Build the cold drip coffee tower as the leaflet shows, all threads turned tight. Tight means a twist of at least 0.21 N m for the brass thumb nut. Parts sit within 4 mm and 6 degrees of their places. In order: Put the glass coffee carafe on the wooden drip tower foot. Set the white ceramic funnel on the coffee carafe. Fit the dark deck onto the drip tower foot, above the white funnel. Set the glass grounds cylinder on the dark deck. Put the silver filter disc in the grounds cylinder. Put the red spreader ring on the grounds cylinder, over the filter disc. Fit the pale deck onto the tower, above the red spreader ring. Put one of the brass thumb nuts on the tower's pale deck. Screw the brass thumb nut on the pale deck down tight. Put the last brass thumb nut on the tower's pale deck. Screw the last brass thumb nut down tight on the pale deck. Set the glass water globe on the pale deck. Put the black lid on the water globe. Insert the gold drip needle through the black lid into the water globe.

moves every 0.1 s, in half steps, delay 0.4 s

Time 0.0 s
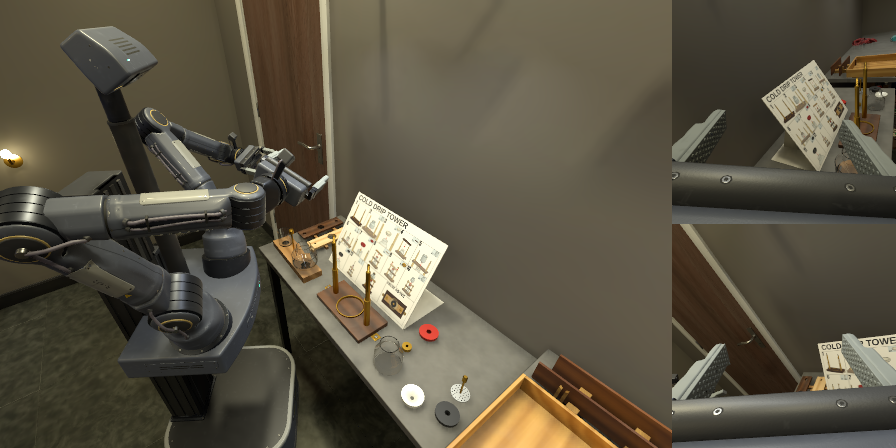C534 R478583435539507592582543462110e384567352 L436625540591507458458529414110e352577508

hold
B497498505
B490494518
B480489535
R494498496 B472484550
B466480560
B464478564
B464478566
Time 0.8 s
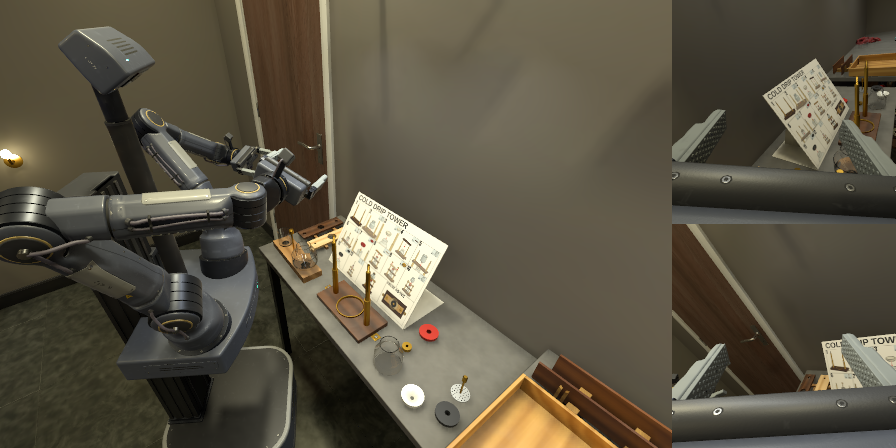C534 R476583437535507593583543465110e384567351 L429625541592507462461528412110e348577506

L500498496 B468480559
B474484547
B483490531
B492496515
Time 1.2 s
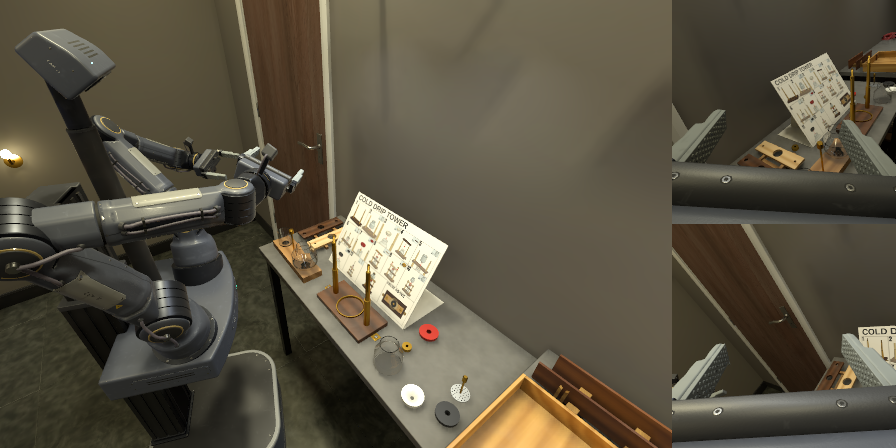C534 R459583443518507598588543481110e385567343 L395625537598507479478529407110e323577490

hold
R503500503
hold
hold
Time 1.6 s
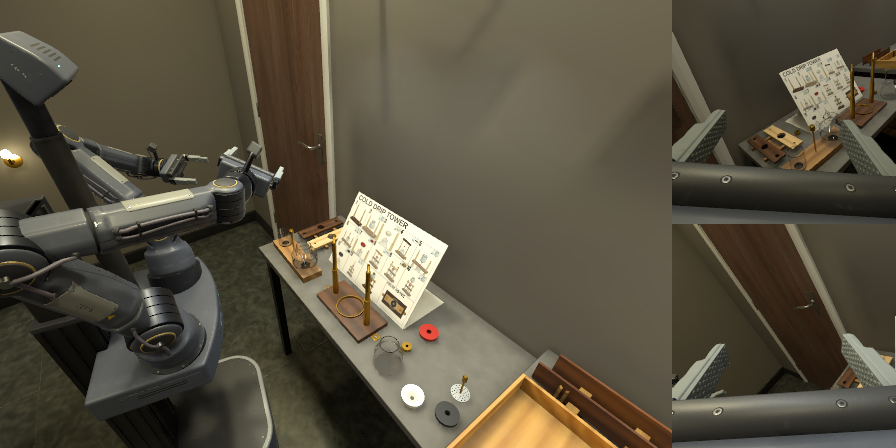C534 R448582445505507600590543492110e387567336 L372625530599507492490529405110e305577472

hold
hold
hold
R504504500498502501500
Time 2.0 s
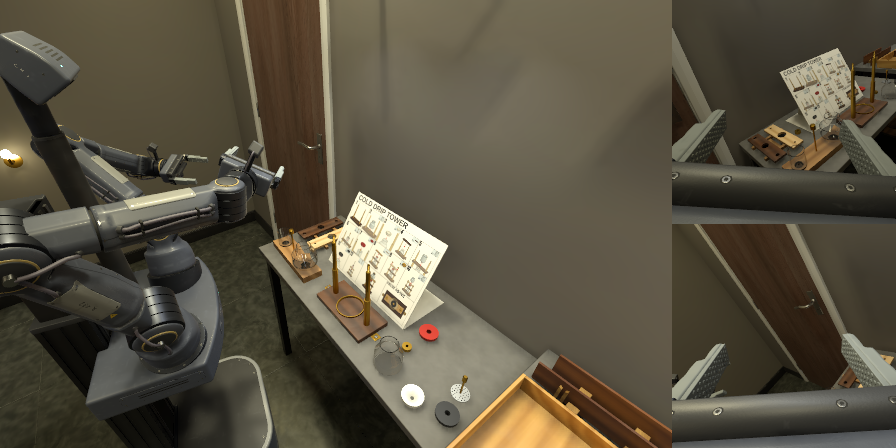C534 R448583446505507600590543492110e387567336 L372625531599507491490529405110e304577472

R516514503496506501500
R531532508492510501500
R549550512486516503500
R564568510482522504500e527488526
R575584506478526504500e533486530
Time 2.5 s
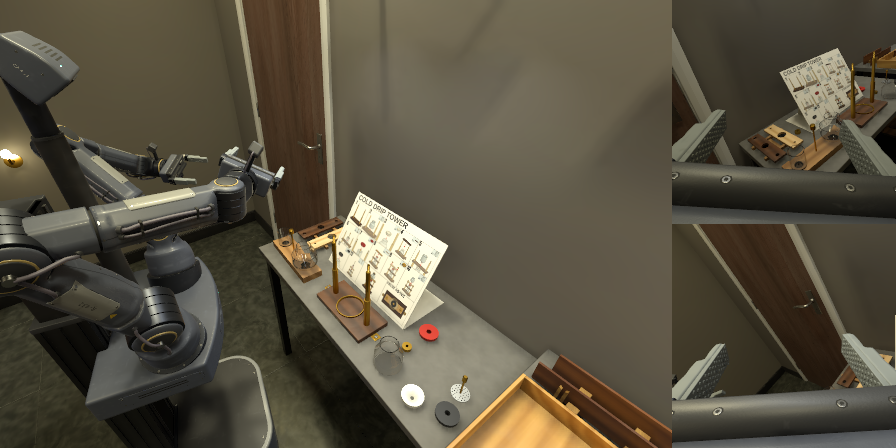C534 R449583446507508599590543491110e387567336 L372625530599507491490529405110e304577472

R587600498474532505500e547488529
R593614487472534504500e557492528
R593624474470536505500
R592630459468538506500
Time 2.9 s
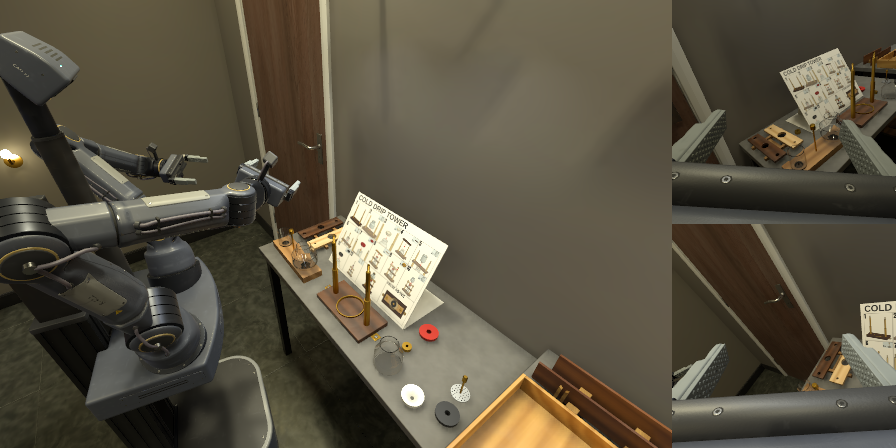C534 R460595448519519596586543474110e392565340 L372625530599507491490529405110e304577472

R583628448468536506500e577512507
R576628433468536506500e581522495
R569622421470538507500e581532483
R556610415472536506500e576540474
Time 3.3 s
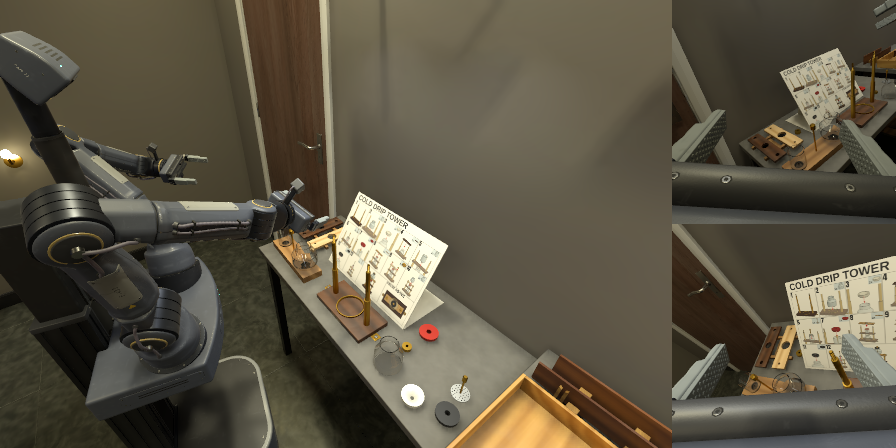C534 R480621444541540582574538444110e404564346 L372625531599507491490529405110e304577472

R546596410474534503500e568544464
R539586404475534503500e560552456
R531570405480534503500e550554451
R523558406482532503500e539556449
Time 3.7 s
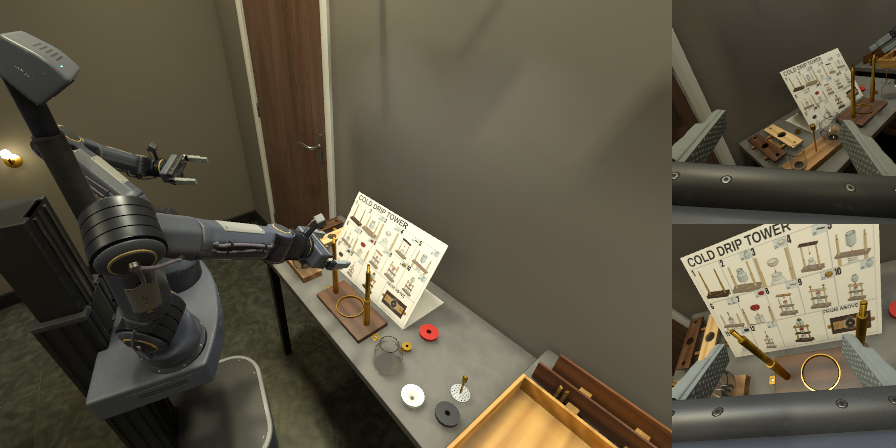C534 R496648430558558557554525420110e422568345 L372625531599507491490529405110e304577472

R517544413484528502500e530554448
R512534419486526503500e520552450
R508524429490524502500e512544457
R503518439492520501500e506540464
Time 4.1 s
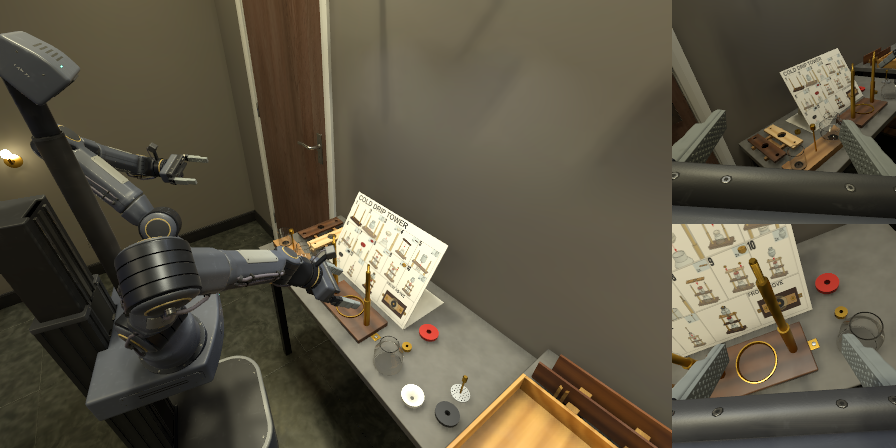C534 R503665410567567531532512406110e435579336 L372625530599507491490529405110e304577472

R501512452494514500500e502530471
R501508468496510500500e502520482
R500502483497506499500e501512491
hold
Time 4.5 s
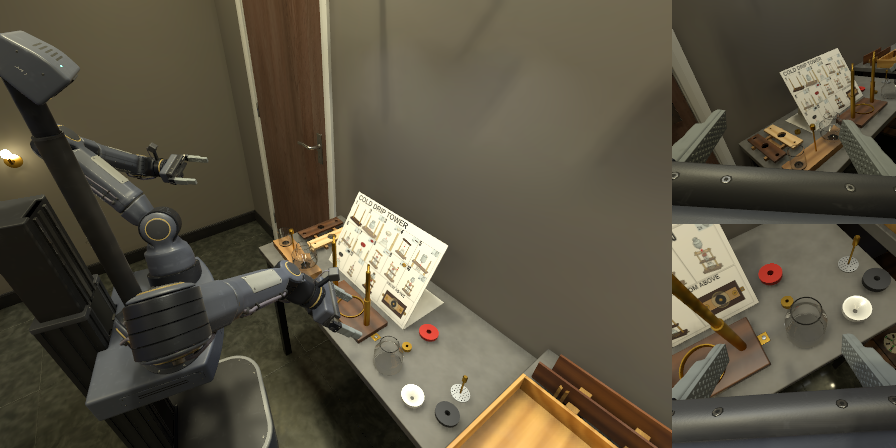C534 R506672393570571512514503401110e439590325 L372625530599507491490529405110e304577472

R499500498
hold
hold
R514506503500500500470
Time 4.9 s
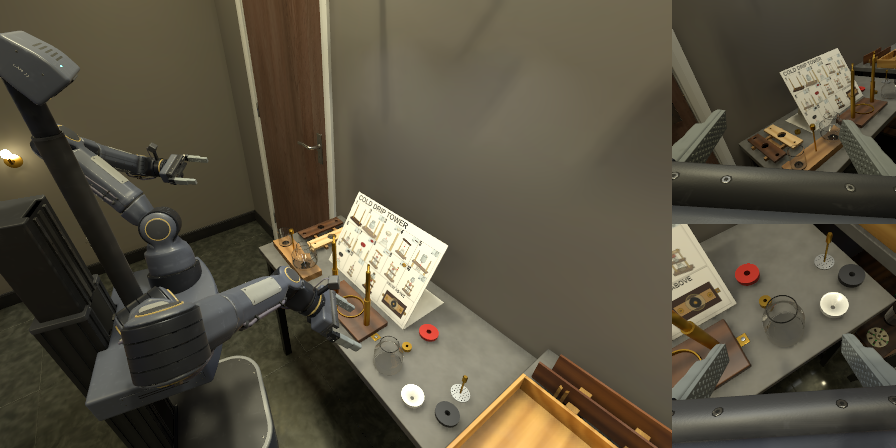C534 R506673387571571505508500400110e439595320 L372625530599507491490529405110e304577472

R532514505
R547518506
R554520508
R554520508
R550520507
R541524506e530538506
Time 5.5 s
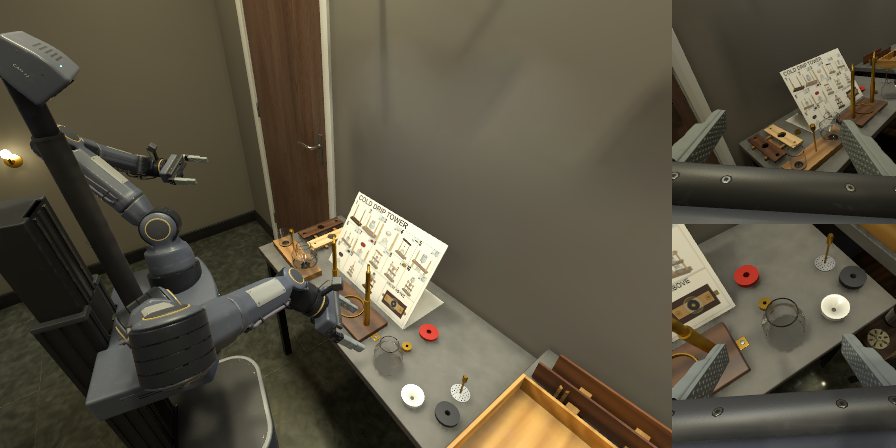C534 R509675388571571505507500400110e442597320 L372625530599507491490529405110e304577472

R529526504e525536504
R515516499
R504504499
hold
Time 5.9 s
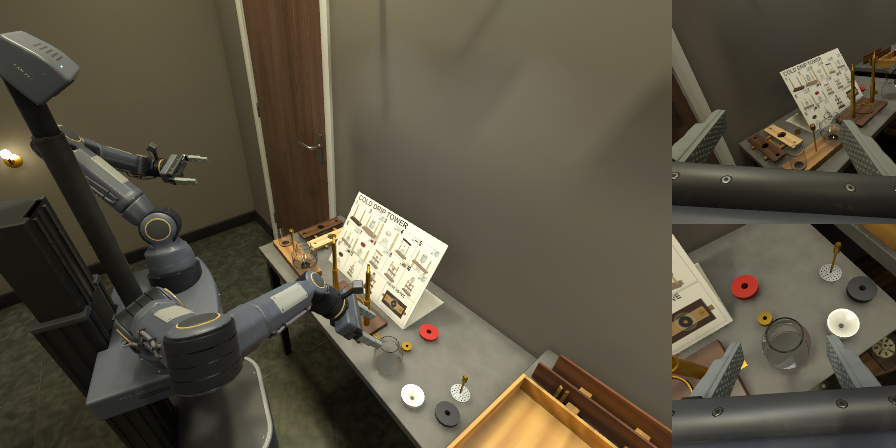C534 R521680389570571505508500400080e450604322 L373625530599507491490529405110e304577472

hold
hold
hold
R498498501
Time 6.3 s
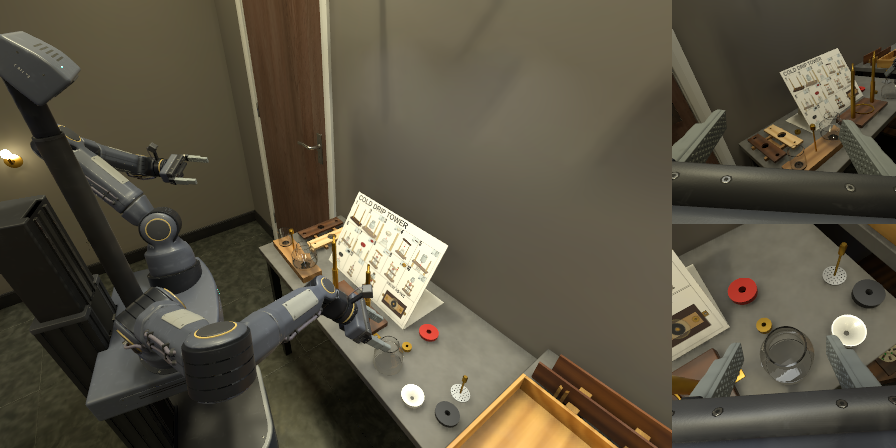C534 R525683390571571505508500400080e453609323 L373625530599507491490529405110e304577472

R498496501
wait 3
R506520500
R515540501500502500500
R522548501
R522546501
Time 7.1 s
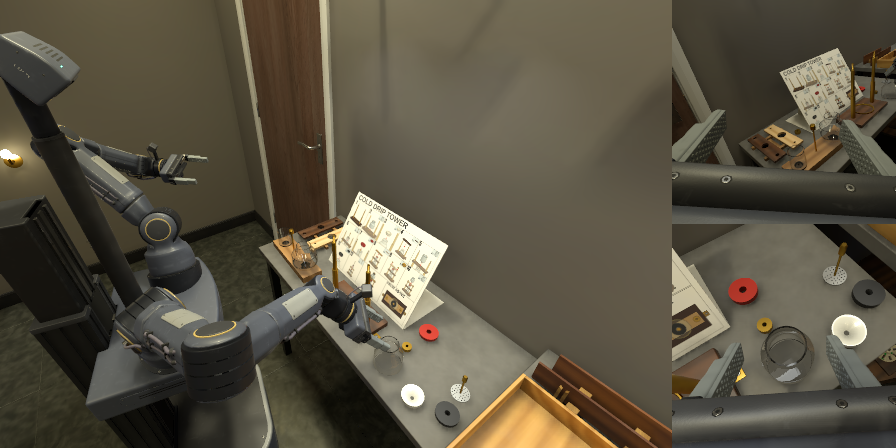C534 R525683390571571505508500400080e453608323 L373625530599507491490529405110e304577472

R517538500
R511528500
R506516500
hold
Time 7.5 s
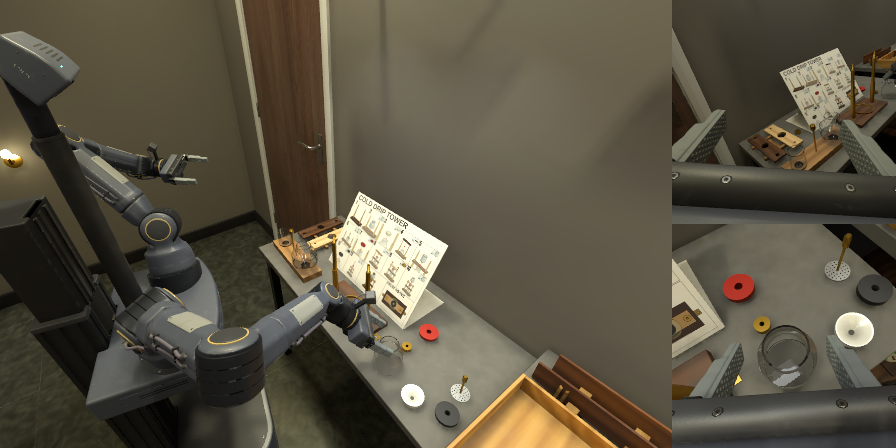C534 R528690390571571505507500400080e456614324 L373625530599507491490529405110e304577472

hold
hold
R498498501500500500469
hold
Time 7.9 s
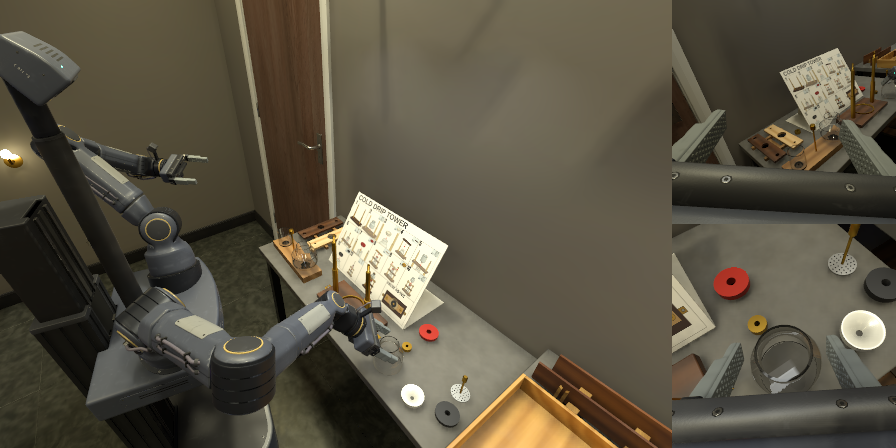C534 R531697390571571505507500400080e459620324 L373625530599507491490529405110e304577472

hold
hold
hold
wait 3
R500498500500500500495
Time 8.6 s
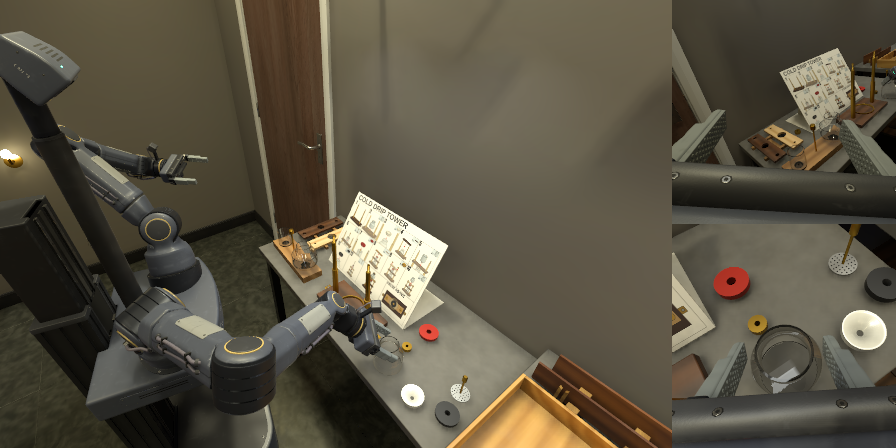C534 R531697390571571505507500400066e459620324 L373625530599507491490529405110e304577472

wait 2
R496478501500498500492
R489456504500494500500e485472495
R474446512500492500500
R460446519500492500500
R439450531500490500500
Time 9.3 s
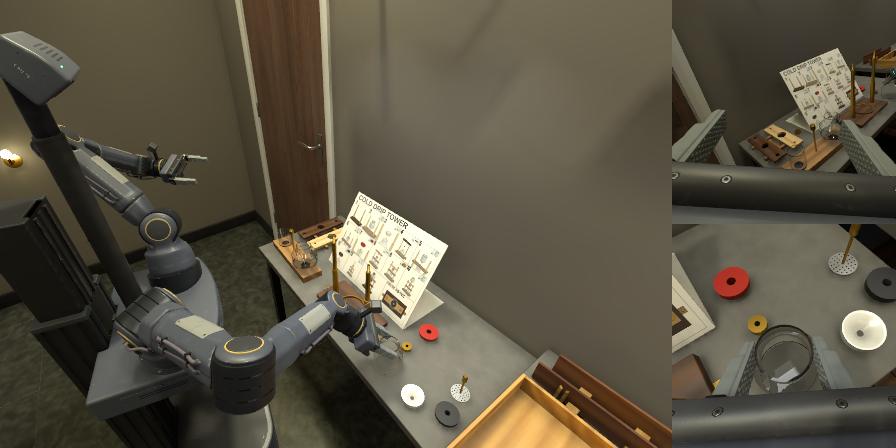C534 R531697390570571505507500400053e459620325 L373625530599507491490529405110e304577472

R424456541500488500500
R418462550500488500500
R417468557500488500500
R426476566500486500500e510488526
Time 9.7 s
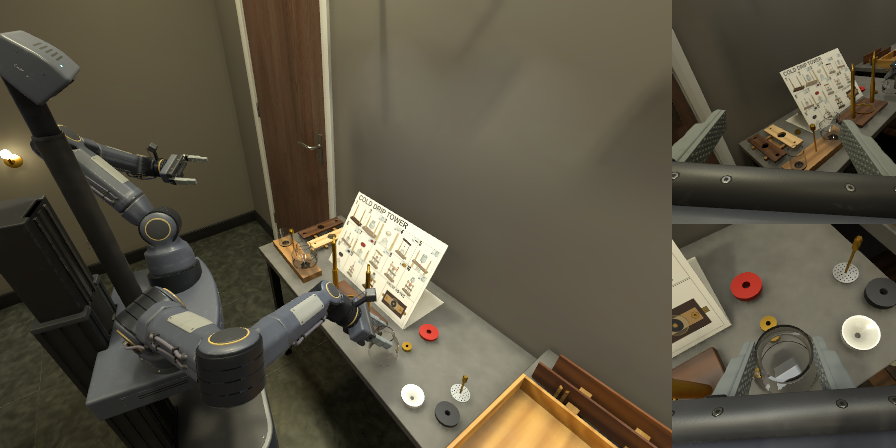C534 R526687393570571508512500401053e455612324 L373625530599507491490529405110e304577472

R442484573500486500500
R462492580500488500500
R480498584502488499500
R501508587502486499500
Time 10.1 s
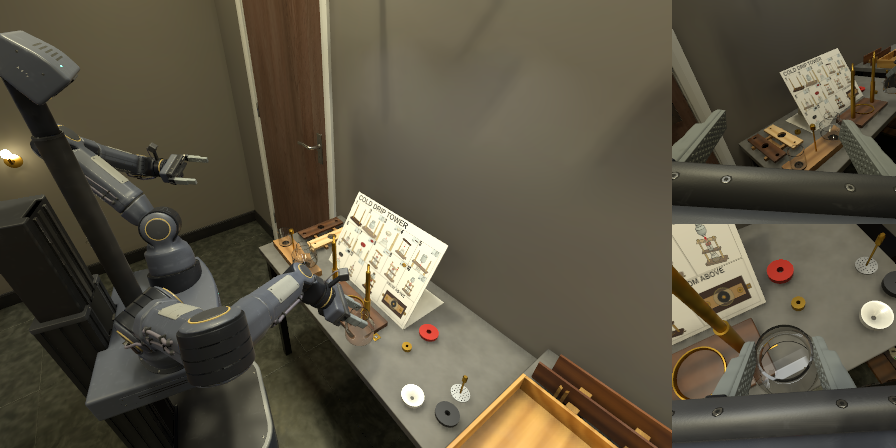C534 R509679403569571514520500402053e452603326 L372625530599507491490529405110e304577472

R516518584500484500500e548540555
R524528576500484500500
R526536563500486500500
R517540541502488499500
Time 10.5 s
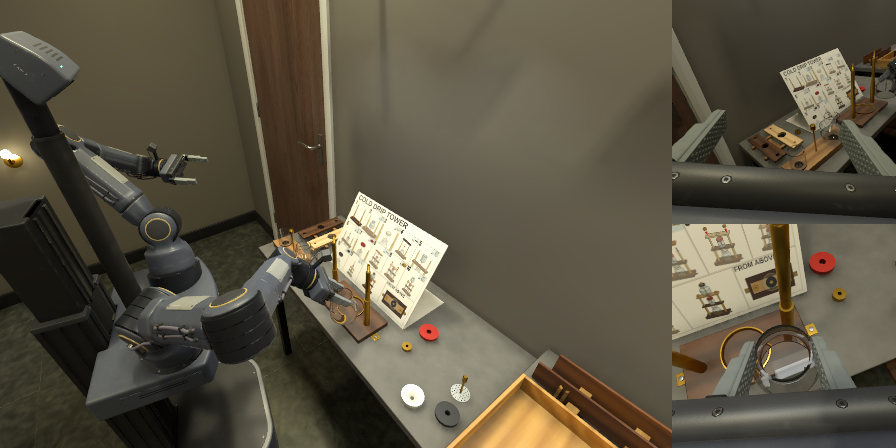C534 R500677420568571521530500405053e459604336 L372625531599507491490529405110e304577472

R508538522502490499500
R502522506
R500506500
hold
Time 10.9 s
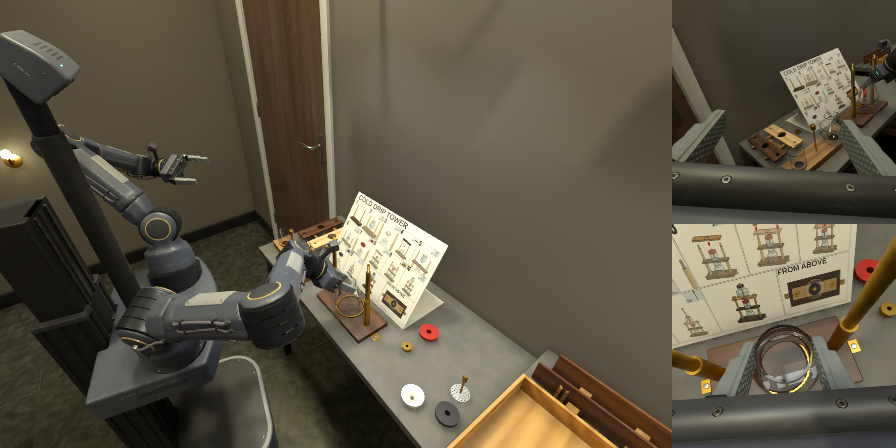C534 R505683437565571528540500408053e469613347 L373625531599507491490529405110e304577472

hold
hold
hold
hold
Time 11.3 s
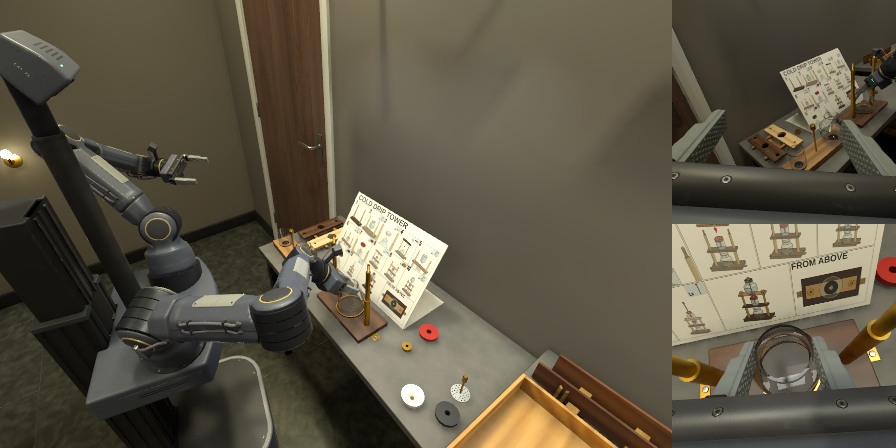C534 R506688440563571531544500410053e471618349 L373625531599507491490529405110e304577472

R499498498
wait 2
R499504496
R499510496
R499514498
R500514500
R500512500
R499506498
hold
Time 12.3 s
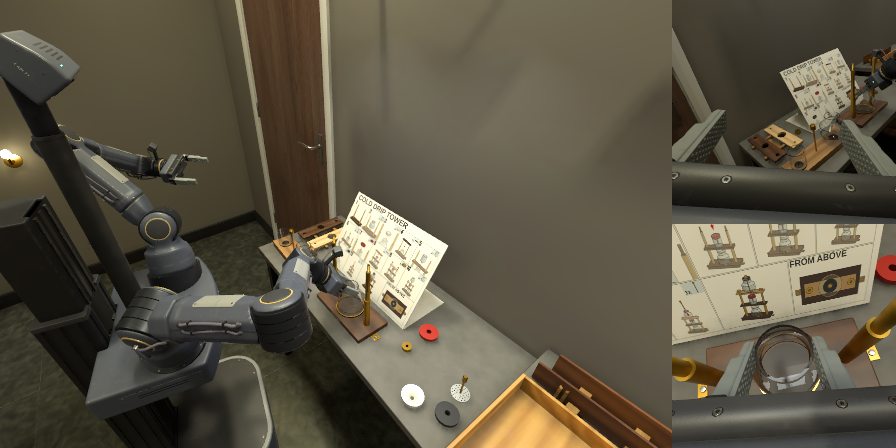C534 R506690439563571531544500410053e471619349 L373625531599507491490529405110e304577472

hold
R497500499500500500523
hold
hold
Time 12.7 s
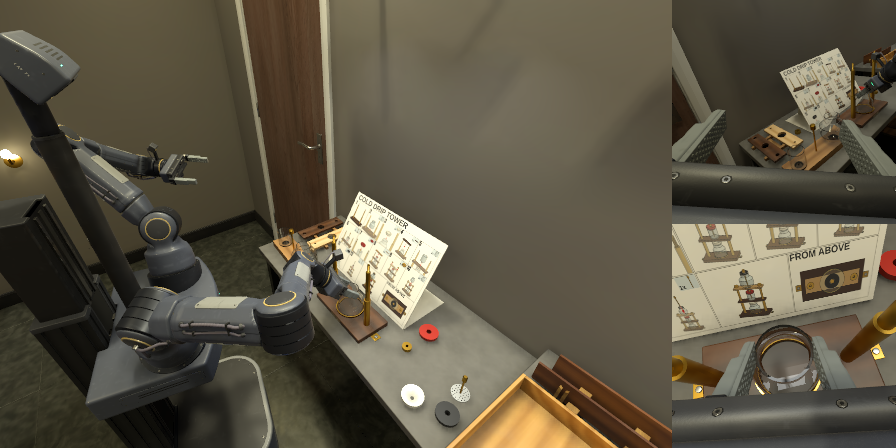C534 R507692439563571531544500410053e472621349 L373625531599507491490529405110e304577472

hold
hold
hold
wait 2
R494478489500504500500
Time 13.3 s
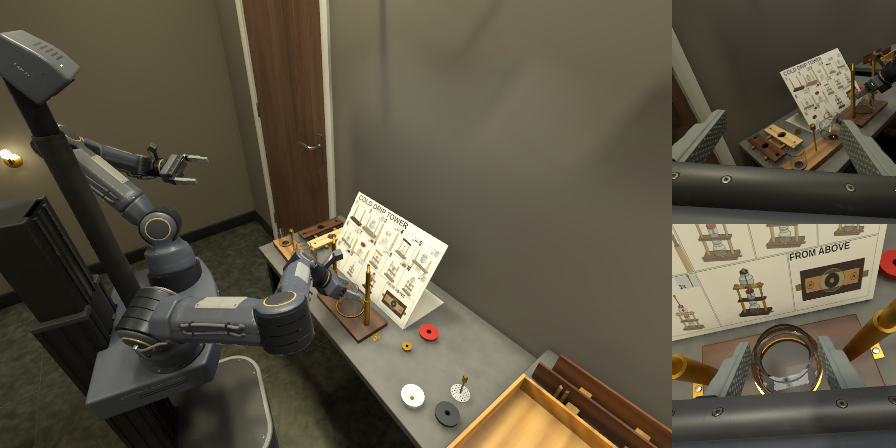C534 R506693439564571531544500410071e472621349 L373625531599507491490529405110e304577472

R489460476500508500500
R488454457499510498500e478466470
R495460440499512498500
R504468419502514499500
R514478405502516499500
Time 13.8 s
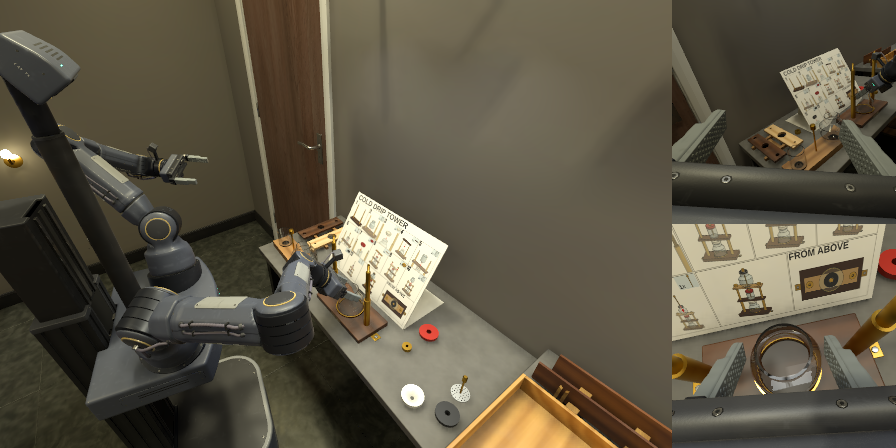C534 R506691439564571530543500410076e471619349 L373625531599507491490528405110e304577472

R522488394501518497500
R529498393499518498500e451484437
R537506392499520498500e457496441
R544510394501520497500
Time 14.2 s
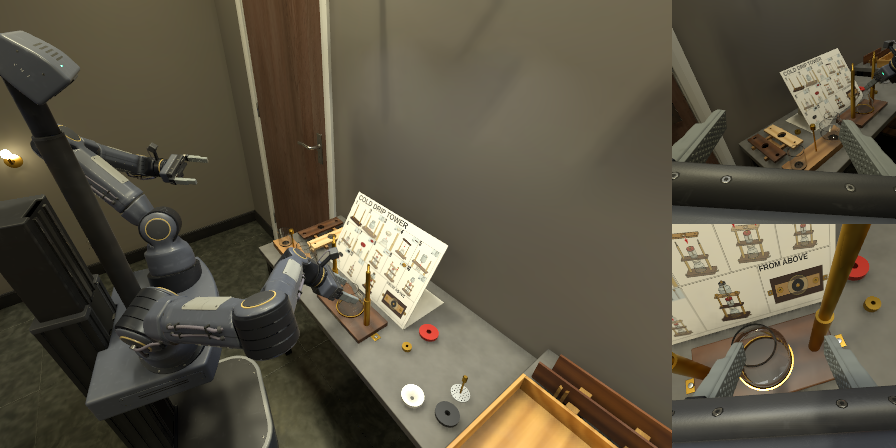C534 R505683426567570525535500406076e465611340 L373625531599507491490528405110e304577472

R549514396501520497500
R552518399499522498500
R556522404499520498500
R558528410499520498500e492528473
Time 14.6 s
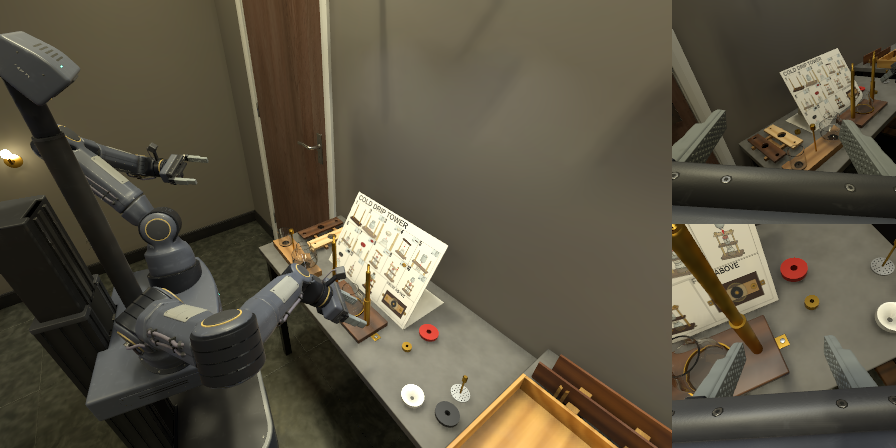C534 R511682403570569516522500402076e454607326 L372625530599507491490529405110e304577472

R555536418499520498500
R552540427499518498500
R546544446499516498500
R534540470499512498500
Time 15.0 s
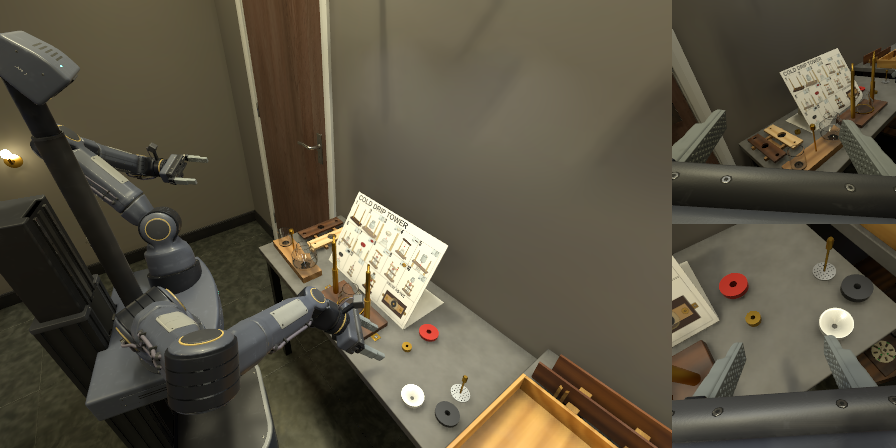C534 R523686381573568505506500400076e448608318 L372625530599507491490529405110e304577472

R517524487499508498500
R505508496
hold
R498498501
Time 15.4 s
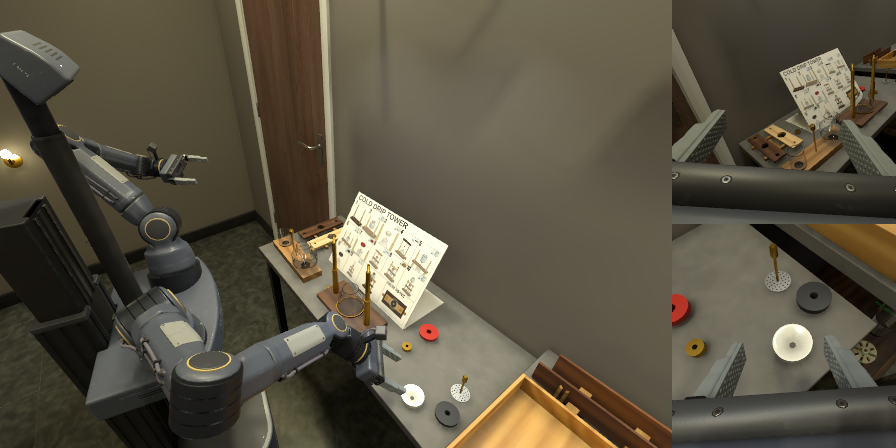C534 R534695366574567495493500400076e450617315 L373625530599507491490529405110e304577472

hold
hold
hold
R499498503
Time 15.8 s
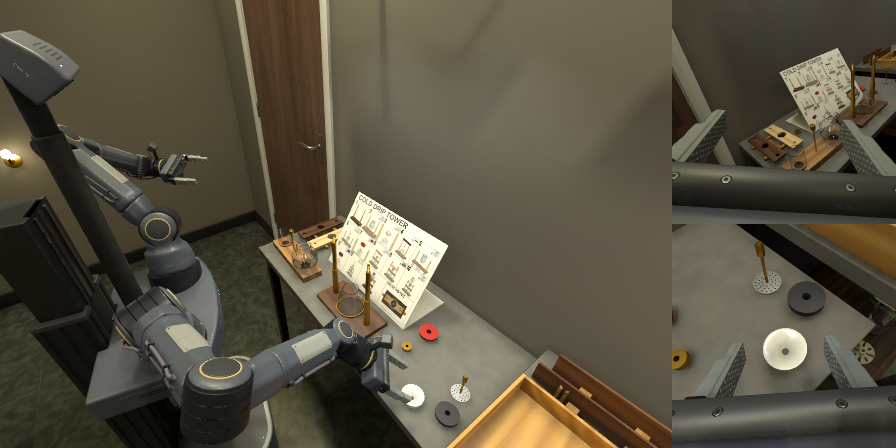C534 R536698364574567492489500401076e452620315 L373625530599507491490529405110e304577472

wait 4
L502498506503498501500
L510498515504496505500
L519496527507494508500
L527496537511492511500
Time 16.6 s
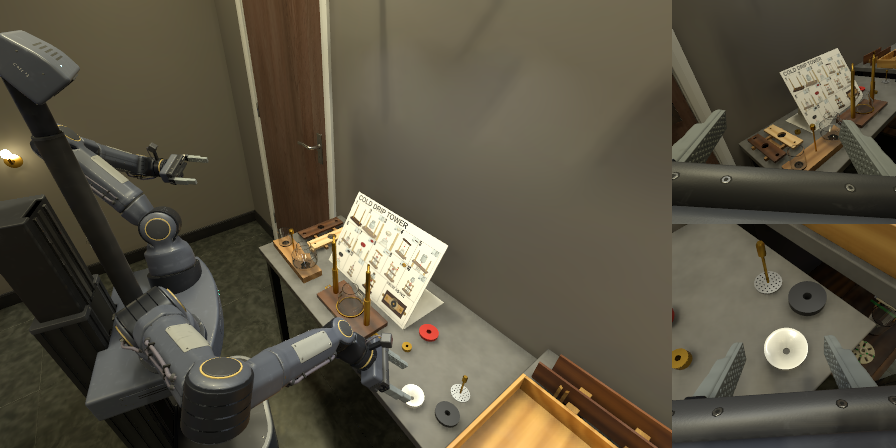C534 R536698365574567492489500401076e452620315 L373625530599507491490529405110e304577472

L535492547514488514500
L544490556517486517500e544474514
L553490563520486518500e552472519
L564490570520484520500e554472525
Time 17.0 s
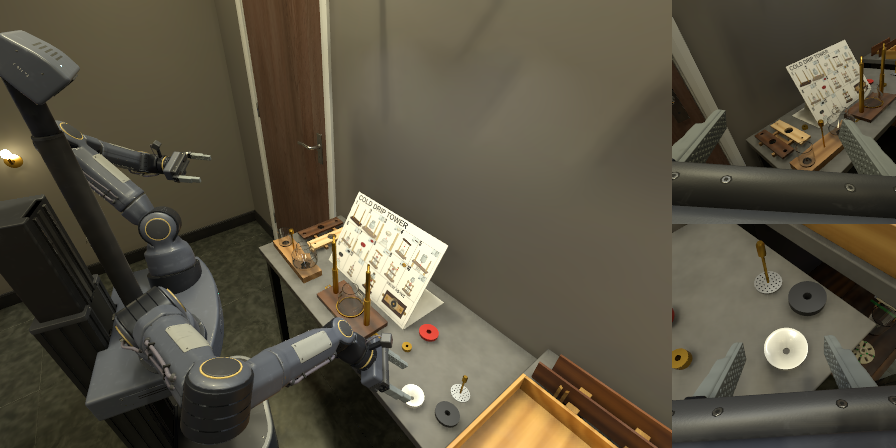C534 R536698365574567492489500401076e452620315 L376625535599511495491532406110e306576473

L575490575522484519500e559472527
L586492577522482519500e565474531
L599494576522482519500e571478535
L607500569522484519500e574482539
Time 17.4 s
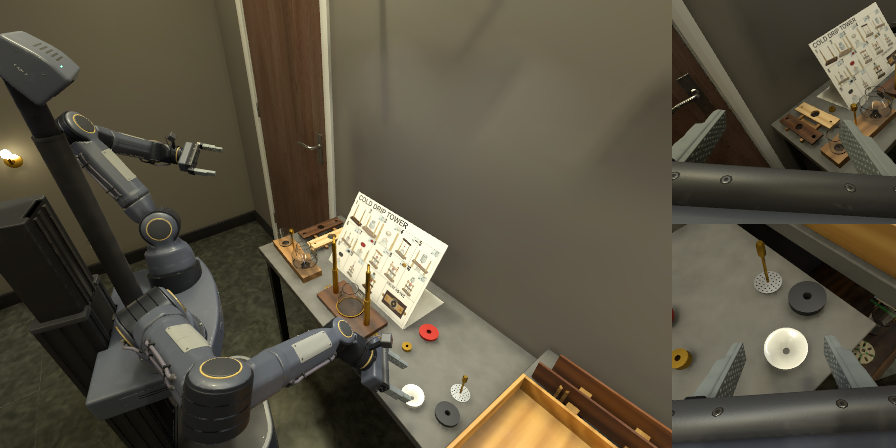C534 R536698365574567492489500401076e452620315 L386623547597524507495543410110e314571476

L618510565520484518500e581488545
L624522558516482515500e582494548
L627532549512482515500e583502550
L631538547509478514500e589510556
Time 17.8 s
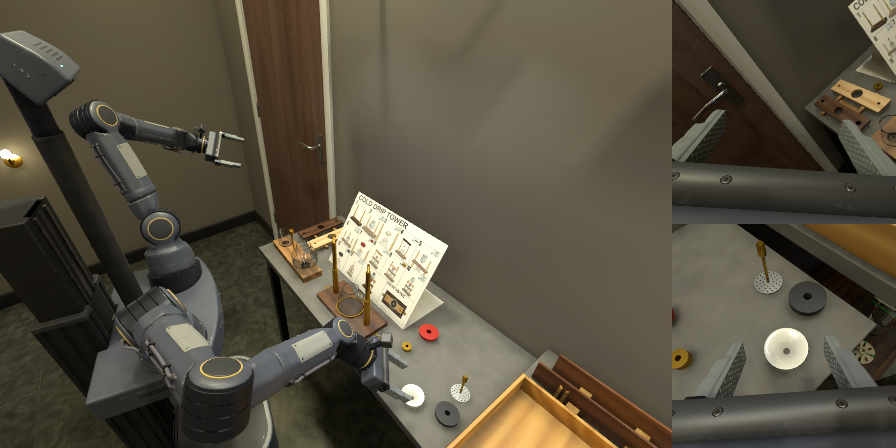C534 R536698365574567492489500401076e452620315 L406621563590536523498557418110e329565483

L629544548507474512500e589518561
L625554539500472511500e590528563
L616566525493470509500e586538564
L604578510488470507500e581546564
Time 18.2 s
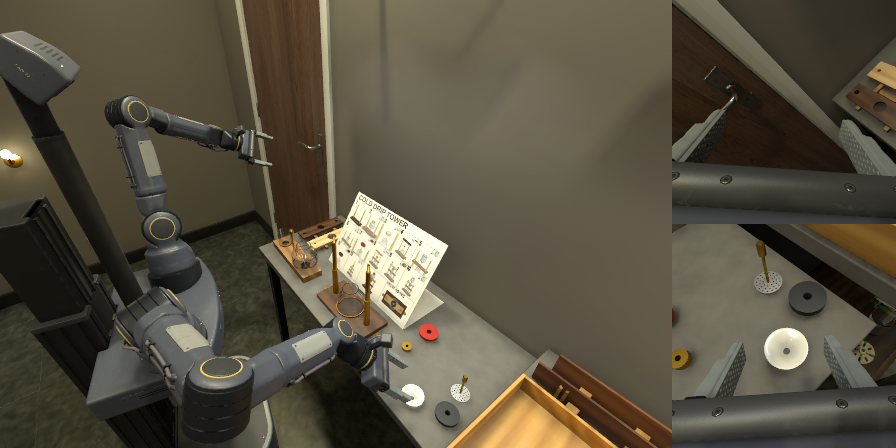C534 R536698365574567492489500401076e452620315 L434627575582544538500565424110e347564493

L592588496481468507500e577556563
L576600480476468511500e570562561
L559604469473470512500e564568557
L546604468467468510500e559574555
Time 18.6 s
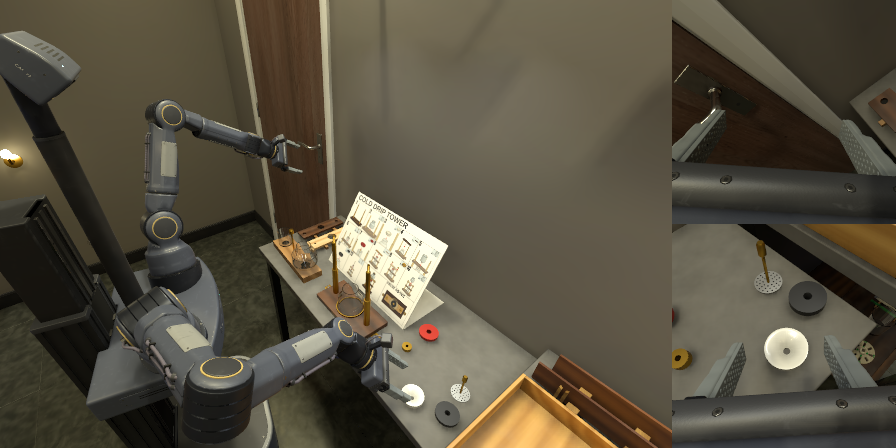C534 R536698365574567492489500401076e452620315 L461641582568551552510564424110e366569507

L527596471464466511500e549576550
L515592467462468512500e541576547
L506590459460470513500e535576542
L497578458460474513500e526572535
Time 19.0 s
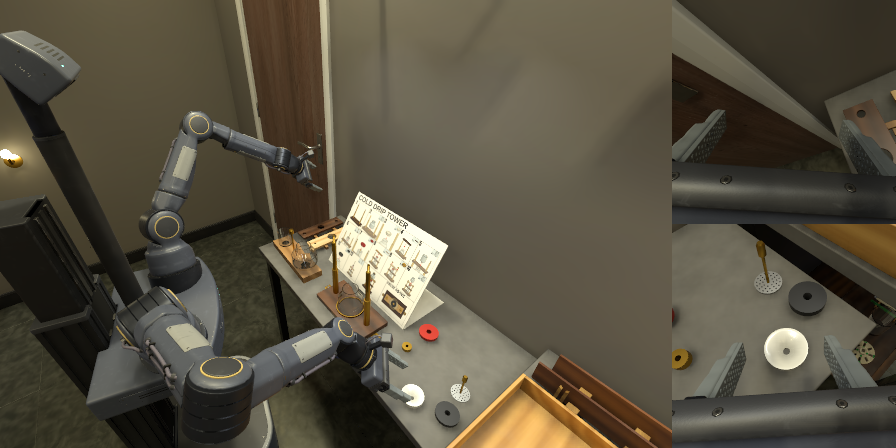C534 R536698365574567492489500401076e451620315 L477663578551566555524550417110e382583520

L492572456458476513500e520570531
L490562457462480512500e516564526
L489548459467484510500e512554521
L488540462469486509500e511550517
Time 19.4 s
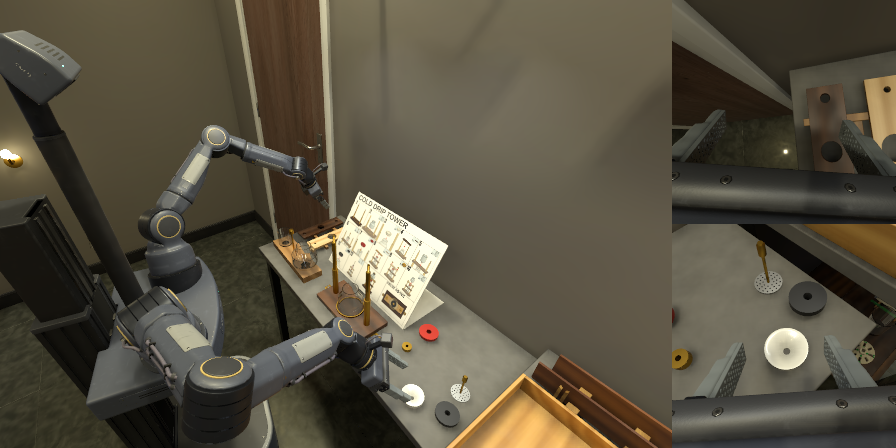C534 R536698365574567492489500401076e451620315 L480683570532585543541528413110e390598530

L489530470475490507500e507542514
L493520477481494507500e509532507
L494510485489496504500e506520504
L497504491494498502500
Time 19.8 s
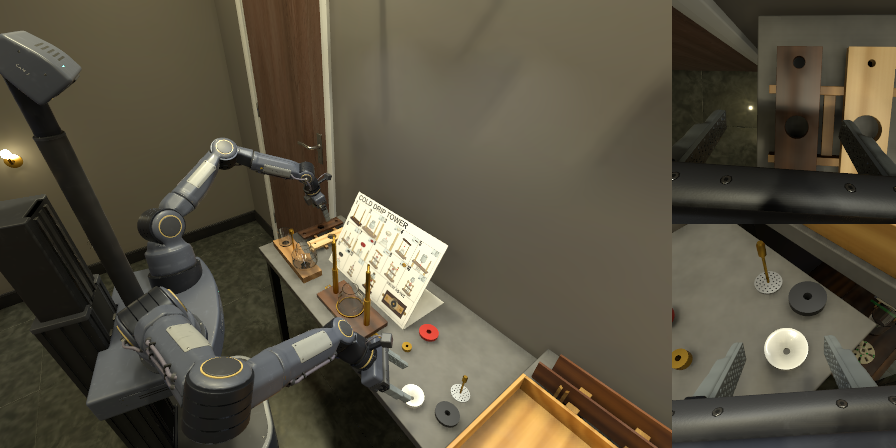C534 R536698365574567492489500401076e451620315 L478696561519596521552508415110e394612536

hold
hold
L498498501
hold
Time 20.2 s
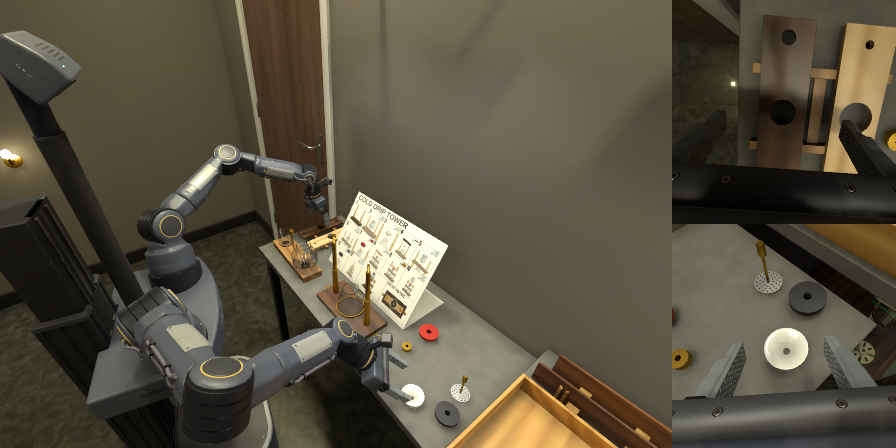C534 R536698365574567492489500401076e451620315 L477700557514598510556500417110e395618538

hold
hold
L496496500
hold
L498498501
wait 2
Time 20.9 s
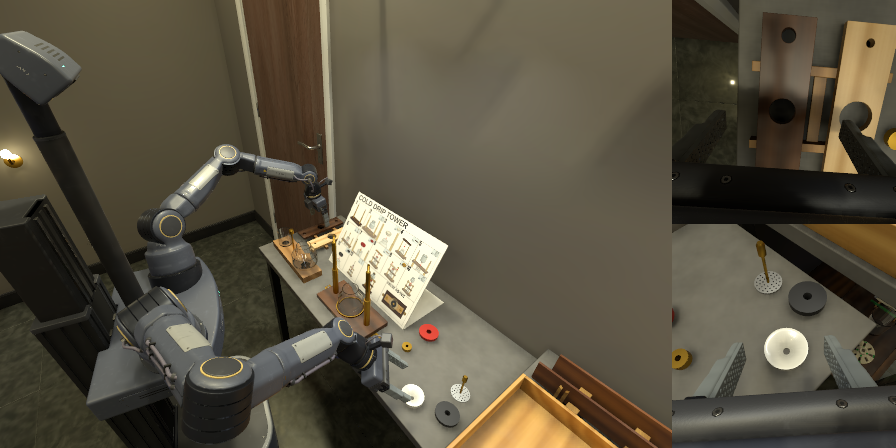C534 R536698365574567492489500401076e451620315 L477700557514599510556500417110e395619538

R507518497
R516538496
R521550499502498499500
R523546498
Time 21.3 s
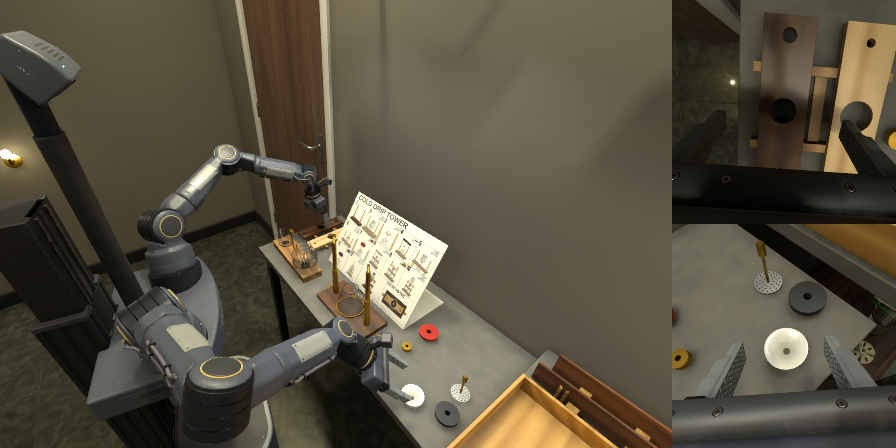C534 R536698365574567492489500401076e451620315 L476700557514599510556500417110e394618538

R518538497 L497498499
R513528500
R506516500
hold
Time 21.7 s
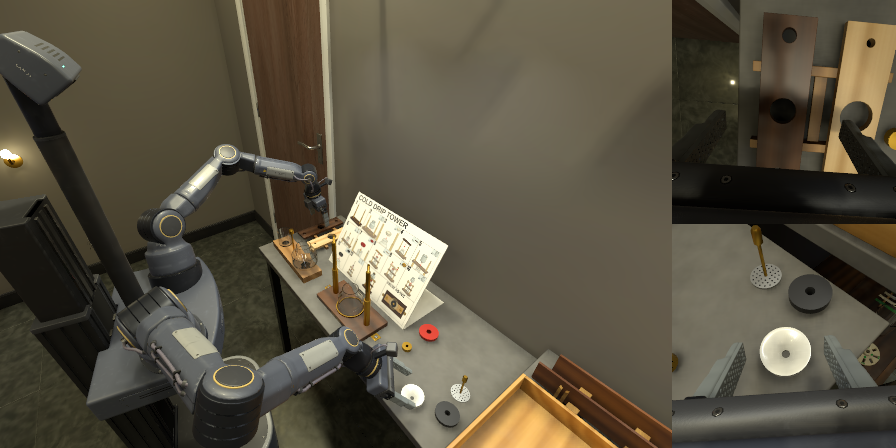C534 R540706364574567493490500400076e454626316 L477700557514599510556500417110e394618538

R497498499
hold
R497498499500500500477
hold
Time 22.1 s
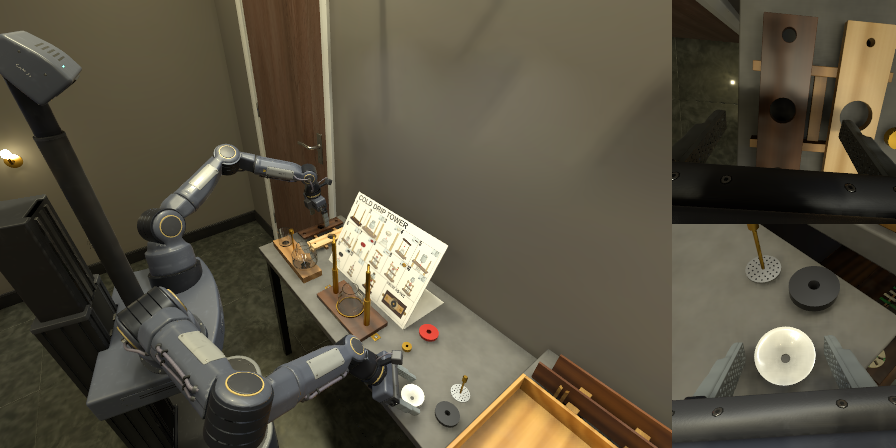C534 R543712364574567493490500400076e456632317 L476700557514599510556500417110e394618538

hold
hold
hold
hold
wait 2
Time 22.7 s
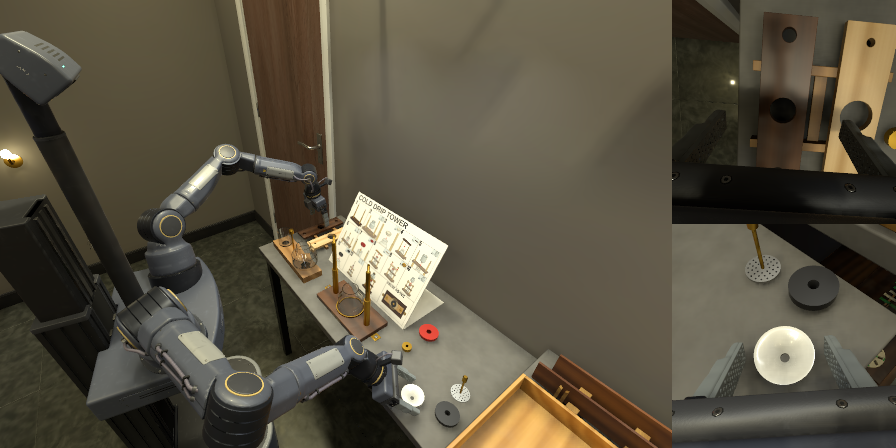C534 R543712364574567493490500400076e456632316 L476700557514599510556500417110e394618538

R500498500500500500495
hold
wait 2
R494476502500498500504
R490454508500496500500
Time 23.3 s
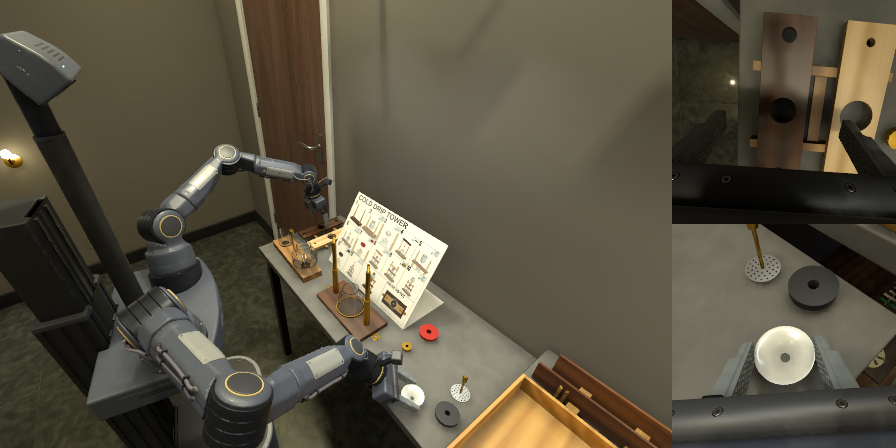C534 R543712364574567493490500400056e456632317 L476700557514599510556500417110e394618538

R481442522500492500500e489458500
R469440537500488500500e487456500
R455438551500486500500e486452503
R445440563500484500500
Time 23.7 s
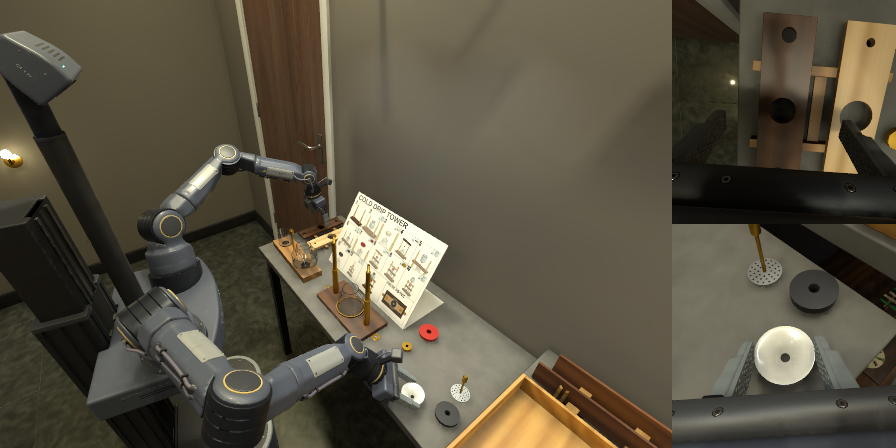C534 R543709364574567494491500400056e456631316 L477700557514599510556500417110e394618538

R439444570500484500500
R437448572500484500500
R436452575500484500500
R434456576500484500500
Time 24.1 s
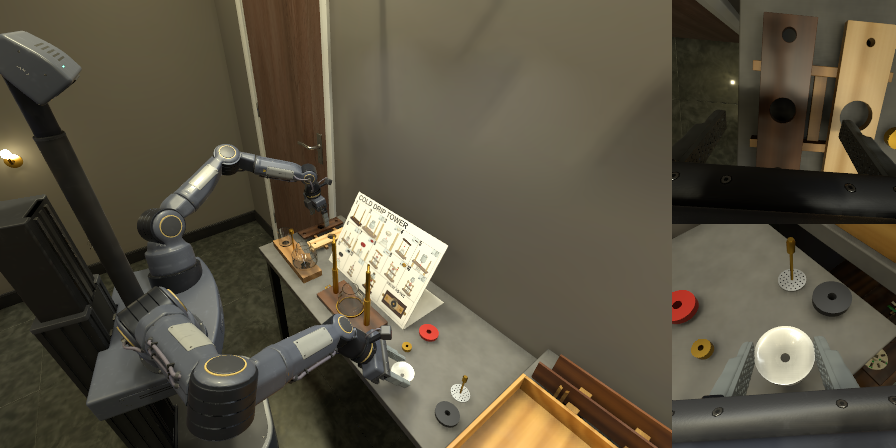C534 R535696373574567500500500400056e453620316 L476700557514599510556500417110e394618538

R437460577500484500500e507476523
R439462578502484499500e512482526
R443464581502484499500e516482532
R447466586500484500500e522484541
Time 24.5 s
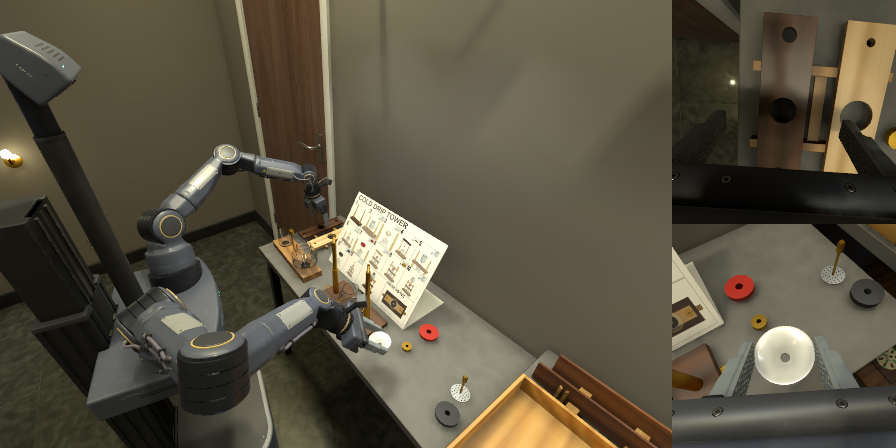C534 R522685389574567509512500401056e451610320 L476700557514599510556500417110e394618538

R460474587500484500500e530496546
R470482592500484500500e539506554
R487494592500484500500
R502508591500486500500
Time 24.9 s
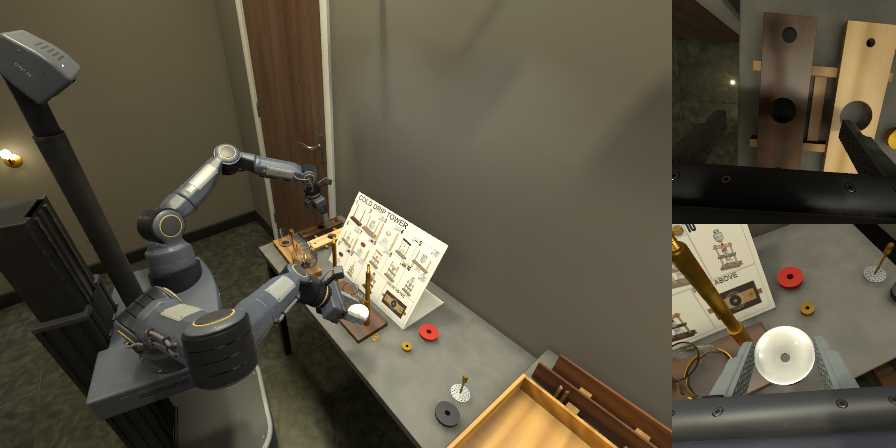C534 R509678407572567518524501403056e453605325 L476700557514599510556500417110e394618538

R509518580500486500500
R509526563502488499500
R504532539502490499500
R501534521500492500500
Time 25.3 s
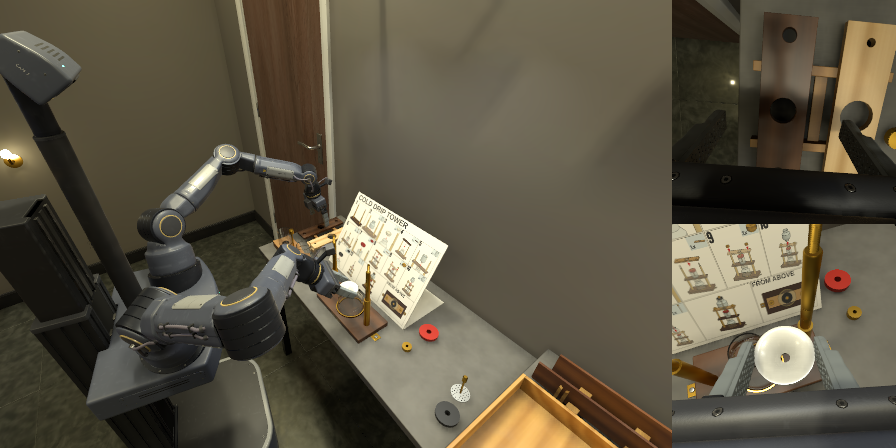C534 R505675427570567526535500406056e461606337 L476700557514599510556500417110e394618538

R501520508
R498506501
hold
hold
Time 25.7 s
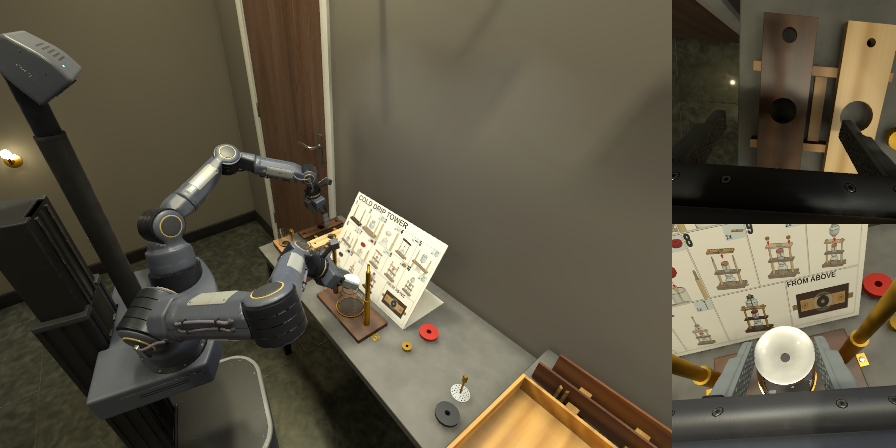C534 R506682439567567532543500410056e468613347 L476700557514599510556500417110e394618538

hold
hold
R499498498
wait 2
R499504498 L499498498500500500470
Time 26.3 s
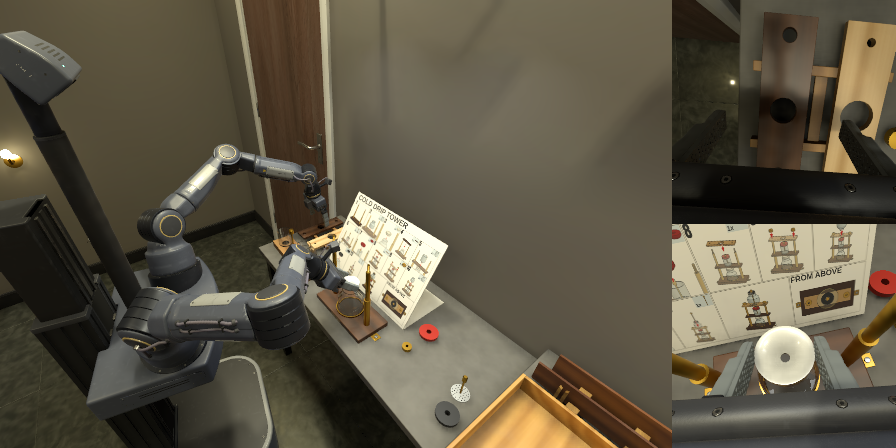C534 R506684440567567532544500410056e469615348 L476700557514599510556500417110e394618538

R499510498502498499500
R499514498
R499516496
R497514499
R497510499 L498502501
R497504499e504512499 L498518501
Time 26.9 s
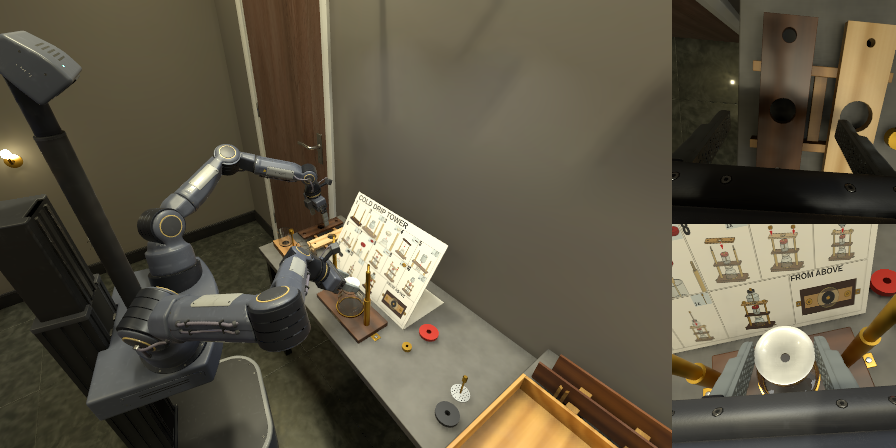C534 R507685439567567533544501410056e470616348 L477700557514599510556500417095e394618538

L501536502499498498500
L503546501
L501546502502500499500
L501538502
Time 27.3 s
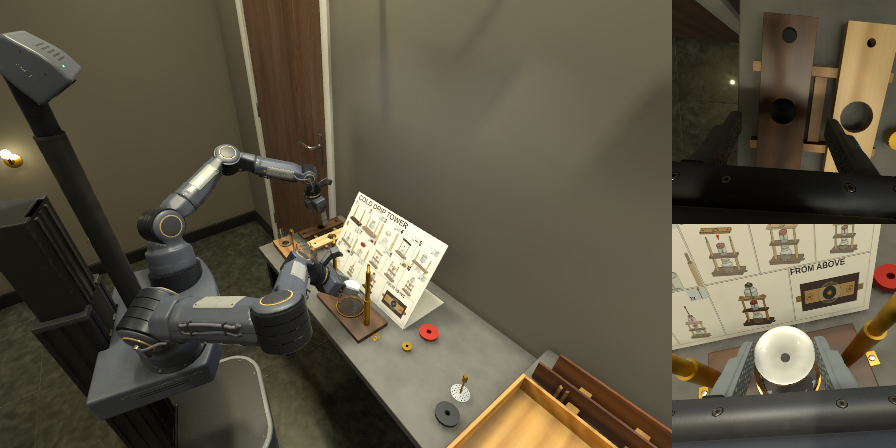C534 R507688439567566533544501410056e471618348 L477700557514599510556500417080e394619538

L503530501
L502514499
L499504498
hold
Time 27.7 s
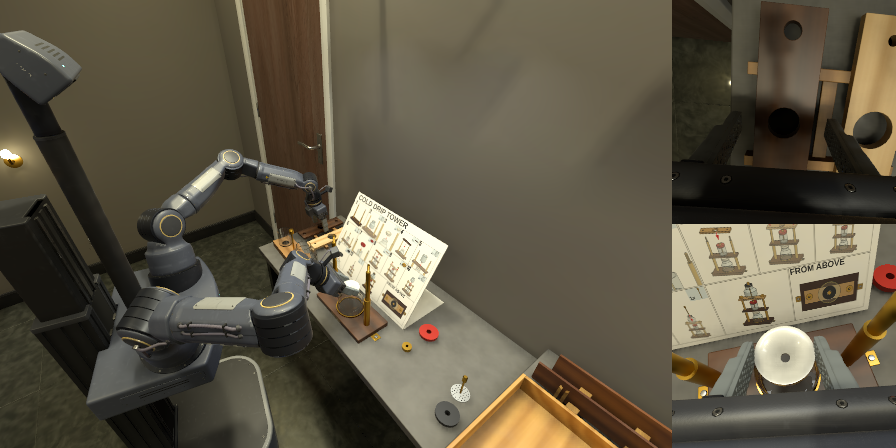C534 R506688439567566533544500410056e471619347 L477710557514598510556500417080e396624539

hold
R500500500501500502520 L497498499500500500466
hold
hold
R499502498500500500500
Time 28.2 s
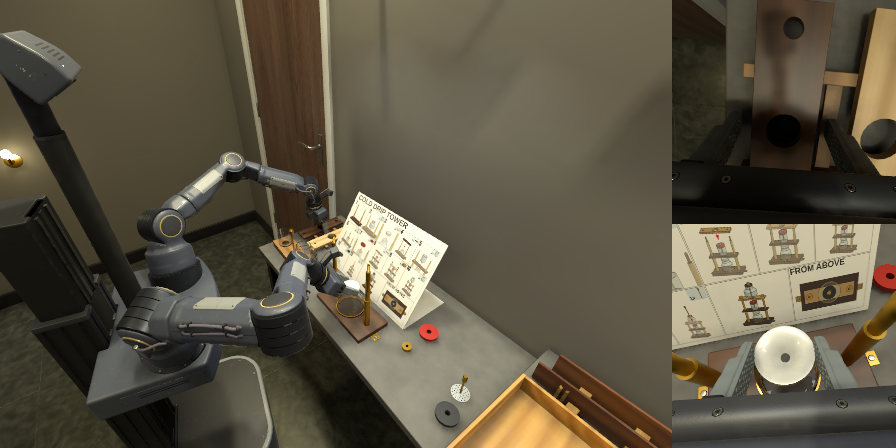C534 R506688439567566533544500410056e471619347 L477713558514598510556500417080e397626539

hold
R497498499
hold
hold
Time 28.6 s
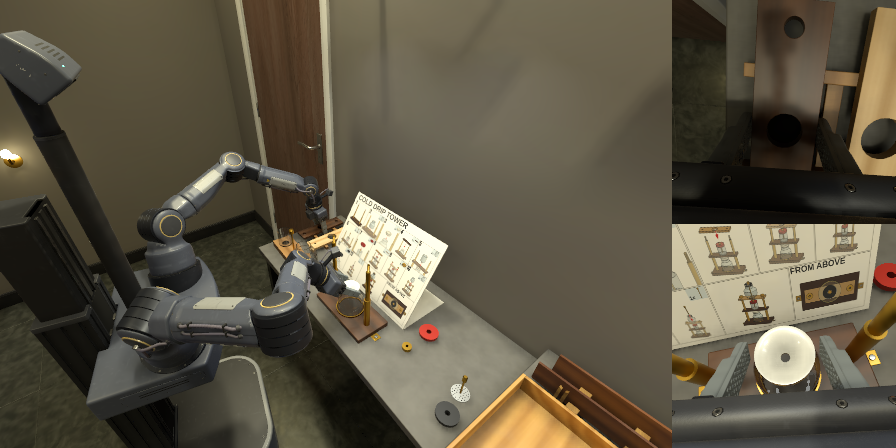C534 R507688439566567533544501410074e471619347 L477713558514598510556500417058e397626539

hold
hold
hold
L501496497
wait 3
R492478490 L497476497500504500500
R485460478 L497450493500508500500
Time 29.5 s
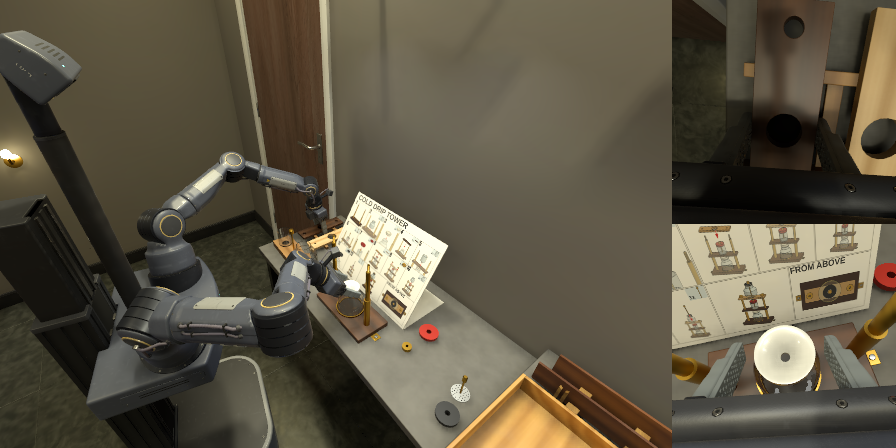C534 R506688439566567533544501410076e471619347 L477713558514598510556500417057e397626539

R485450461500502500500 L494428479500516500500
R492456445 L490418461500524500500
R502464427500502500500 L484414446500530500500
R511472408500504500500e440464426 L482414434500532500500
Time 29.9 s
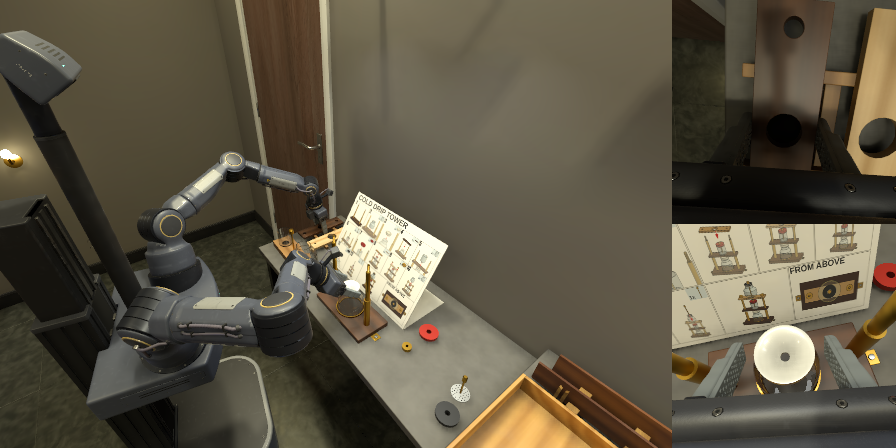C534 R506687439566567533544501410076e470618347 L477712557514598510555500417057e397625539

R521482402499504498500 L481420426500530500500
R533488398499506498500 L481422422498530501500
R547490403502508499500 L484428418498530501500
R560492409502510499500 L490430416500532500500
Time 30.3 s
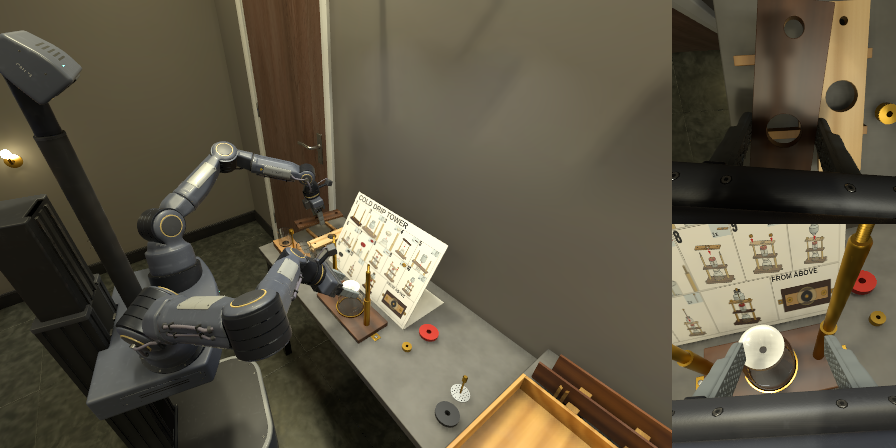C534 R505678427567567532543501410076e461607336 L476695550516598508541500409057e391614538

R570496418499512498500e478500476 L498432413500532500500
R577498426499514498500e495510487 L506436412498530501500
R583500431501516497500 L518440410498530501500
R587500431501516497500 L527444407500532500500
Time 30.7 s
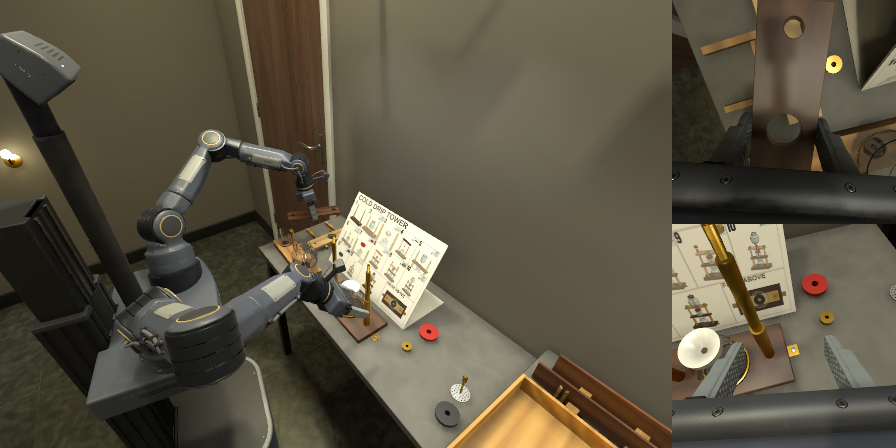C534 R512675406569566530539501408076e447601323 L472679533517598503519500402057e385603535

R587502436499514498500 L532448407499532498500
R588506439499514496500 L534450408499530498500
R588508444500514496500 L537452409500530500500
R586512444501514497500e536542510 L537454411500530500500
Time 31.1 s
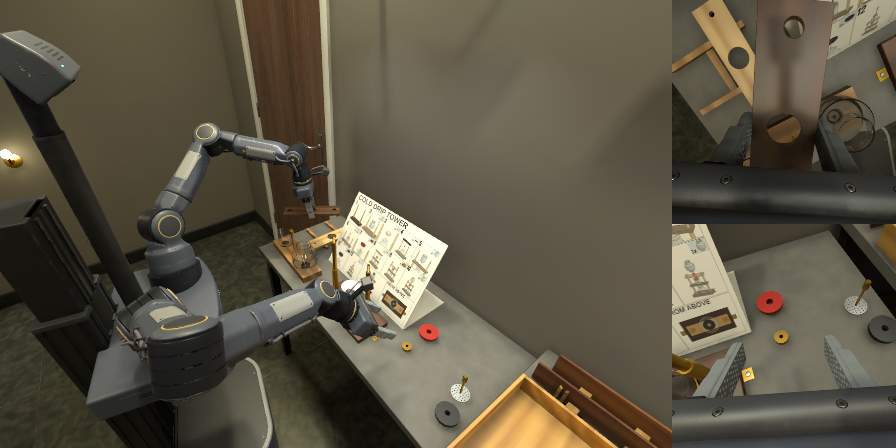C534 R528674390572565523530501405076e445601319 L473665514518598499495500400057e387596530

R584520450499514498500e539548513 L537454409500532500500
R576526457499514498500e540552517 L537454411499530498500
R562532471499512498500 L540454408499530498500
R541534485499510498500 L538458407500532500500
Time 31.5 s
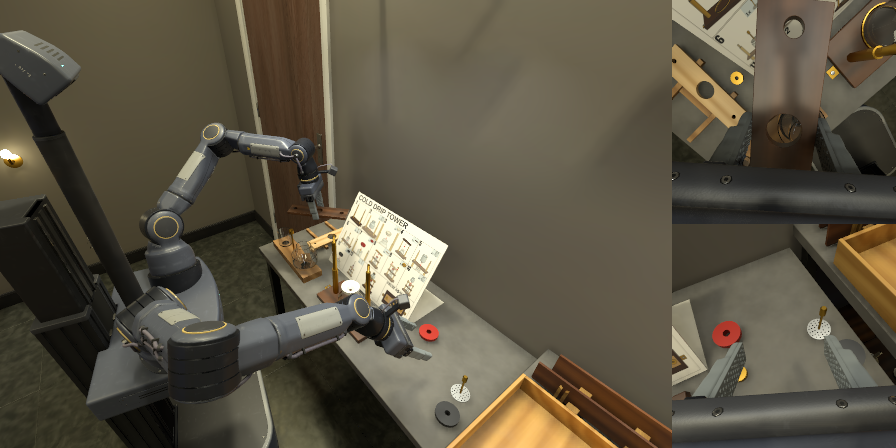C534 R548676376575564515519500402076e449606321 L481654494517598495472500404057e397595523

R519522495499506498500 L539466404500532500500
R504506500 L540476406499530498500
L539490409499530498500
L537502409499530498500
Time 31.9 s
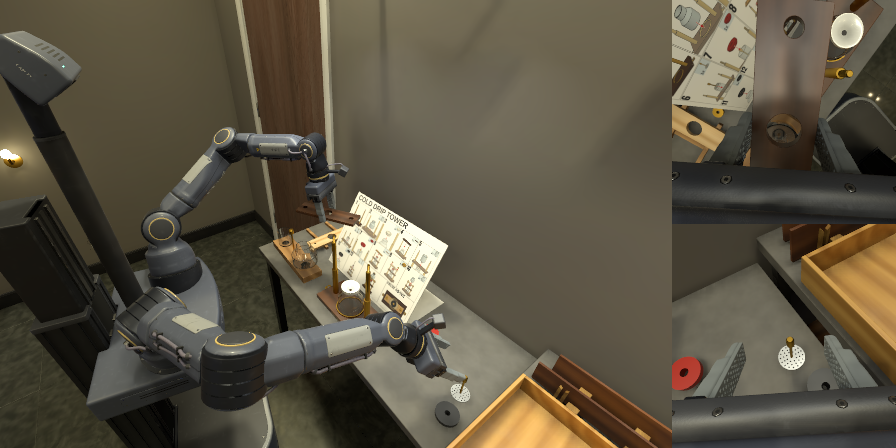C534 R565682366577564508510500400076e457616324 L490644474516598491451500413057e410596513

L533520422500526500500
L524530440500522500500
L515538460499518498500
L507538478499516498500
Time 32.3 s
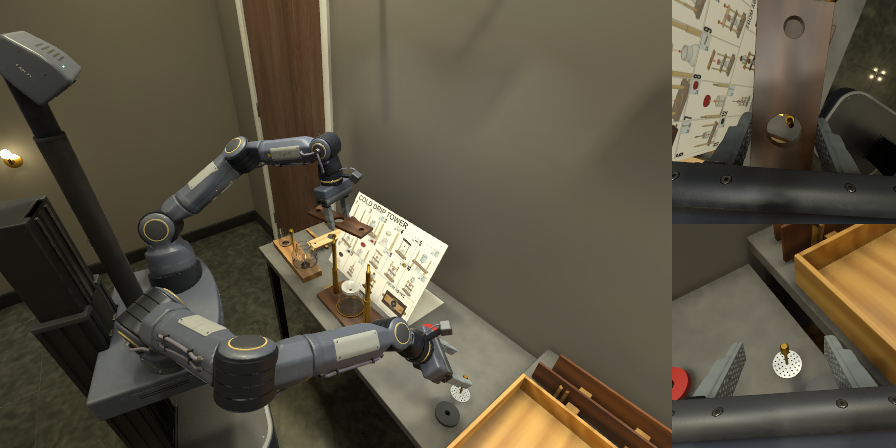C534 R568685366577563506507500400076e459619325 L499639454513598488431500427057e423599496

L501524491
hold
L496498501
hold
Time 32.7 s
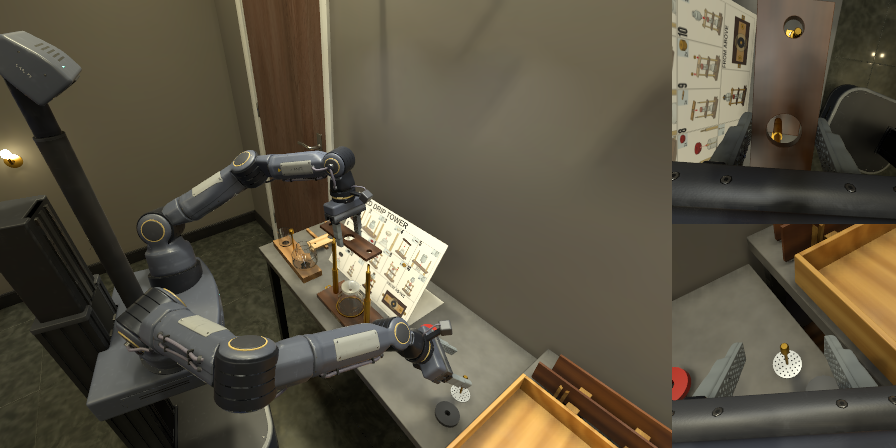C534 R568685366577563506507500400076e459619325 L505645440511598486420500440057e431605483

hold
hold
R497496503 L495498504
hold
L497498503
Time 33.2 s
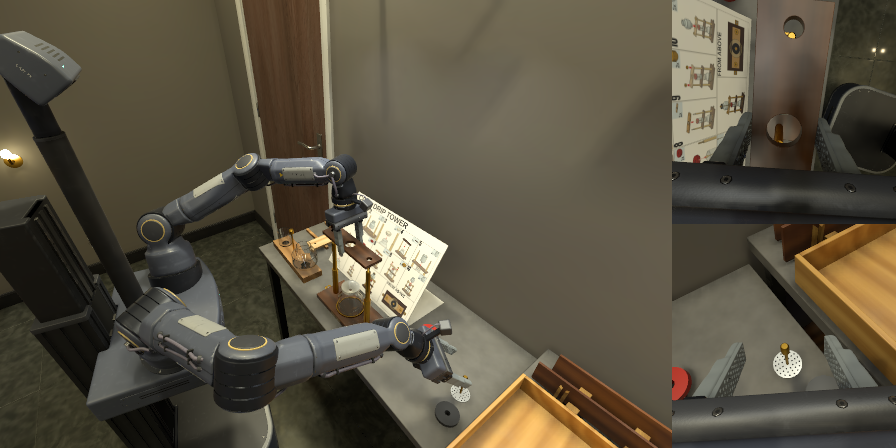C534 R568685366577563506507500400076e459619325 L506649438510598485418500443057e431607483

hold
hold
L496514501
L496530501497502499500
L498536501
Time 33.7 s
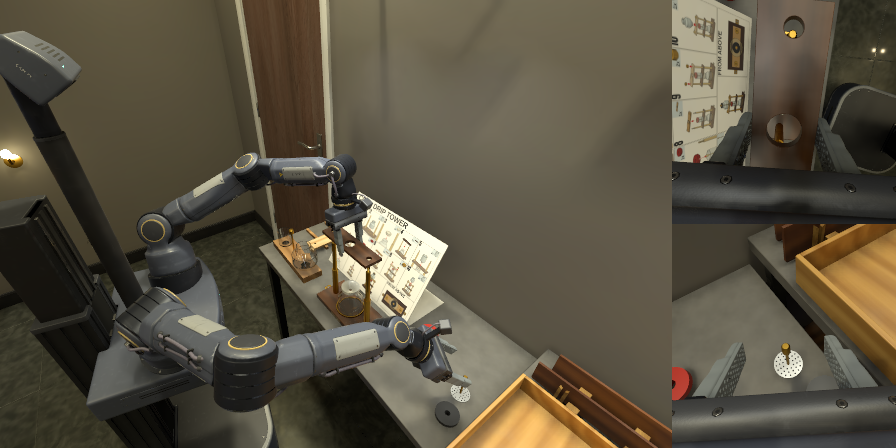C534 R568685366577563506507500400076e459619325 L506649439510598485418500443057e431607484

L496534500
L496528501
L496518501
L498508501
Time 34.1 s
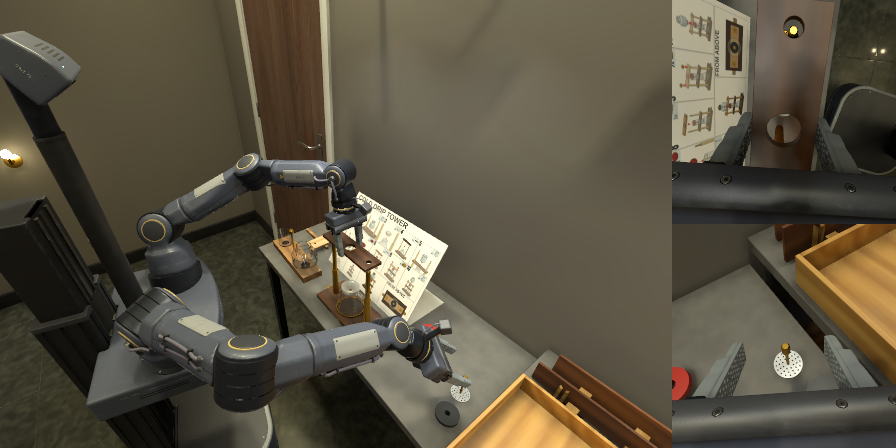C534 R568685366577563506507500400076e459619325 L505653439511598484417500444057e431608485

hold
hold
hold
L496522501502498499500
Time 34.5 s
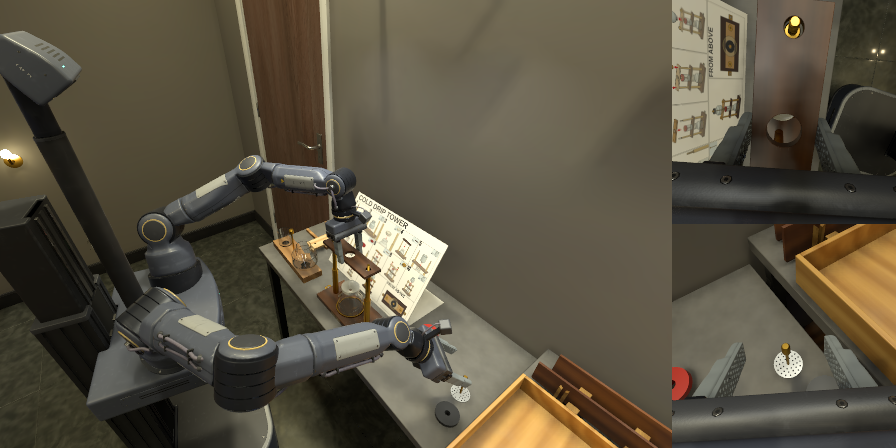C534 R568685366577563506507500400076e459619325 L505659439511598484417500444057e432610488

L496546501503498501500
L498556501
L498556501
L496554501
L496554501
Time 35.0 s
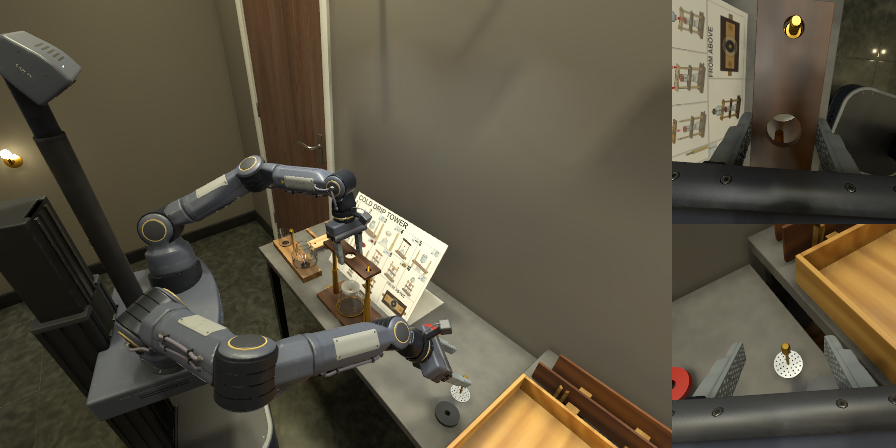C534 R568685366577563506507500400076e459619325 L505661439511598485417500444057e432611488

L498554501
L498552501
L496538501
L496520501
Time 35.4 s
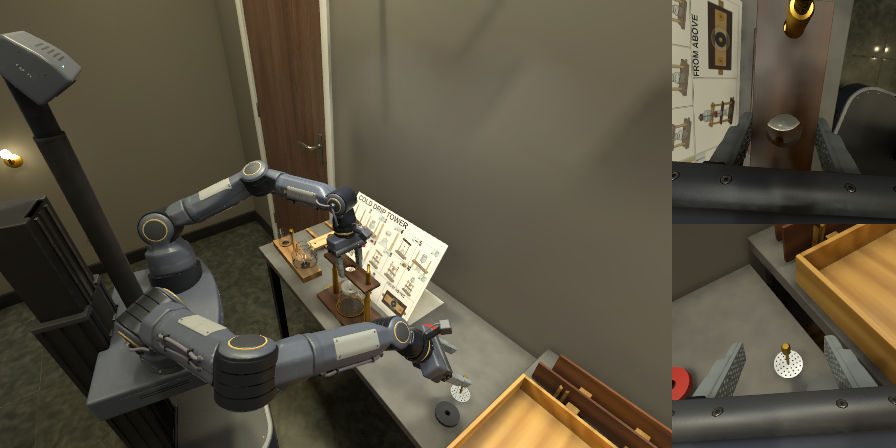C534 R568685366577563506507500400076e459619325 L505674439510598485418500443057e433616490

hold
hold
hold
hold
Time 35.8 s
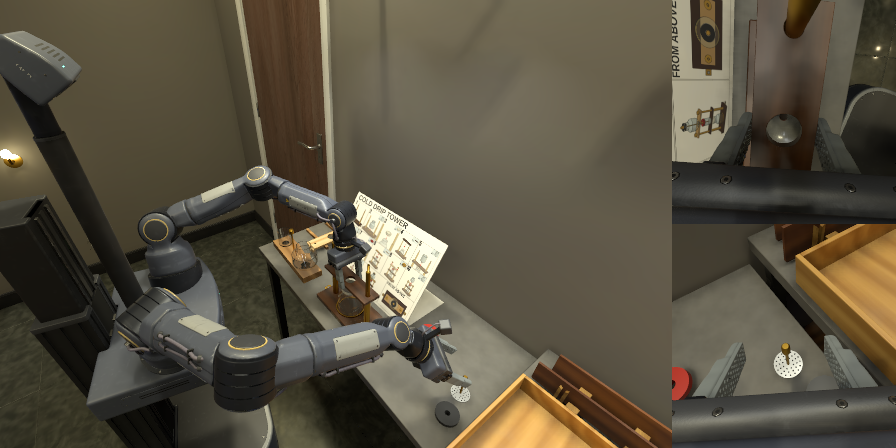C534 R568685366577563506507500400076e459619325 L505684439510598485418500443057e435621491

L498498501500500500519
hold
hold
hold
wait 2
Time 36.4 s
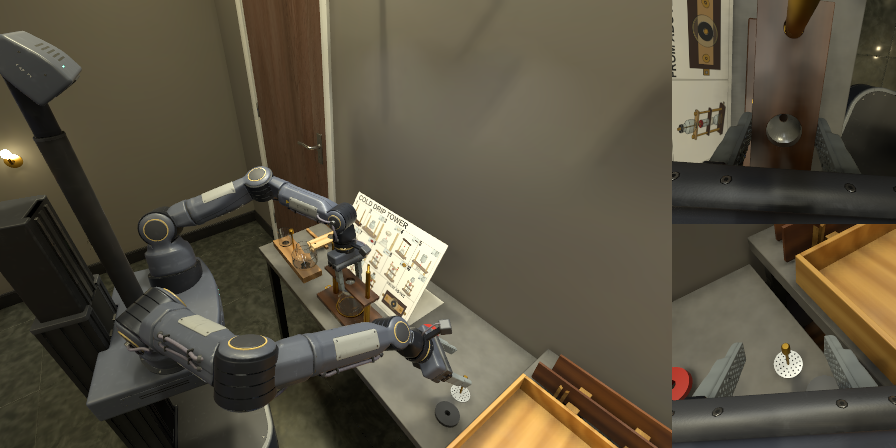C534 R568685366577563506507500400076e459619325 L505685439510598485418500443057e435622491

hold
hold
L494474502
L492446501499498498500
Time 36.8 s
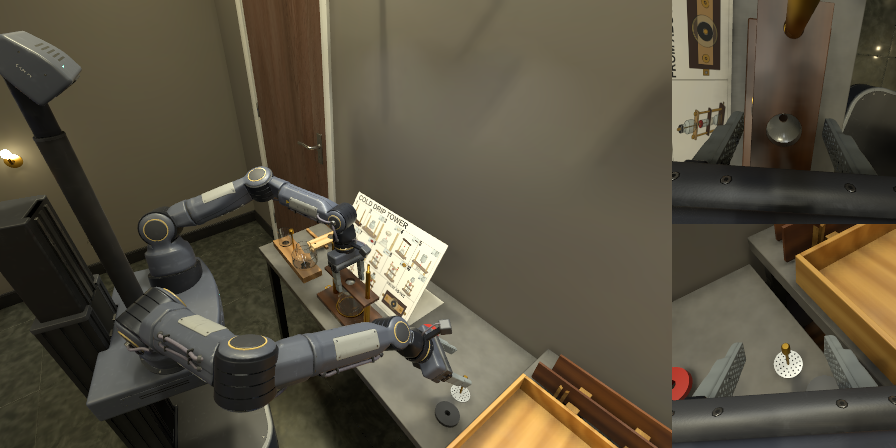C534 R568685366577563506507500400076e459619325 L505685439510598485418500443076e435622491

R496496501 L485428493499496498500
L477424485497496499500
L470434477497494499500
L463450475497490497500
L447464484494488496500
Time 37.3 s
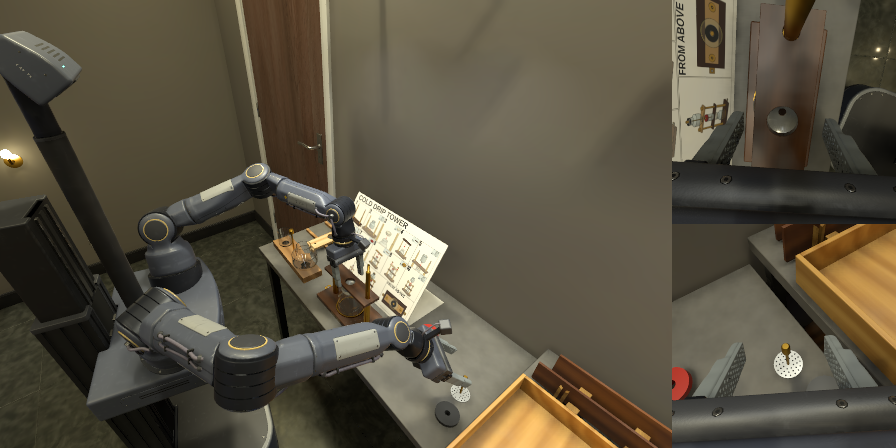C534 R568685366577563506507500400076e459619325 L505678439511598485418500442076e434619492

L435472497494486496500
L422478514494482496500
L416486527493480494500
L413492547491478493500e427466579
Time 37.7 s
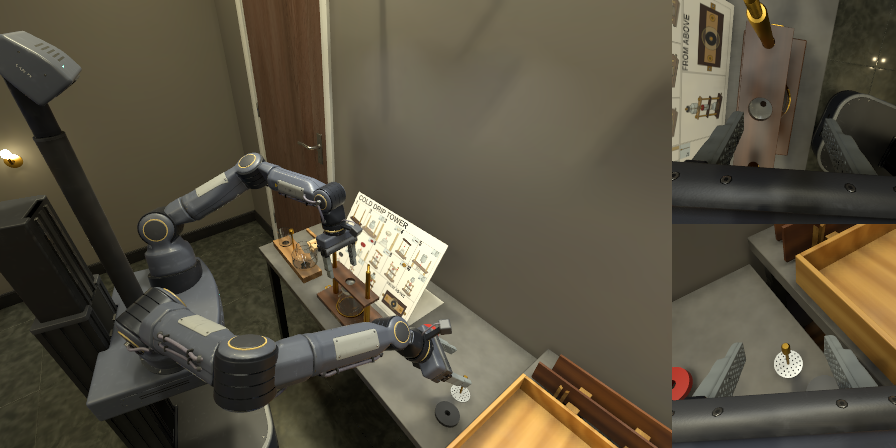C534 R568685366577563506507500400076e459619325 L498666434513598484422500438076e430610493

L419496564491478493500e419472579
L428500580493476492500
L436502586493476492500
L439504593493476492500
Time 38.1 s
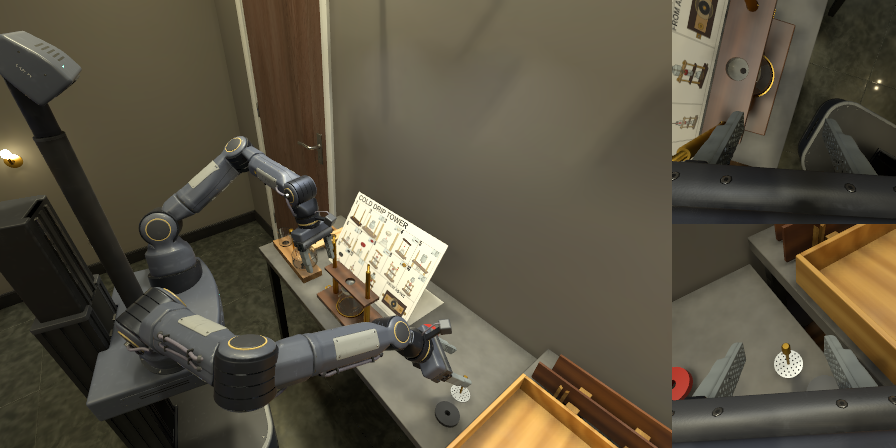C534 R568685366577563506507500400076e459619325 L481662437521596482431501428076e419601505

L444504596494476489500
L446506597494476489500
L449508598495478491500
L452510599497478491500e390488515
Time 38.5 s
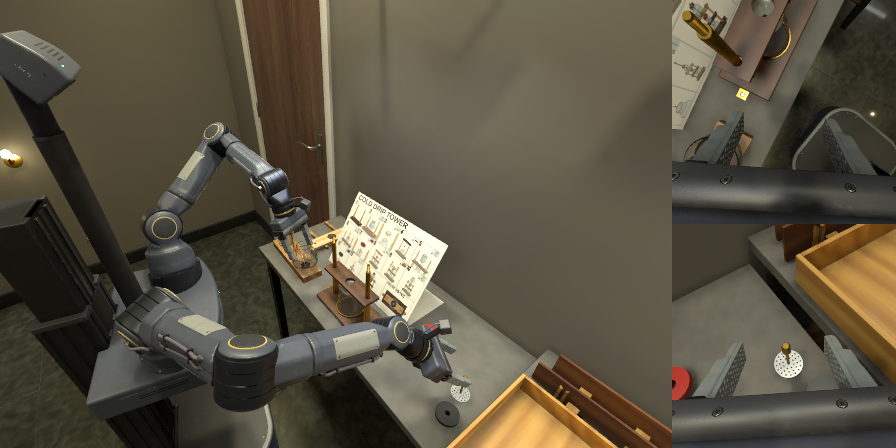C534 R568685366577563506507500400076e459619325 L466662455530593480445500416076e399594521

L452512599497476491500
L452514599497476491500
L454518600496476489500
L455524602498476488500
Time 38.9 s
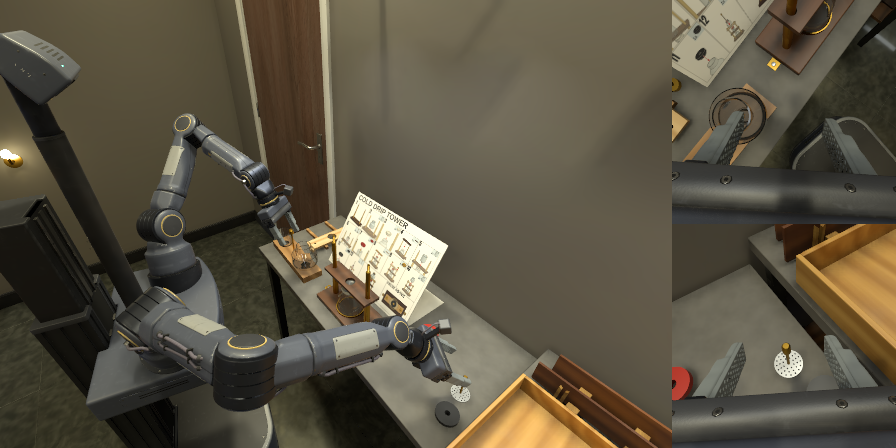C534 R568685366577563506507500400076e459619325 L455664476541590483461500408076e373588528

L455528602498476490500
L458532599498478490500
L460538598500476489500
L470542586500478489500
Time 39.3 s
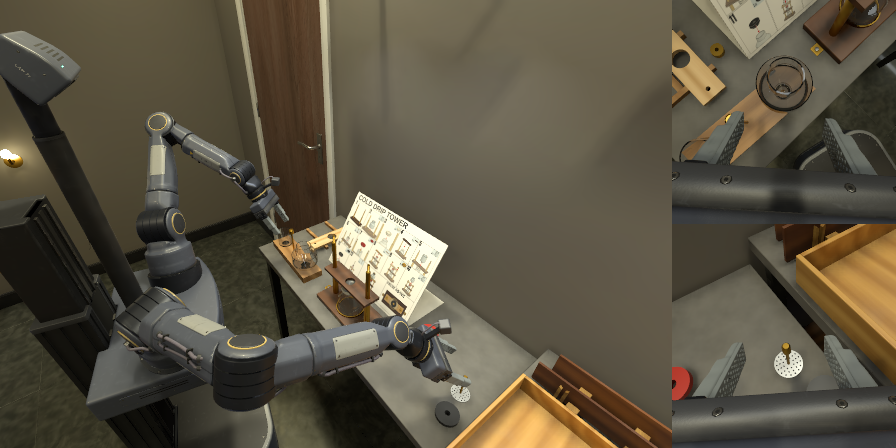C534 R568685366577563506507500400076e460619325 L446667497550586488478500402076e350586528

L479546570501480491500
L494548551502482493500e526496505
L502542529502486493500e543490505
L504524511500492496500e530492501
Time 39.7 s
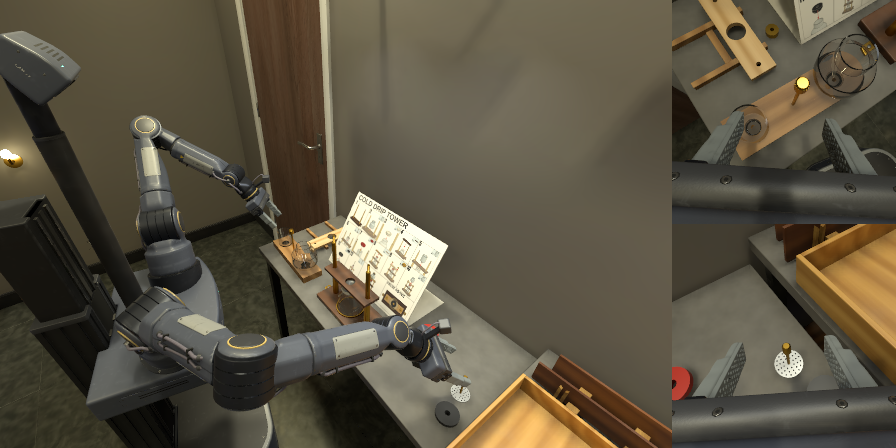C534 R568685366577563506507500400076e460619325 L437675518558581497495500400076e336588527

Le513496500
hold
hold
hold
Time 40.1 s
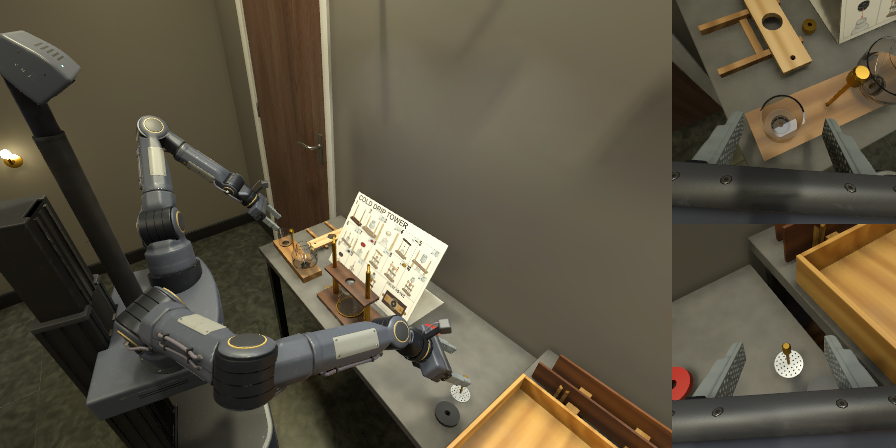C534 R568685366577563506507500400076e460619325 L437685528563578504506500400076e339588528

hold
hold
L499500498
hold
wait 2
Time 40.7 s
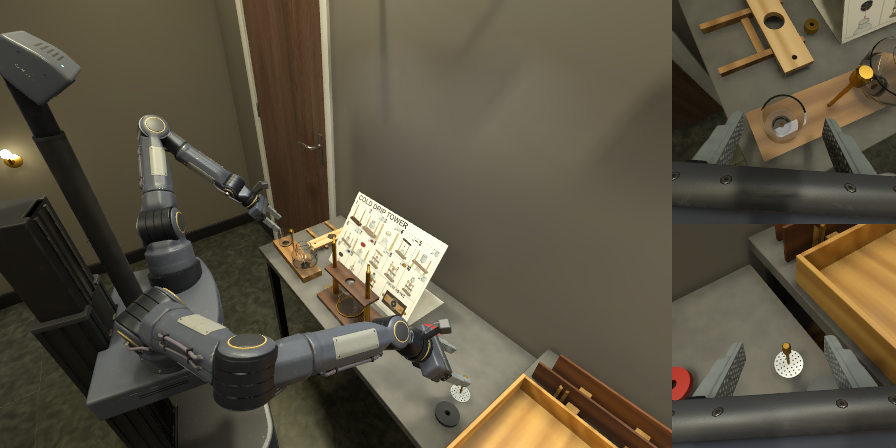C534 R568685366577563506507500400076e460619325 L437685528563578505507500400076e341588528

L506518500
L513538501
L518546502
L518546502
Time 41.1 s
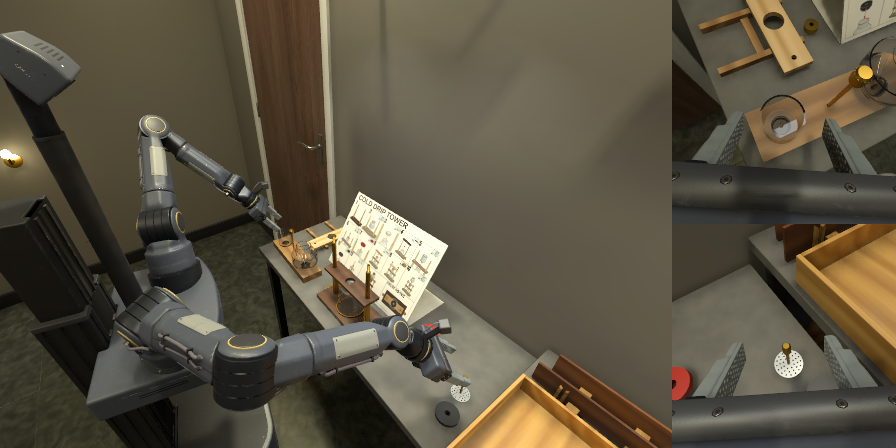C534 R568685366577563506507500400076e460619325 L437685528563578505507500400076e341588528

L515540501
L511530500
L504514499
L500504500
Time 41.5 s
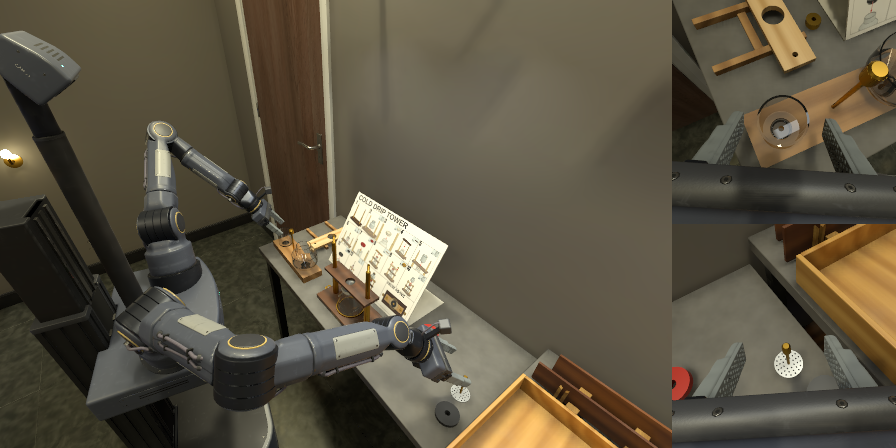C534 R568685366577563506507500400076e460619325 L439692528563578504507500400076e342597536

hold
hold
L497498499500500500474
hold
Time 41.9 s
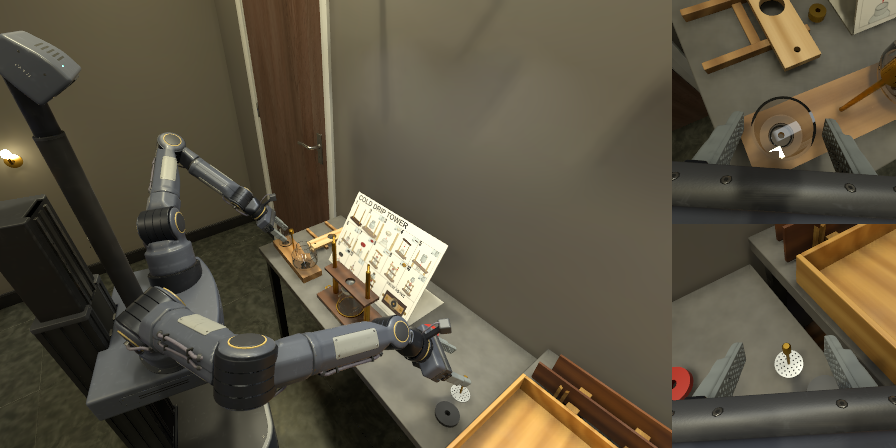C534 R568685366577563506507500400076e460619325 L442698528563578504507500400076e344608542

hold
hold
hold
hold
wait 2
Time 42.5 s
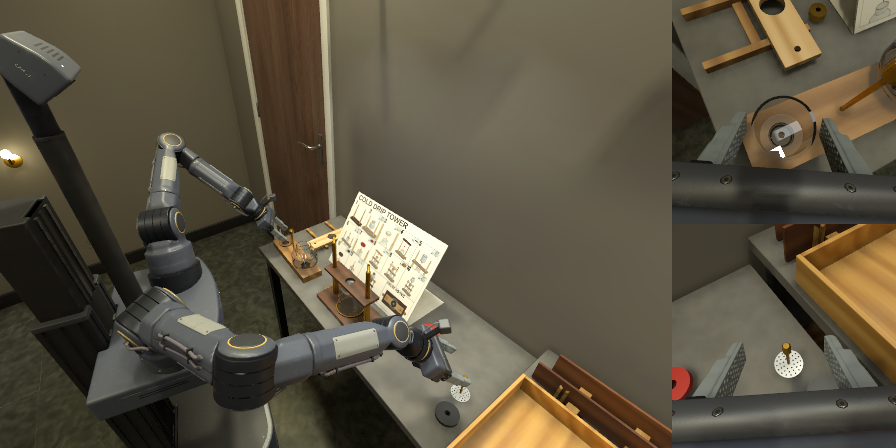C534 R568685366577563506507500400076e460619325 L442699528563578505507500400064e344607542

L498478501500500500492
L497456499
L496444489
L493438477500498500500
L488436455500496500500
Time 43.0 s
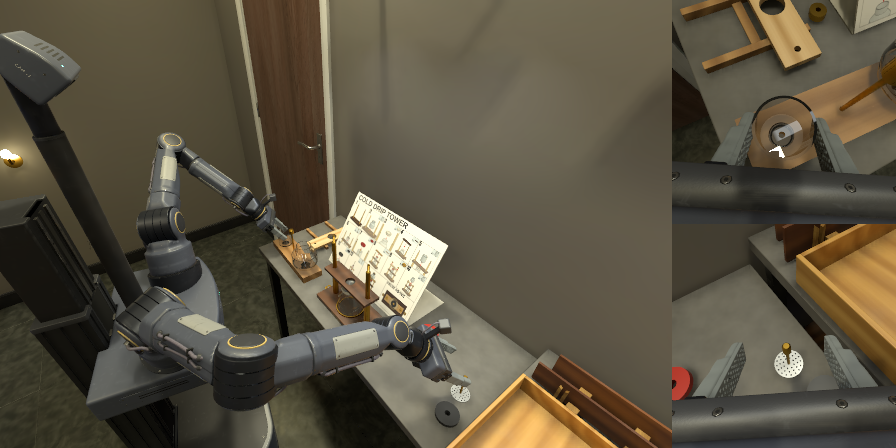C534 R568685366577563506507500400076e460619325 L442698528563578504507500400055e344607542

L482436434e490438444
L484442416499498498500e491448446
L490446405499498498500e503450445
L509452405500498500500e520464463
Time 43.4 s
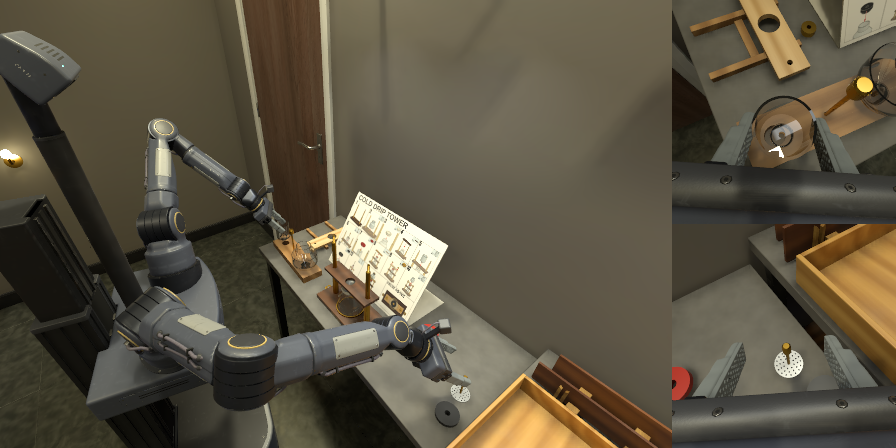C534 R568685366577563506507500400076e460619325 L441686525562578505508500400055e345592533

L526454405500498500500
L544460407
L555462413
L562464413e599530531
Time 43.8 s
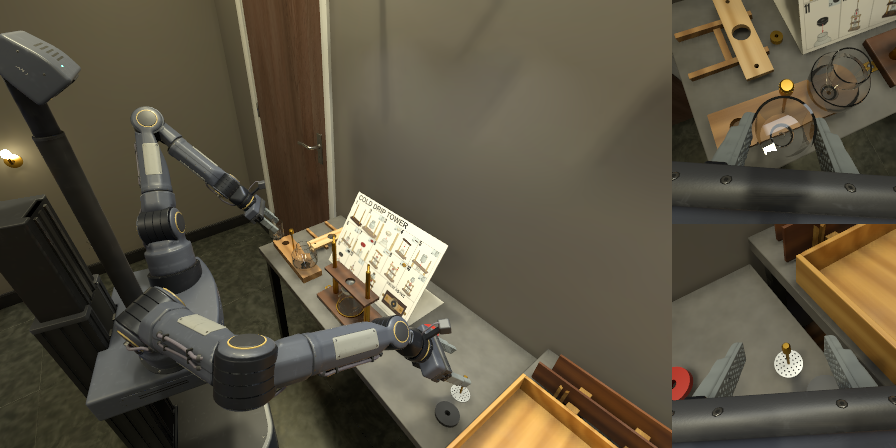C534 R568685366577563506507500400076e460619325 L439674507563578507510500401055e344579520

L563468412e612530525
L563470412499498498500e617526505
L565470410e619524488
L563472412e612522473
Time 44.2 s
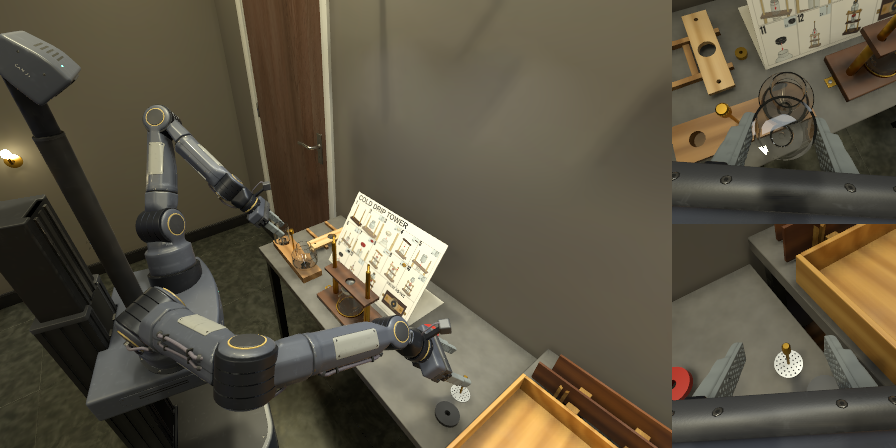C534 R568685366577563506507500400076e460619325 L449665487562578507511500401055e355578520

L562474415e606520463
L566476414e604522453
L570480418e597524445
L576484423499500498500e591528440
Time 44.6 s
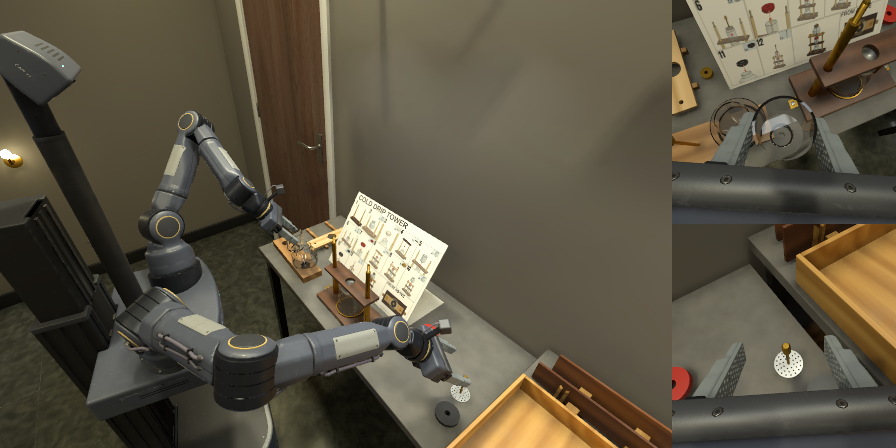C534 R568685366577563506507500400076e460619325 L463659468562578508513500401055e380584522

L580490434499498498500
L584500451
L585510470499498498500
L578520486499498498500
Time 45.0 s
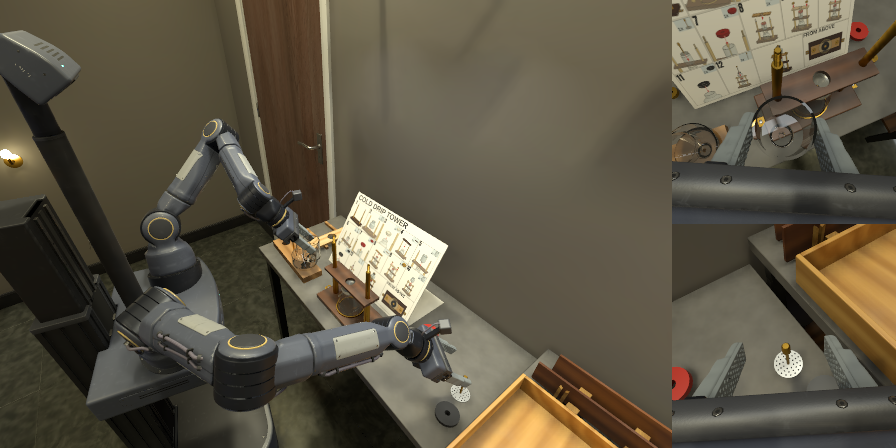C534 R568685366577563506507500400076e460619325 L479655450562578508513500401055e402588512

L570530493499496498500
L546536498
L525536499499498498500
L510522503
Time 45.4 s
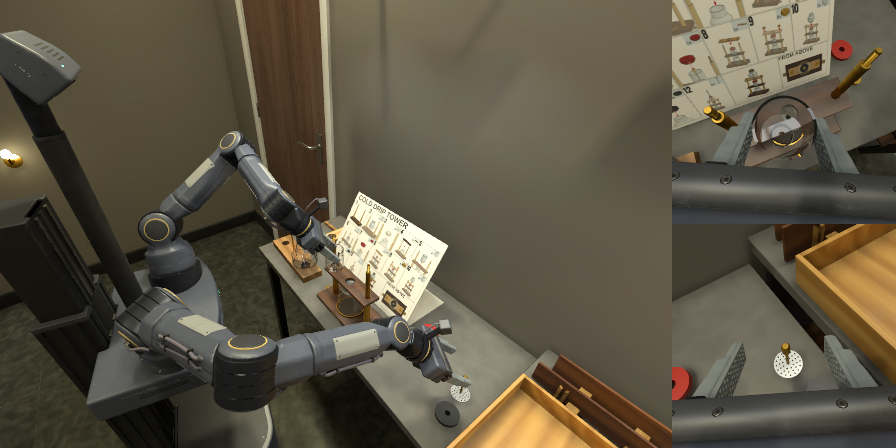C534 R568685366577563506507500400076e459619325 L497657440562578509515500401055e418595500

hold
hold
hold
hold
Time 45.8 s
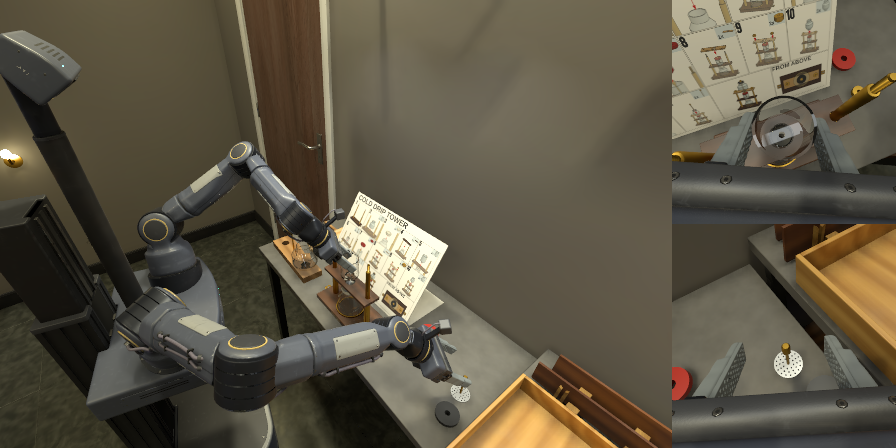C534 R568685366577563506507500400076e459619325 L507665439562578511517500401055e425602495

hold
L496496501500498500500
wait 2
L497498503
hold
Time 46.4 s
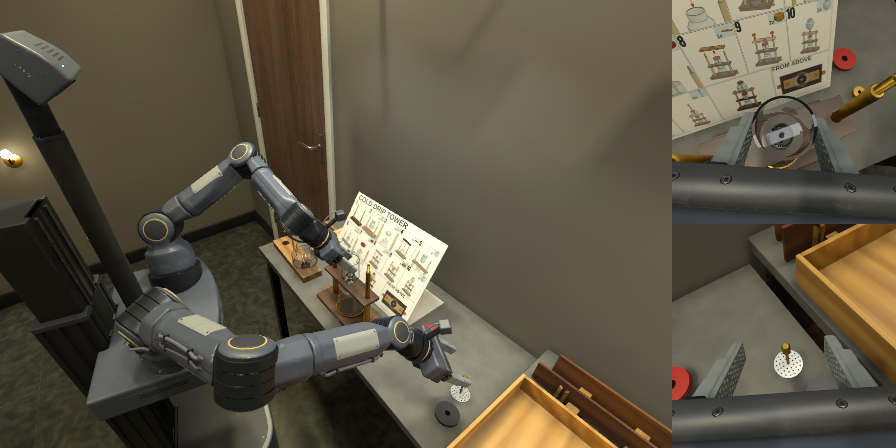C534 R568685366577563506507500400076e459619325 L507665439562578511517500401055e425603495

hold
R507518502500500500460 L498504501
R518538502 L496510501
R522548502 L496516501
R520544503499500498500 L496516501
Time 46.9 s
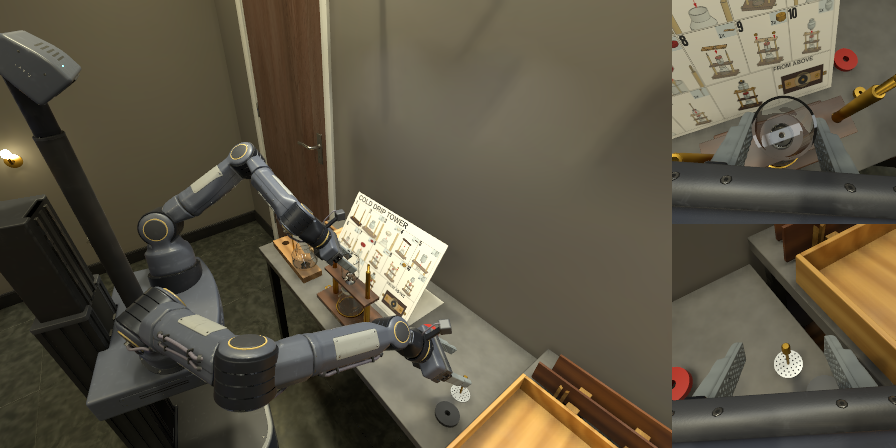C534 R568685366577563506507500400076e459619325 L507665439562578511518500402055e425602495

R518536504 L498514501
R513530501 L498512501e507516502
R505514502 L498512501
R501502502 L496512501
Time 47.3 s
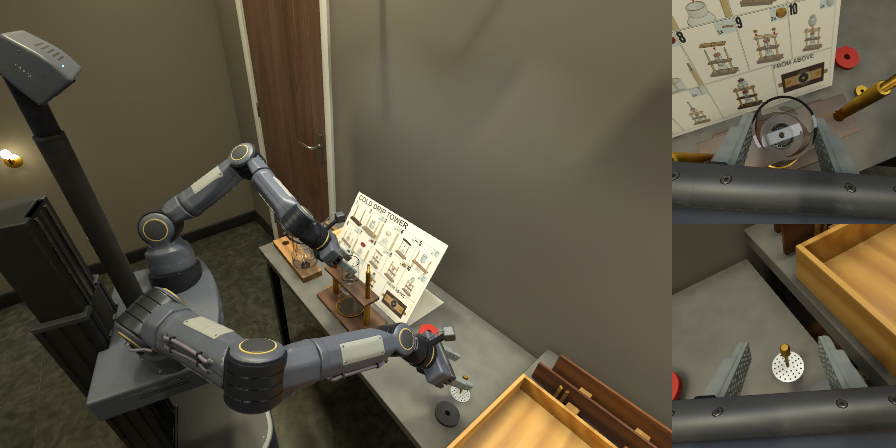C534 R571692366577563506507500400058e463625327 L506667439562578511518500402055e426603495

R498496501
hold
hold
hold
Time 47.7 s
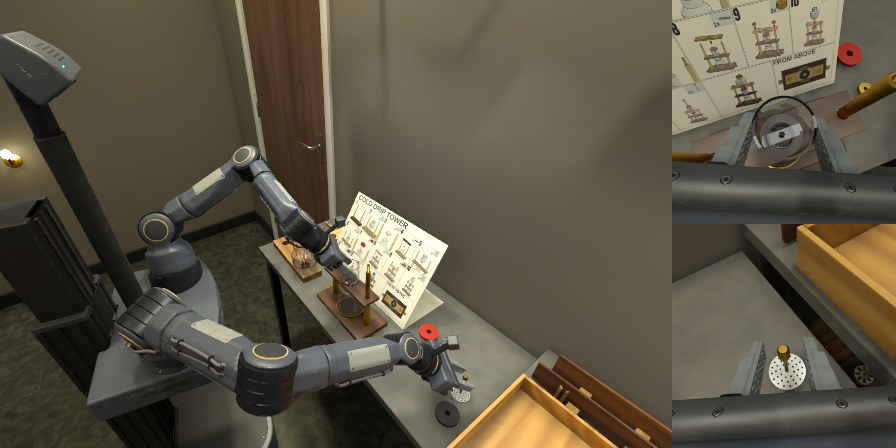C534 R574699367577563506507500400036e465631329 L507671439562578511518500402055e427606495

R498498501500500500464 L498500501500502500521
hold
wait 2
R496496501
hold
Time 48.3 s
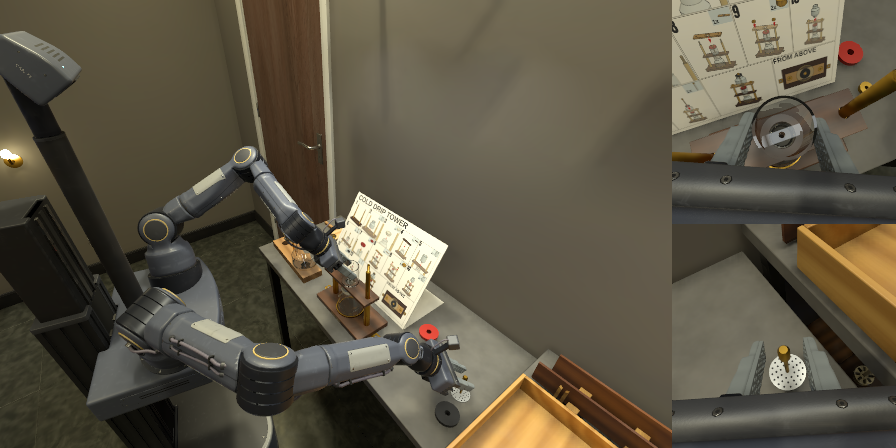C534 R575699366578563506507500400036e465631329 L506671439562578511517500401055e427606496

hold
hold
hold
hold
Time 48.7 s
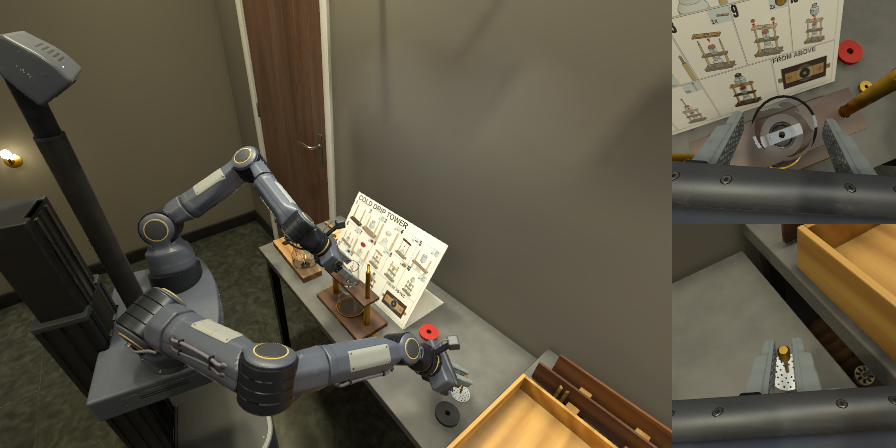C534 R575699367577563506507500400011e465631329 L506672439562578511517500401076e427606496

R497476503 L485478499500498500500
R494452507500498500500 L467462497501498502500
R484434521500494500500 L448460492501496502500
R475428535500492500500 L437472491499494503500
R466424551500490500500 L435484498500494504500
R458426565500490500500e486454503 L438496512500494504500
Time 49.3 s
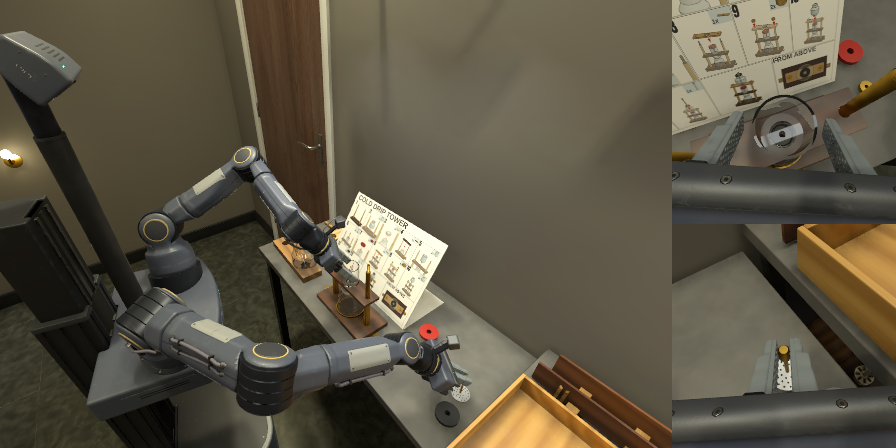C534 R575698367577563506507500400011e465629329 L506670439562578511517500402076e426605496

R452432571500490500500 L442504534498492505500
R449432575500490500500 L444510557498490507500
R449434575500490500500 L451516580498490507500e460494558
R451438574500490500500 L457520595496490508500e452498565
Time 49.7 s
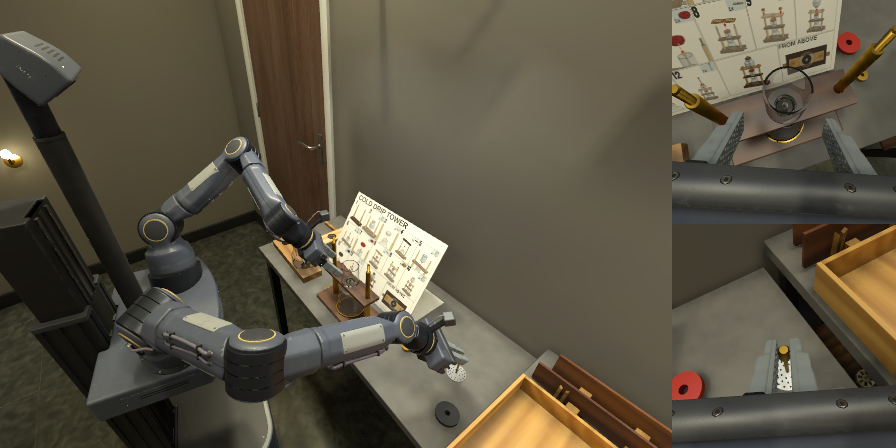C534 R570683374577563510513500401011e462618329 L494664438560579513521501402076e422598497

R448440577500488500500 L463522608497488510500e443498566
R448444577500488500500 L473522606497488510500e446500556
R447444575500490500500 L480522608497488510500e447504554
R444442579500490500500 L484522613496486508500e448506549
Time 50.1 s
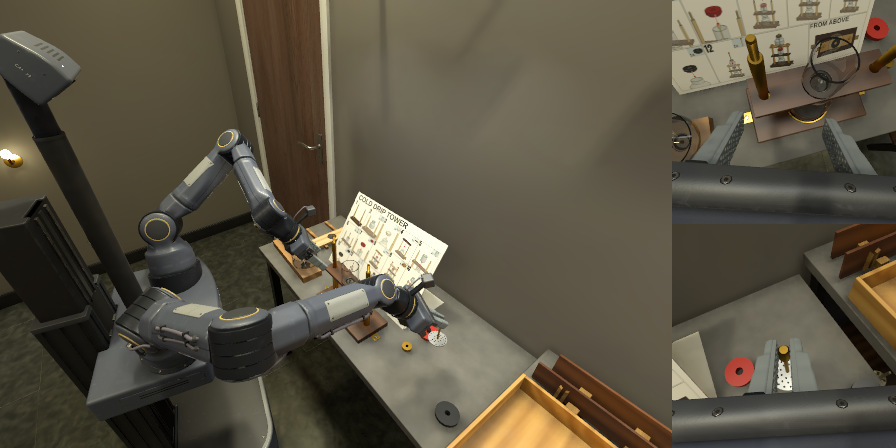C534 R560669389576563516520500402011e458608331 L482666449556582516527500404076e414594505

R443442577500490500500 L488524611496486508500e453510545
R444446574500492500500 L492524610496488508500e459514539
R441448575500492500500 L493528612496488508500e461518538
R434452574500490500500 L491534608496488508500e466522534
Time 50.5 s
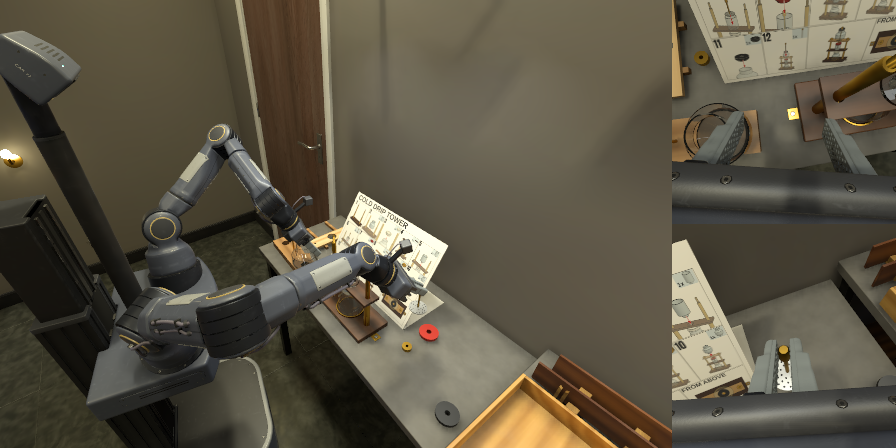C534 R549656405575563522528500404011e456600335 L476671472548586518535500407076e402594519

R426460566500490500500 L489542602496488508500e473526531
R423472556500492500500 L486548595498488507500e477530530
R419488545500494500500 L484554589498490505500
R415502536500494500500 L485562580498490505500
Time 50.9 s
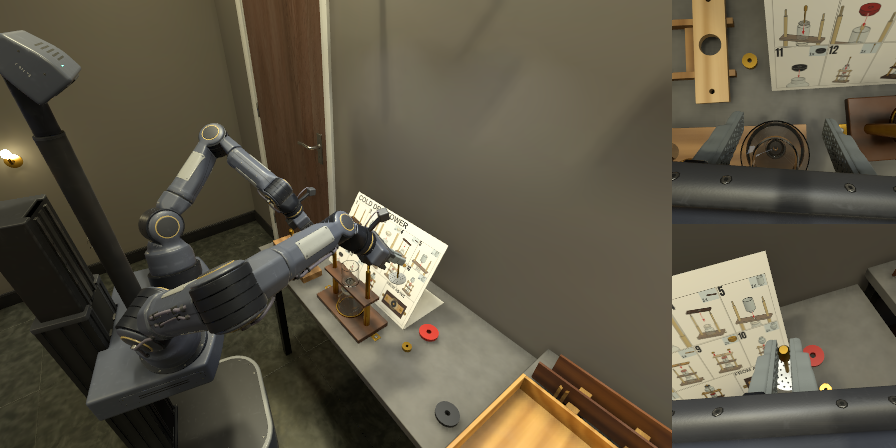C534 R537645422573563526534500406011e454593341 L475677496541589520544500410076e392597528

R426516525500494500500 L491560557497492503500
R437526519501494502500 L498556535497494503500
R459534509e510508503 L501532515
R476534505500498500500
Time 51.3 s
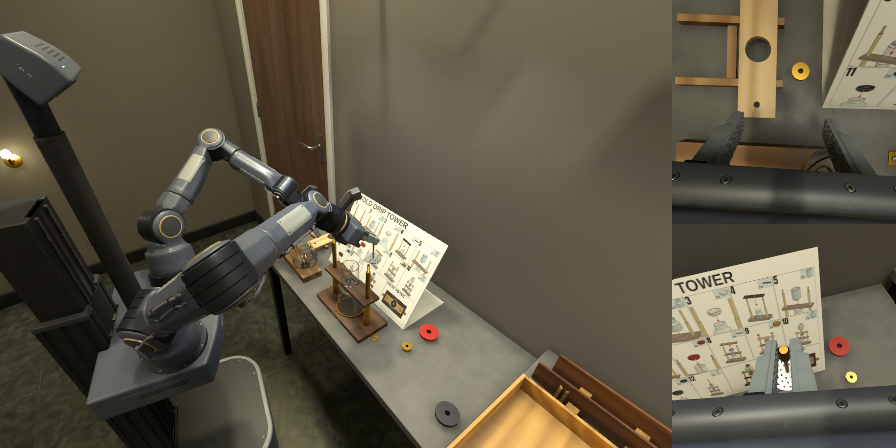C534 R520639435571563531540500408011e451587345 L472688518534592521552500414076e386603535

R489522500500498500500 L499498498
R496506500
R497500499
hold
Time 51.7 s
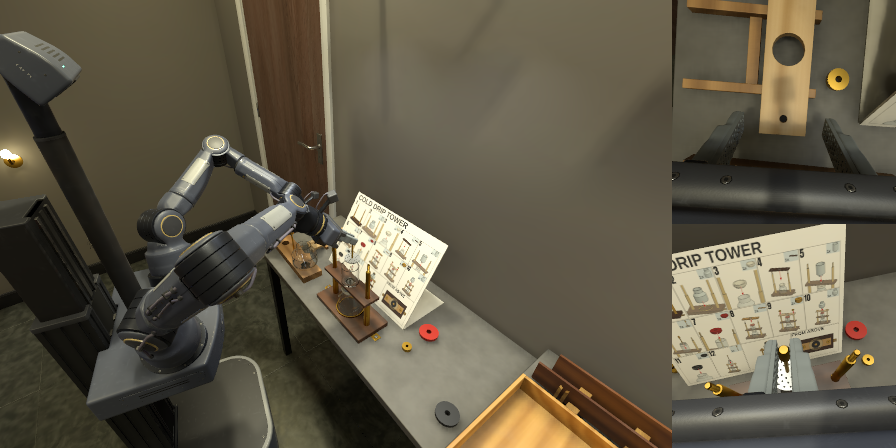C534 R507644440570563533543500410011e450586346 L472699527531593520555500417076e387610538

hold
hold
R499498498
R500498496 L499498496
hold
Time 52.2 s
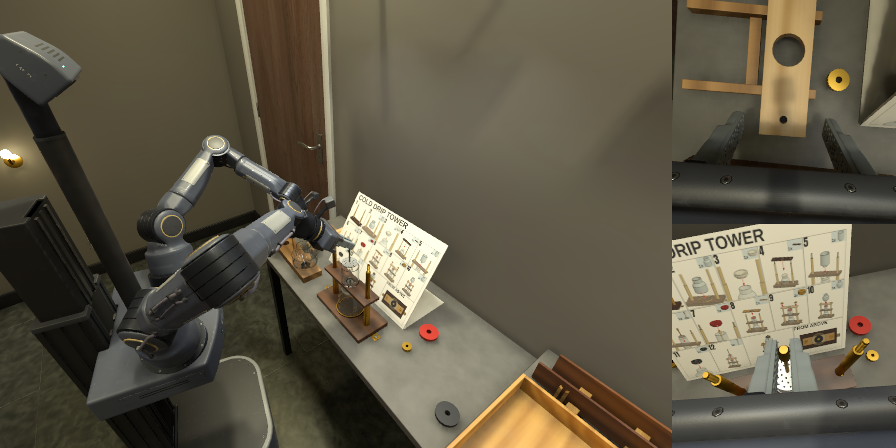C534 R506647440570563534544500410011e451587346 L472699527531593521555500417076e387610538

L499498498
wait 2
R497506499
R498512501
R498514501
R497518499
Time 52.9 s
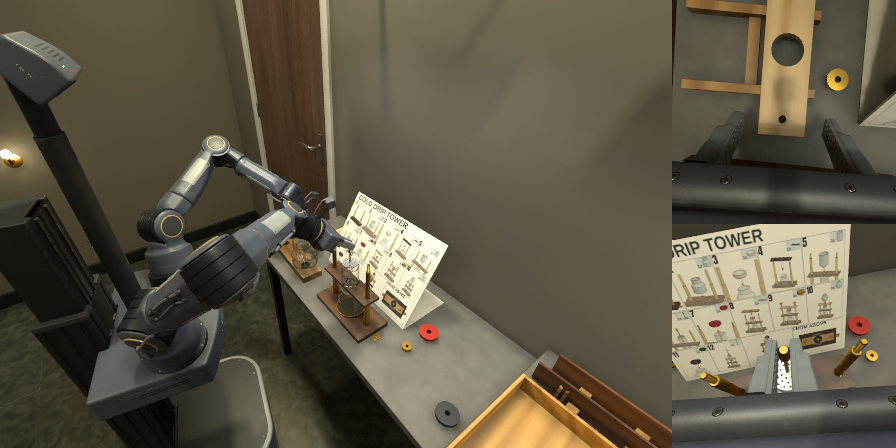C534 R506647439570563534544500410011e451587346 L472699527531593521555500417076e387610538

R497532499
R499546498
R499554498
R497552499
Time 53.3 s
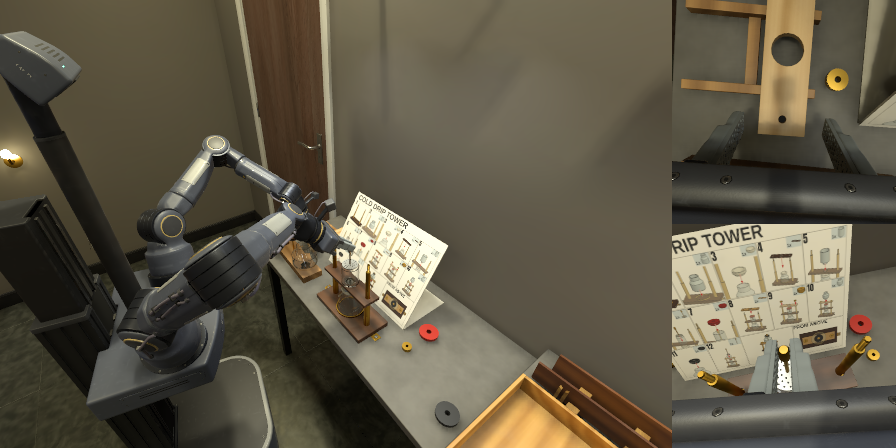C534 R506649440570563534544500410011e452588347 L472699526531593521555500417076e387610538

R497536499
R497520499
hold
hold
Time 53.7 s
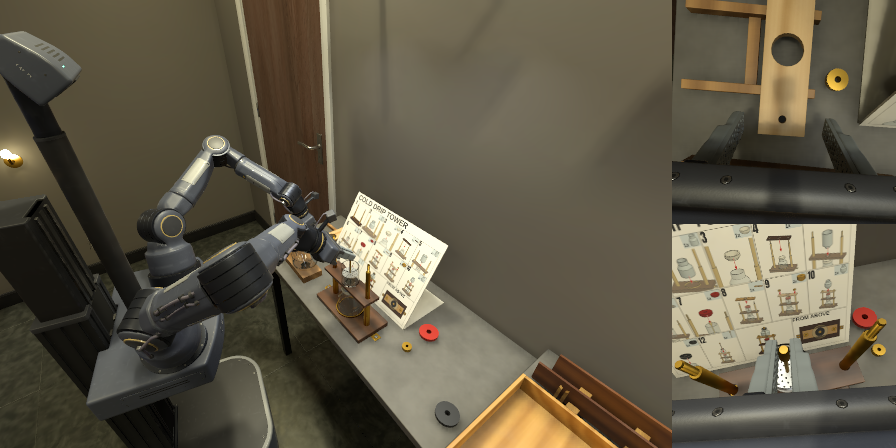C534 R506659440570563534544500410011e456592348 L472699526531593521555500417076e387610538

R499500498500500500514
hold
hold
hold
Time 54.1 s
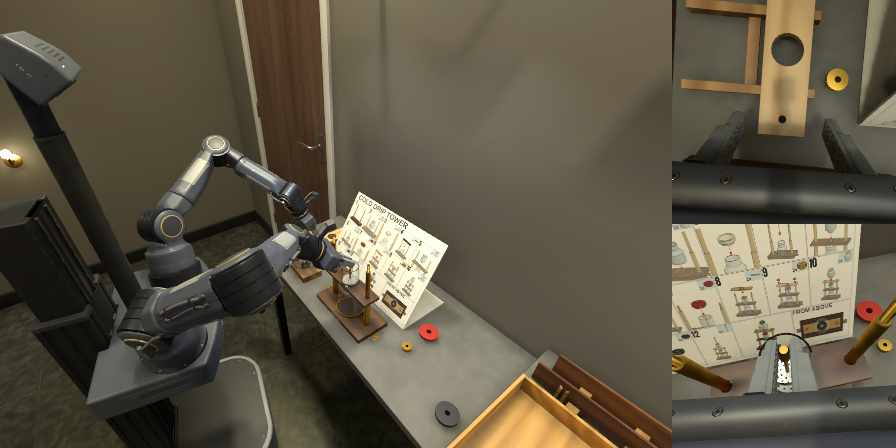C534 R506664440570563534544500410011e459595348 L472699526531593521555500417076e387610538

hold
R497498499
hold
hold
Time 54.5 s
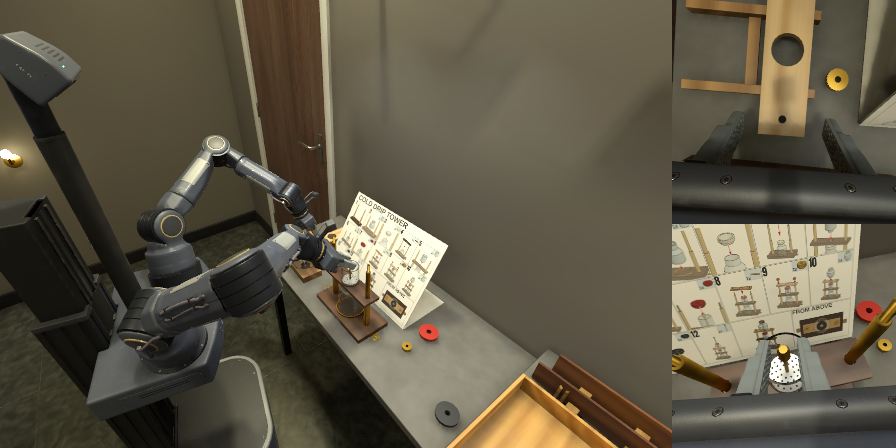C534 R506664440570563534544500410025e459595348 L472699526531593521555500417076e387610538

R491482488500498500540e490492485
R485466476500494500540
R485464459501492502540
R492474443499492503540
R505488421497490503540
R514502407497488503527
R528518404500488504500e443488449
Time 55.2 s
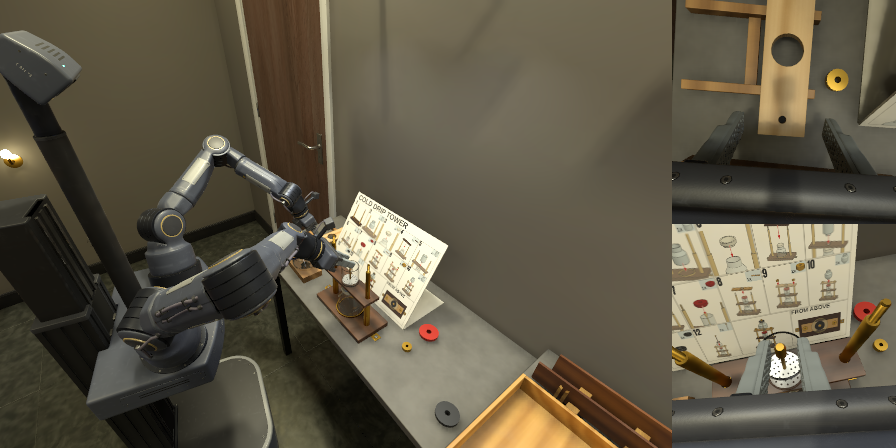C534 R505661437569563535546500411025e456592345 L472699526531593521555500417076e387609538

R541530410500486504500e468504459
R554540422497486503500e497520469
R564546436496488501500e521542471
R574552453496490501500
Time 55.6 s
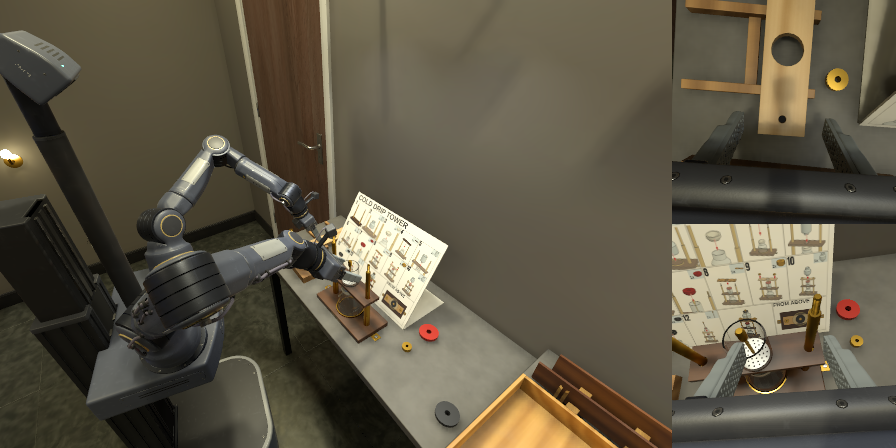C534 R505658421565565539552500415080e441584334 L472699526531593521555500417076e387610538

R582550474498492501500
R588550491498492501500
R591550504498492501500
R588550514498494501500
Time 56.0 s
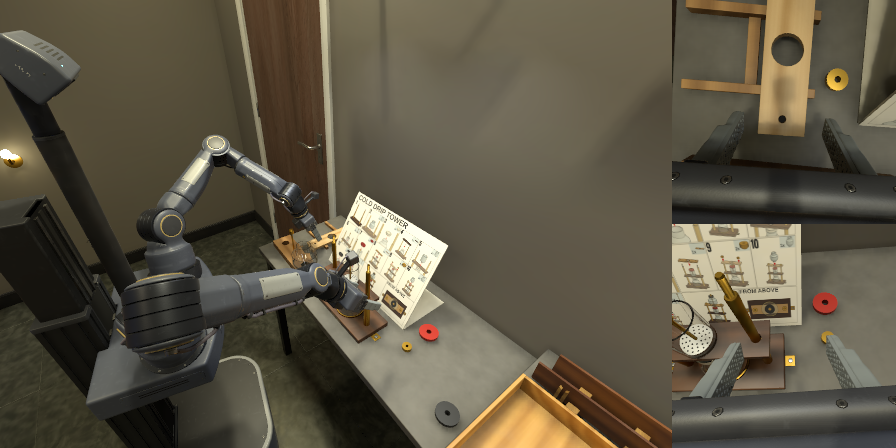C534 R517667404559568544560500420080e439589326 L472699526531593521555500417076e387610538

R587554521498494501500
R586558525498494501500
R579560528497494499500
R558556525497496499500
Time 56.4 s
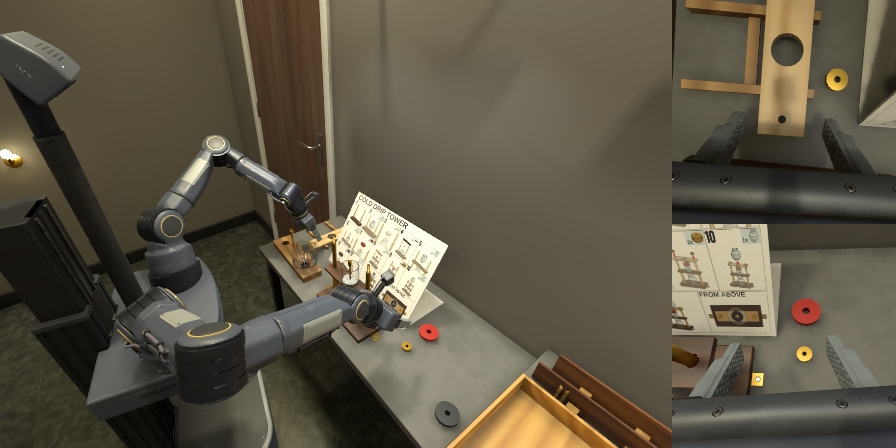C534 R536678401555569547565501424080e452610321 L472699526531593521555500417076e387610538

R540550521497496499500
R519528512497498499500
hold
R498496501
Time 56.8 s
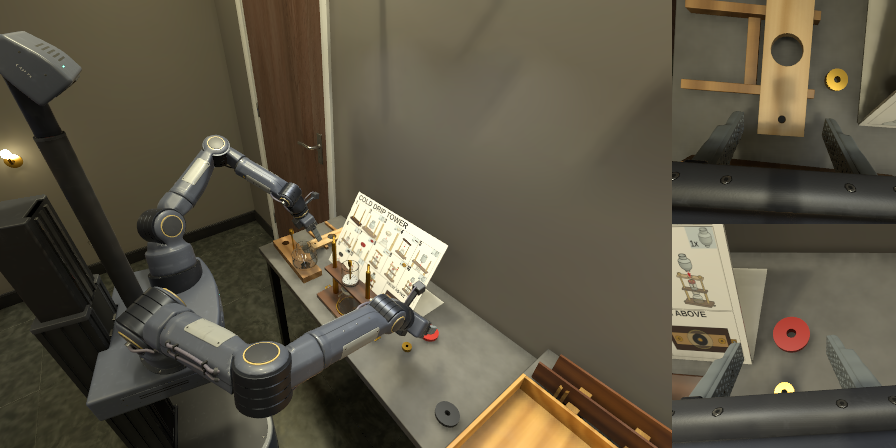C534 R555691406552570549568501427080e465631329 L472699526531593521555500417076e387610538

R498496501500500500500
hold
hold
hold
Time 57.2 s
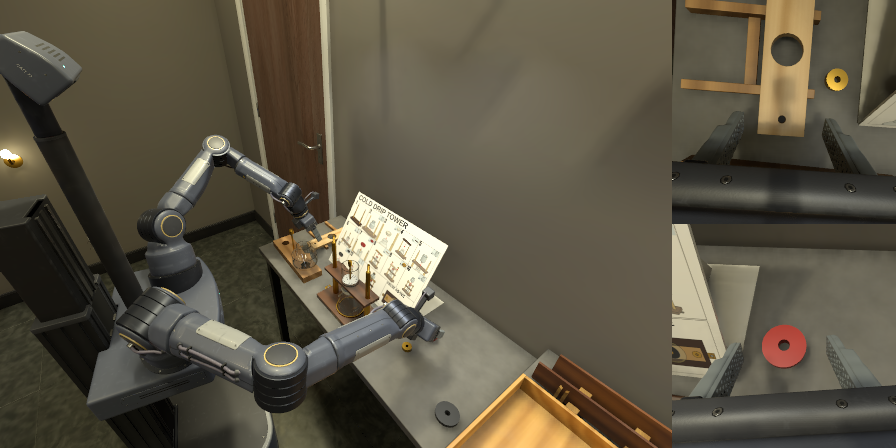C534 R560699409551571549569500428080e469639335 L472699526531593521555500417076e387610538

hold
R498496501
R499496503
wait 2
R497498499
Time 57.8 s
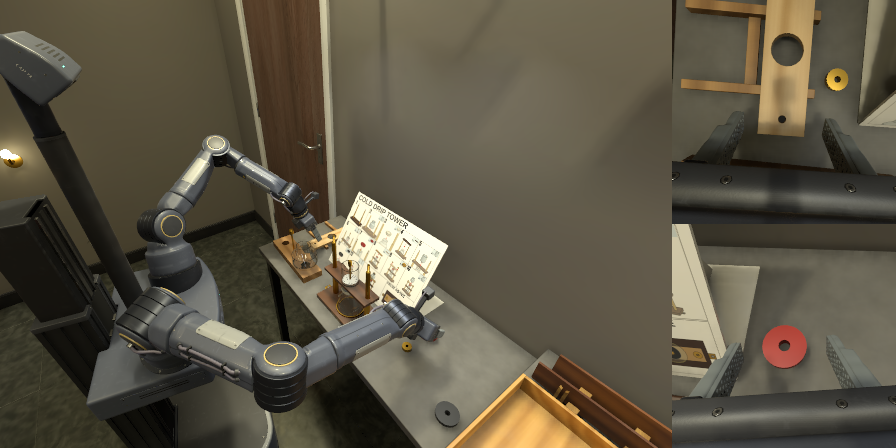C534 R560699409551571549569500428080e469639335 L472699526531593521555500417076e387610538

hold
R501508504
R506528511
R512542515
R514548514
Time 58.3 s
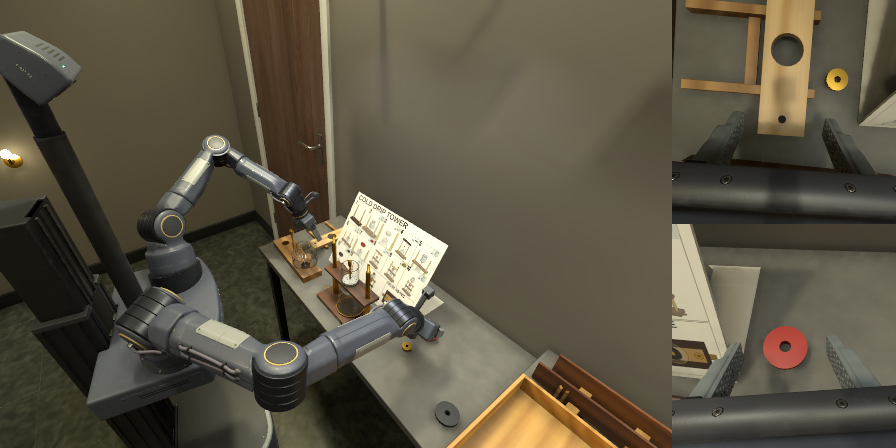C534 R560698409551571549569500428080e469638335 L472699526531593521555500417076e387610538

R511544513
R509536512
R507522506
hold
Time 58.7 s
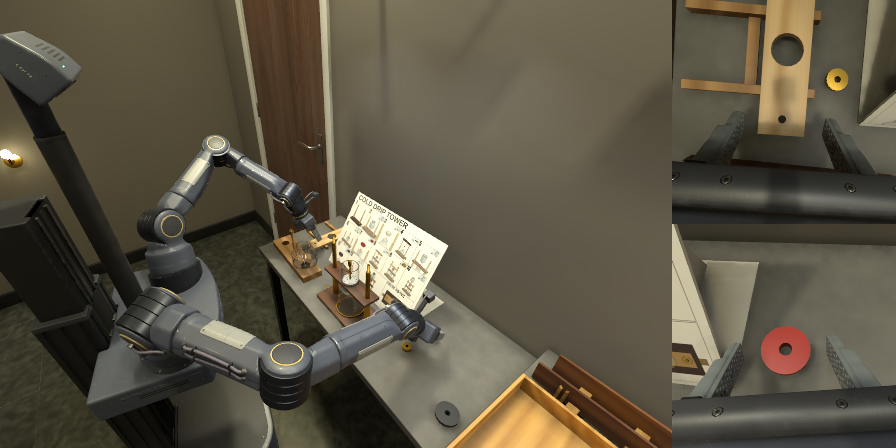C534 R563705412551571549570500428080e471643338 L472699526531593521555500417076e387610538

hold
R498496501
hold
R498498501500500500472
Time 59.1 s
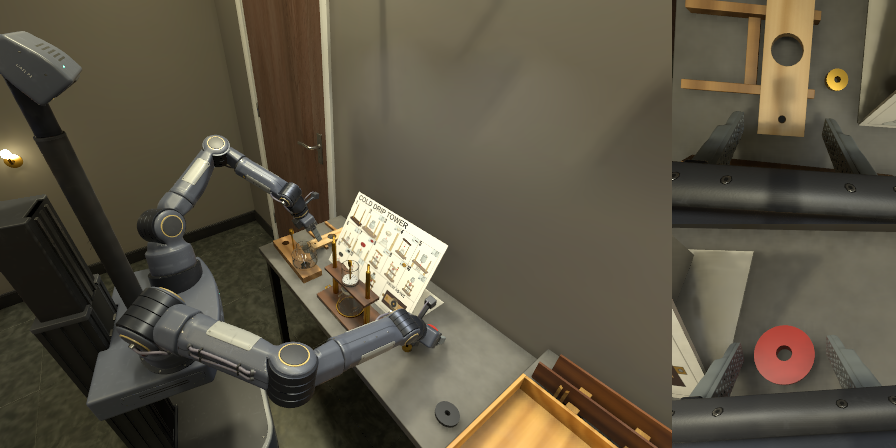C534 R565712414551571549570500428080e472649342 L472699526531593521555500417076e387610538

hold
hold
hold
hold
hold
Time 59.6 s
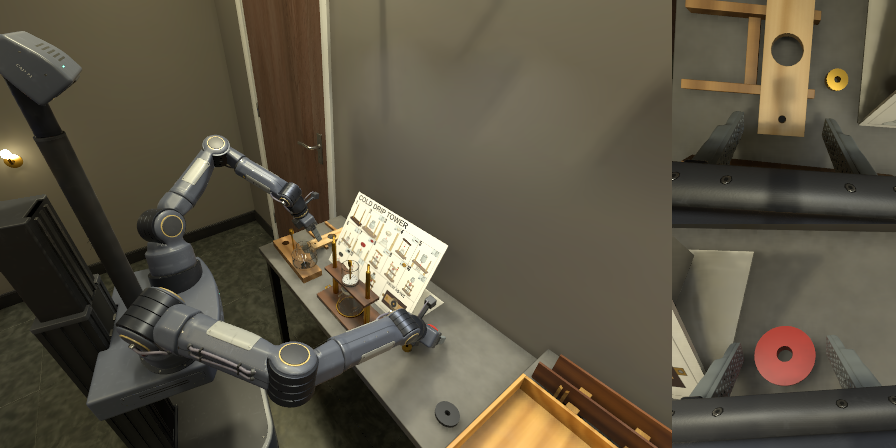C534 R565712414551571549569500428080e472649342 L472699526531593521555500417076e387610538

hold
R497498499500500500495
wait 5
R499474498500500500492
R497446497500502500500
R493418494
R489402487500504500500
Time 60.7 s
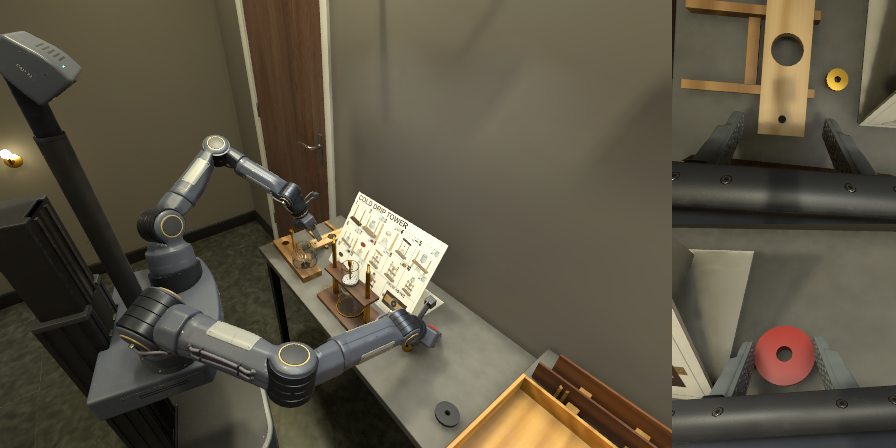C534 R565712414551571549570500428056e472649342 L472699526531593521555500417076e387610538

R484396485500506500500
R478392487
R470394499500504500500
R462394512
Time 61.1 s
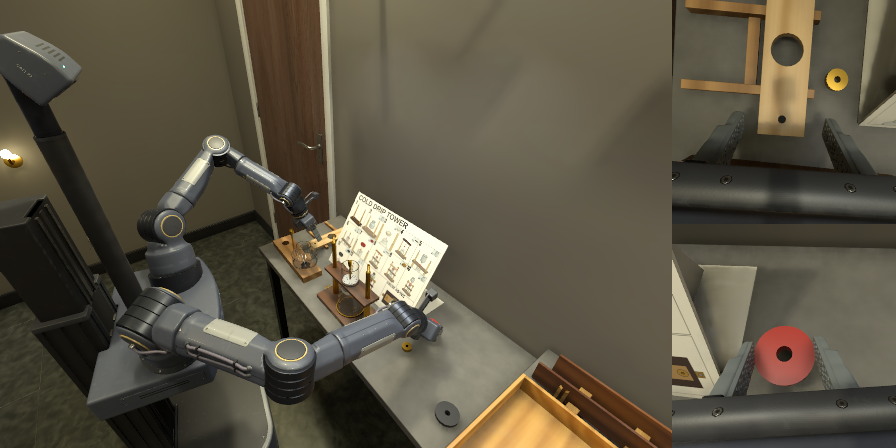C534 R564702413551571549569500427056e472642340 L472699526531593521555500417076e387610538

R455400529500502500500
R450408538500504500500
R443416542
R436422547500502500500
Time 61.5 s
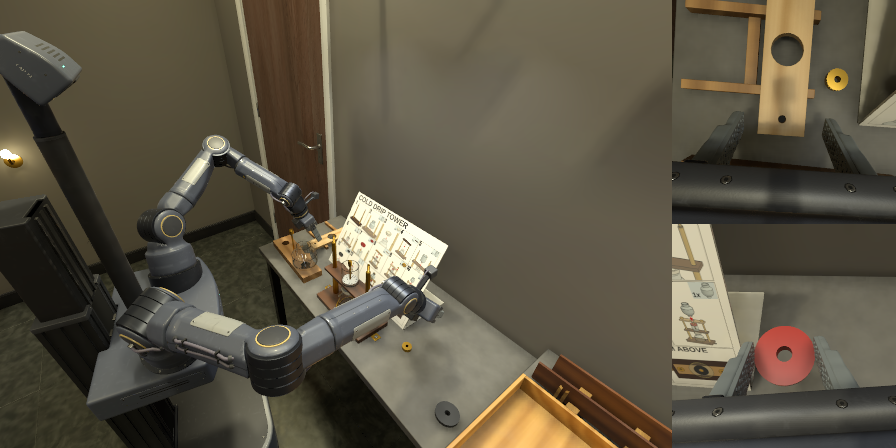C534 R560680411553571547566500425056e468626335 L472699526531593521555500417076e387610538

R427432551
R420442553500504500500
R411456552
R407470549500504500500
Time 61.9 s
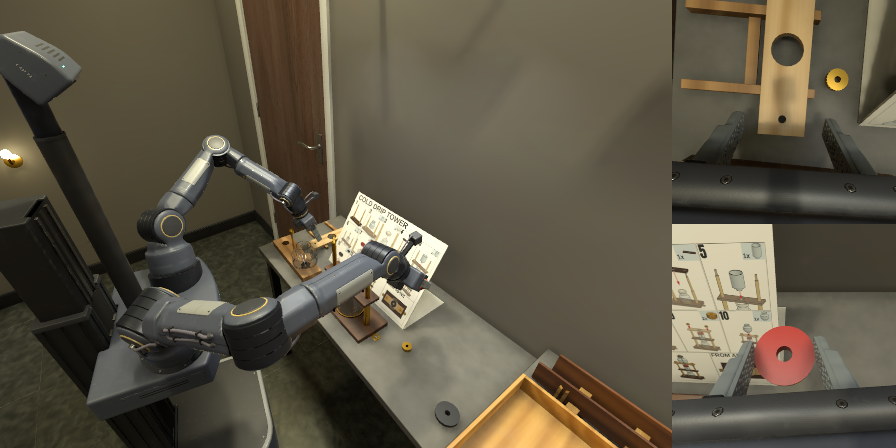C534 R549660418554571545564500423056e462609337 L472699526531593521555500417076e387610538

R403486545501506502500
R404502540501506502500
R415520530501506502500e481470518
R430532520500506500500e491484516
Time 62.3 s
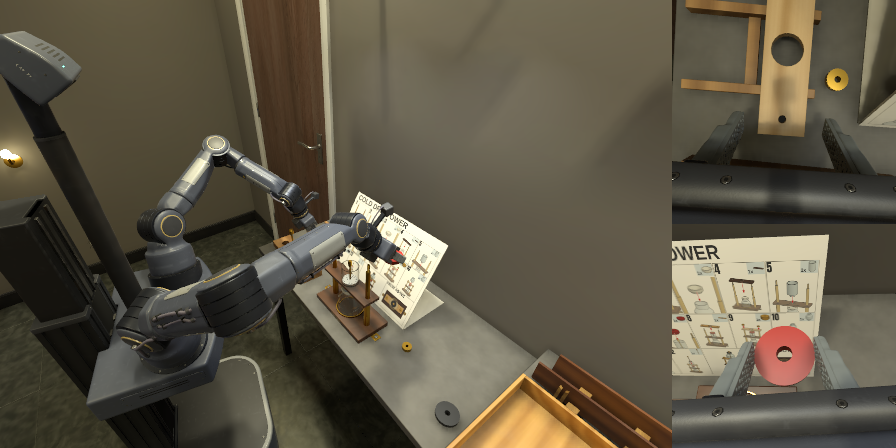C534 R533647430556571544562500422056e455594341 L472699526531593521555500417076e387610538

R453540511500506500500
R470540507
R485526501501502502500
hold
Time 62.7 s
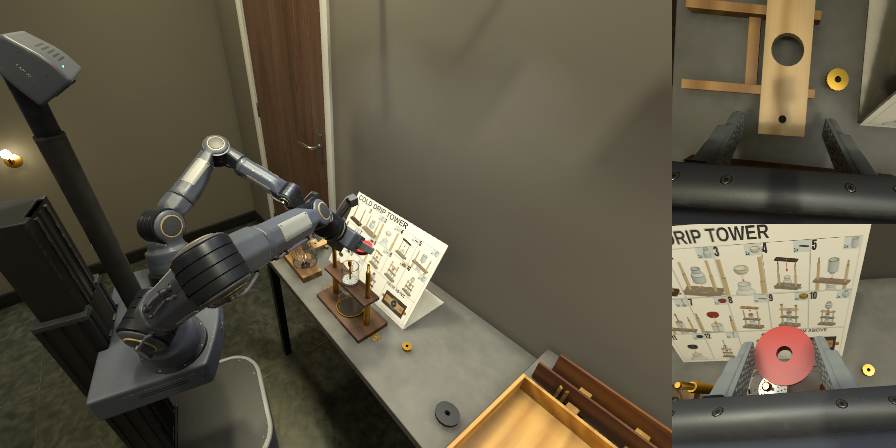C534 R513648438557571541559500419056e448584345 L472699527531593521555500417076e387610538

hold
hold
hold
hold
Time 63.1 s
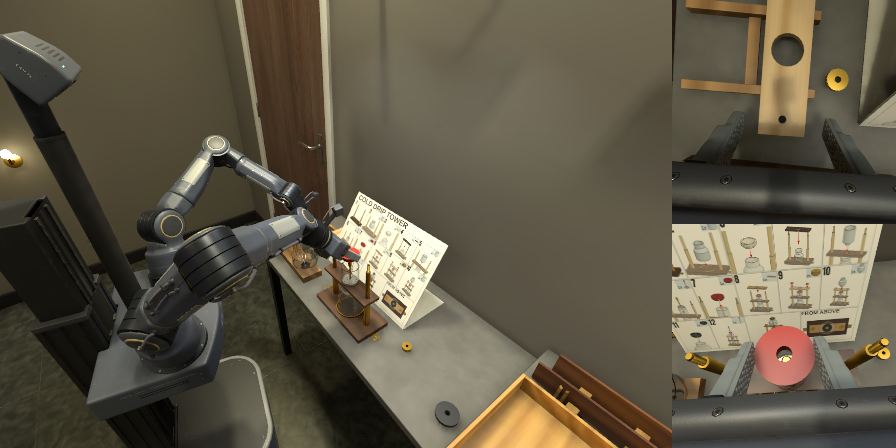C534 R506655440558571540556500417056e449584348 L472699527531593521555500417076e387610538

R499500498
hold
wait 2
R499504498 L503518501
R499510498 L506538504
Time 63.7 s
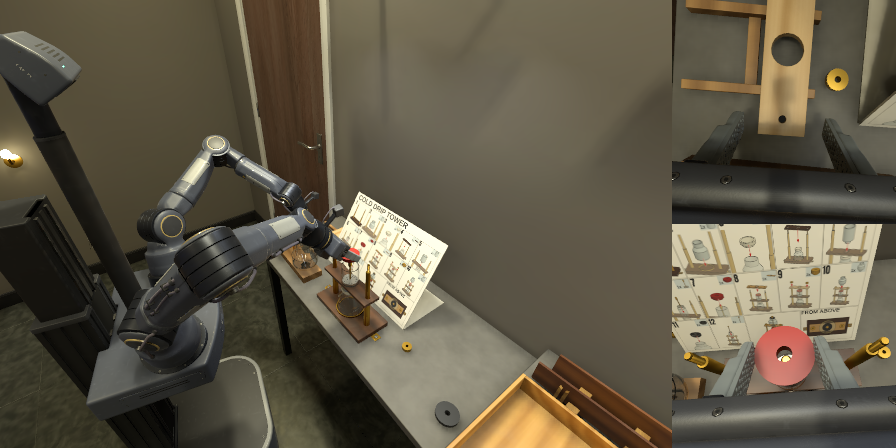C534 R506656440558571540556500417056e449584348 L472699526531593521555500417076e387610538

R499514498 L507548506
R497516499 L506546504502498499500
R497526499 L506540504e518532504
R497534499 L505528502e511532507
R497528499 L501516502e506520504
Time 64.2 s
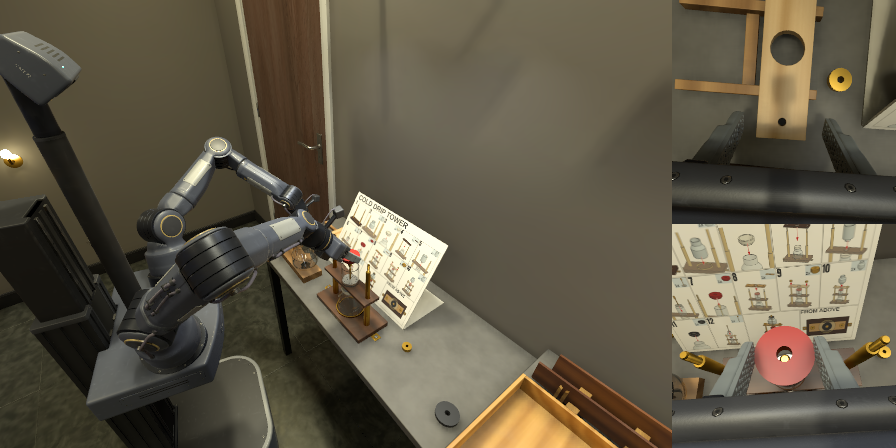C534 R506657440558571540556500417056e449584348 L473703527531593520555500417076e389612538

R497516499 Le506502498
hold
hold
R499500498
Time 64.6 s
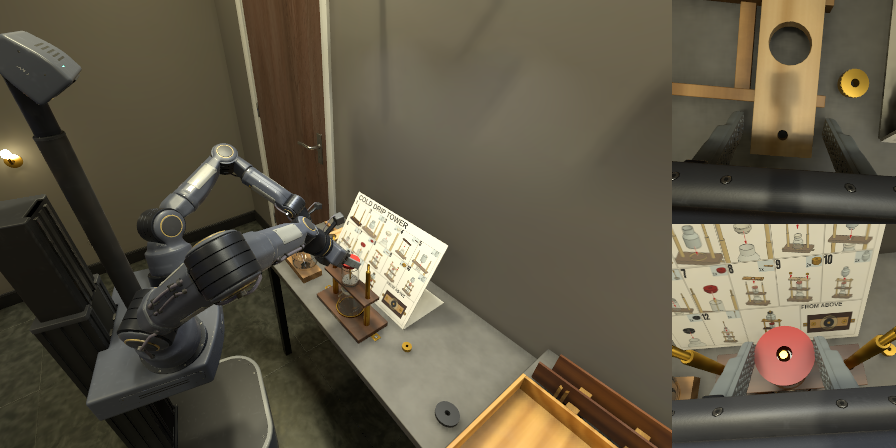C534 R506663440558571540556500417056e452587349 L474712528531593521556500417076e392619539

hold
R499500498500500500520 L500498500500500500470
hold
hold
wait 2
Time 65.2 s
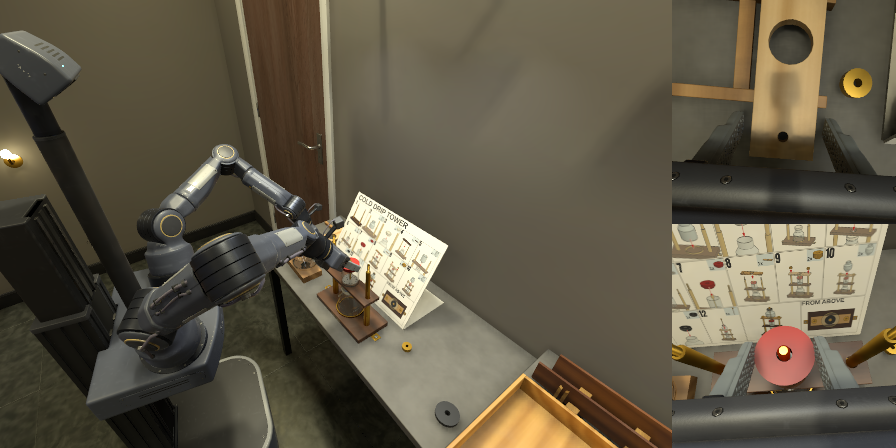C534 R506665440558571540556500417056e453588349 L474713528531593521556500417076e392619539

hold
hold
hold
hold
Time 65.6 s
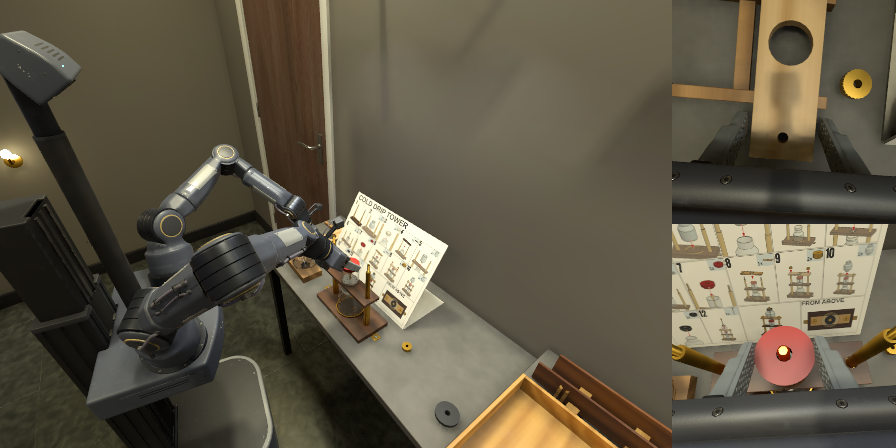C534 R506665440558571540556500417056e453588349 L474713528531593521556500417062e392619539

hold
hold
hold
R492478490499502498500 L497476499500504500500
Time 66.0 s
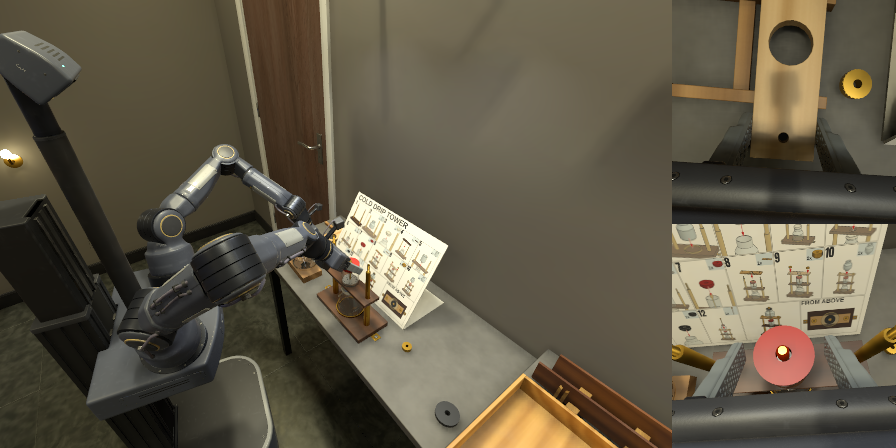C534 R506665440558571540556500417076e453588349 L474713528531593521556500417057e392619539

R485460478501504497500 L495448498500508500500
R482458462502504499500 L486420497500514500500
R487466449500506500500 L477404496500520500500e447448501
R498482432500508500500 L463398497500524500500e432446500
R508498418502508499500 L452402497500526500500
R519516408502510499500 L446404492500526500500
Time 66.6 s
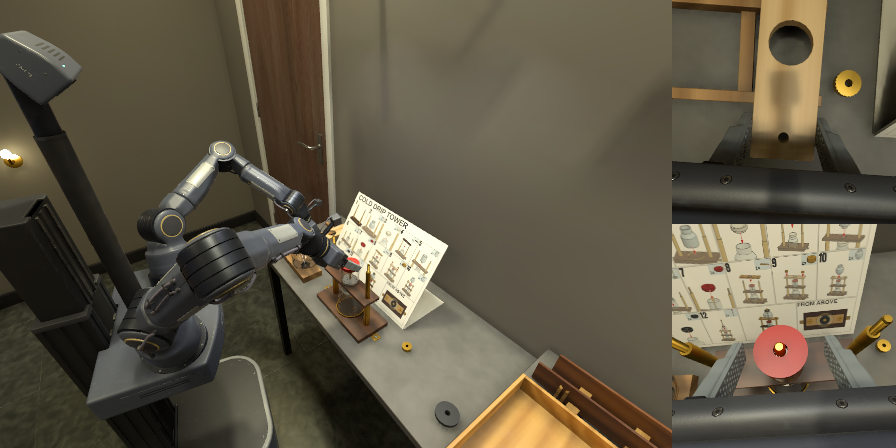C534 R504660437560570539555500416076e449584347 L474706528532593520552500415057e390615539

R530530403499510498500 L445404489500526500500
R543544409499512498500e503520469 L454408479500528500500
R550554424501512497500e527538464 L468414465500530500500
R562562436501512497500e546554468 L484418451500532500500
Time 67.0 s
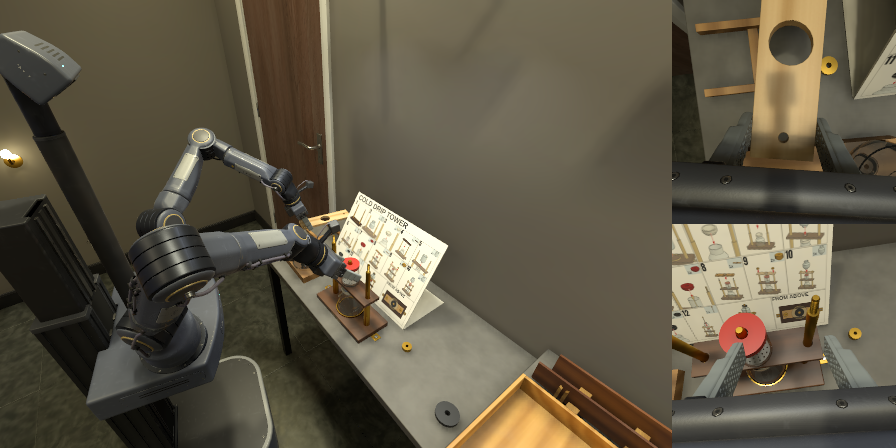C534 R505657421562570536550500413076e437578341 L465684527535593514536500407057e376603538

R568564453501512497500e559566474 L498424439500532500500
R569570474501514497500e570580480 L518432427498534501500
R568578487499514498500e577592488 L531434418498536501500
R564582500499514498500 L539440415500536500500
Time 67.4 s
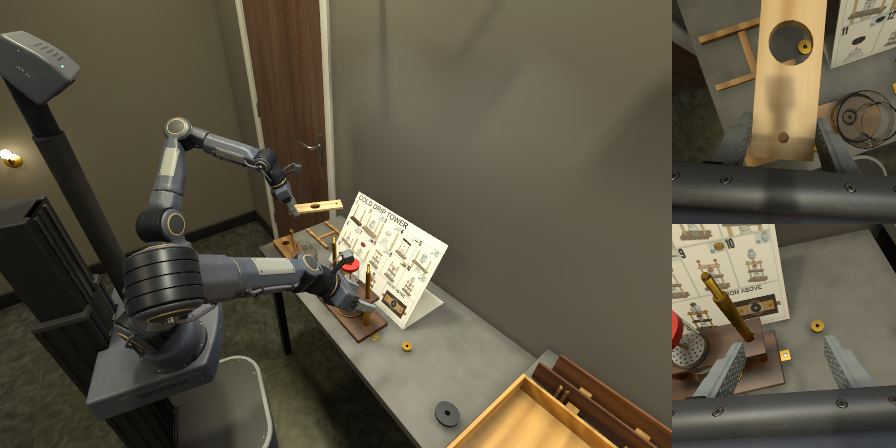C534 R515668403566569530542500409076e437581334 L456665522537593506515501401057e361592533

R558586506501516497500 L544444413499538498500
R544574509501514497500 L548452416499538498500e577522499
R533558507501510497500 L552456417499538498500
R517532504 L558462414499538498500
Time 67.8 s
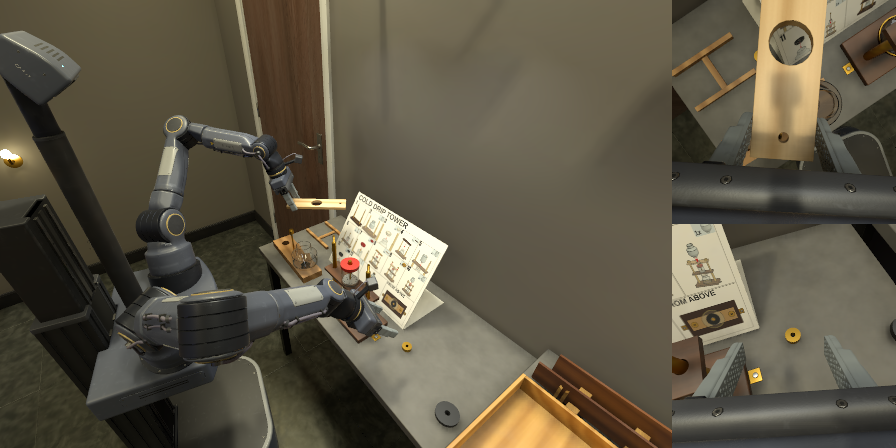C534 R530684398569568524533500406076e451598330 L461650505537593496489500401057e363590531

R505508502499502498500 L558470414499538498500
R499498503 L559482412499538498500
L560494414500538500500
L558508416500536500500
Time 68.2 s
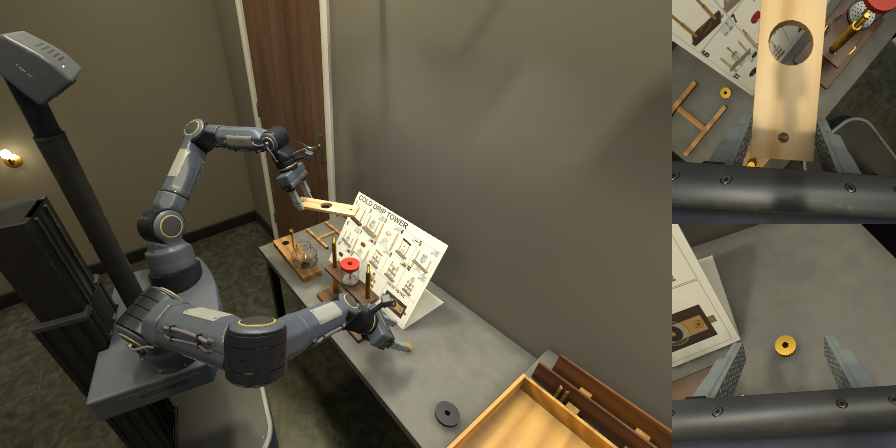C534 R540699399572567518525500403076e463616332 L472640487534593486461500408057e379593530

L556518421499534498500
L543526437499532498500
L529530457499526498500
L516536475499520498500
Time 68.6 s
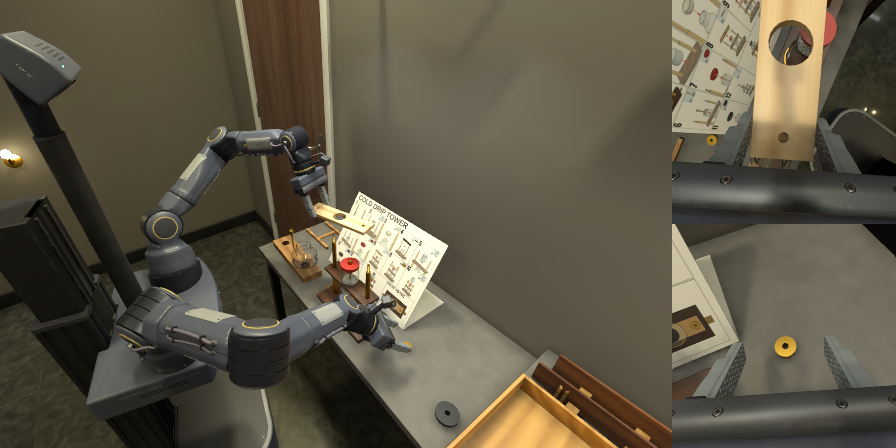C534 R540700399572567518524500403076e464618332 L485638468528593476436500423057e400598523

L507536485499516498500
L502524493499510498500
hold
hold
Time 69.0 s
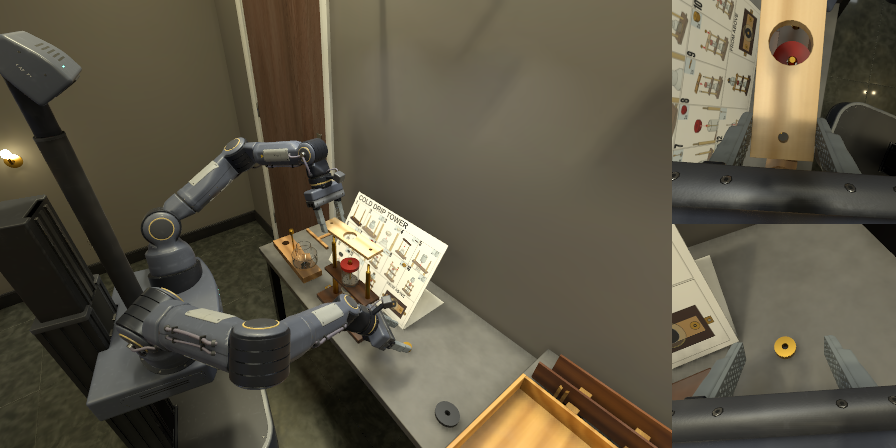C534 R540700399572567518524500403076e464618332 L494644456523593471421500439057e415605514

hold
hold
L496498501
L495498504
hold
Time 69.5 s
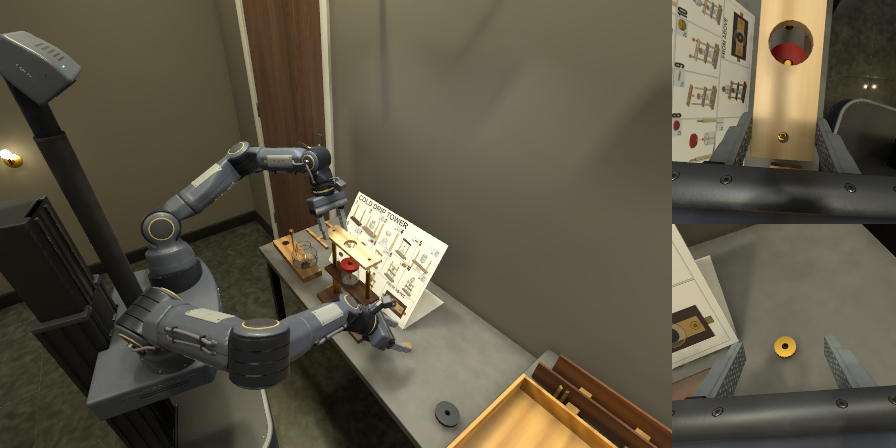C534 R540700399572567518524500403076e464618332 L495648454521593469417501444057e417608514

hold
hold
L498504501
L497510499
L497514499
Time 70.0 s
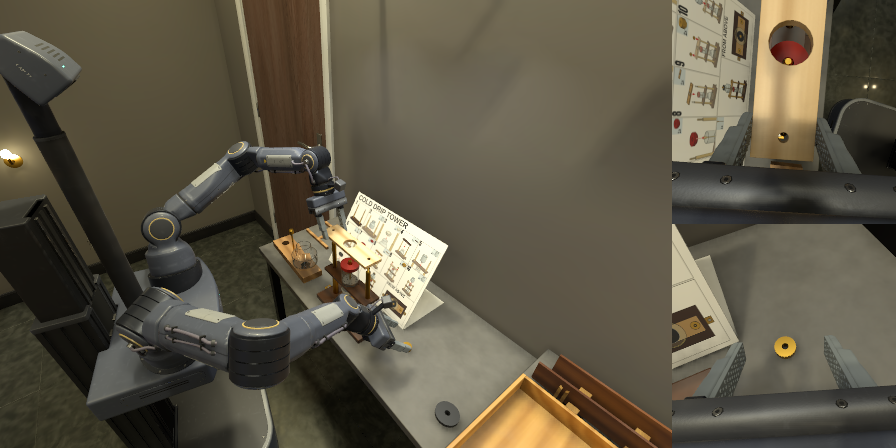C534 R540700399572567518524500403076e464618332 L495648455521593469417501444057e417608514

L498514501
L498508501
hold
R496496501
hold
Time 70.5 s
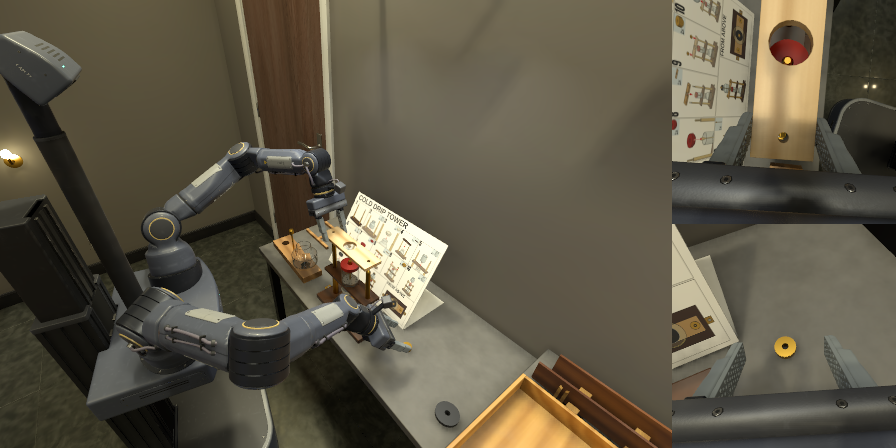C534 R540700399572567518524500403076e464618332 L495651454521593469417501444057e417609515

R501500502500500500469
R508518504
R515536505 L498502501
R519546506 L498516501497500499500
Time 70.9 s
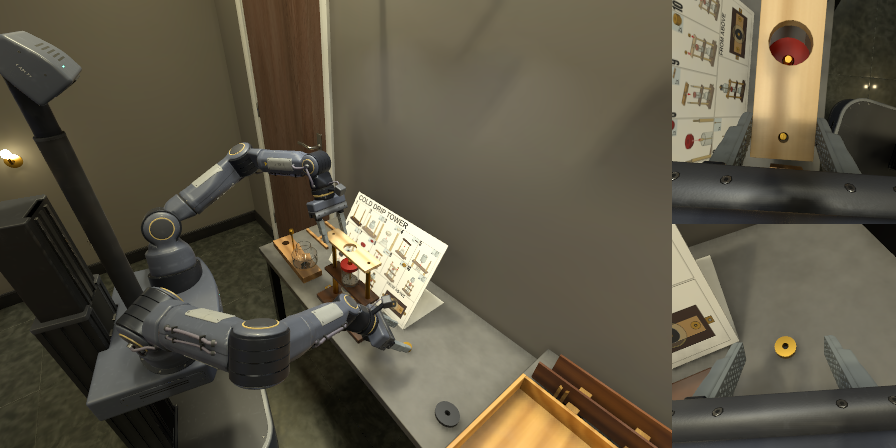C534 R540699400572567518524500403076e464618332 L495652454521593469417501444057e417609515

R521548505 L498528501
R517540506 L498526501
R513528506 L498516501
R505514502
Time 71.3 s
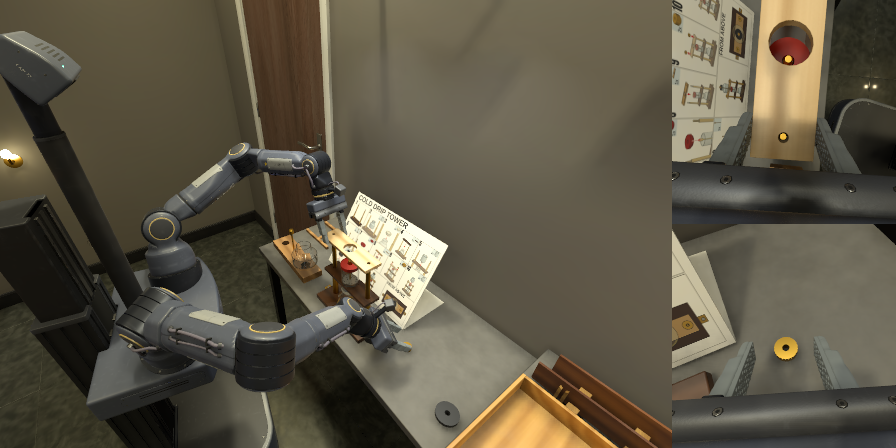C534 R542705400572567518524500403049e465621333 L495652454522593469417501444057e417610515

R500504500
hold
hold
R498496501500500500476 L498500501500500500519
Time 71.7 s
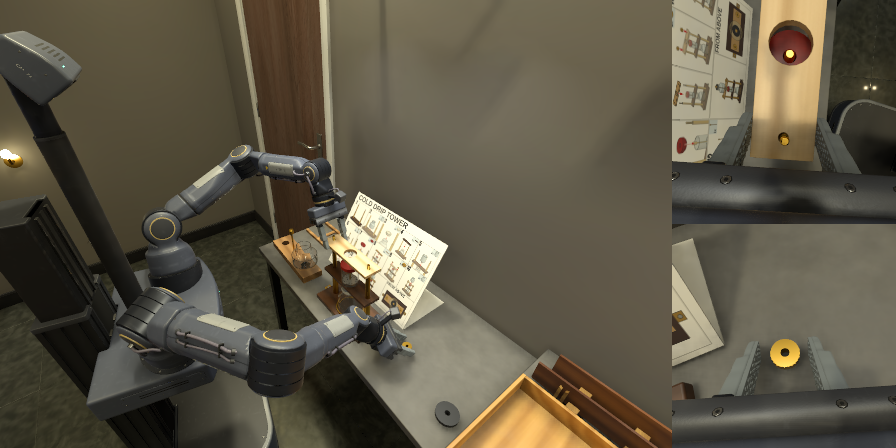C534 R546713401572567518524500403045e468630336 L495658454522592468417500444057e417612516

hold
R498498501
hold
hold
hold
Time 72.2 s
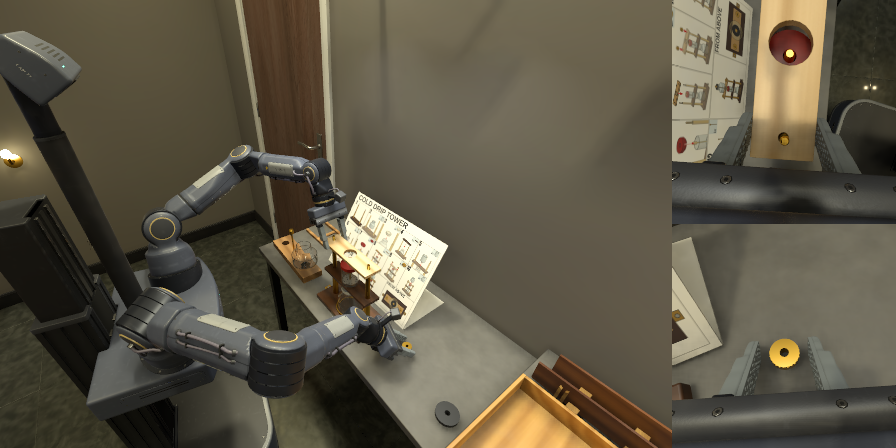C534 R546713401572567518524500403045e469630336 L495658454522592469417500444057e417612516

hold
hold
R498498501500500500494
hold
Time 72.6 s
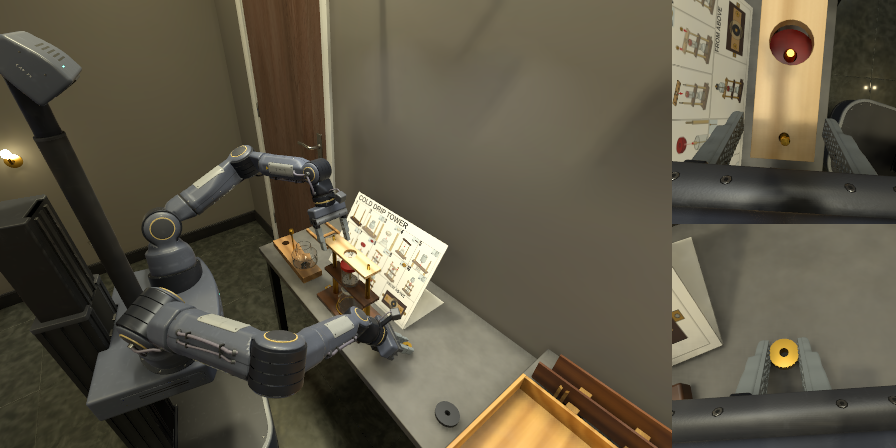C534 R546713401572567518524500403025e469630336 L495658455522592469417500444076e417612516

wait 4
R493476494500500500492 L493478509497498499500
R486452486 L488460519496494495500
R476428477500498500500 L481458535493490494500
R471414473 L478470549492490495500e460498541
R468406476500498500500 L474486567492488495500e451508550
R466402483 L472502579492486495500
R467400493500498500500 L475522586491486493500
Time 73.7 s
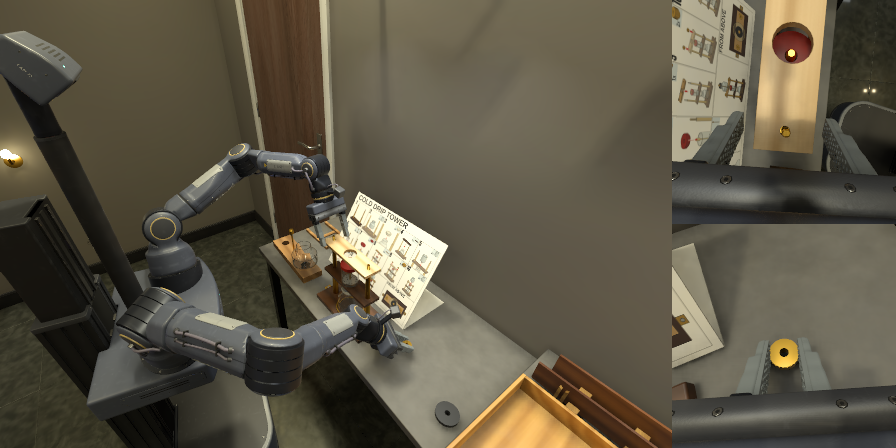C534 R545709400572567518524500403025e467626334 L494654456524592468418501442076e415610518

R469400503e450418510 L480538589490486491500
R471402519500498500500 L484550589489484489500
R471404530 L485556587489482489500
R470404541 L488562588490482491500
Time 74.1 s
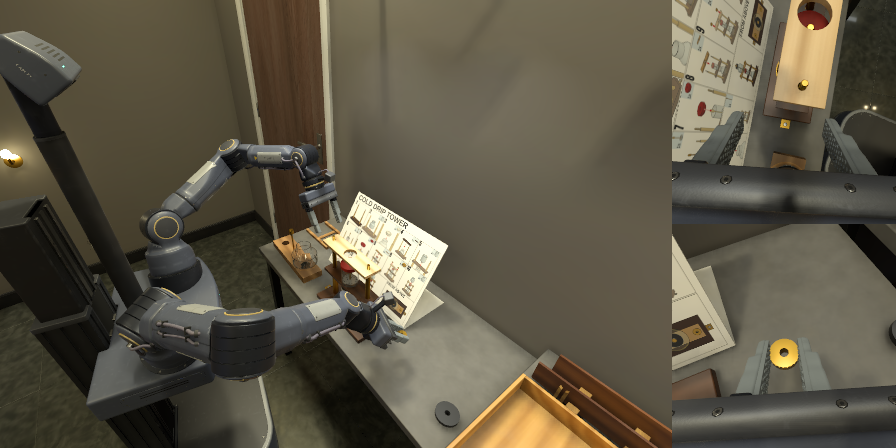C534 R539689395572567519526500403025e457607331 L489650470531588465424500435076e403610529

R472410545500498500500 L492560582492484490500
R470416552 L493564579492484490500
R465420556 L495570579491484488500
R461432561500498500500e490482519 L498574575491484488500
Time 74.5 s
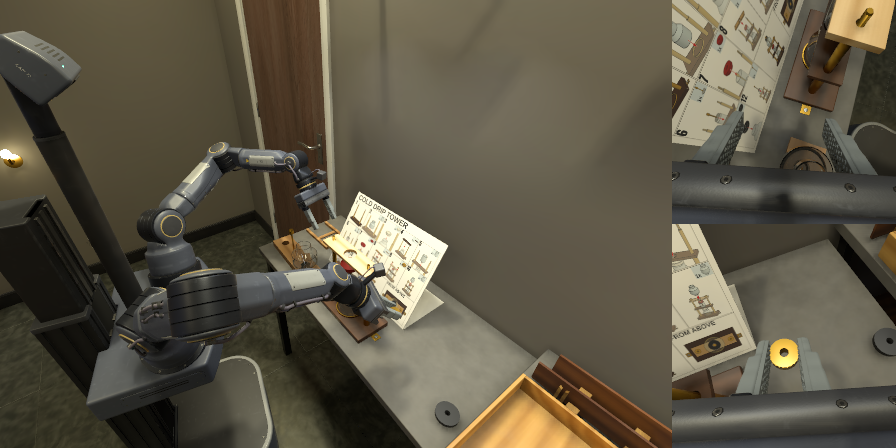C534 R532668398571567520527500404025e446589334 L486661489542583462433500426076e389618540

R463448561 L501574570493484488500
R469470550500498500500 L504576563494484489500
R475490537 L509578554494484489500
R484510521500496500500 L514566533497488491500
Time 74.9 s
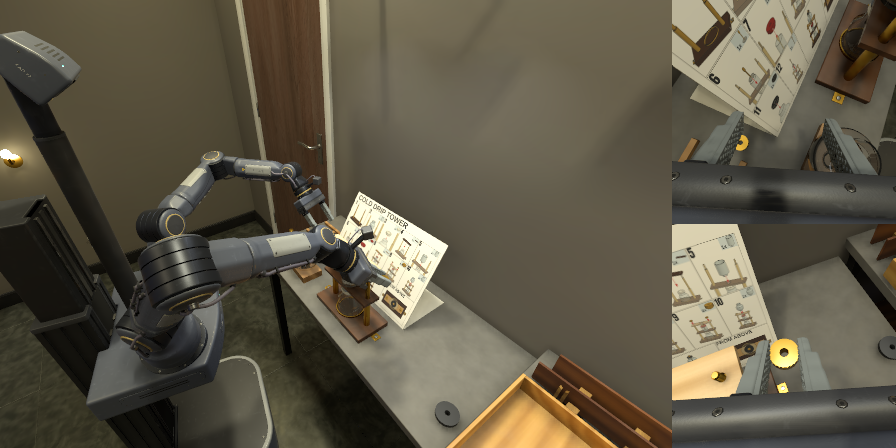C534 R526650409571567521528500404025e439580340 L485675507552577463442500419076e378629547

R492520512 L514554514497490493500
R497514503 L508528504498494494500
L502506499
L499498498
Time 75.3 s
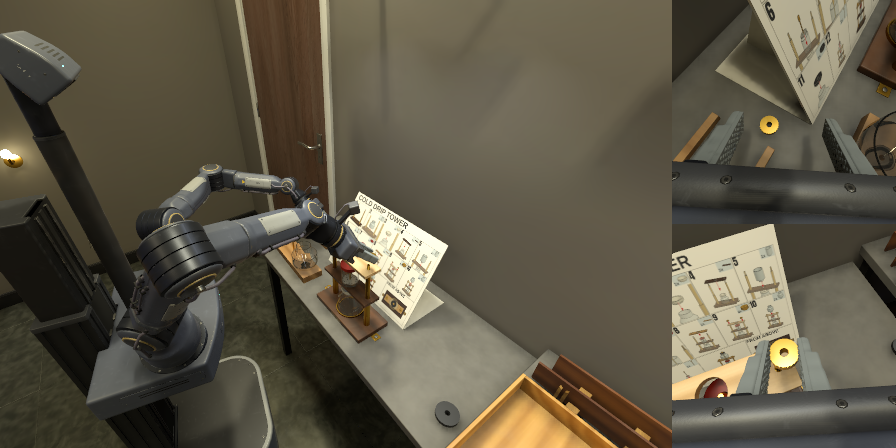C534 R519643420571567521529500404025e440578343 L486692521563570465452500412076e372643549

hold
hold
hold
L499498496
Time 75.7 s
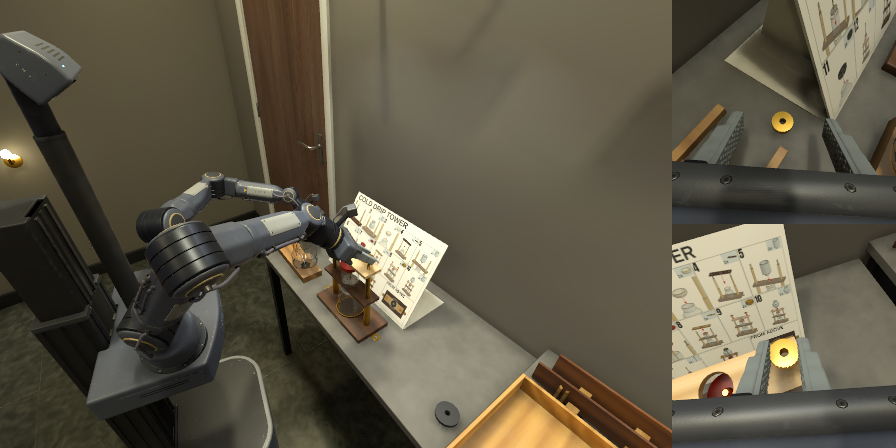C534 R518645422570567522531500405025e441579344 L488699523567567467456500410076e371650549

R499500496
hold
L499498498
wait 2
R497504499
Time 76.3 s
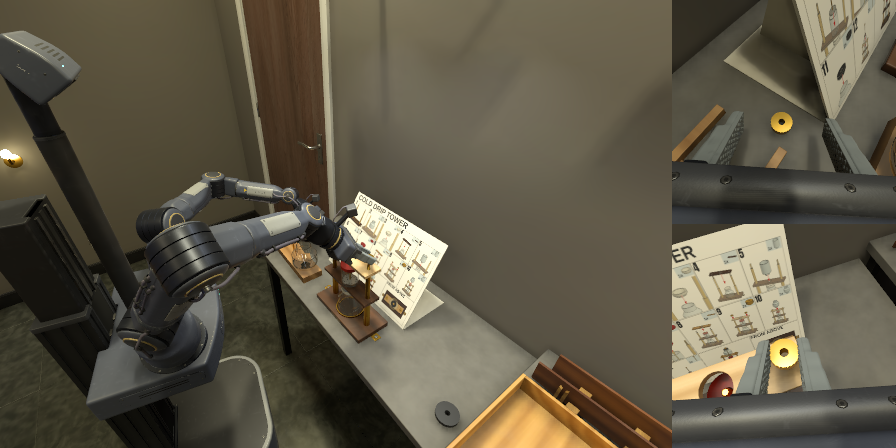C534 R518646422570567523531500405025e441579344 L488699523567567467456500410076e372649549

R497510499
R499514498
R499516498
R497518499
R497516499502498499500
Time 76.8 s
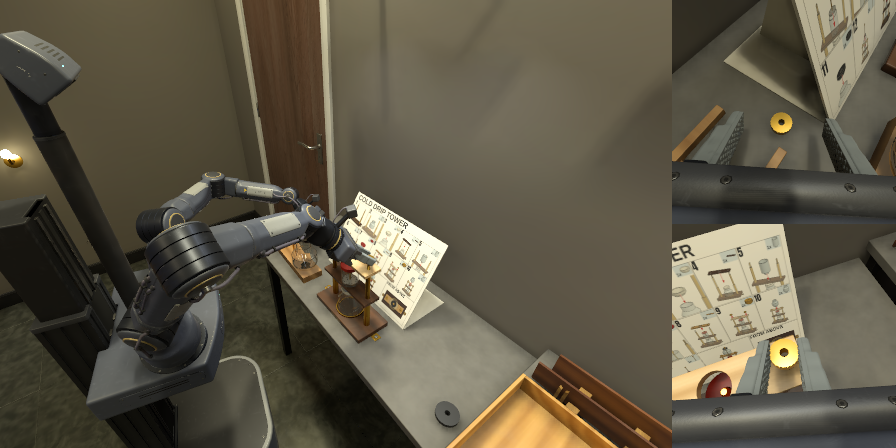C534 R518646422570567522531500405025e441579344 L488699523567567467456500410076e372649549

hold
R499502498500500500500
R497500499
hold
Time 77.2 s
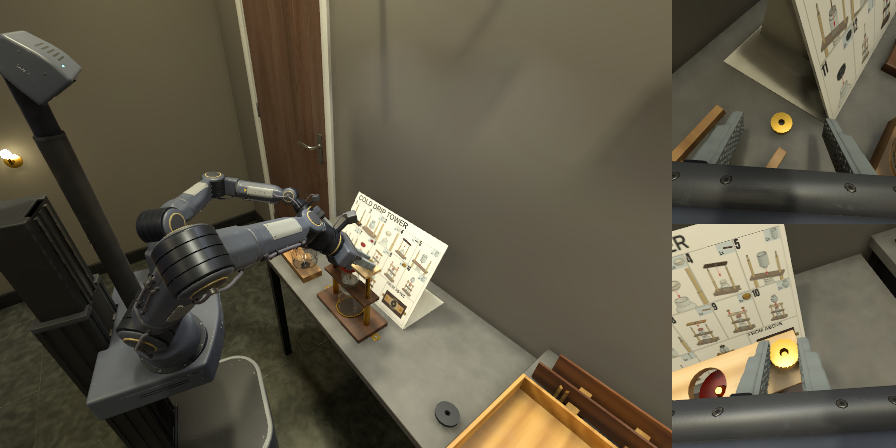C534 R518650422570567523531500405025e443580344 L488699523567567467456500410076e372649549

R497500499500500500510
hold
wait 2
R499498498499500503500
R500498496495500515500
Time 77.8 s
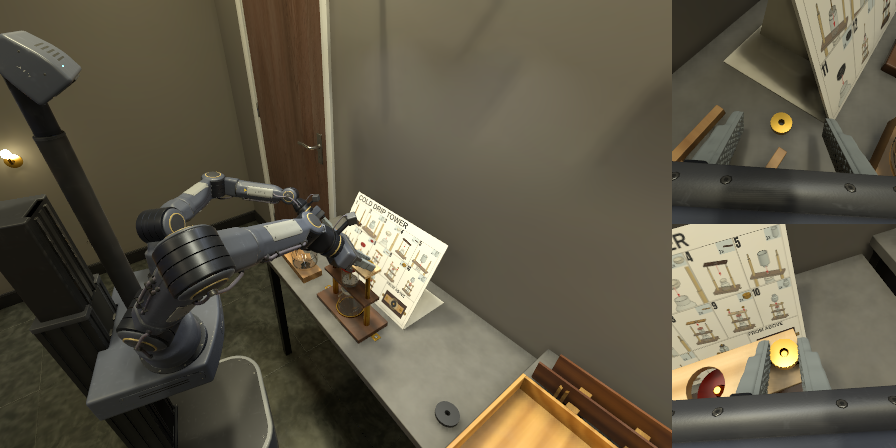C534 R518651422571567523531500405025e443581344 L488699523567567467456500410076e372649549

R501498497491500527500
R497500499489500534500
R496502500489500534500
R497502499489500534500
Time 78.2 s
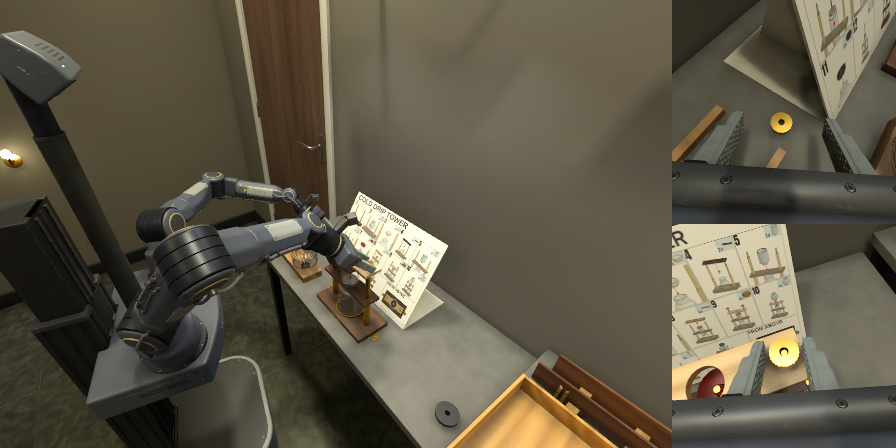C534 R518651422569569522531500405035e443581344 L488699523567567467456500410076e372649549

R497502497488500536500
R497502497488500536500
R495502498487500535500
R495502498487500535500
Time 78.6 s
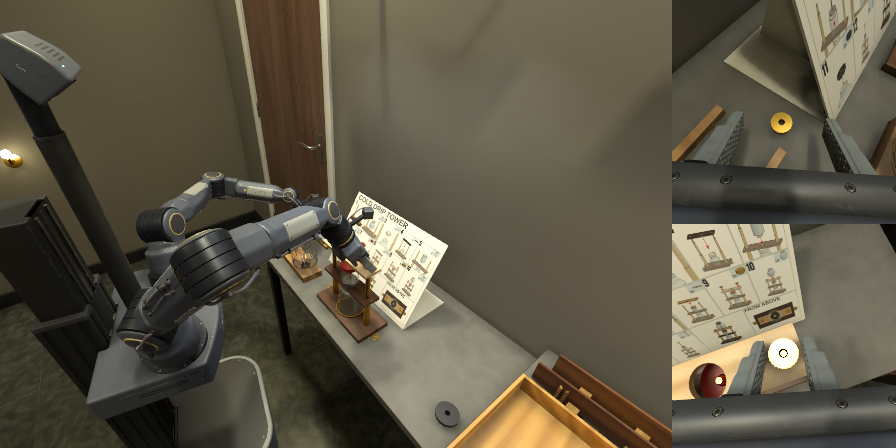C534 R518651422550585516531500405035e448584346 L488699523567567467456500410076e372649549

R497502497489500534500
R497502497489502534500
R495502498488494532500
R496500500491456521500
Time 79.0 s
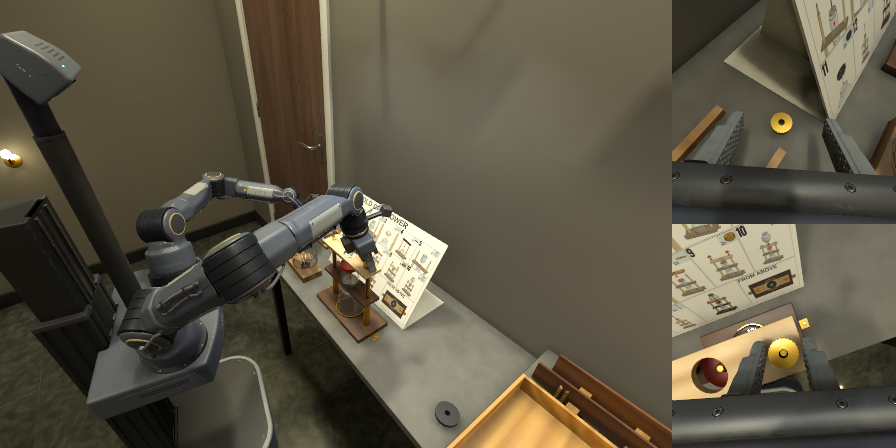C534 R518652421525596508531500405035e456590352 L488699523567567467456500410076e372649549

R497500497496416506500
R499498496499400498500
R499498496499396498500
R498500501500394500500
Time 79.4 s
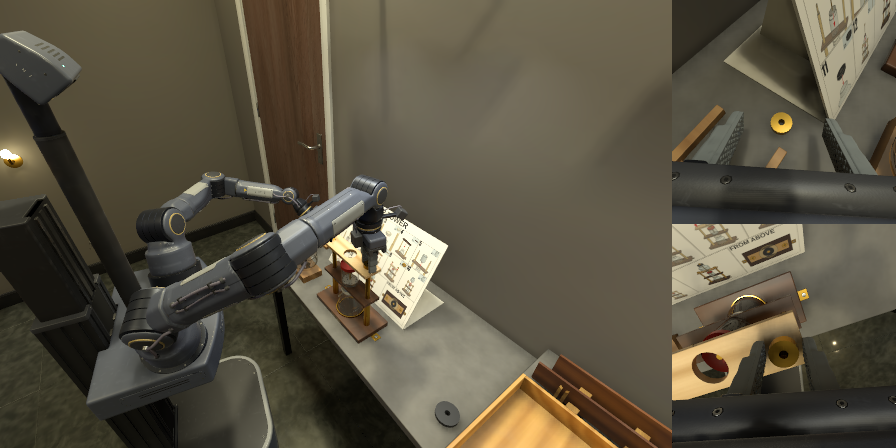C534 R517653421501600501537500407035e463597361 L488699523567567467456500410076e372649549

R497500499500394500500
R499500498500396500500
R499498498500396500500e512522498
R499498498500396500500
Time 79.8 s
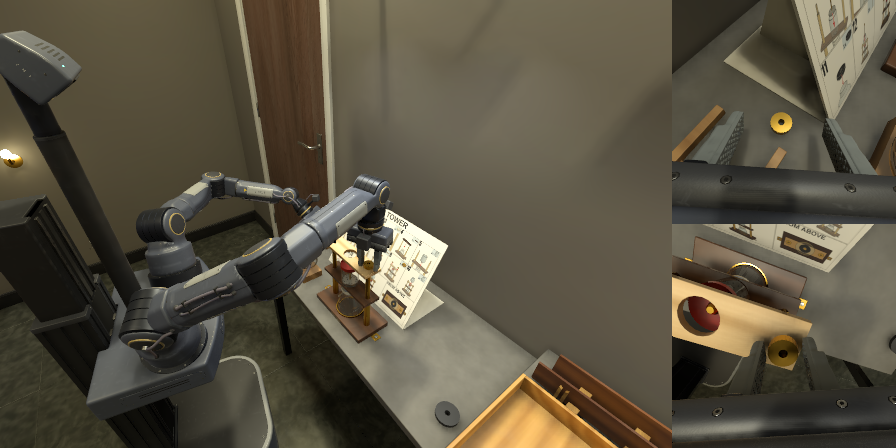C534 R517653421500600500590500457035e466600362 L488699523567567467456500410076e371649549

R499500498500394500500 L499498498
R497500499500396500500
R497500499500402500500
R497498499500438500500
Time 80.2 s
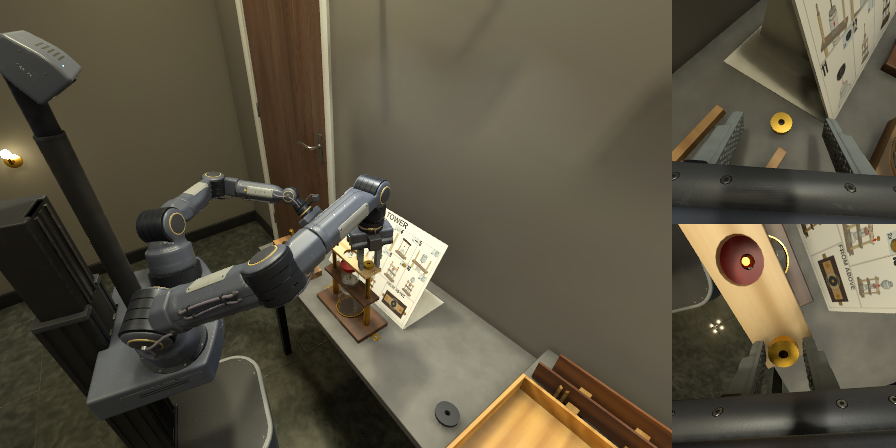C534 R517653421500600500594500533035e468604361 L488699523567567467456500410076e372649549

hold
hold
R499498498502500499500
hold
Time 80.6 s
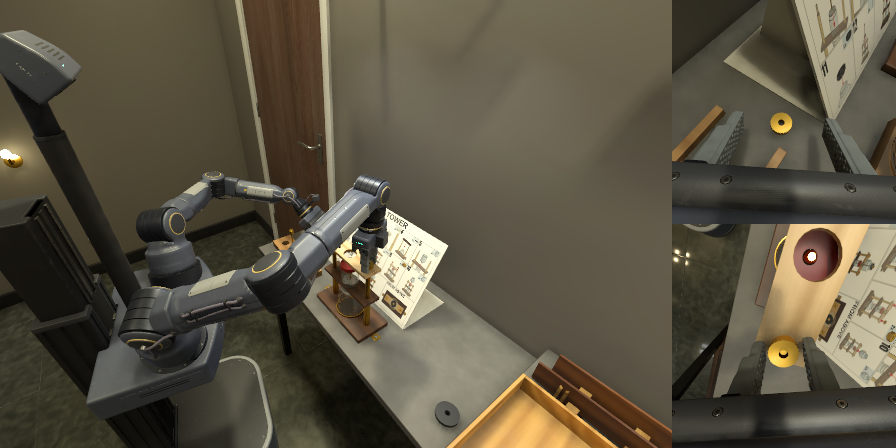C534 R517653421500600500548500587035e469606361 L488699523567567467456500410076e372649549

hold
R497498499500500500485
hold
hold
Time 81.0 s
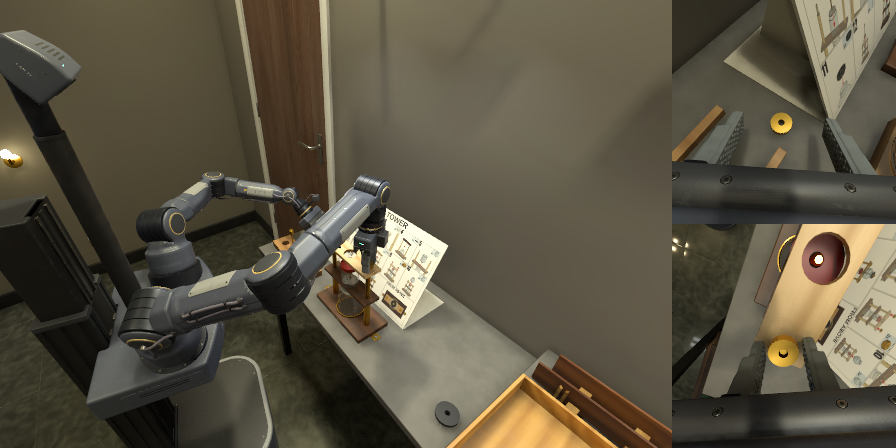C534 R517653421500600500545500589035e469607360 L488699523567567467456500410076e372649549

hold
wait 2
R499500498500508500500
R499500498500544500494
R499500498500582500500
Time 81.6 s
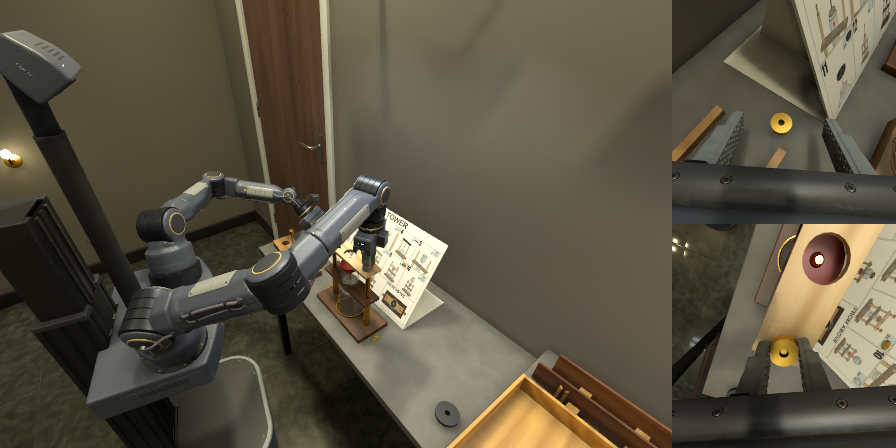C534 R517653421500600500545500589025e469607360 L488699523567567467456500410076e372649549

R499500496500600500500
R499500496500604500500
R499500496500606500500
R499500496500606500500
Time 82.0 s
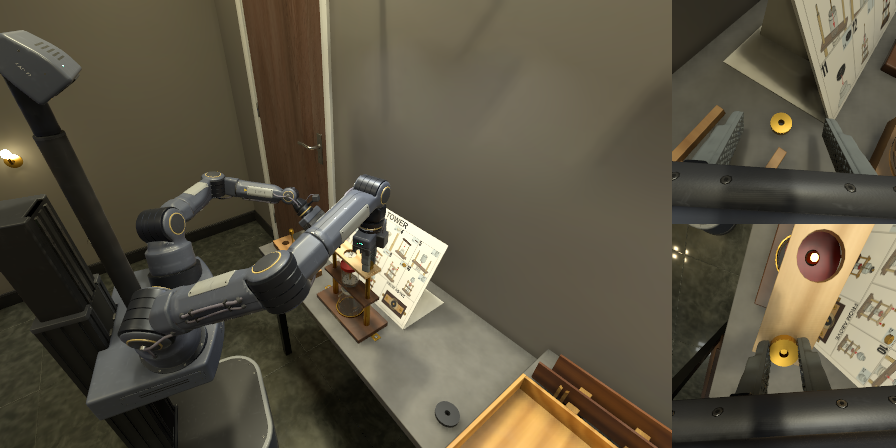C534 R517653421500600500557500582025e469606360 L488699523567567467456500410076e372649549

R499500496500606500500
R499500496500604500500
R497500497500604500500
R497500497500606500500e498496505
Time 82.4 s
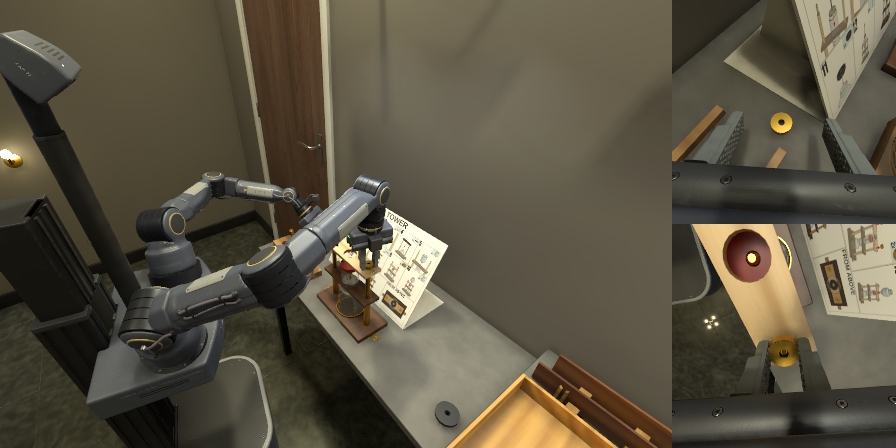C534 R517653421500600500598500521025e467603361 L488699523567567467456500410076e372649549

R497502497501604502500
R497502497501606502500
R497502497500604500500
R497502497500606500500
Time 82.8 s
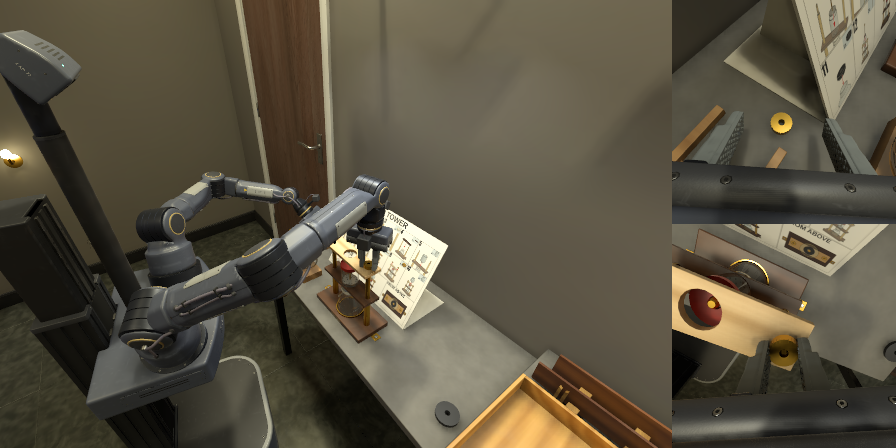C534 R517653421500600500584500446025e465600362 L488699523567567467456500410076e372649549

R497502497500606500500
R497502497500602500500
R497502497500604500500
R497502497500604500500
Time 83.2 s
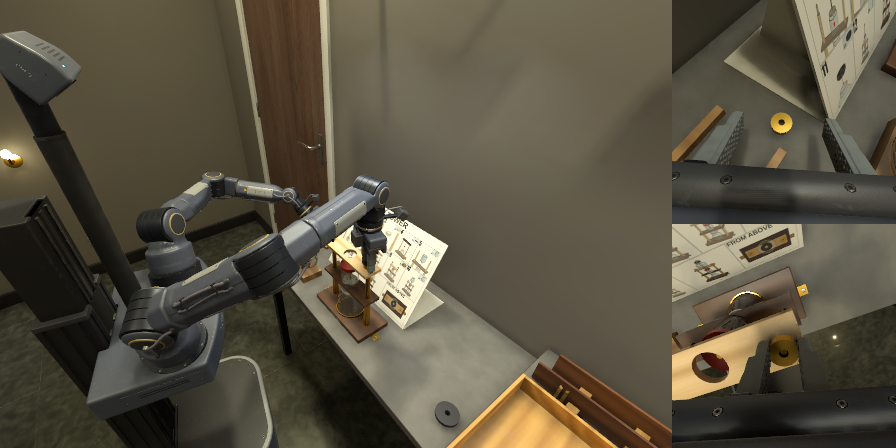C534 R517653421500600500522500402025e464598363 L488699523567567467456500410076e372649549

R497502497500604500500
R497502497500604500500
R497502497502604499500
R497502499502602499500
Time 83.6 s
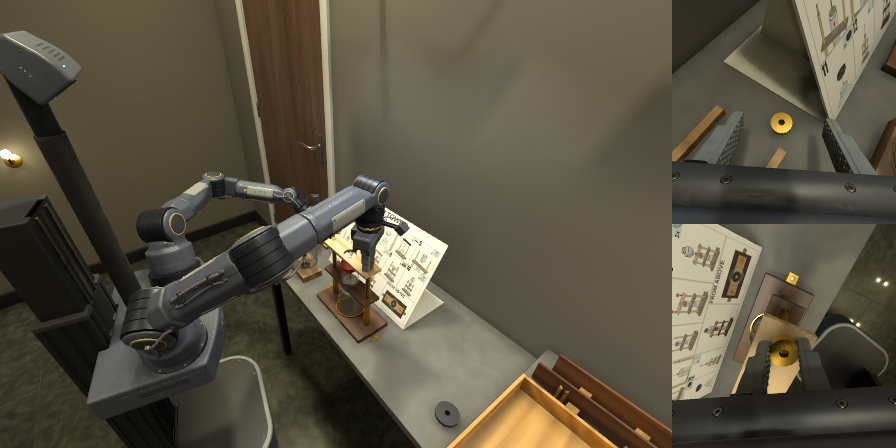C534 R517653421500600500447500415025e462594364 L488699523567567467456500410076e372649549

R497502499501604502500
R497502499501598502500
R497502499500560500500
R497502497500522500500
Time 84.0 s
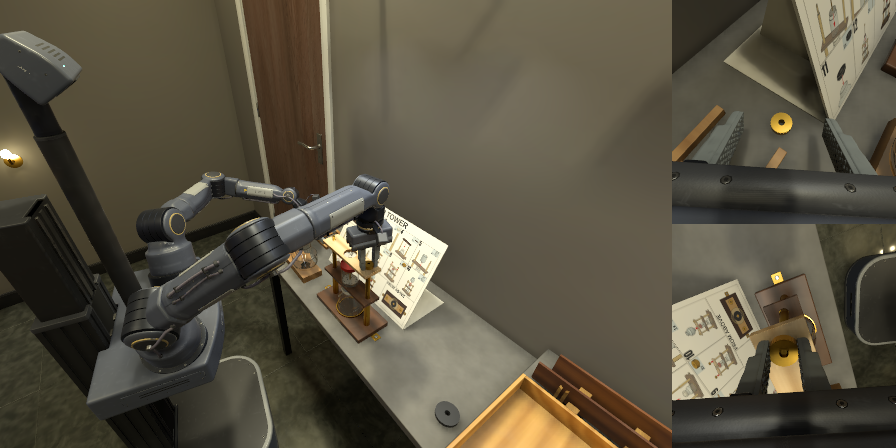C534 R517653421500600500402500478025e460591366 L488699523567567467456500410076e372649549

hold
hold
R497502499501500502510
hold
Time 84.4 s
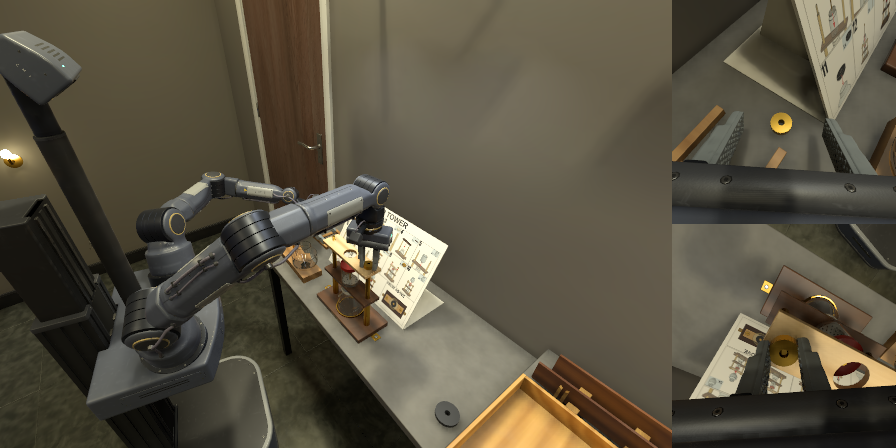C534 R517653421501600500409501540025e459589368 L488699523567567467456500410076e372649549

R497502499500498500500
hold
hold
hold
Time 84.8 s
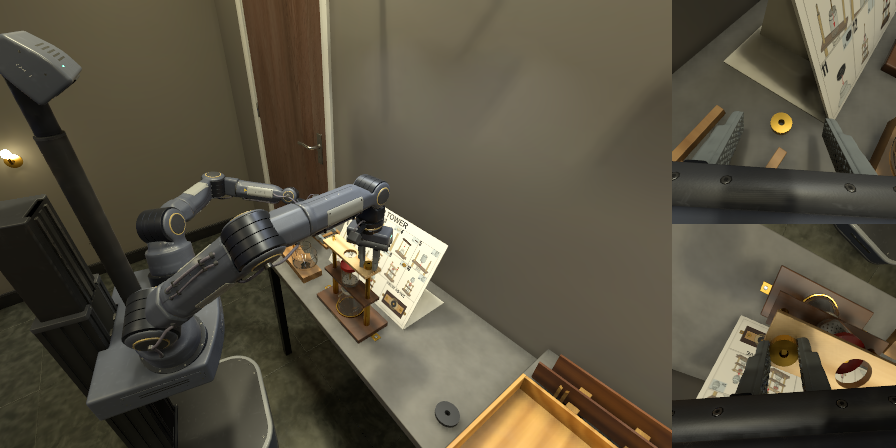C534 R517653421500600500410500543025e459589369 L488699523567567467456500410076e372649549

R497498499500492500500
R497498499500456500500
R497498497500416500500
R497500497500400500500
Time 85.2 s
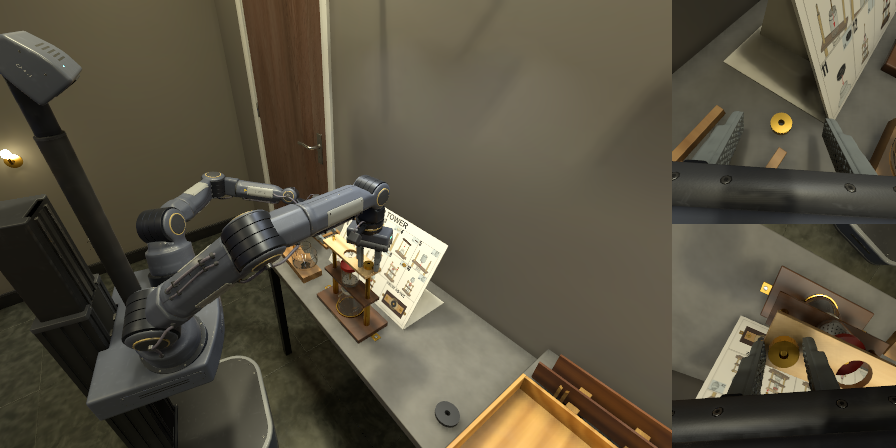C534 R517653421500600500409500542035e459589369 L488699523567567467456500410076e372649549

R497500497500394500500
R499500498500394500500
R499498498500396500500
R499498496500394500500
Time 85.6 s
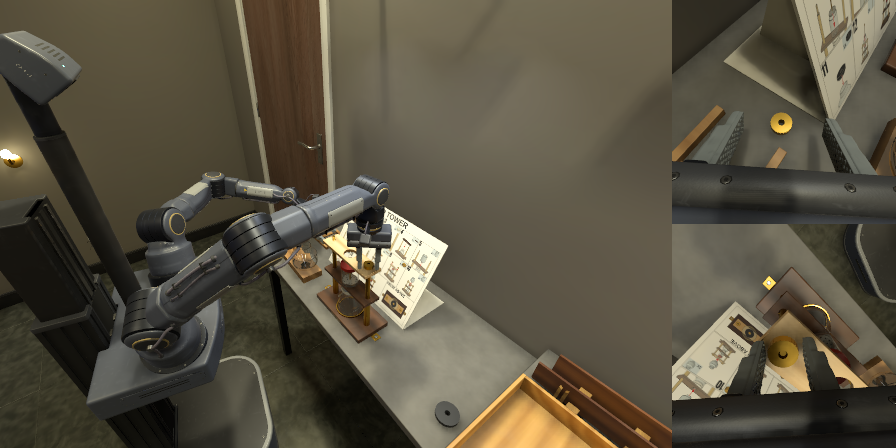C534 R517653421500600500400500503035e459590368 L488699523567567467456500410076e372649549

R497498497500396500500
R497500497500396500500
R499500498500396500500
R499498498500396500500e514522491
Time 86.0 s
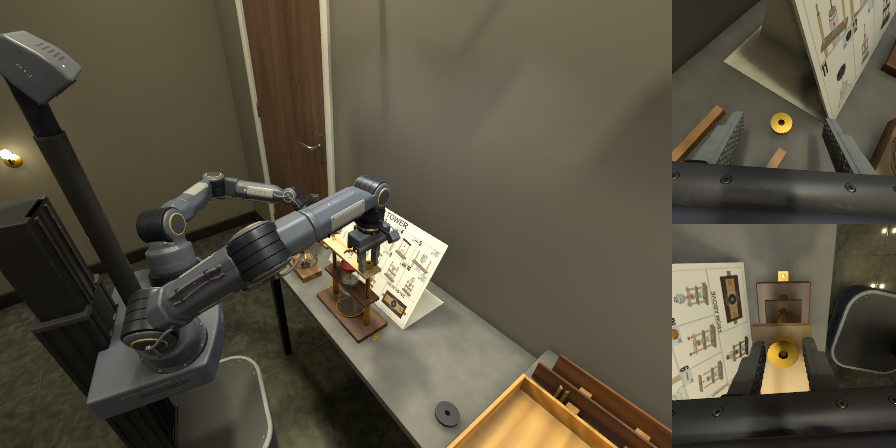C534 R517653421500600500428500431035e461593365 L488699523567567467456500410076e372649549

R499498498502396499500
R499500498502394499500
R499500498500394500500
R499498498499394498500
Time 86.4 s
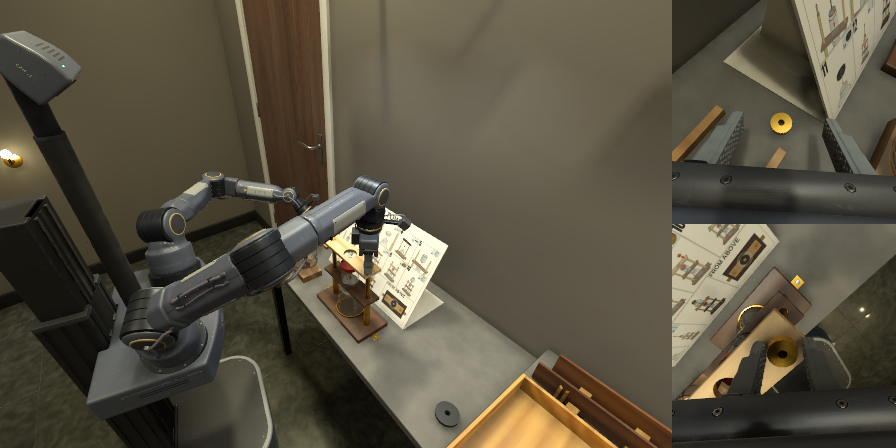C534 R517653421500600500497500400035e463596364 L488699523567567467456500410076e372649549

R499498498499394498500
R499500498500394500500
R499500498500396500500
R499498498500396500500
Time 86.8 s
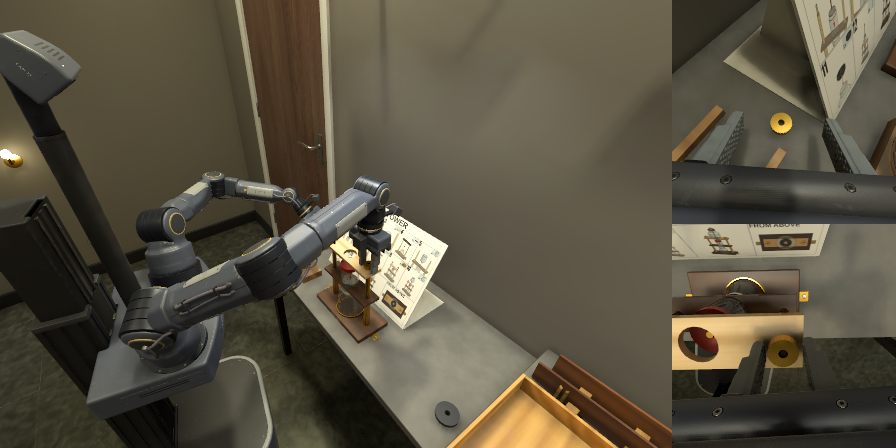C534 R517653421500600500569500428035e465599362 L488699523567567467456500410076e372649549

R498498501500396500500
R498500501500396500500
R499498498500396500500
R499498498500396500500
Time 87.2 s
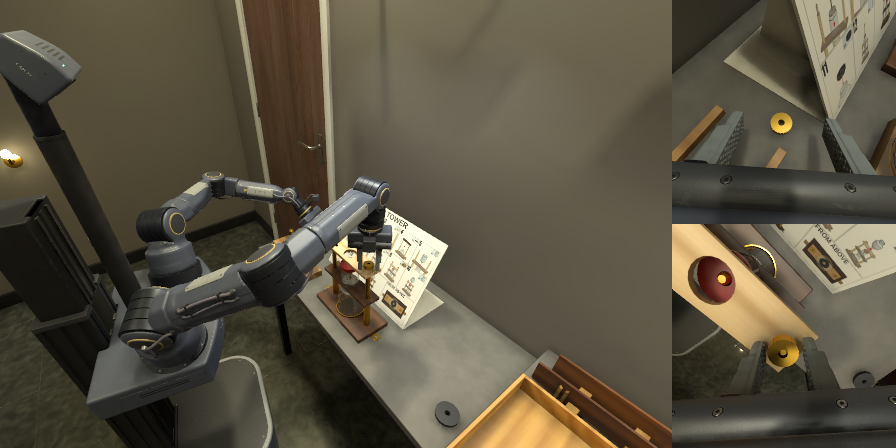C534 R517653421500600500600500498035e467602361 L488699523567567467456500410076e372649549

R497500499500394500500
R496500500500396500500
R497498499499394498500
R498498501499394498500
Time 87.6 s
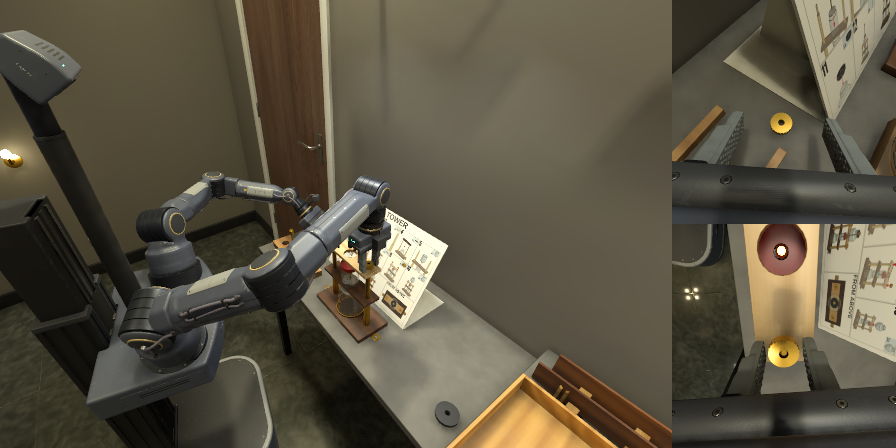C534 R517653421500600500572500569035e468605360 L488699523567567467456500410076e372649549

R498500501500404500500
R499500498500438500500
R499498496500478500500
hold
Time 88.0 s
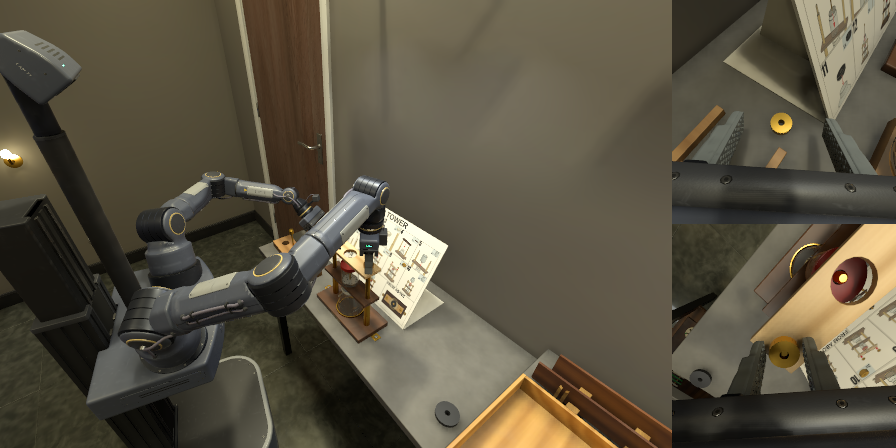C534 R517653421500600500502500600035e469608360 L488699523567567467456500410076e372649549

hold
R499498498500502500485
hold
R497498499500500500500
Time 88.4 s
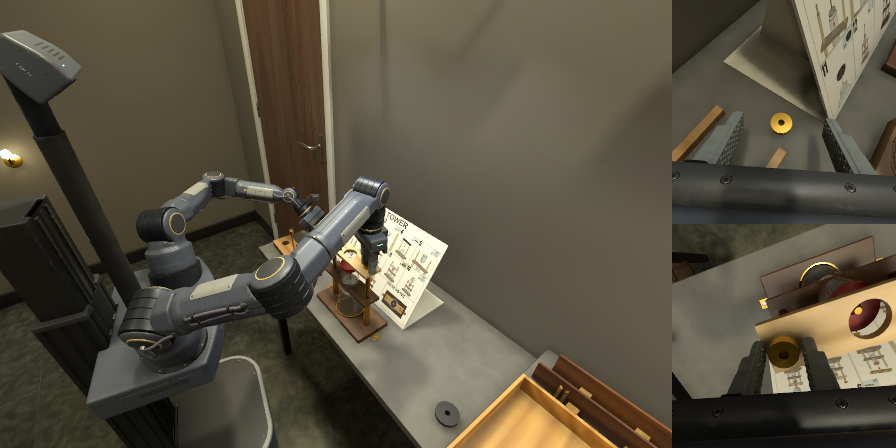C534 R517653421500600500465500594035e470609360 L488699523567567467456500410076e372649549

Re503510503
hold
hold
R497500499500508500494
R497500499500544500500
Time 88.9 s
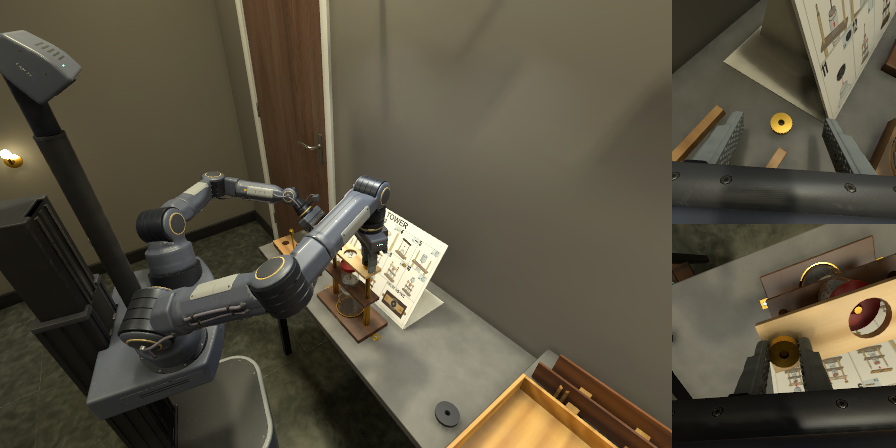C534 R517653421500600500466500594025e470609360 L488699523567567467456500410076e372649549

R499500498500582500500
R499500498500600500500
R499498498500604500500
R499498496500604500500
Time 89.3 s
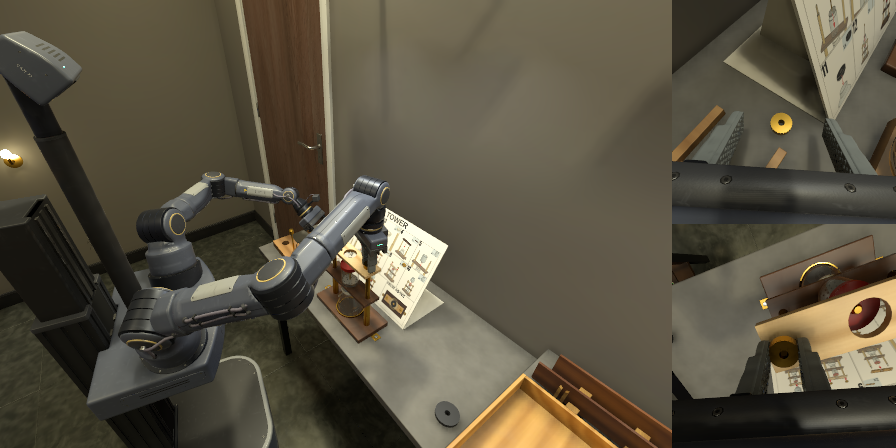C534 R517653421500600500468500595025e470610360 L488699523567567467456500410076e372649549

R499498496500606500500
R499498496500606500500
R499498496500606500500
R499498496500604500500
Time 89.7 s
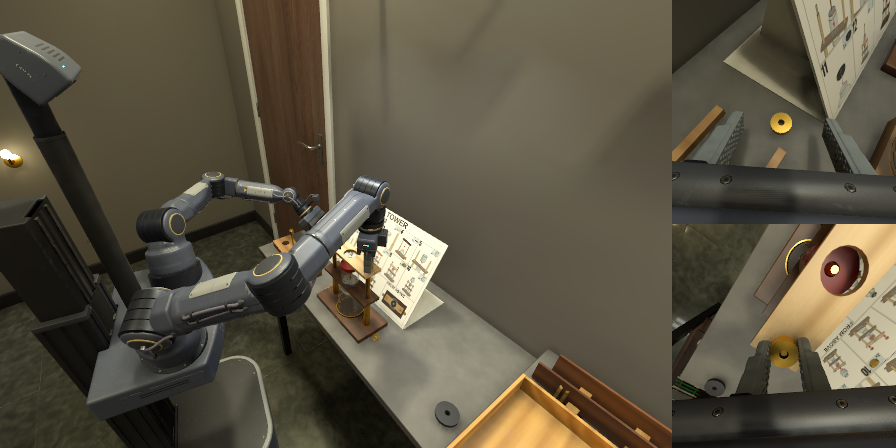C534 R517653421500600500535500594025e469607360 L488699523567567467456500410076e372649549

R499498496500604500500
R499498496500606500500
R499498496500606500500
R496498495500606500500
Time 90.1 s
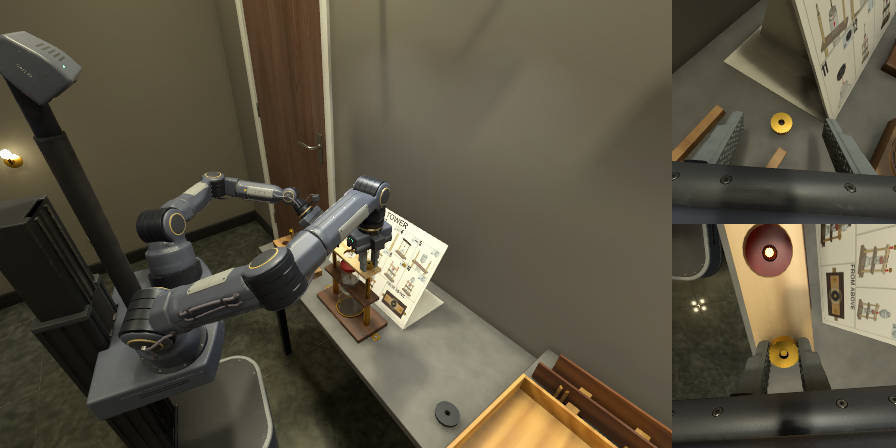C534 R517653421500600500591500541025e468604361 L488699523567567467456500410076e372649549

R496498495500604500500e496492501
R496498495500604500500
R497498497500606500500
R497498497500606500500
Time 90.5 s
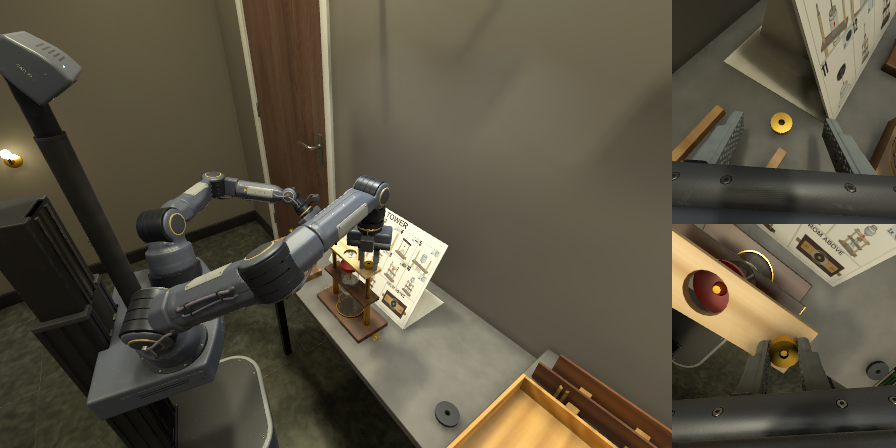C534 R517653421500600500594500465025e466601362 L488699523567567467456500410076e372649549

R497498497500606500500
R497498497500606500500
R495498498500604500500
R495498498500604500500
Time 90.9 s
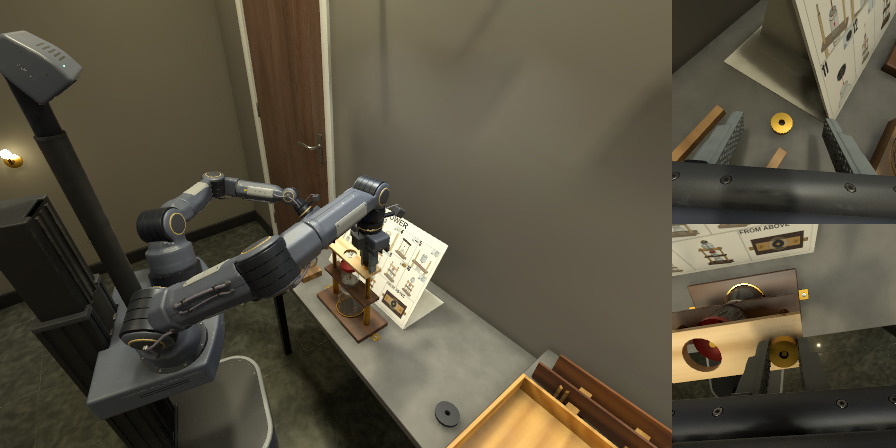C534 R517653421500600500542500409025e465599362 L488699523567567467456500410076e372649549

R495496498500606500500
R495496498500604500500
R495496498500606500500
R496496500502606499500
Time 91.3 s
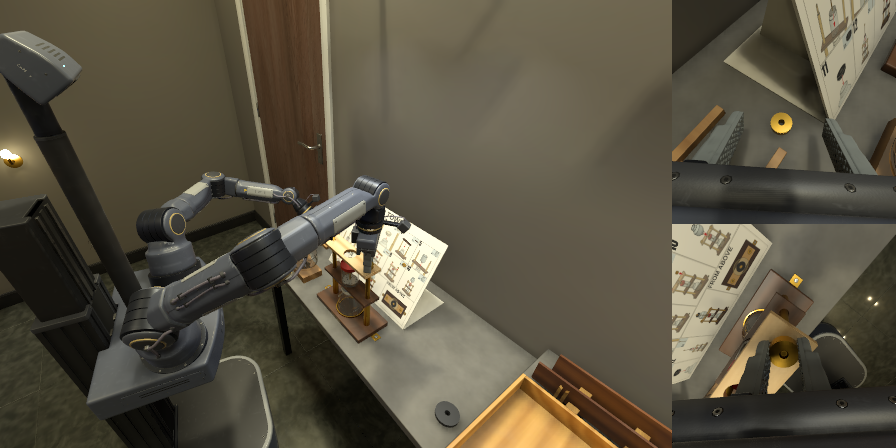C534 R517653421500600500465500406025e463595364 L488699523567567467456500410076e372649549

R497496499502604499500
R497496499500604500500
R497496499500600500500
R497496499500560500500
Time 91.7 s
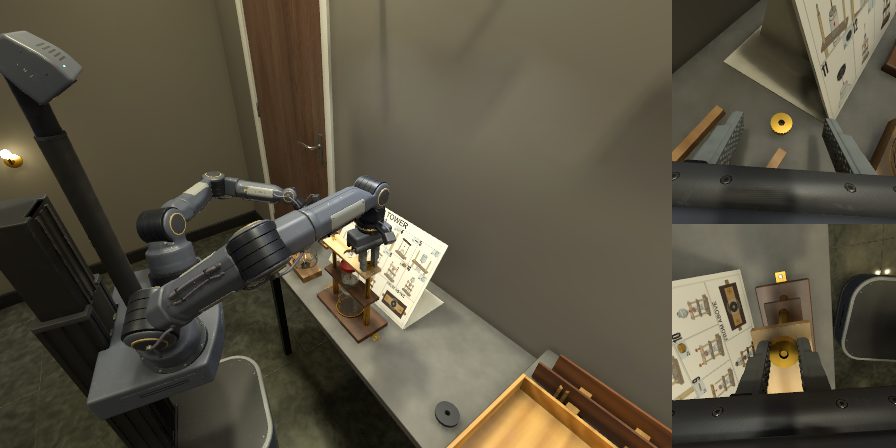C534 R517654421500600500409500459025e461592366 L488699523567567467456500410076e372649549

R497496499500520500500
hold
hold
R497496499500500500510
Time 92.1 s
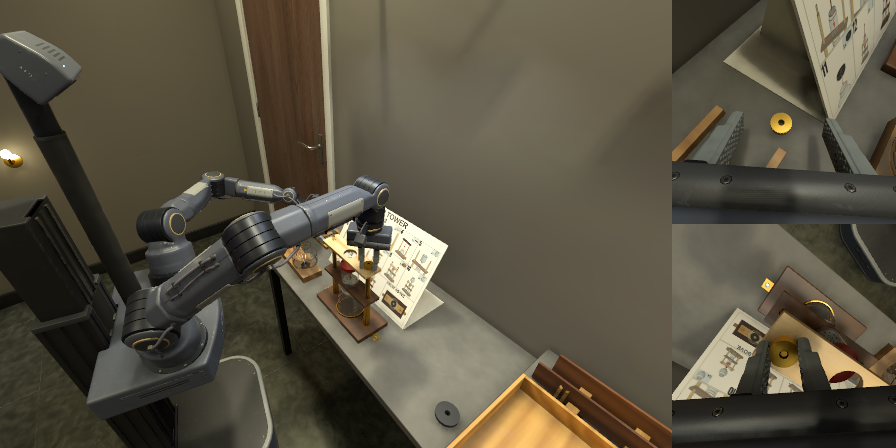C534 R517654421500600500406500534025e459589368 L488699523567567467456500410076e372649549

hold
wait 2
R497498499500492500500
R497500497500456500500
R497500497500418500500
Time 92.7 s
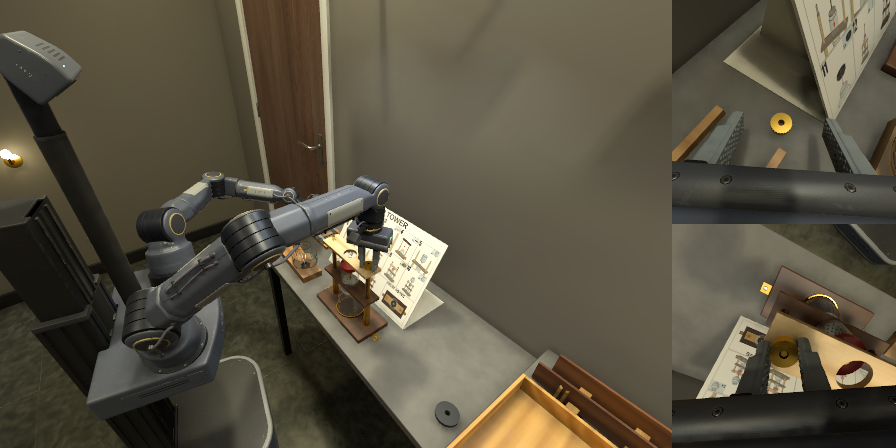C534 R517654421500600500410500543025e459589369 L488699523567567467456500410076e372649549

R499500496500402500500
R499500498500396500500e515520488
R499500496500394500500
R497500497500396500500
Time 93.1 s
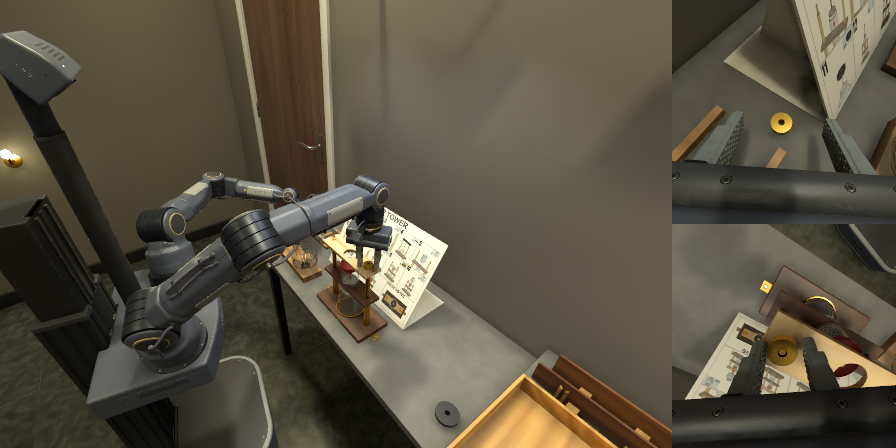C534 R516653422500600500404500529035e459589368 L488699523567567467456500410076e372649549

R497498499499396498500
R497498497500394500500
R499498496500394500500
R499500498500394500500
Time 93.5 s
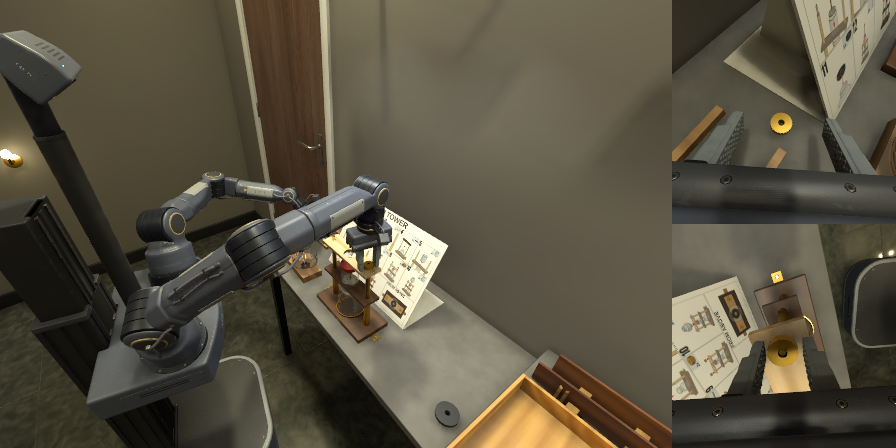C534 R516653421500600500411500455035e461593365 L488699523567567467456500410076e372649549

R499500498500394500500
R499498496500398500500
R499498498500396500500
R499500498500396500500
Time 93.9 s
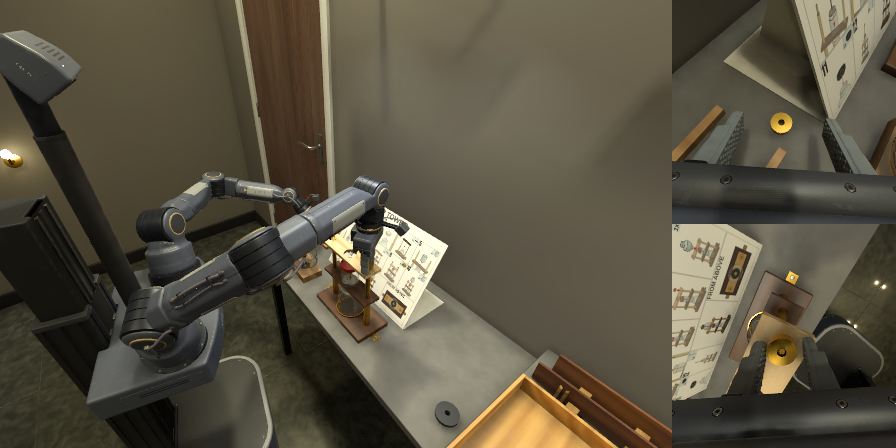C534 R516653421500600500468500405035e463595363 L488699523567567467456500410076e372649549

R499500498502394499500
R499498498502396499500
R499498498499394498500
R499498498500394500500
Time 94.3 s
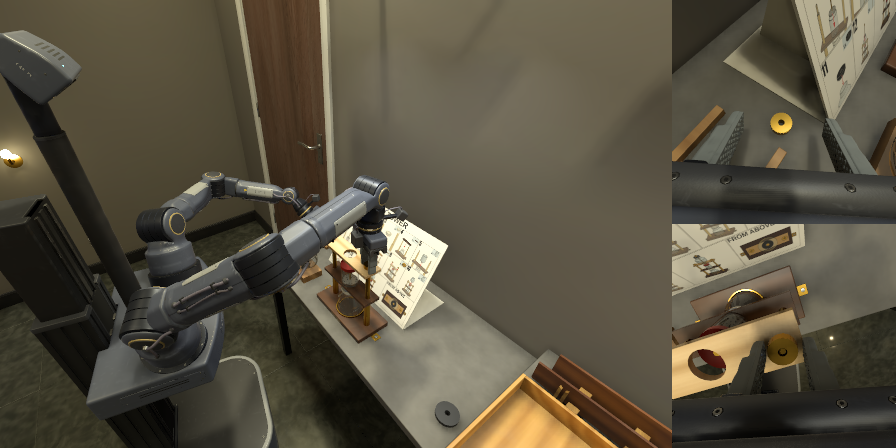C534 R516653421500600500544500410035e465598362 L488699523567567467456500410076e372649549

R499498498500394500500e513524500
R500500500500396500500
R500500500500396500500
R499498498500396500500
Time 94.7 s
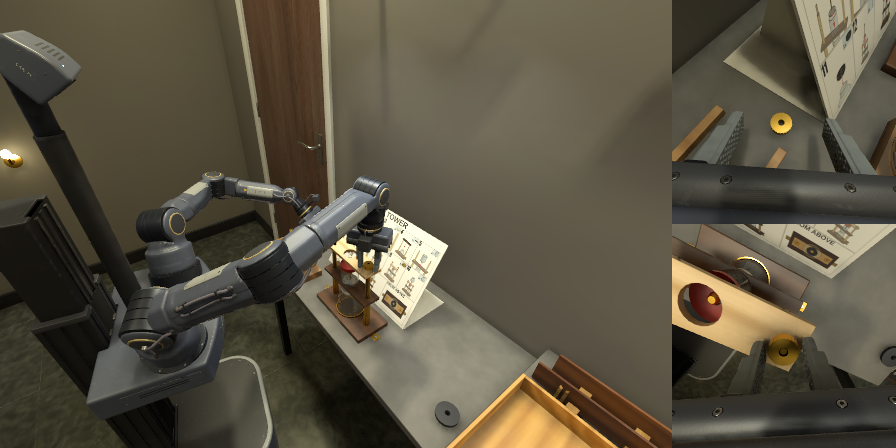C534 R517653421500600500595500468035e466601361 L488699523567567467456500410076e372649549

R497500499500398500500
R498500501500394500500
R498498501499394498500
R497498499499396498500
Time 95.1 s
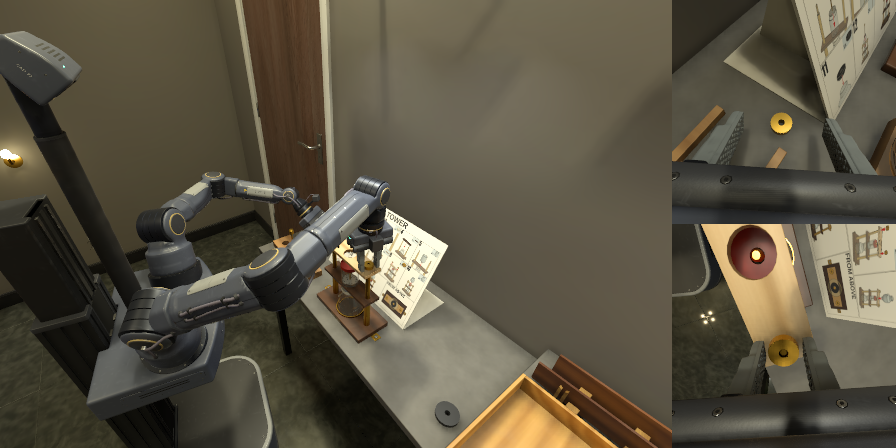C534 R517653421500600500589500545035e468605360 L488699523567567467456500410076e372649549

R497498499500394500500
R497498499500402500500
R497500499500438500500
hold
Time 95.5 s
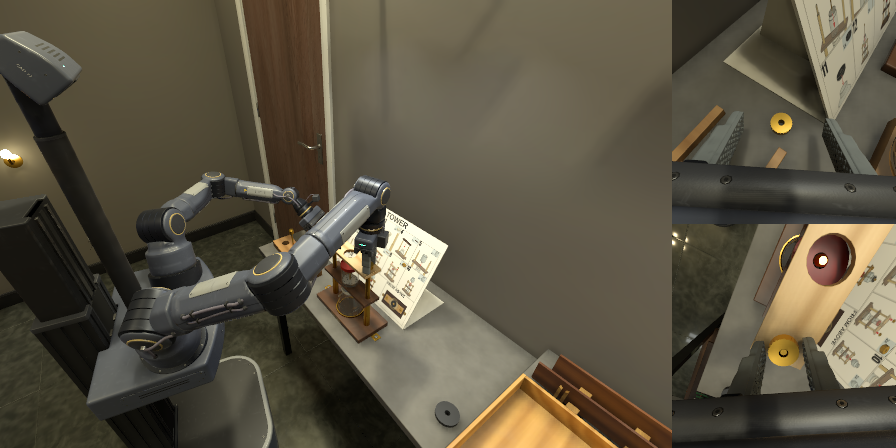C534 R517653421500600500532500595035e469608360 L488699523567567467456500410076e372649549

hold
hold
R499498498500500500485
hold
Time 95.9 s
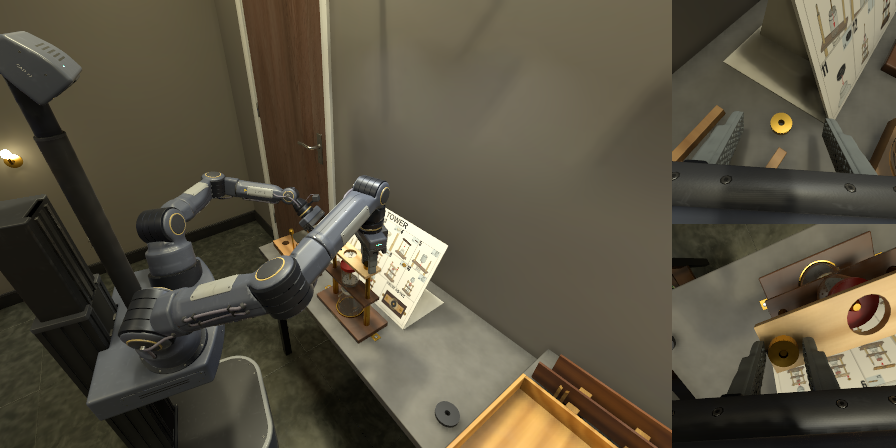C534 R517653421500600500467500594035e470609360 L488699523567567467456500410076e372649549

hold
hold
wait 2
R497498499500524500500
R497498499500566500494
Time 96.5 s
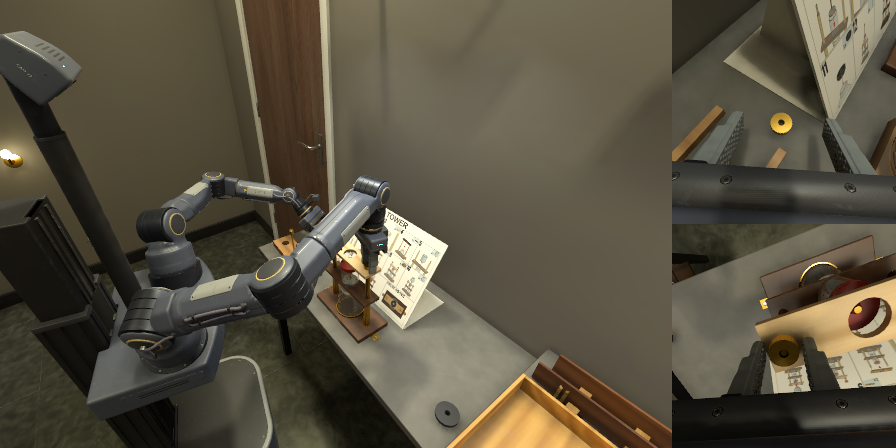C534 R517653421500600500466500594034e470610360 L488699523567567467456500410076e372649549

R497498499500594500500
R499498498500604500500
R499498496500606500500e499496503
R499498496500608500500
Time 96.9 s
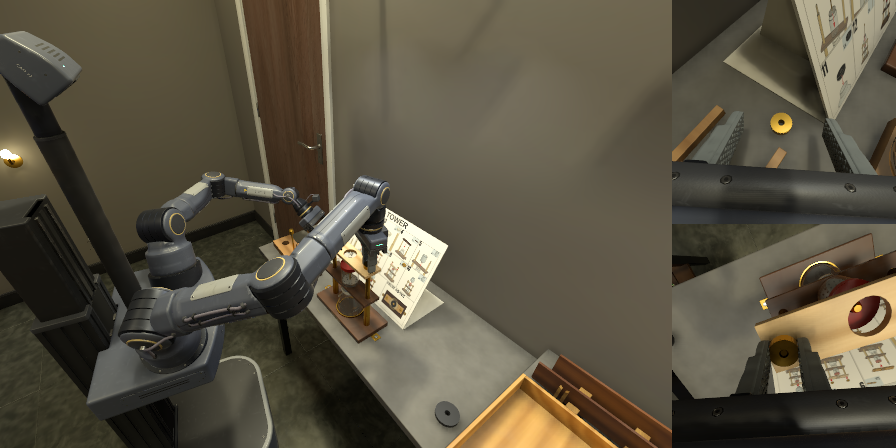C534 R517653421500600500472500596025e470609360 L488699523567567467456500410076e372649549

R499498496500606500500
R499498496500604500500
R499498496500604500500
R499498496500604500500
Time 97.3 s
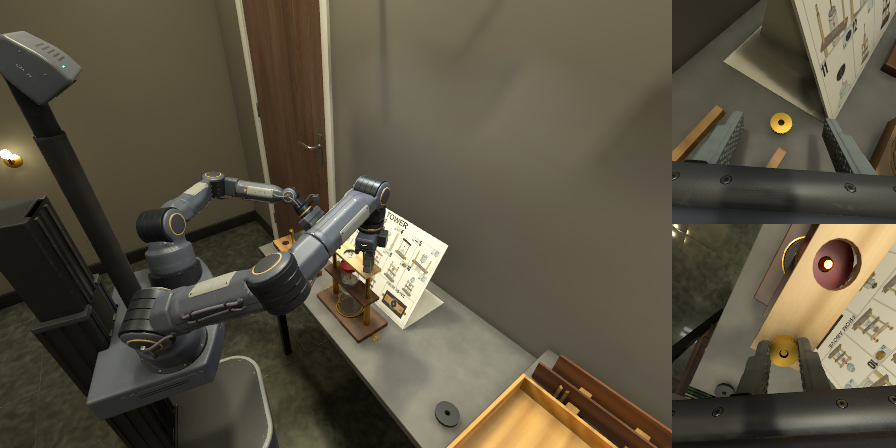C534 R517653421500600500544500590025e469607360 L488699523567567467456500410076e372649549

R499498496500606500500
R499498496500606500500
R499498496500604500500
R497498497500606500500
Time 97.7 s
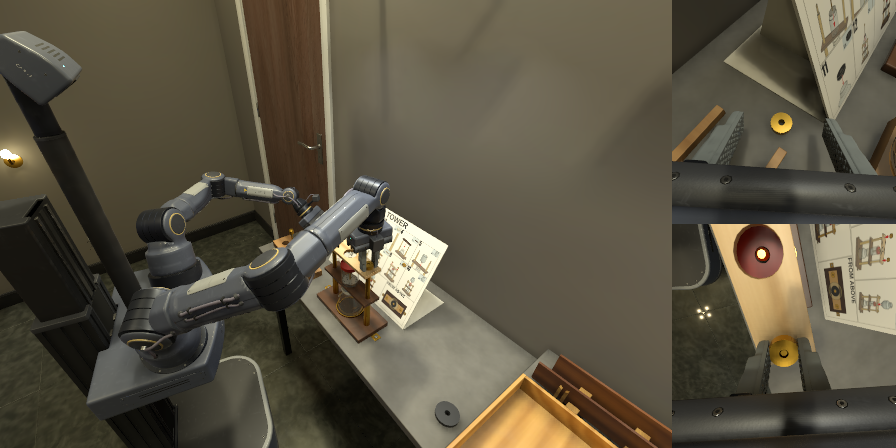C534 R517653421500600500594500533025e468604361 L488699523567567467456500410076e372649549

R497498497500606500500
R497498497500604500500
R497498497500606500500
R497498497500606500500
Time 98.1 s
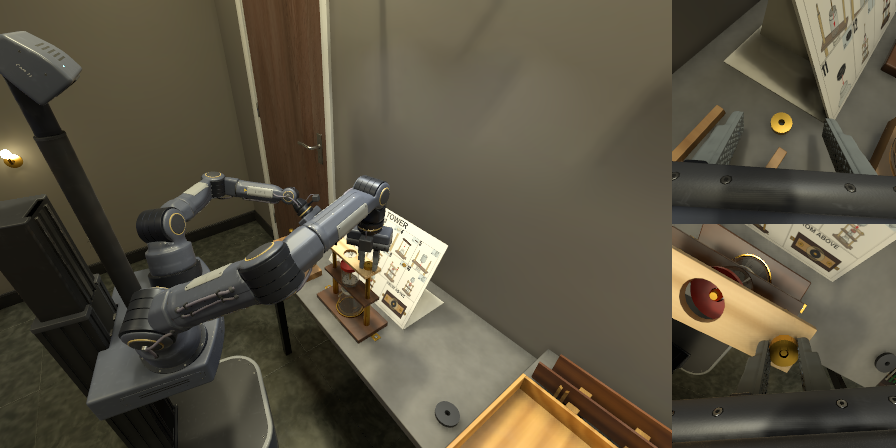C534 R517653421500600500590500456025e466601361 L488699523567567467456500410076e372649549

R497498497500606500500
R497498497500606500500
R497498497500604500500e496492506
R497498497500604500500
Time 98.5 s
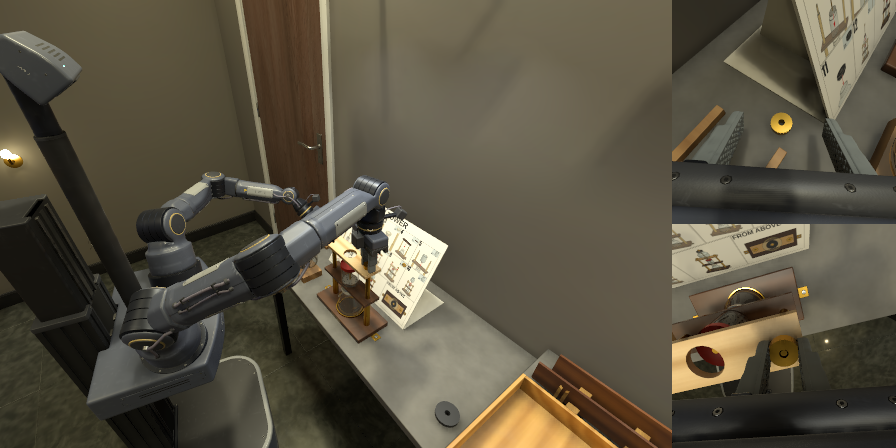C534 R517653421500600500532500405025e464598363 L488699523567567467456500410076e372649549

R497498497500604500500
R497498497500606500500
R497498497500606500500
R497498497500604500500
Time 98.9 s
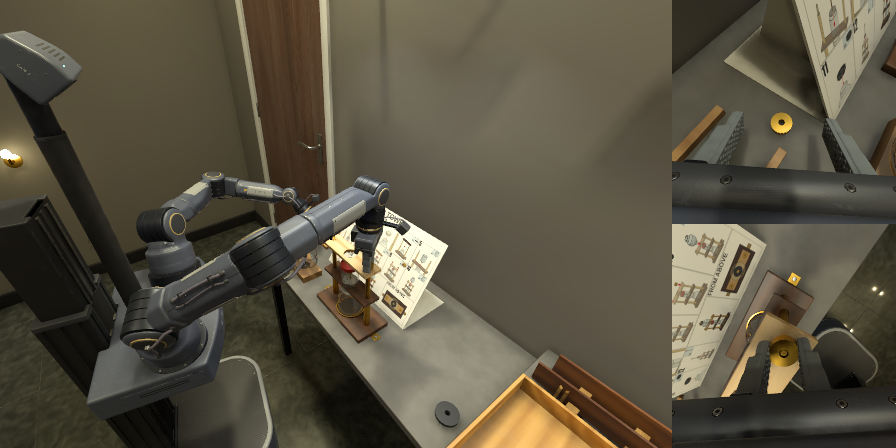C534 R517653421500600500456500410025e463595364 L488699523567567467456500410076e372649549

R497498499500602500500
R497498499500602500500
R497498499500580500500
R497498497500542500500
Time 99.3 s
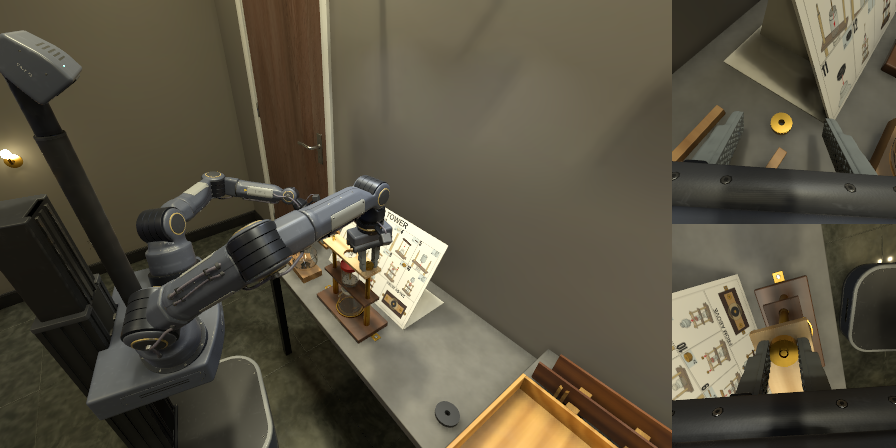C534 R517654421500600500405500469025e461592366 L488699523567567467456500410076e372649549

hold
hold
R497498497500500500510
hold
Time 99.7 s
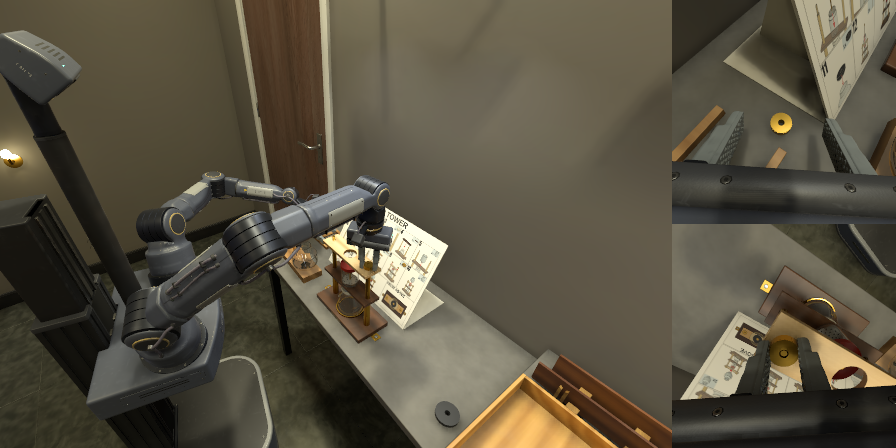C534 R517654421500600500408500538025e459590368 L488699523567567467456500410076e372649549

hold
R497498499
R498500501500492500500
R497500499500456500500
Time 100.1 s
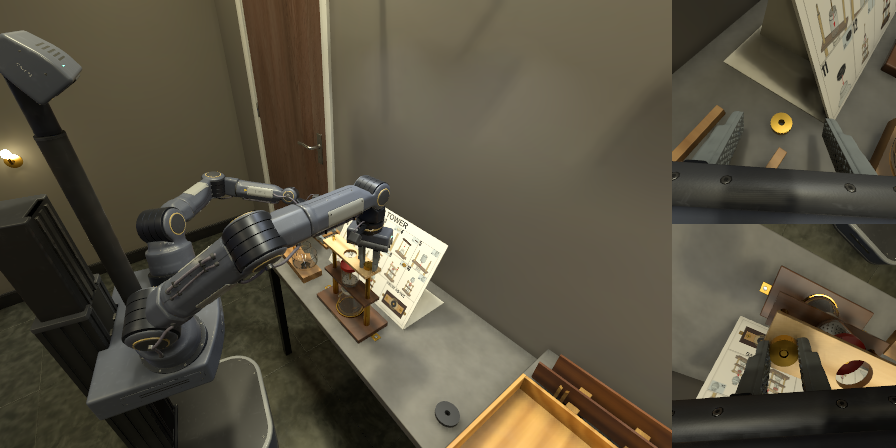C534 R517654421500600500410500543026e459589368 L488699523567567467456500410076e372649549

R497498499500416500500
R497498497500398500500
R499500496500394500500
R499500496500394500500
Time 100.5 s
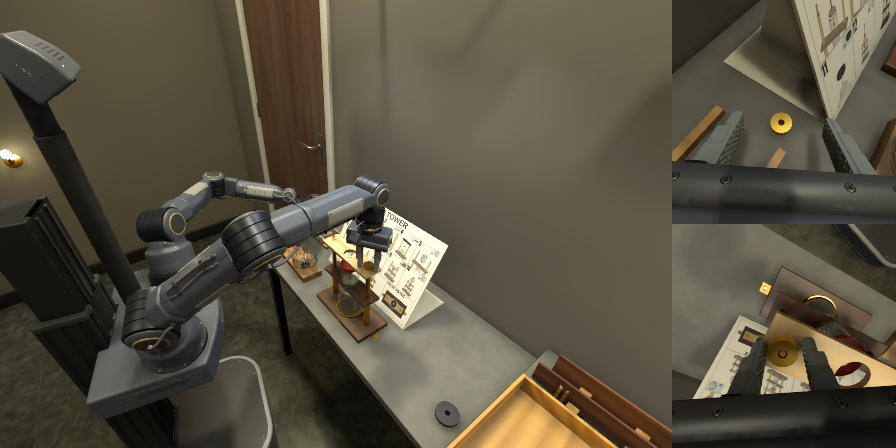C534 R517654422500600500407500537035e459590368 L488699523567567467456500410076e372649549

R499500498502396499500
R497498499502396499500
R497498497500394500500
R499498496499394498500e514522491
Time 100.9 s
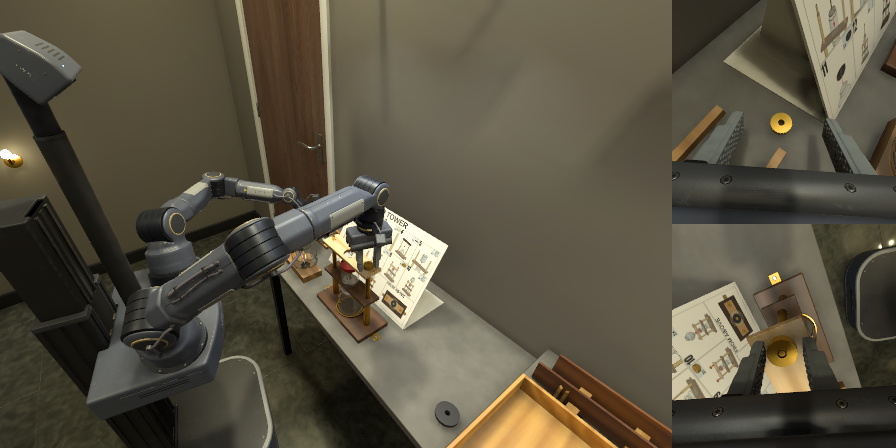C534 R516654421500600500407499463035e461592366 L488699523567567467456500410076e372649549

R499500498499396498500
R499500496500396500500
R499498498500394500500
R499498498500394500500
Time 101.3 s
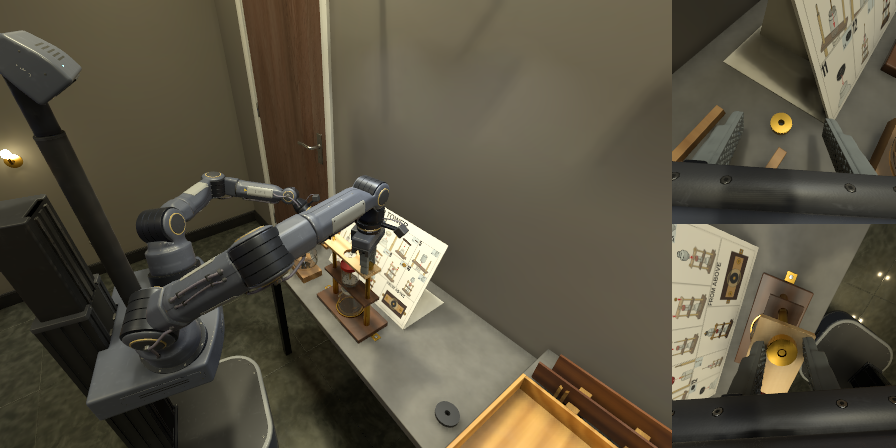C534 R516653421500600500460500408035e462594364 L488699523567567467456500410076e372649549

R499500498500396500500
R499500498500396500500
R499498498500396500500
R499498498500394500500
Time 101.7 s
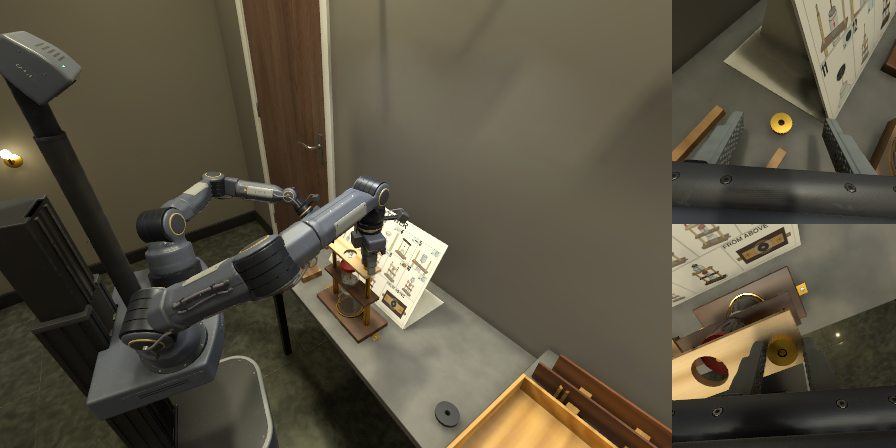C534 R517653421500600500536500407035e465598362 L488699523567567467456500410076e372649549

R499498498500396500500
R500500500500396500500
R500500500500396500500
R497498499500396500500
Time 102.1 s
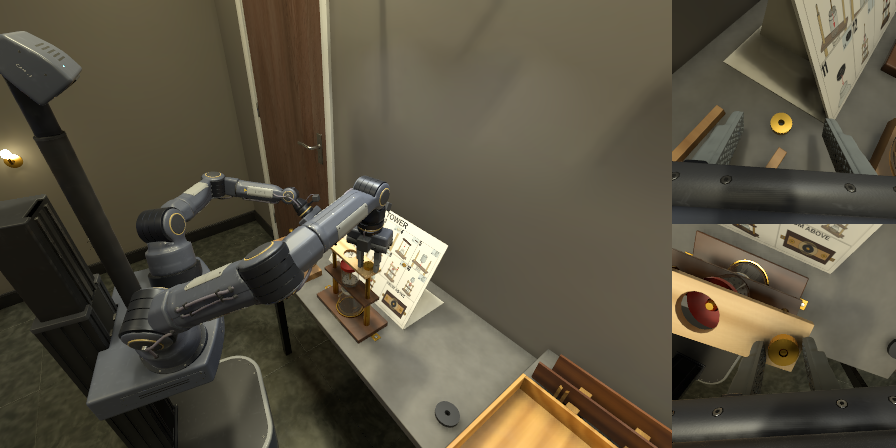C534 R517653421500600500592500460035e466601361 L488699523567567467456500410076e372649549

R497498499500394500500
R497500499500396500500
R499500498500394500500
R498498501500396500500
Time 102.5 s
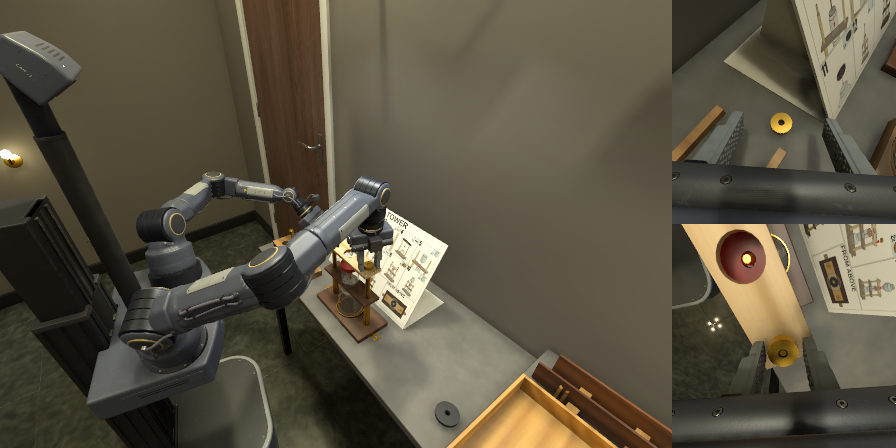C534 R517654421500600500593500536035e468604361 L488699523567567467456500410076e372649549

R498498501500396500500
R497498499500396500500
R497500499500402500500e508520499
R497500499500438500500
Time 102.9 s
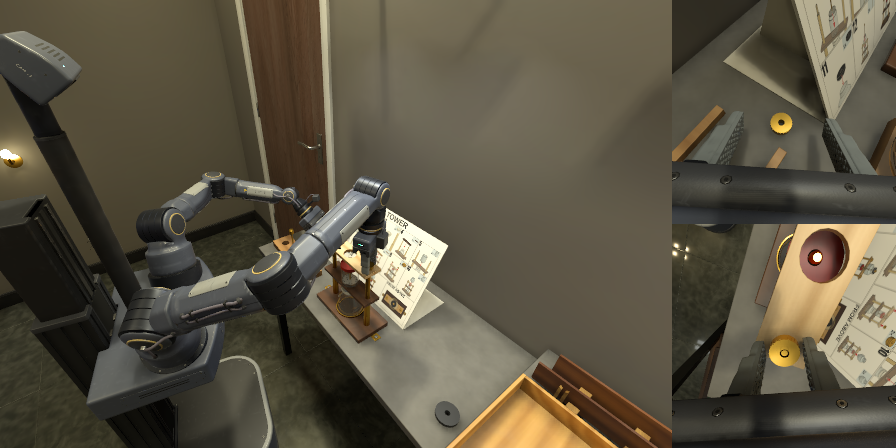C534 R517654421500600500540500592035e469607360 L488699523567567467456500410076e372649549

hold
hold
hold
R497498499500500500485
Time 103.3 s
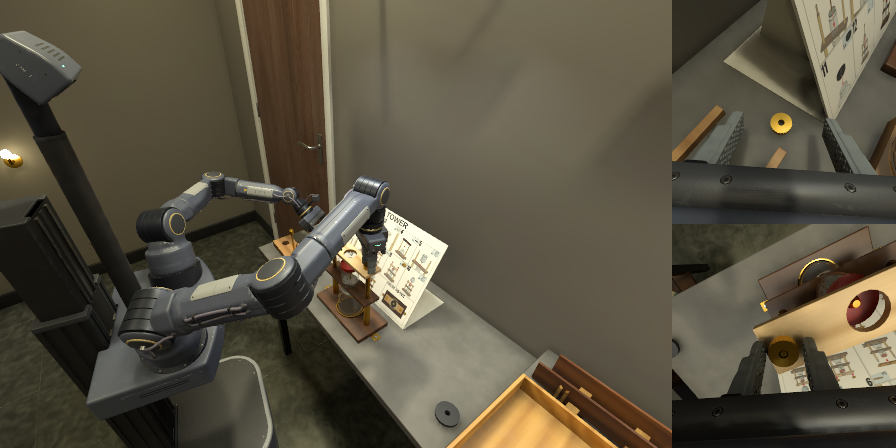C534 R517654421500600500469500595035e470610360 L488699523567567467456500410076e372649549

hold
hold
hold
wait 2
R499498498502524499494
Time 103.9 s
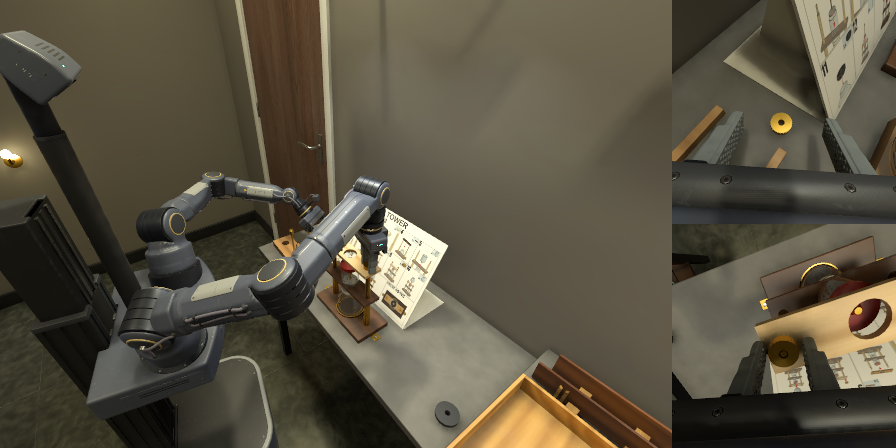C534 R517654421500600500466500594035e471610360 L488699523567567467456500410076e372649549

R499498498502566499500
R499498498500594500500
R499498498500604500500
R499498498500604500500
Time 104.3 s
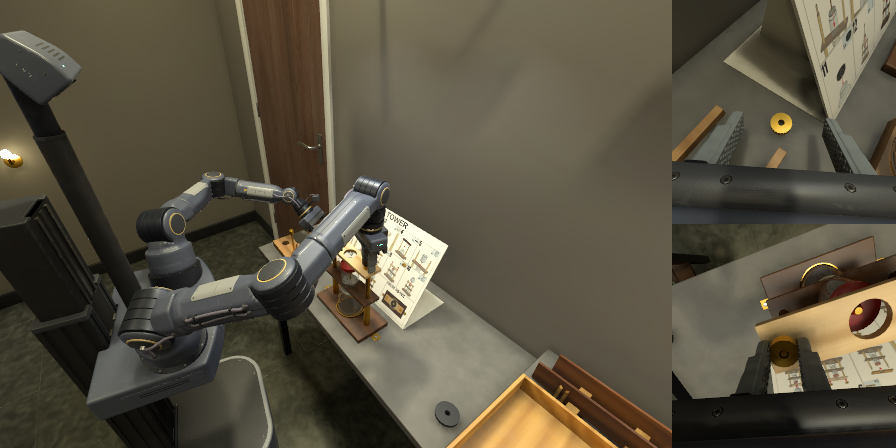C534 R517654421500600500468500595025e471610360 L488699523567567467456500410076e372649549

R499498496500606500500
R499498496500606500500
R499498496500606500500
R499498496500606500500
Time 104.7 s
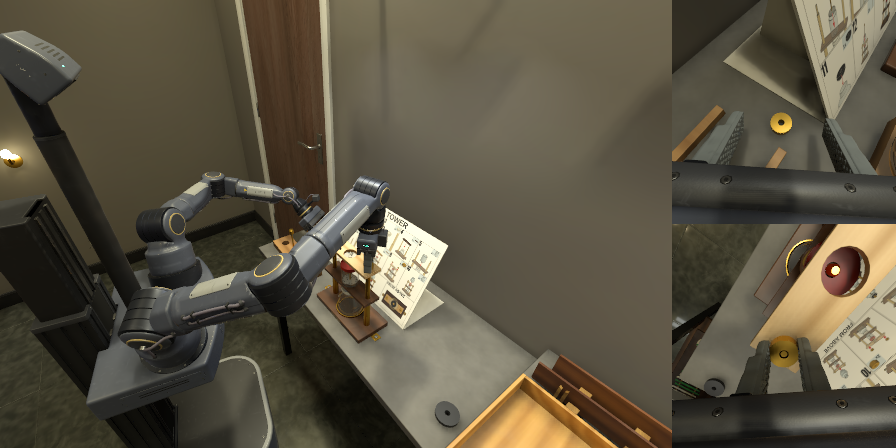C534 R517654421500600500535500594025e470608360 L488699523567567467456500410076e372649549

R499498496500604500500
R499498496500606500500
R498498494500604500500
R498498494500606500500e496492501
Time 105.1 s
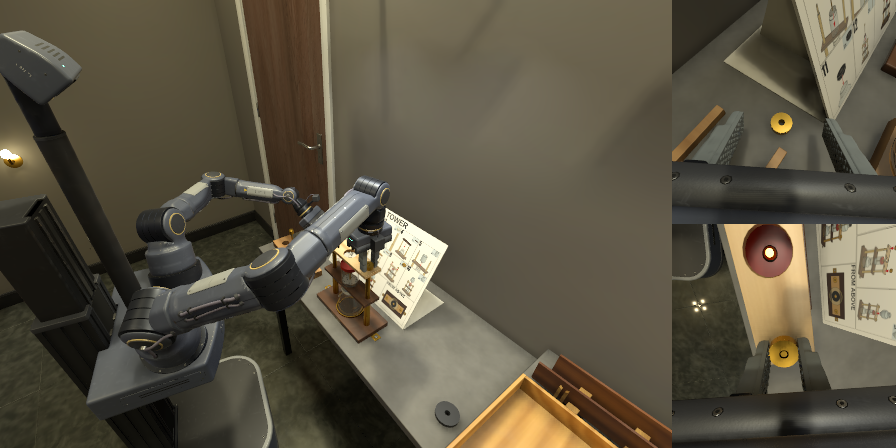C534 R517654421500600500591500542025e468605361 L488699523567567467456500410076e372649549

R498498494500604500500
R496498495500604500500
R496498495500604500500
R496498495500606500500
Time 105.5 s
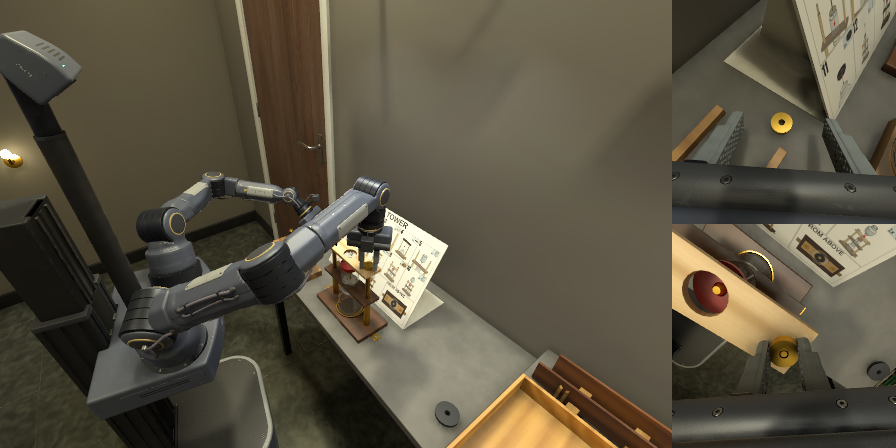C534 R517654421500600500593500464025e467602361 L488699523567567467456500410076e372649549

R496498495500604500500
R496498495500604500500
R497498497500602500500
R495498498500604500500
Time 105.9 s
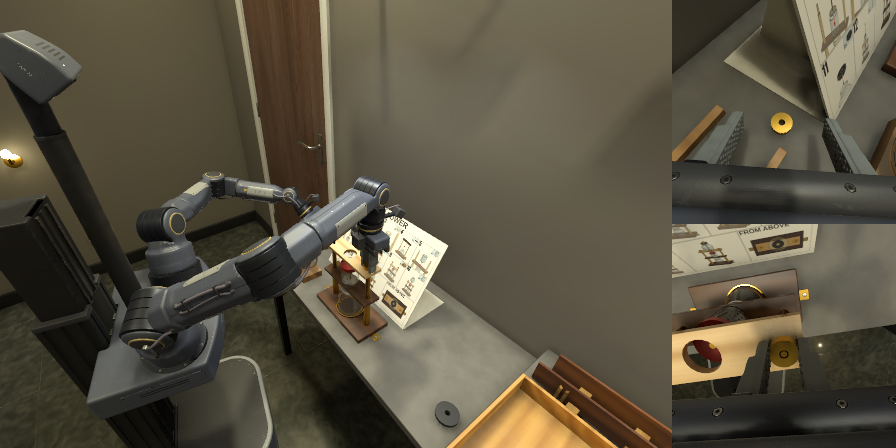C534 R517654421500600500542500409025e465599362 L488699523567567467456500410076e372649549

R495498498501606502500
R495498498501606502500
R495498498500604500500
R495498498500604500500
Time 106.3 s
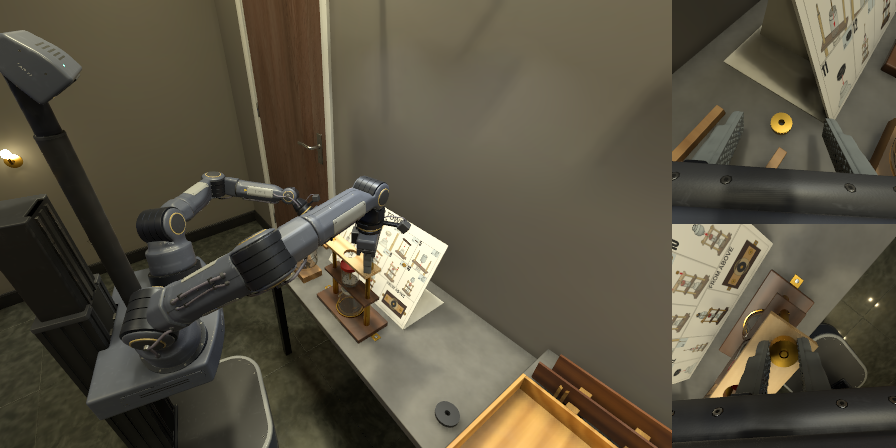C534 R517654421500600500466500406025e463596363 L488699523567567467456500410076e372649549

R497498499501604502500e497496510
R497498499501604502500
R497498499500604500500
R497498499500582500500
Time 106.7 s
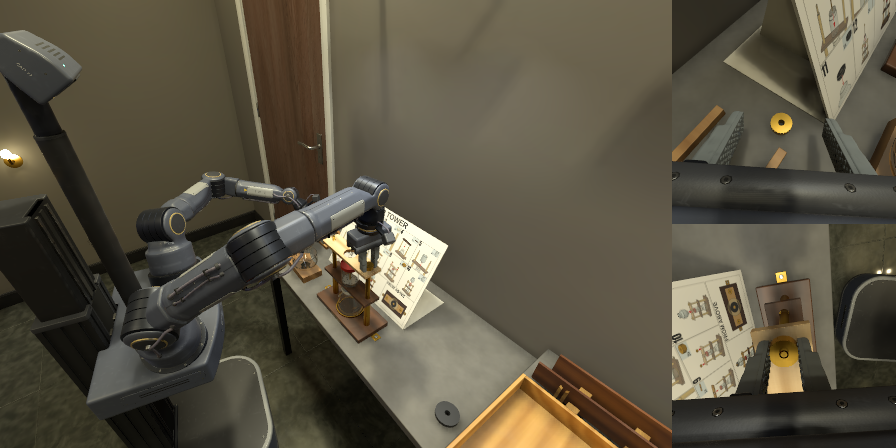C534 R517654421500600500409500458025e461592365 L488699523567567467456500410076e372649549

R497498499500540500500
hold
hold
R497498499500498500510
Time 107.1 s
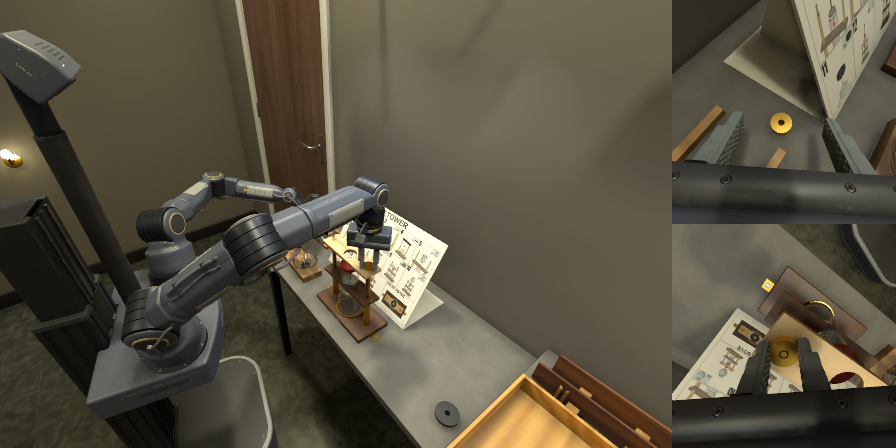C534 R517654421500600500405500532025e460590367 L488699523567567467456500410076e372649549

hold
hold
hold
R499500498500494500500
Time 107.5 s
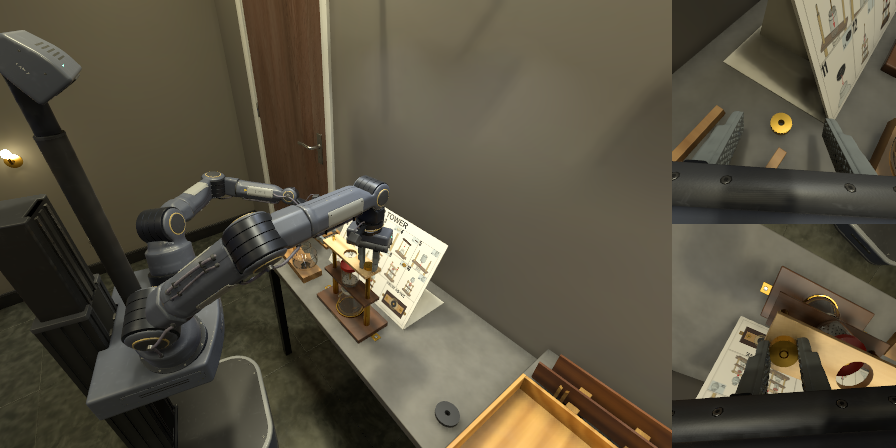C534 R517654421500600500409500542025e459590368 L488699523567567467456500410076e372649549

R497500499500458500500
R497498497500418500500
R499498496500398500500
R499500496500396500500
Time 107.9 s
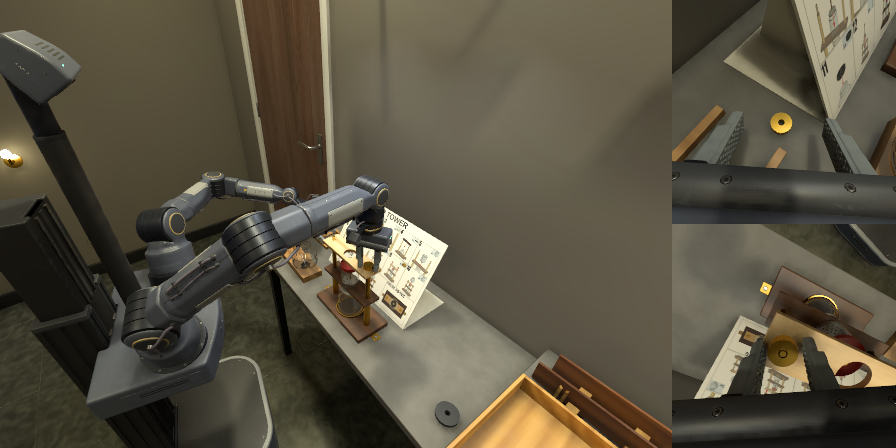C534 R517654421500600500409500541035e459590368 L488699523567567467456500410076e372649549

R497500497500396500500
R497498497500396500500
R499498498500396500500
R499500498500394500500
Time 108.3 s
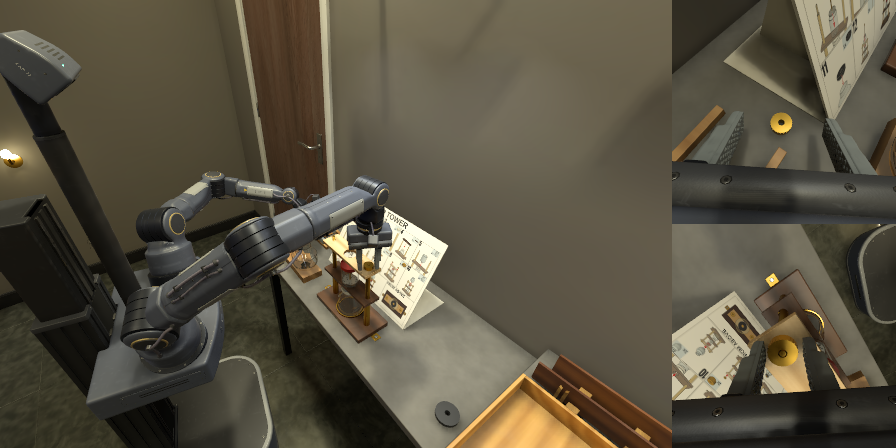C534 R517654421500600500402500482035e460591366 L488699523567567467456500410076e372649549

R497500499500396500500
R499498496500396500500
R499498496500394500500
R499500498502396499500
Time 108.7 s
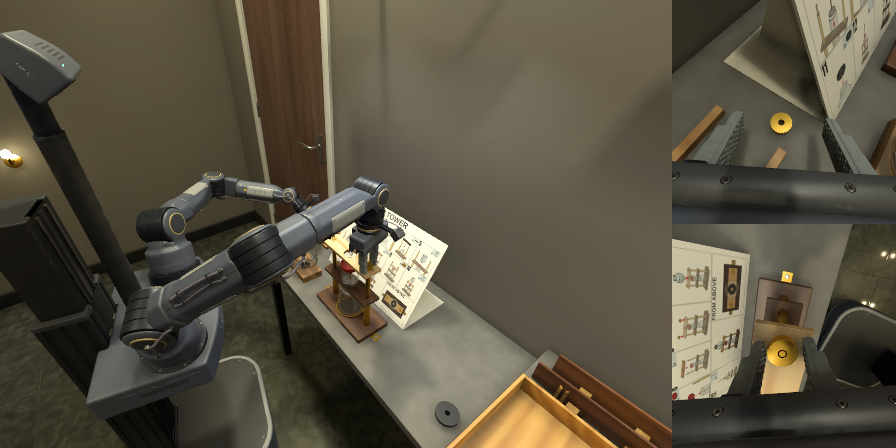C534 R517654421500600500443500418035e462594364 L488699523567567467456500410076e372649549

R499500498502396499500e512522493
R499498498500394500500
R499498498499396498500
R499500498499394498500
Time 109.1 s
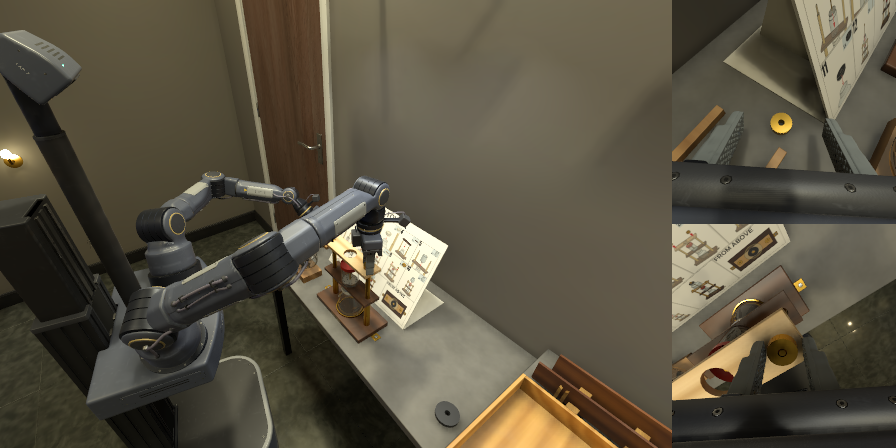C534 R516654421500600500518500402035e464597363 L488699523567567467456500410076e372649549

R499500498500396500500
R499498498500394500500
R499498498500394500500
R497498499500396500500
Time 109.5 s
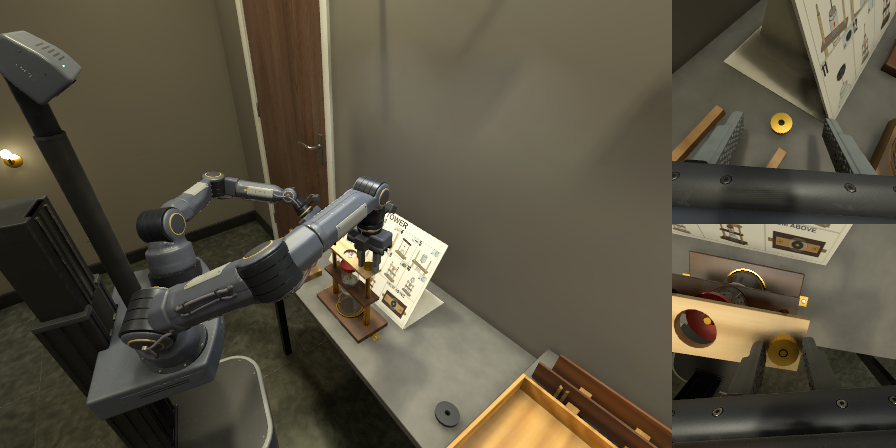C534 R517654421500600500582500443035e466601361 L488699523567567467456500410076e372649549

R499500498500398500500
R499500498500396500500
R498498501500394500500
R498498501500396500500
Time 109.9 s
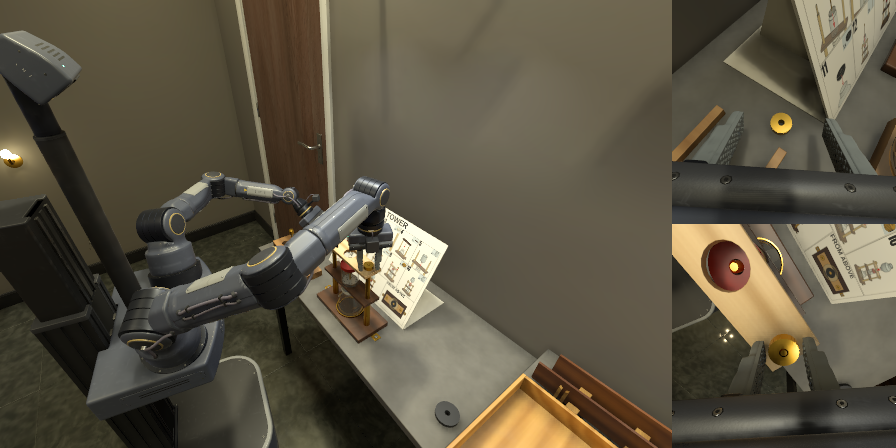C534 R517654421500600500598500518035e467604360 L488699523567567467456500410076e372649549

R498498501500396500500
R497498499500394500500
R497500499499396498500e509520501
R497500499499402498500
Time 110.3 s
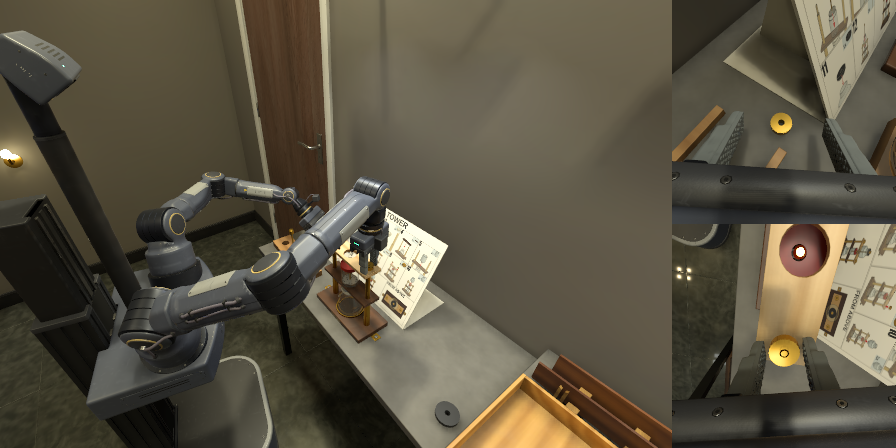C534 R517654421500600500558500582035e469606360 L488699523567567467456500410076e372649549

R499500498500436500500
hold
R497498499
hold
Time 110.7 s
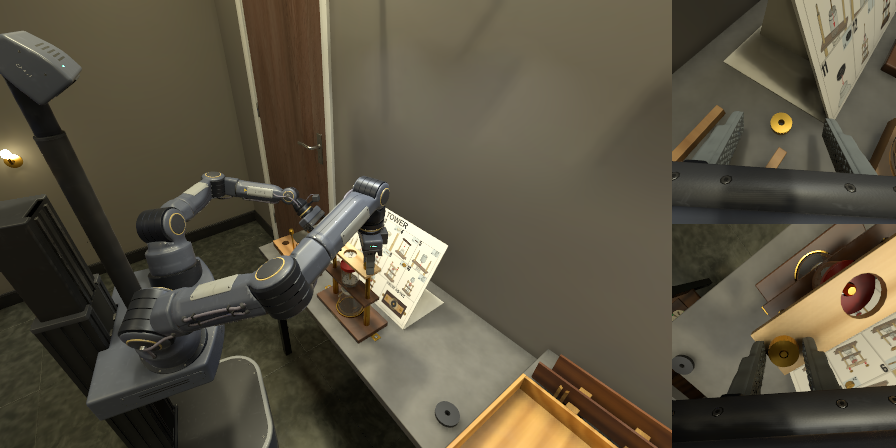C534 R517654421500600500483500599035e470609360 L488699523567567467456500410076e372649549

hold
hold
R499498498500500500480
hold
hold
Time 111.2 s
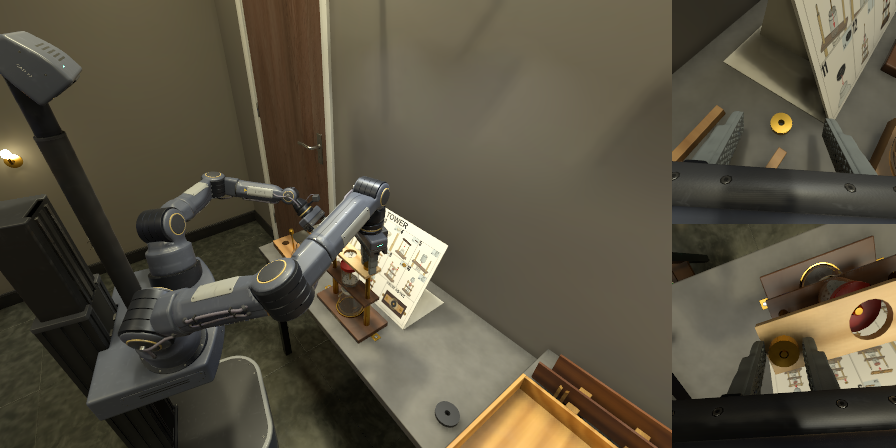C534 R517654421500600500466500594035e471611360 L488699523567567467456500410076e372649549

R497500499
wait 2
R497500499500522500500
R499500498500564500500
R499500498500594500500
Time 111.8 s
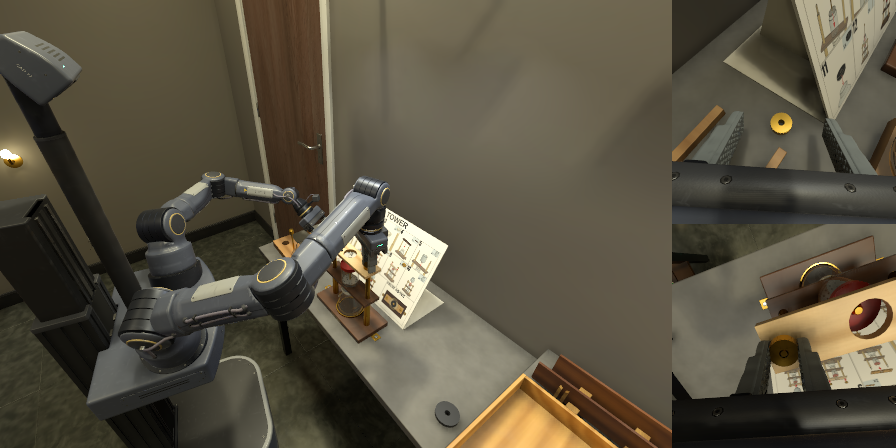C534 R517654421500600500465500594025e471611360 L488699523567567467456500410076e372649549

R499500496500602500500
R499500496500602500500
R499500496500602500500
R499500496500604500500
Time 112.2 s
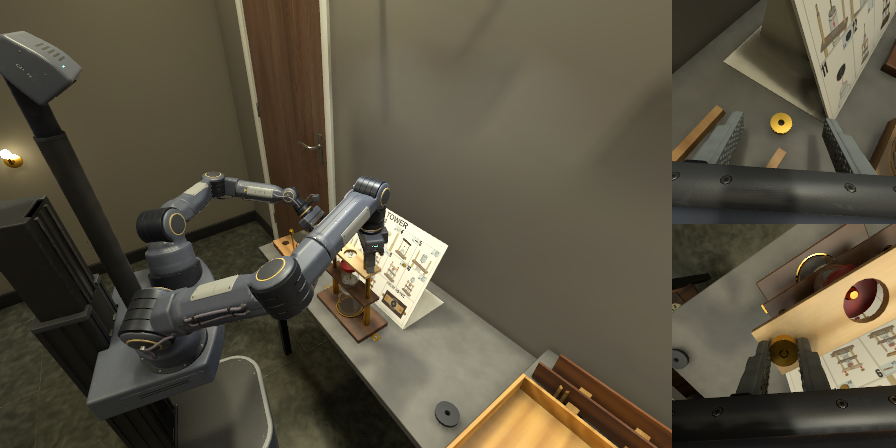C534 R517654421500600500496500600025e470610360 L488699523567567467456500410076e372649549

R499500496500604500500
R499500496500602500500
R499500496500604500500
R499500496500604500500
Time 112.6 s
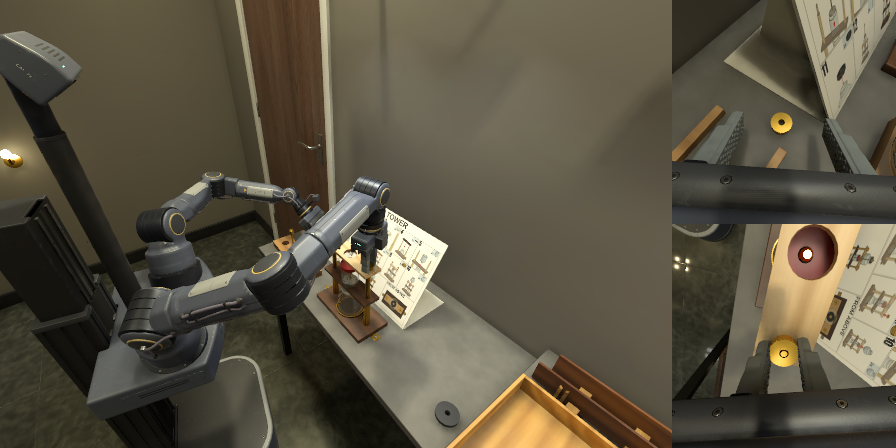C534 R517654421500600500566500575025e469607360 L488699523567567467456500410076e372649549

R499500496500604500500e496494501
R499500496500604500500
R497500497500602500500
R497500497502604499500
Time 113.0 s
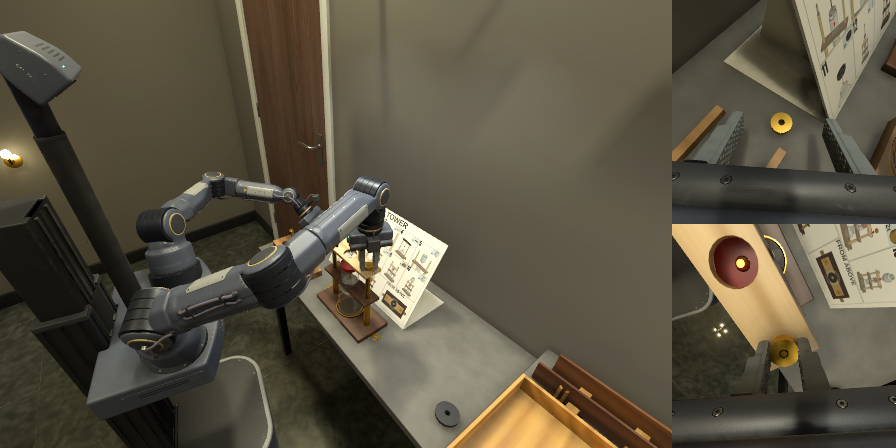C534 R517654421500600500600500508025e467604361 L488699523567567467456500410076e372649549

R497498497502604499500
R497498497500604500500
R497498497500606500500
R497498497500604500500
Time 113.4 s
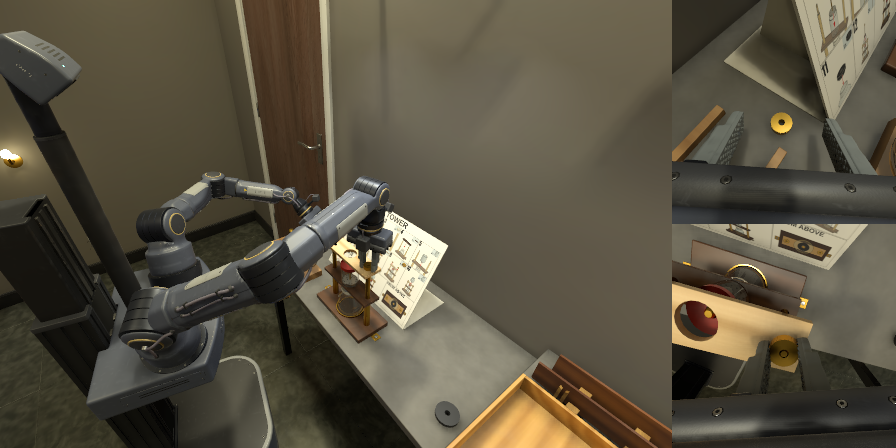C534 R517654421500600500577500436025e466601361 L488699523567567467456500410076e372649549

R497498497500602500500
R497498497500578500500
R497498497500538500500
hold
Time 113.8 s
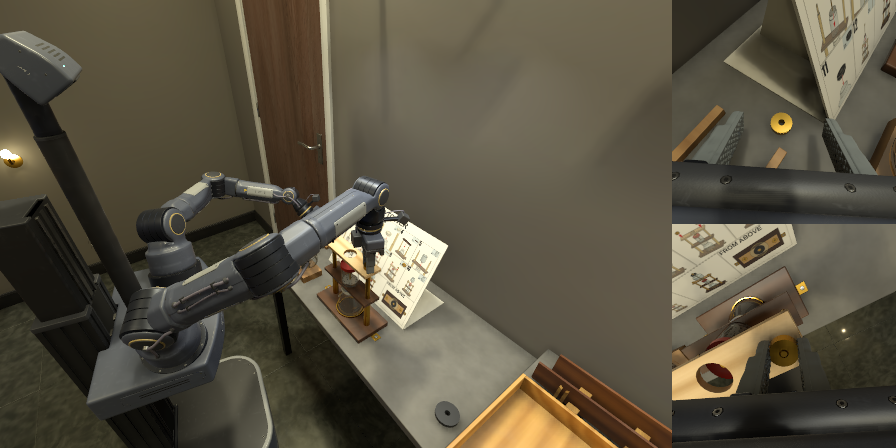C534 R517654421500600500509500400025e464598362 L488699523567567467456500410076e372649549

hold
R497498497500516500500
R497498497500526500500
R497498497500520500500
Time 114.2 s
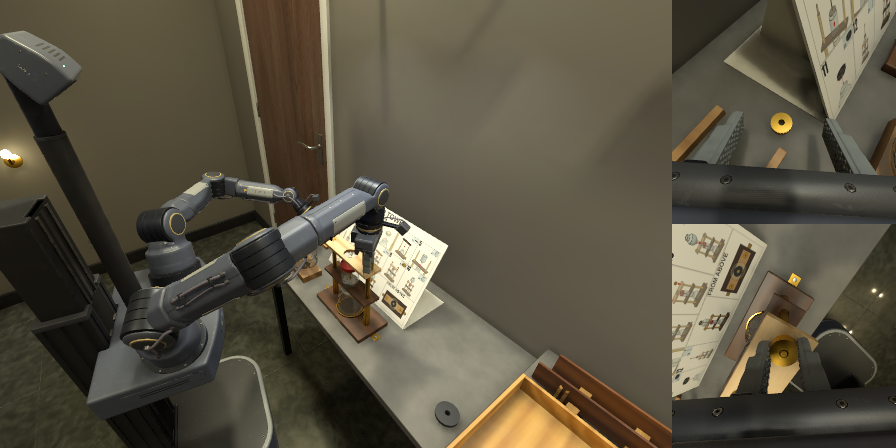C534 R517654421500600500465500406025e463596364 L488699523567567467456500410076e372649549

hold
hold
R496498495500502500515 L499498498500500500469
hold
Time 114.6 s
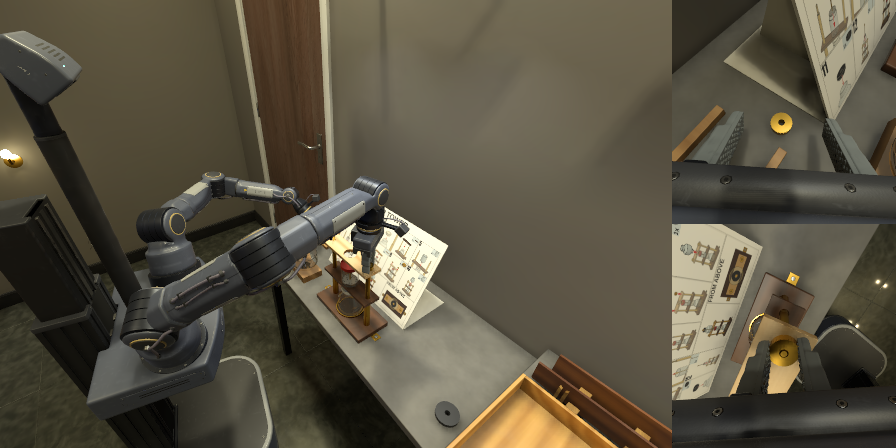C534 R517654421500600500456500410025e463595364 L488699523567567467456500410076e372649549

hold
hold
L497498499
hold
hold
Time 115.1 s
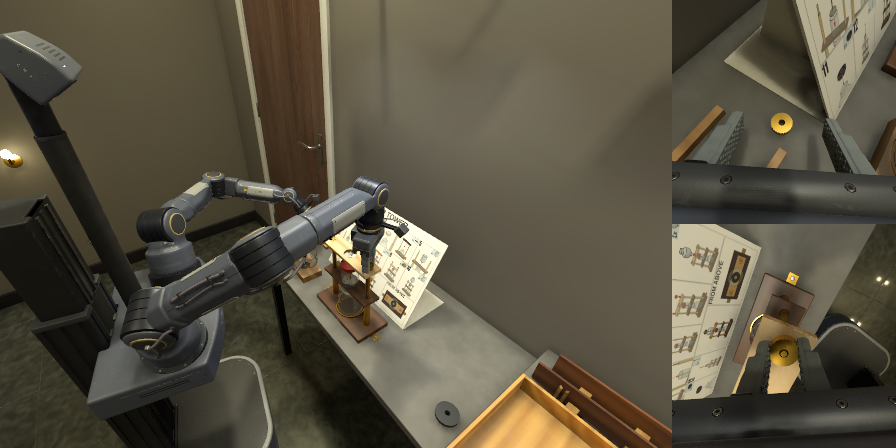C534 R517654421500600500454500411025e463595364 L488699523567567467456500410073e372649549

hold
hold
hold
L501500497
L509518495
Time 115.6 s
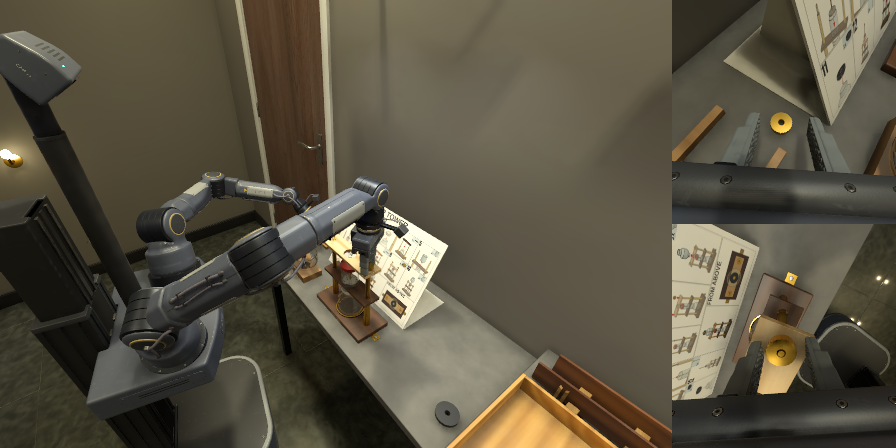C534 R516654421500600500454500411040e462595364 L488699523567567467456500410045e372649549

L515536490
L519546489503498501500
L519546489
L516538492
L512530493
L507516495
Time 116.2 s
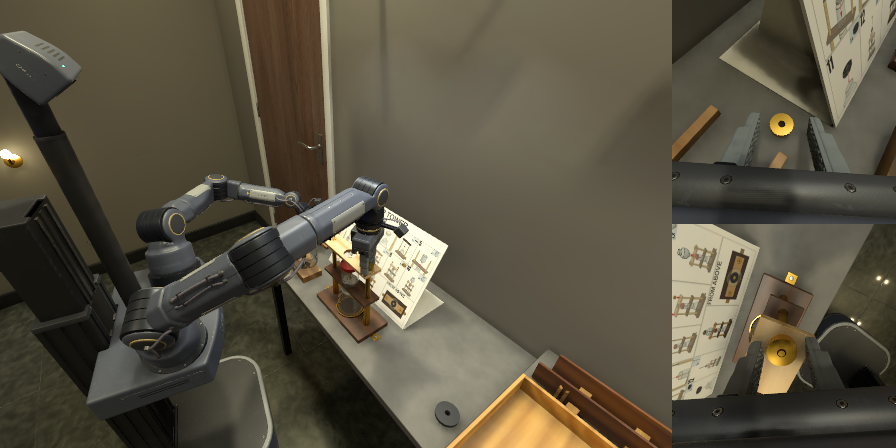C534 R516654421500600500454500411040e463595364 L491705521567567467456500410045e374652549

L501504497
hold
hold
L497498499500500500475
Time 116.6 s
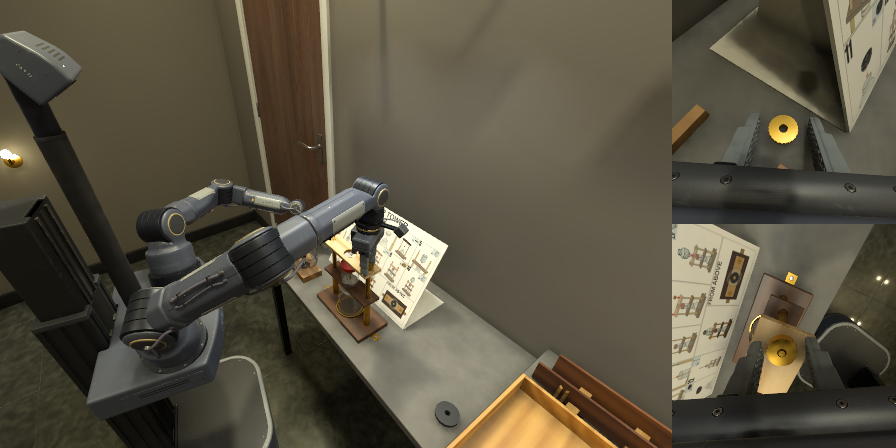C534 R516654421500600500454500411040e463595364 L494713520567567468457500410045e378656547

hold
hold
hold
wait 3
L499498498499500498493
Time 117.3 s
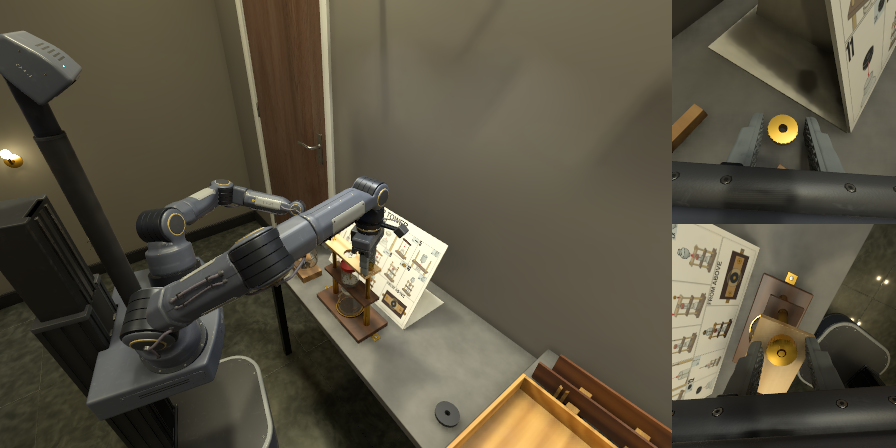C534 R516654421500600500454500411040e463595364 L494713520567567468457500410031e379657547

L499498498499500498504
hold
hold
hold
hold
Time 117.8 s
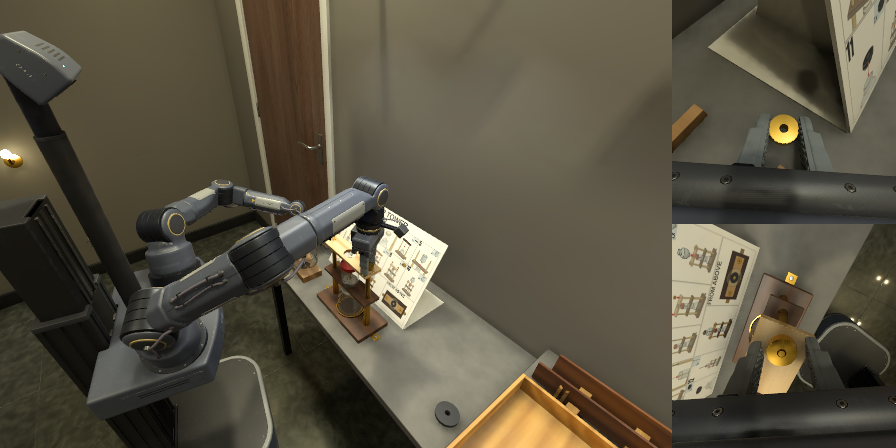C534 R516654421500600500454500411040e463595364 L494713520567567468457500410026e379657547

hold
R502488493499500496540 L497474499500500500492
R507478485497500493500 L495448498
R511480472494500489500 L484426497500498500500e486452509
R519490459492500484500 L474414493500496500500e478444510
R532500437490500478500 L471414485500494500500
R544510417486500473500e483490459 L474418476500494500500
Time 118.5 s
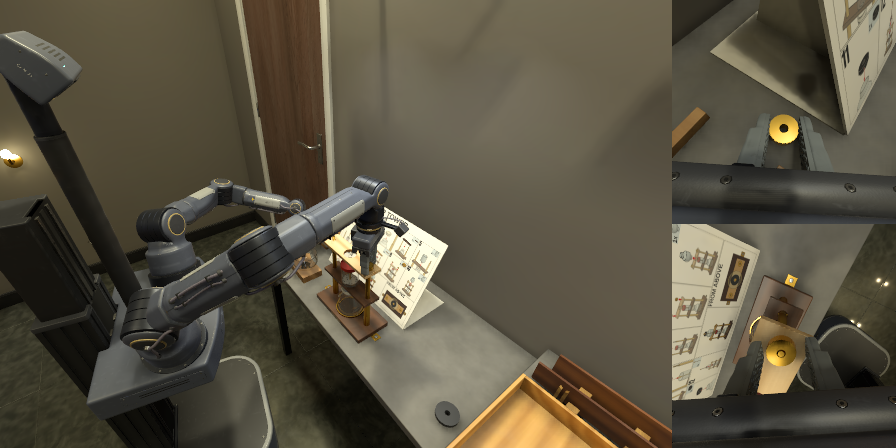C534 R517652420502600499454500411040e462594363 L494709520567567468457500410026e378656547

R547522408485498471500e483494455 L482418462500494500500
R547532408485498471500 L489412448500492500500
R546542406485498471500 L497410439500492500500
R544546413487498471500 L500414436500492500500
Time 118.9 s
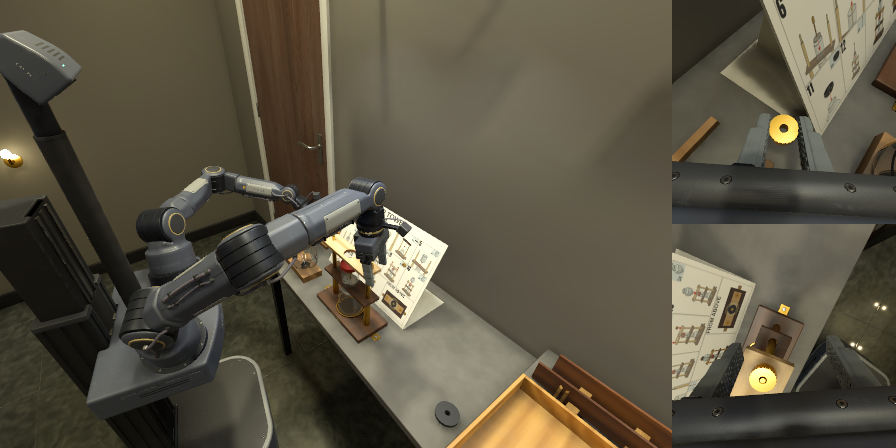C534 R523651409515598492454500411080e459591359 L489692518568567470460500408026e373643549

R542552418488500473500 L503418435500490500500
R539558421488500474500 L505420432500490500500
R537566427489498476500 L508422431500490500500e527430464
R535568429489498476500 L508424431500490500500e528438462
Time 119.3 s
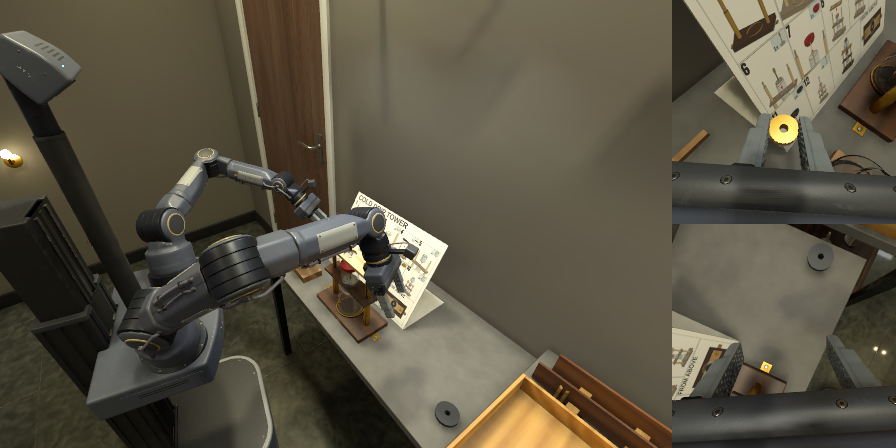C534 R533659390536592481455500411080e455589350 L487674507570567474465500406026e373625547

R535568434489500476500 L510424428499488498500e531440457
R536570435490500478500 L511428426499488498500
R538574441490500478500 L511434421500488500500
R537576446490500478500e535560491 L513444420500488500500
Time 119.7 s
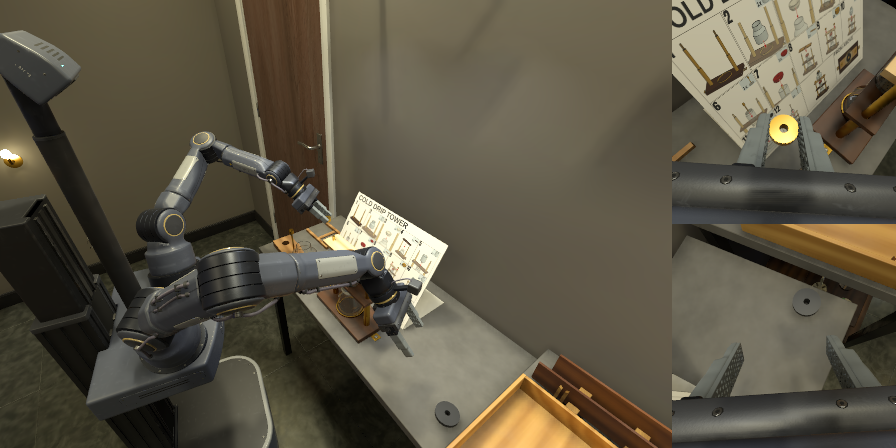C534 R542673373552581474456500410080e455591345 L489657492571567480473500404026e377607540

R532566460491498482500 L512462423500490500500
R526552473493500488500 L510482430500492500500
R515526488495500493500 L507502440500494500500
L506516447499494498500
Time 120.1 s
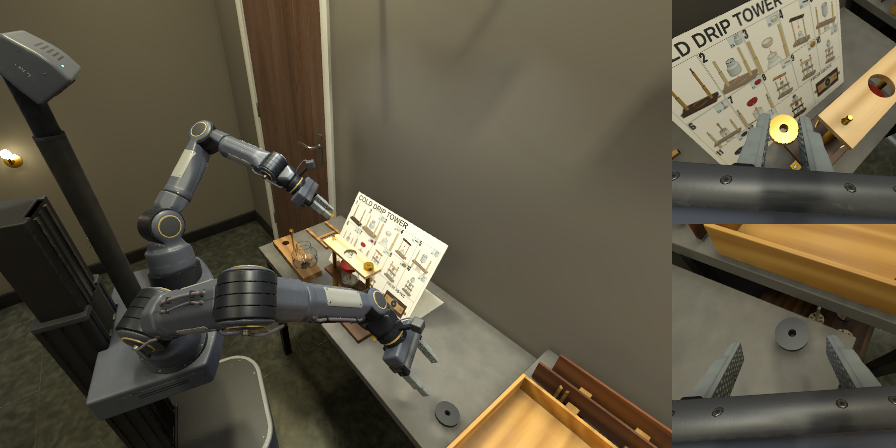C534 R550689360564570468456500410080e460599343 L492642475573567487481501402026e384594530

L503526463499496498500
L501532478500496500500e529514491
R499498503 L497522493
hold
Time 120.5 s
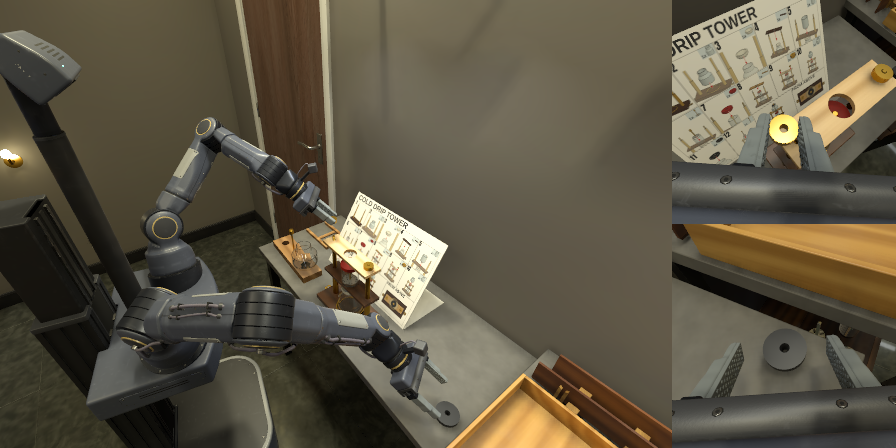C534 R555699354570563466456500410080e465609342 L494640461573567491487501401026e394589520

hold
L498498501
hold
hold
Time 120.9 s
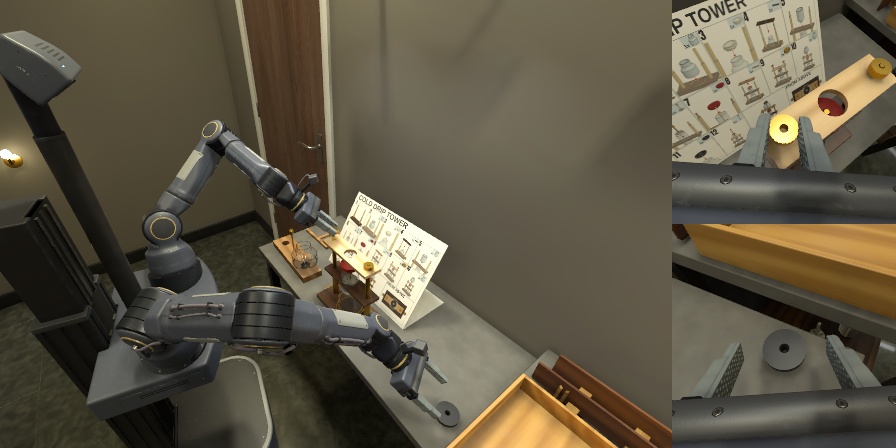C534 R555699355570563466456500410080e465609342 L495645456574567493490501401026e399591517

L497498503
R496496501
L497500503
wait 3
R498498501 L497504499
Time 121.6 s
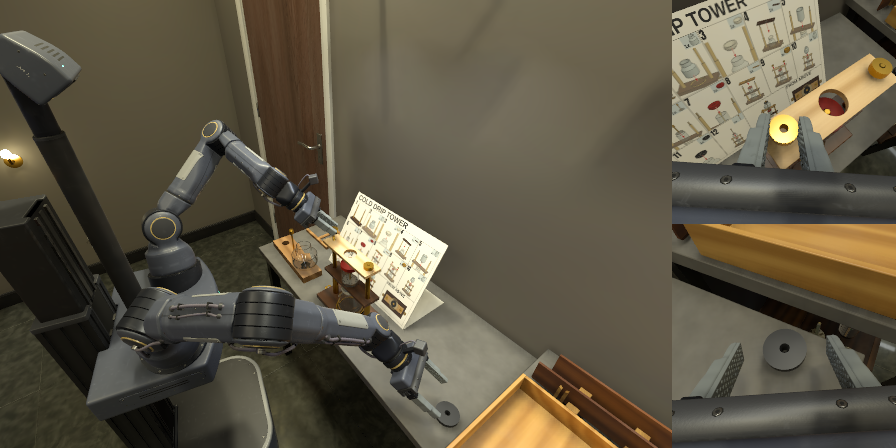C534 R555698355570563466456500410080e465609342 L495645456574567493490501401026e399591517

L497508499
L498512501
R498498501 L496516501
L496516501
L498514501
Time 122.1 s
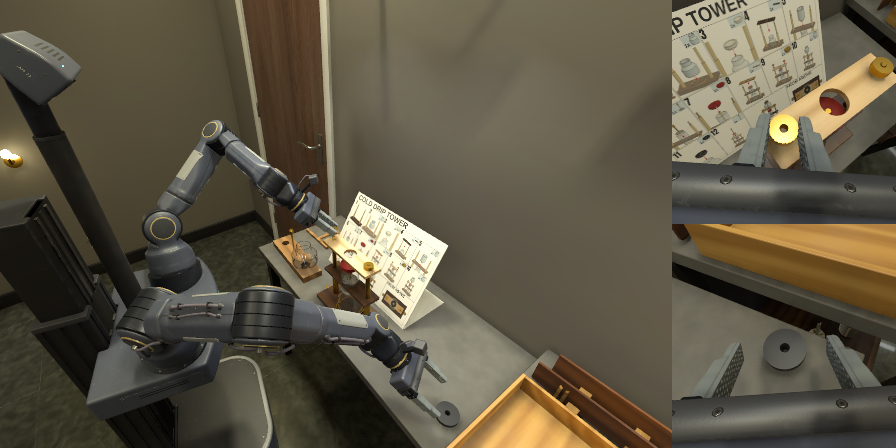C534 R555698355570563466456500410080e465609342 L495646457574567493490501401026e399591518

hold
hold
hold
L498498501500500500510
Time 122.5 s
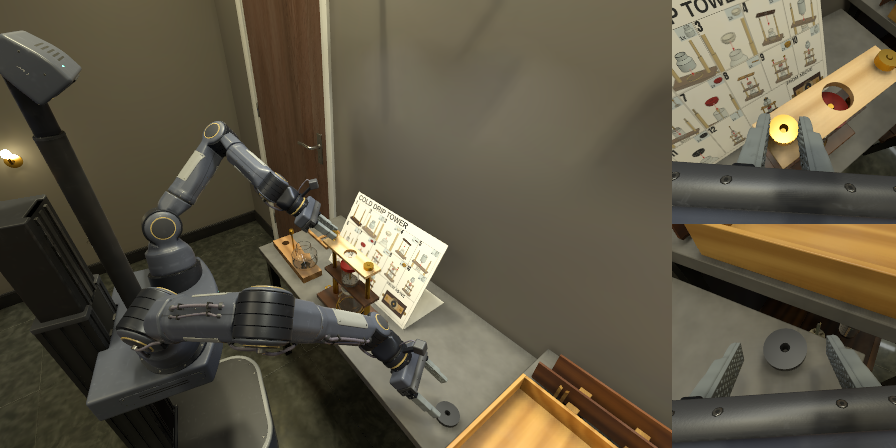C534 R555698355570563466456500410080e465609343 L495649457574567493490501401026e400592518

L498498501500500500509
hold
hold
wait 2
L498500501501500508500
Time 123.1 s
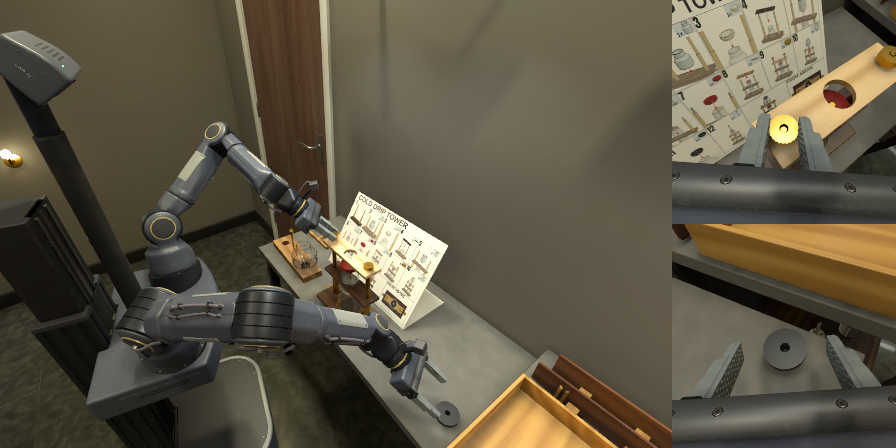C534 R555698355570563466456500410080e465609343 L495651457574567492490500401026e401593518

L498502501502500523500
L498500501504500533500
L496500500503500535500
L496502500503500537500
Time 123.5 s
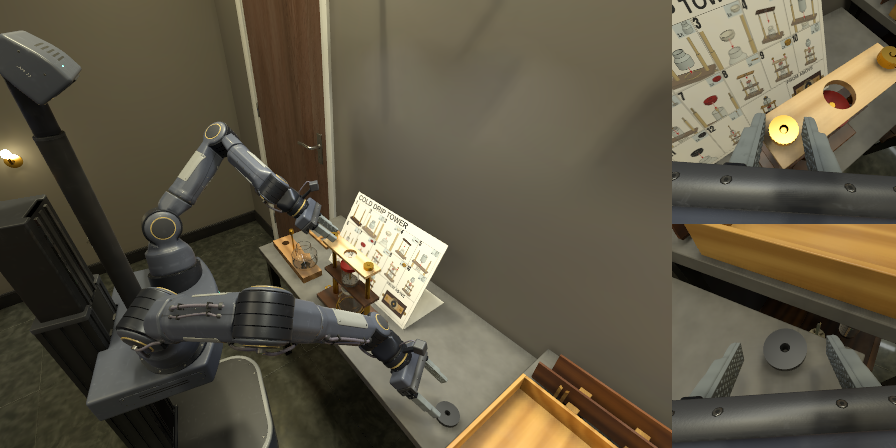C534 R555698355570563466456500410080e465609343 L495651457574567493490500401035e401592518

L496502501503500537500
L496502500503500537500
L494502500505500537500
L494500502505500537500
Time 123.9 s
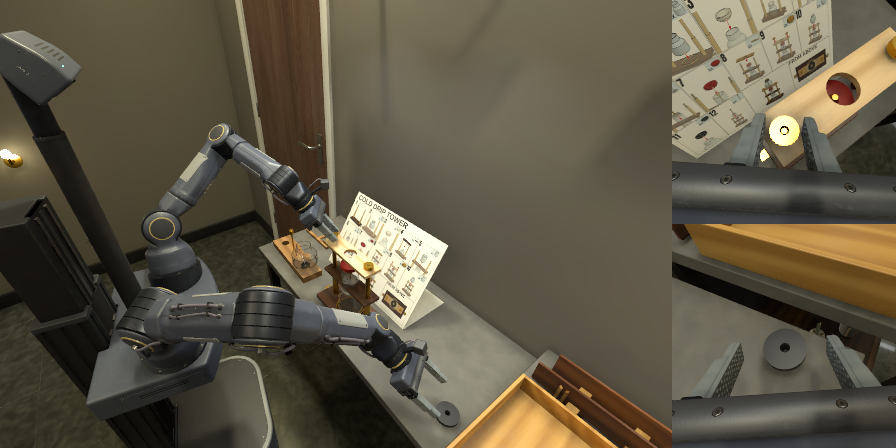C534 R555698355570563466456500410080e465609343 L495651457558581494490500401035e405594515

L494500502503498537500
L494502500503500535500
L494504500504500535500
L494502502502476527500
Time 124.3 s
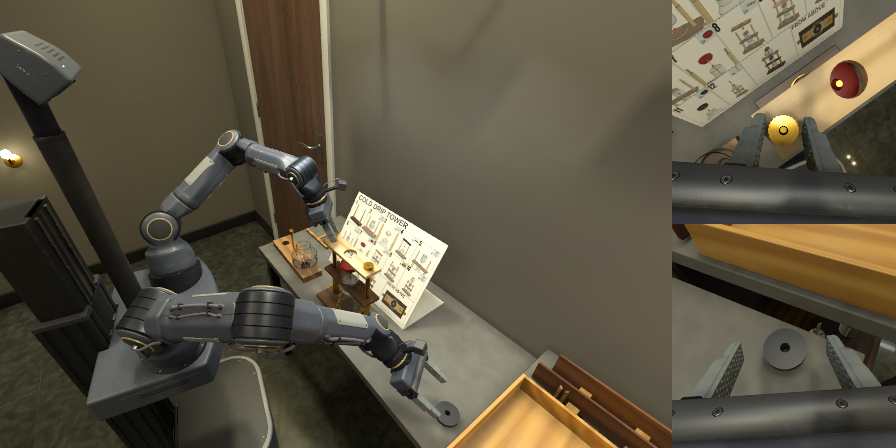C534 R555698355570563466456500410080e465609343 L494652457533594497489500401035e414597508

L496500501500434513500
L497498503501406504500
L496498501500398500500
L498498501499396498500
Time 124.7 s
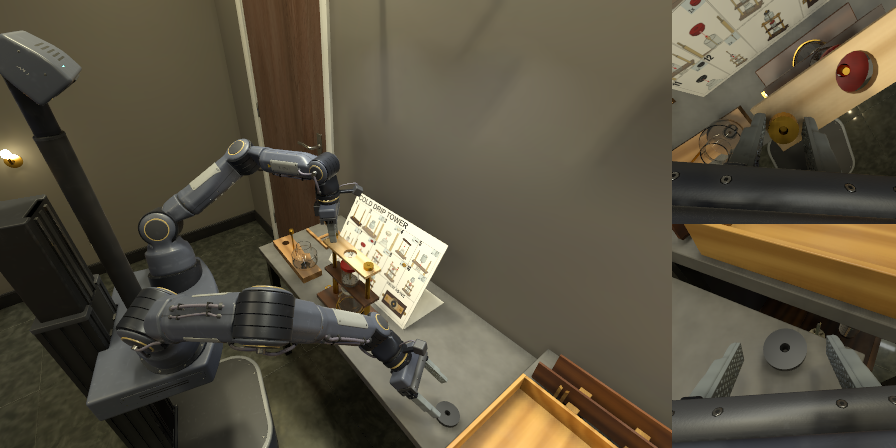C534 R555698355570563466456500410080e465609343 L494652457506600499490500401035e424602498

L498498501500396500500
L498498501500396500500
L496498501502396499500
L496498501502394499500e498494494
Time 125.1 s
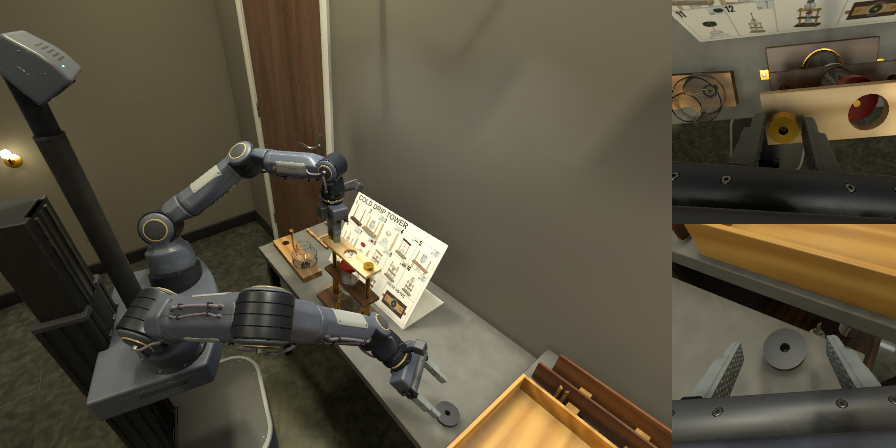C534 R555698355570563466456500410080e465609342 L493653457499600500549500413035e425601494

L498498501500394500500
L498500501500396500500
L496498501500394500500
L496498501499420498500
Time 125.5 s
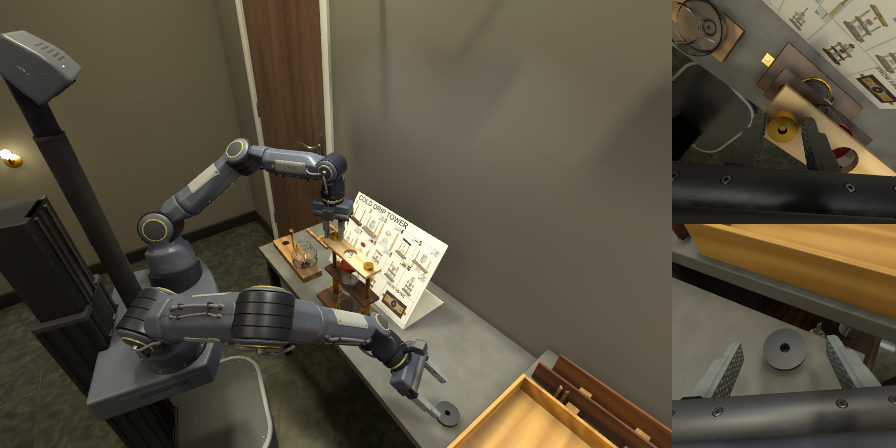C534 R555698355570563466456500410080e465609342 L493653457500600500596500472035e424598492

L498498501499462498500
L498498501500490500500
hold
L496500501
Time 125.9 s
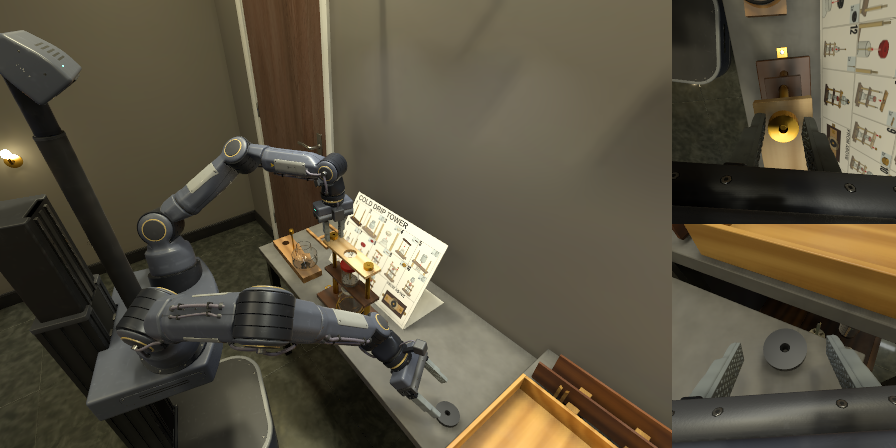C534 R555698355570563466456500410080e465609342 L493653457500600500587500549035e423596491

L496500501500500500486
hold
hold
hold
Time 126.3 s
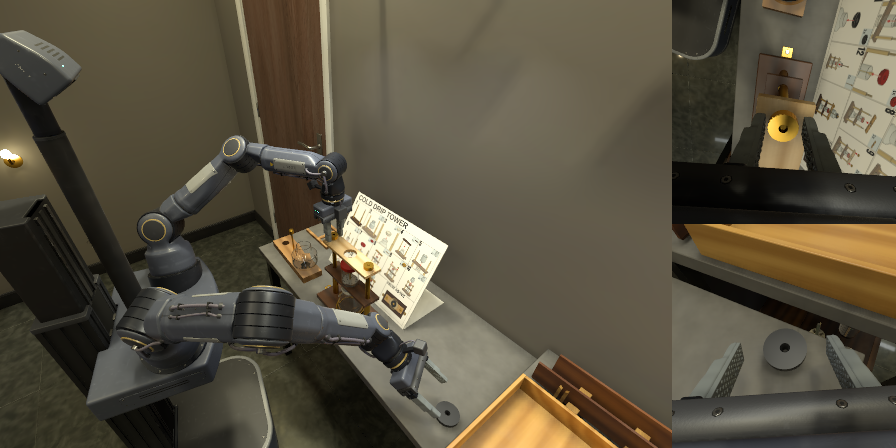C534 R555698355570563466456500410080e465609342 L494652457500600500577500563035e422595490

hold
hold
L498498501500524500500
L498498501500568500493
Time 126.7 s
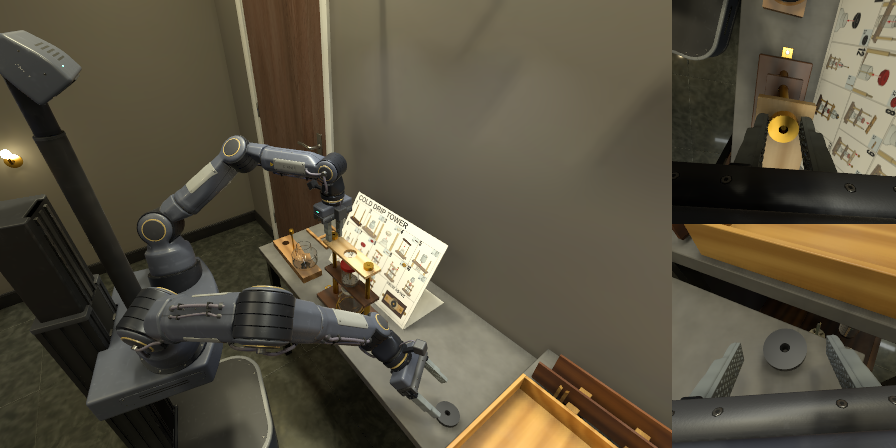C534 R555698355570563466456500410080e465609342 L493653457500600500577500563027e422595490

L496498501500596500504
L496498501499606498500
L496498501500606500500
L496498501500608500500
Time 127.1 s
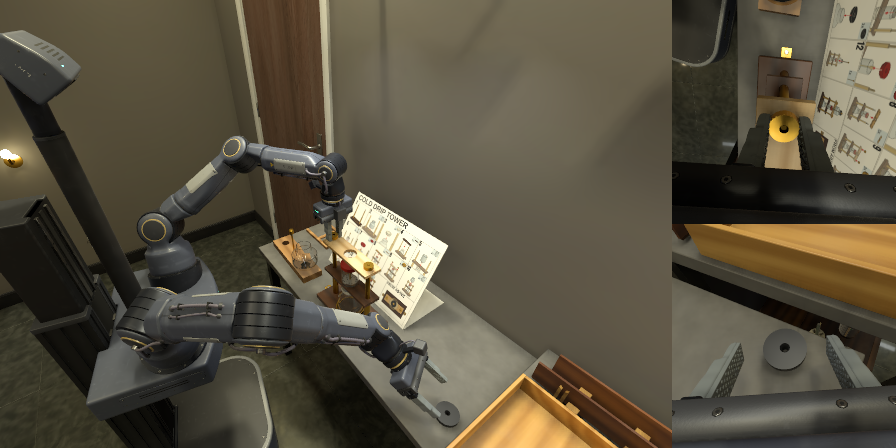C534 R555698355570563466456500410080e465609342 L493653456500600500586500552026e423596491

L496500501500606500500
L497500503500608500500
L497500503498608501500
L497500503498608501500
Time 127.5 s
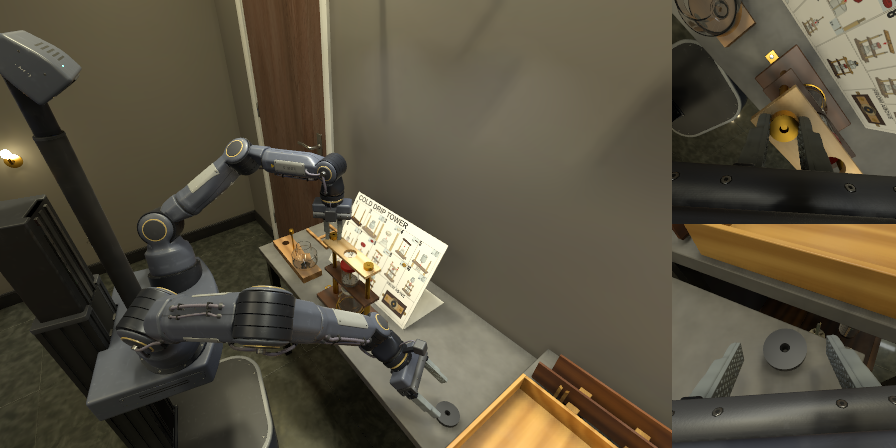C534 R555698355570563466456500410080e465609342 L493653456500600500597500476025e424598492

L497500503500608500500
L497500503500610500500
L497500503500606500500
L499500503500606500500
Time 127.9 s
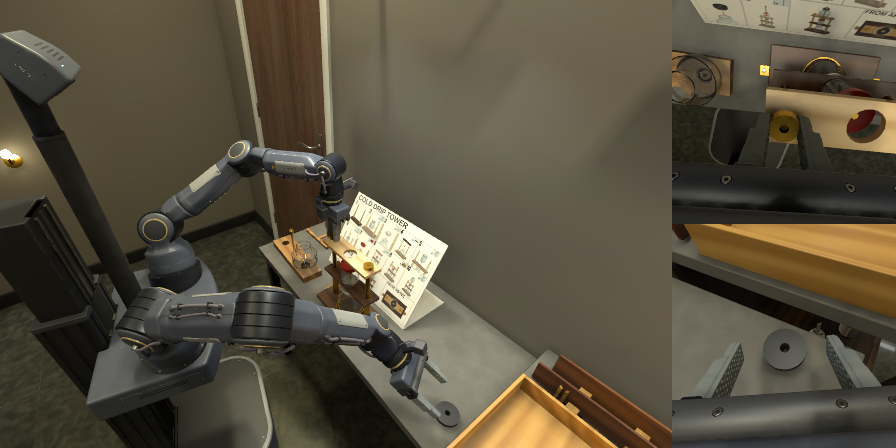C534 R555698355570563466456500410080e465609342 L493653457500600500550500414025e424601495

L499500503500608500500
L499500503500606500500
L499500503500610500500
L499500503500610500500
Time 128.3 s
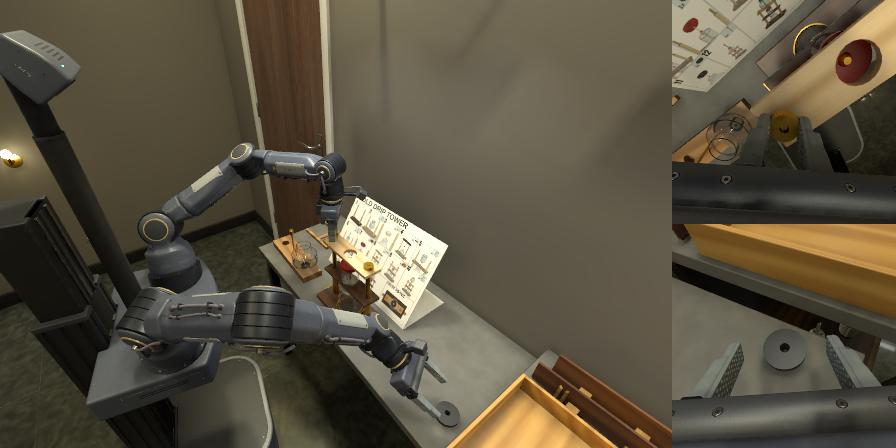C534 R555698355570563466456500410080e465609343 L493653457500600500472500404025e425603496

L498500501500606500500
L498500501500606500500
L498500501500608500500e508522504
L498500501500610500500
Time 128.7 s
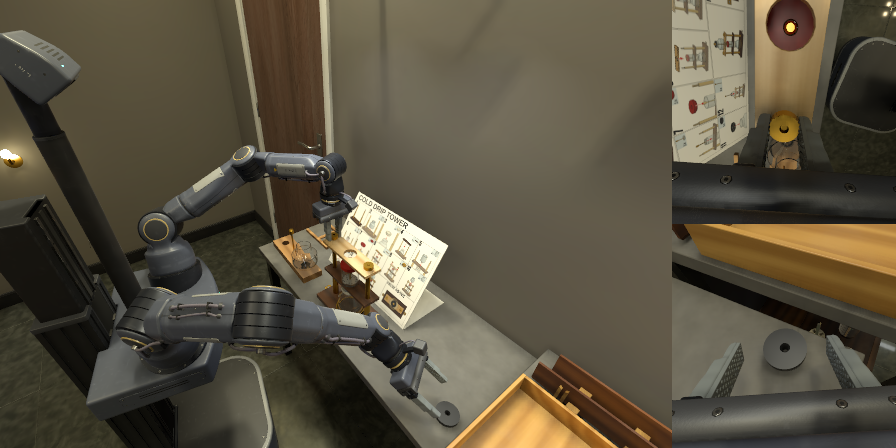C534 R555698355570563466456500410080e465609343 L493653457500600500411500454025e426606497

L498500501500610500500
L498500501500606500500
L498500501500606500500
L498502501500608500500
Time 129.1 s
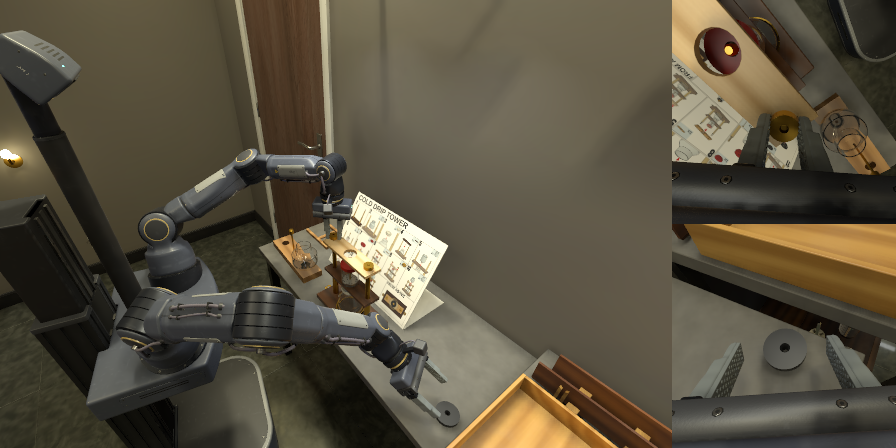C534 R555698355570563466456500410080e465609343 L493653457500600500405500532025e428609498

L498502501500608500500
L496502501500606500500
L496502501500582500500
L496502501501542502500
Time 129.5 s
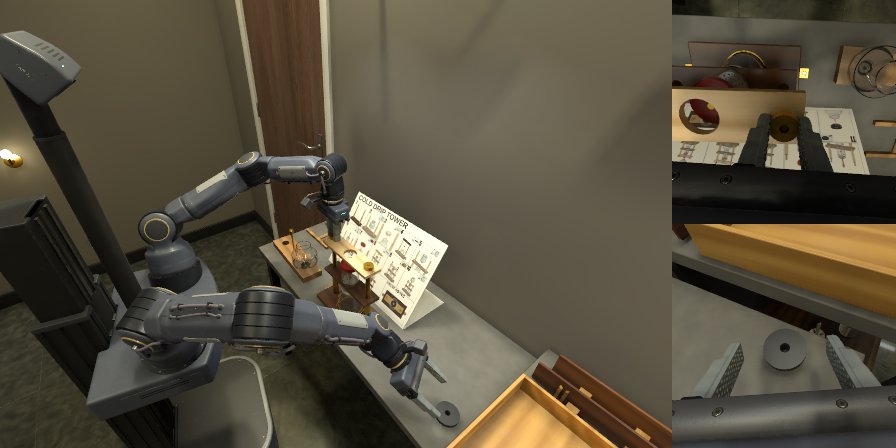C534 R555698355570563466456500410080e465609342 L493653457500600500458500591025e428611498

hold
hold
L496502501500500500510
hold
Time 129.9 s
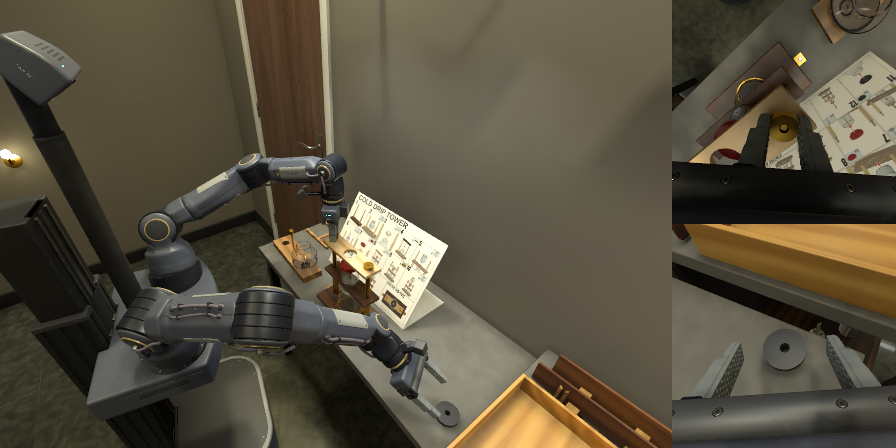C534 R555698355570563466456500410080e465609343 L494653457500600500522500597025e429613498

hold
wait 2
L498498501
L498496501500492500500
L496498501500456500500
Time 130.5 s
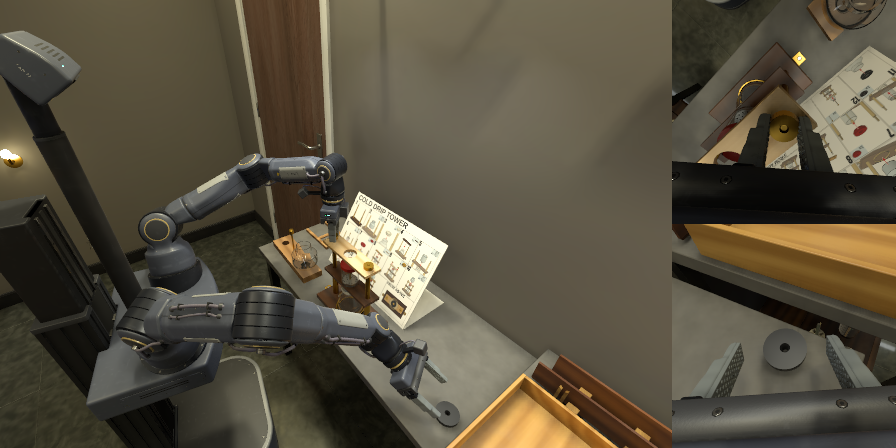C534 R555698355570563466456500410080e465609343 L494653457500600500525500597025e429613498

L496498501500416500500
L496498501500398500500
L496498501500396500500
L497498503500396500500
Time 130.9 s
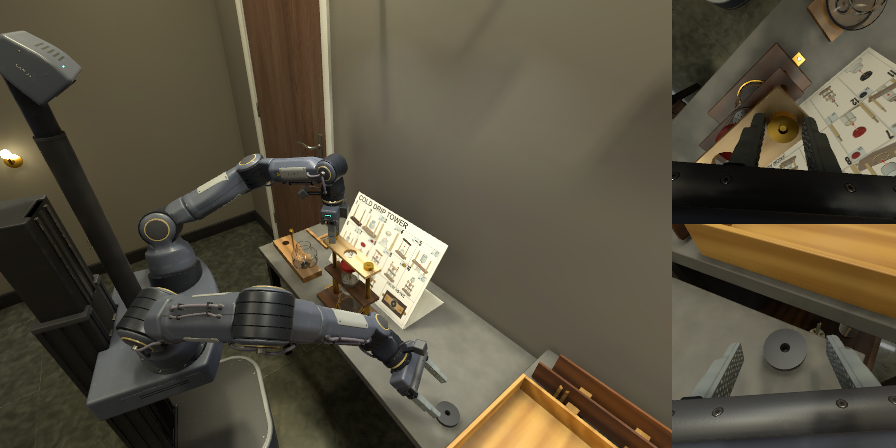C534 R555698355570563466456500410080e465609343 L494653457500600500523500597035e429613498

L497498503500396500500e500498500
L496498501499396498500
L496500501500394500500
L496498501500394500500
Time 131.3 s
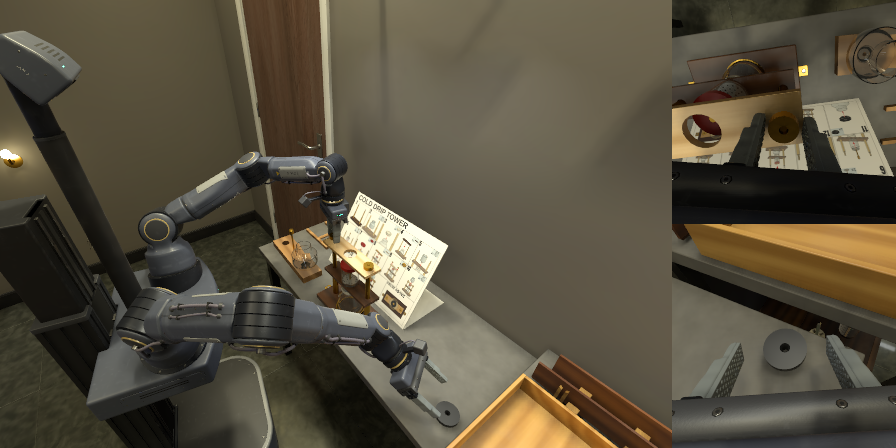C534 R555698355570563466456500410080e465609342 L493653457499600500455500589035e428611498

L497498499502396499500
L496498500502396499500
L496498501499394498500
L496498501499396498500
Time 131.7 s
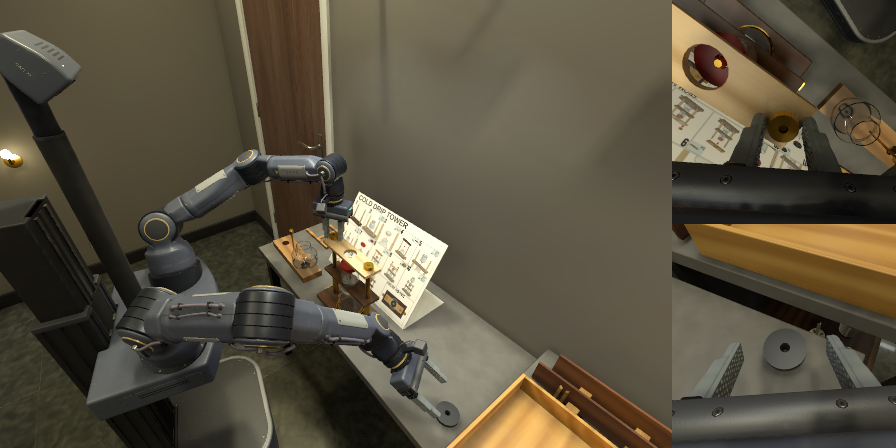C534 R555698355570563466456500410080e465609343 L493653457500600500405500531035e428609498

L496498501500396500500
L497498499500396500500
L498500501500396500500
L496500500500394500500
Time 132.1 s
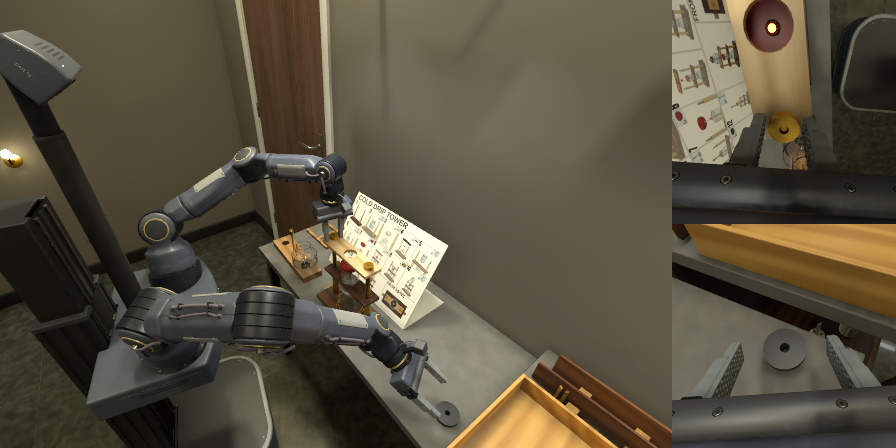C534 R555698355570563466456500410080e465609342 L493653457500600500411500455035e427607497

L498498501499394498500
L497498499499396498500e499496496
L498498501500394500500
L498498501500396500500
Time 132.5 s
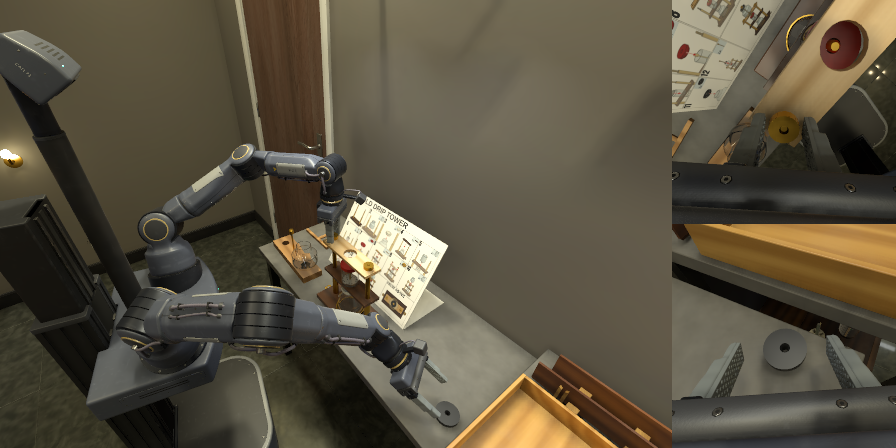C534 R555698355570563466456500410080e465609343 L493653457500600500468500405035e426604496

L498498501500394500500
L496498501500394500500
L498498501500394500500
L498498501500394500500
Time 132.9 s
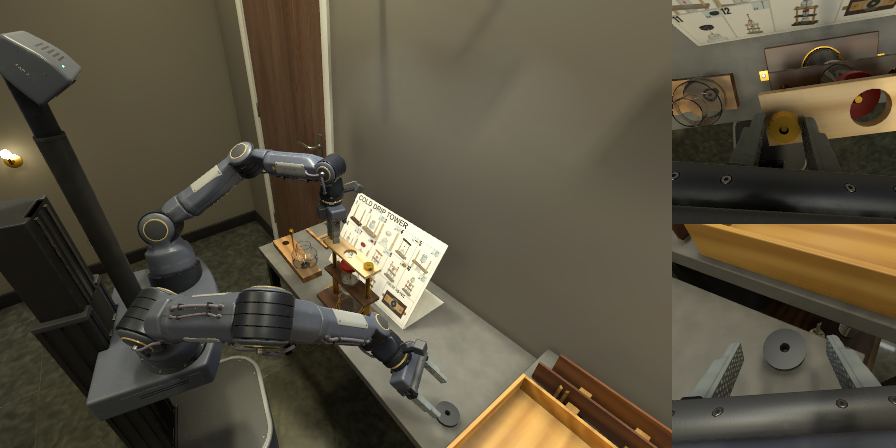C534 R555698355570563466456500410080e465609342 L493653457500600500544500410035e425602495

L498500501500394500500
L498498501500394500500
L498498501500404500500
L498498501500440500500
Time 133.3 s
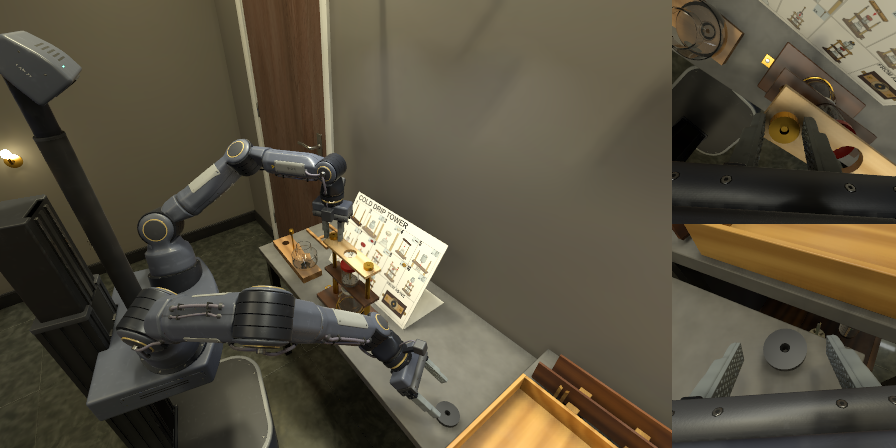C534 R555698355570563466456500410080e465609342 L493653457500600500595500468035e424599493

L496498501500478500500
L496498501
hold
L498500501500502500485
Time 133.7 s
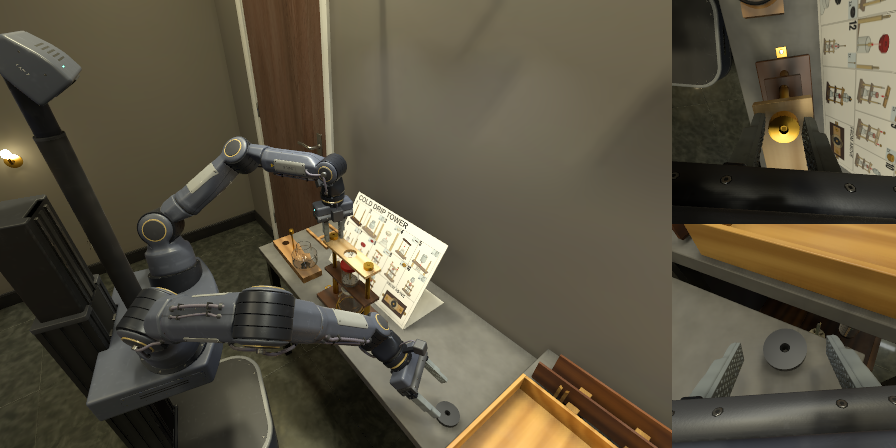C534 R555698355570563466456500410080e465609343 L493653456500600500590500543035e423596491

hold
hold
hold
hold
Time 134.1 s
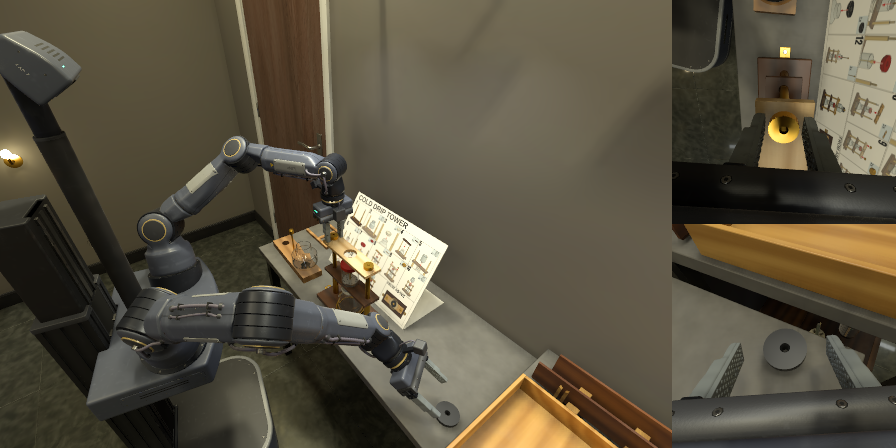C534 R555698355570563466456500410080e465609343 L493653457500600500586500552035e423596491

hold
L497498503500506500494
L496498501500544500500
L496498501500584500500
L496498501499600498500
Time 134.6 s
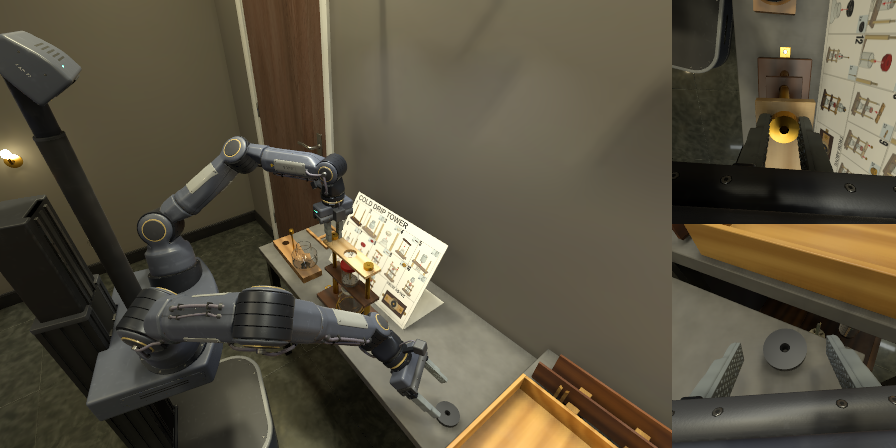C534 R555698355570563466456500410080e465609343 L493653456500600500586500551025e423596491

L496498501499602498500
L496498501500606500500
L496498501500604500500
L496498501500604500500
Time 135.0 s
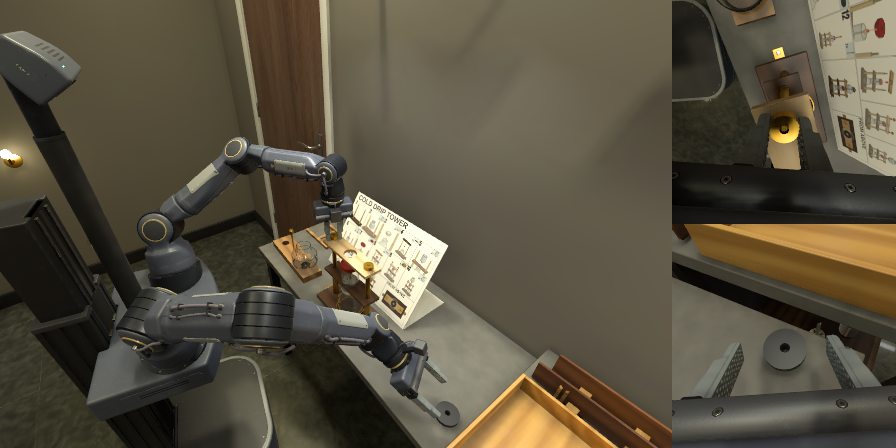C534 R555698355570563466456500410080e465609343 L493653456500600500599500513025e423597492

L497498503500604500500
L497498503500606500500
L497498503500604500500
L499498503500604500500
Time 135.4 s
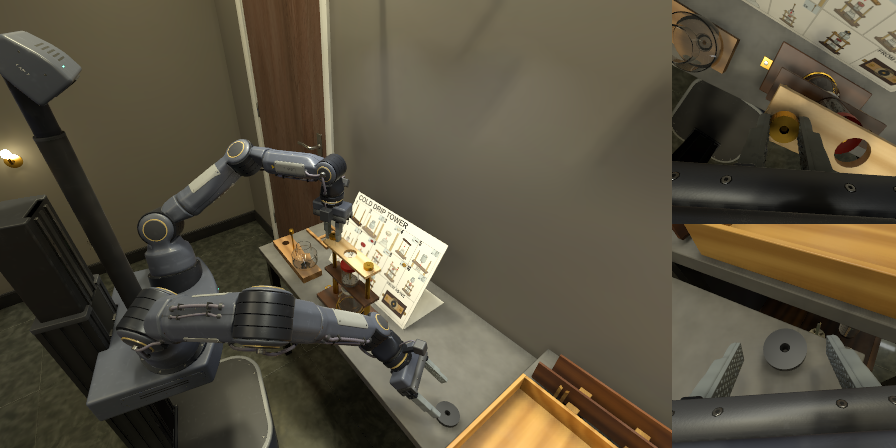C534 R555698355570563466456500410080e465609342 L493653456500600500579500439025e424600494

L499498503500604500500
L499498503500604500500
L499498503500606500500
L498498501500604500500e508520505
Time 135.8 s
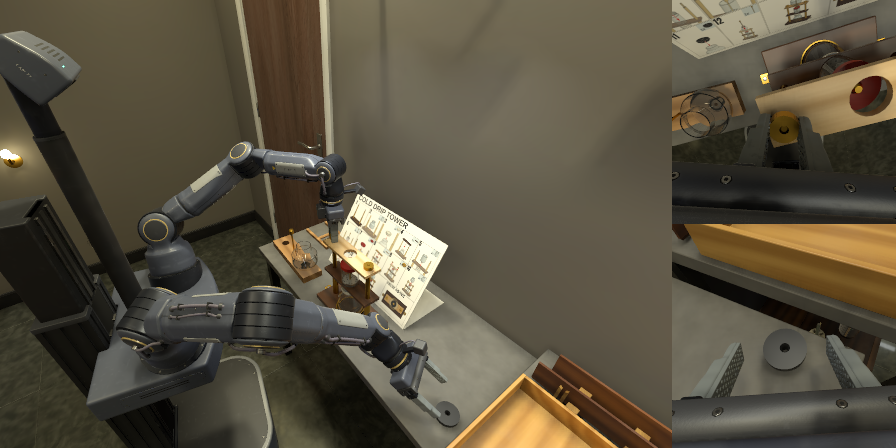C534 R555698355570563466456500410080e465609342 L493653457500600500512500401025e425602495

L498496501500604500500
L498496501500604500500
L498496501500606500500
L498496501500606500500
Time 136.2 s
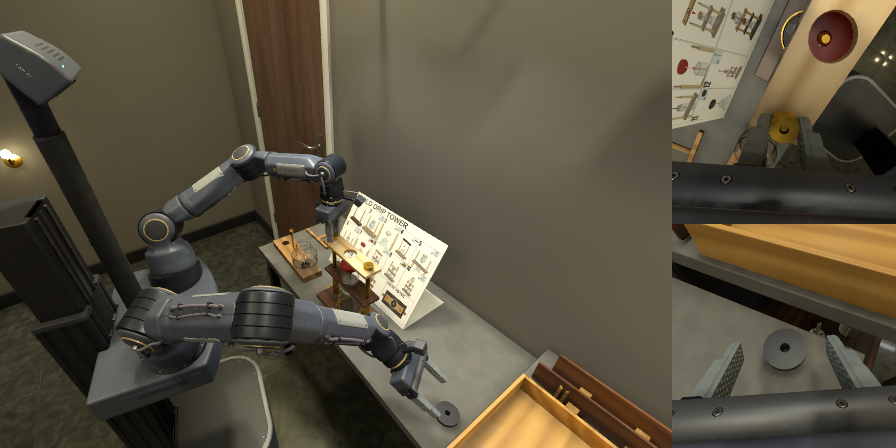C534 R555698355570563466456500410080e465609343 L493653457500600500438500421025e426605497

L498496501500604500500
L498496501500604500500
L498496501500606500500
L498496501500606500500
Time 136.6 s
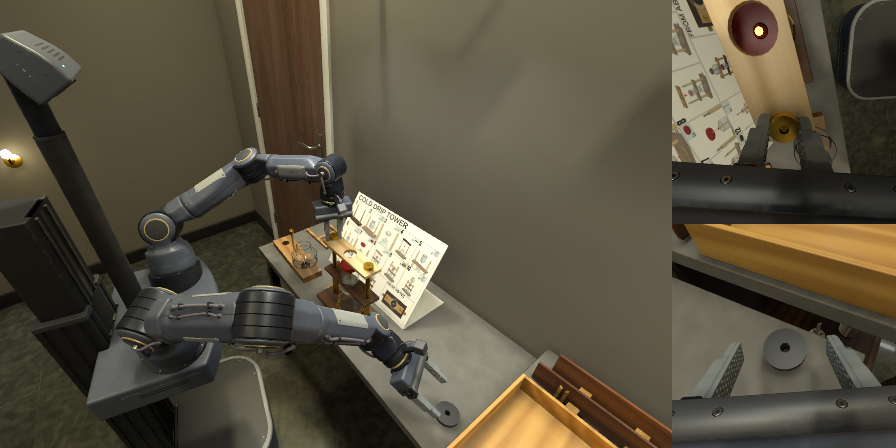C534 R555698355570563466456500410080e465609343 L493653457500600500401500488025e427608498

L498496501500604500500
L498496501500606500500
L498496501500606500500
L496496501500606500500
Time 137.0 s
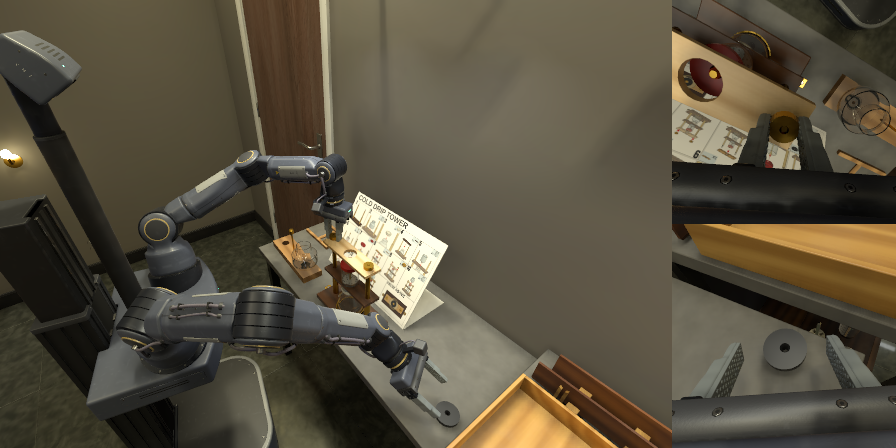C534 R555698355570563466456500410080e465609342 L493653457500600500421500561025e428610498

L496496501500598500500
L496496501500560500500
L496496501500522500500
hold
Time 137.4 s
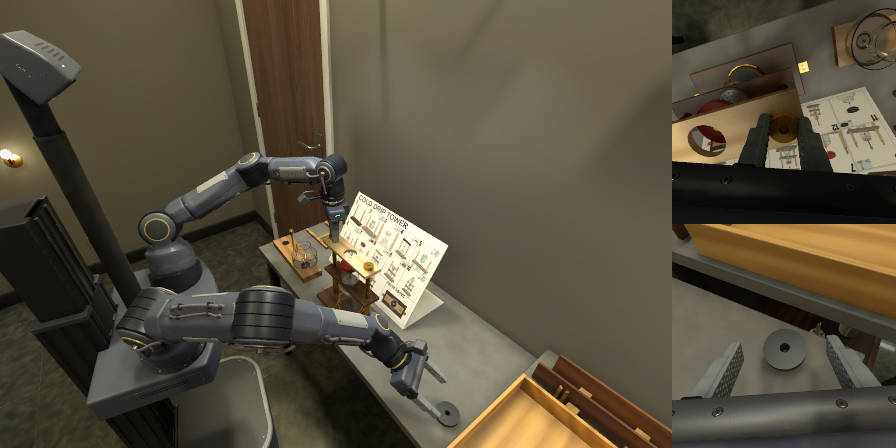C534 R555698355570563466456500410080e465609342 L494653457500600500488500599025e429612498

hold
L496496501500500500510
hold
hold
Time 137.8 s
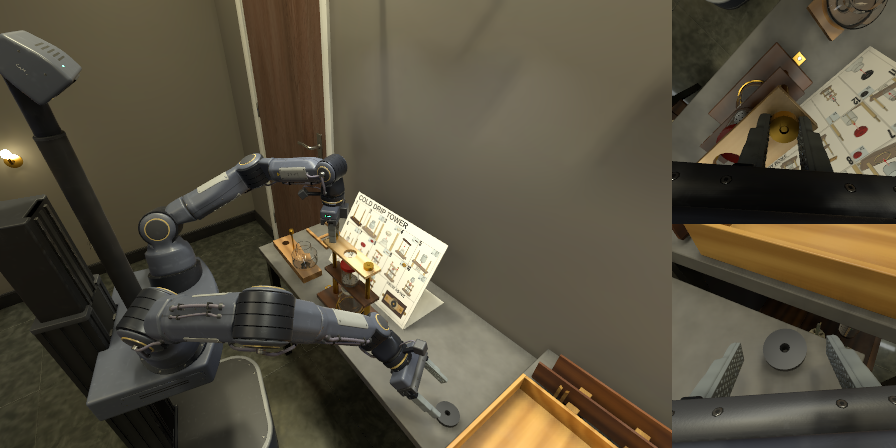C534 R555698355570563466456500410080e465609342 L494654457500600500525500597025e429613498

hold
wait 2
L498500501500492500500
L498500501500456500500
L496498501500418500500e501502497
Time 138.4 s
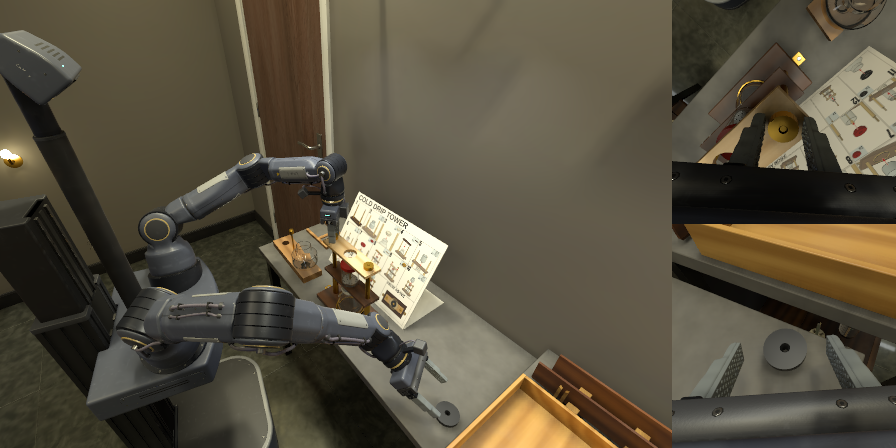C534 R555698355570563466456500410080e465609343 L493653457500600500525500597035e429612498

L497498503500400500500
L497498503500394500500
L496498501500396500500
L496498501500394500500
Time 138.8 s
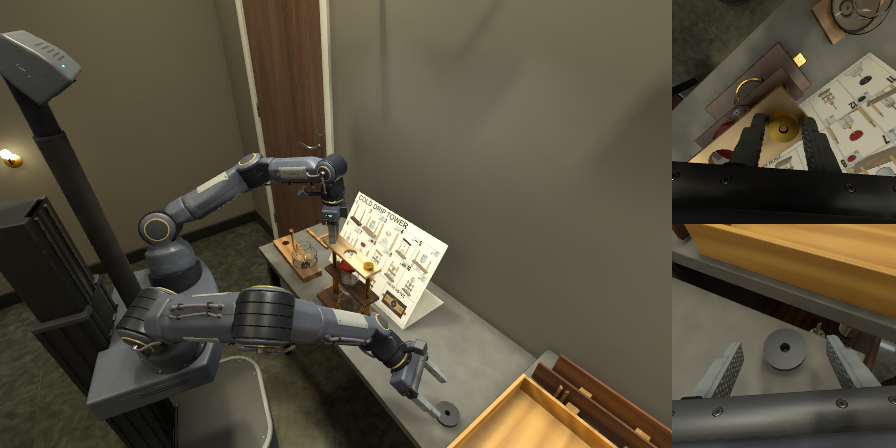C534 R555698355570563466456500410080e465609343 L494653457500600500511500599035e429612498

L496498501500394500500
L496498501500394500500
L496500501500396500500
L496498501501396497500
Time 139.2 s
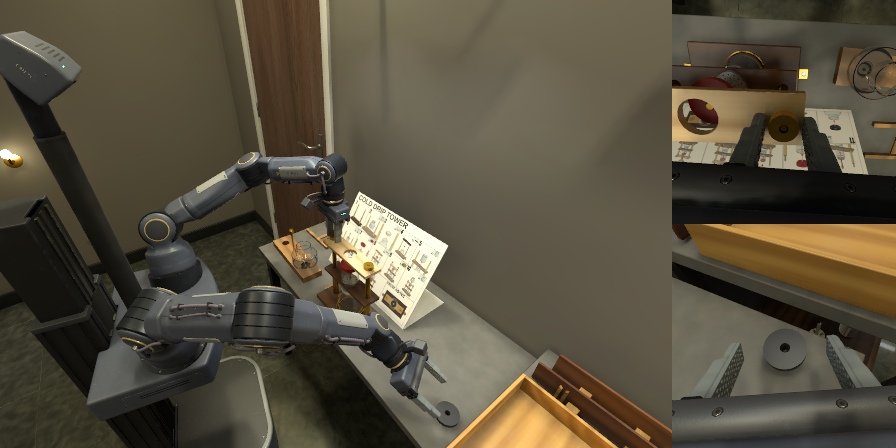C534 R555698355570563466456500410080e465609342 L493653457500600500439500580035e428611498

L496498501499398498500
L496498501500396500500
L496498501500394500500
L497498499500396500500e500496496
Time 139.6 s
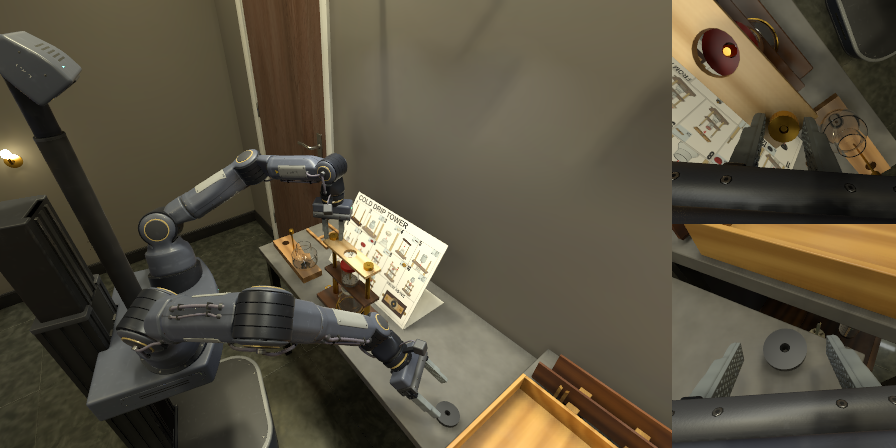C534 R555698355570563466456500410080e465609343 L493653457499600500401499512035e428609497

L497498499500394500500
L498500501500396500500
L496498501499394498500
L496498500500394500500
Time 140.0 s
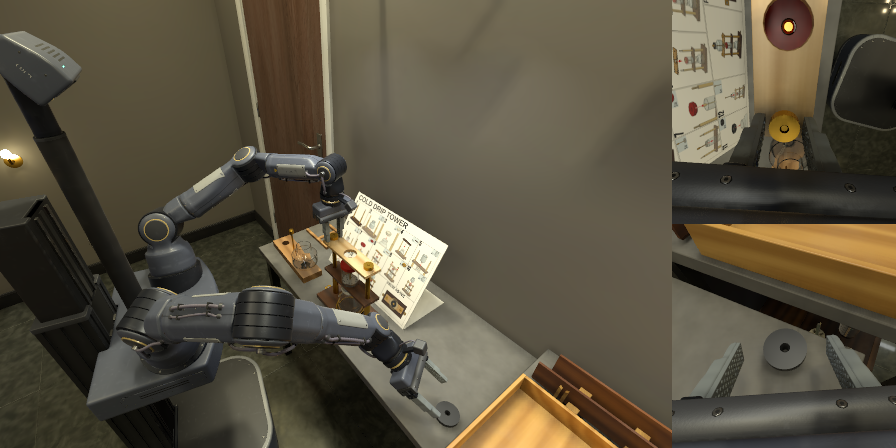C534 R555698355570563466456500410080e465609342 L493653457500600500420500440035e426606497

L497498499500396500500
L498498501500396500500
L498498501500396500500
L498498501502394499500
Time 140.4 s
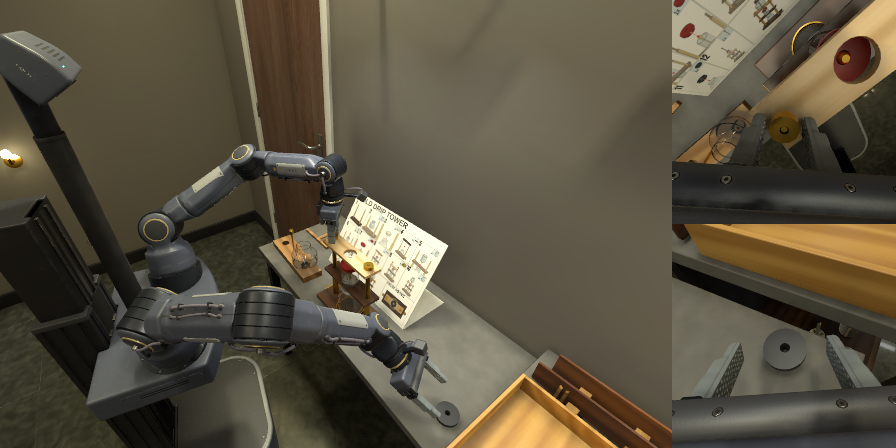C534 R555698355570563466456500410080e465609342 L493653457500600500487500401035e426604496

L498498501502398499500
L498498501500396500500
L498498501500396500500
L498498501500396500500
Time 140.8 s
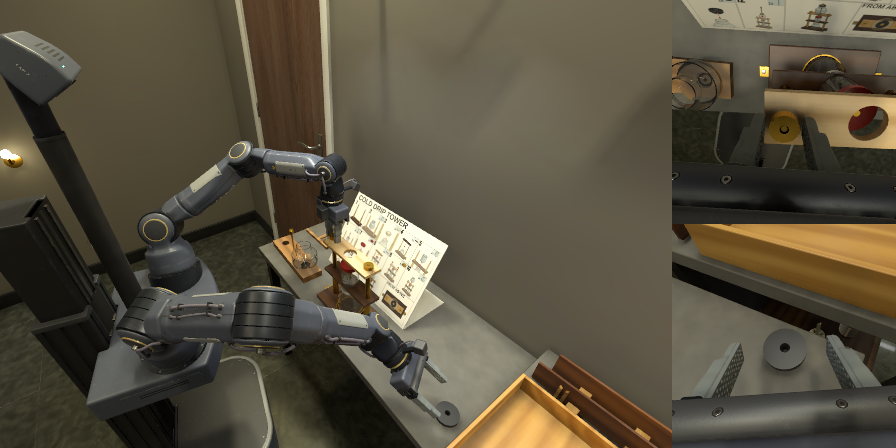C534 R555698355570563466456500410080e465609342 L493653457500600500561500421035e425601495

L498498501499396498500
L497498503499404498500e500494496
L497498503500438500500
L496500501500476500500
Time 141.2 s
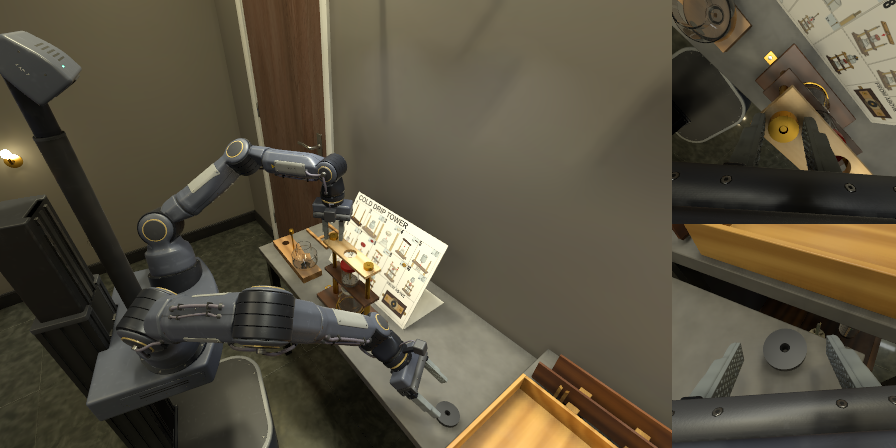C534 R555698355570563466456500410080e465609343 L493653457500600500599500487035e424598492

hold
hold
L499498503500502500485
hold
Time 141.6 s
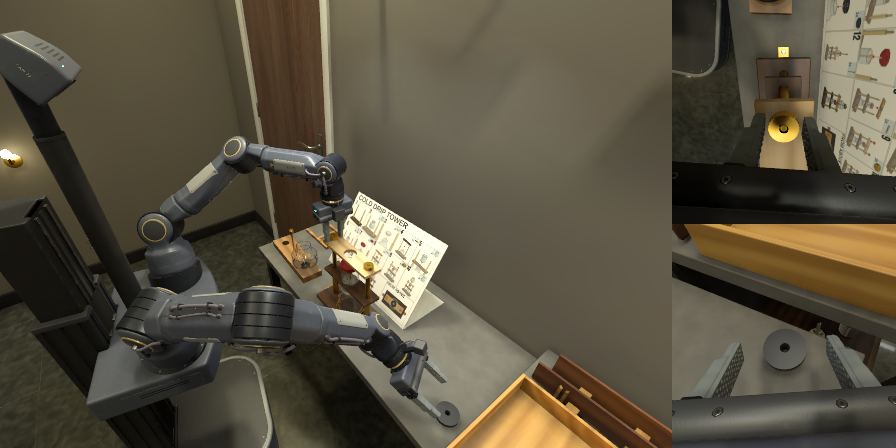C534 R555698355570563466456500410080e465609343 L493653457500600500587500550035e423596491

L498500501500500500500
hold
hold
hold
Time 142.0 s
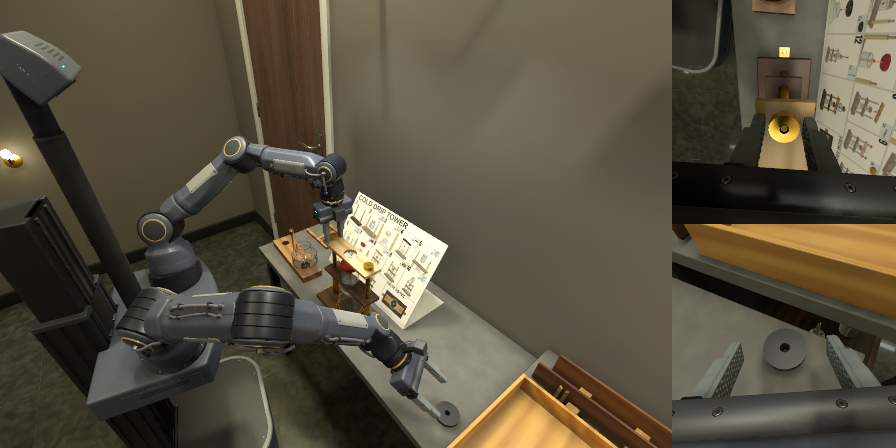C534 R555698355570563466456500410080e465609342 L493653457500600500586500551035e423596491

L498498501500508500494
L498500501500544500500
L496500501500582500500
L496500501500600500500
L496500501500604500500
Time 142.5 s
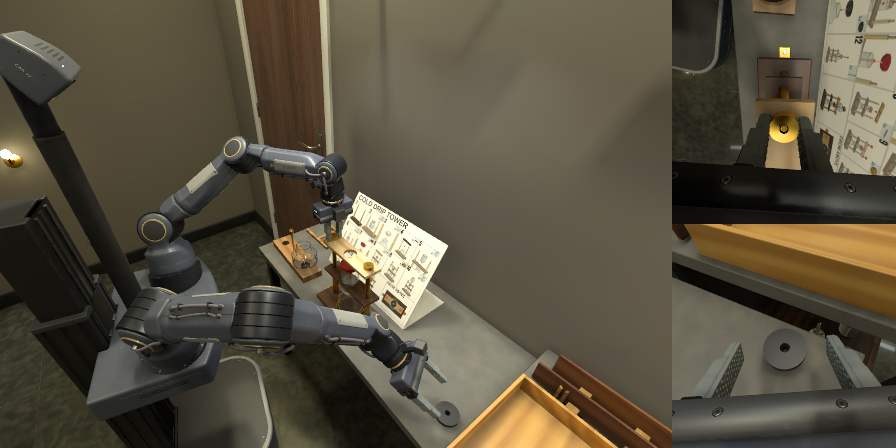C534 R555698355570563466456500410080e465609343 L493653457500600500586500551025e423596491

L496500501500606500500
L496500501500606500500
L496500501500604500500
L496500501500604500500
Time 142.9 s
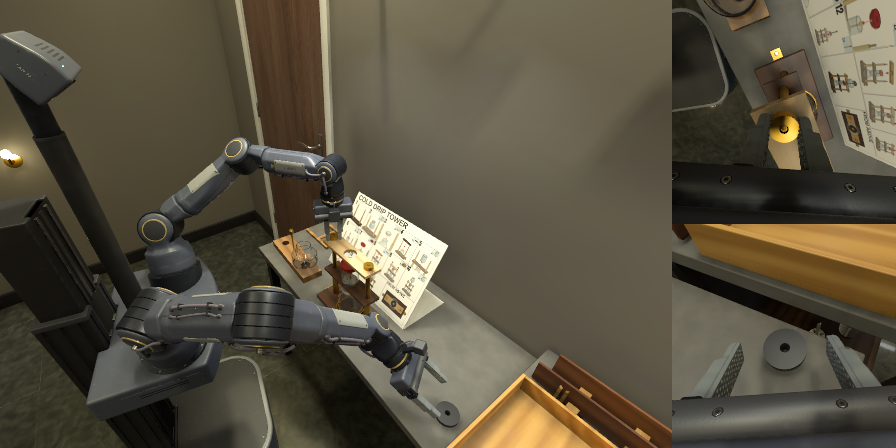C534 R555698355570563466456500410080e465609343 L493653457500600500600500503025e423598492

L496500501500606500500
L496500501500606500500
L496500501500606500500
L496500501500606500500
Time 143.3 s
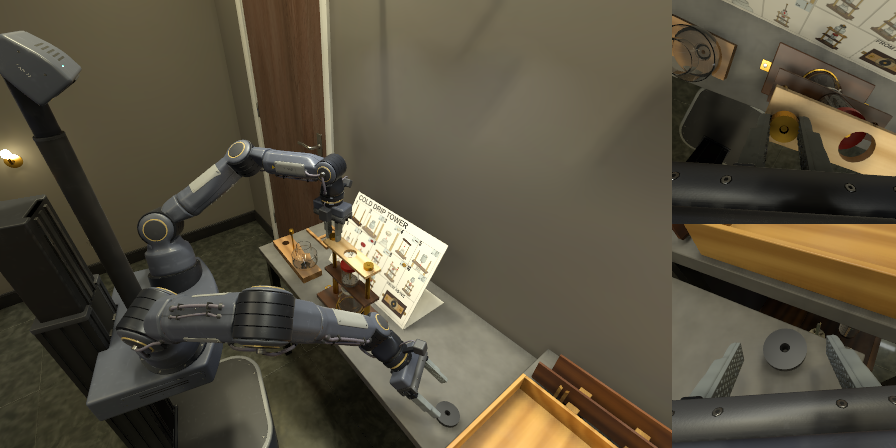C534 R555698355570563466456500410080e465609342 L493653457500600500573500431025e424600494

L496500501500604500500
L496500501500606500500
L496500501500606500500
L496500501500604500500
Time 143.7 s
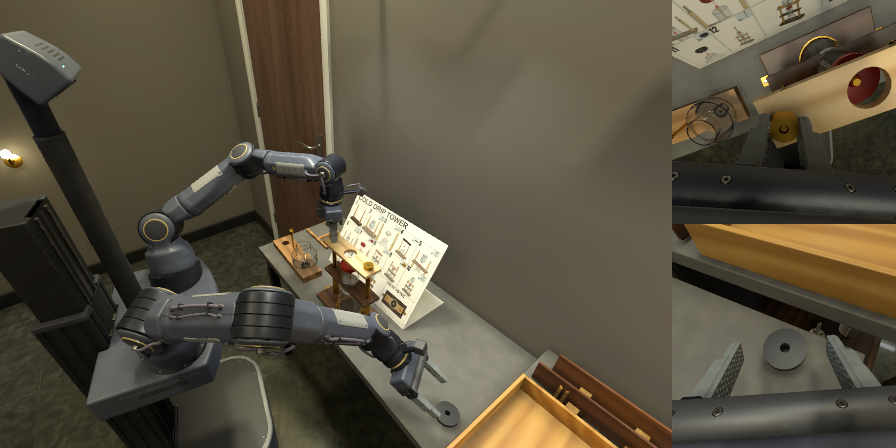C534 R555698355570563466456500410080e465609342 L493653457500600500502500400025e425603496

L496500501501606502500
L496500501501604502500
L496500501500604500500e510520503
L496498501500606500500
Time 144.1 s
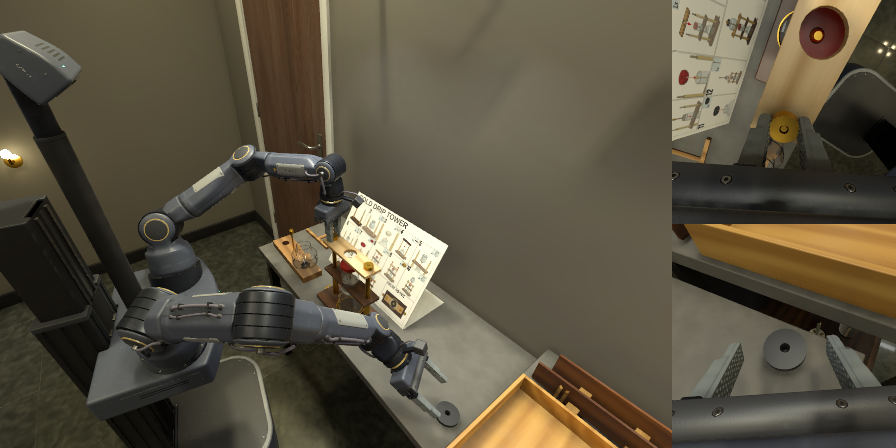C534 R555698355570563466456500410080e465609342 L493653457500600500431500428025e426605497

L498498501500604500500
L498500501500604500500
L498500501500606500500
L498500501500606500500
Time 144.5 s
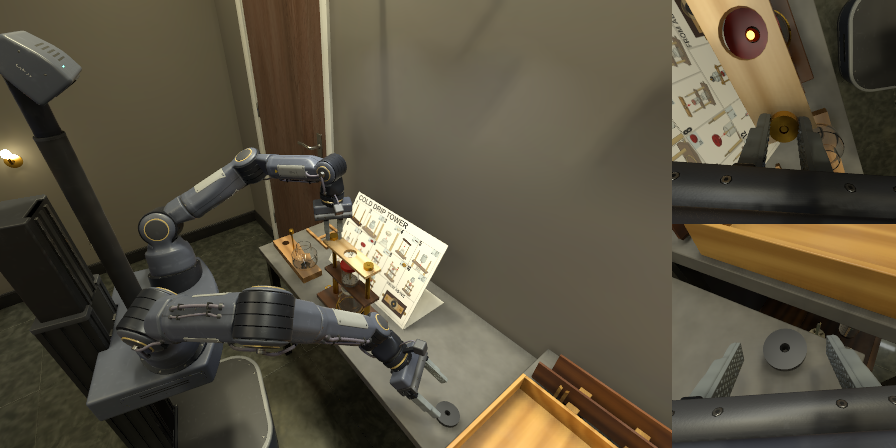C534 R555698355570563466456500410080e465609342 L493653457500600500400500498025e427609498

L498500501500604500500
L498500501500606500500
L498500501500604500500
L498498501500600500500
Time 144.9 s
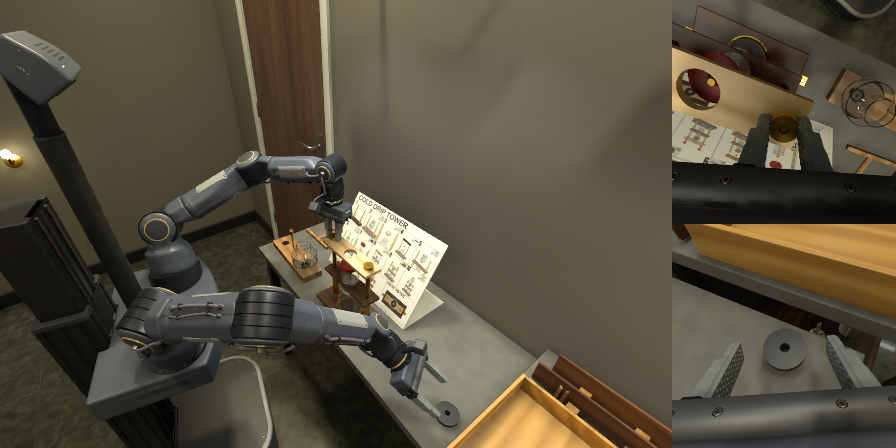C534 R555698355570563466456500410080e465609342 L493653457500600500429500570025e428611498

L498498501500564500500
hold
hold
L498498501500500500500
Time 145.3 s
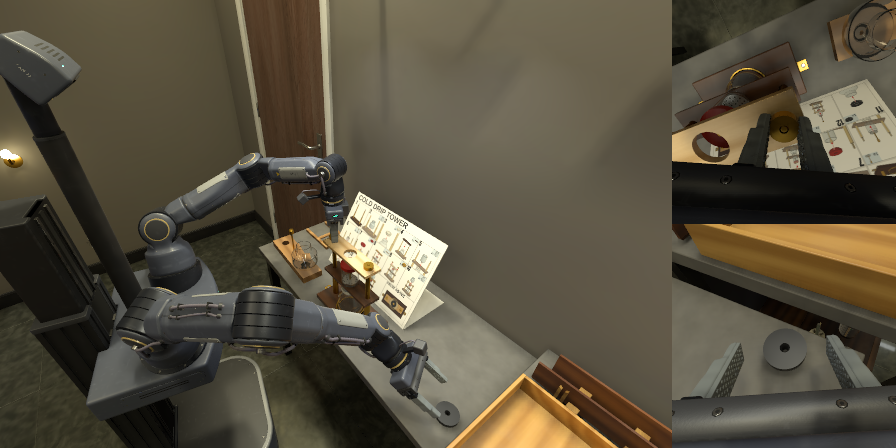C534 R555698355570563466456500410080e465609342 L493653457500600500497500600025e429612498

L498498501500500500510
hold
hold
hold
L496498501500492500500
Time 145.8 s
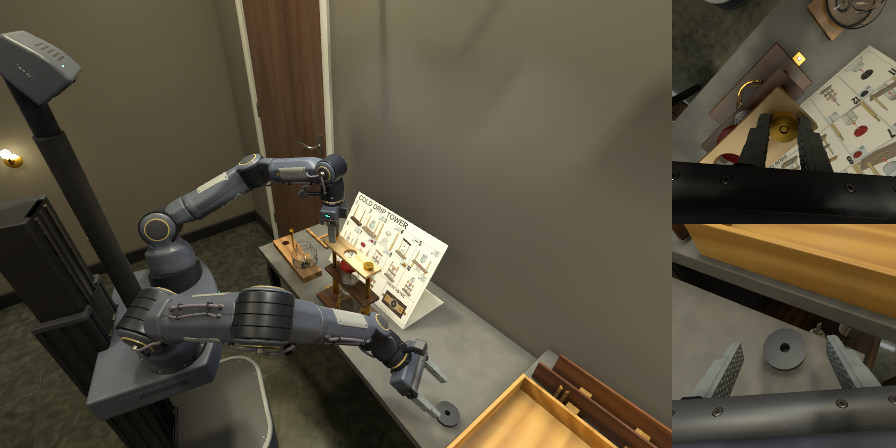C534 R555698355570563466456500410080e465609343 L493653457500600500526500597025e429613498

L496498501500456500500
L496498501500418500500
L496498501500398500500
L497500503500396500500e500500500
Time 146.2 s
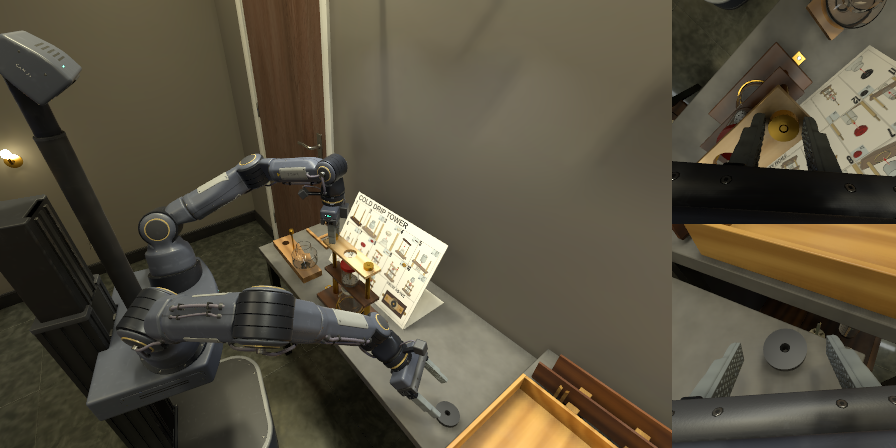C534 R555698355570563466456500410080e465609343 L494653457500600500525500597035e429613498

L496498501500396500500
L496498501500396500500
L496498501500396500500
L496500501500396500500
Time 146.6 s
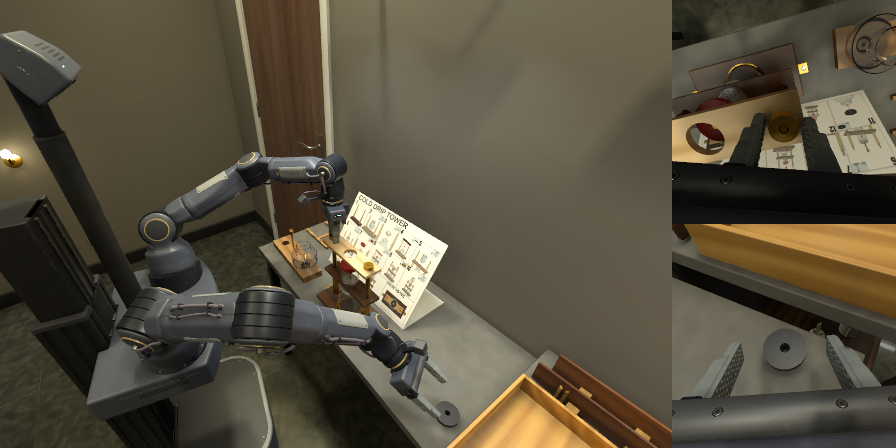C534 R555698355570563466456500410080e465609342 L493653457500600500465500594035e429612498

L496498501499396498500
L496498501499394498500
L496498501500396500500
L496498501500396500500
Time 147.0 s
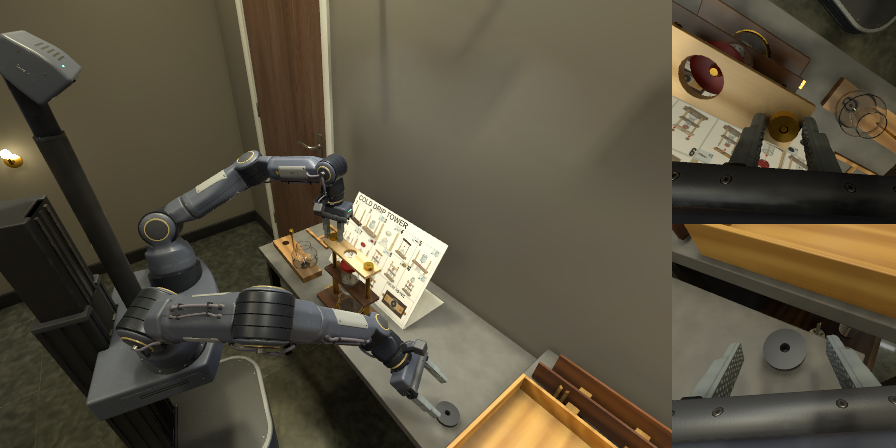C534 R555698355570563466456500410080e465609342 L493653457500600500409500542035e428610498

L496498501500396500500
L497498499500396500500
L497498499500396500500
L497498499500394500500e499496496
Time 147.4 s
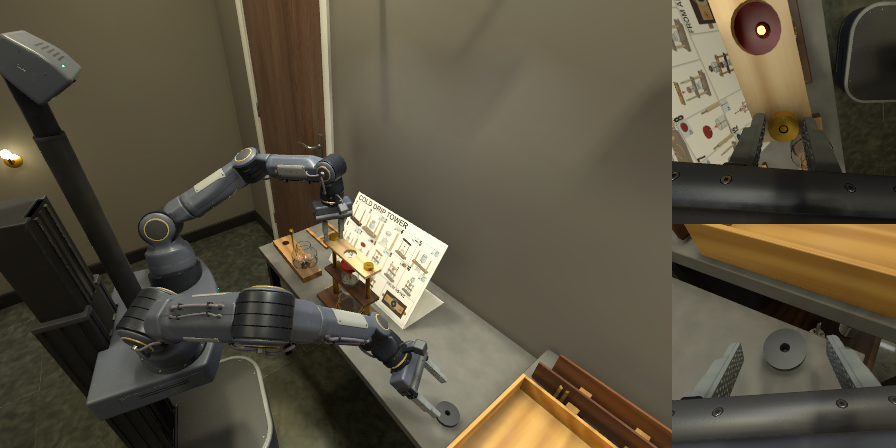C534 R555698355570563466456500410080e465609343 L493653457500600500406500465035e427608498

L496500501500396500500
L496500501500394500500
L498498501502396499500
L497498499502396499500
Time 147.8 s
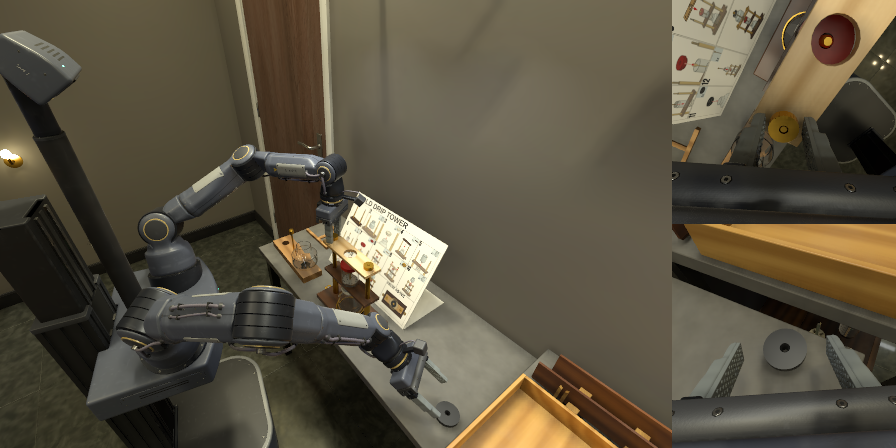C534 R555698355570563466456500410080e465609343 L493653457500600500458500409035e426605496

L498498501499394498500
L498498501499396498500
L498498501500396500500
L498498501500396500500
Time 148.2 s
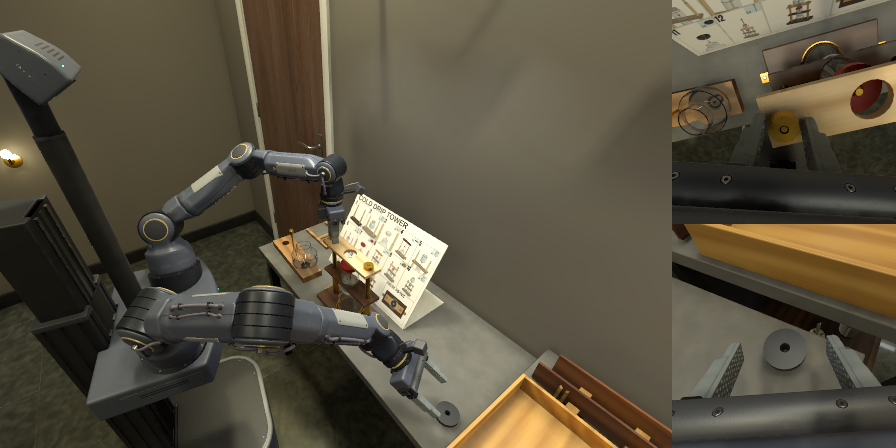C534 R555698355570563466456500410080e465609342 L493654457500600500535500406035e425603496

L498498501500396500500
L498498501500396500500
L499498503500394500500
L498498501500404500500
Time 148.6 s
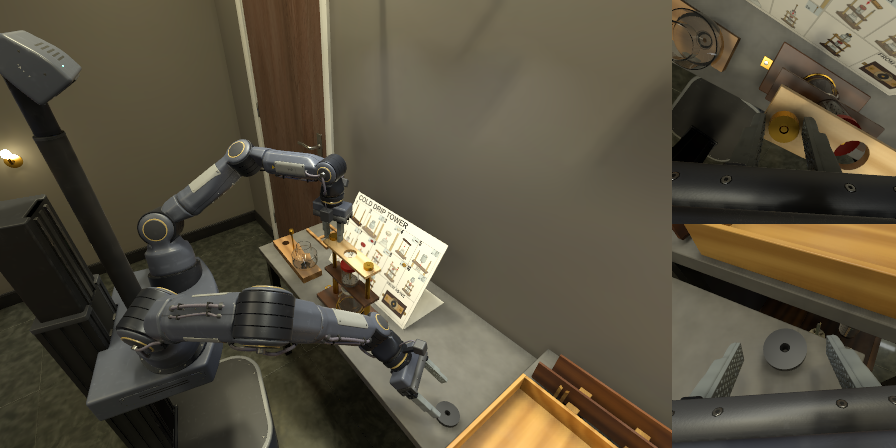C534 R555698355570563466456500410080e465609342 L493653456500600500591500458035e424600494

L496498501500438500500
L496498501500476500500
hold
L498500501
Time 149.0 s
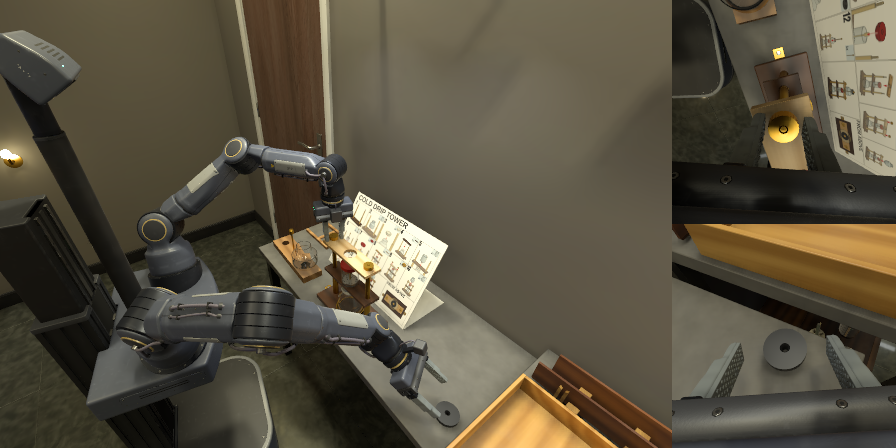C534 R555698355570563466456500410080e465609342 L493653457500600500594500533035e423597492

L498500501500502500485
hold
hold
hold
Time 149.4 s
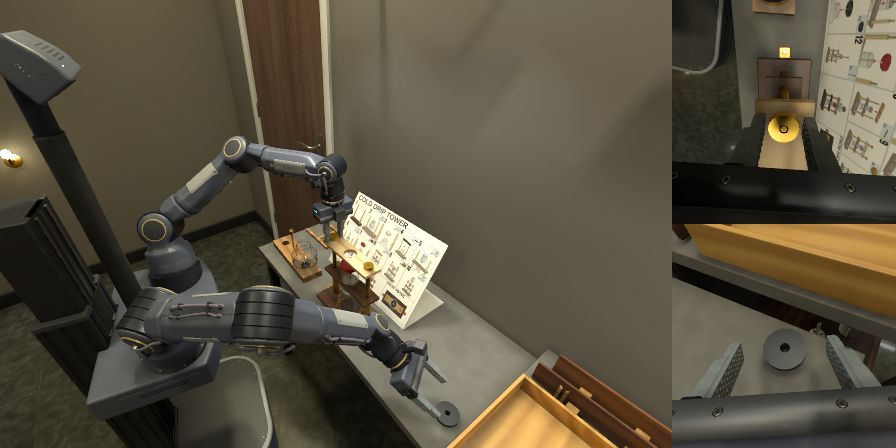C534 R555698355570563466456500410080e465609343 L493653457500600500586500551035e423596491

hold
hold
L496498501499506498500
L496498501499542498494
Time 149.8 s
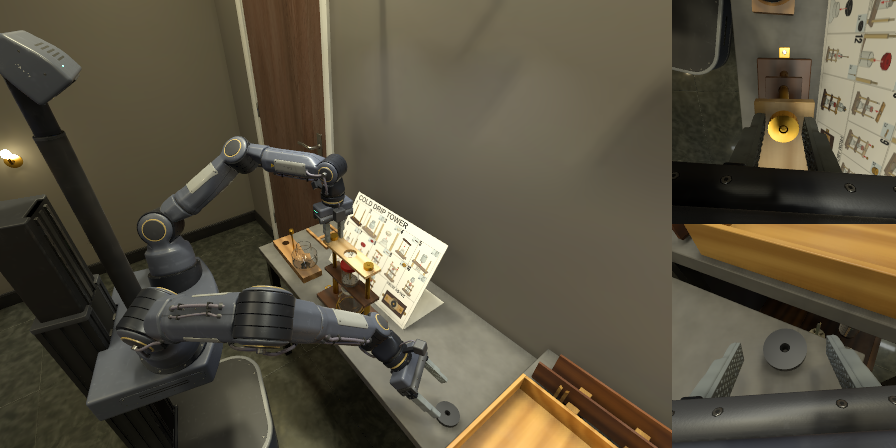C534 R555698355570563466456500410080e465609342 L493653457500600500587500550033e423596491

L496498501500582500500
L496498501500602500500e511522511
L496498501500606500500
L496498501500606500500
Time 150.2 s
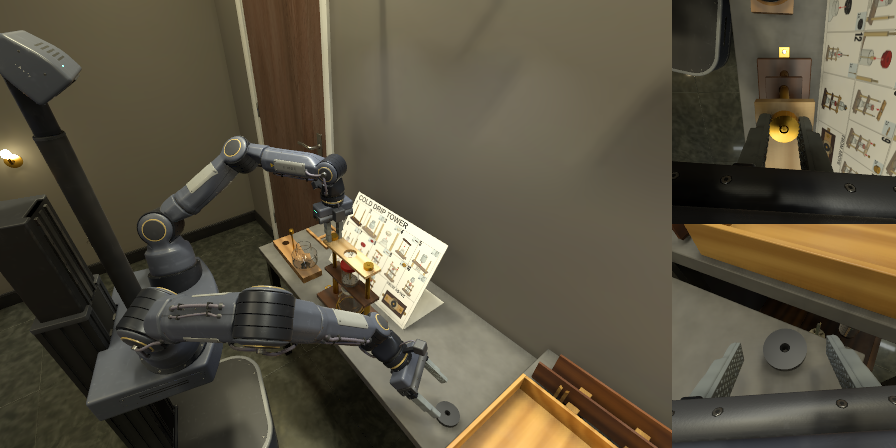C534 R555698355570563466456500410080e465609343 L493653456500600500589500545025e423596491

L496498501500606500500
L496498501500604500500
L496498501500606500500
L496498501500606500500
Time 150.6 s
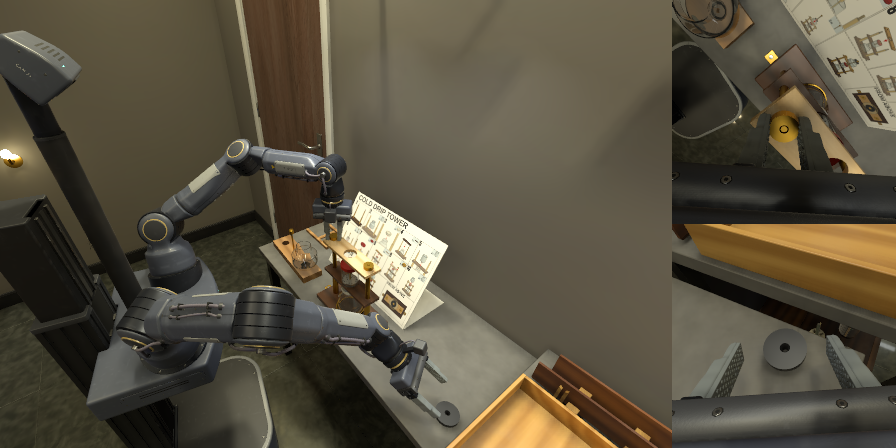C534 R555698355570563466456500410080e465609342 L493653456500600500596500473025e424599493

L497498503500606500500
L497498503500604500500
L497498503500606500500
L497498503500606500500
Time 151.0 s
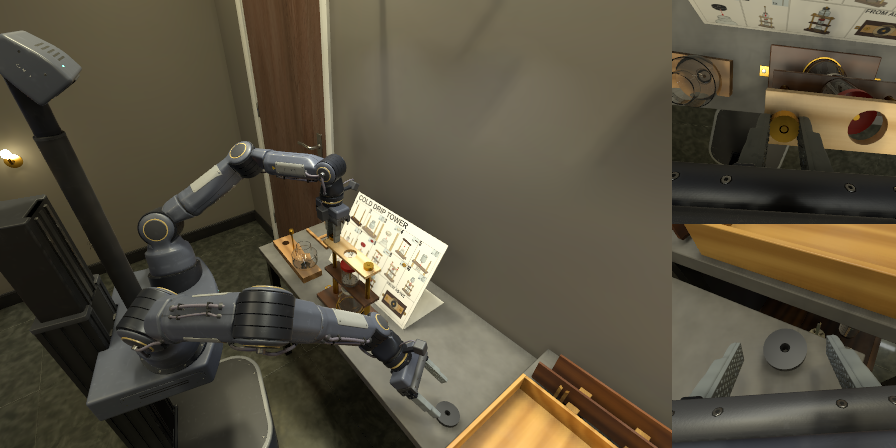C534 R555698355570563466456500410080e465609342 L493654457500600500548500413025e425602495

L497498503500606500500
L498498501500604500500
L498498501500604500500
L498498501500602500500
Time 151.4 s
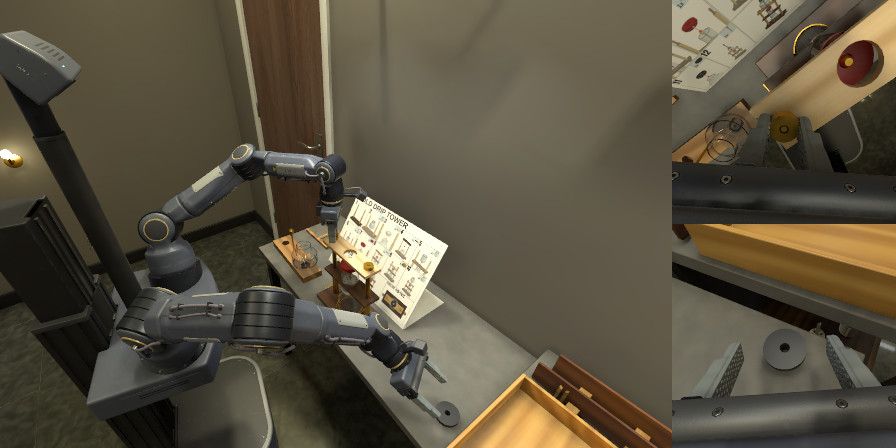C534 R555698355570563466456500410080e465609342 L493654457500600500472500404025e426604497

L498498501500604500500
L498498501500606500500
L498498501500606500500
L498498501500604500500
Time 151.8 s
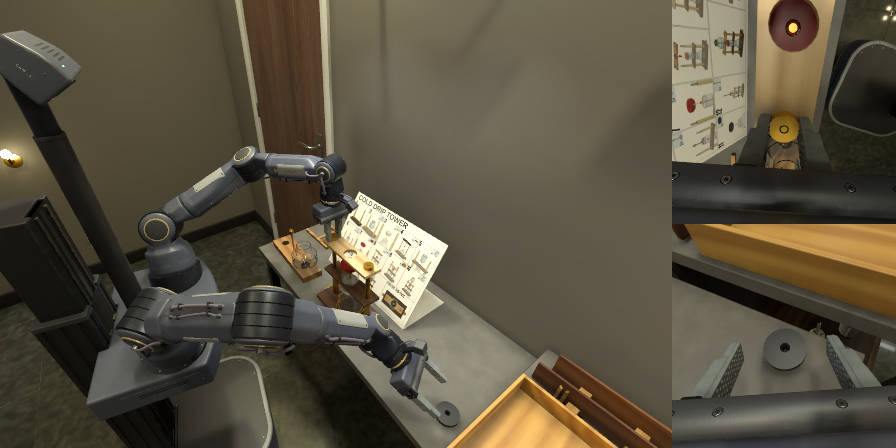C534 R555698355570563466456500410080e465609342 L493654457500600500413500451025e427607497

L498498501500604500500
L498498501500604500500e508518499
L498498501500604500500
L498498501500606500500
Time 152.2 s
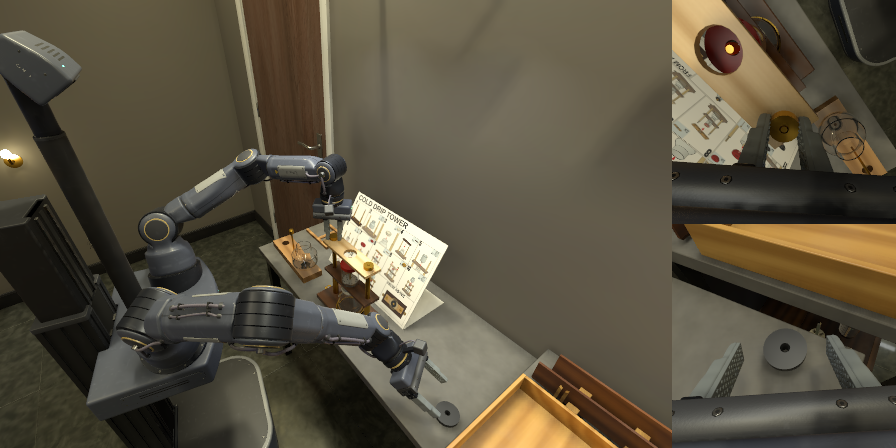C534 R555698355570563466456500410080e465609342 L493654457500600500404500527025e427609498

L498498501500604500500
L498498501500606500500
L496498501500598500500
L496498501500562500500
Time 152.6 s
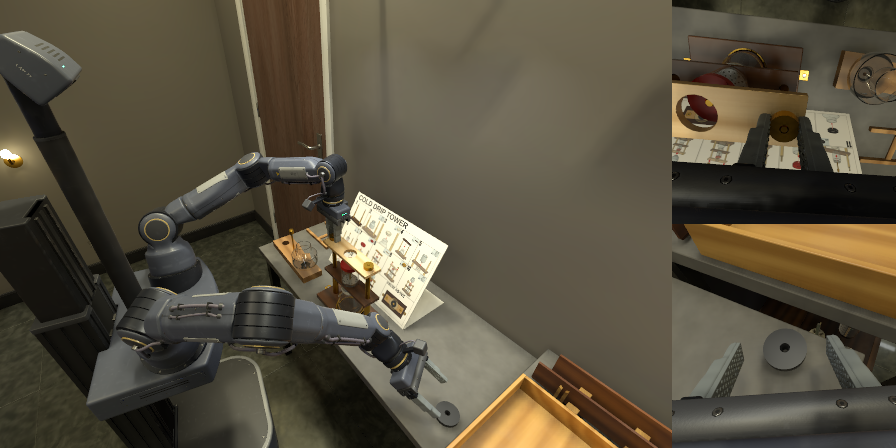C534 R555698355570563466456500410080e465609342 L493654457500600500450500587025e429612498

L496498501500522500500
hold
hold
L496498501500500500510
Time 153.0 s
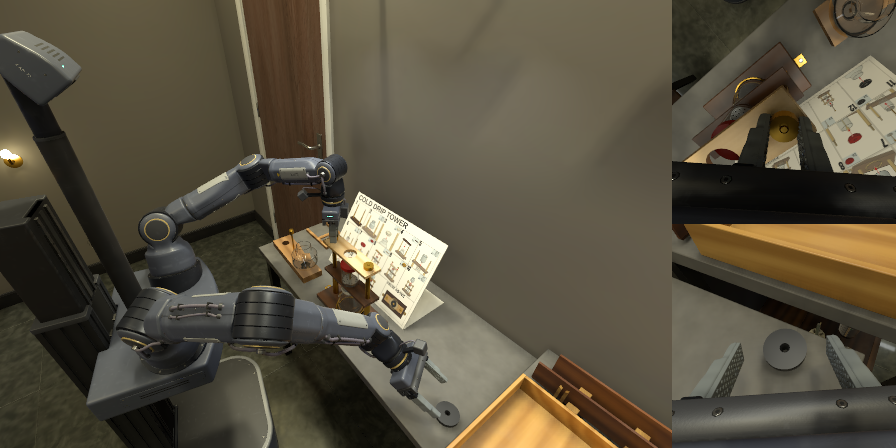C534 R555698355570563466456500410080e465609342 L493654457500600500521500598025e429613498

hold
hold
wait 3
L498500501500478500500
L498500501500436500500
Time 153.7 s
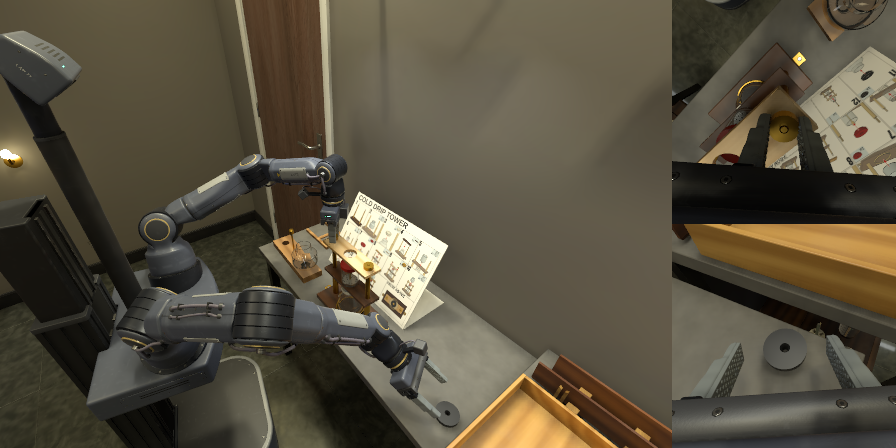C534 R555698355570563466456500410080e465609342 L493654457500600500525500597026e429613498

L499498503500404500500
L496498501500398500500
L496498501500396500500
L496498501500396500500e499496498
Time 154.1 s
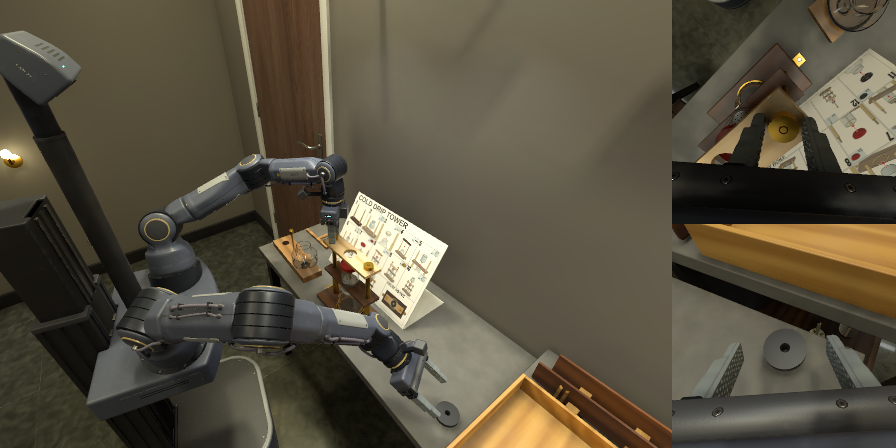C534 R555698355570563466456500410080e465609343 L493654457500600500519500598035e429613498

L497498503500394500500
L496498501499396498500
L496498501501396497500
L496500501500394500500
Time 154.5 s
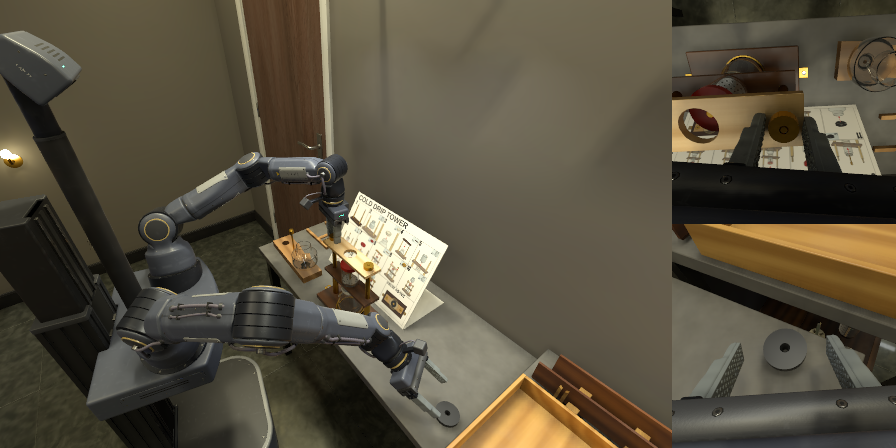C534 R555698355570563466456500410080e465609342 L493654457500600500448500585035e429611498

L496498501500394500500
L496498501500396500500
L496498500500396500500e499496498
L496498500500396500500
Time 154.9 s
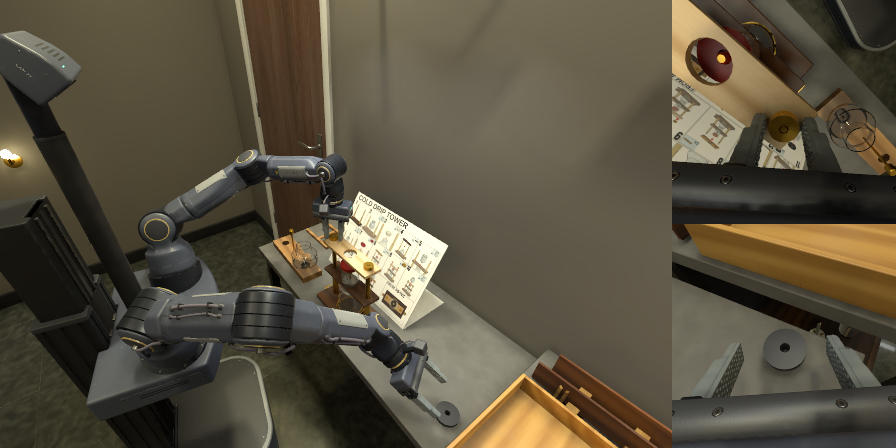C534 R555698355570563466456500410080e465609342 L493654457500600500403500523035e428609498

L496498501500396500500
L498498501499394498500
L497498499499394498500
L497498499500394500500
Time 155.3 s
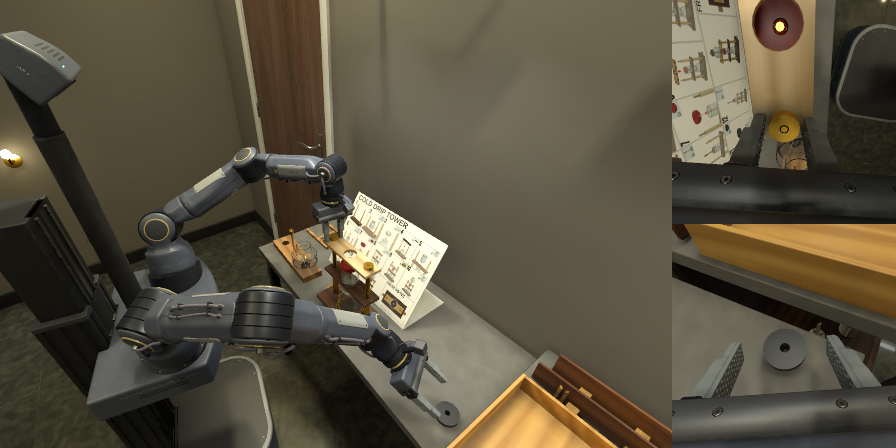C534 R555698355570563466456500410080e465609343 L493654457500600500415500447035e427607497

L497498499500396500500
L498498501500394500500
L496498501500394500500
L498498501500394500500
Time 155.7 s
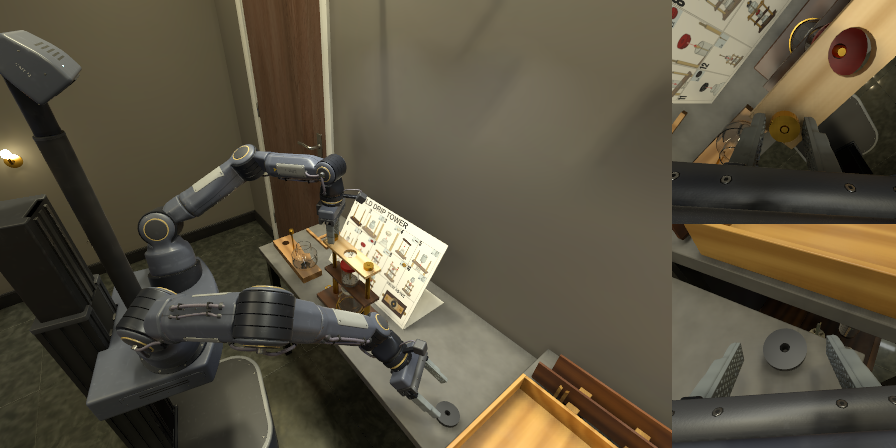C534 R555698355570563466456500410080e465609342 L493654457500600500477500403035e426605497

L498500501500394500500
L498500501500396500500
L498498501500420500500e500498494
L498496501500460500500
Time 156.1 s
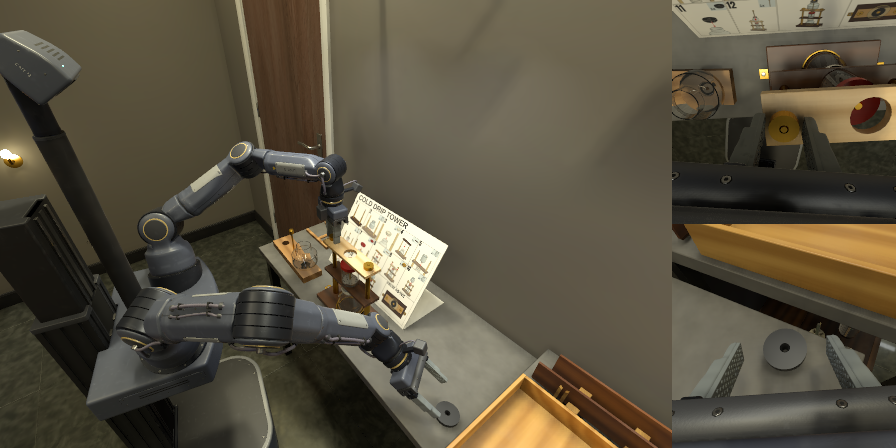C534 R555698355570563466456500410080e465609343 L493654457500600500552500415035e425602495

L496498501500490500500
hold
hold
hold
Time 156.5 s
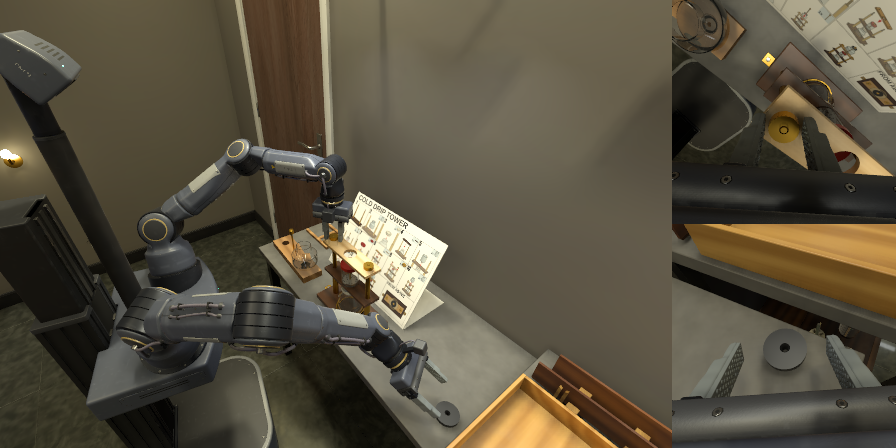C534 R555698355570563466456500410080e465609342 L493654457500600500596500471035e424599494

L498500501500500500480
hold
hold
hold
hold
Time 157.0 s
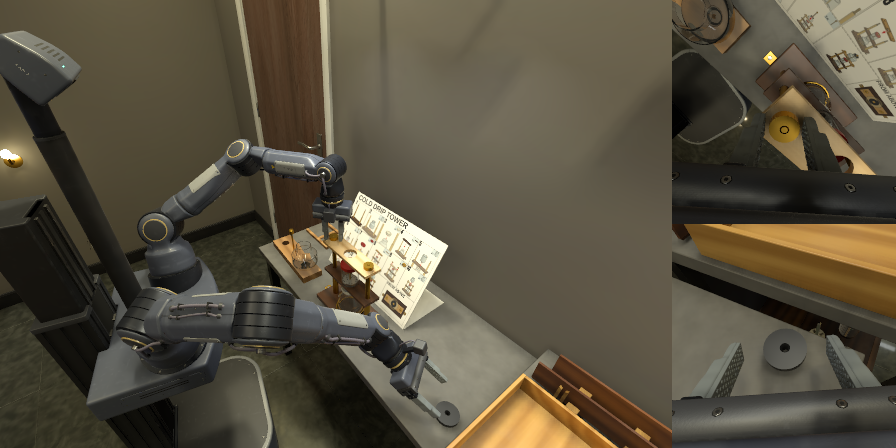C534 R555698355570563466456500410080e465609343 L493654457500600500597500475035e424599494

hold
L498498501500508500500
L496498501500546500500
L496498501500588500500
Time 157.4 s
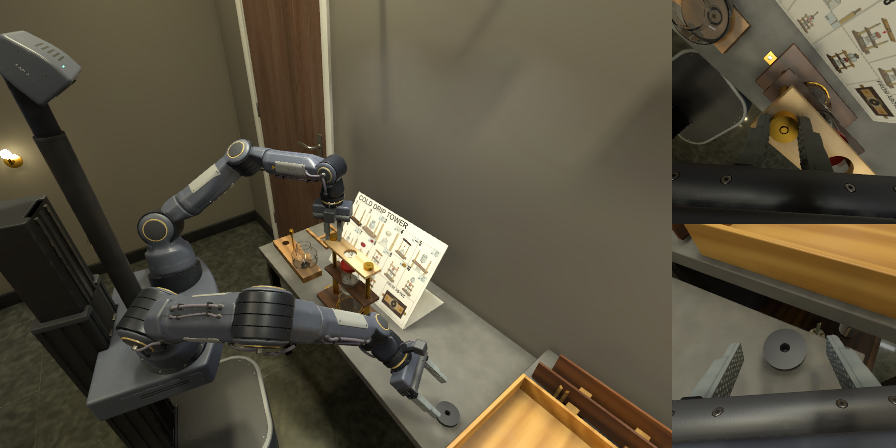C534 R555698355570563466456500410080e465609342 L493654457500600500597500475025e424600494

L496498501500608500500
L496498501500612500500
L496498501500610500500
L497498503500610500500
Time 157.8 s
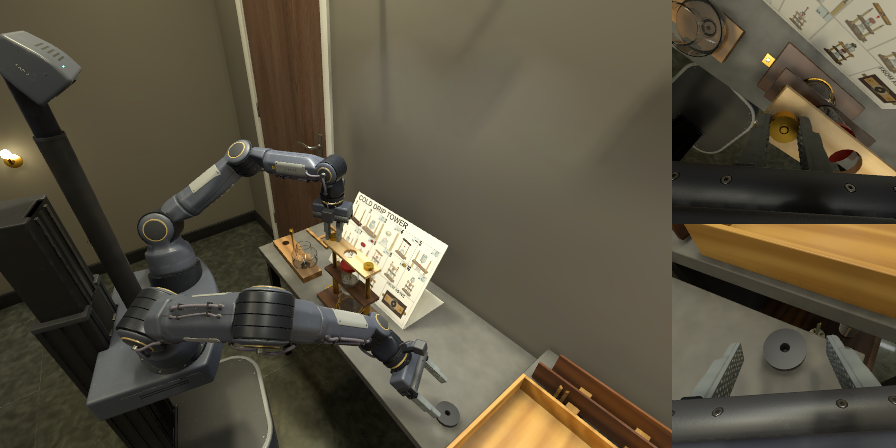C534 R555698355570563466456500410080e465609343 L493654457500600500589500454025e424600494

L497498503500608500500
L497496503500610500500
L497496503500612500500
L499496503500610500500
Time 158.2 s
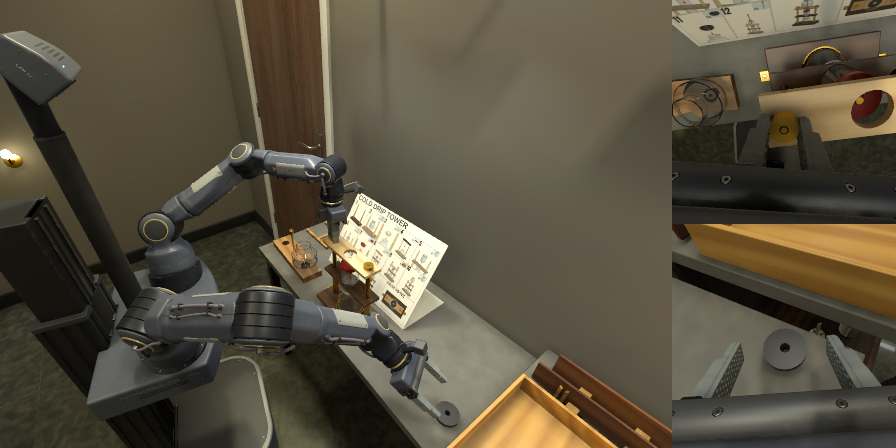C534 R555698355570563466456500410080e465609342 L493654457500600500526500404025e425603495

L499496503500610500500
L499496503500610500500
L499496503500610500500
L499496503500604500500
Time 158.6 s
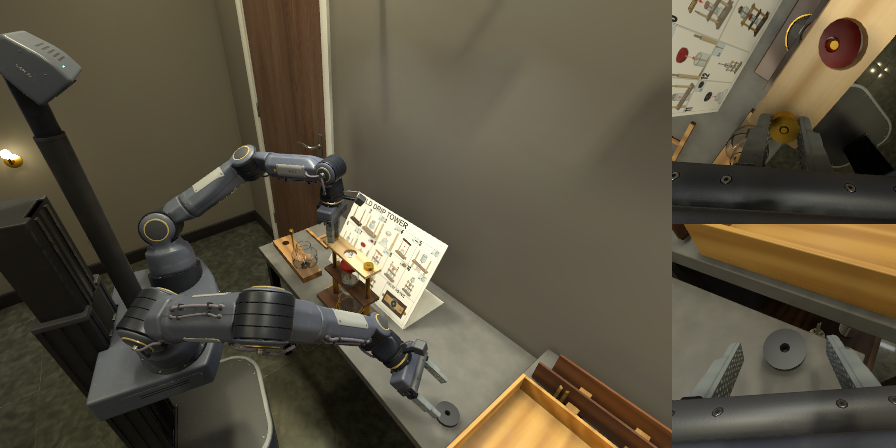C534 R555698355570563466456500410080e465609342 L493654457500600500447500415025e426605497

L498496501500564500500
hold
hold
hold
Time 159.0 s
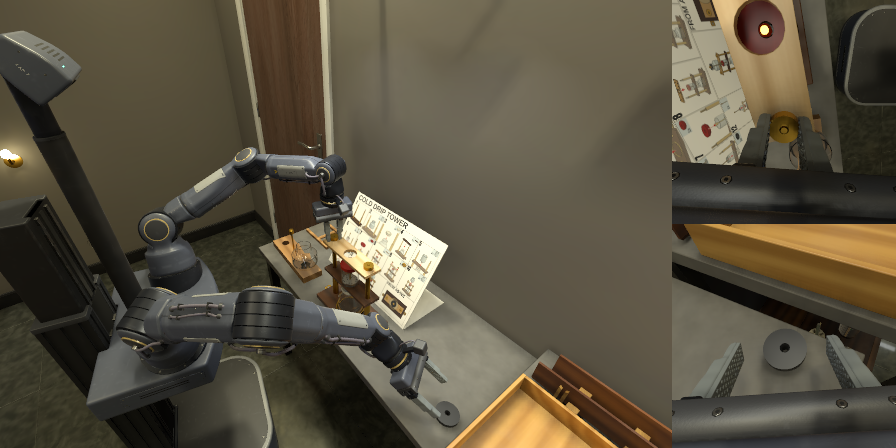C534 R555698355570563466456500410080e465609342 L493654457500600500402500481025e427608498

L498496501500538500500e507512497
L498496501500572500500
L498496501500554500500
hold
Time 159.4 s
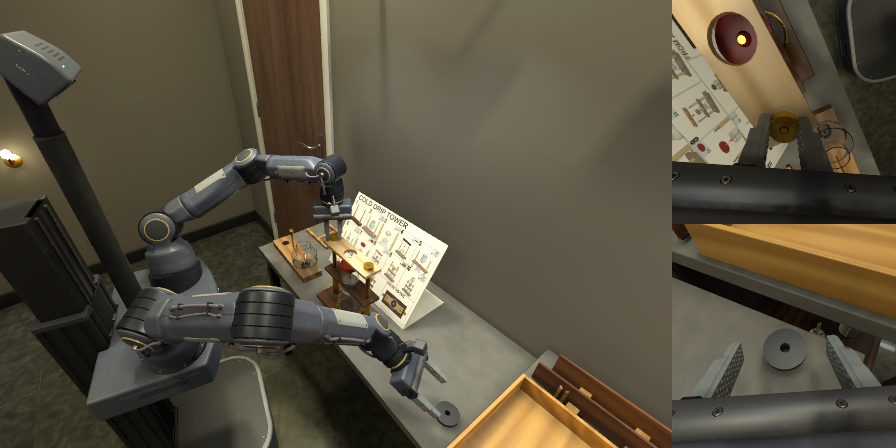C534 R555698355570563466456500410080e465609343 L493654457500600500400500500025e427608498

hold
hold
L498496501500516500500
L498496501500528500500
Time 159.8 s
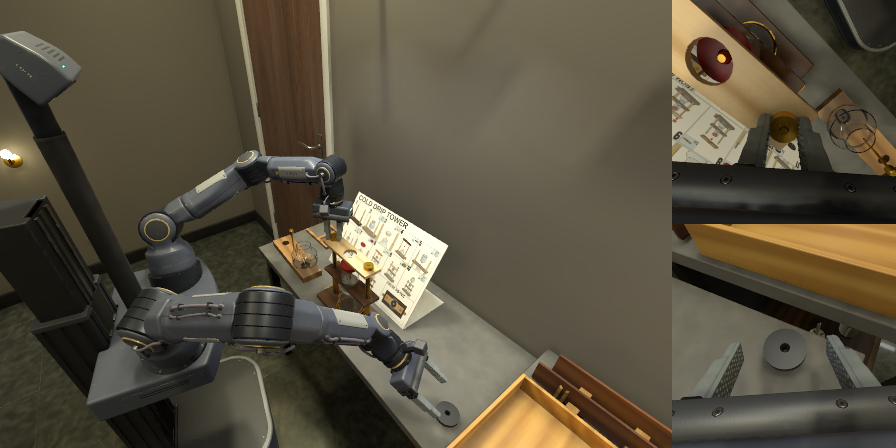C534 R555698355570563466456500410080e465609342 L493654457500600500406500533025e428610498

L498496501500522500500
hold
hold
L498496501500504500515
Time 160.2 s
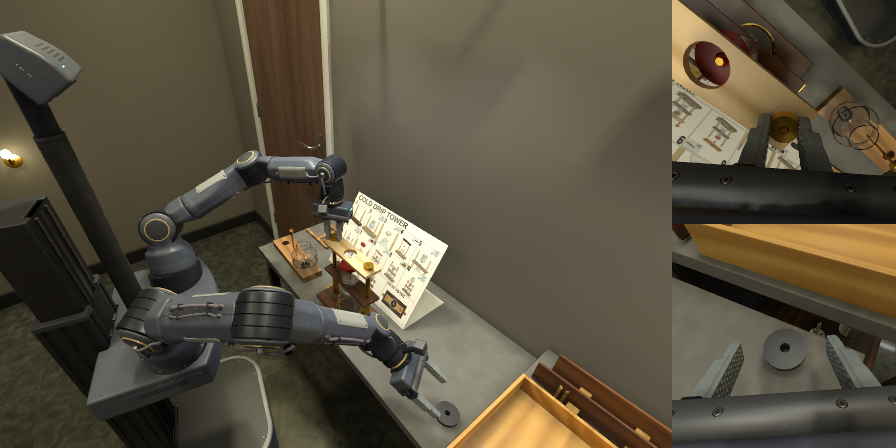C534 R555698355570563466456500410080e465609342 L493654457500600500408500539025e428610498

hold
hold
hold
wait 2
L496500501500492500500
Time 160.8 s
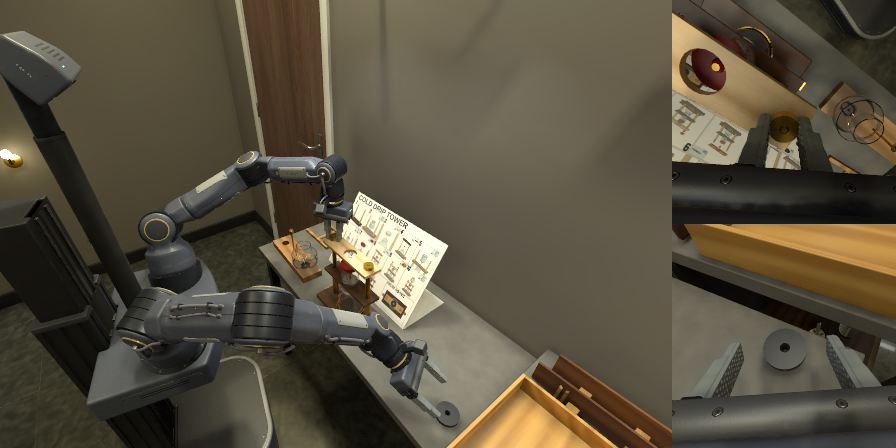C534 R555698355570563466456500410080e465609342 L493654457500600500410500544025e428611498

L496498501500456500500
L496496501500416500500
L496496501500398500500
L496496501500398500500
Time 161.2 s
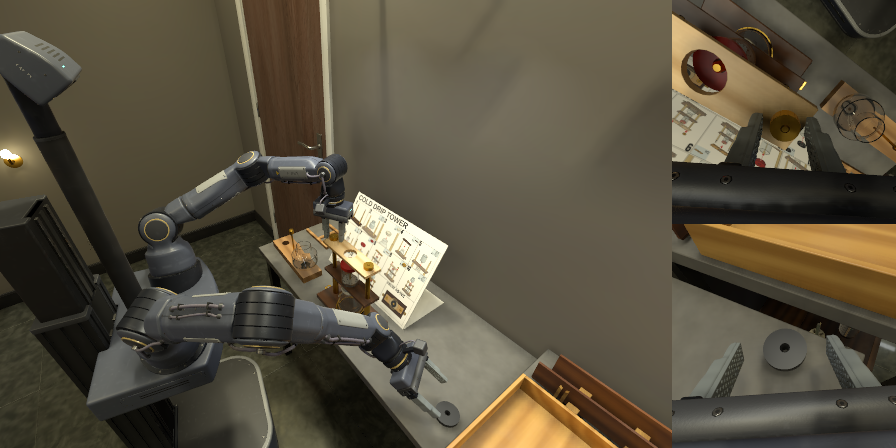C534 R555698355570563466456500410080e465609342 L494654457500600500411500545040e428611498

L496498501499436498500
hold
L496498501500496500500
hold
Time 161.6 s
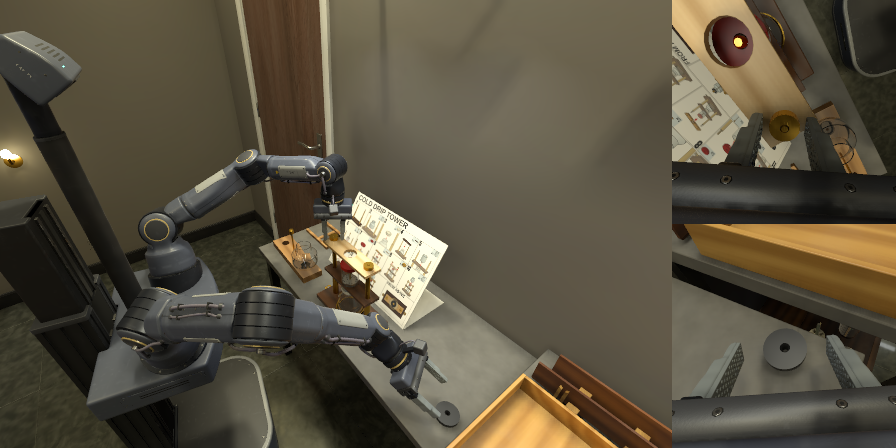C534 R555698355570563466456500410080e465609342 L493653457500600500400500495040e428609497

hold
L494482502497494499540
L493466503492488496500
L486460507490484495500
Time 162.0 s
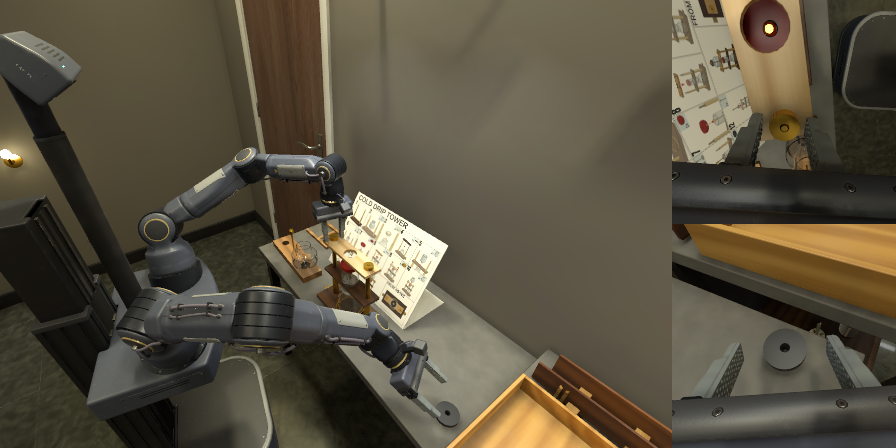C534 R555698355570563466456500410080e465609342 L493653457500600500406500467040e427608498

L480464514490480495500
L472468521487478494500
L465470526486476492500
L455476534486474490500
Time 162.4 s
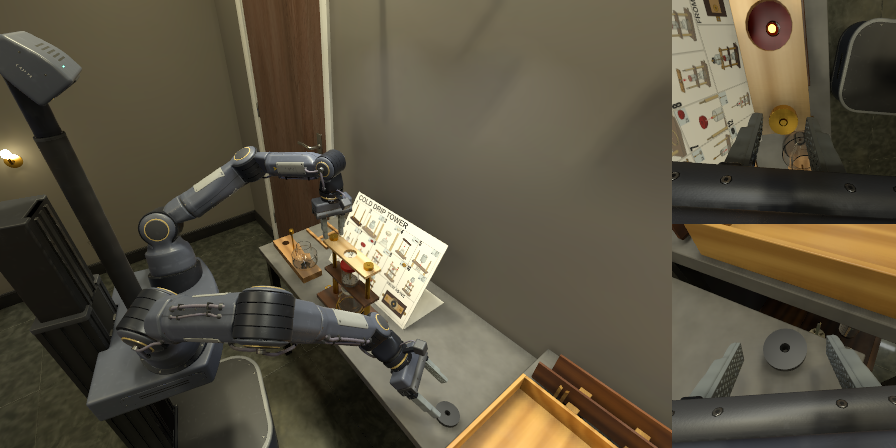C534 R555698355570563466456500410080e465609342 L493650457501600497407500463043e426606498

L448484539486472490500e434490574
L445496542485470488500
L447506541485468488500
L446516544487468488500
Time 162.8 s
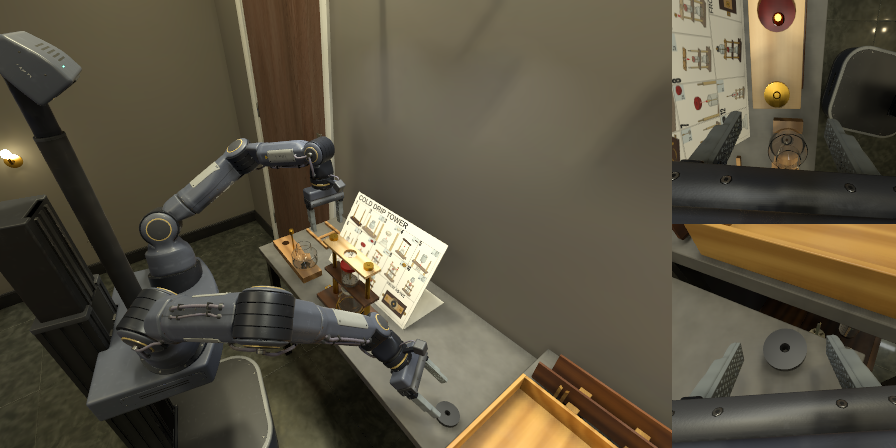C534 R555698355570563466456500410080e465609342 L487643461507599489415500448080e418602508

L448526543486468486500
L450534544487468483500
L452540543488468485500
L456548542490468485500
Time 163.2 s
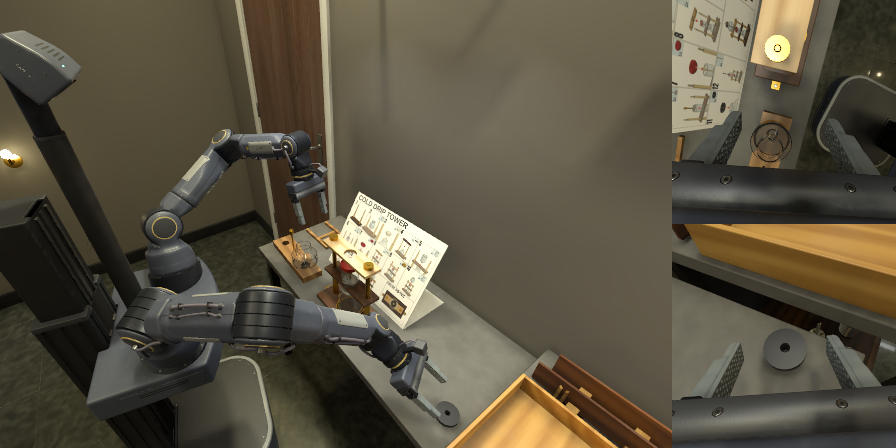C534 R555698355570563466456500410080e465609342 L477642470519597482429500430080e401599523

L463554539491468482500e420502521
L473558536493468481500e432500513
L478562532493466481500e446492503
L486560526494468483500
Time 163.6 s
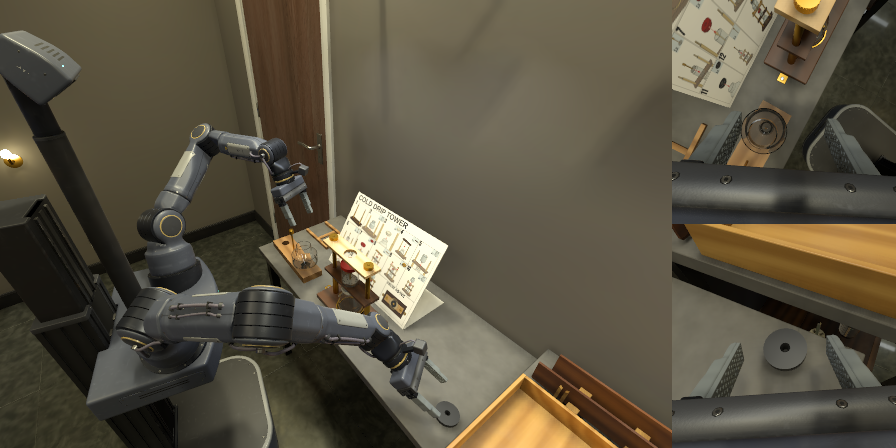C534 R555698355570563466456500410080e465609342 L466649479534592479448500415080e380598534

L492554520496472484500
L500548513497476486500
L507538506498482488500
L505522502499490492500
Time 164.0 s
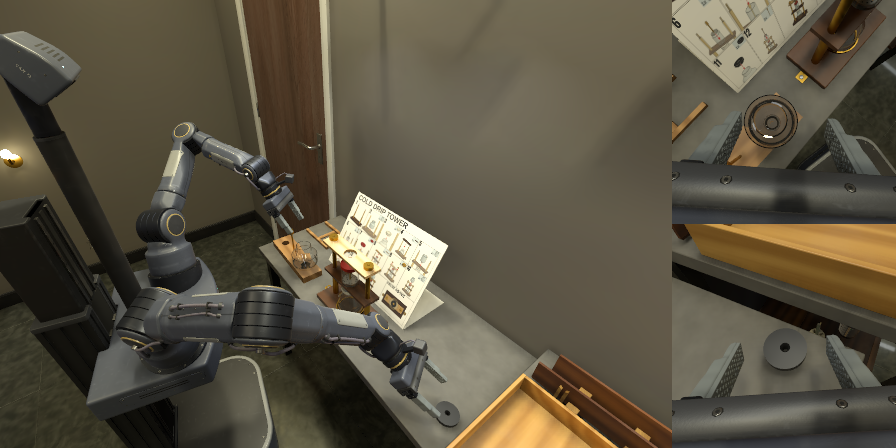C534 R555698355570563466456500410080e465609343 L460662487551585485470500405080e365597536

hold
hold
hold
hold
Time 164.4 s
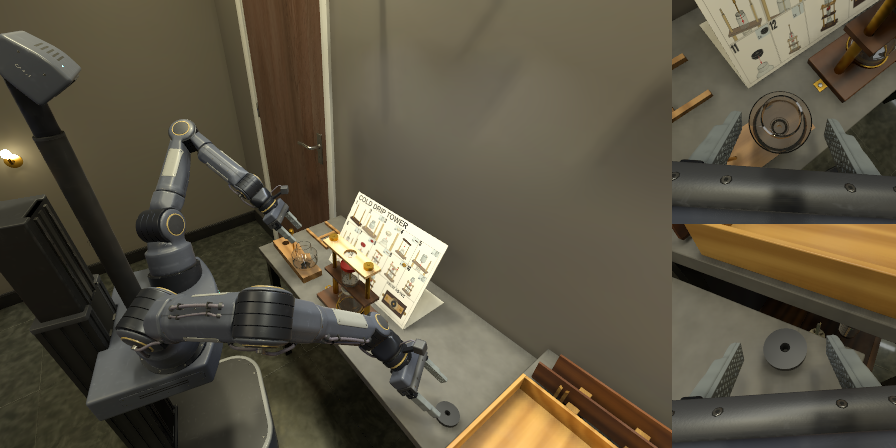C534 R555698355570563466456500410080e465609343 L460673490561579492488500401080e365594535

hold
hold
L499498498
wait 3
L506518500
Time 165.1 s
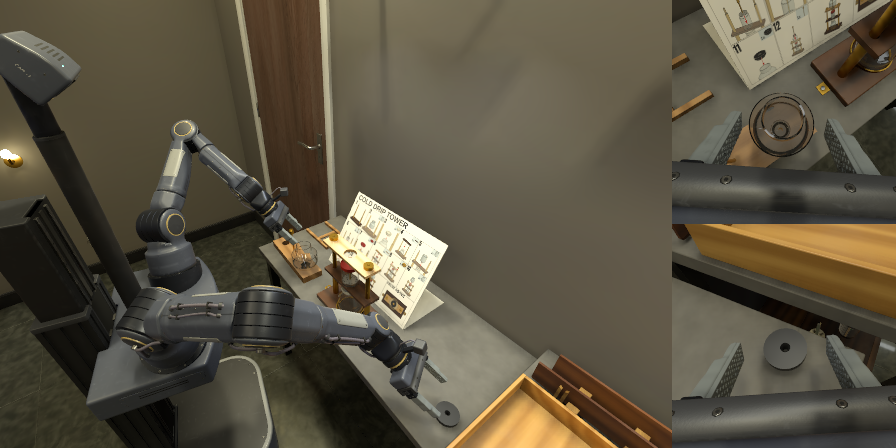C534 R555698355570563466456500410080e465609343 L460674490563578493489500401080e366595535

L515538499
L518548497
L516546498500498500500
L513538500
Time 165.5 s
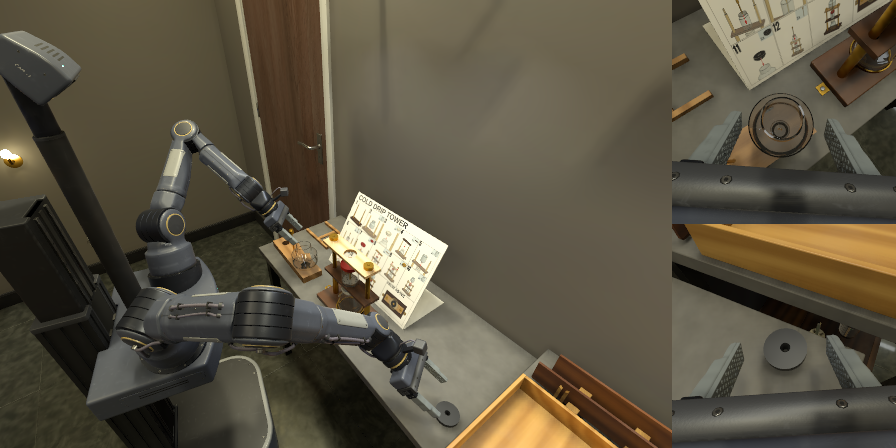C534 R555698355570563466456500410080e465609343 L461674490563578493489500401080e366595535

L510528498e522536513
L504516499e512524508
L500504500e504510505
hold
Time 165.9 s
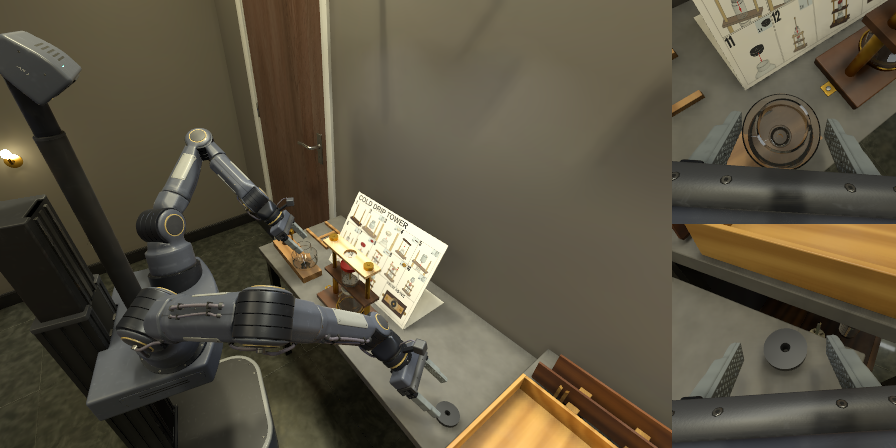C534 R555698355570563466456500410080e465609343 L465684490563578494490500401080e374603539

hold
L498500501500500500470
hold
hold
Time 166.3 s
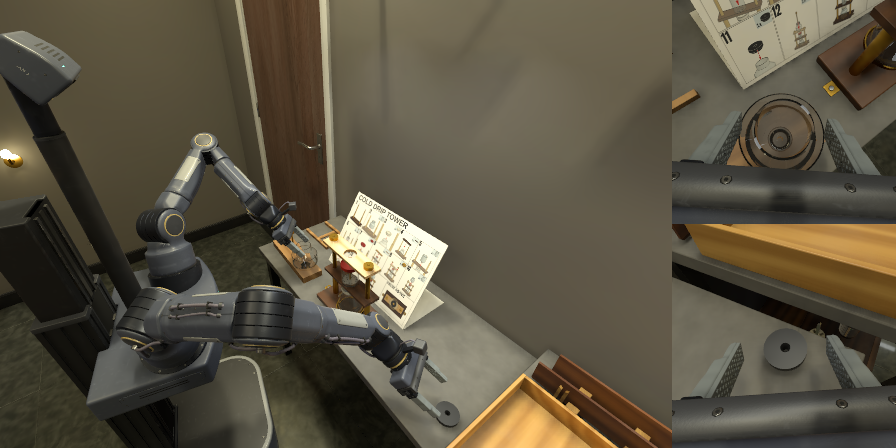C534 R555698355570563466456500410080e465609343 L466687490563578494490500401080e376608541

hold
hold
hold
hold
hold
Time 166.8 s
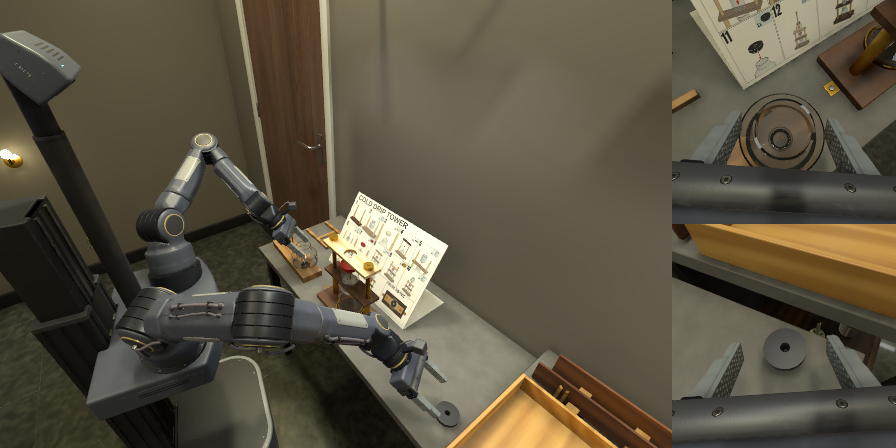C534 R555698355570563466456500410080e465609343 L466687490563578494490500401076e376608541

L497498499500500500493
L497498499500500500504
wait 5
L500478500500500500492
L500458500
L500440496
L502428493500502500500e478450476
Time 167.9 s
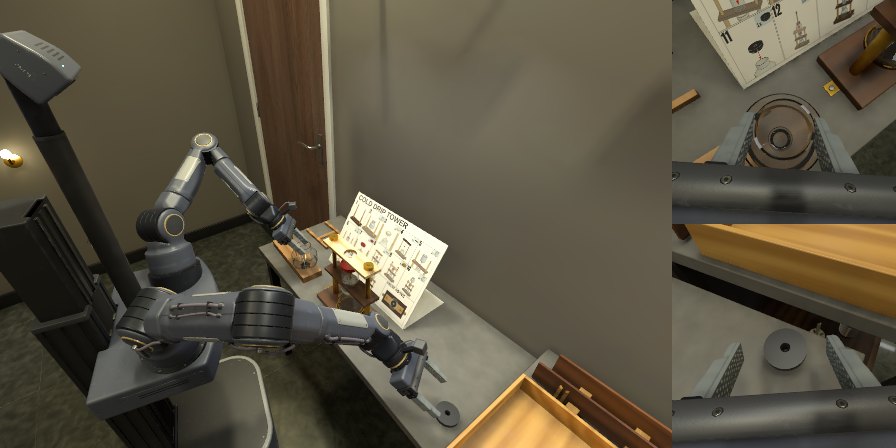C534 R555698355570563466456500410080e465609343 L466687490563578494490500401055e377608541

L506412487499504498500e475452473
L509400479e479456474
L514396474502504499500
L516400468
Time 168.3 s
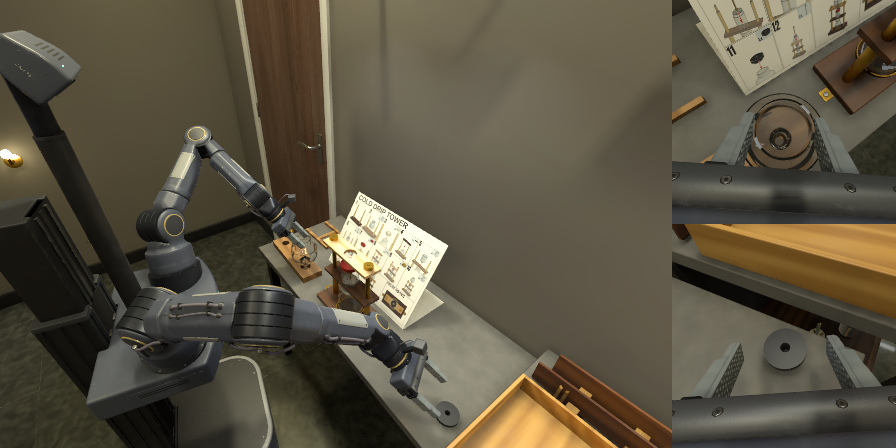C534 R555698355570563466456500410080e465609343 L466678489562578494490500401055e374601538

L520400467499502498500
L521400464499502498500
L521400464499504498500e522490483
L524404461
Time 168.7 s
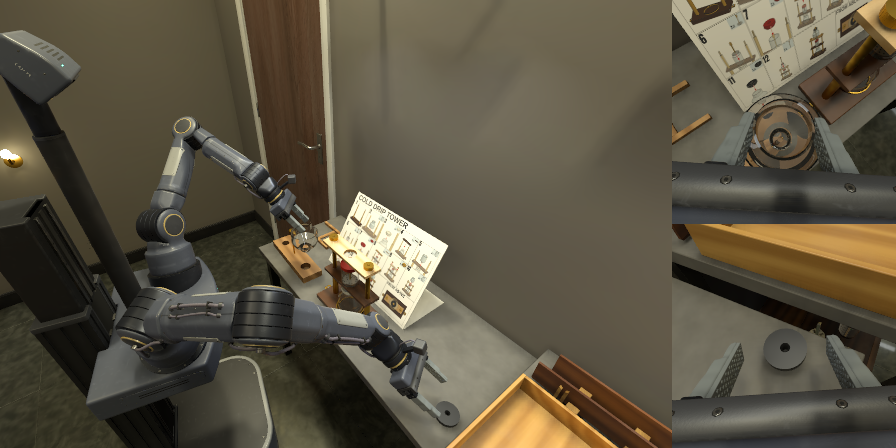C534 R555698355570563466456500410080e465609343 L469657485562578492487500401055e370591532

L531410457499502498500
L537418450499504498500
L547432442
L554444433499502498500
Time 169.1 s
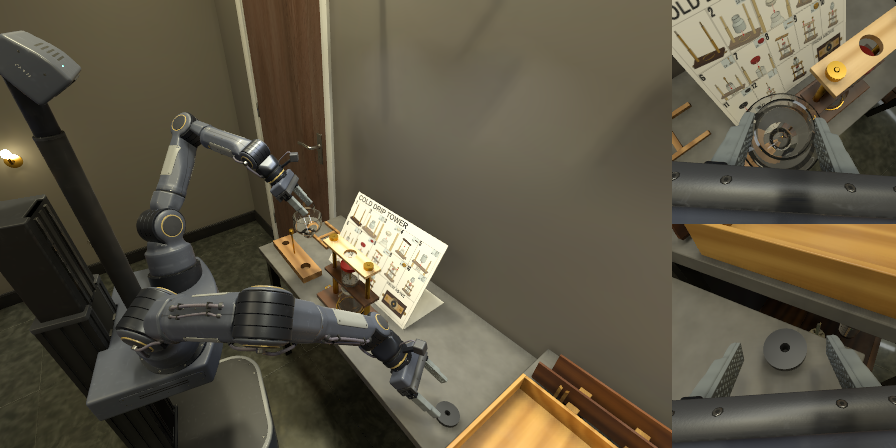C534 R555698355570563466456500410080e465609343 L474636477562578491485500401055e372586527

L561460428501504497500
L565476427
L566494424500504500500
L563508428499506498500
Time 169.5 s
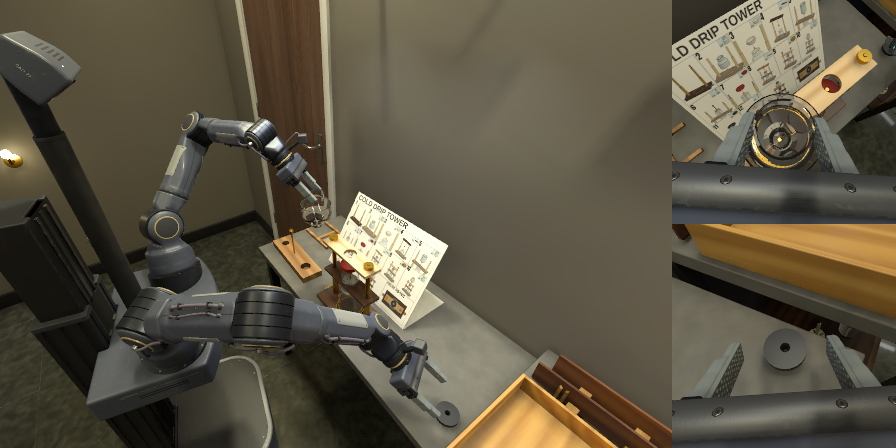C534 R555698355570563466456500410080e465609343 L483620465562578489483500402055e384584521

L555520437499506498500
L540528453499504498500
L525536469499504498500e537528484
L512536485
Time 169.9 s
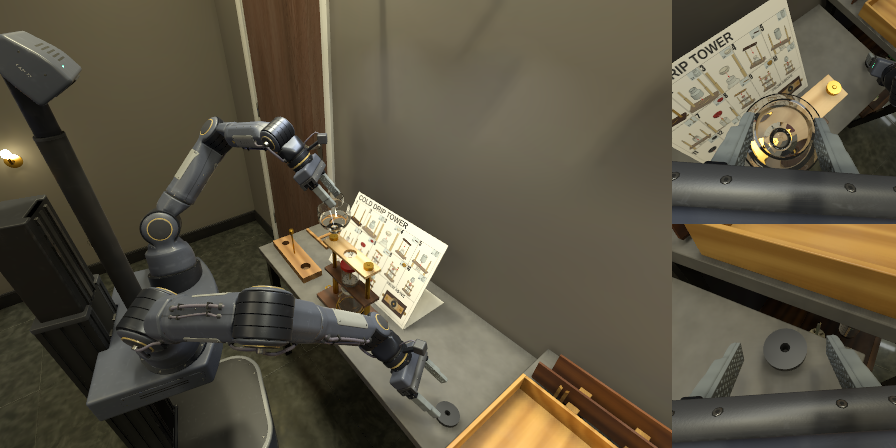C534 R555698355570563466456500410080e465609343 L498616449561578487480500402055e402586509

L502520495
L497506499500502500500
L496498501
hold
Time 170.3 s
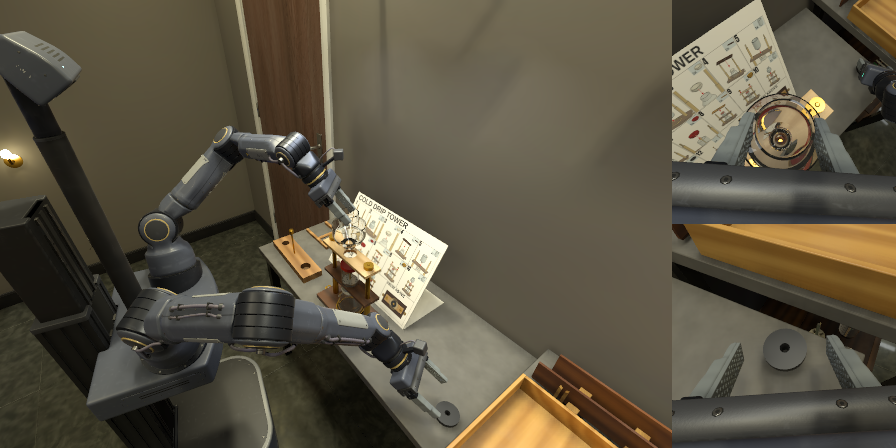C534 R555698355570563466456500410080e465609343 L506624439561578486477500403055e414591501

hold
hold
L496496501
L494496502
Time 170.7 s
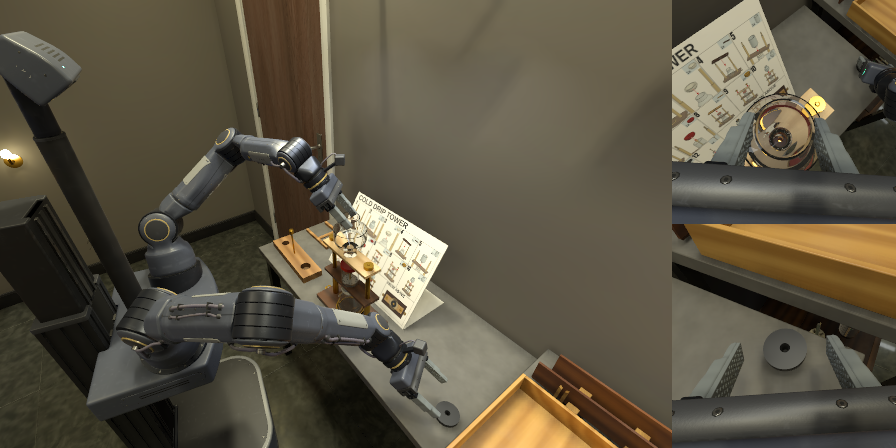C534 R555698355570563466456500410080e465609342 L507626439561578485476500403055e415593501

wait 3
R507516497 L499502503499500498500
R516536492 L499508503
R520546490501500497500 L498514501
R520546490 L496516500
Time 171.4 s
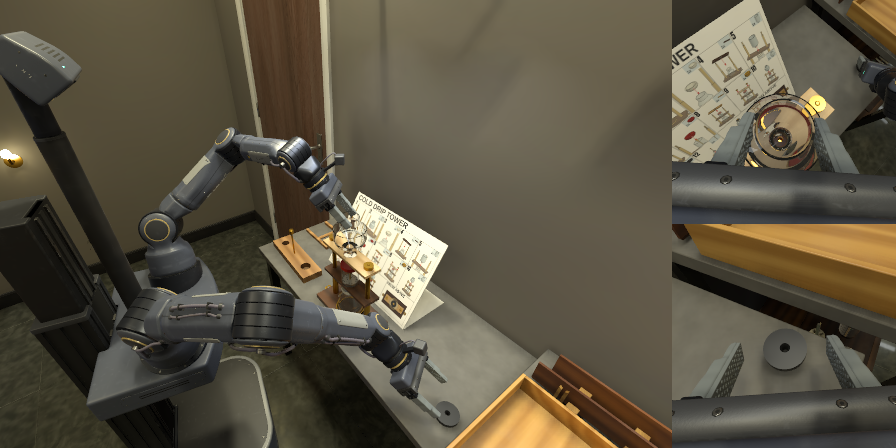C534 R555698355570563466456500410080e465609343 L506626439561578485476500403055e415593502

R516538492 L496516501
R512528493 L497516503
R506512498 L496514501
L496510501
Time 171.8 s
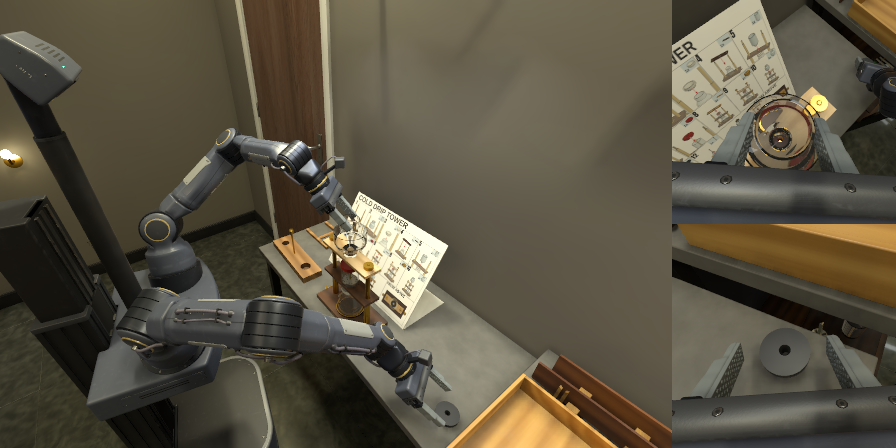C534 R559707353570563466456500410080e468615343 L507628439562577485476500403055e415593502

L496506501
hold
R498498501
hold
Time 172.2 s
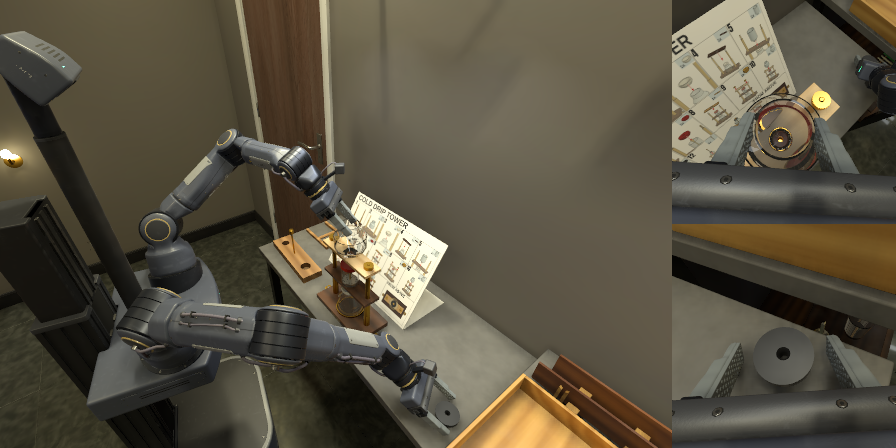C534 R562712352570563466456501410080e470621343 L507632439562577485476500403055e415594503

R498498501500500500472 L498500501500500500521
hold
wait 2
L496498501
hold
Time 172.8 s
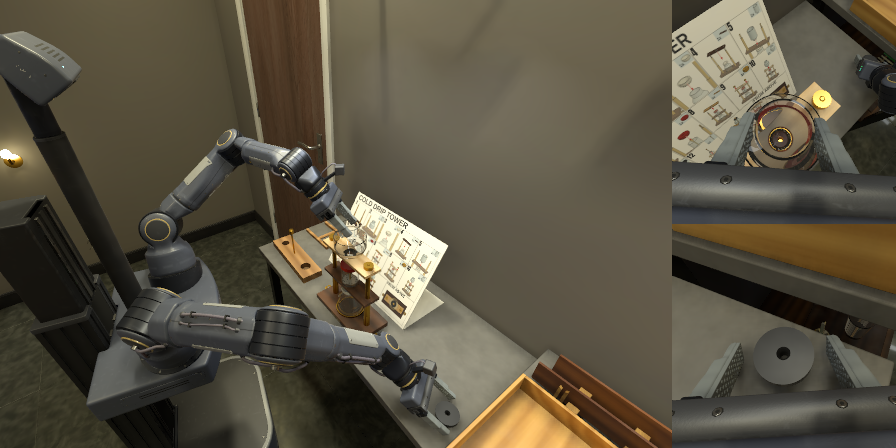C534 R562712352570563466456501410080e470622343 L507632439562577485476500403055e415594503

hold
R498496501500500500493
R498498501500500500504
hold
hold
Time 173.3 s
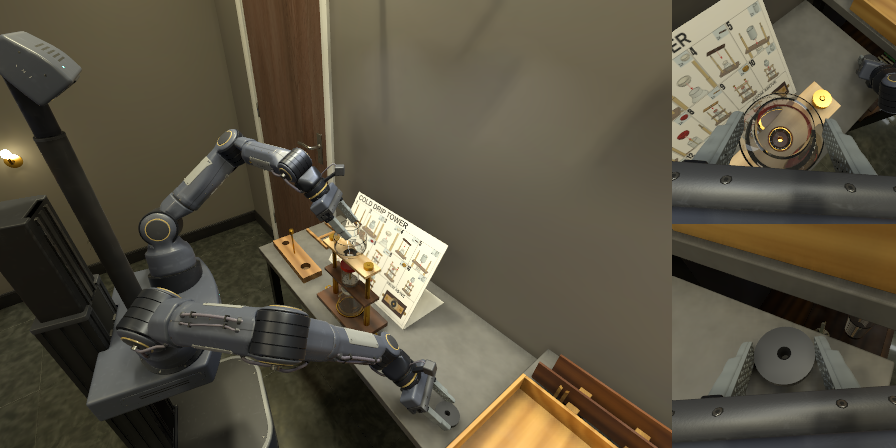C534 R562712352570563466456501410057e470622343 L507633439562577485476500403076e415594503

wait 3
R495474504500498500500 L486482507500498500500
R493448509500494500500 L472468517500496500500
R485422523500488500500 L458466531500494500500
R476410539500484500500 L448478545
R470406552500480500500 L438492562500496500500
R464408558500480500500 L427504574
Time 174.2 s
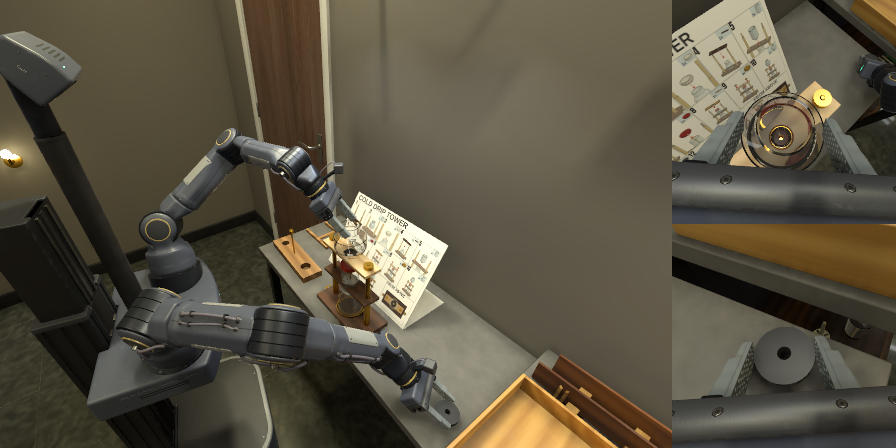C534 R561709352570563467457501410057e469620343 L505631440562577485477500403076e414594504

R459410562500480500500 L424514577500498500500e414488560
R459414567500480500500 L426520577498498501500e413494554
R460416564500480500500 L429526578498496501500e410494546
R458414565500480500500 L429532580e406496539
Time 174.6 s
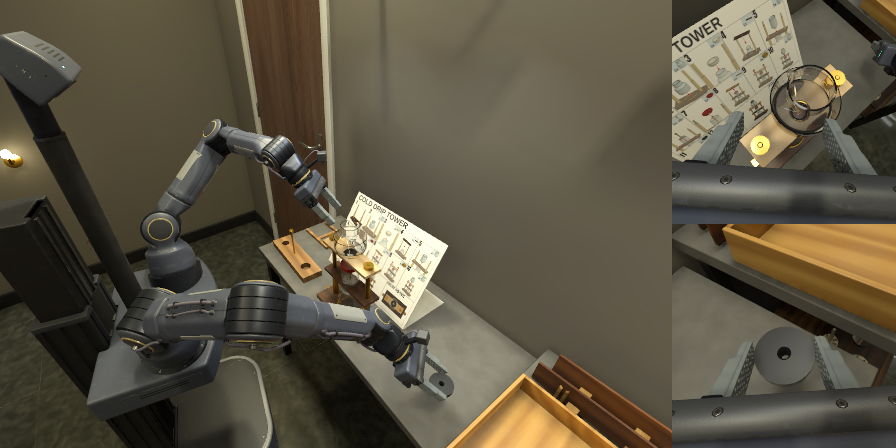C534 R556690361574563477469501405057e463605342 L493627451562577488480500402076e403588511

R457414567500480500500 L431536579501498502500e407500532
R455416568500480500500 L433540578501498502500e410506527
R456416570500480500500 L437544577e411512525
R457420567500480500500 L439546576500496500500e417520523
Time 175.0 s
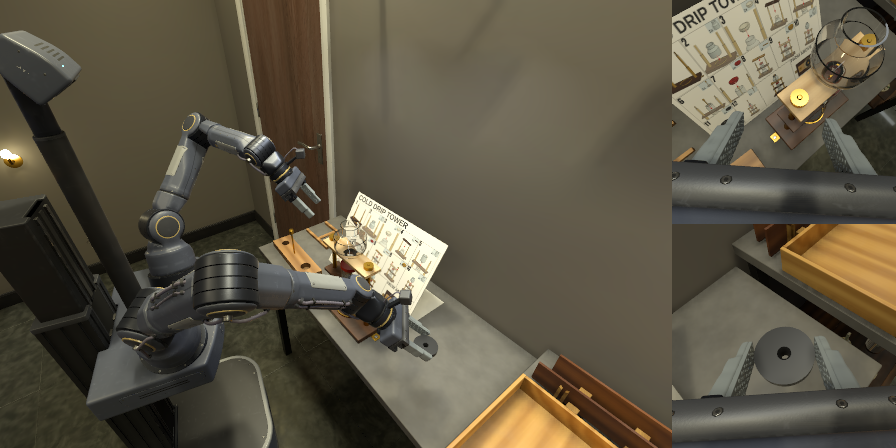C534 R548672375577563488484501401057e453590343 L478632468563577488482500402076e383586523

R457416567500480500500 L439550578
R456418565500480500500 L442552575
R455418568500480500500 L442558575501496502500
R455420568500482500500 L447560571
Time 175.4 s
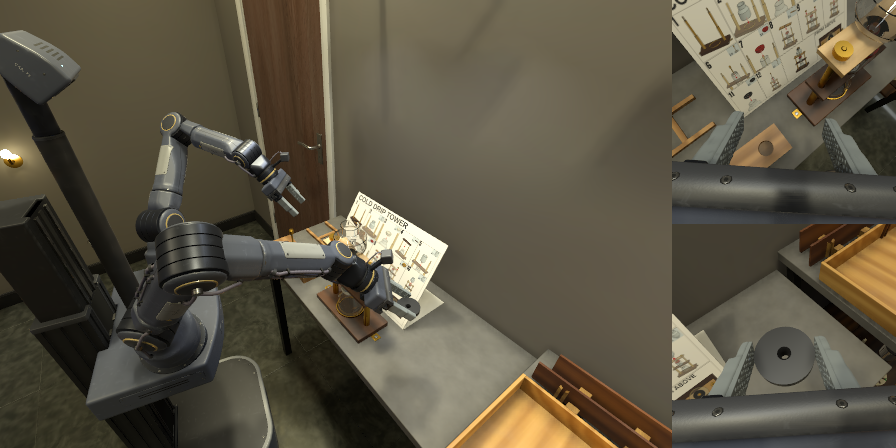C534 R538654390578563499499500400057e442579345 L464641484563577489483500401076e363586529

R455422568502482499500 L458562560500496500500
R453422573502480499500 L468564550500496500500
R451428574500480500500 L485558533501494502500
R449442575500480500500 L498548518
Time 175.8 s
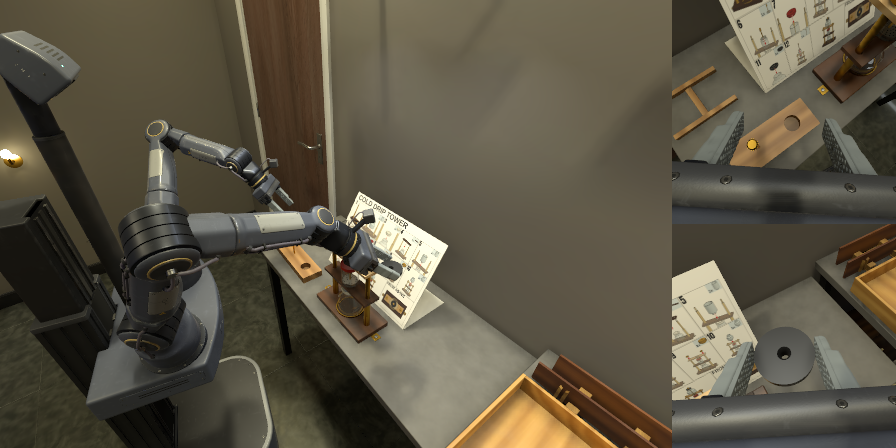C534 R529636405577563511514500401057e432572346 L452653501563577491486500401076e345594534

R452460571500482500500 L502528506
R454478566500484500500 L500510500500498500500
R457500561500486500500e519506510
R462518553502488499500 L497498499
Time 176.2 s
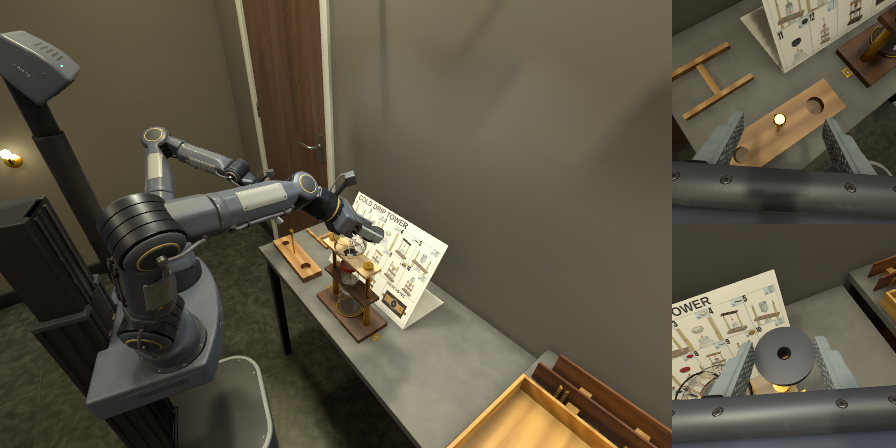C534 R519621421575563522528500404057e427569348 L447666510563578493489500401076e338600537

R473530538503488501500
R482534522501490502500
R492522507
R496508501
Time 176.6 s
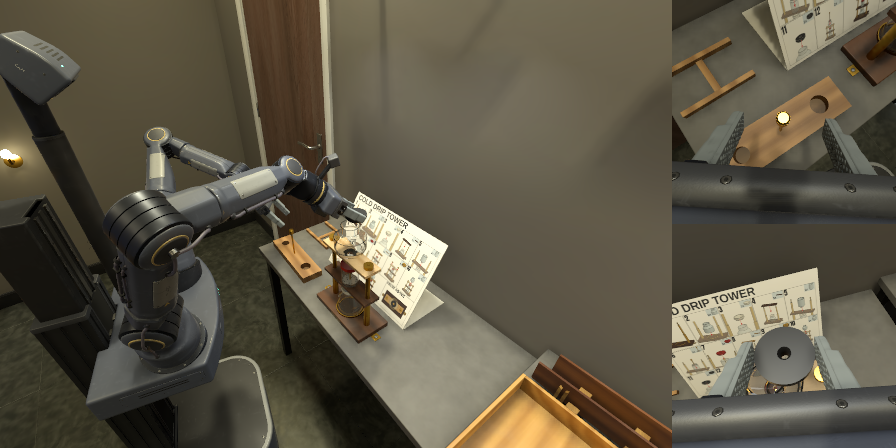C534 R509618435572563530539500408057e428569350 L447669511563578493490500401076e339601537

hold
hold
hold
L499498498
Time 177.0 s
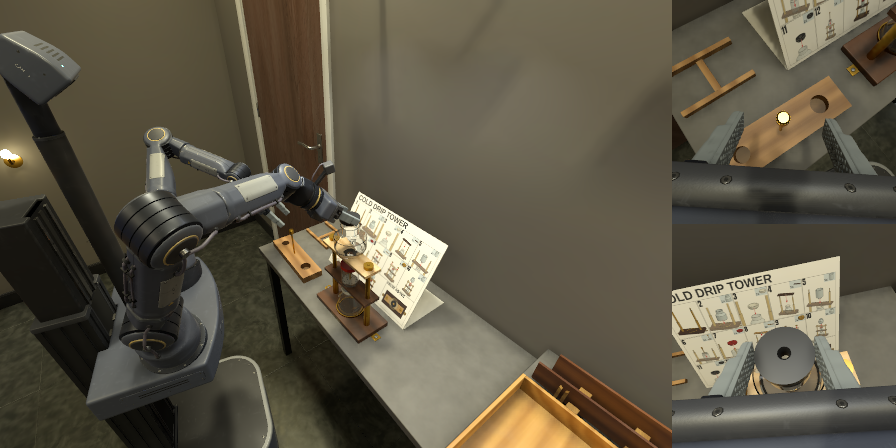C534 R506623440569563534544501410057e431570351 L447669511562578493490500401076e339601537

R500498496 L501498497
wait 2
L499498498
hold
R499500496 L499502498500500500492
R499504498 L506518498
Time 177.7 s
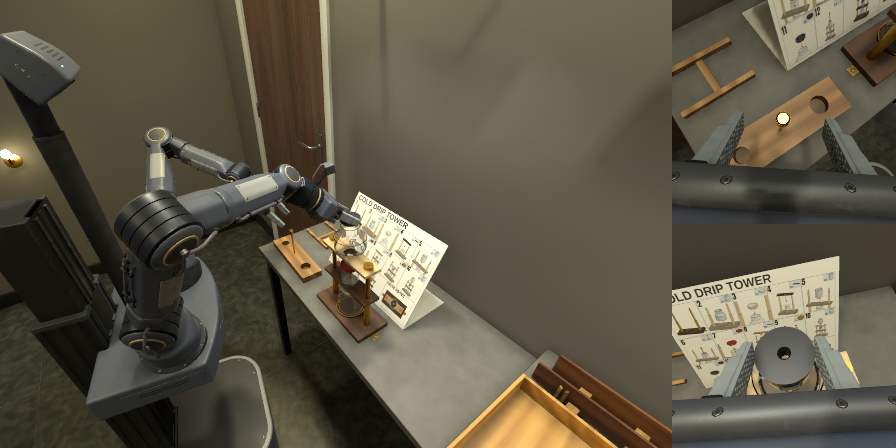C534 R507623440569563534544501410057e431570351 L447669511562578493490500401076e339601537

R499510498501500497500 L513536495
R498514501 L519546495e537522520
R497516499 L518546497502500499492e536528521
R497514499 L514540497
R499508496 L509528497500500500492
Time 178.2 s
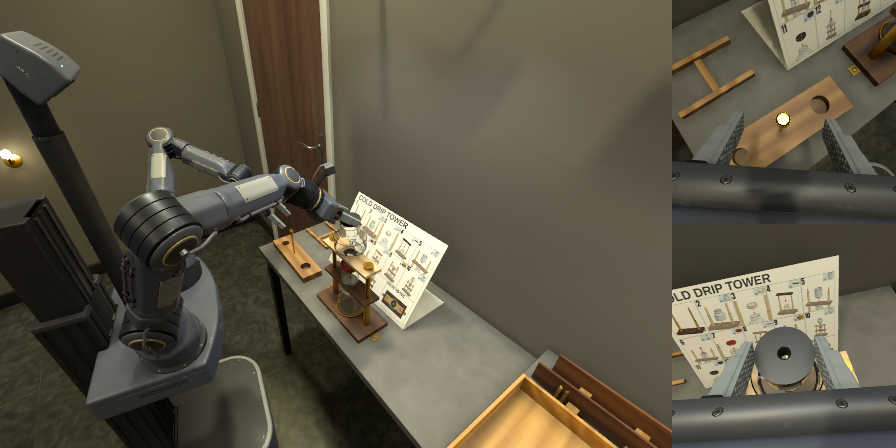C534 R507624439570563534544501410057e431570351 L448672511562578493490500401076e341601538

L505516496
L501504497500500500492
hold
hold
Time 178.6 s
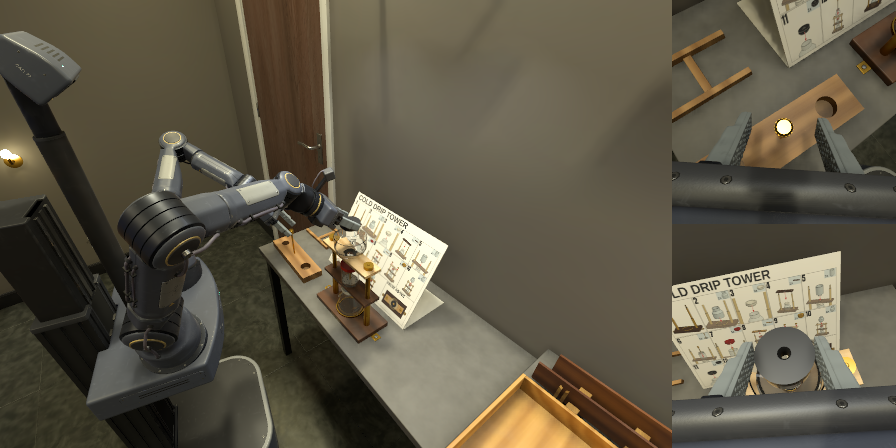C534 R507628440570562535544501410057e432571351 L452681510563578494490500401055e348606542

R499500498500500500519 L497498499502500499467
hold
hold
hold
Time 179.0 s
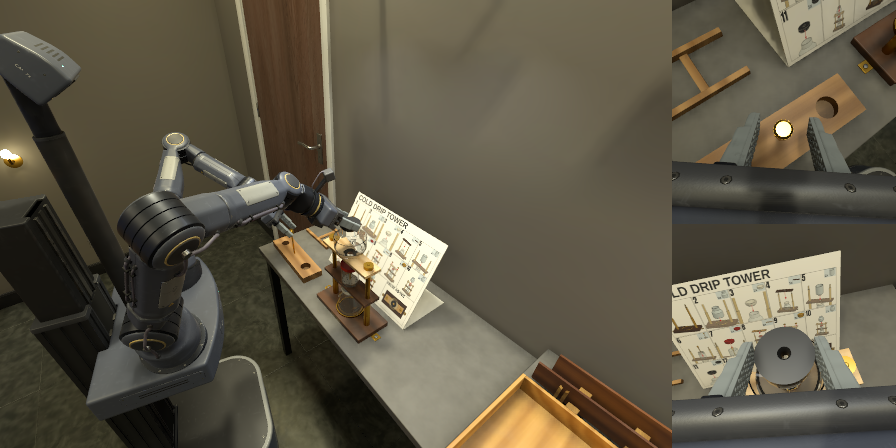C534 R507628439570562535544501410057e432571351 L453683510562578493490500401045e350608543

hold
L500498500500500500494
hold
R497498499 L499498498
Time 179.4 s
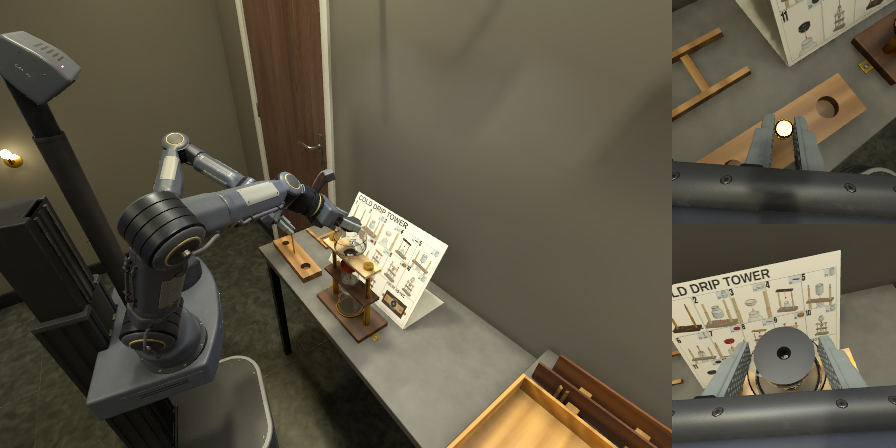C534 R507628439570563535544501410073e432571351 L453683510563578494490501401017e350607542

hold
hold
hold
R494480489501496502500 L499478498500500500492
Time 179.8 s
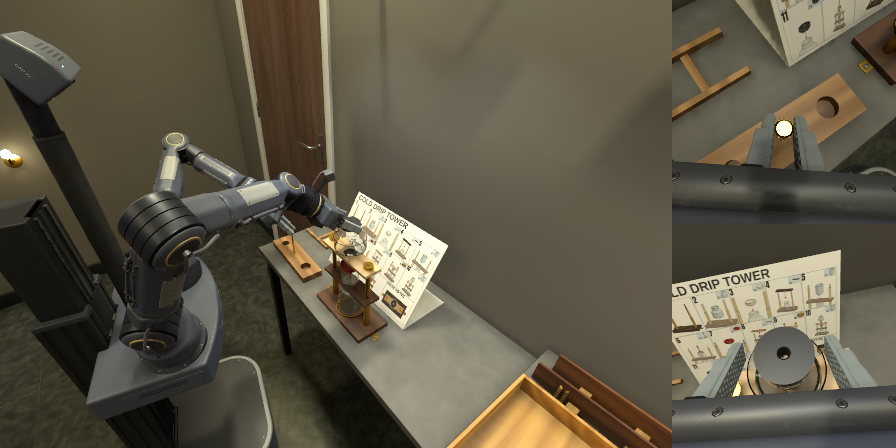C534 R507628439570563535544501410076e432571351 L453683510562578494490500401017e350607543

R490462480499492503500 L499456498
R499458464499492503500 L499440496500502500500
R516466451497492503500 L502432495e482478487
R538476435497490503500 L510418486500504500500
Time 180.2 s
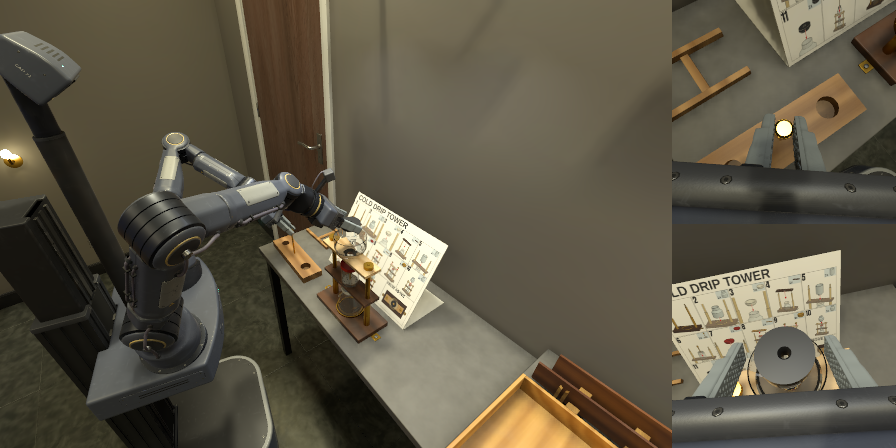C534 R506628439570563535544501410076e432571351 L453683510562578494490500401017e350607542

R553484425497486503500 L517406477
R562498421497486503500 L523402466500504500500
R568512424497486503500 L531402457500504500500
R568524425495484504500 L535410451
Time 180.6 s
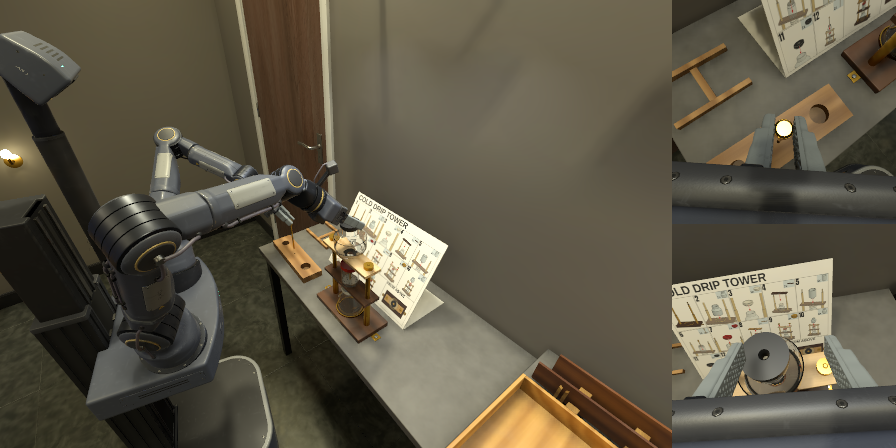C534 R508620431566565538550501413076e425569347 L453669509562578493489500401017e347601539

R568528424495482504500 L538412447500502500500
R555524435495484504500 L539416445
R542520446496488501500 L541416444500502500500
R521510471498494501500 L541422444
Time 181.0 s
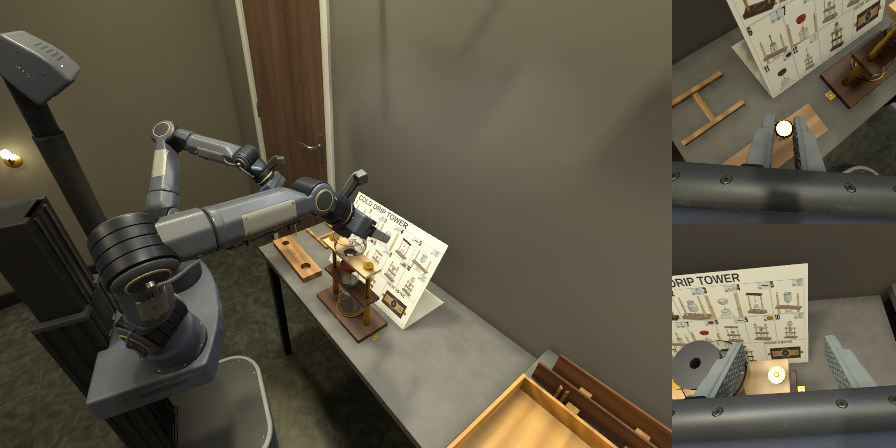C534 R522621415559568543558501419076e427572340 L459649502562578491486500401017e349595535

R505502490 L543422439499502498500
L545424438501502497500
L547424438502502499500
L546430436500502500500
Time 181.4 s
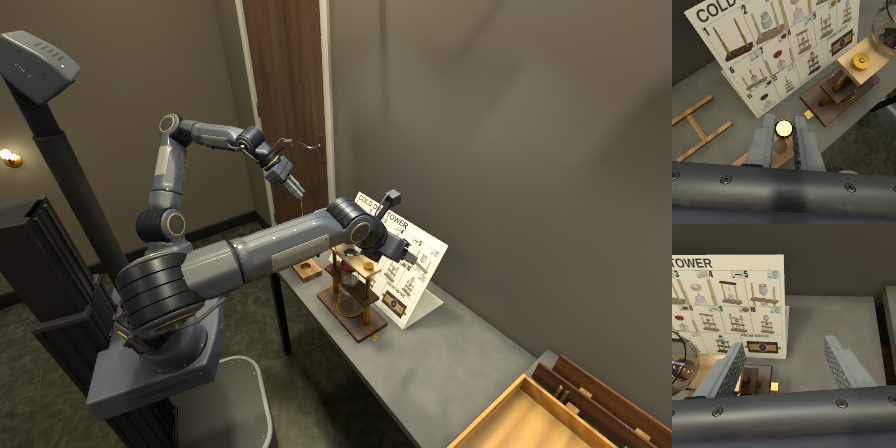C534 R534626402553570547566500425076e436582332 L468631490561579490484500401017e360588530

L550432432e584498462
L549436431499502498500e586500455
L550440428
L553442425500502500500
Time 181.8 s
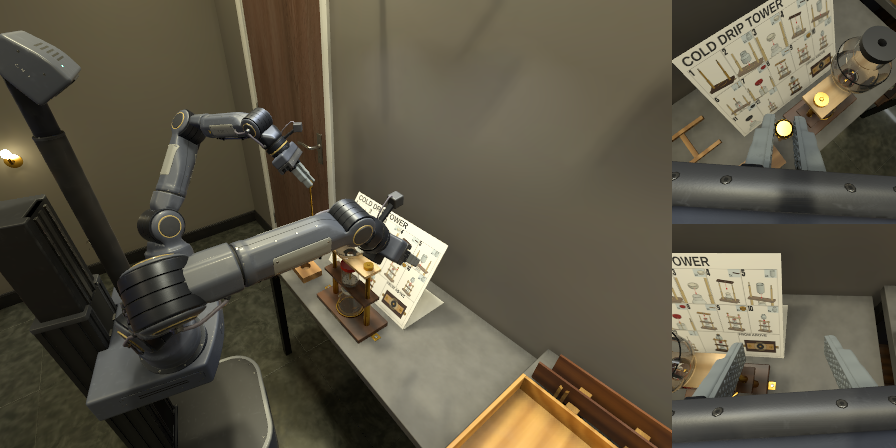C534 R534626401553571547567500425076e437583331 L479614476561579490483501401017e375583523

L553446425502504499500
L553452425501504497500
L554456427499504498500
L543470439499504498500
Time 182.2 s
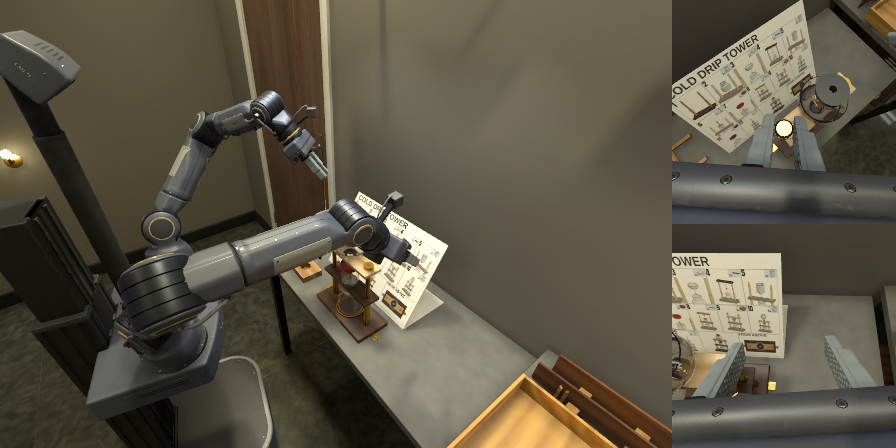C534 R534626401553571547567500425076e437583331 L490601461560579489482500402017e393582513

L532484454499504498500
L521498471499504498500
L511510483500504500500
L502510495
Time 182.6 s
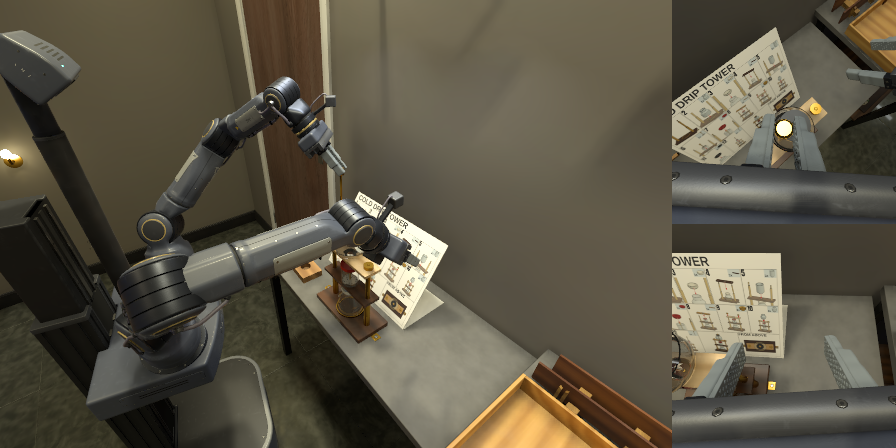C534 R534626401553571547567500425076e437583331 L502592445560579487479500402017e410583494

L497502499
hold
hold
hold
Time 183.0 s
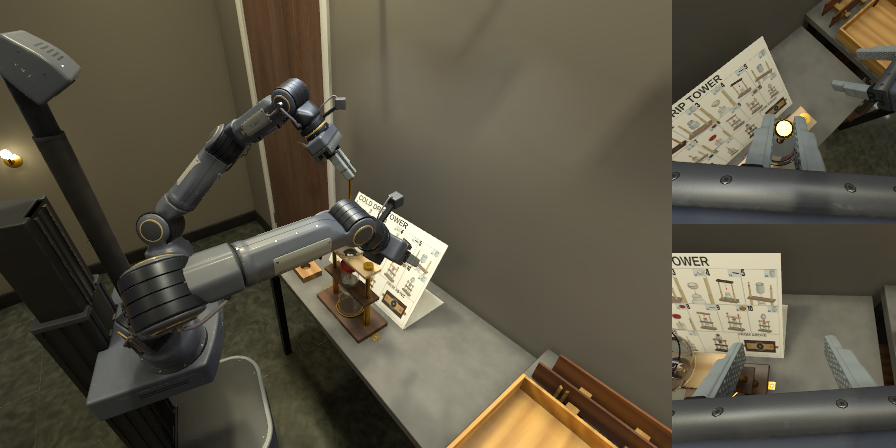C534 R534626401553571547567500425076e437583331 L507592439559579486476501403017e415585485

hold
R497498503 L495498504
R496498506
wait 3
L496504501
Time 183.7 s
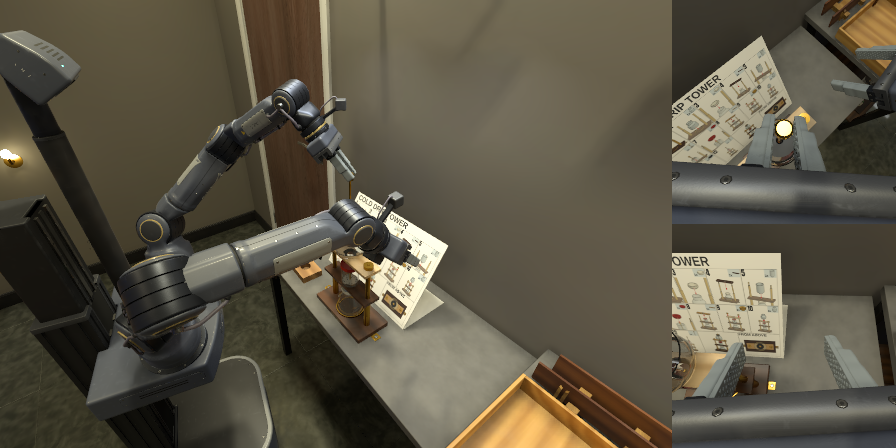C534 R534626401553571547567500425076e437583331 L507593439559579486476501403017e416585485

L496510501
L496514501
L496518501
L496532501
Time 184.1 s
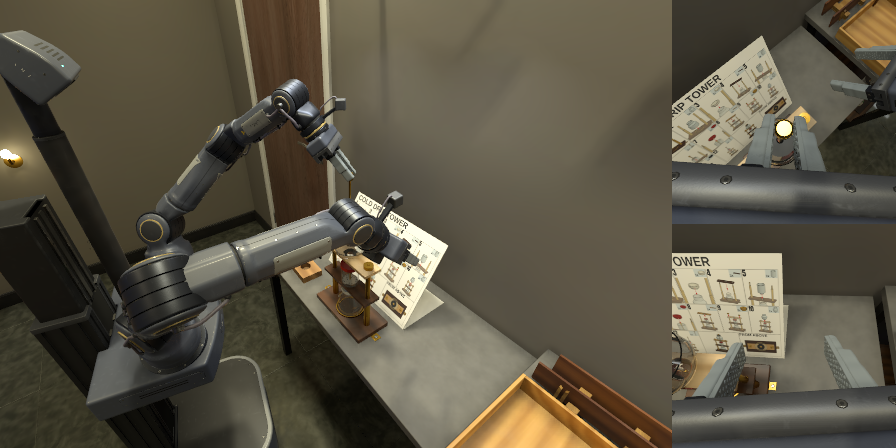C534 R534626402553571547567500425076e437583331 L507593439559579486476501403017e415585485

L496548501
L496554501
L496554501
L496556501
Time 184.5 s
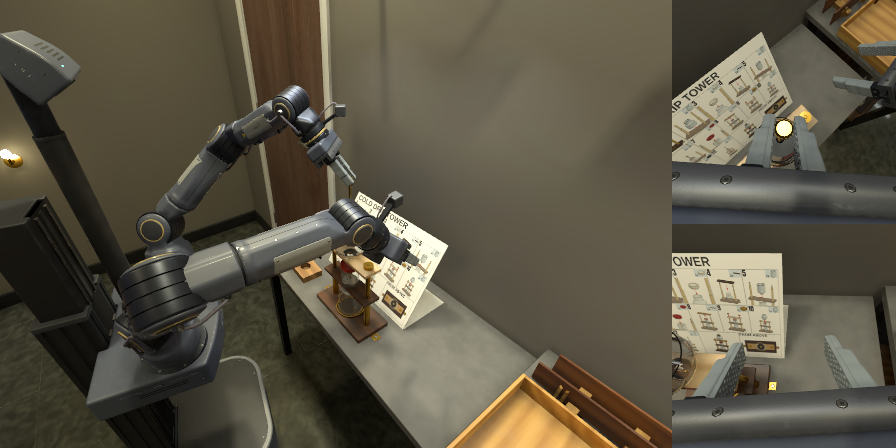C534 R534626402553571547567500425076e437583331 L507597439559579486476501403017e415586488

L497556503
L497554503
L496552501
L497540499
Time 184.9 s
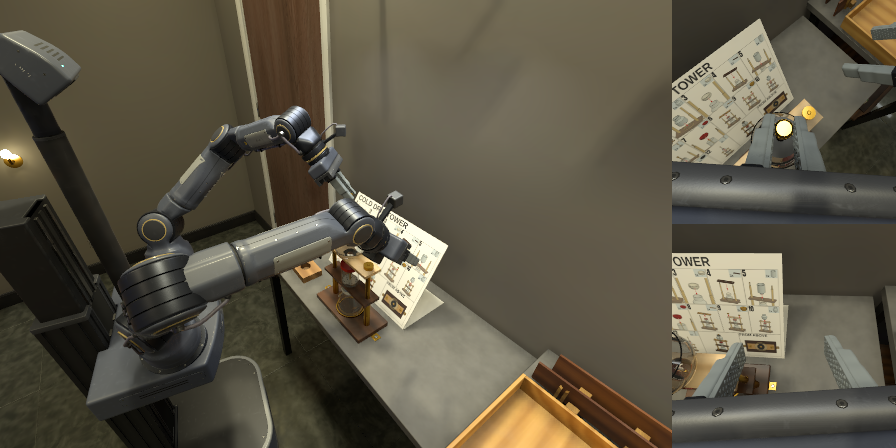C534 R534626402553571547567500425076e437583331 L507609439559579486476501403017e415588494

L497522499
L496512501
L497506503
L497506503
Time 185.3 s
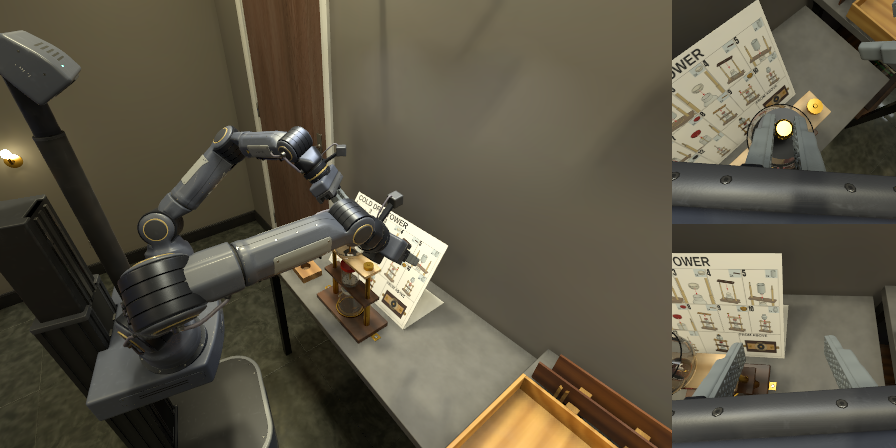C534 R534626402553571547567500425076e437583331 L507621439559579486476501403017e415590498

L496508501
L496506501
hold
hold
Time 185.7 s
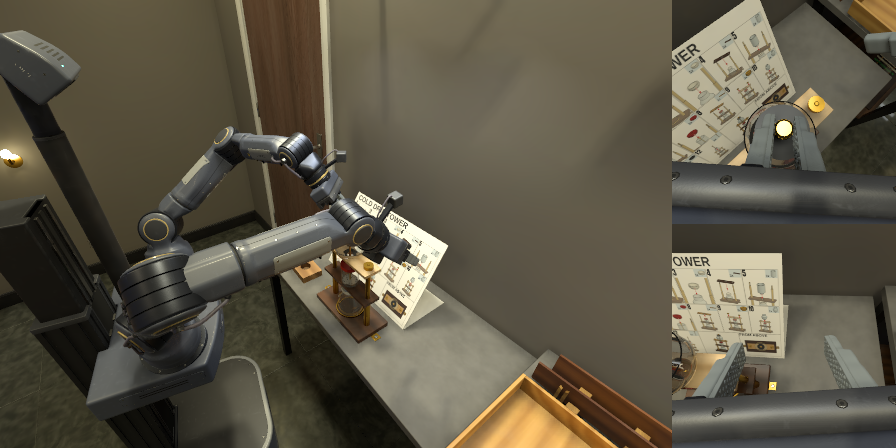C534 R534626402553571547567500425076e437583331 L507624439559579486476501403017e415591499

L498500501500500500523
hold
hold
hold
hold
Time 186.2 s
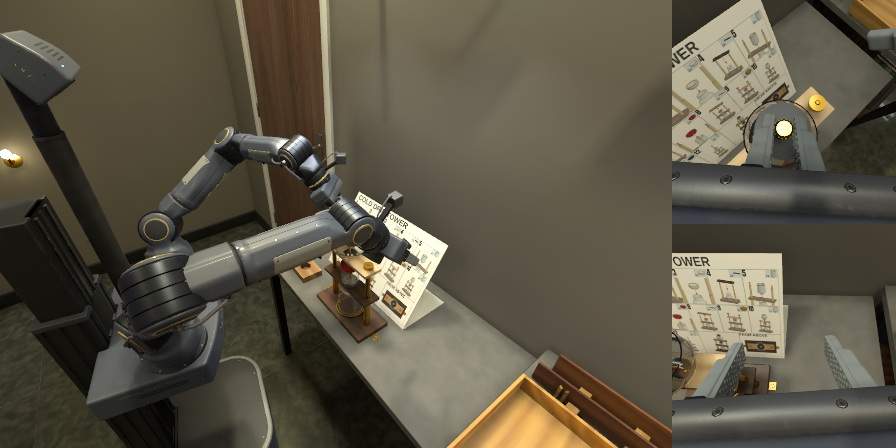C534 R534626402553571547567500425076e437583331 L506625439560579486476501403017e415592500

hold
hold
hold
L491482505499494498500
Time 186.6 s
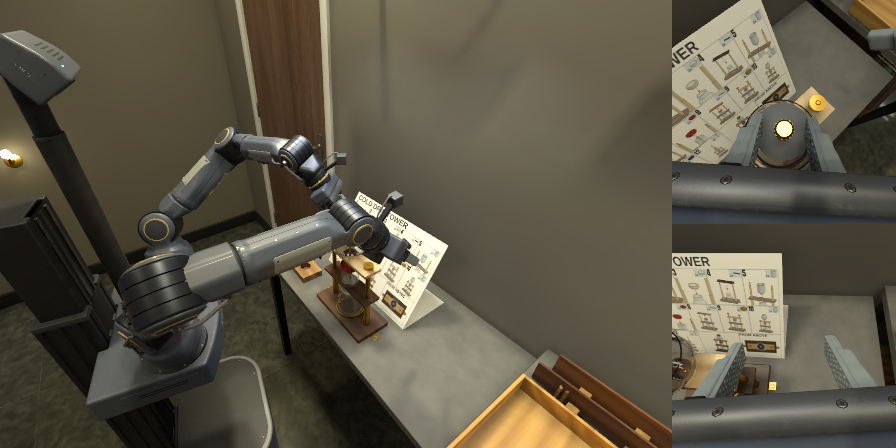C534 R534626402553571547567500425076e437583331 L507625439559579486476501403040e415592500

L483468513500486496500
L475462520500480496500e479480501
L473466529499478496500
L469470543499476496500
L463474556500474496500
L458480565500472496500
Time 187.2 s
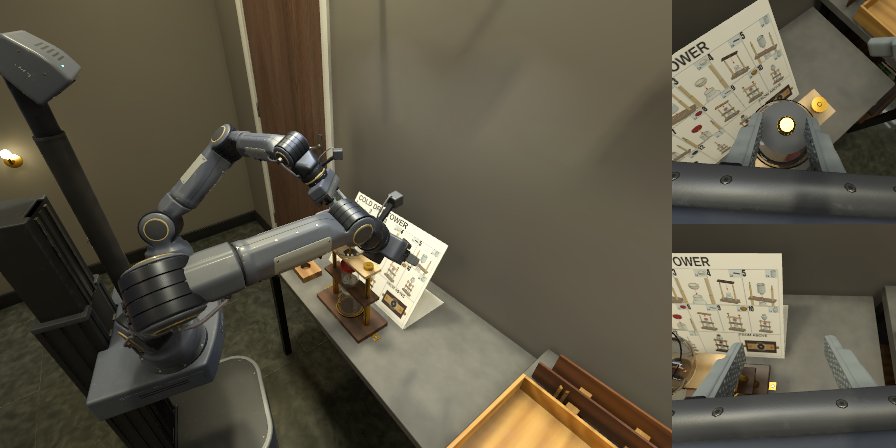C534 R534626402553571547567500425076e437583331 L505621440562578490483501402040e413589500

L456484572500470496500
L455492574500468494500
L456500576500466494500
L455504579500466496500
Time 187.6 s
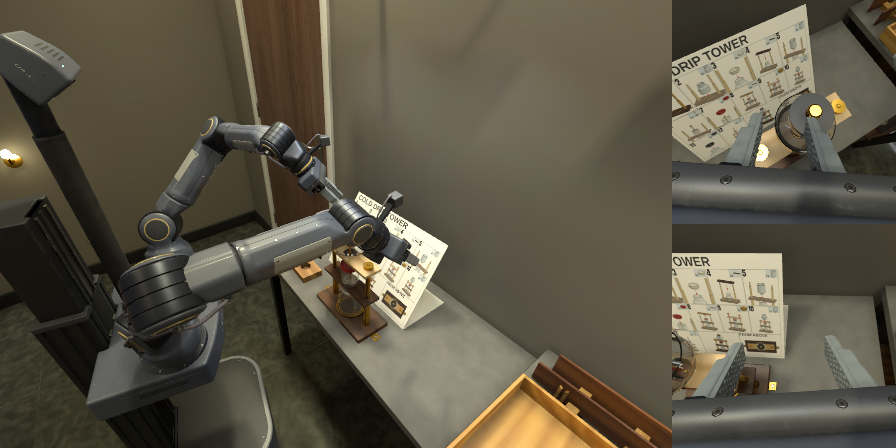C534 R534626402553571547567500425076e437583331 L498615450565576502502501400040e405584502

L456508576502468495500
L458508565502472495500
L467504549501478497500e468492506
R497498499 L481502529e487498505
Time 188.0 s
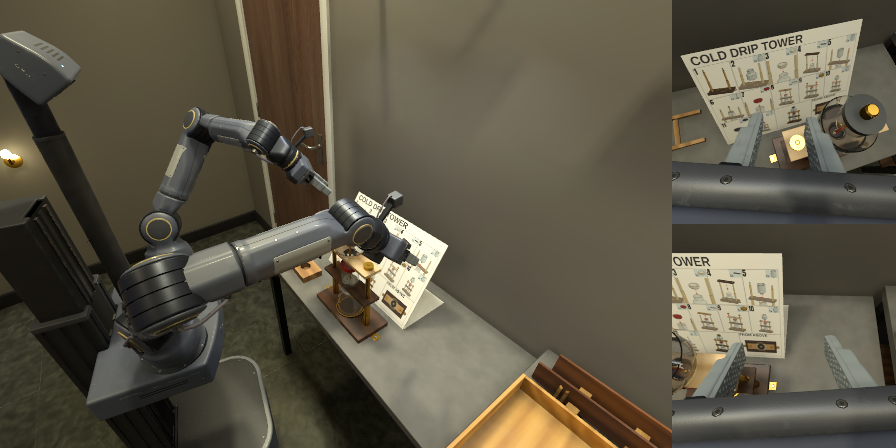C534 R534626402553571547567500425076e437583331 L489614466566573517526500403040e392578507

L493500509500496500500
hold
hold
hold
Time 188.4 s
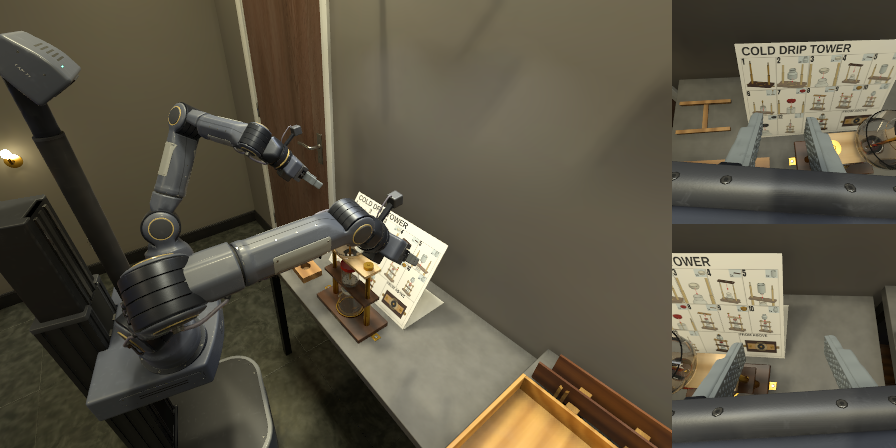C534 R533626402553571547567500425076e437583332 L481616479564571530543500410040e382574508

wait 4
L498500501
hold
hold
L497498499
hold
hold
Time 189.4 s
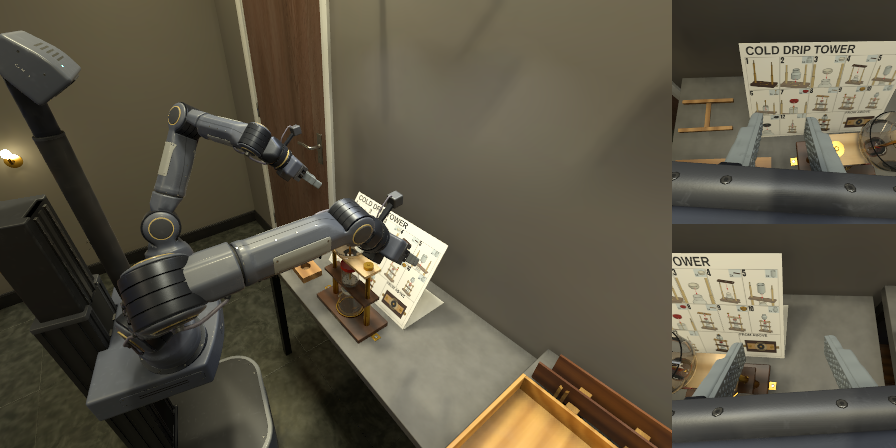C534 R534626402553571547567500425076e437583331 L481616479563571531544500410040e381574508

hold
hold
hold
hold
hold
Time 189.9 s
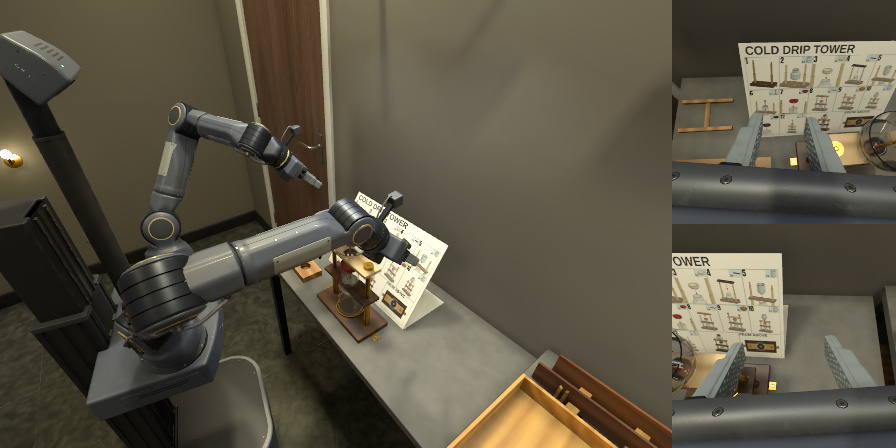C534 R534626402553571547567500425076e437583331 L481616479563571531544500410040e381574508

hold
hold
hold
hold
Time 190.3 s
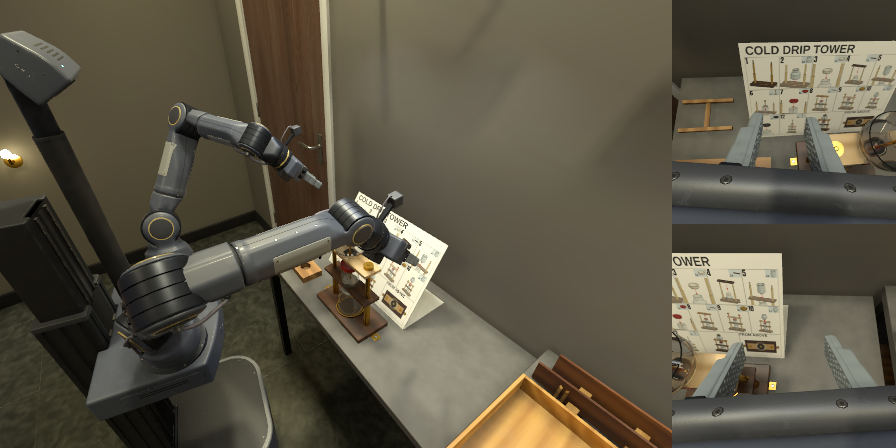C534 R534626402553571547567500425076e437583331 L481616479563571531544500410040e381574508

done
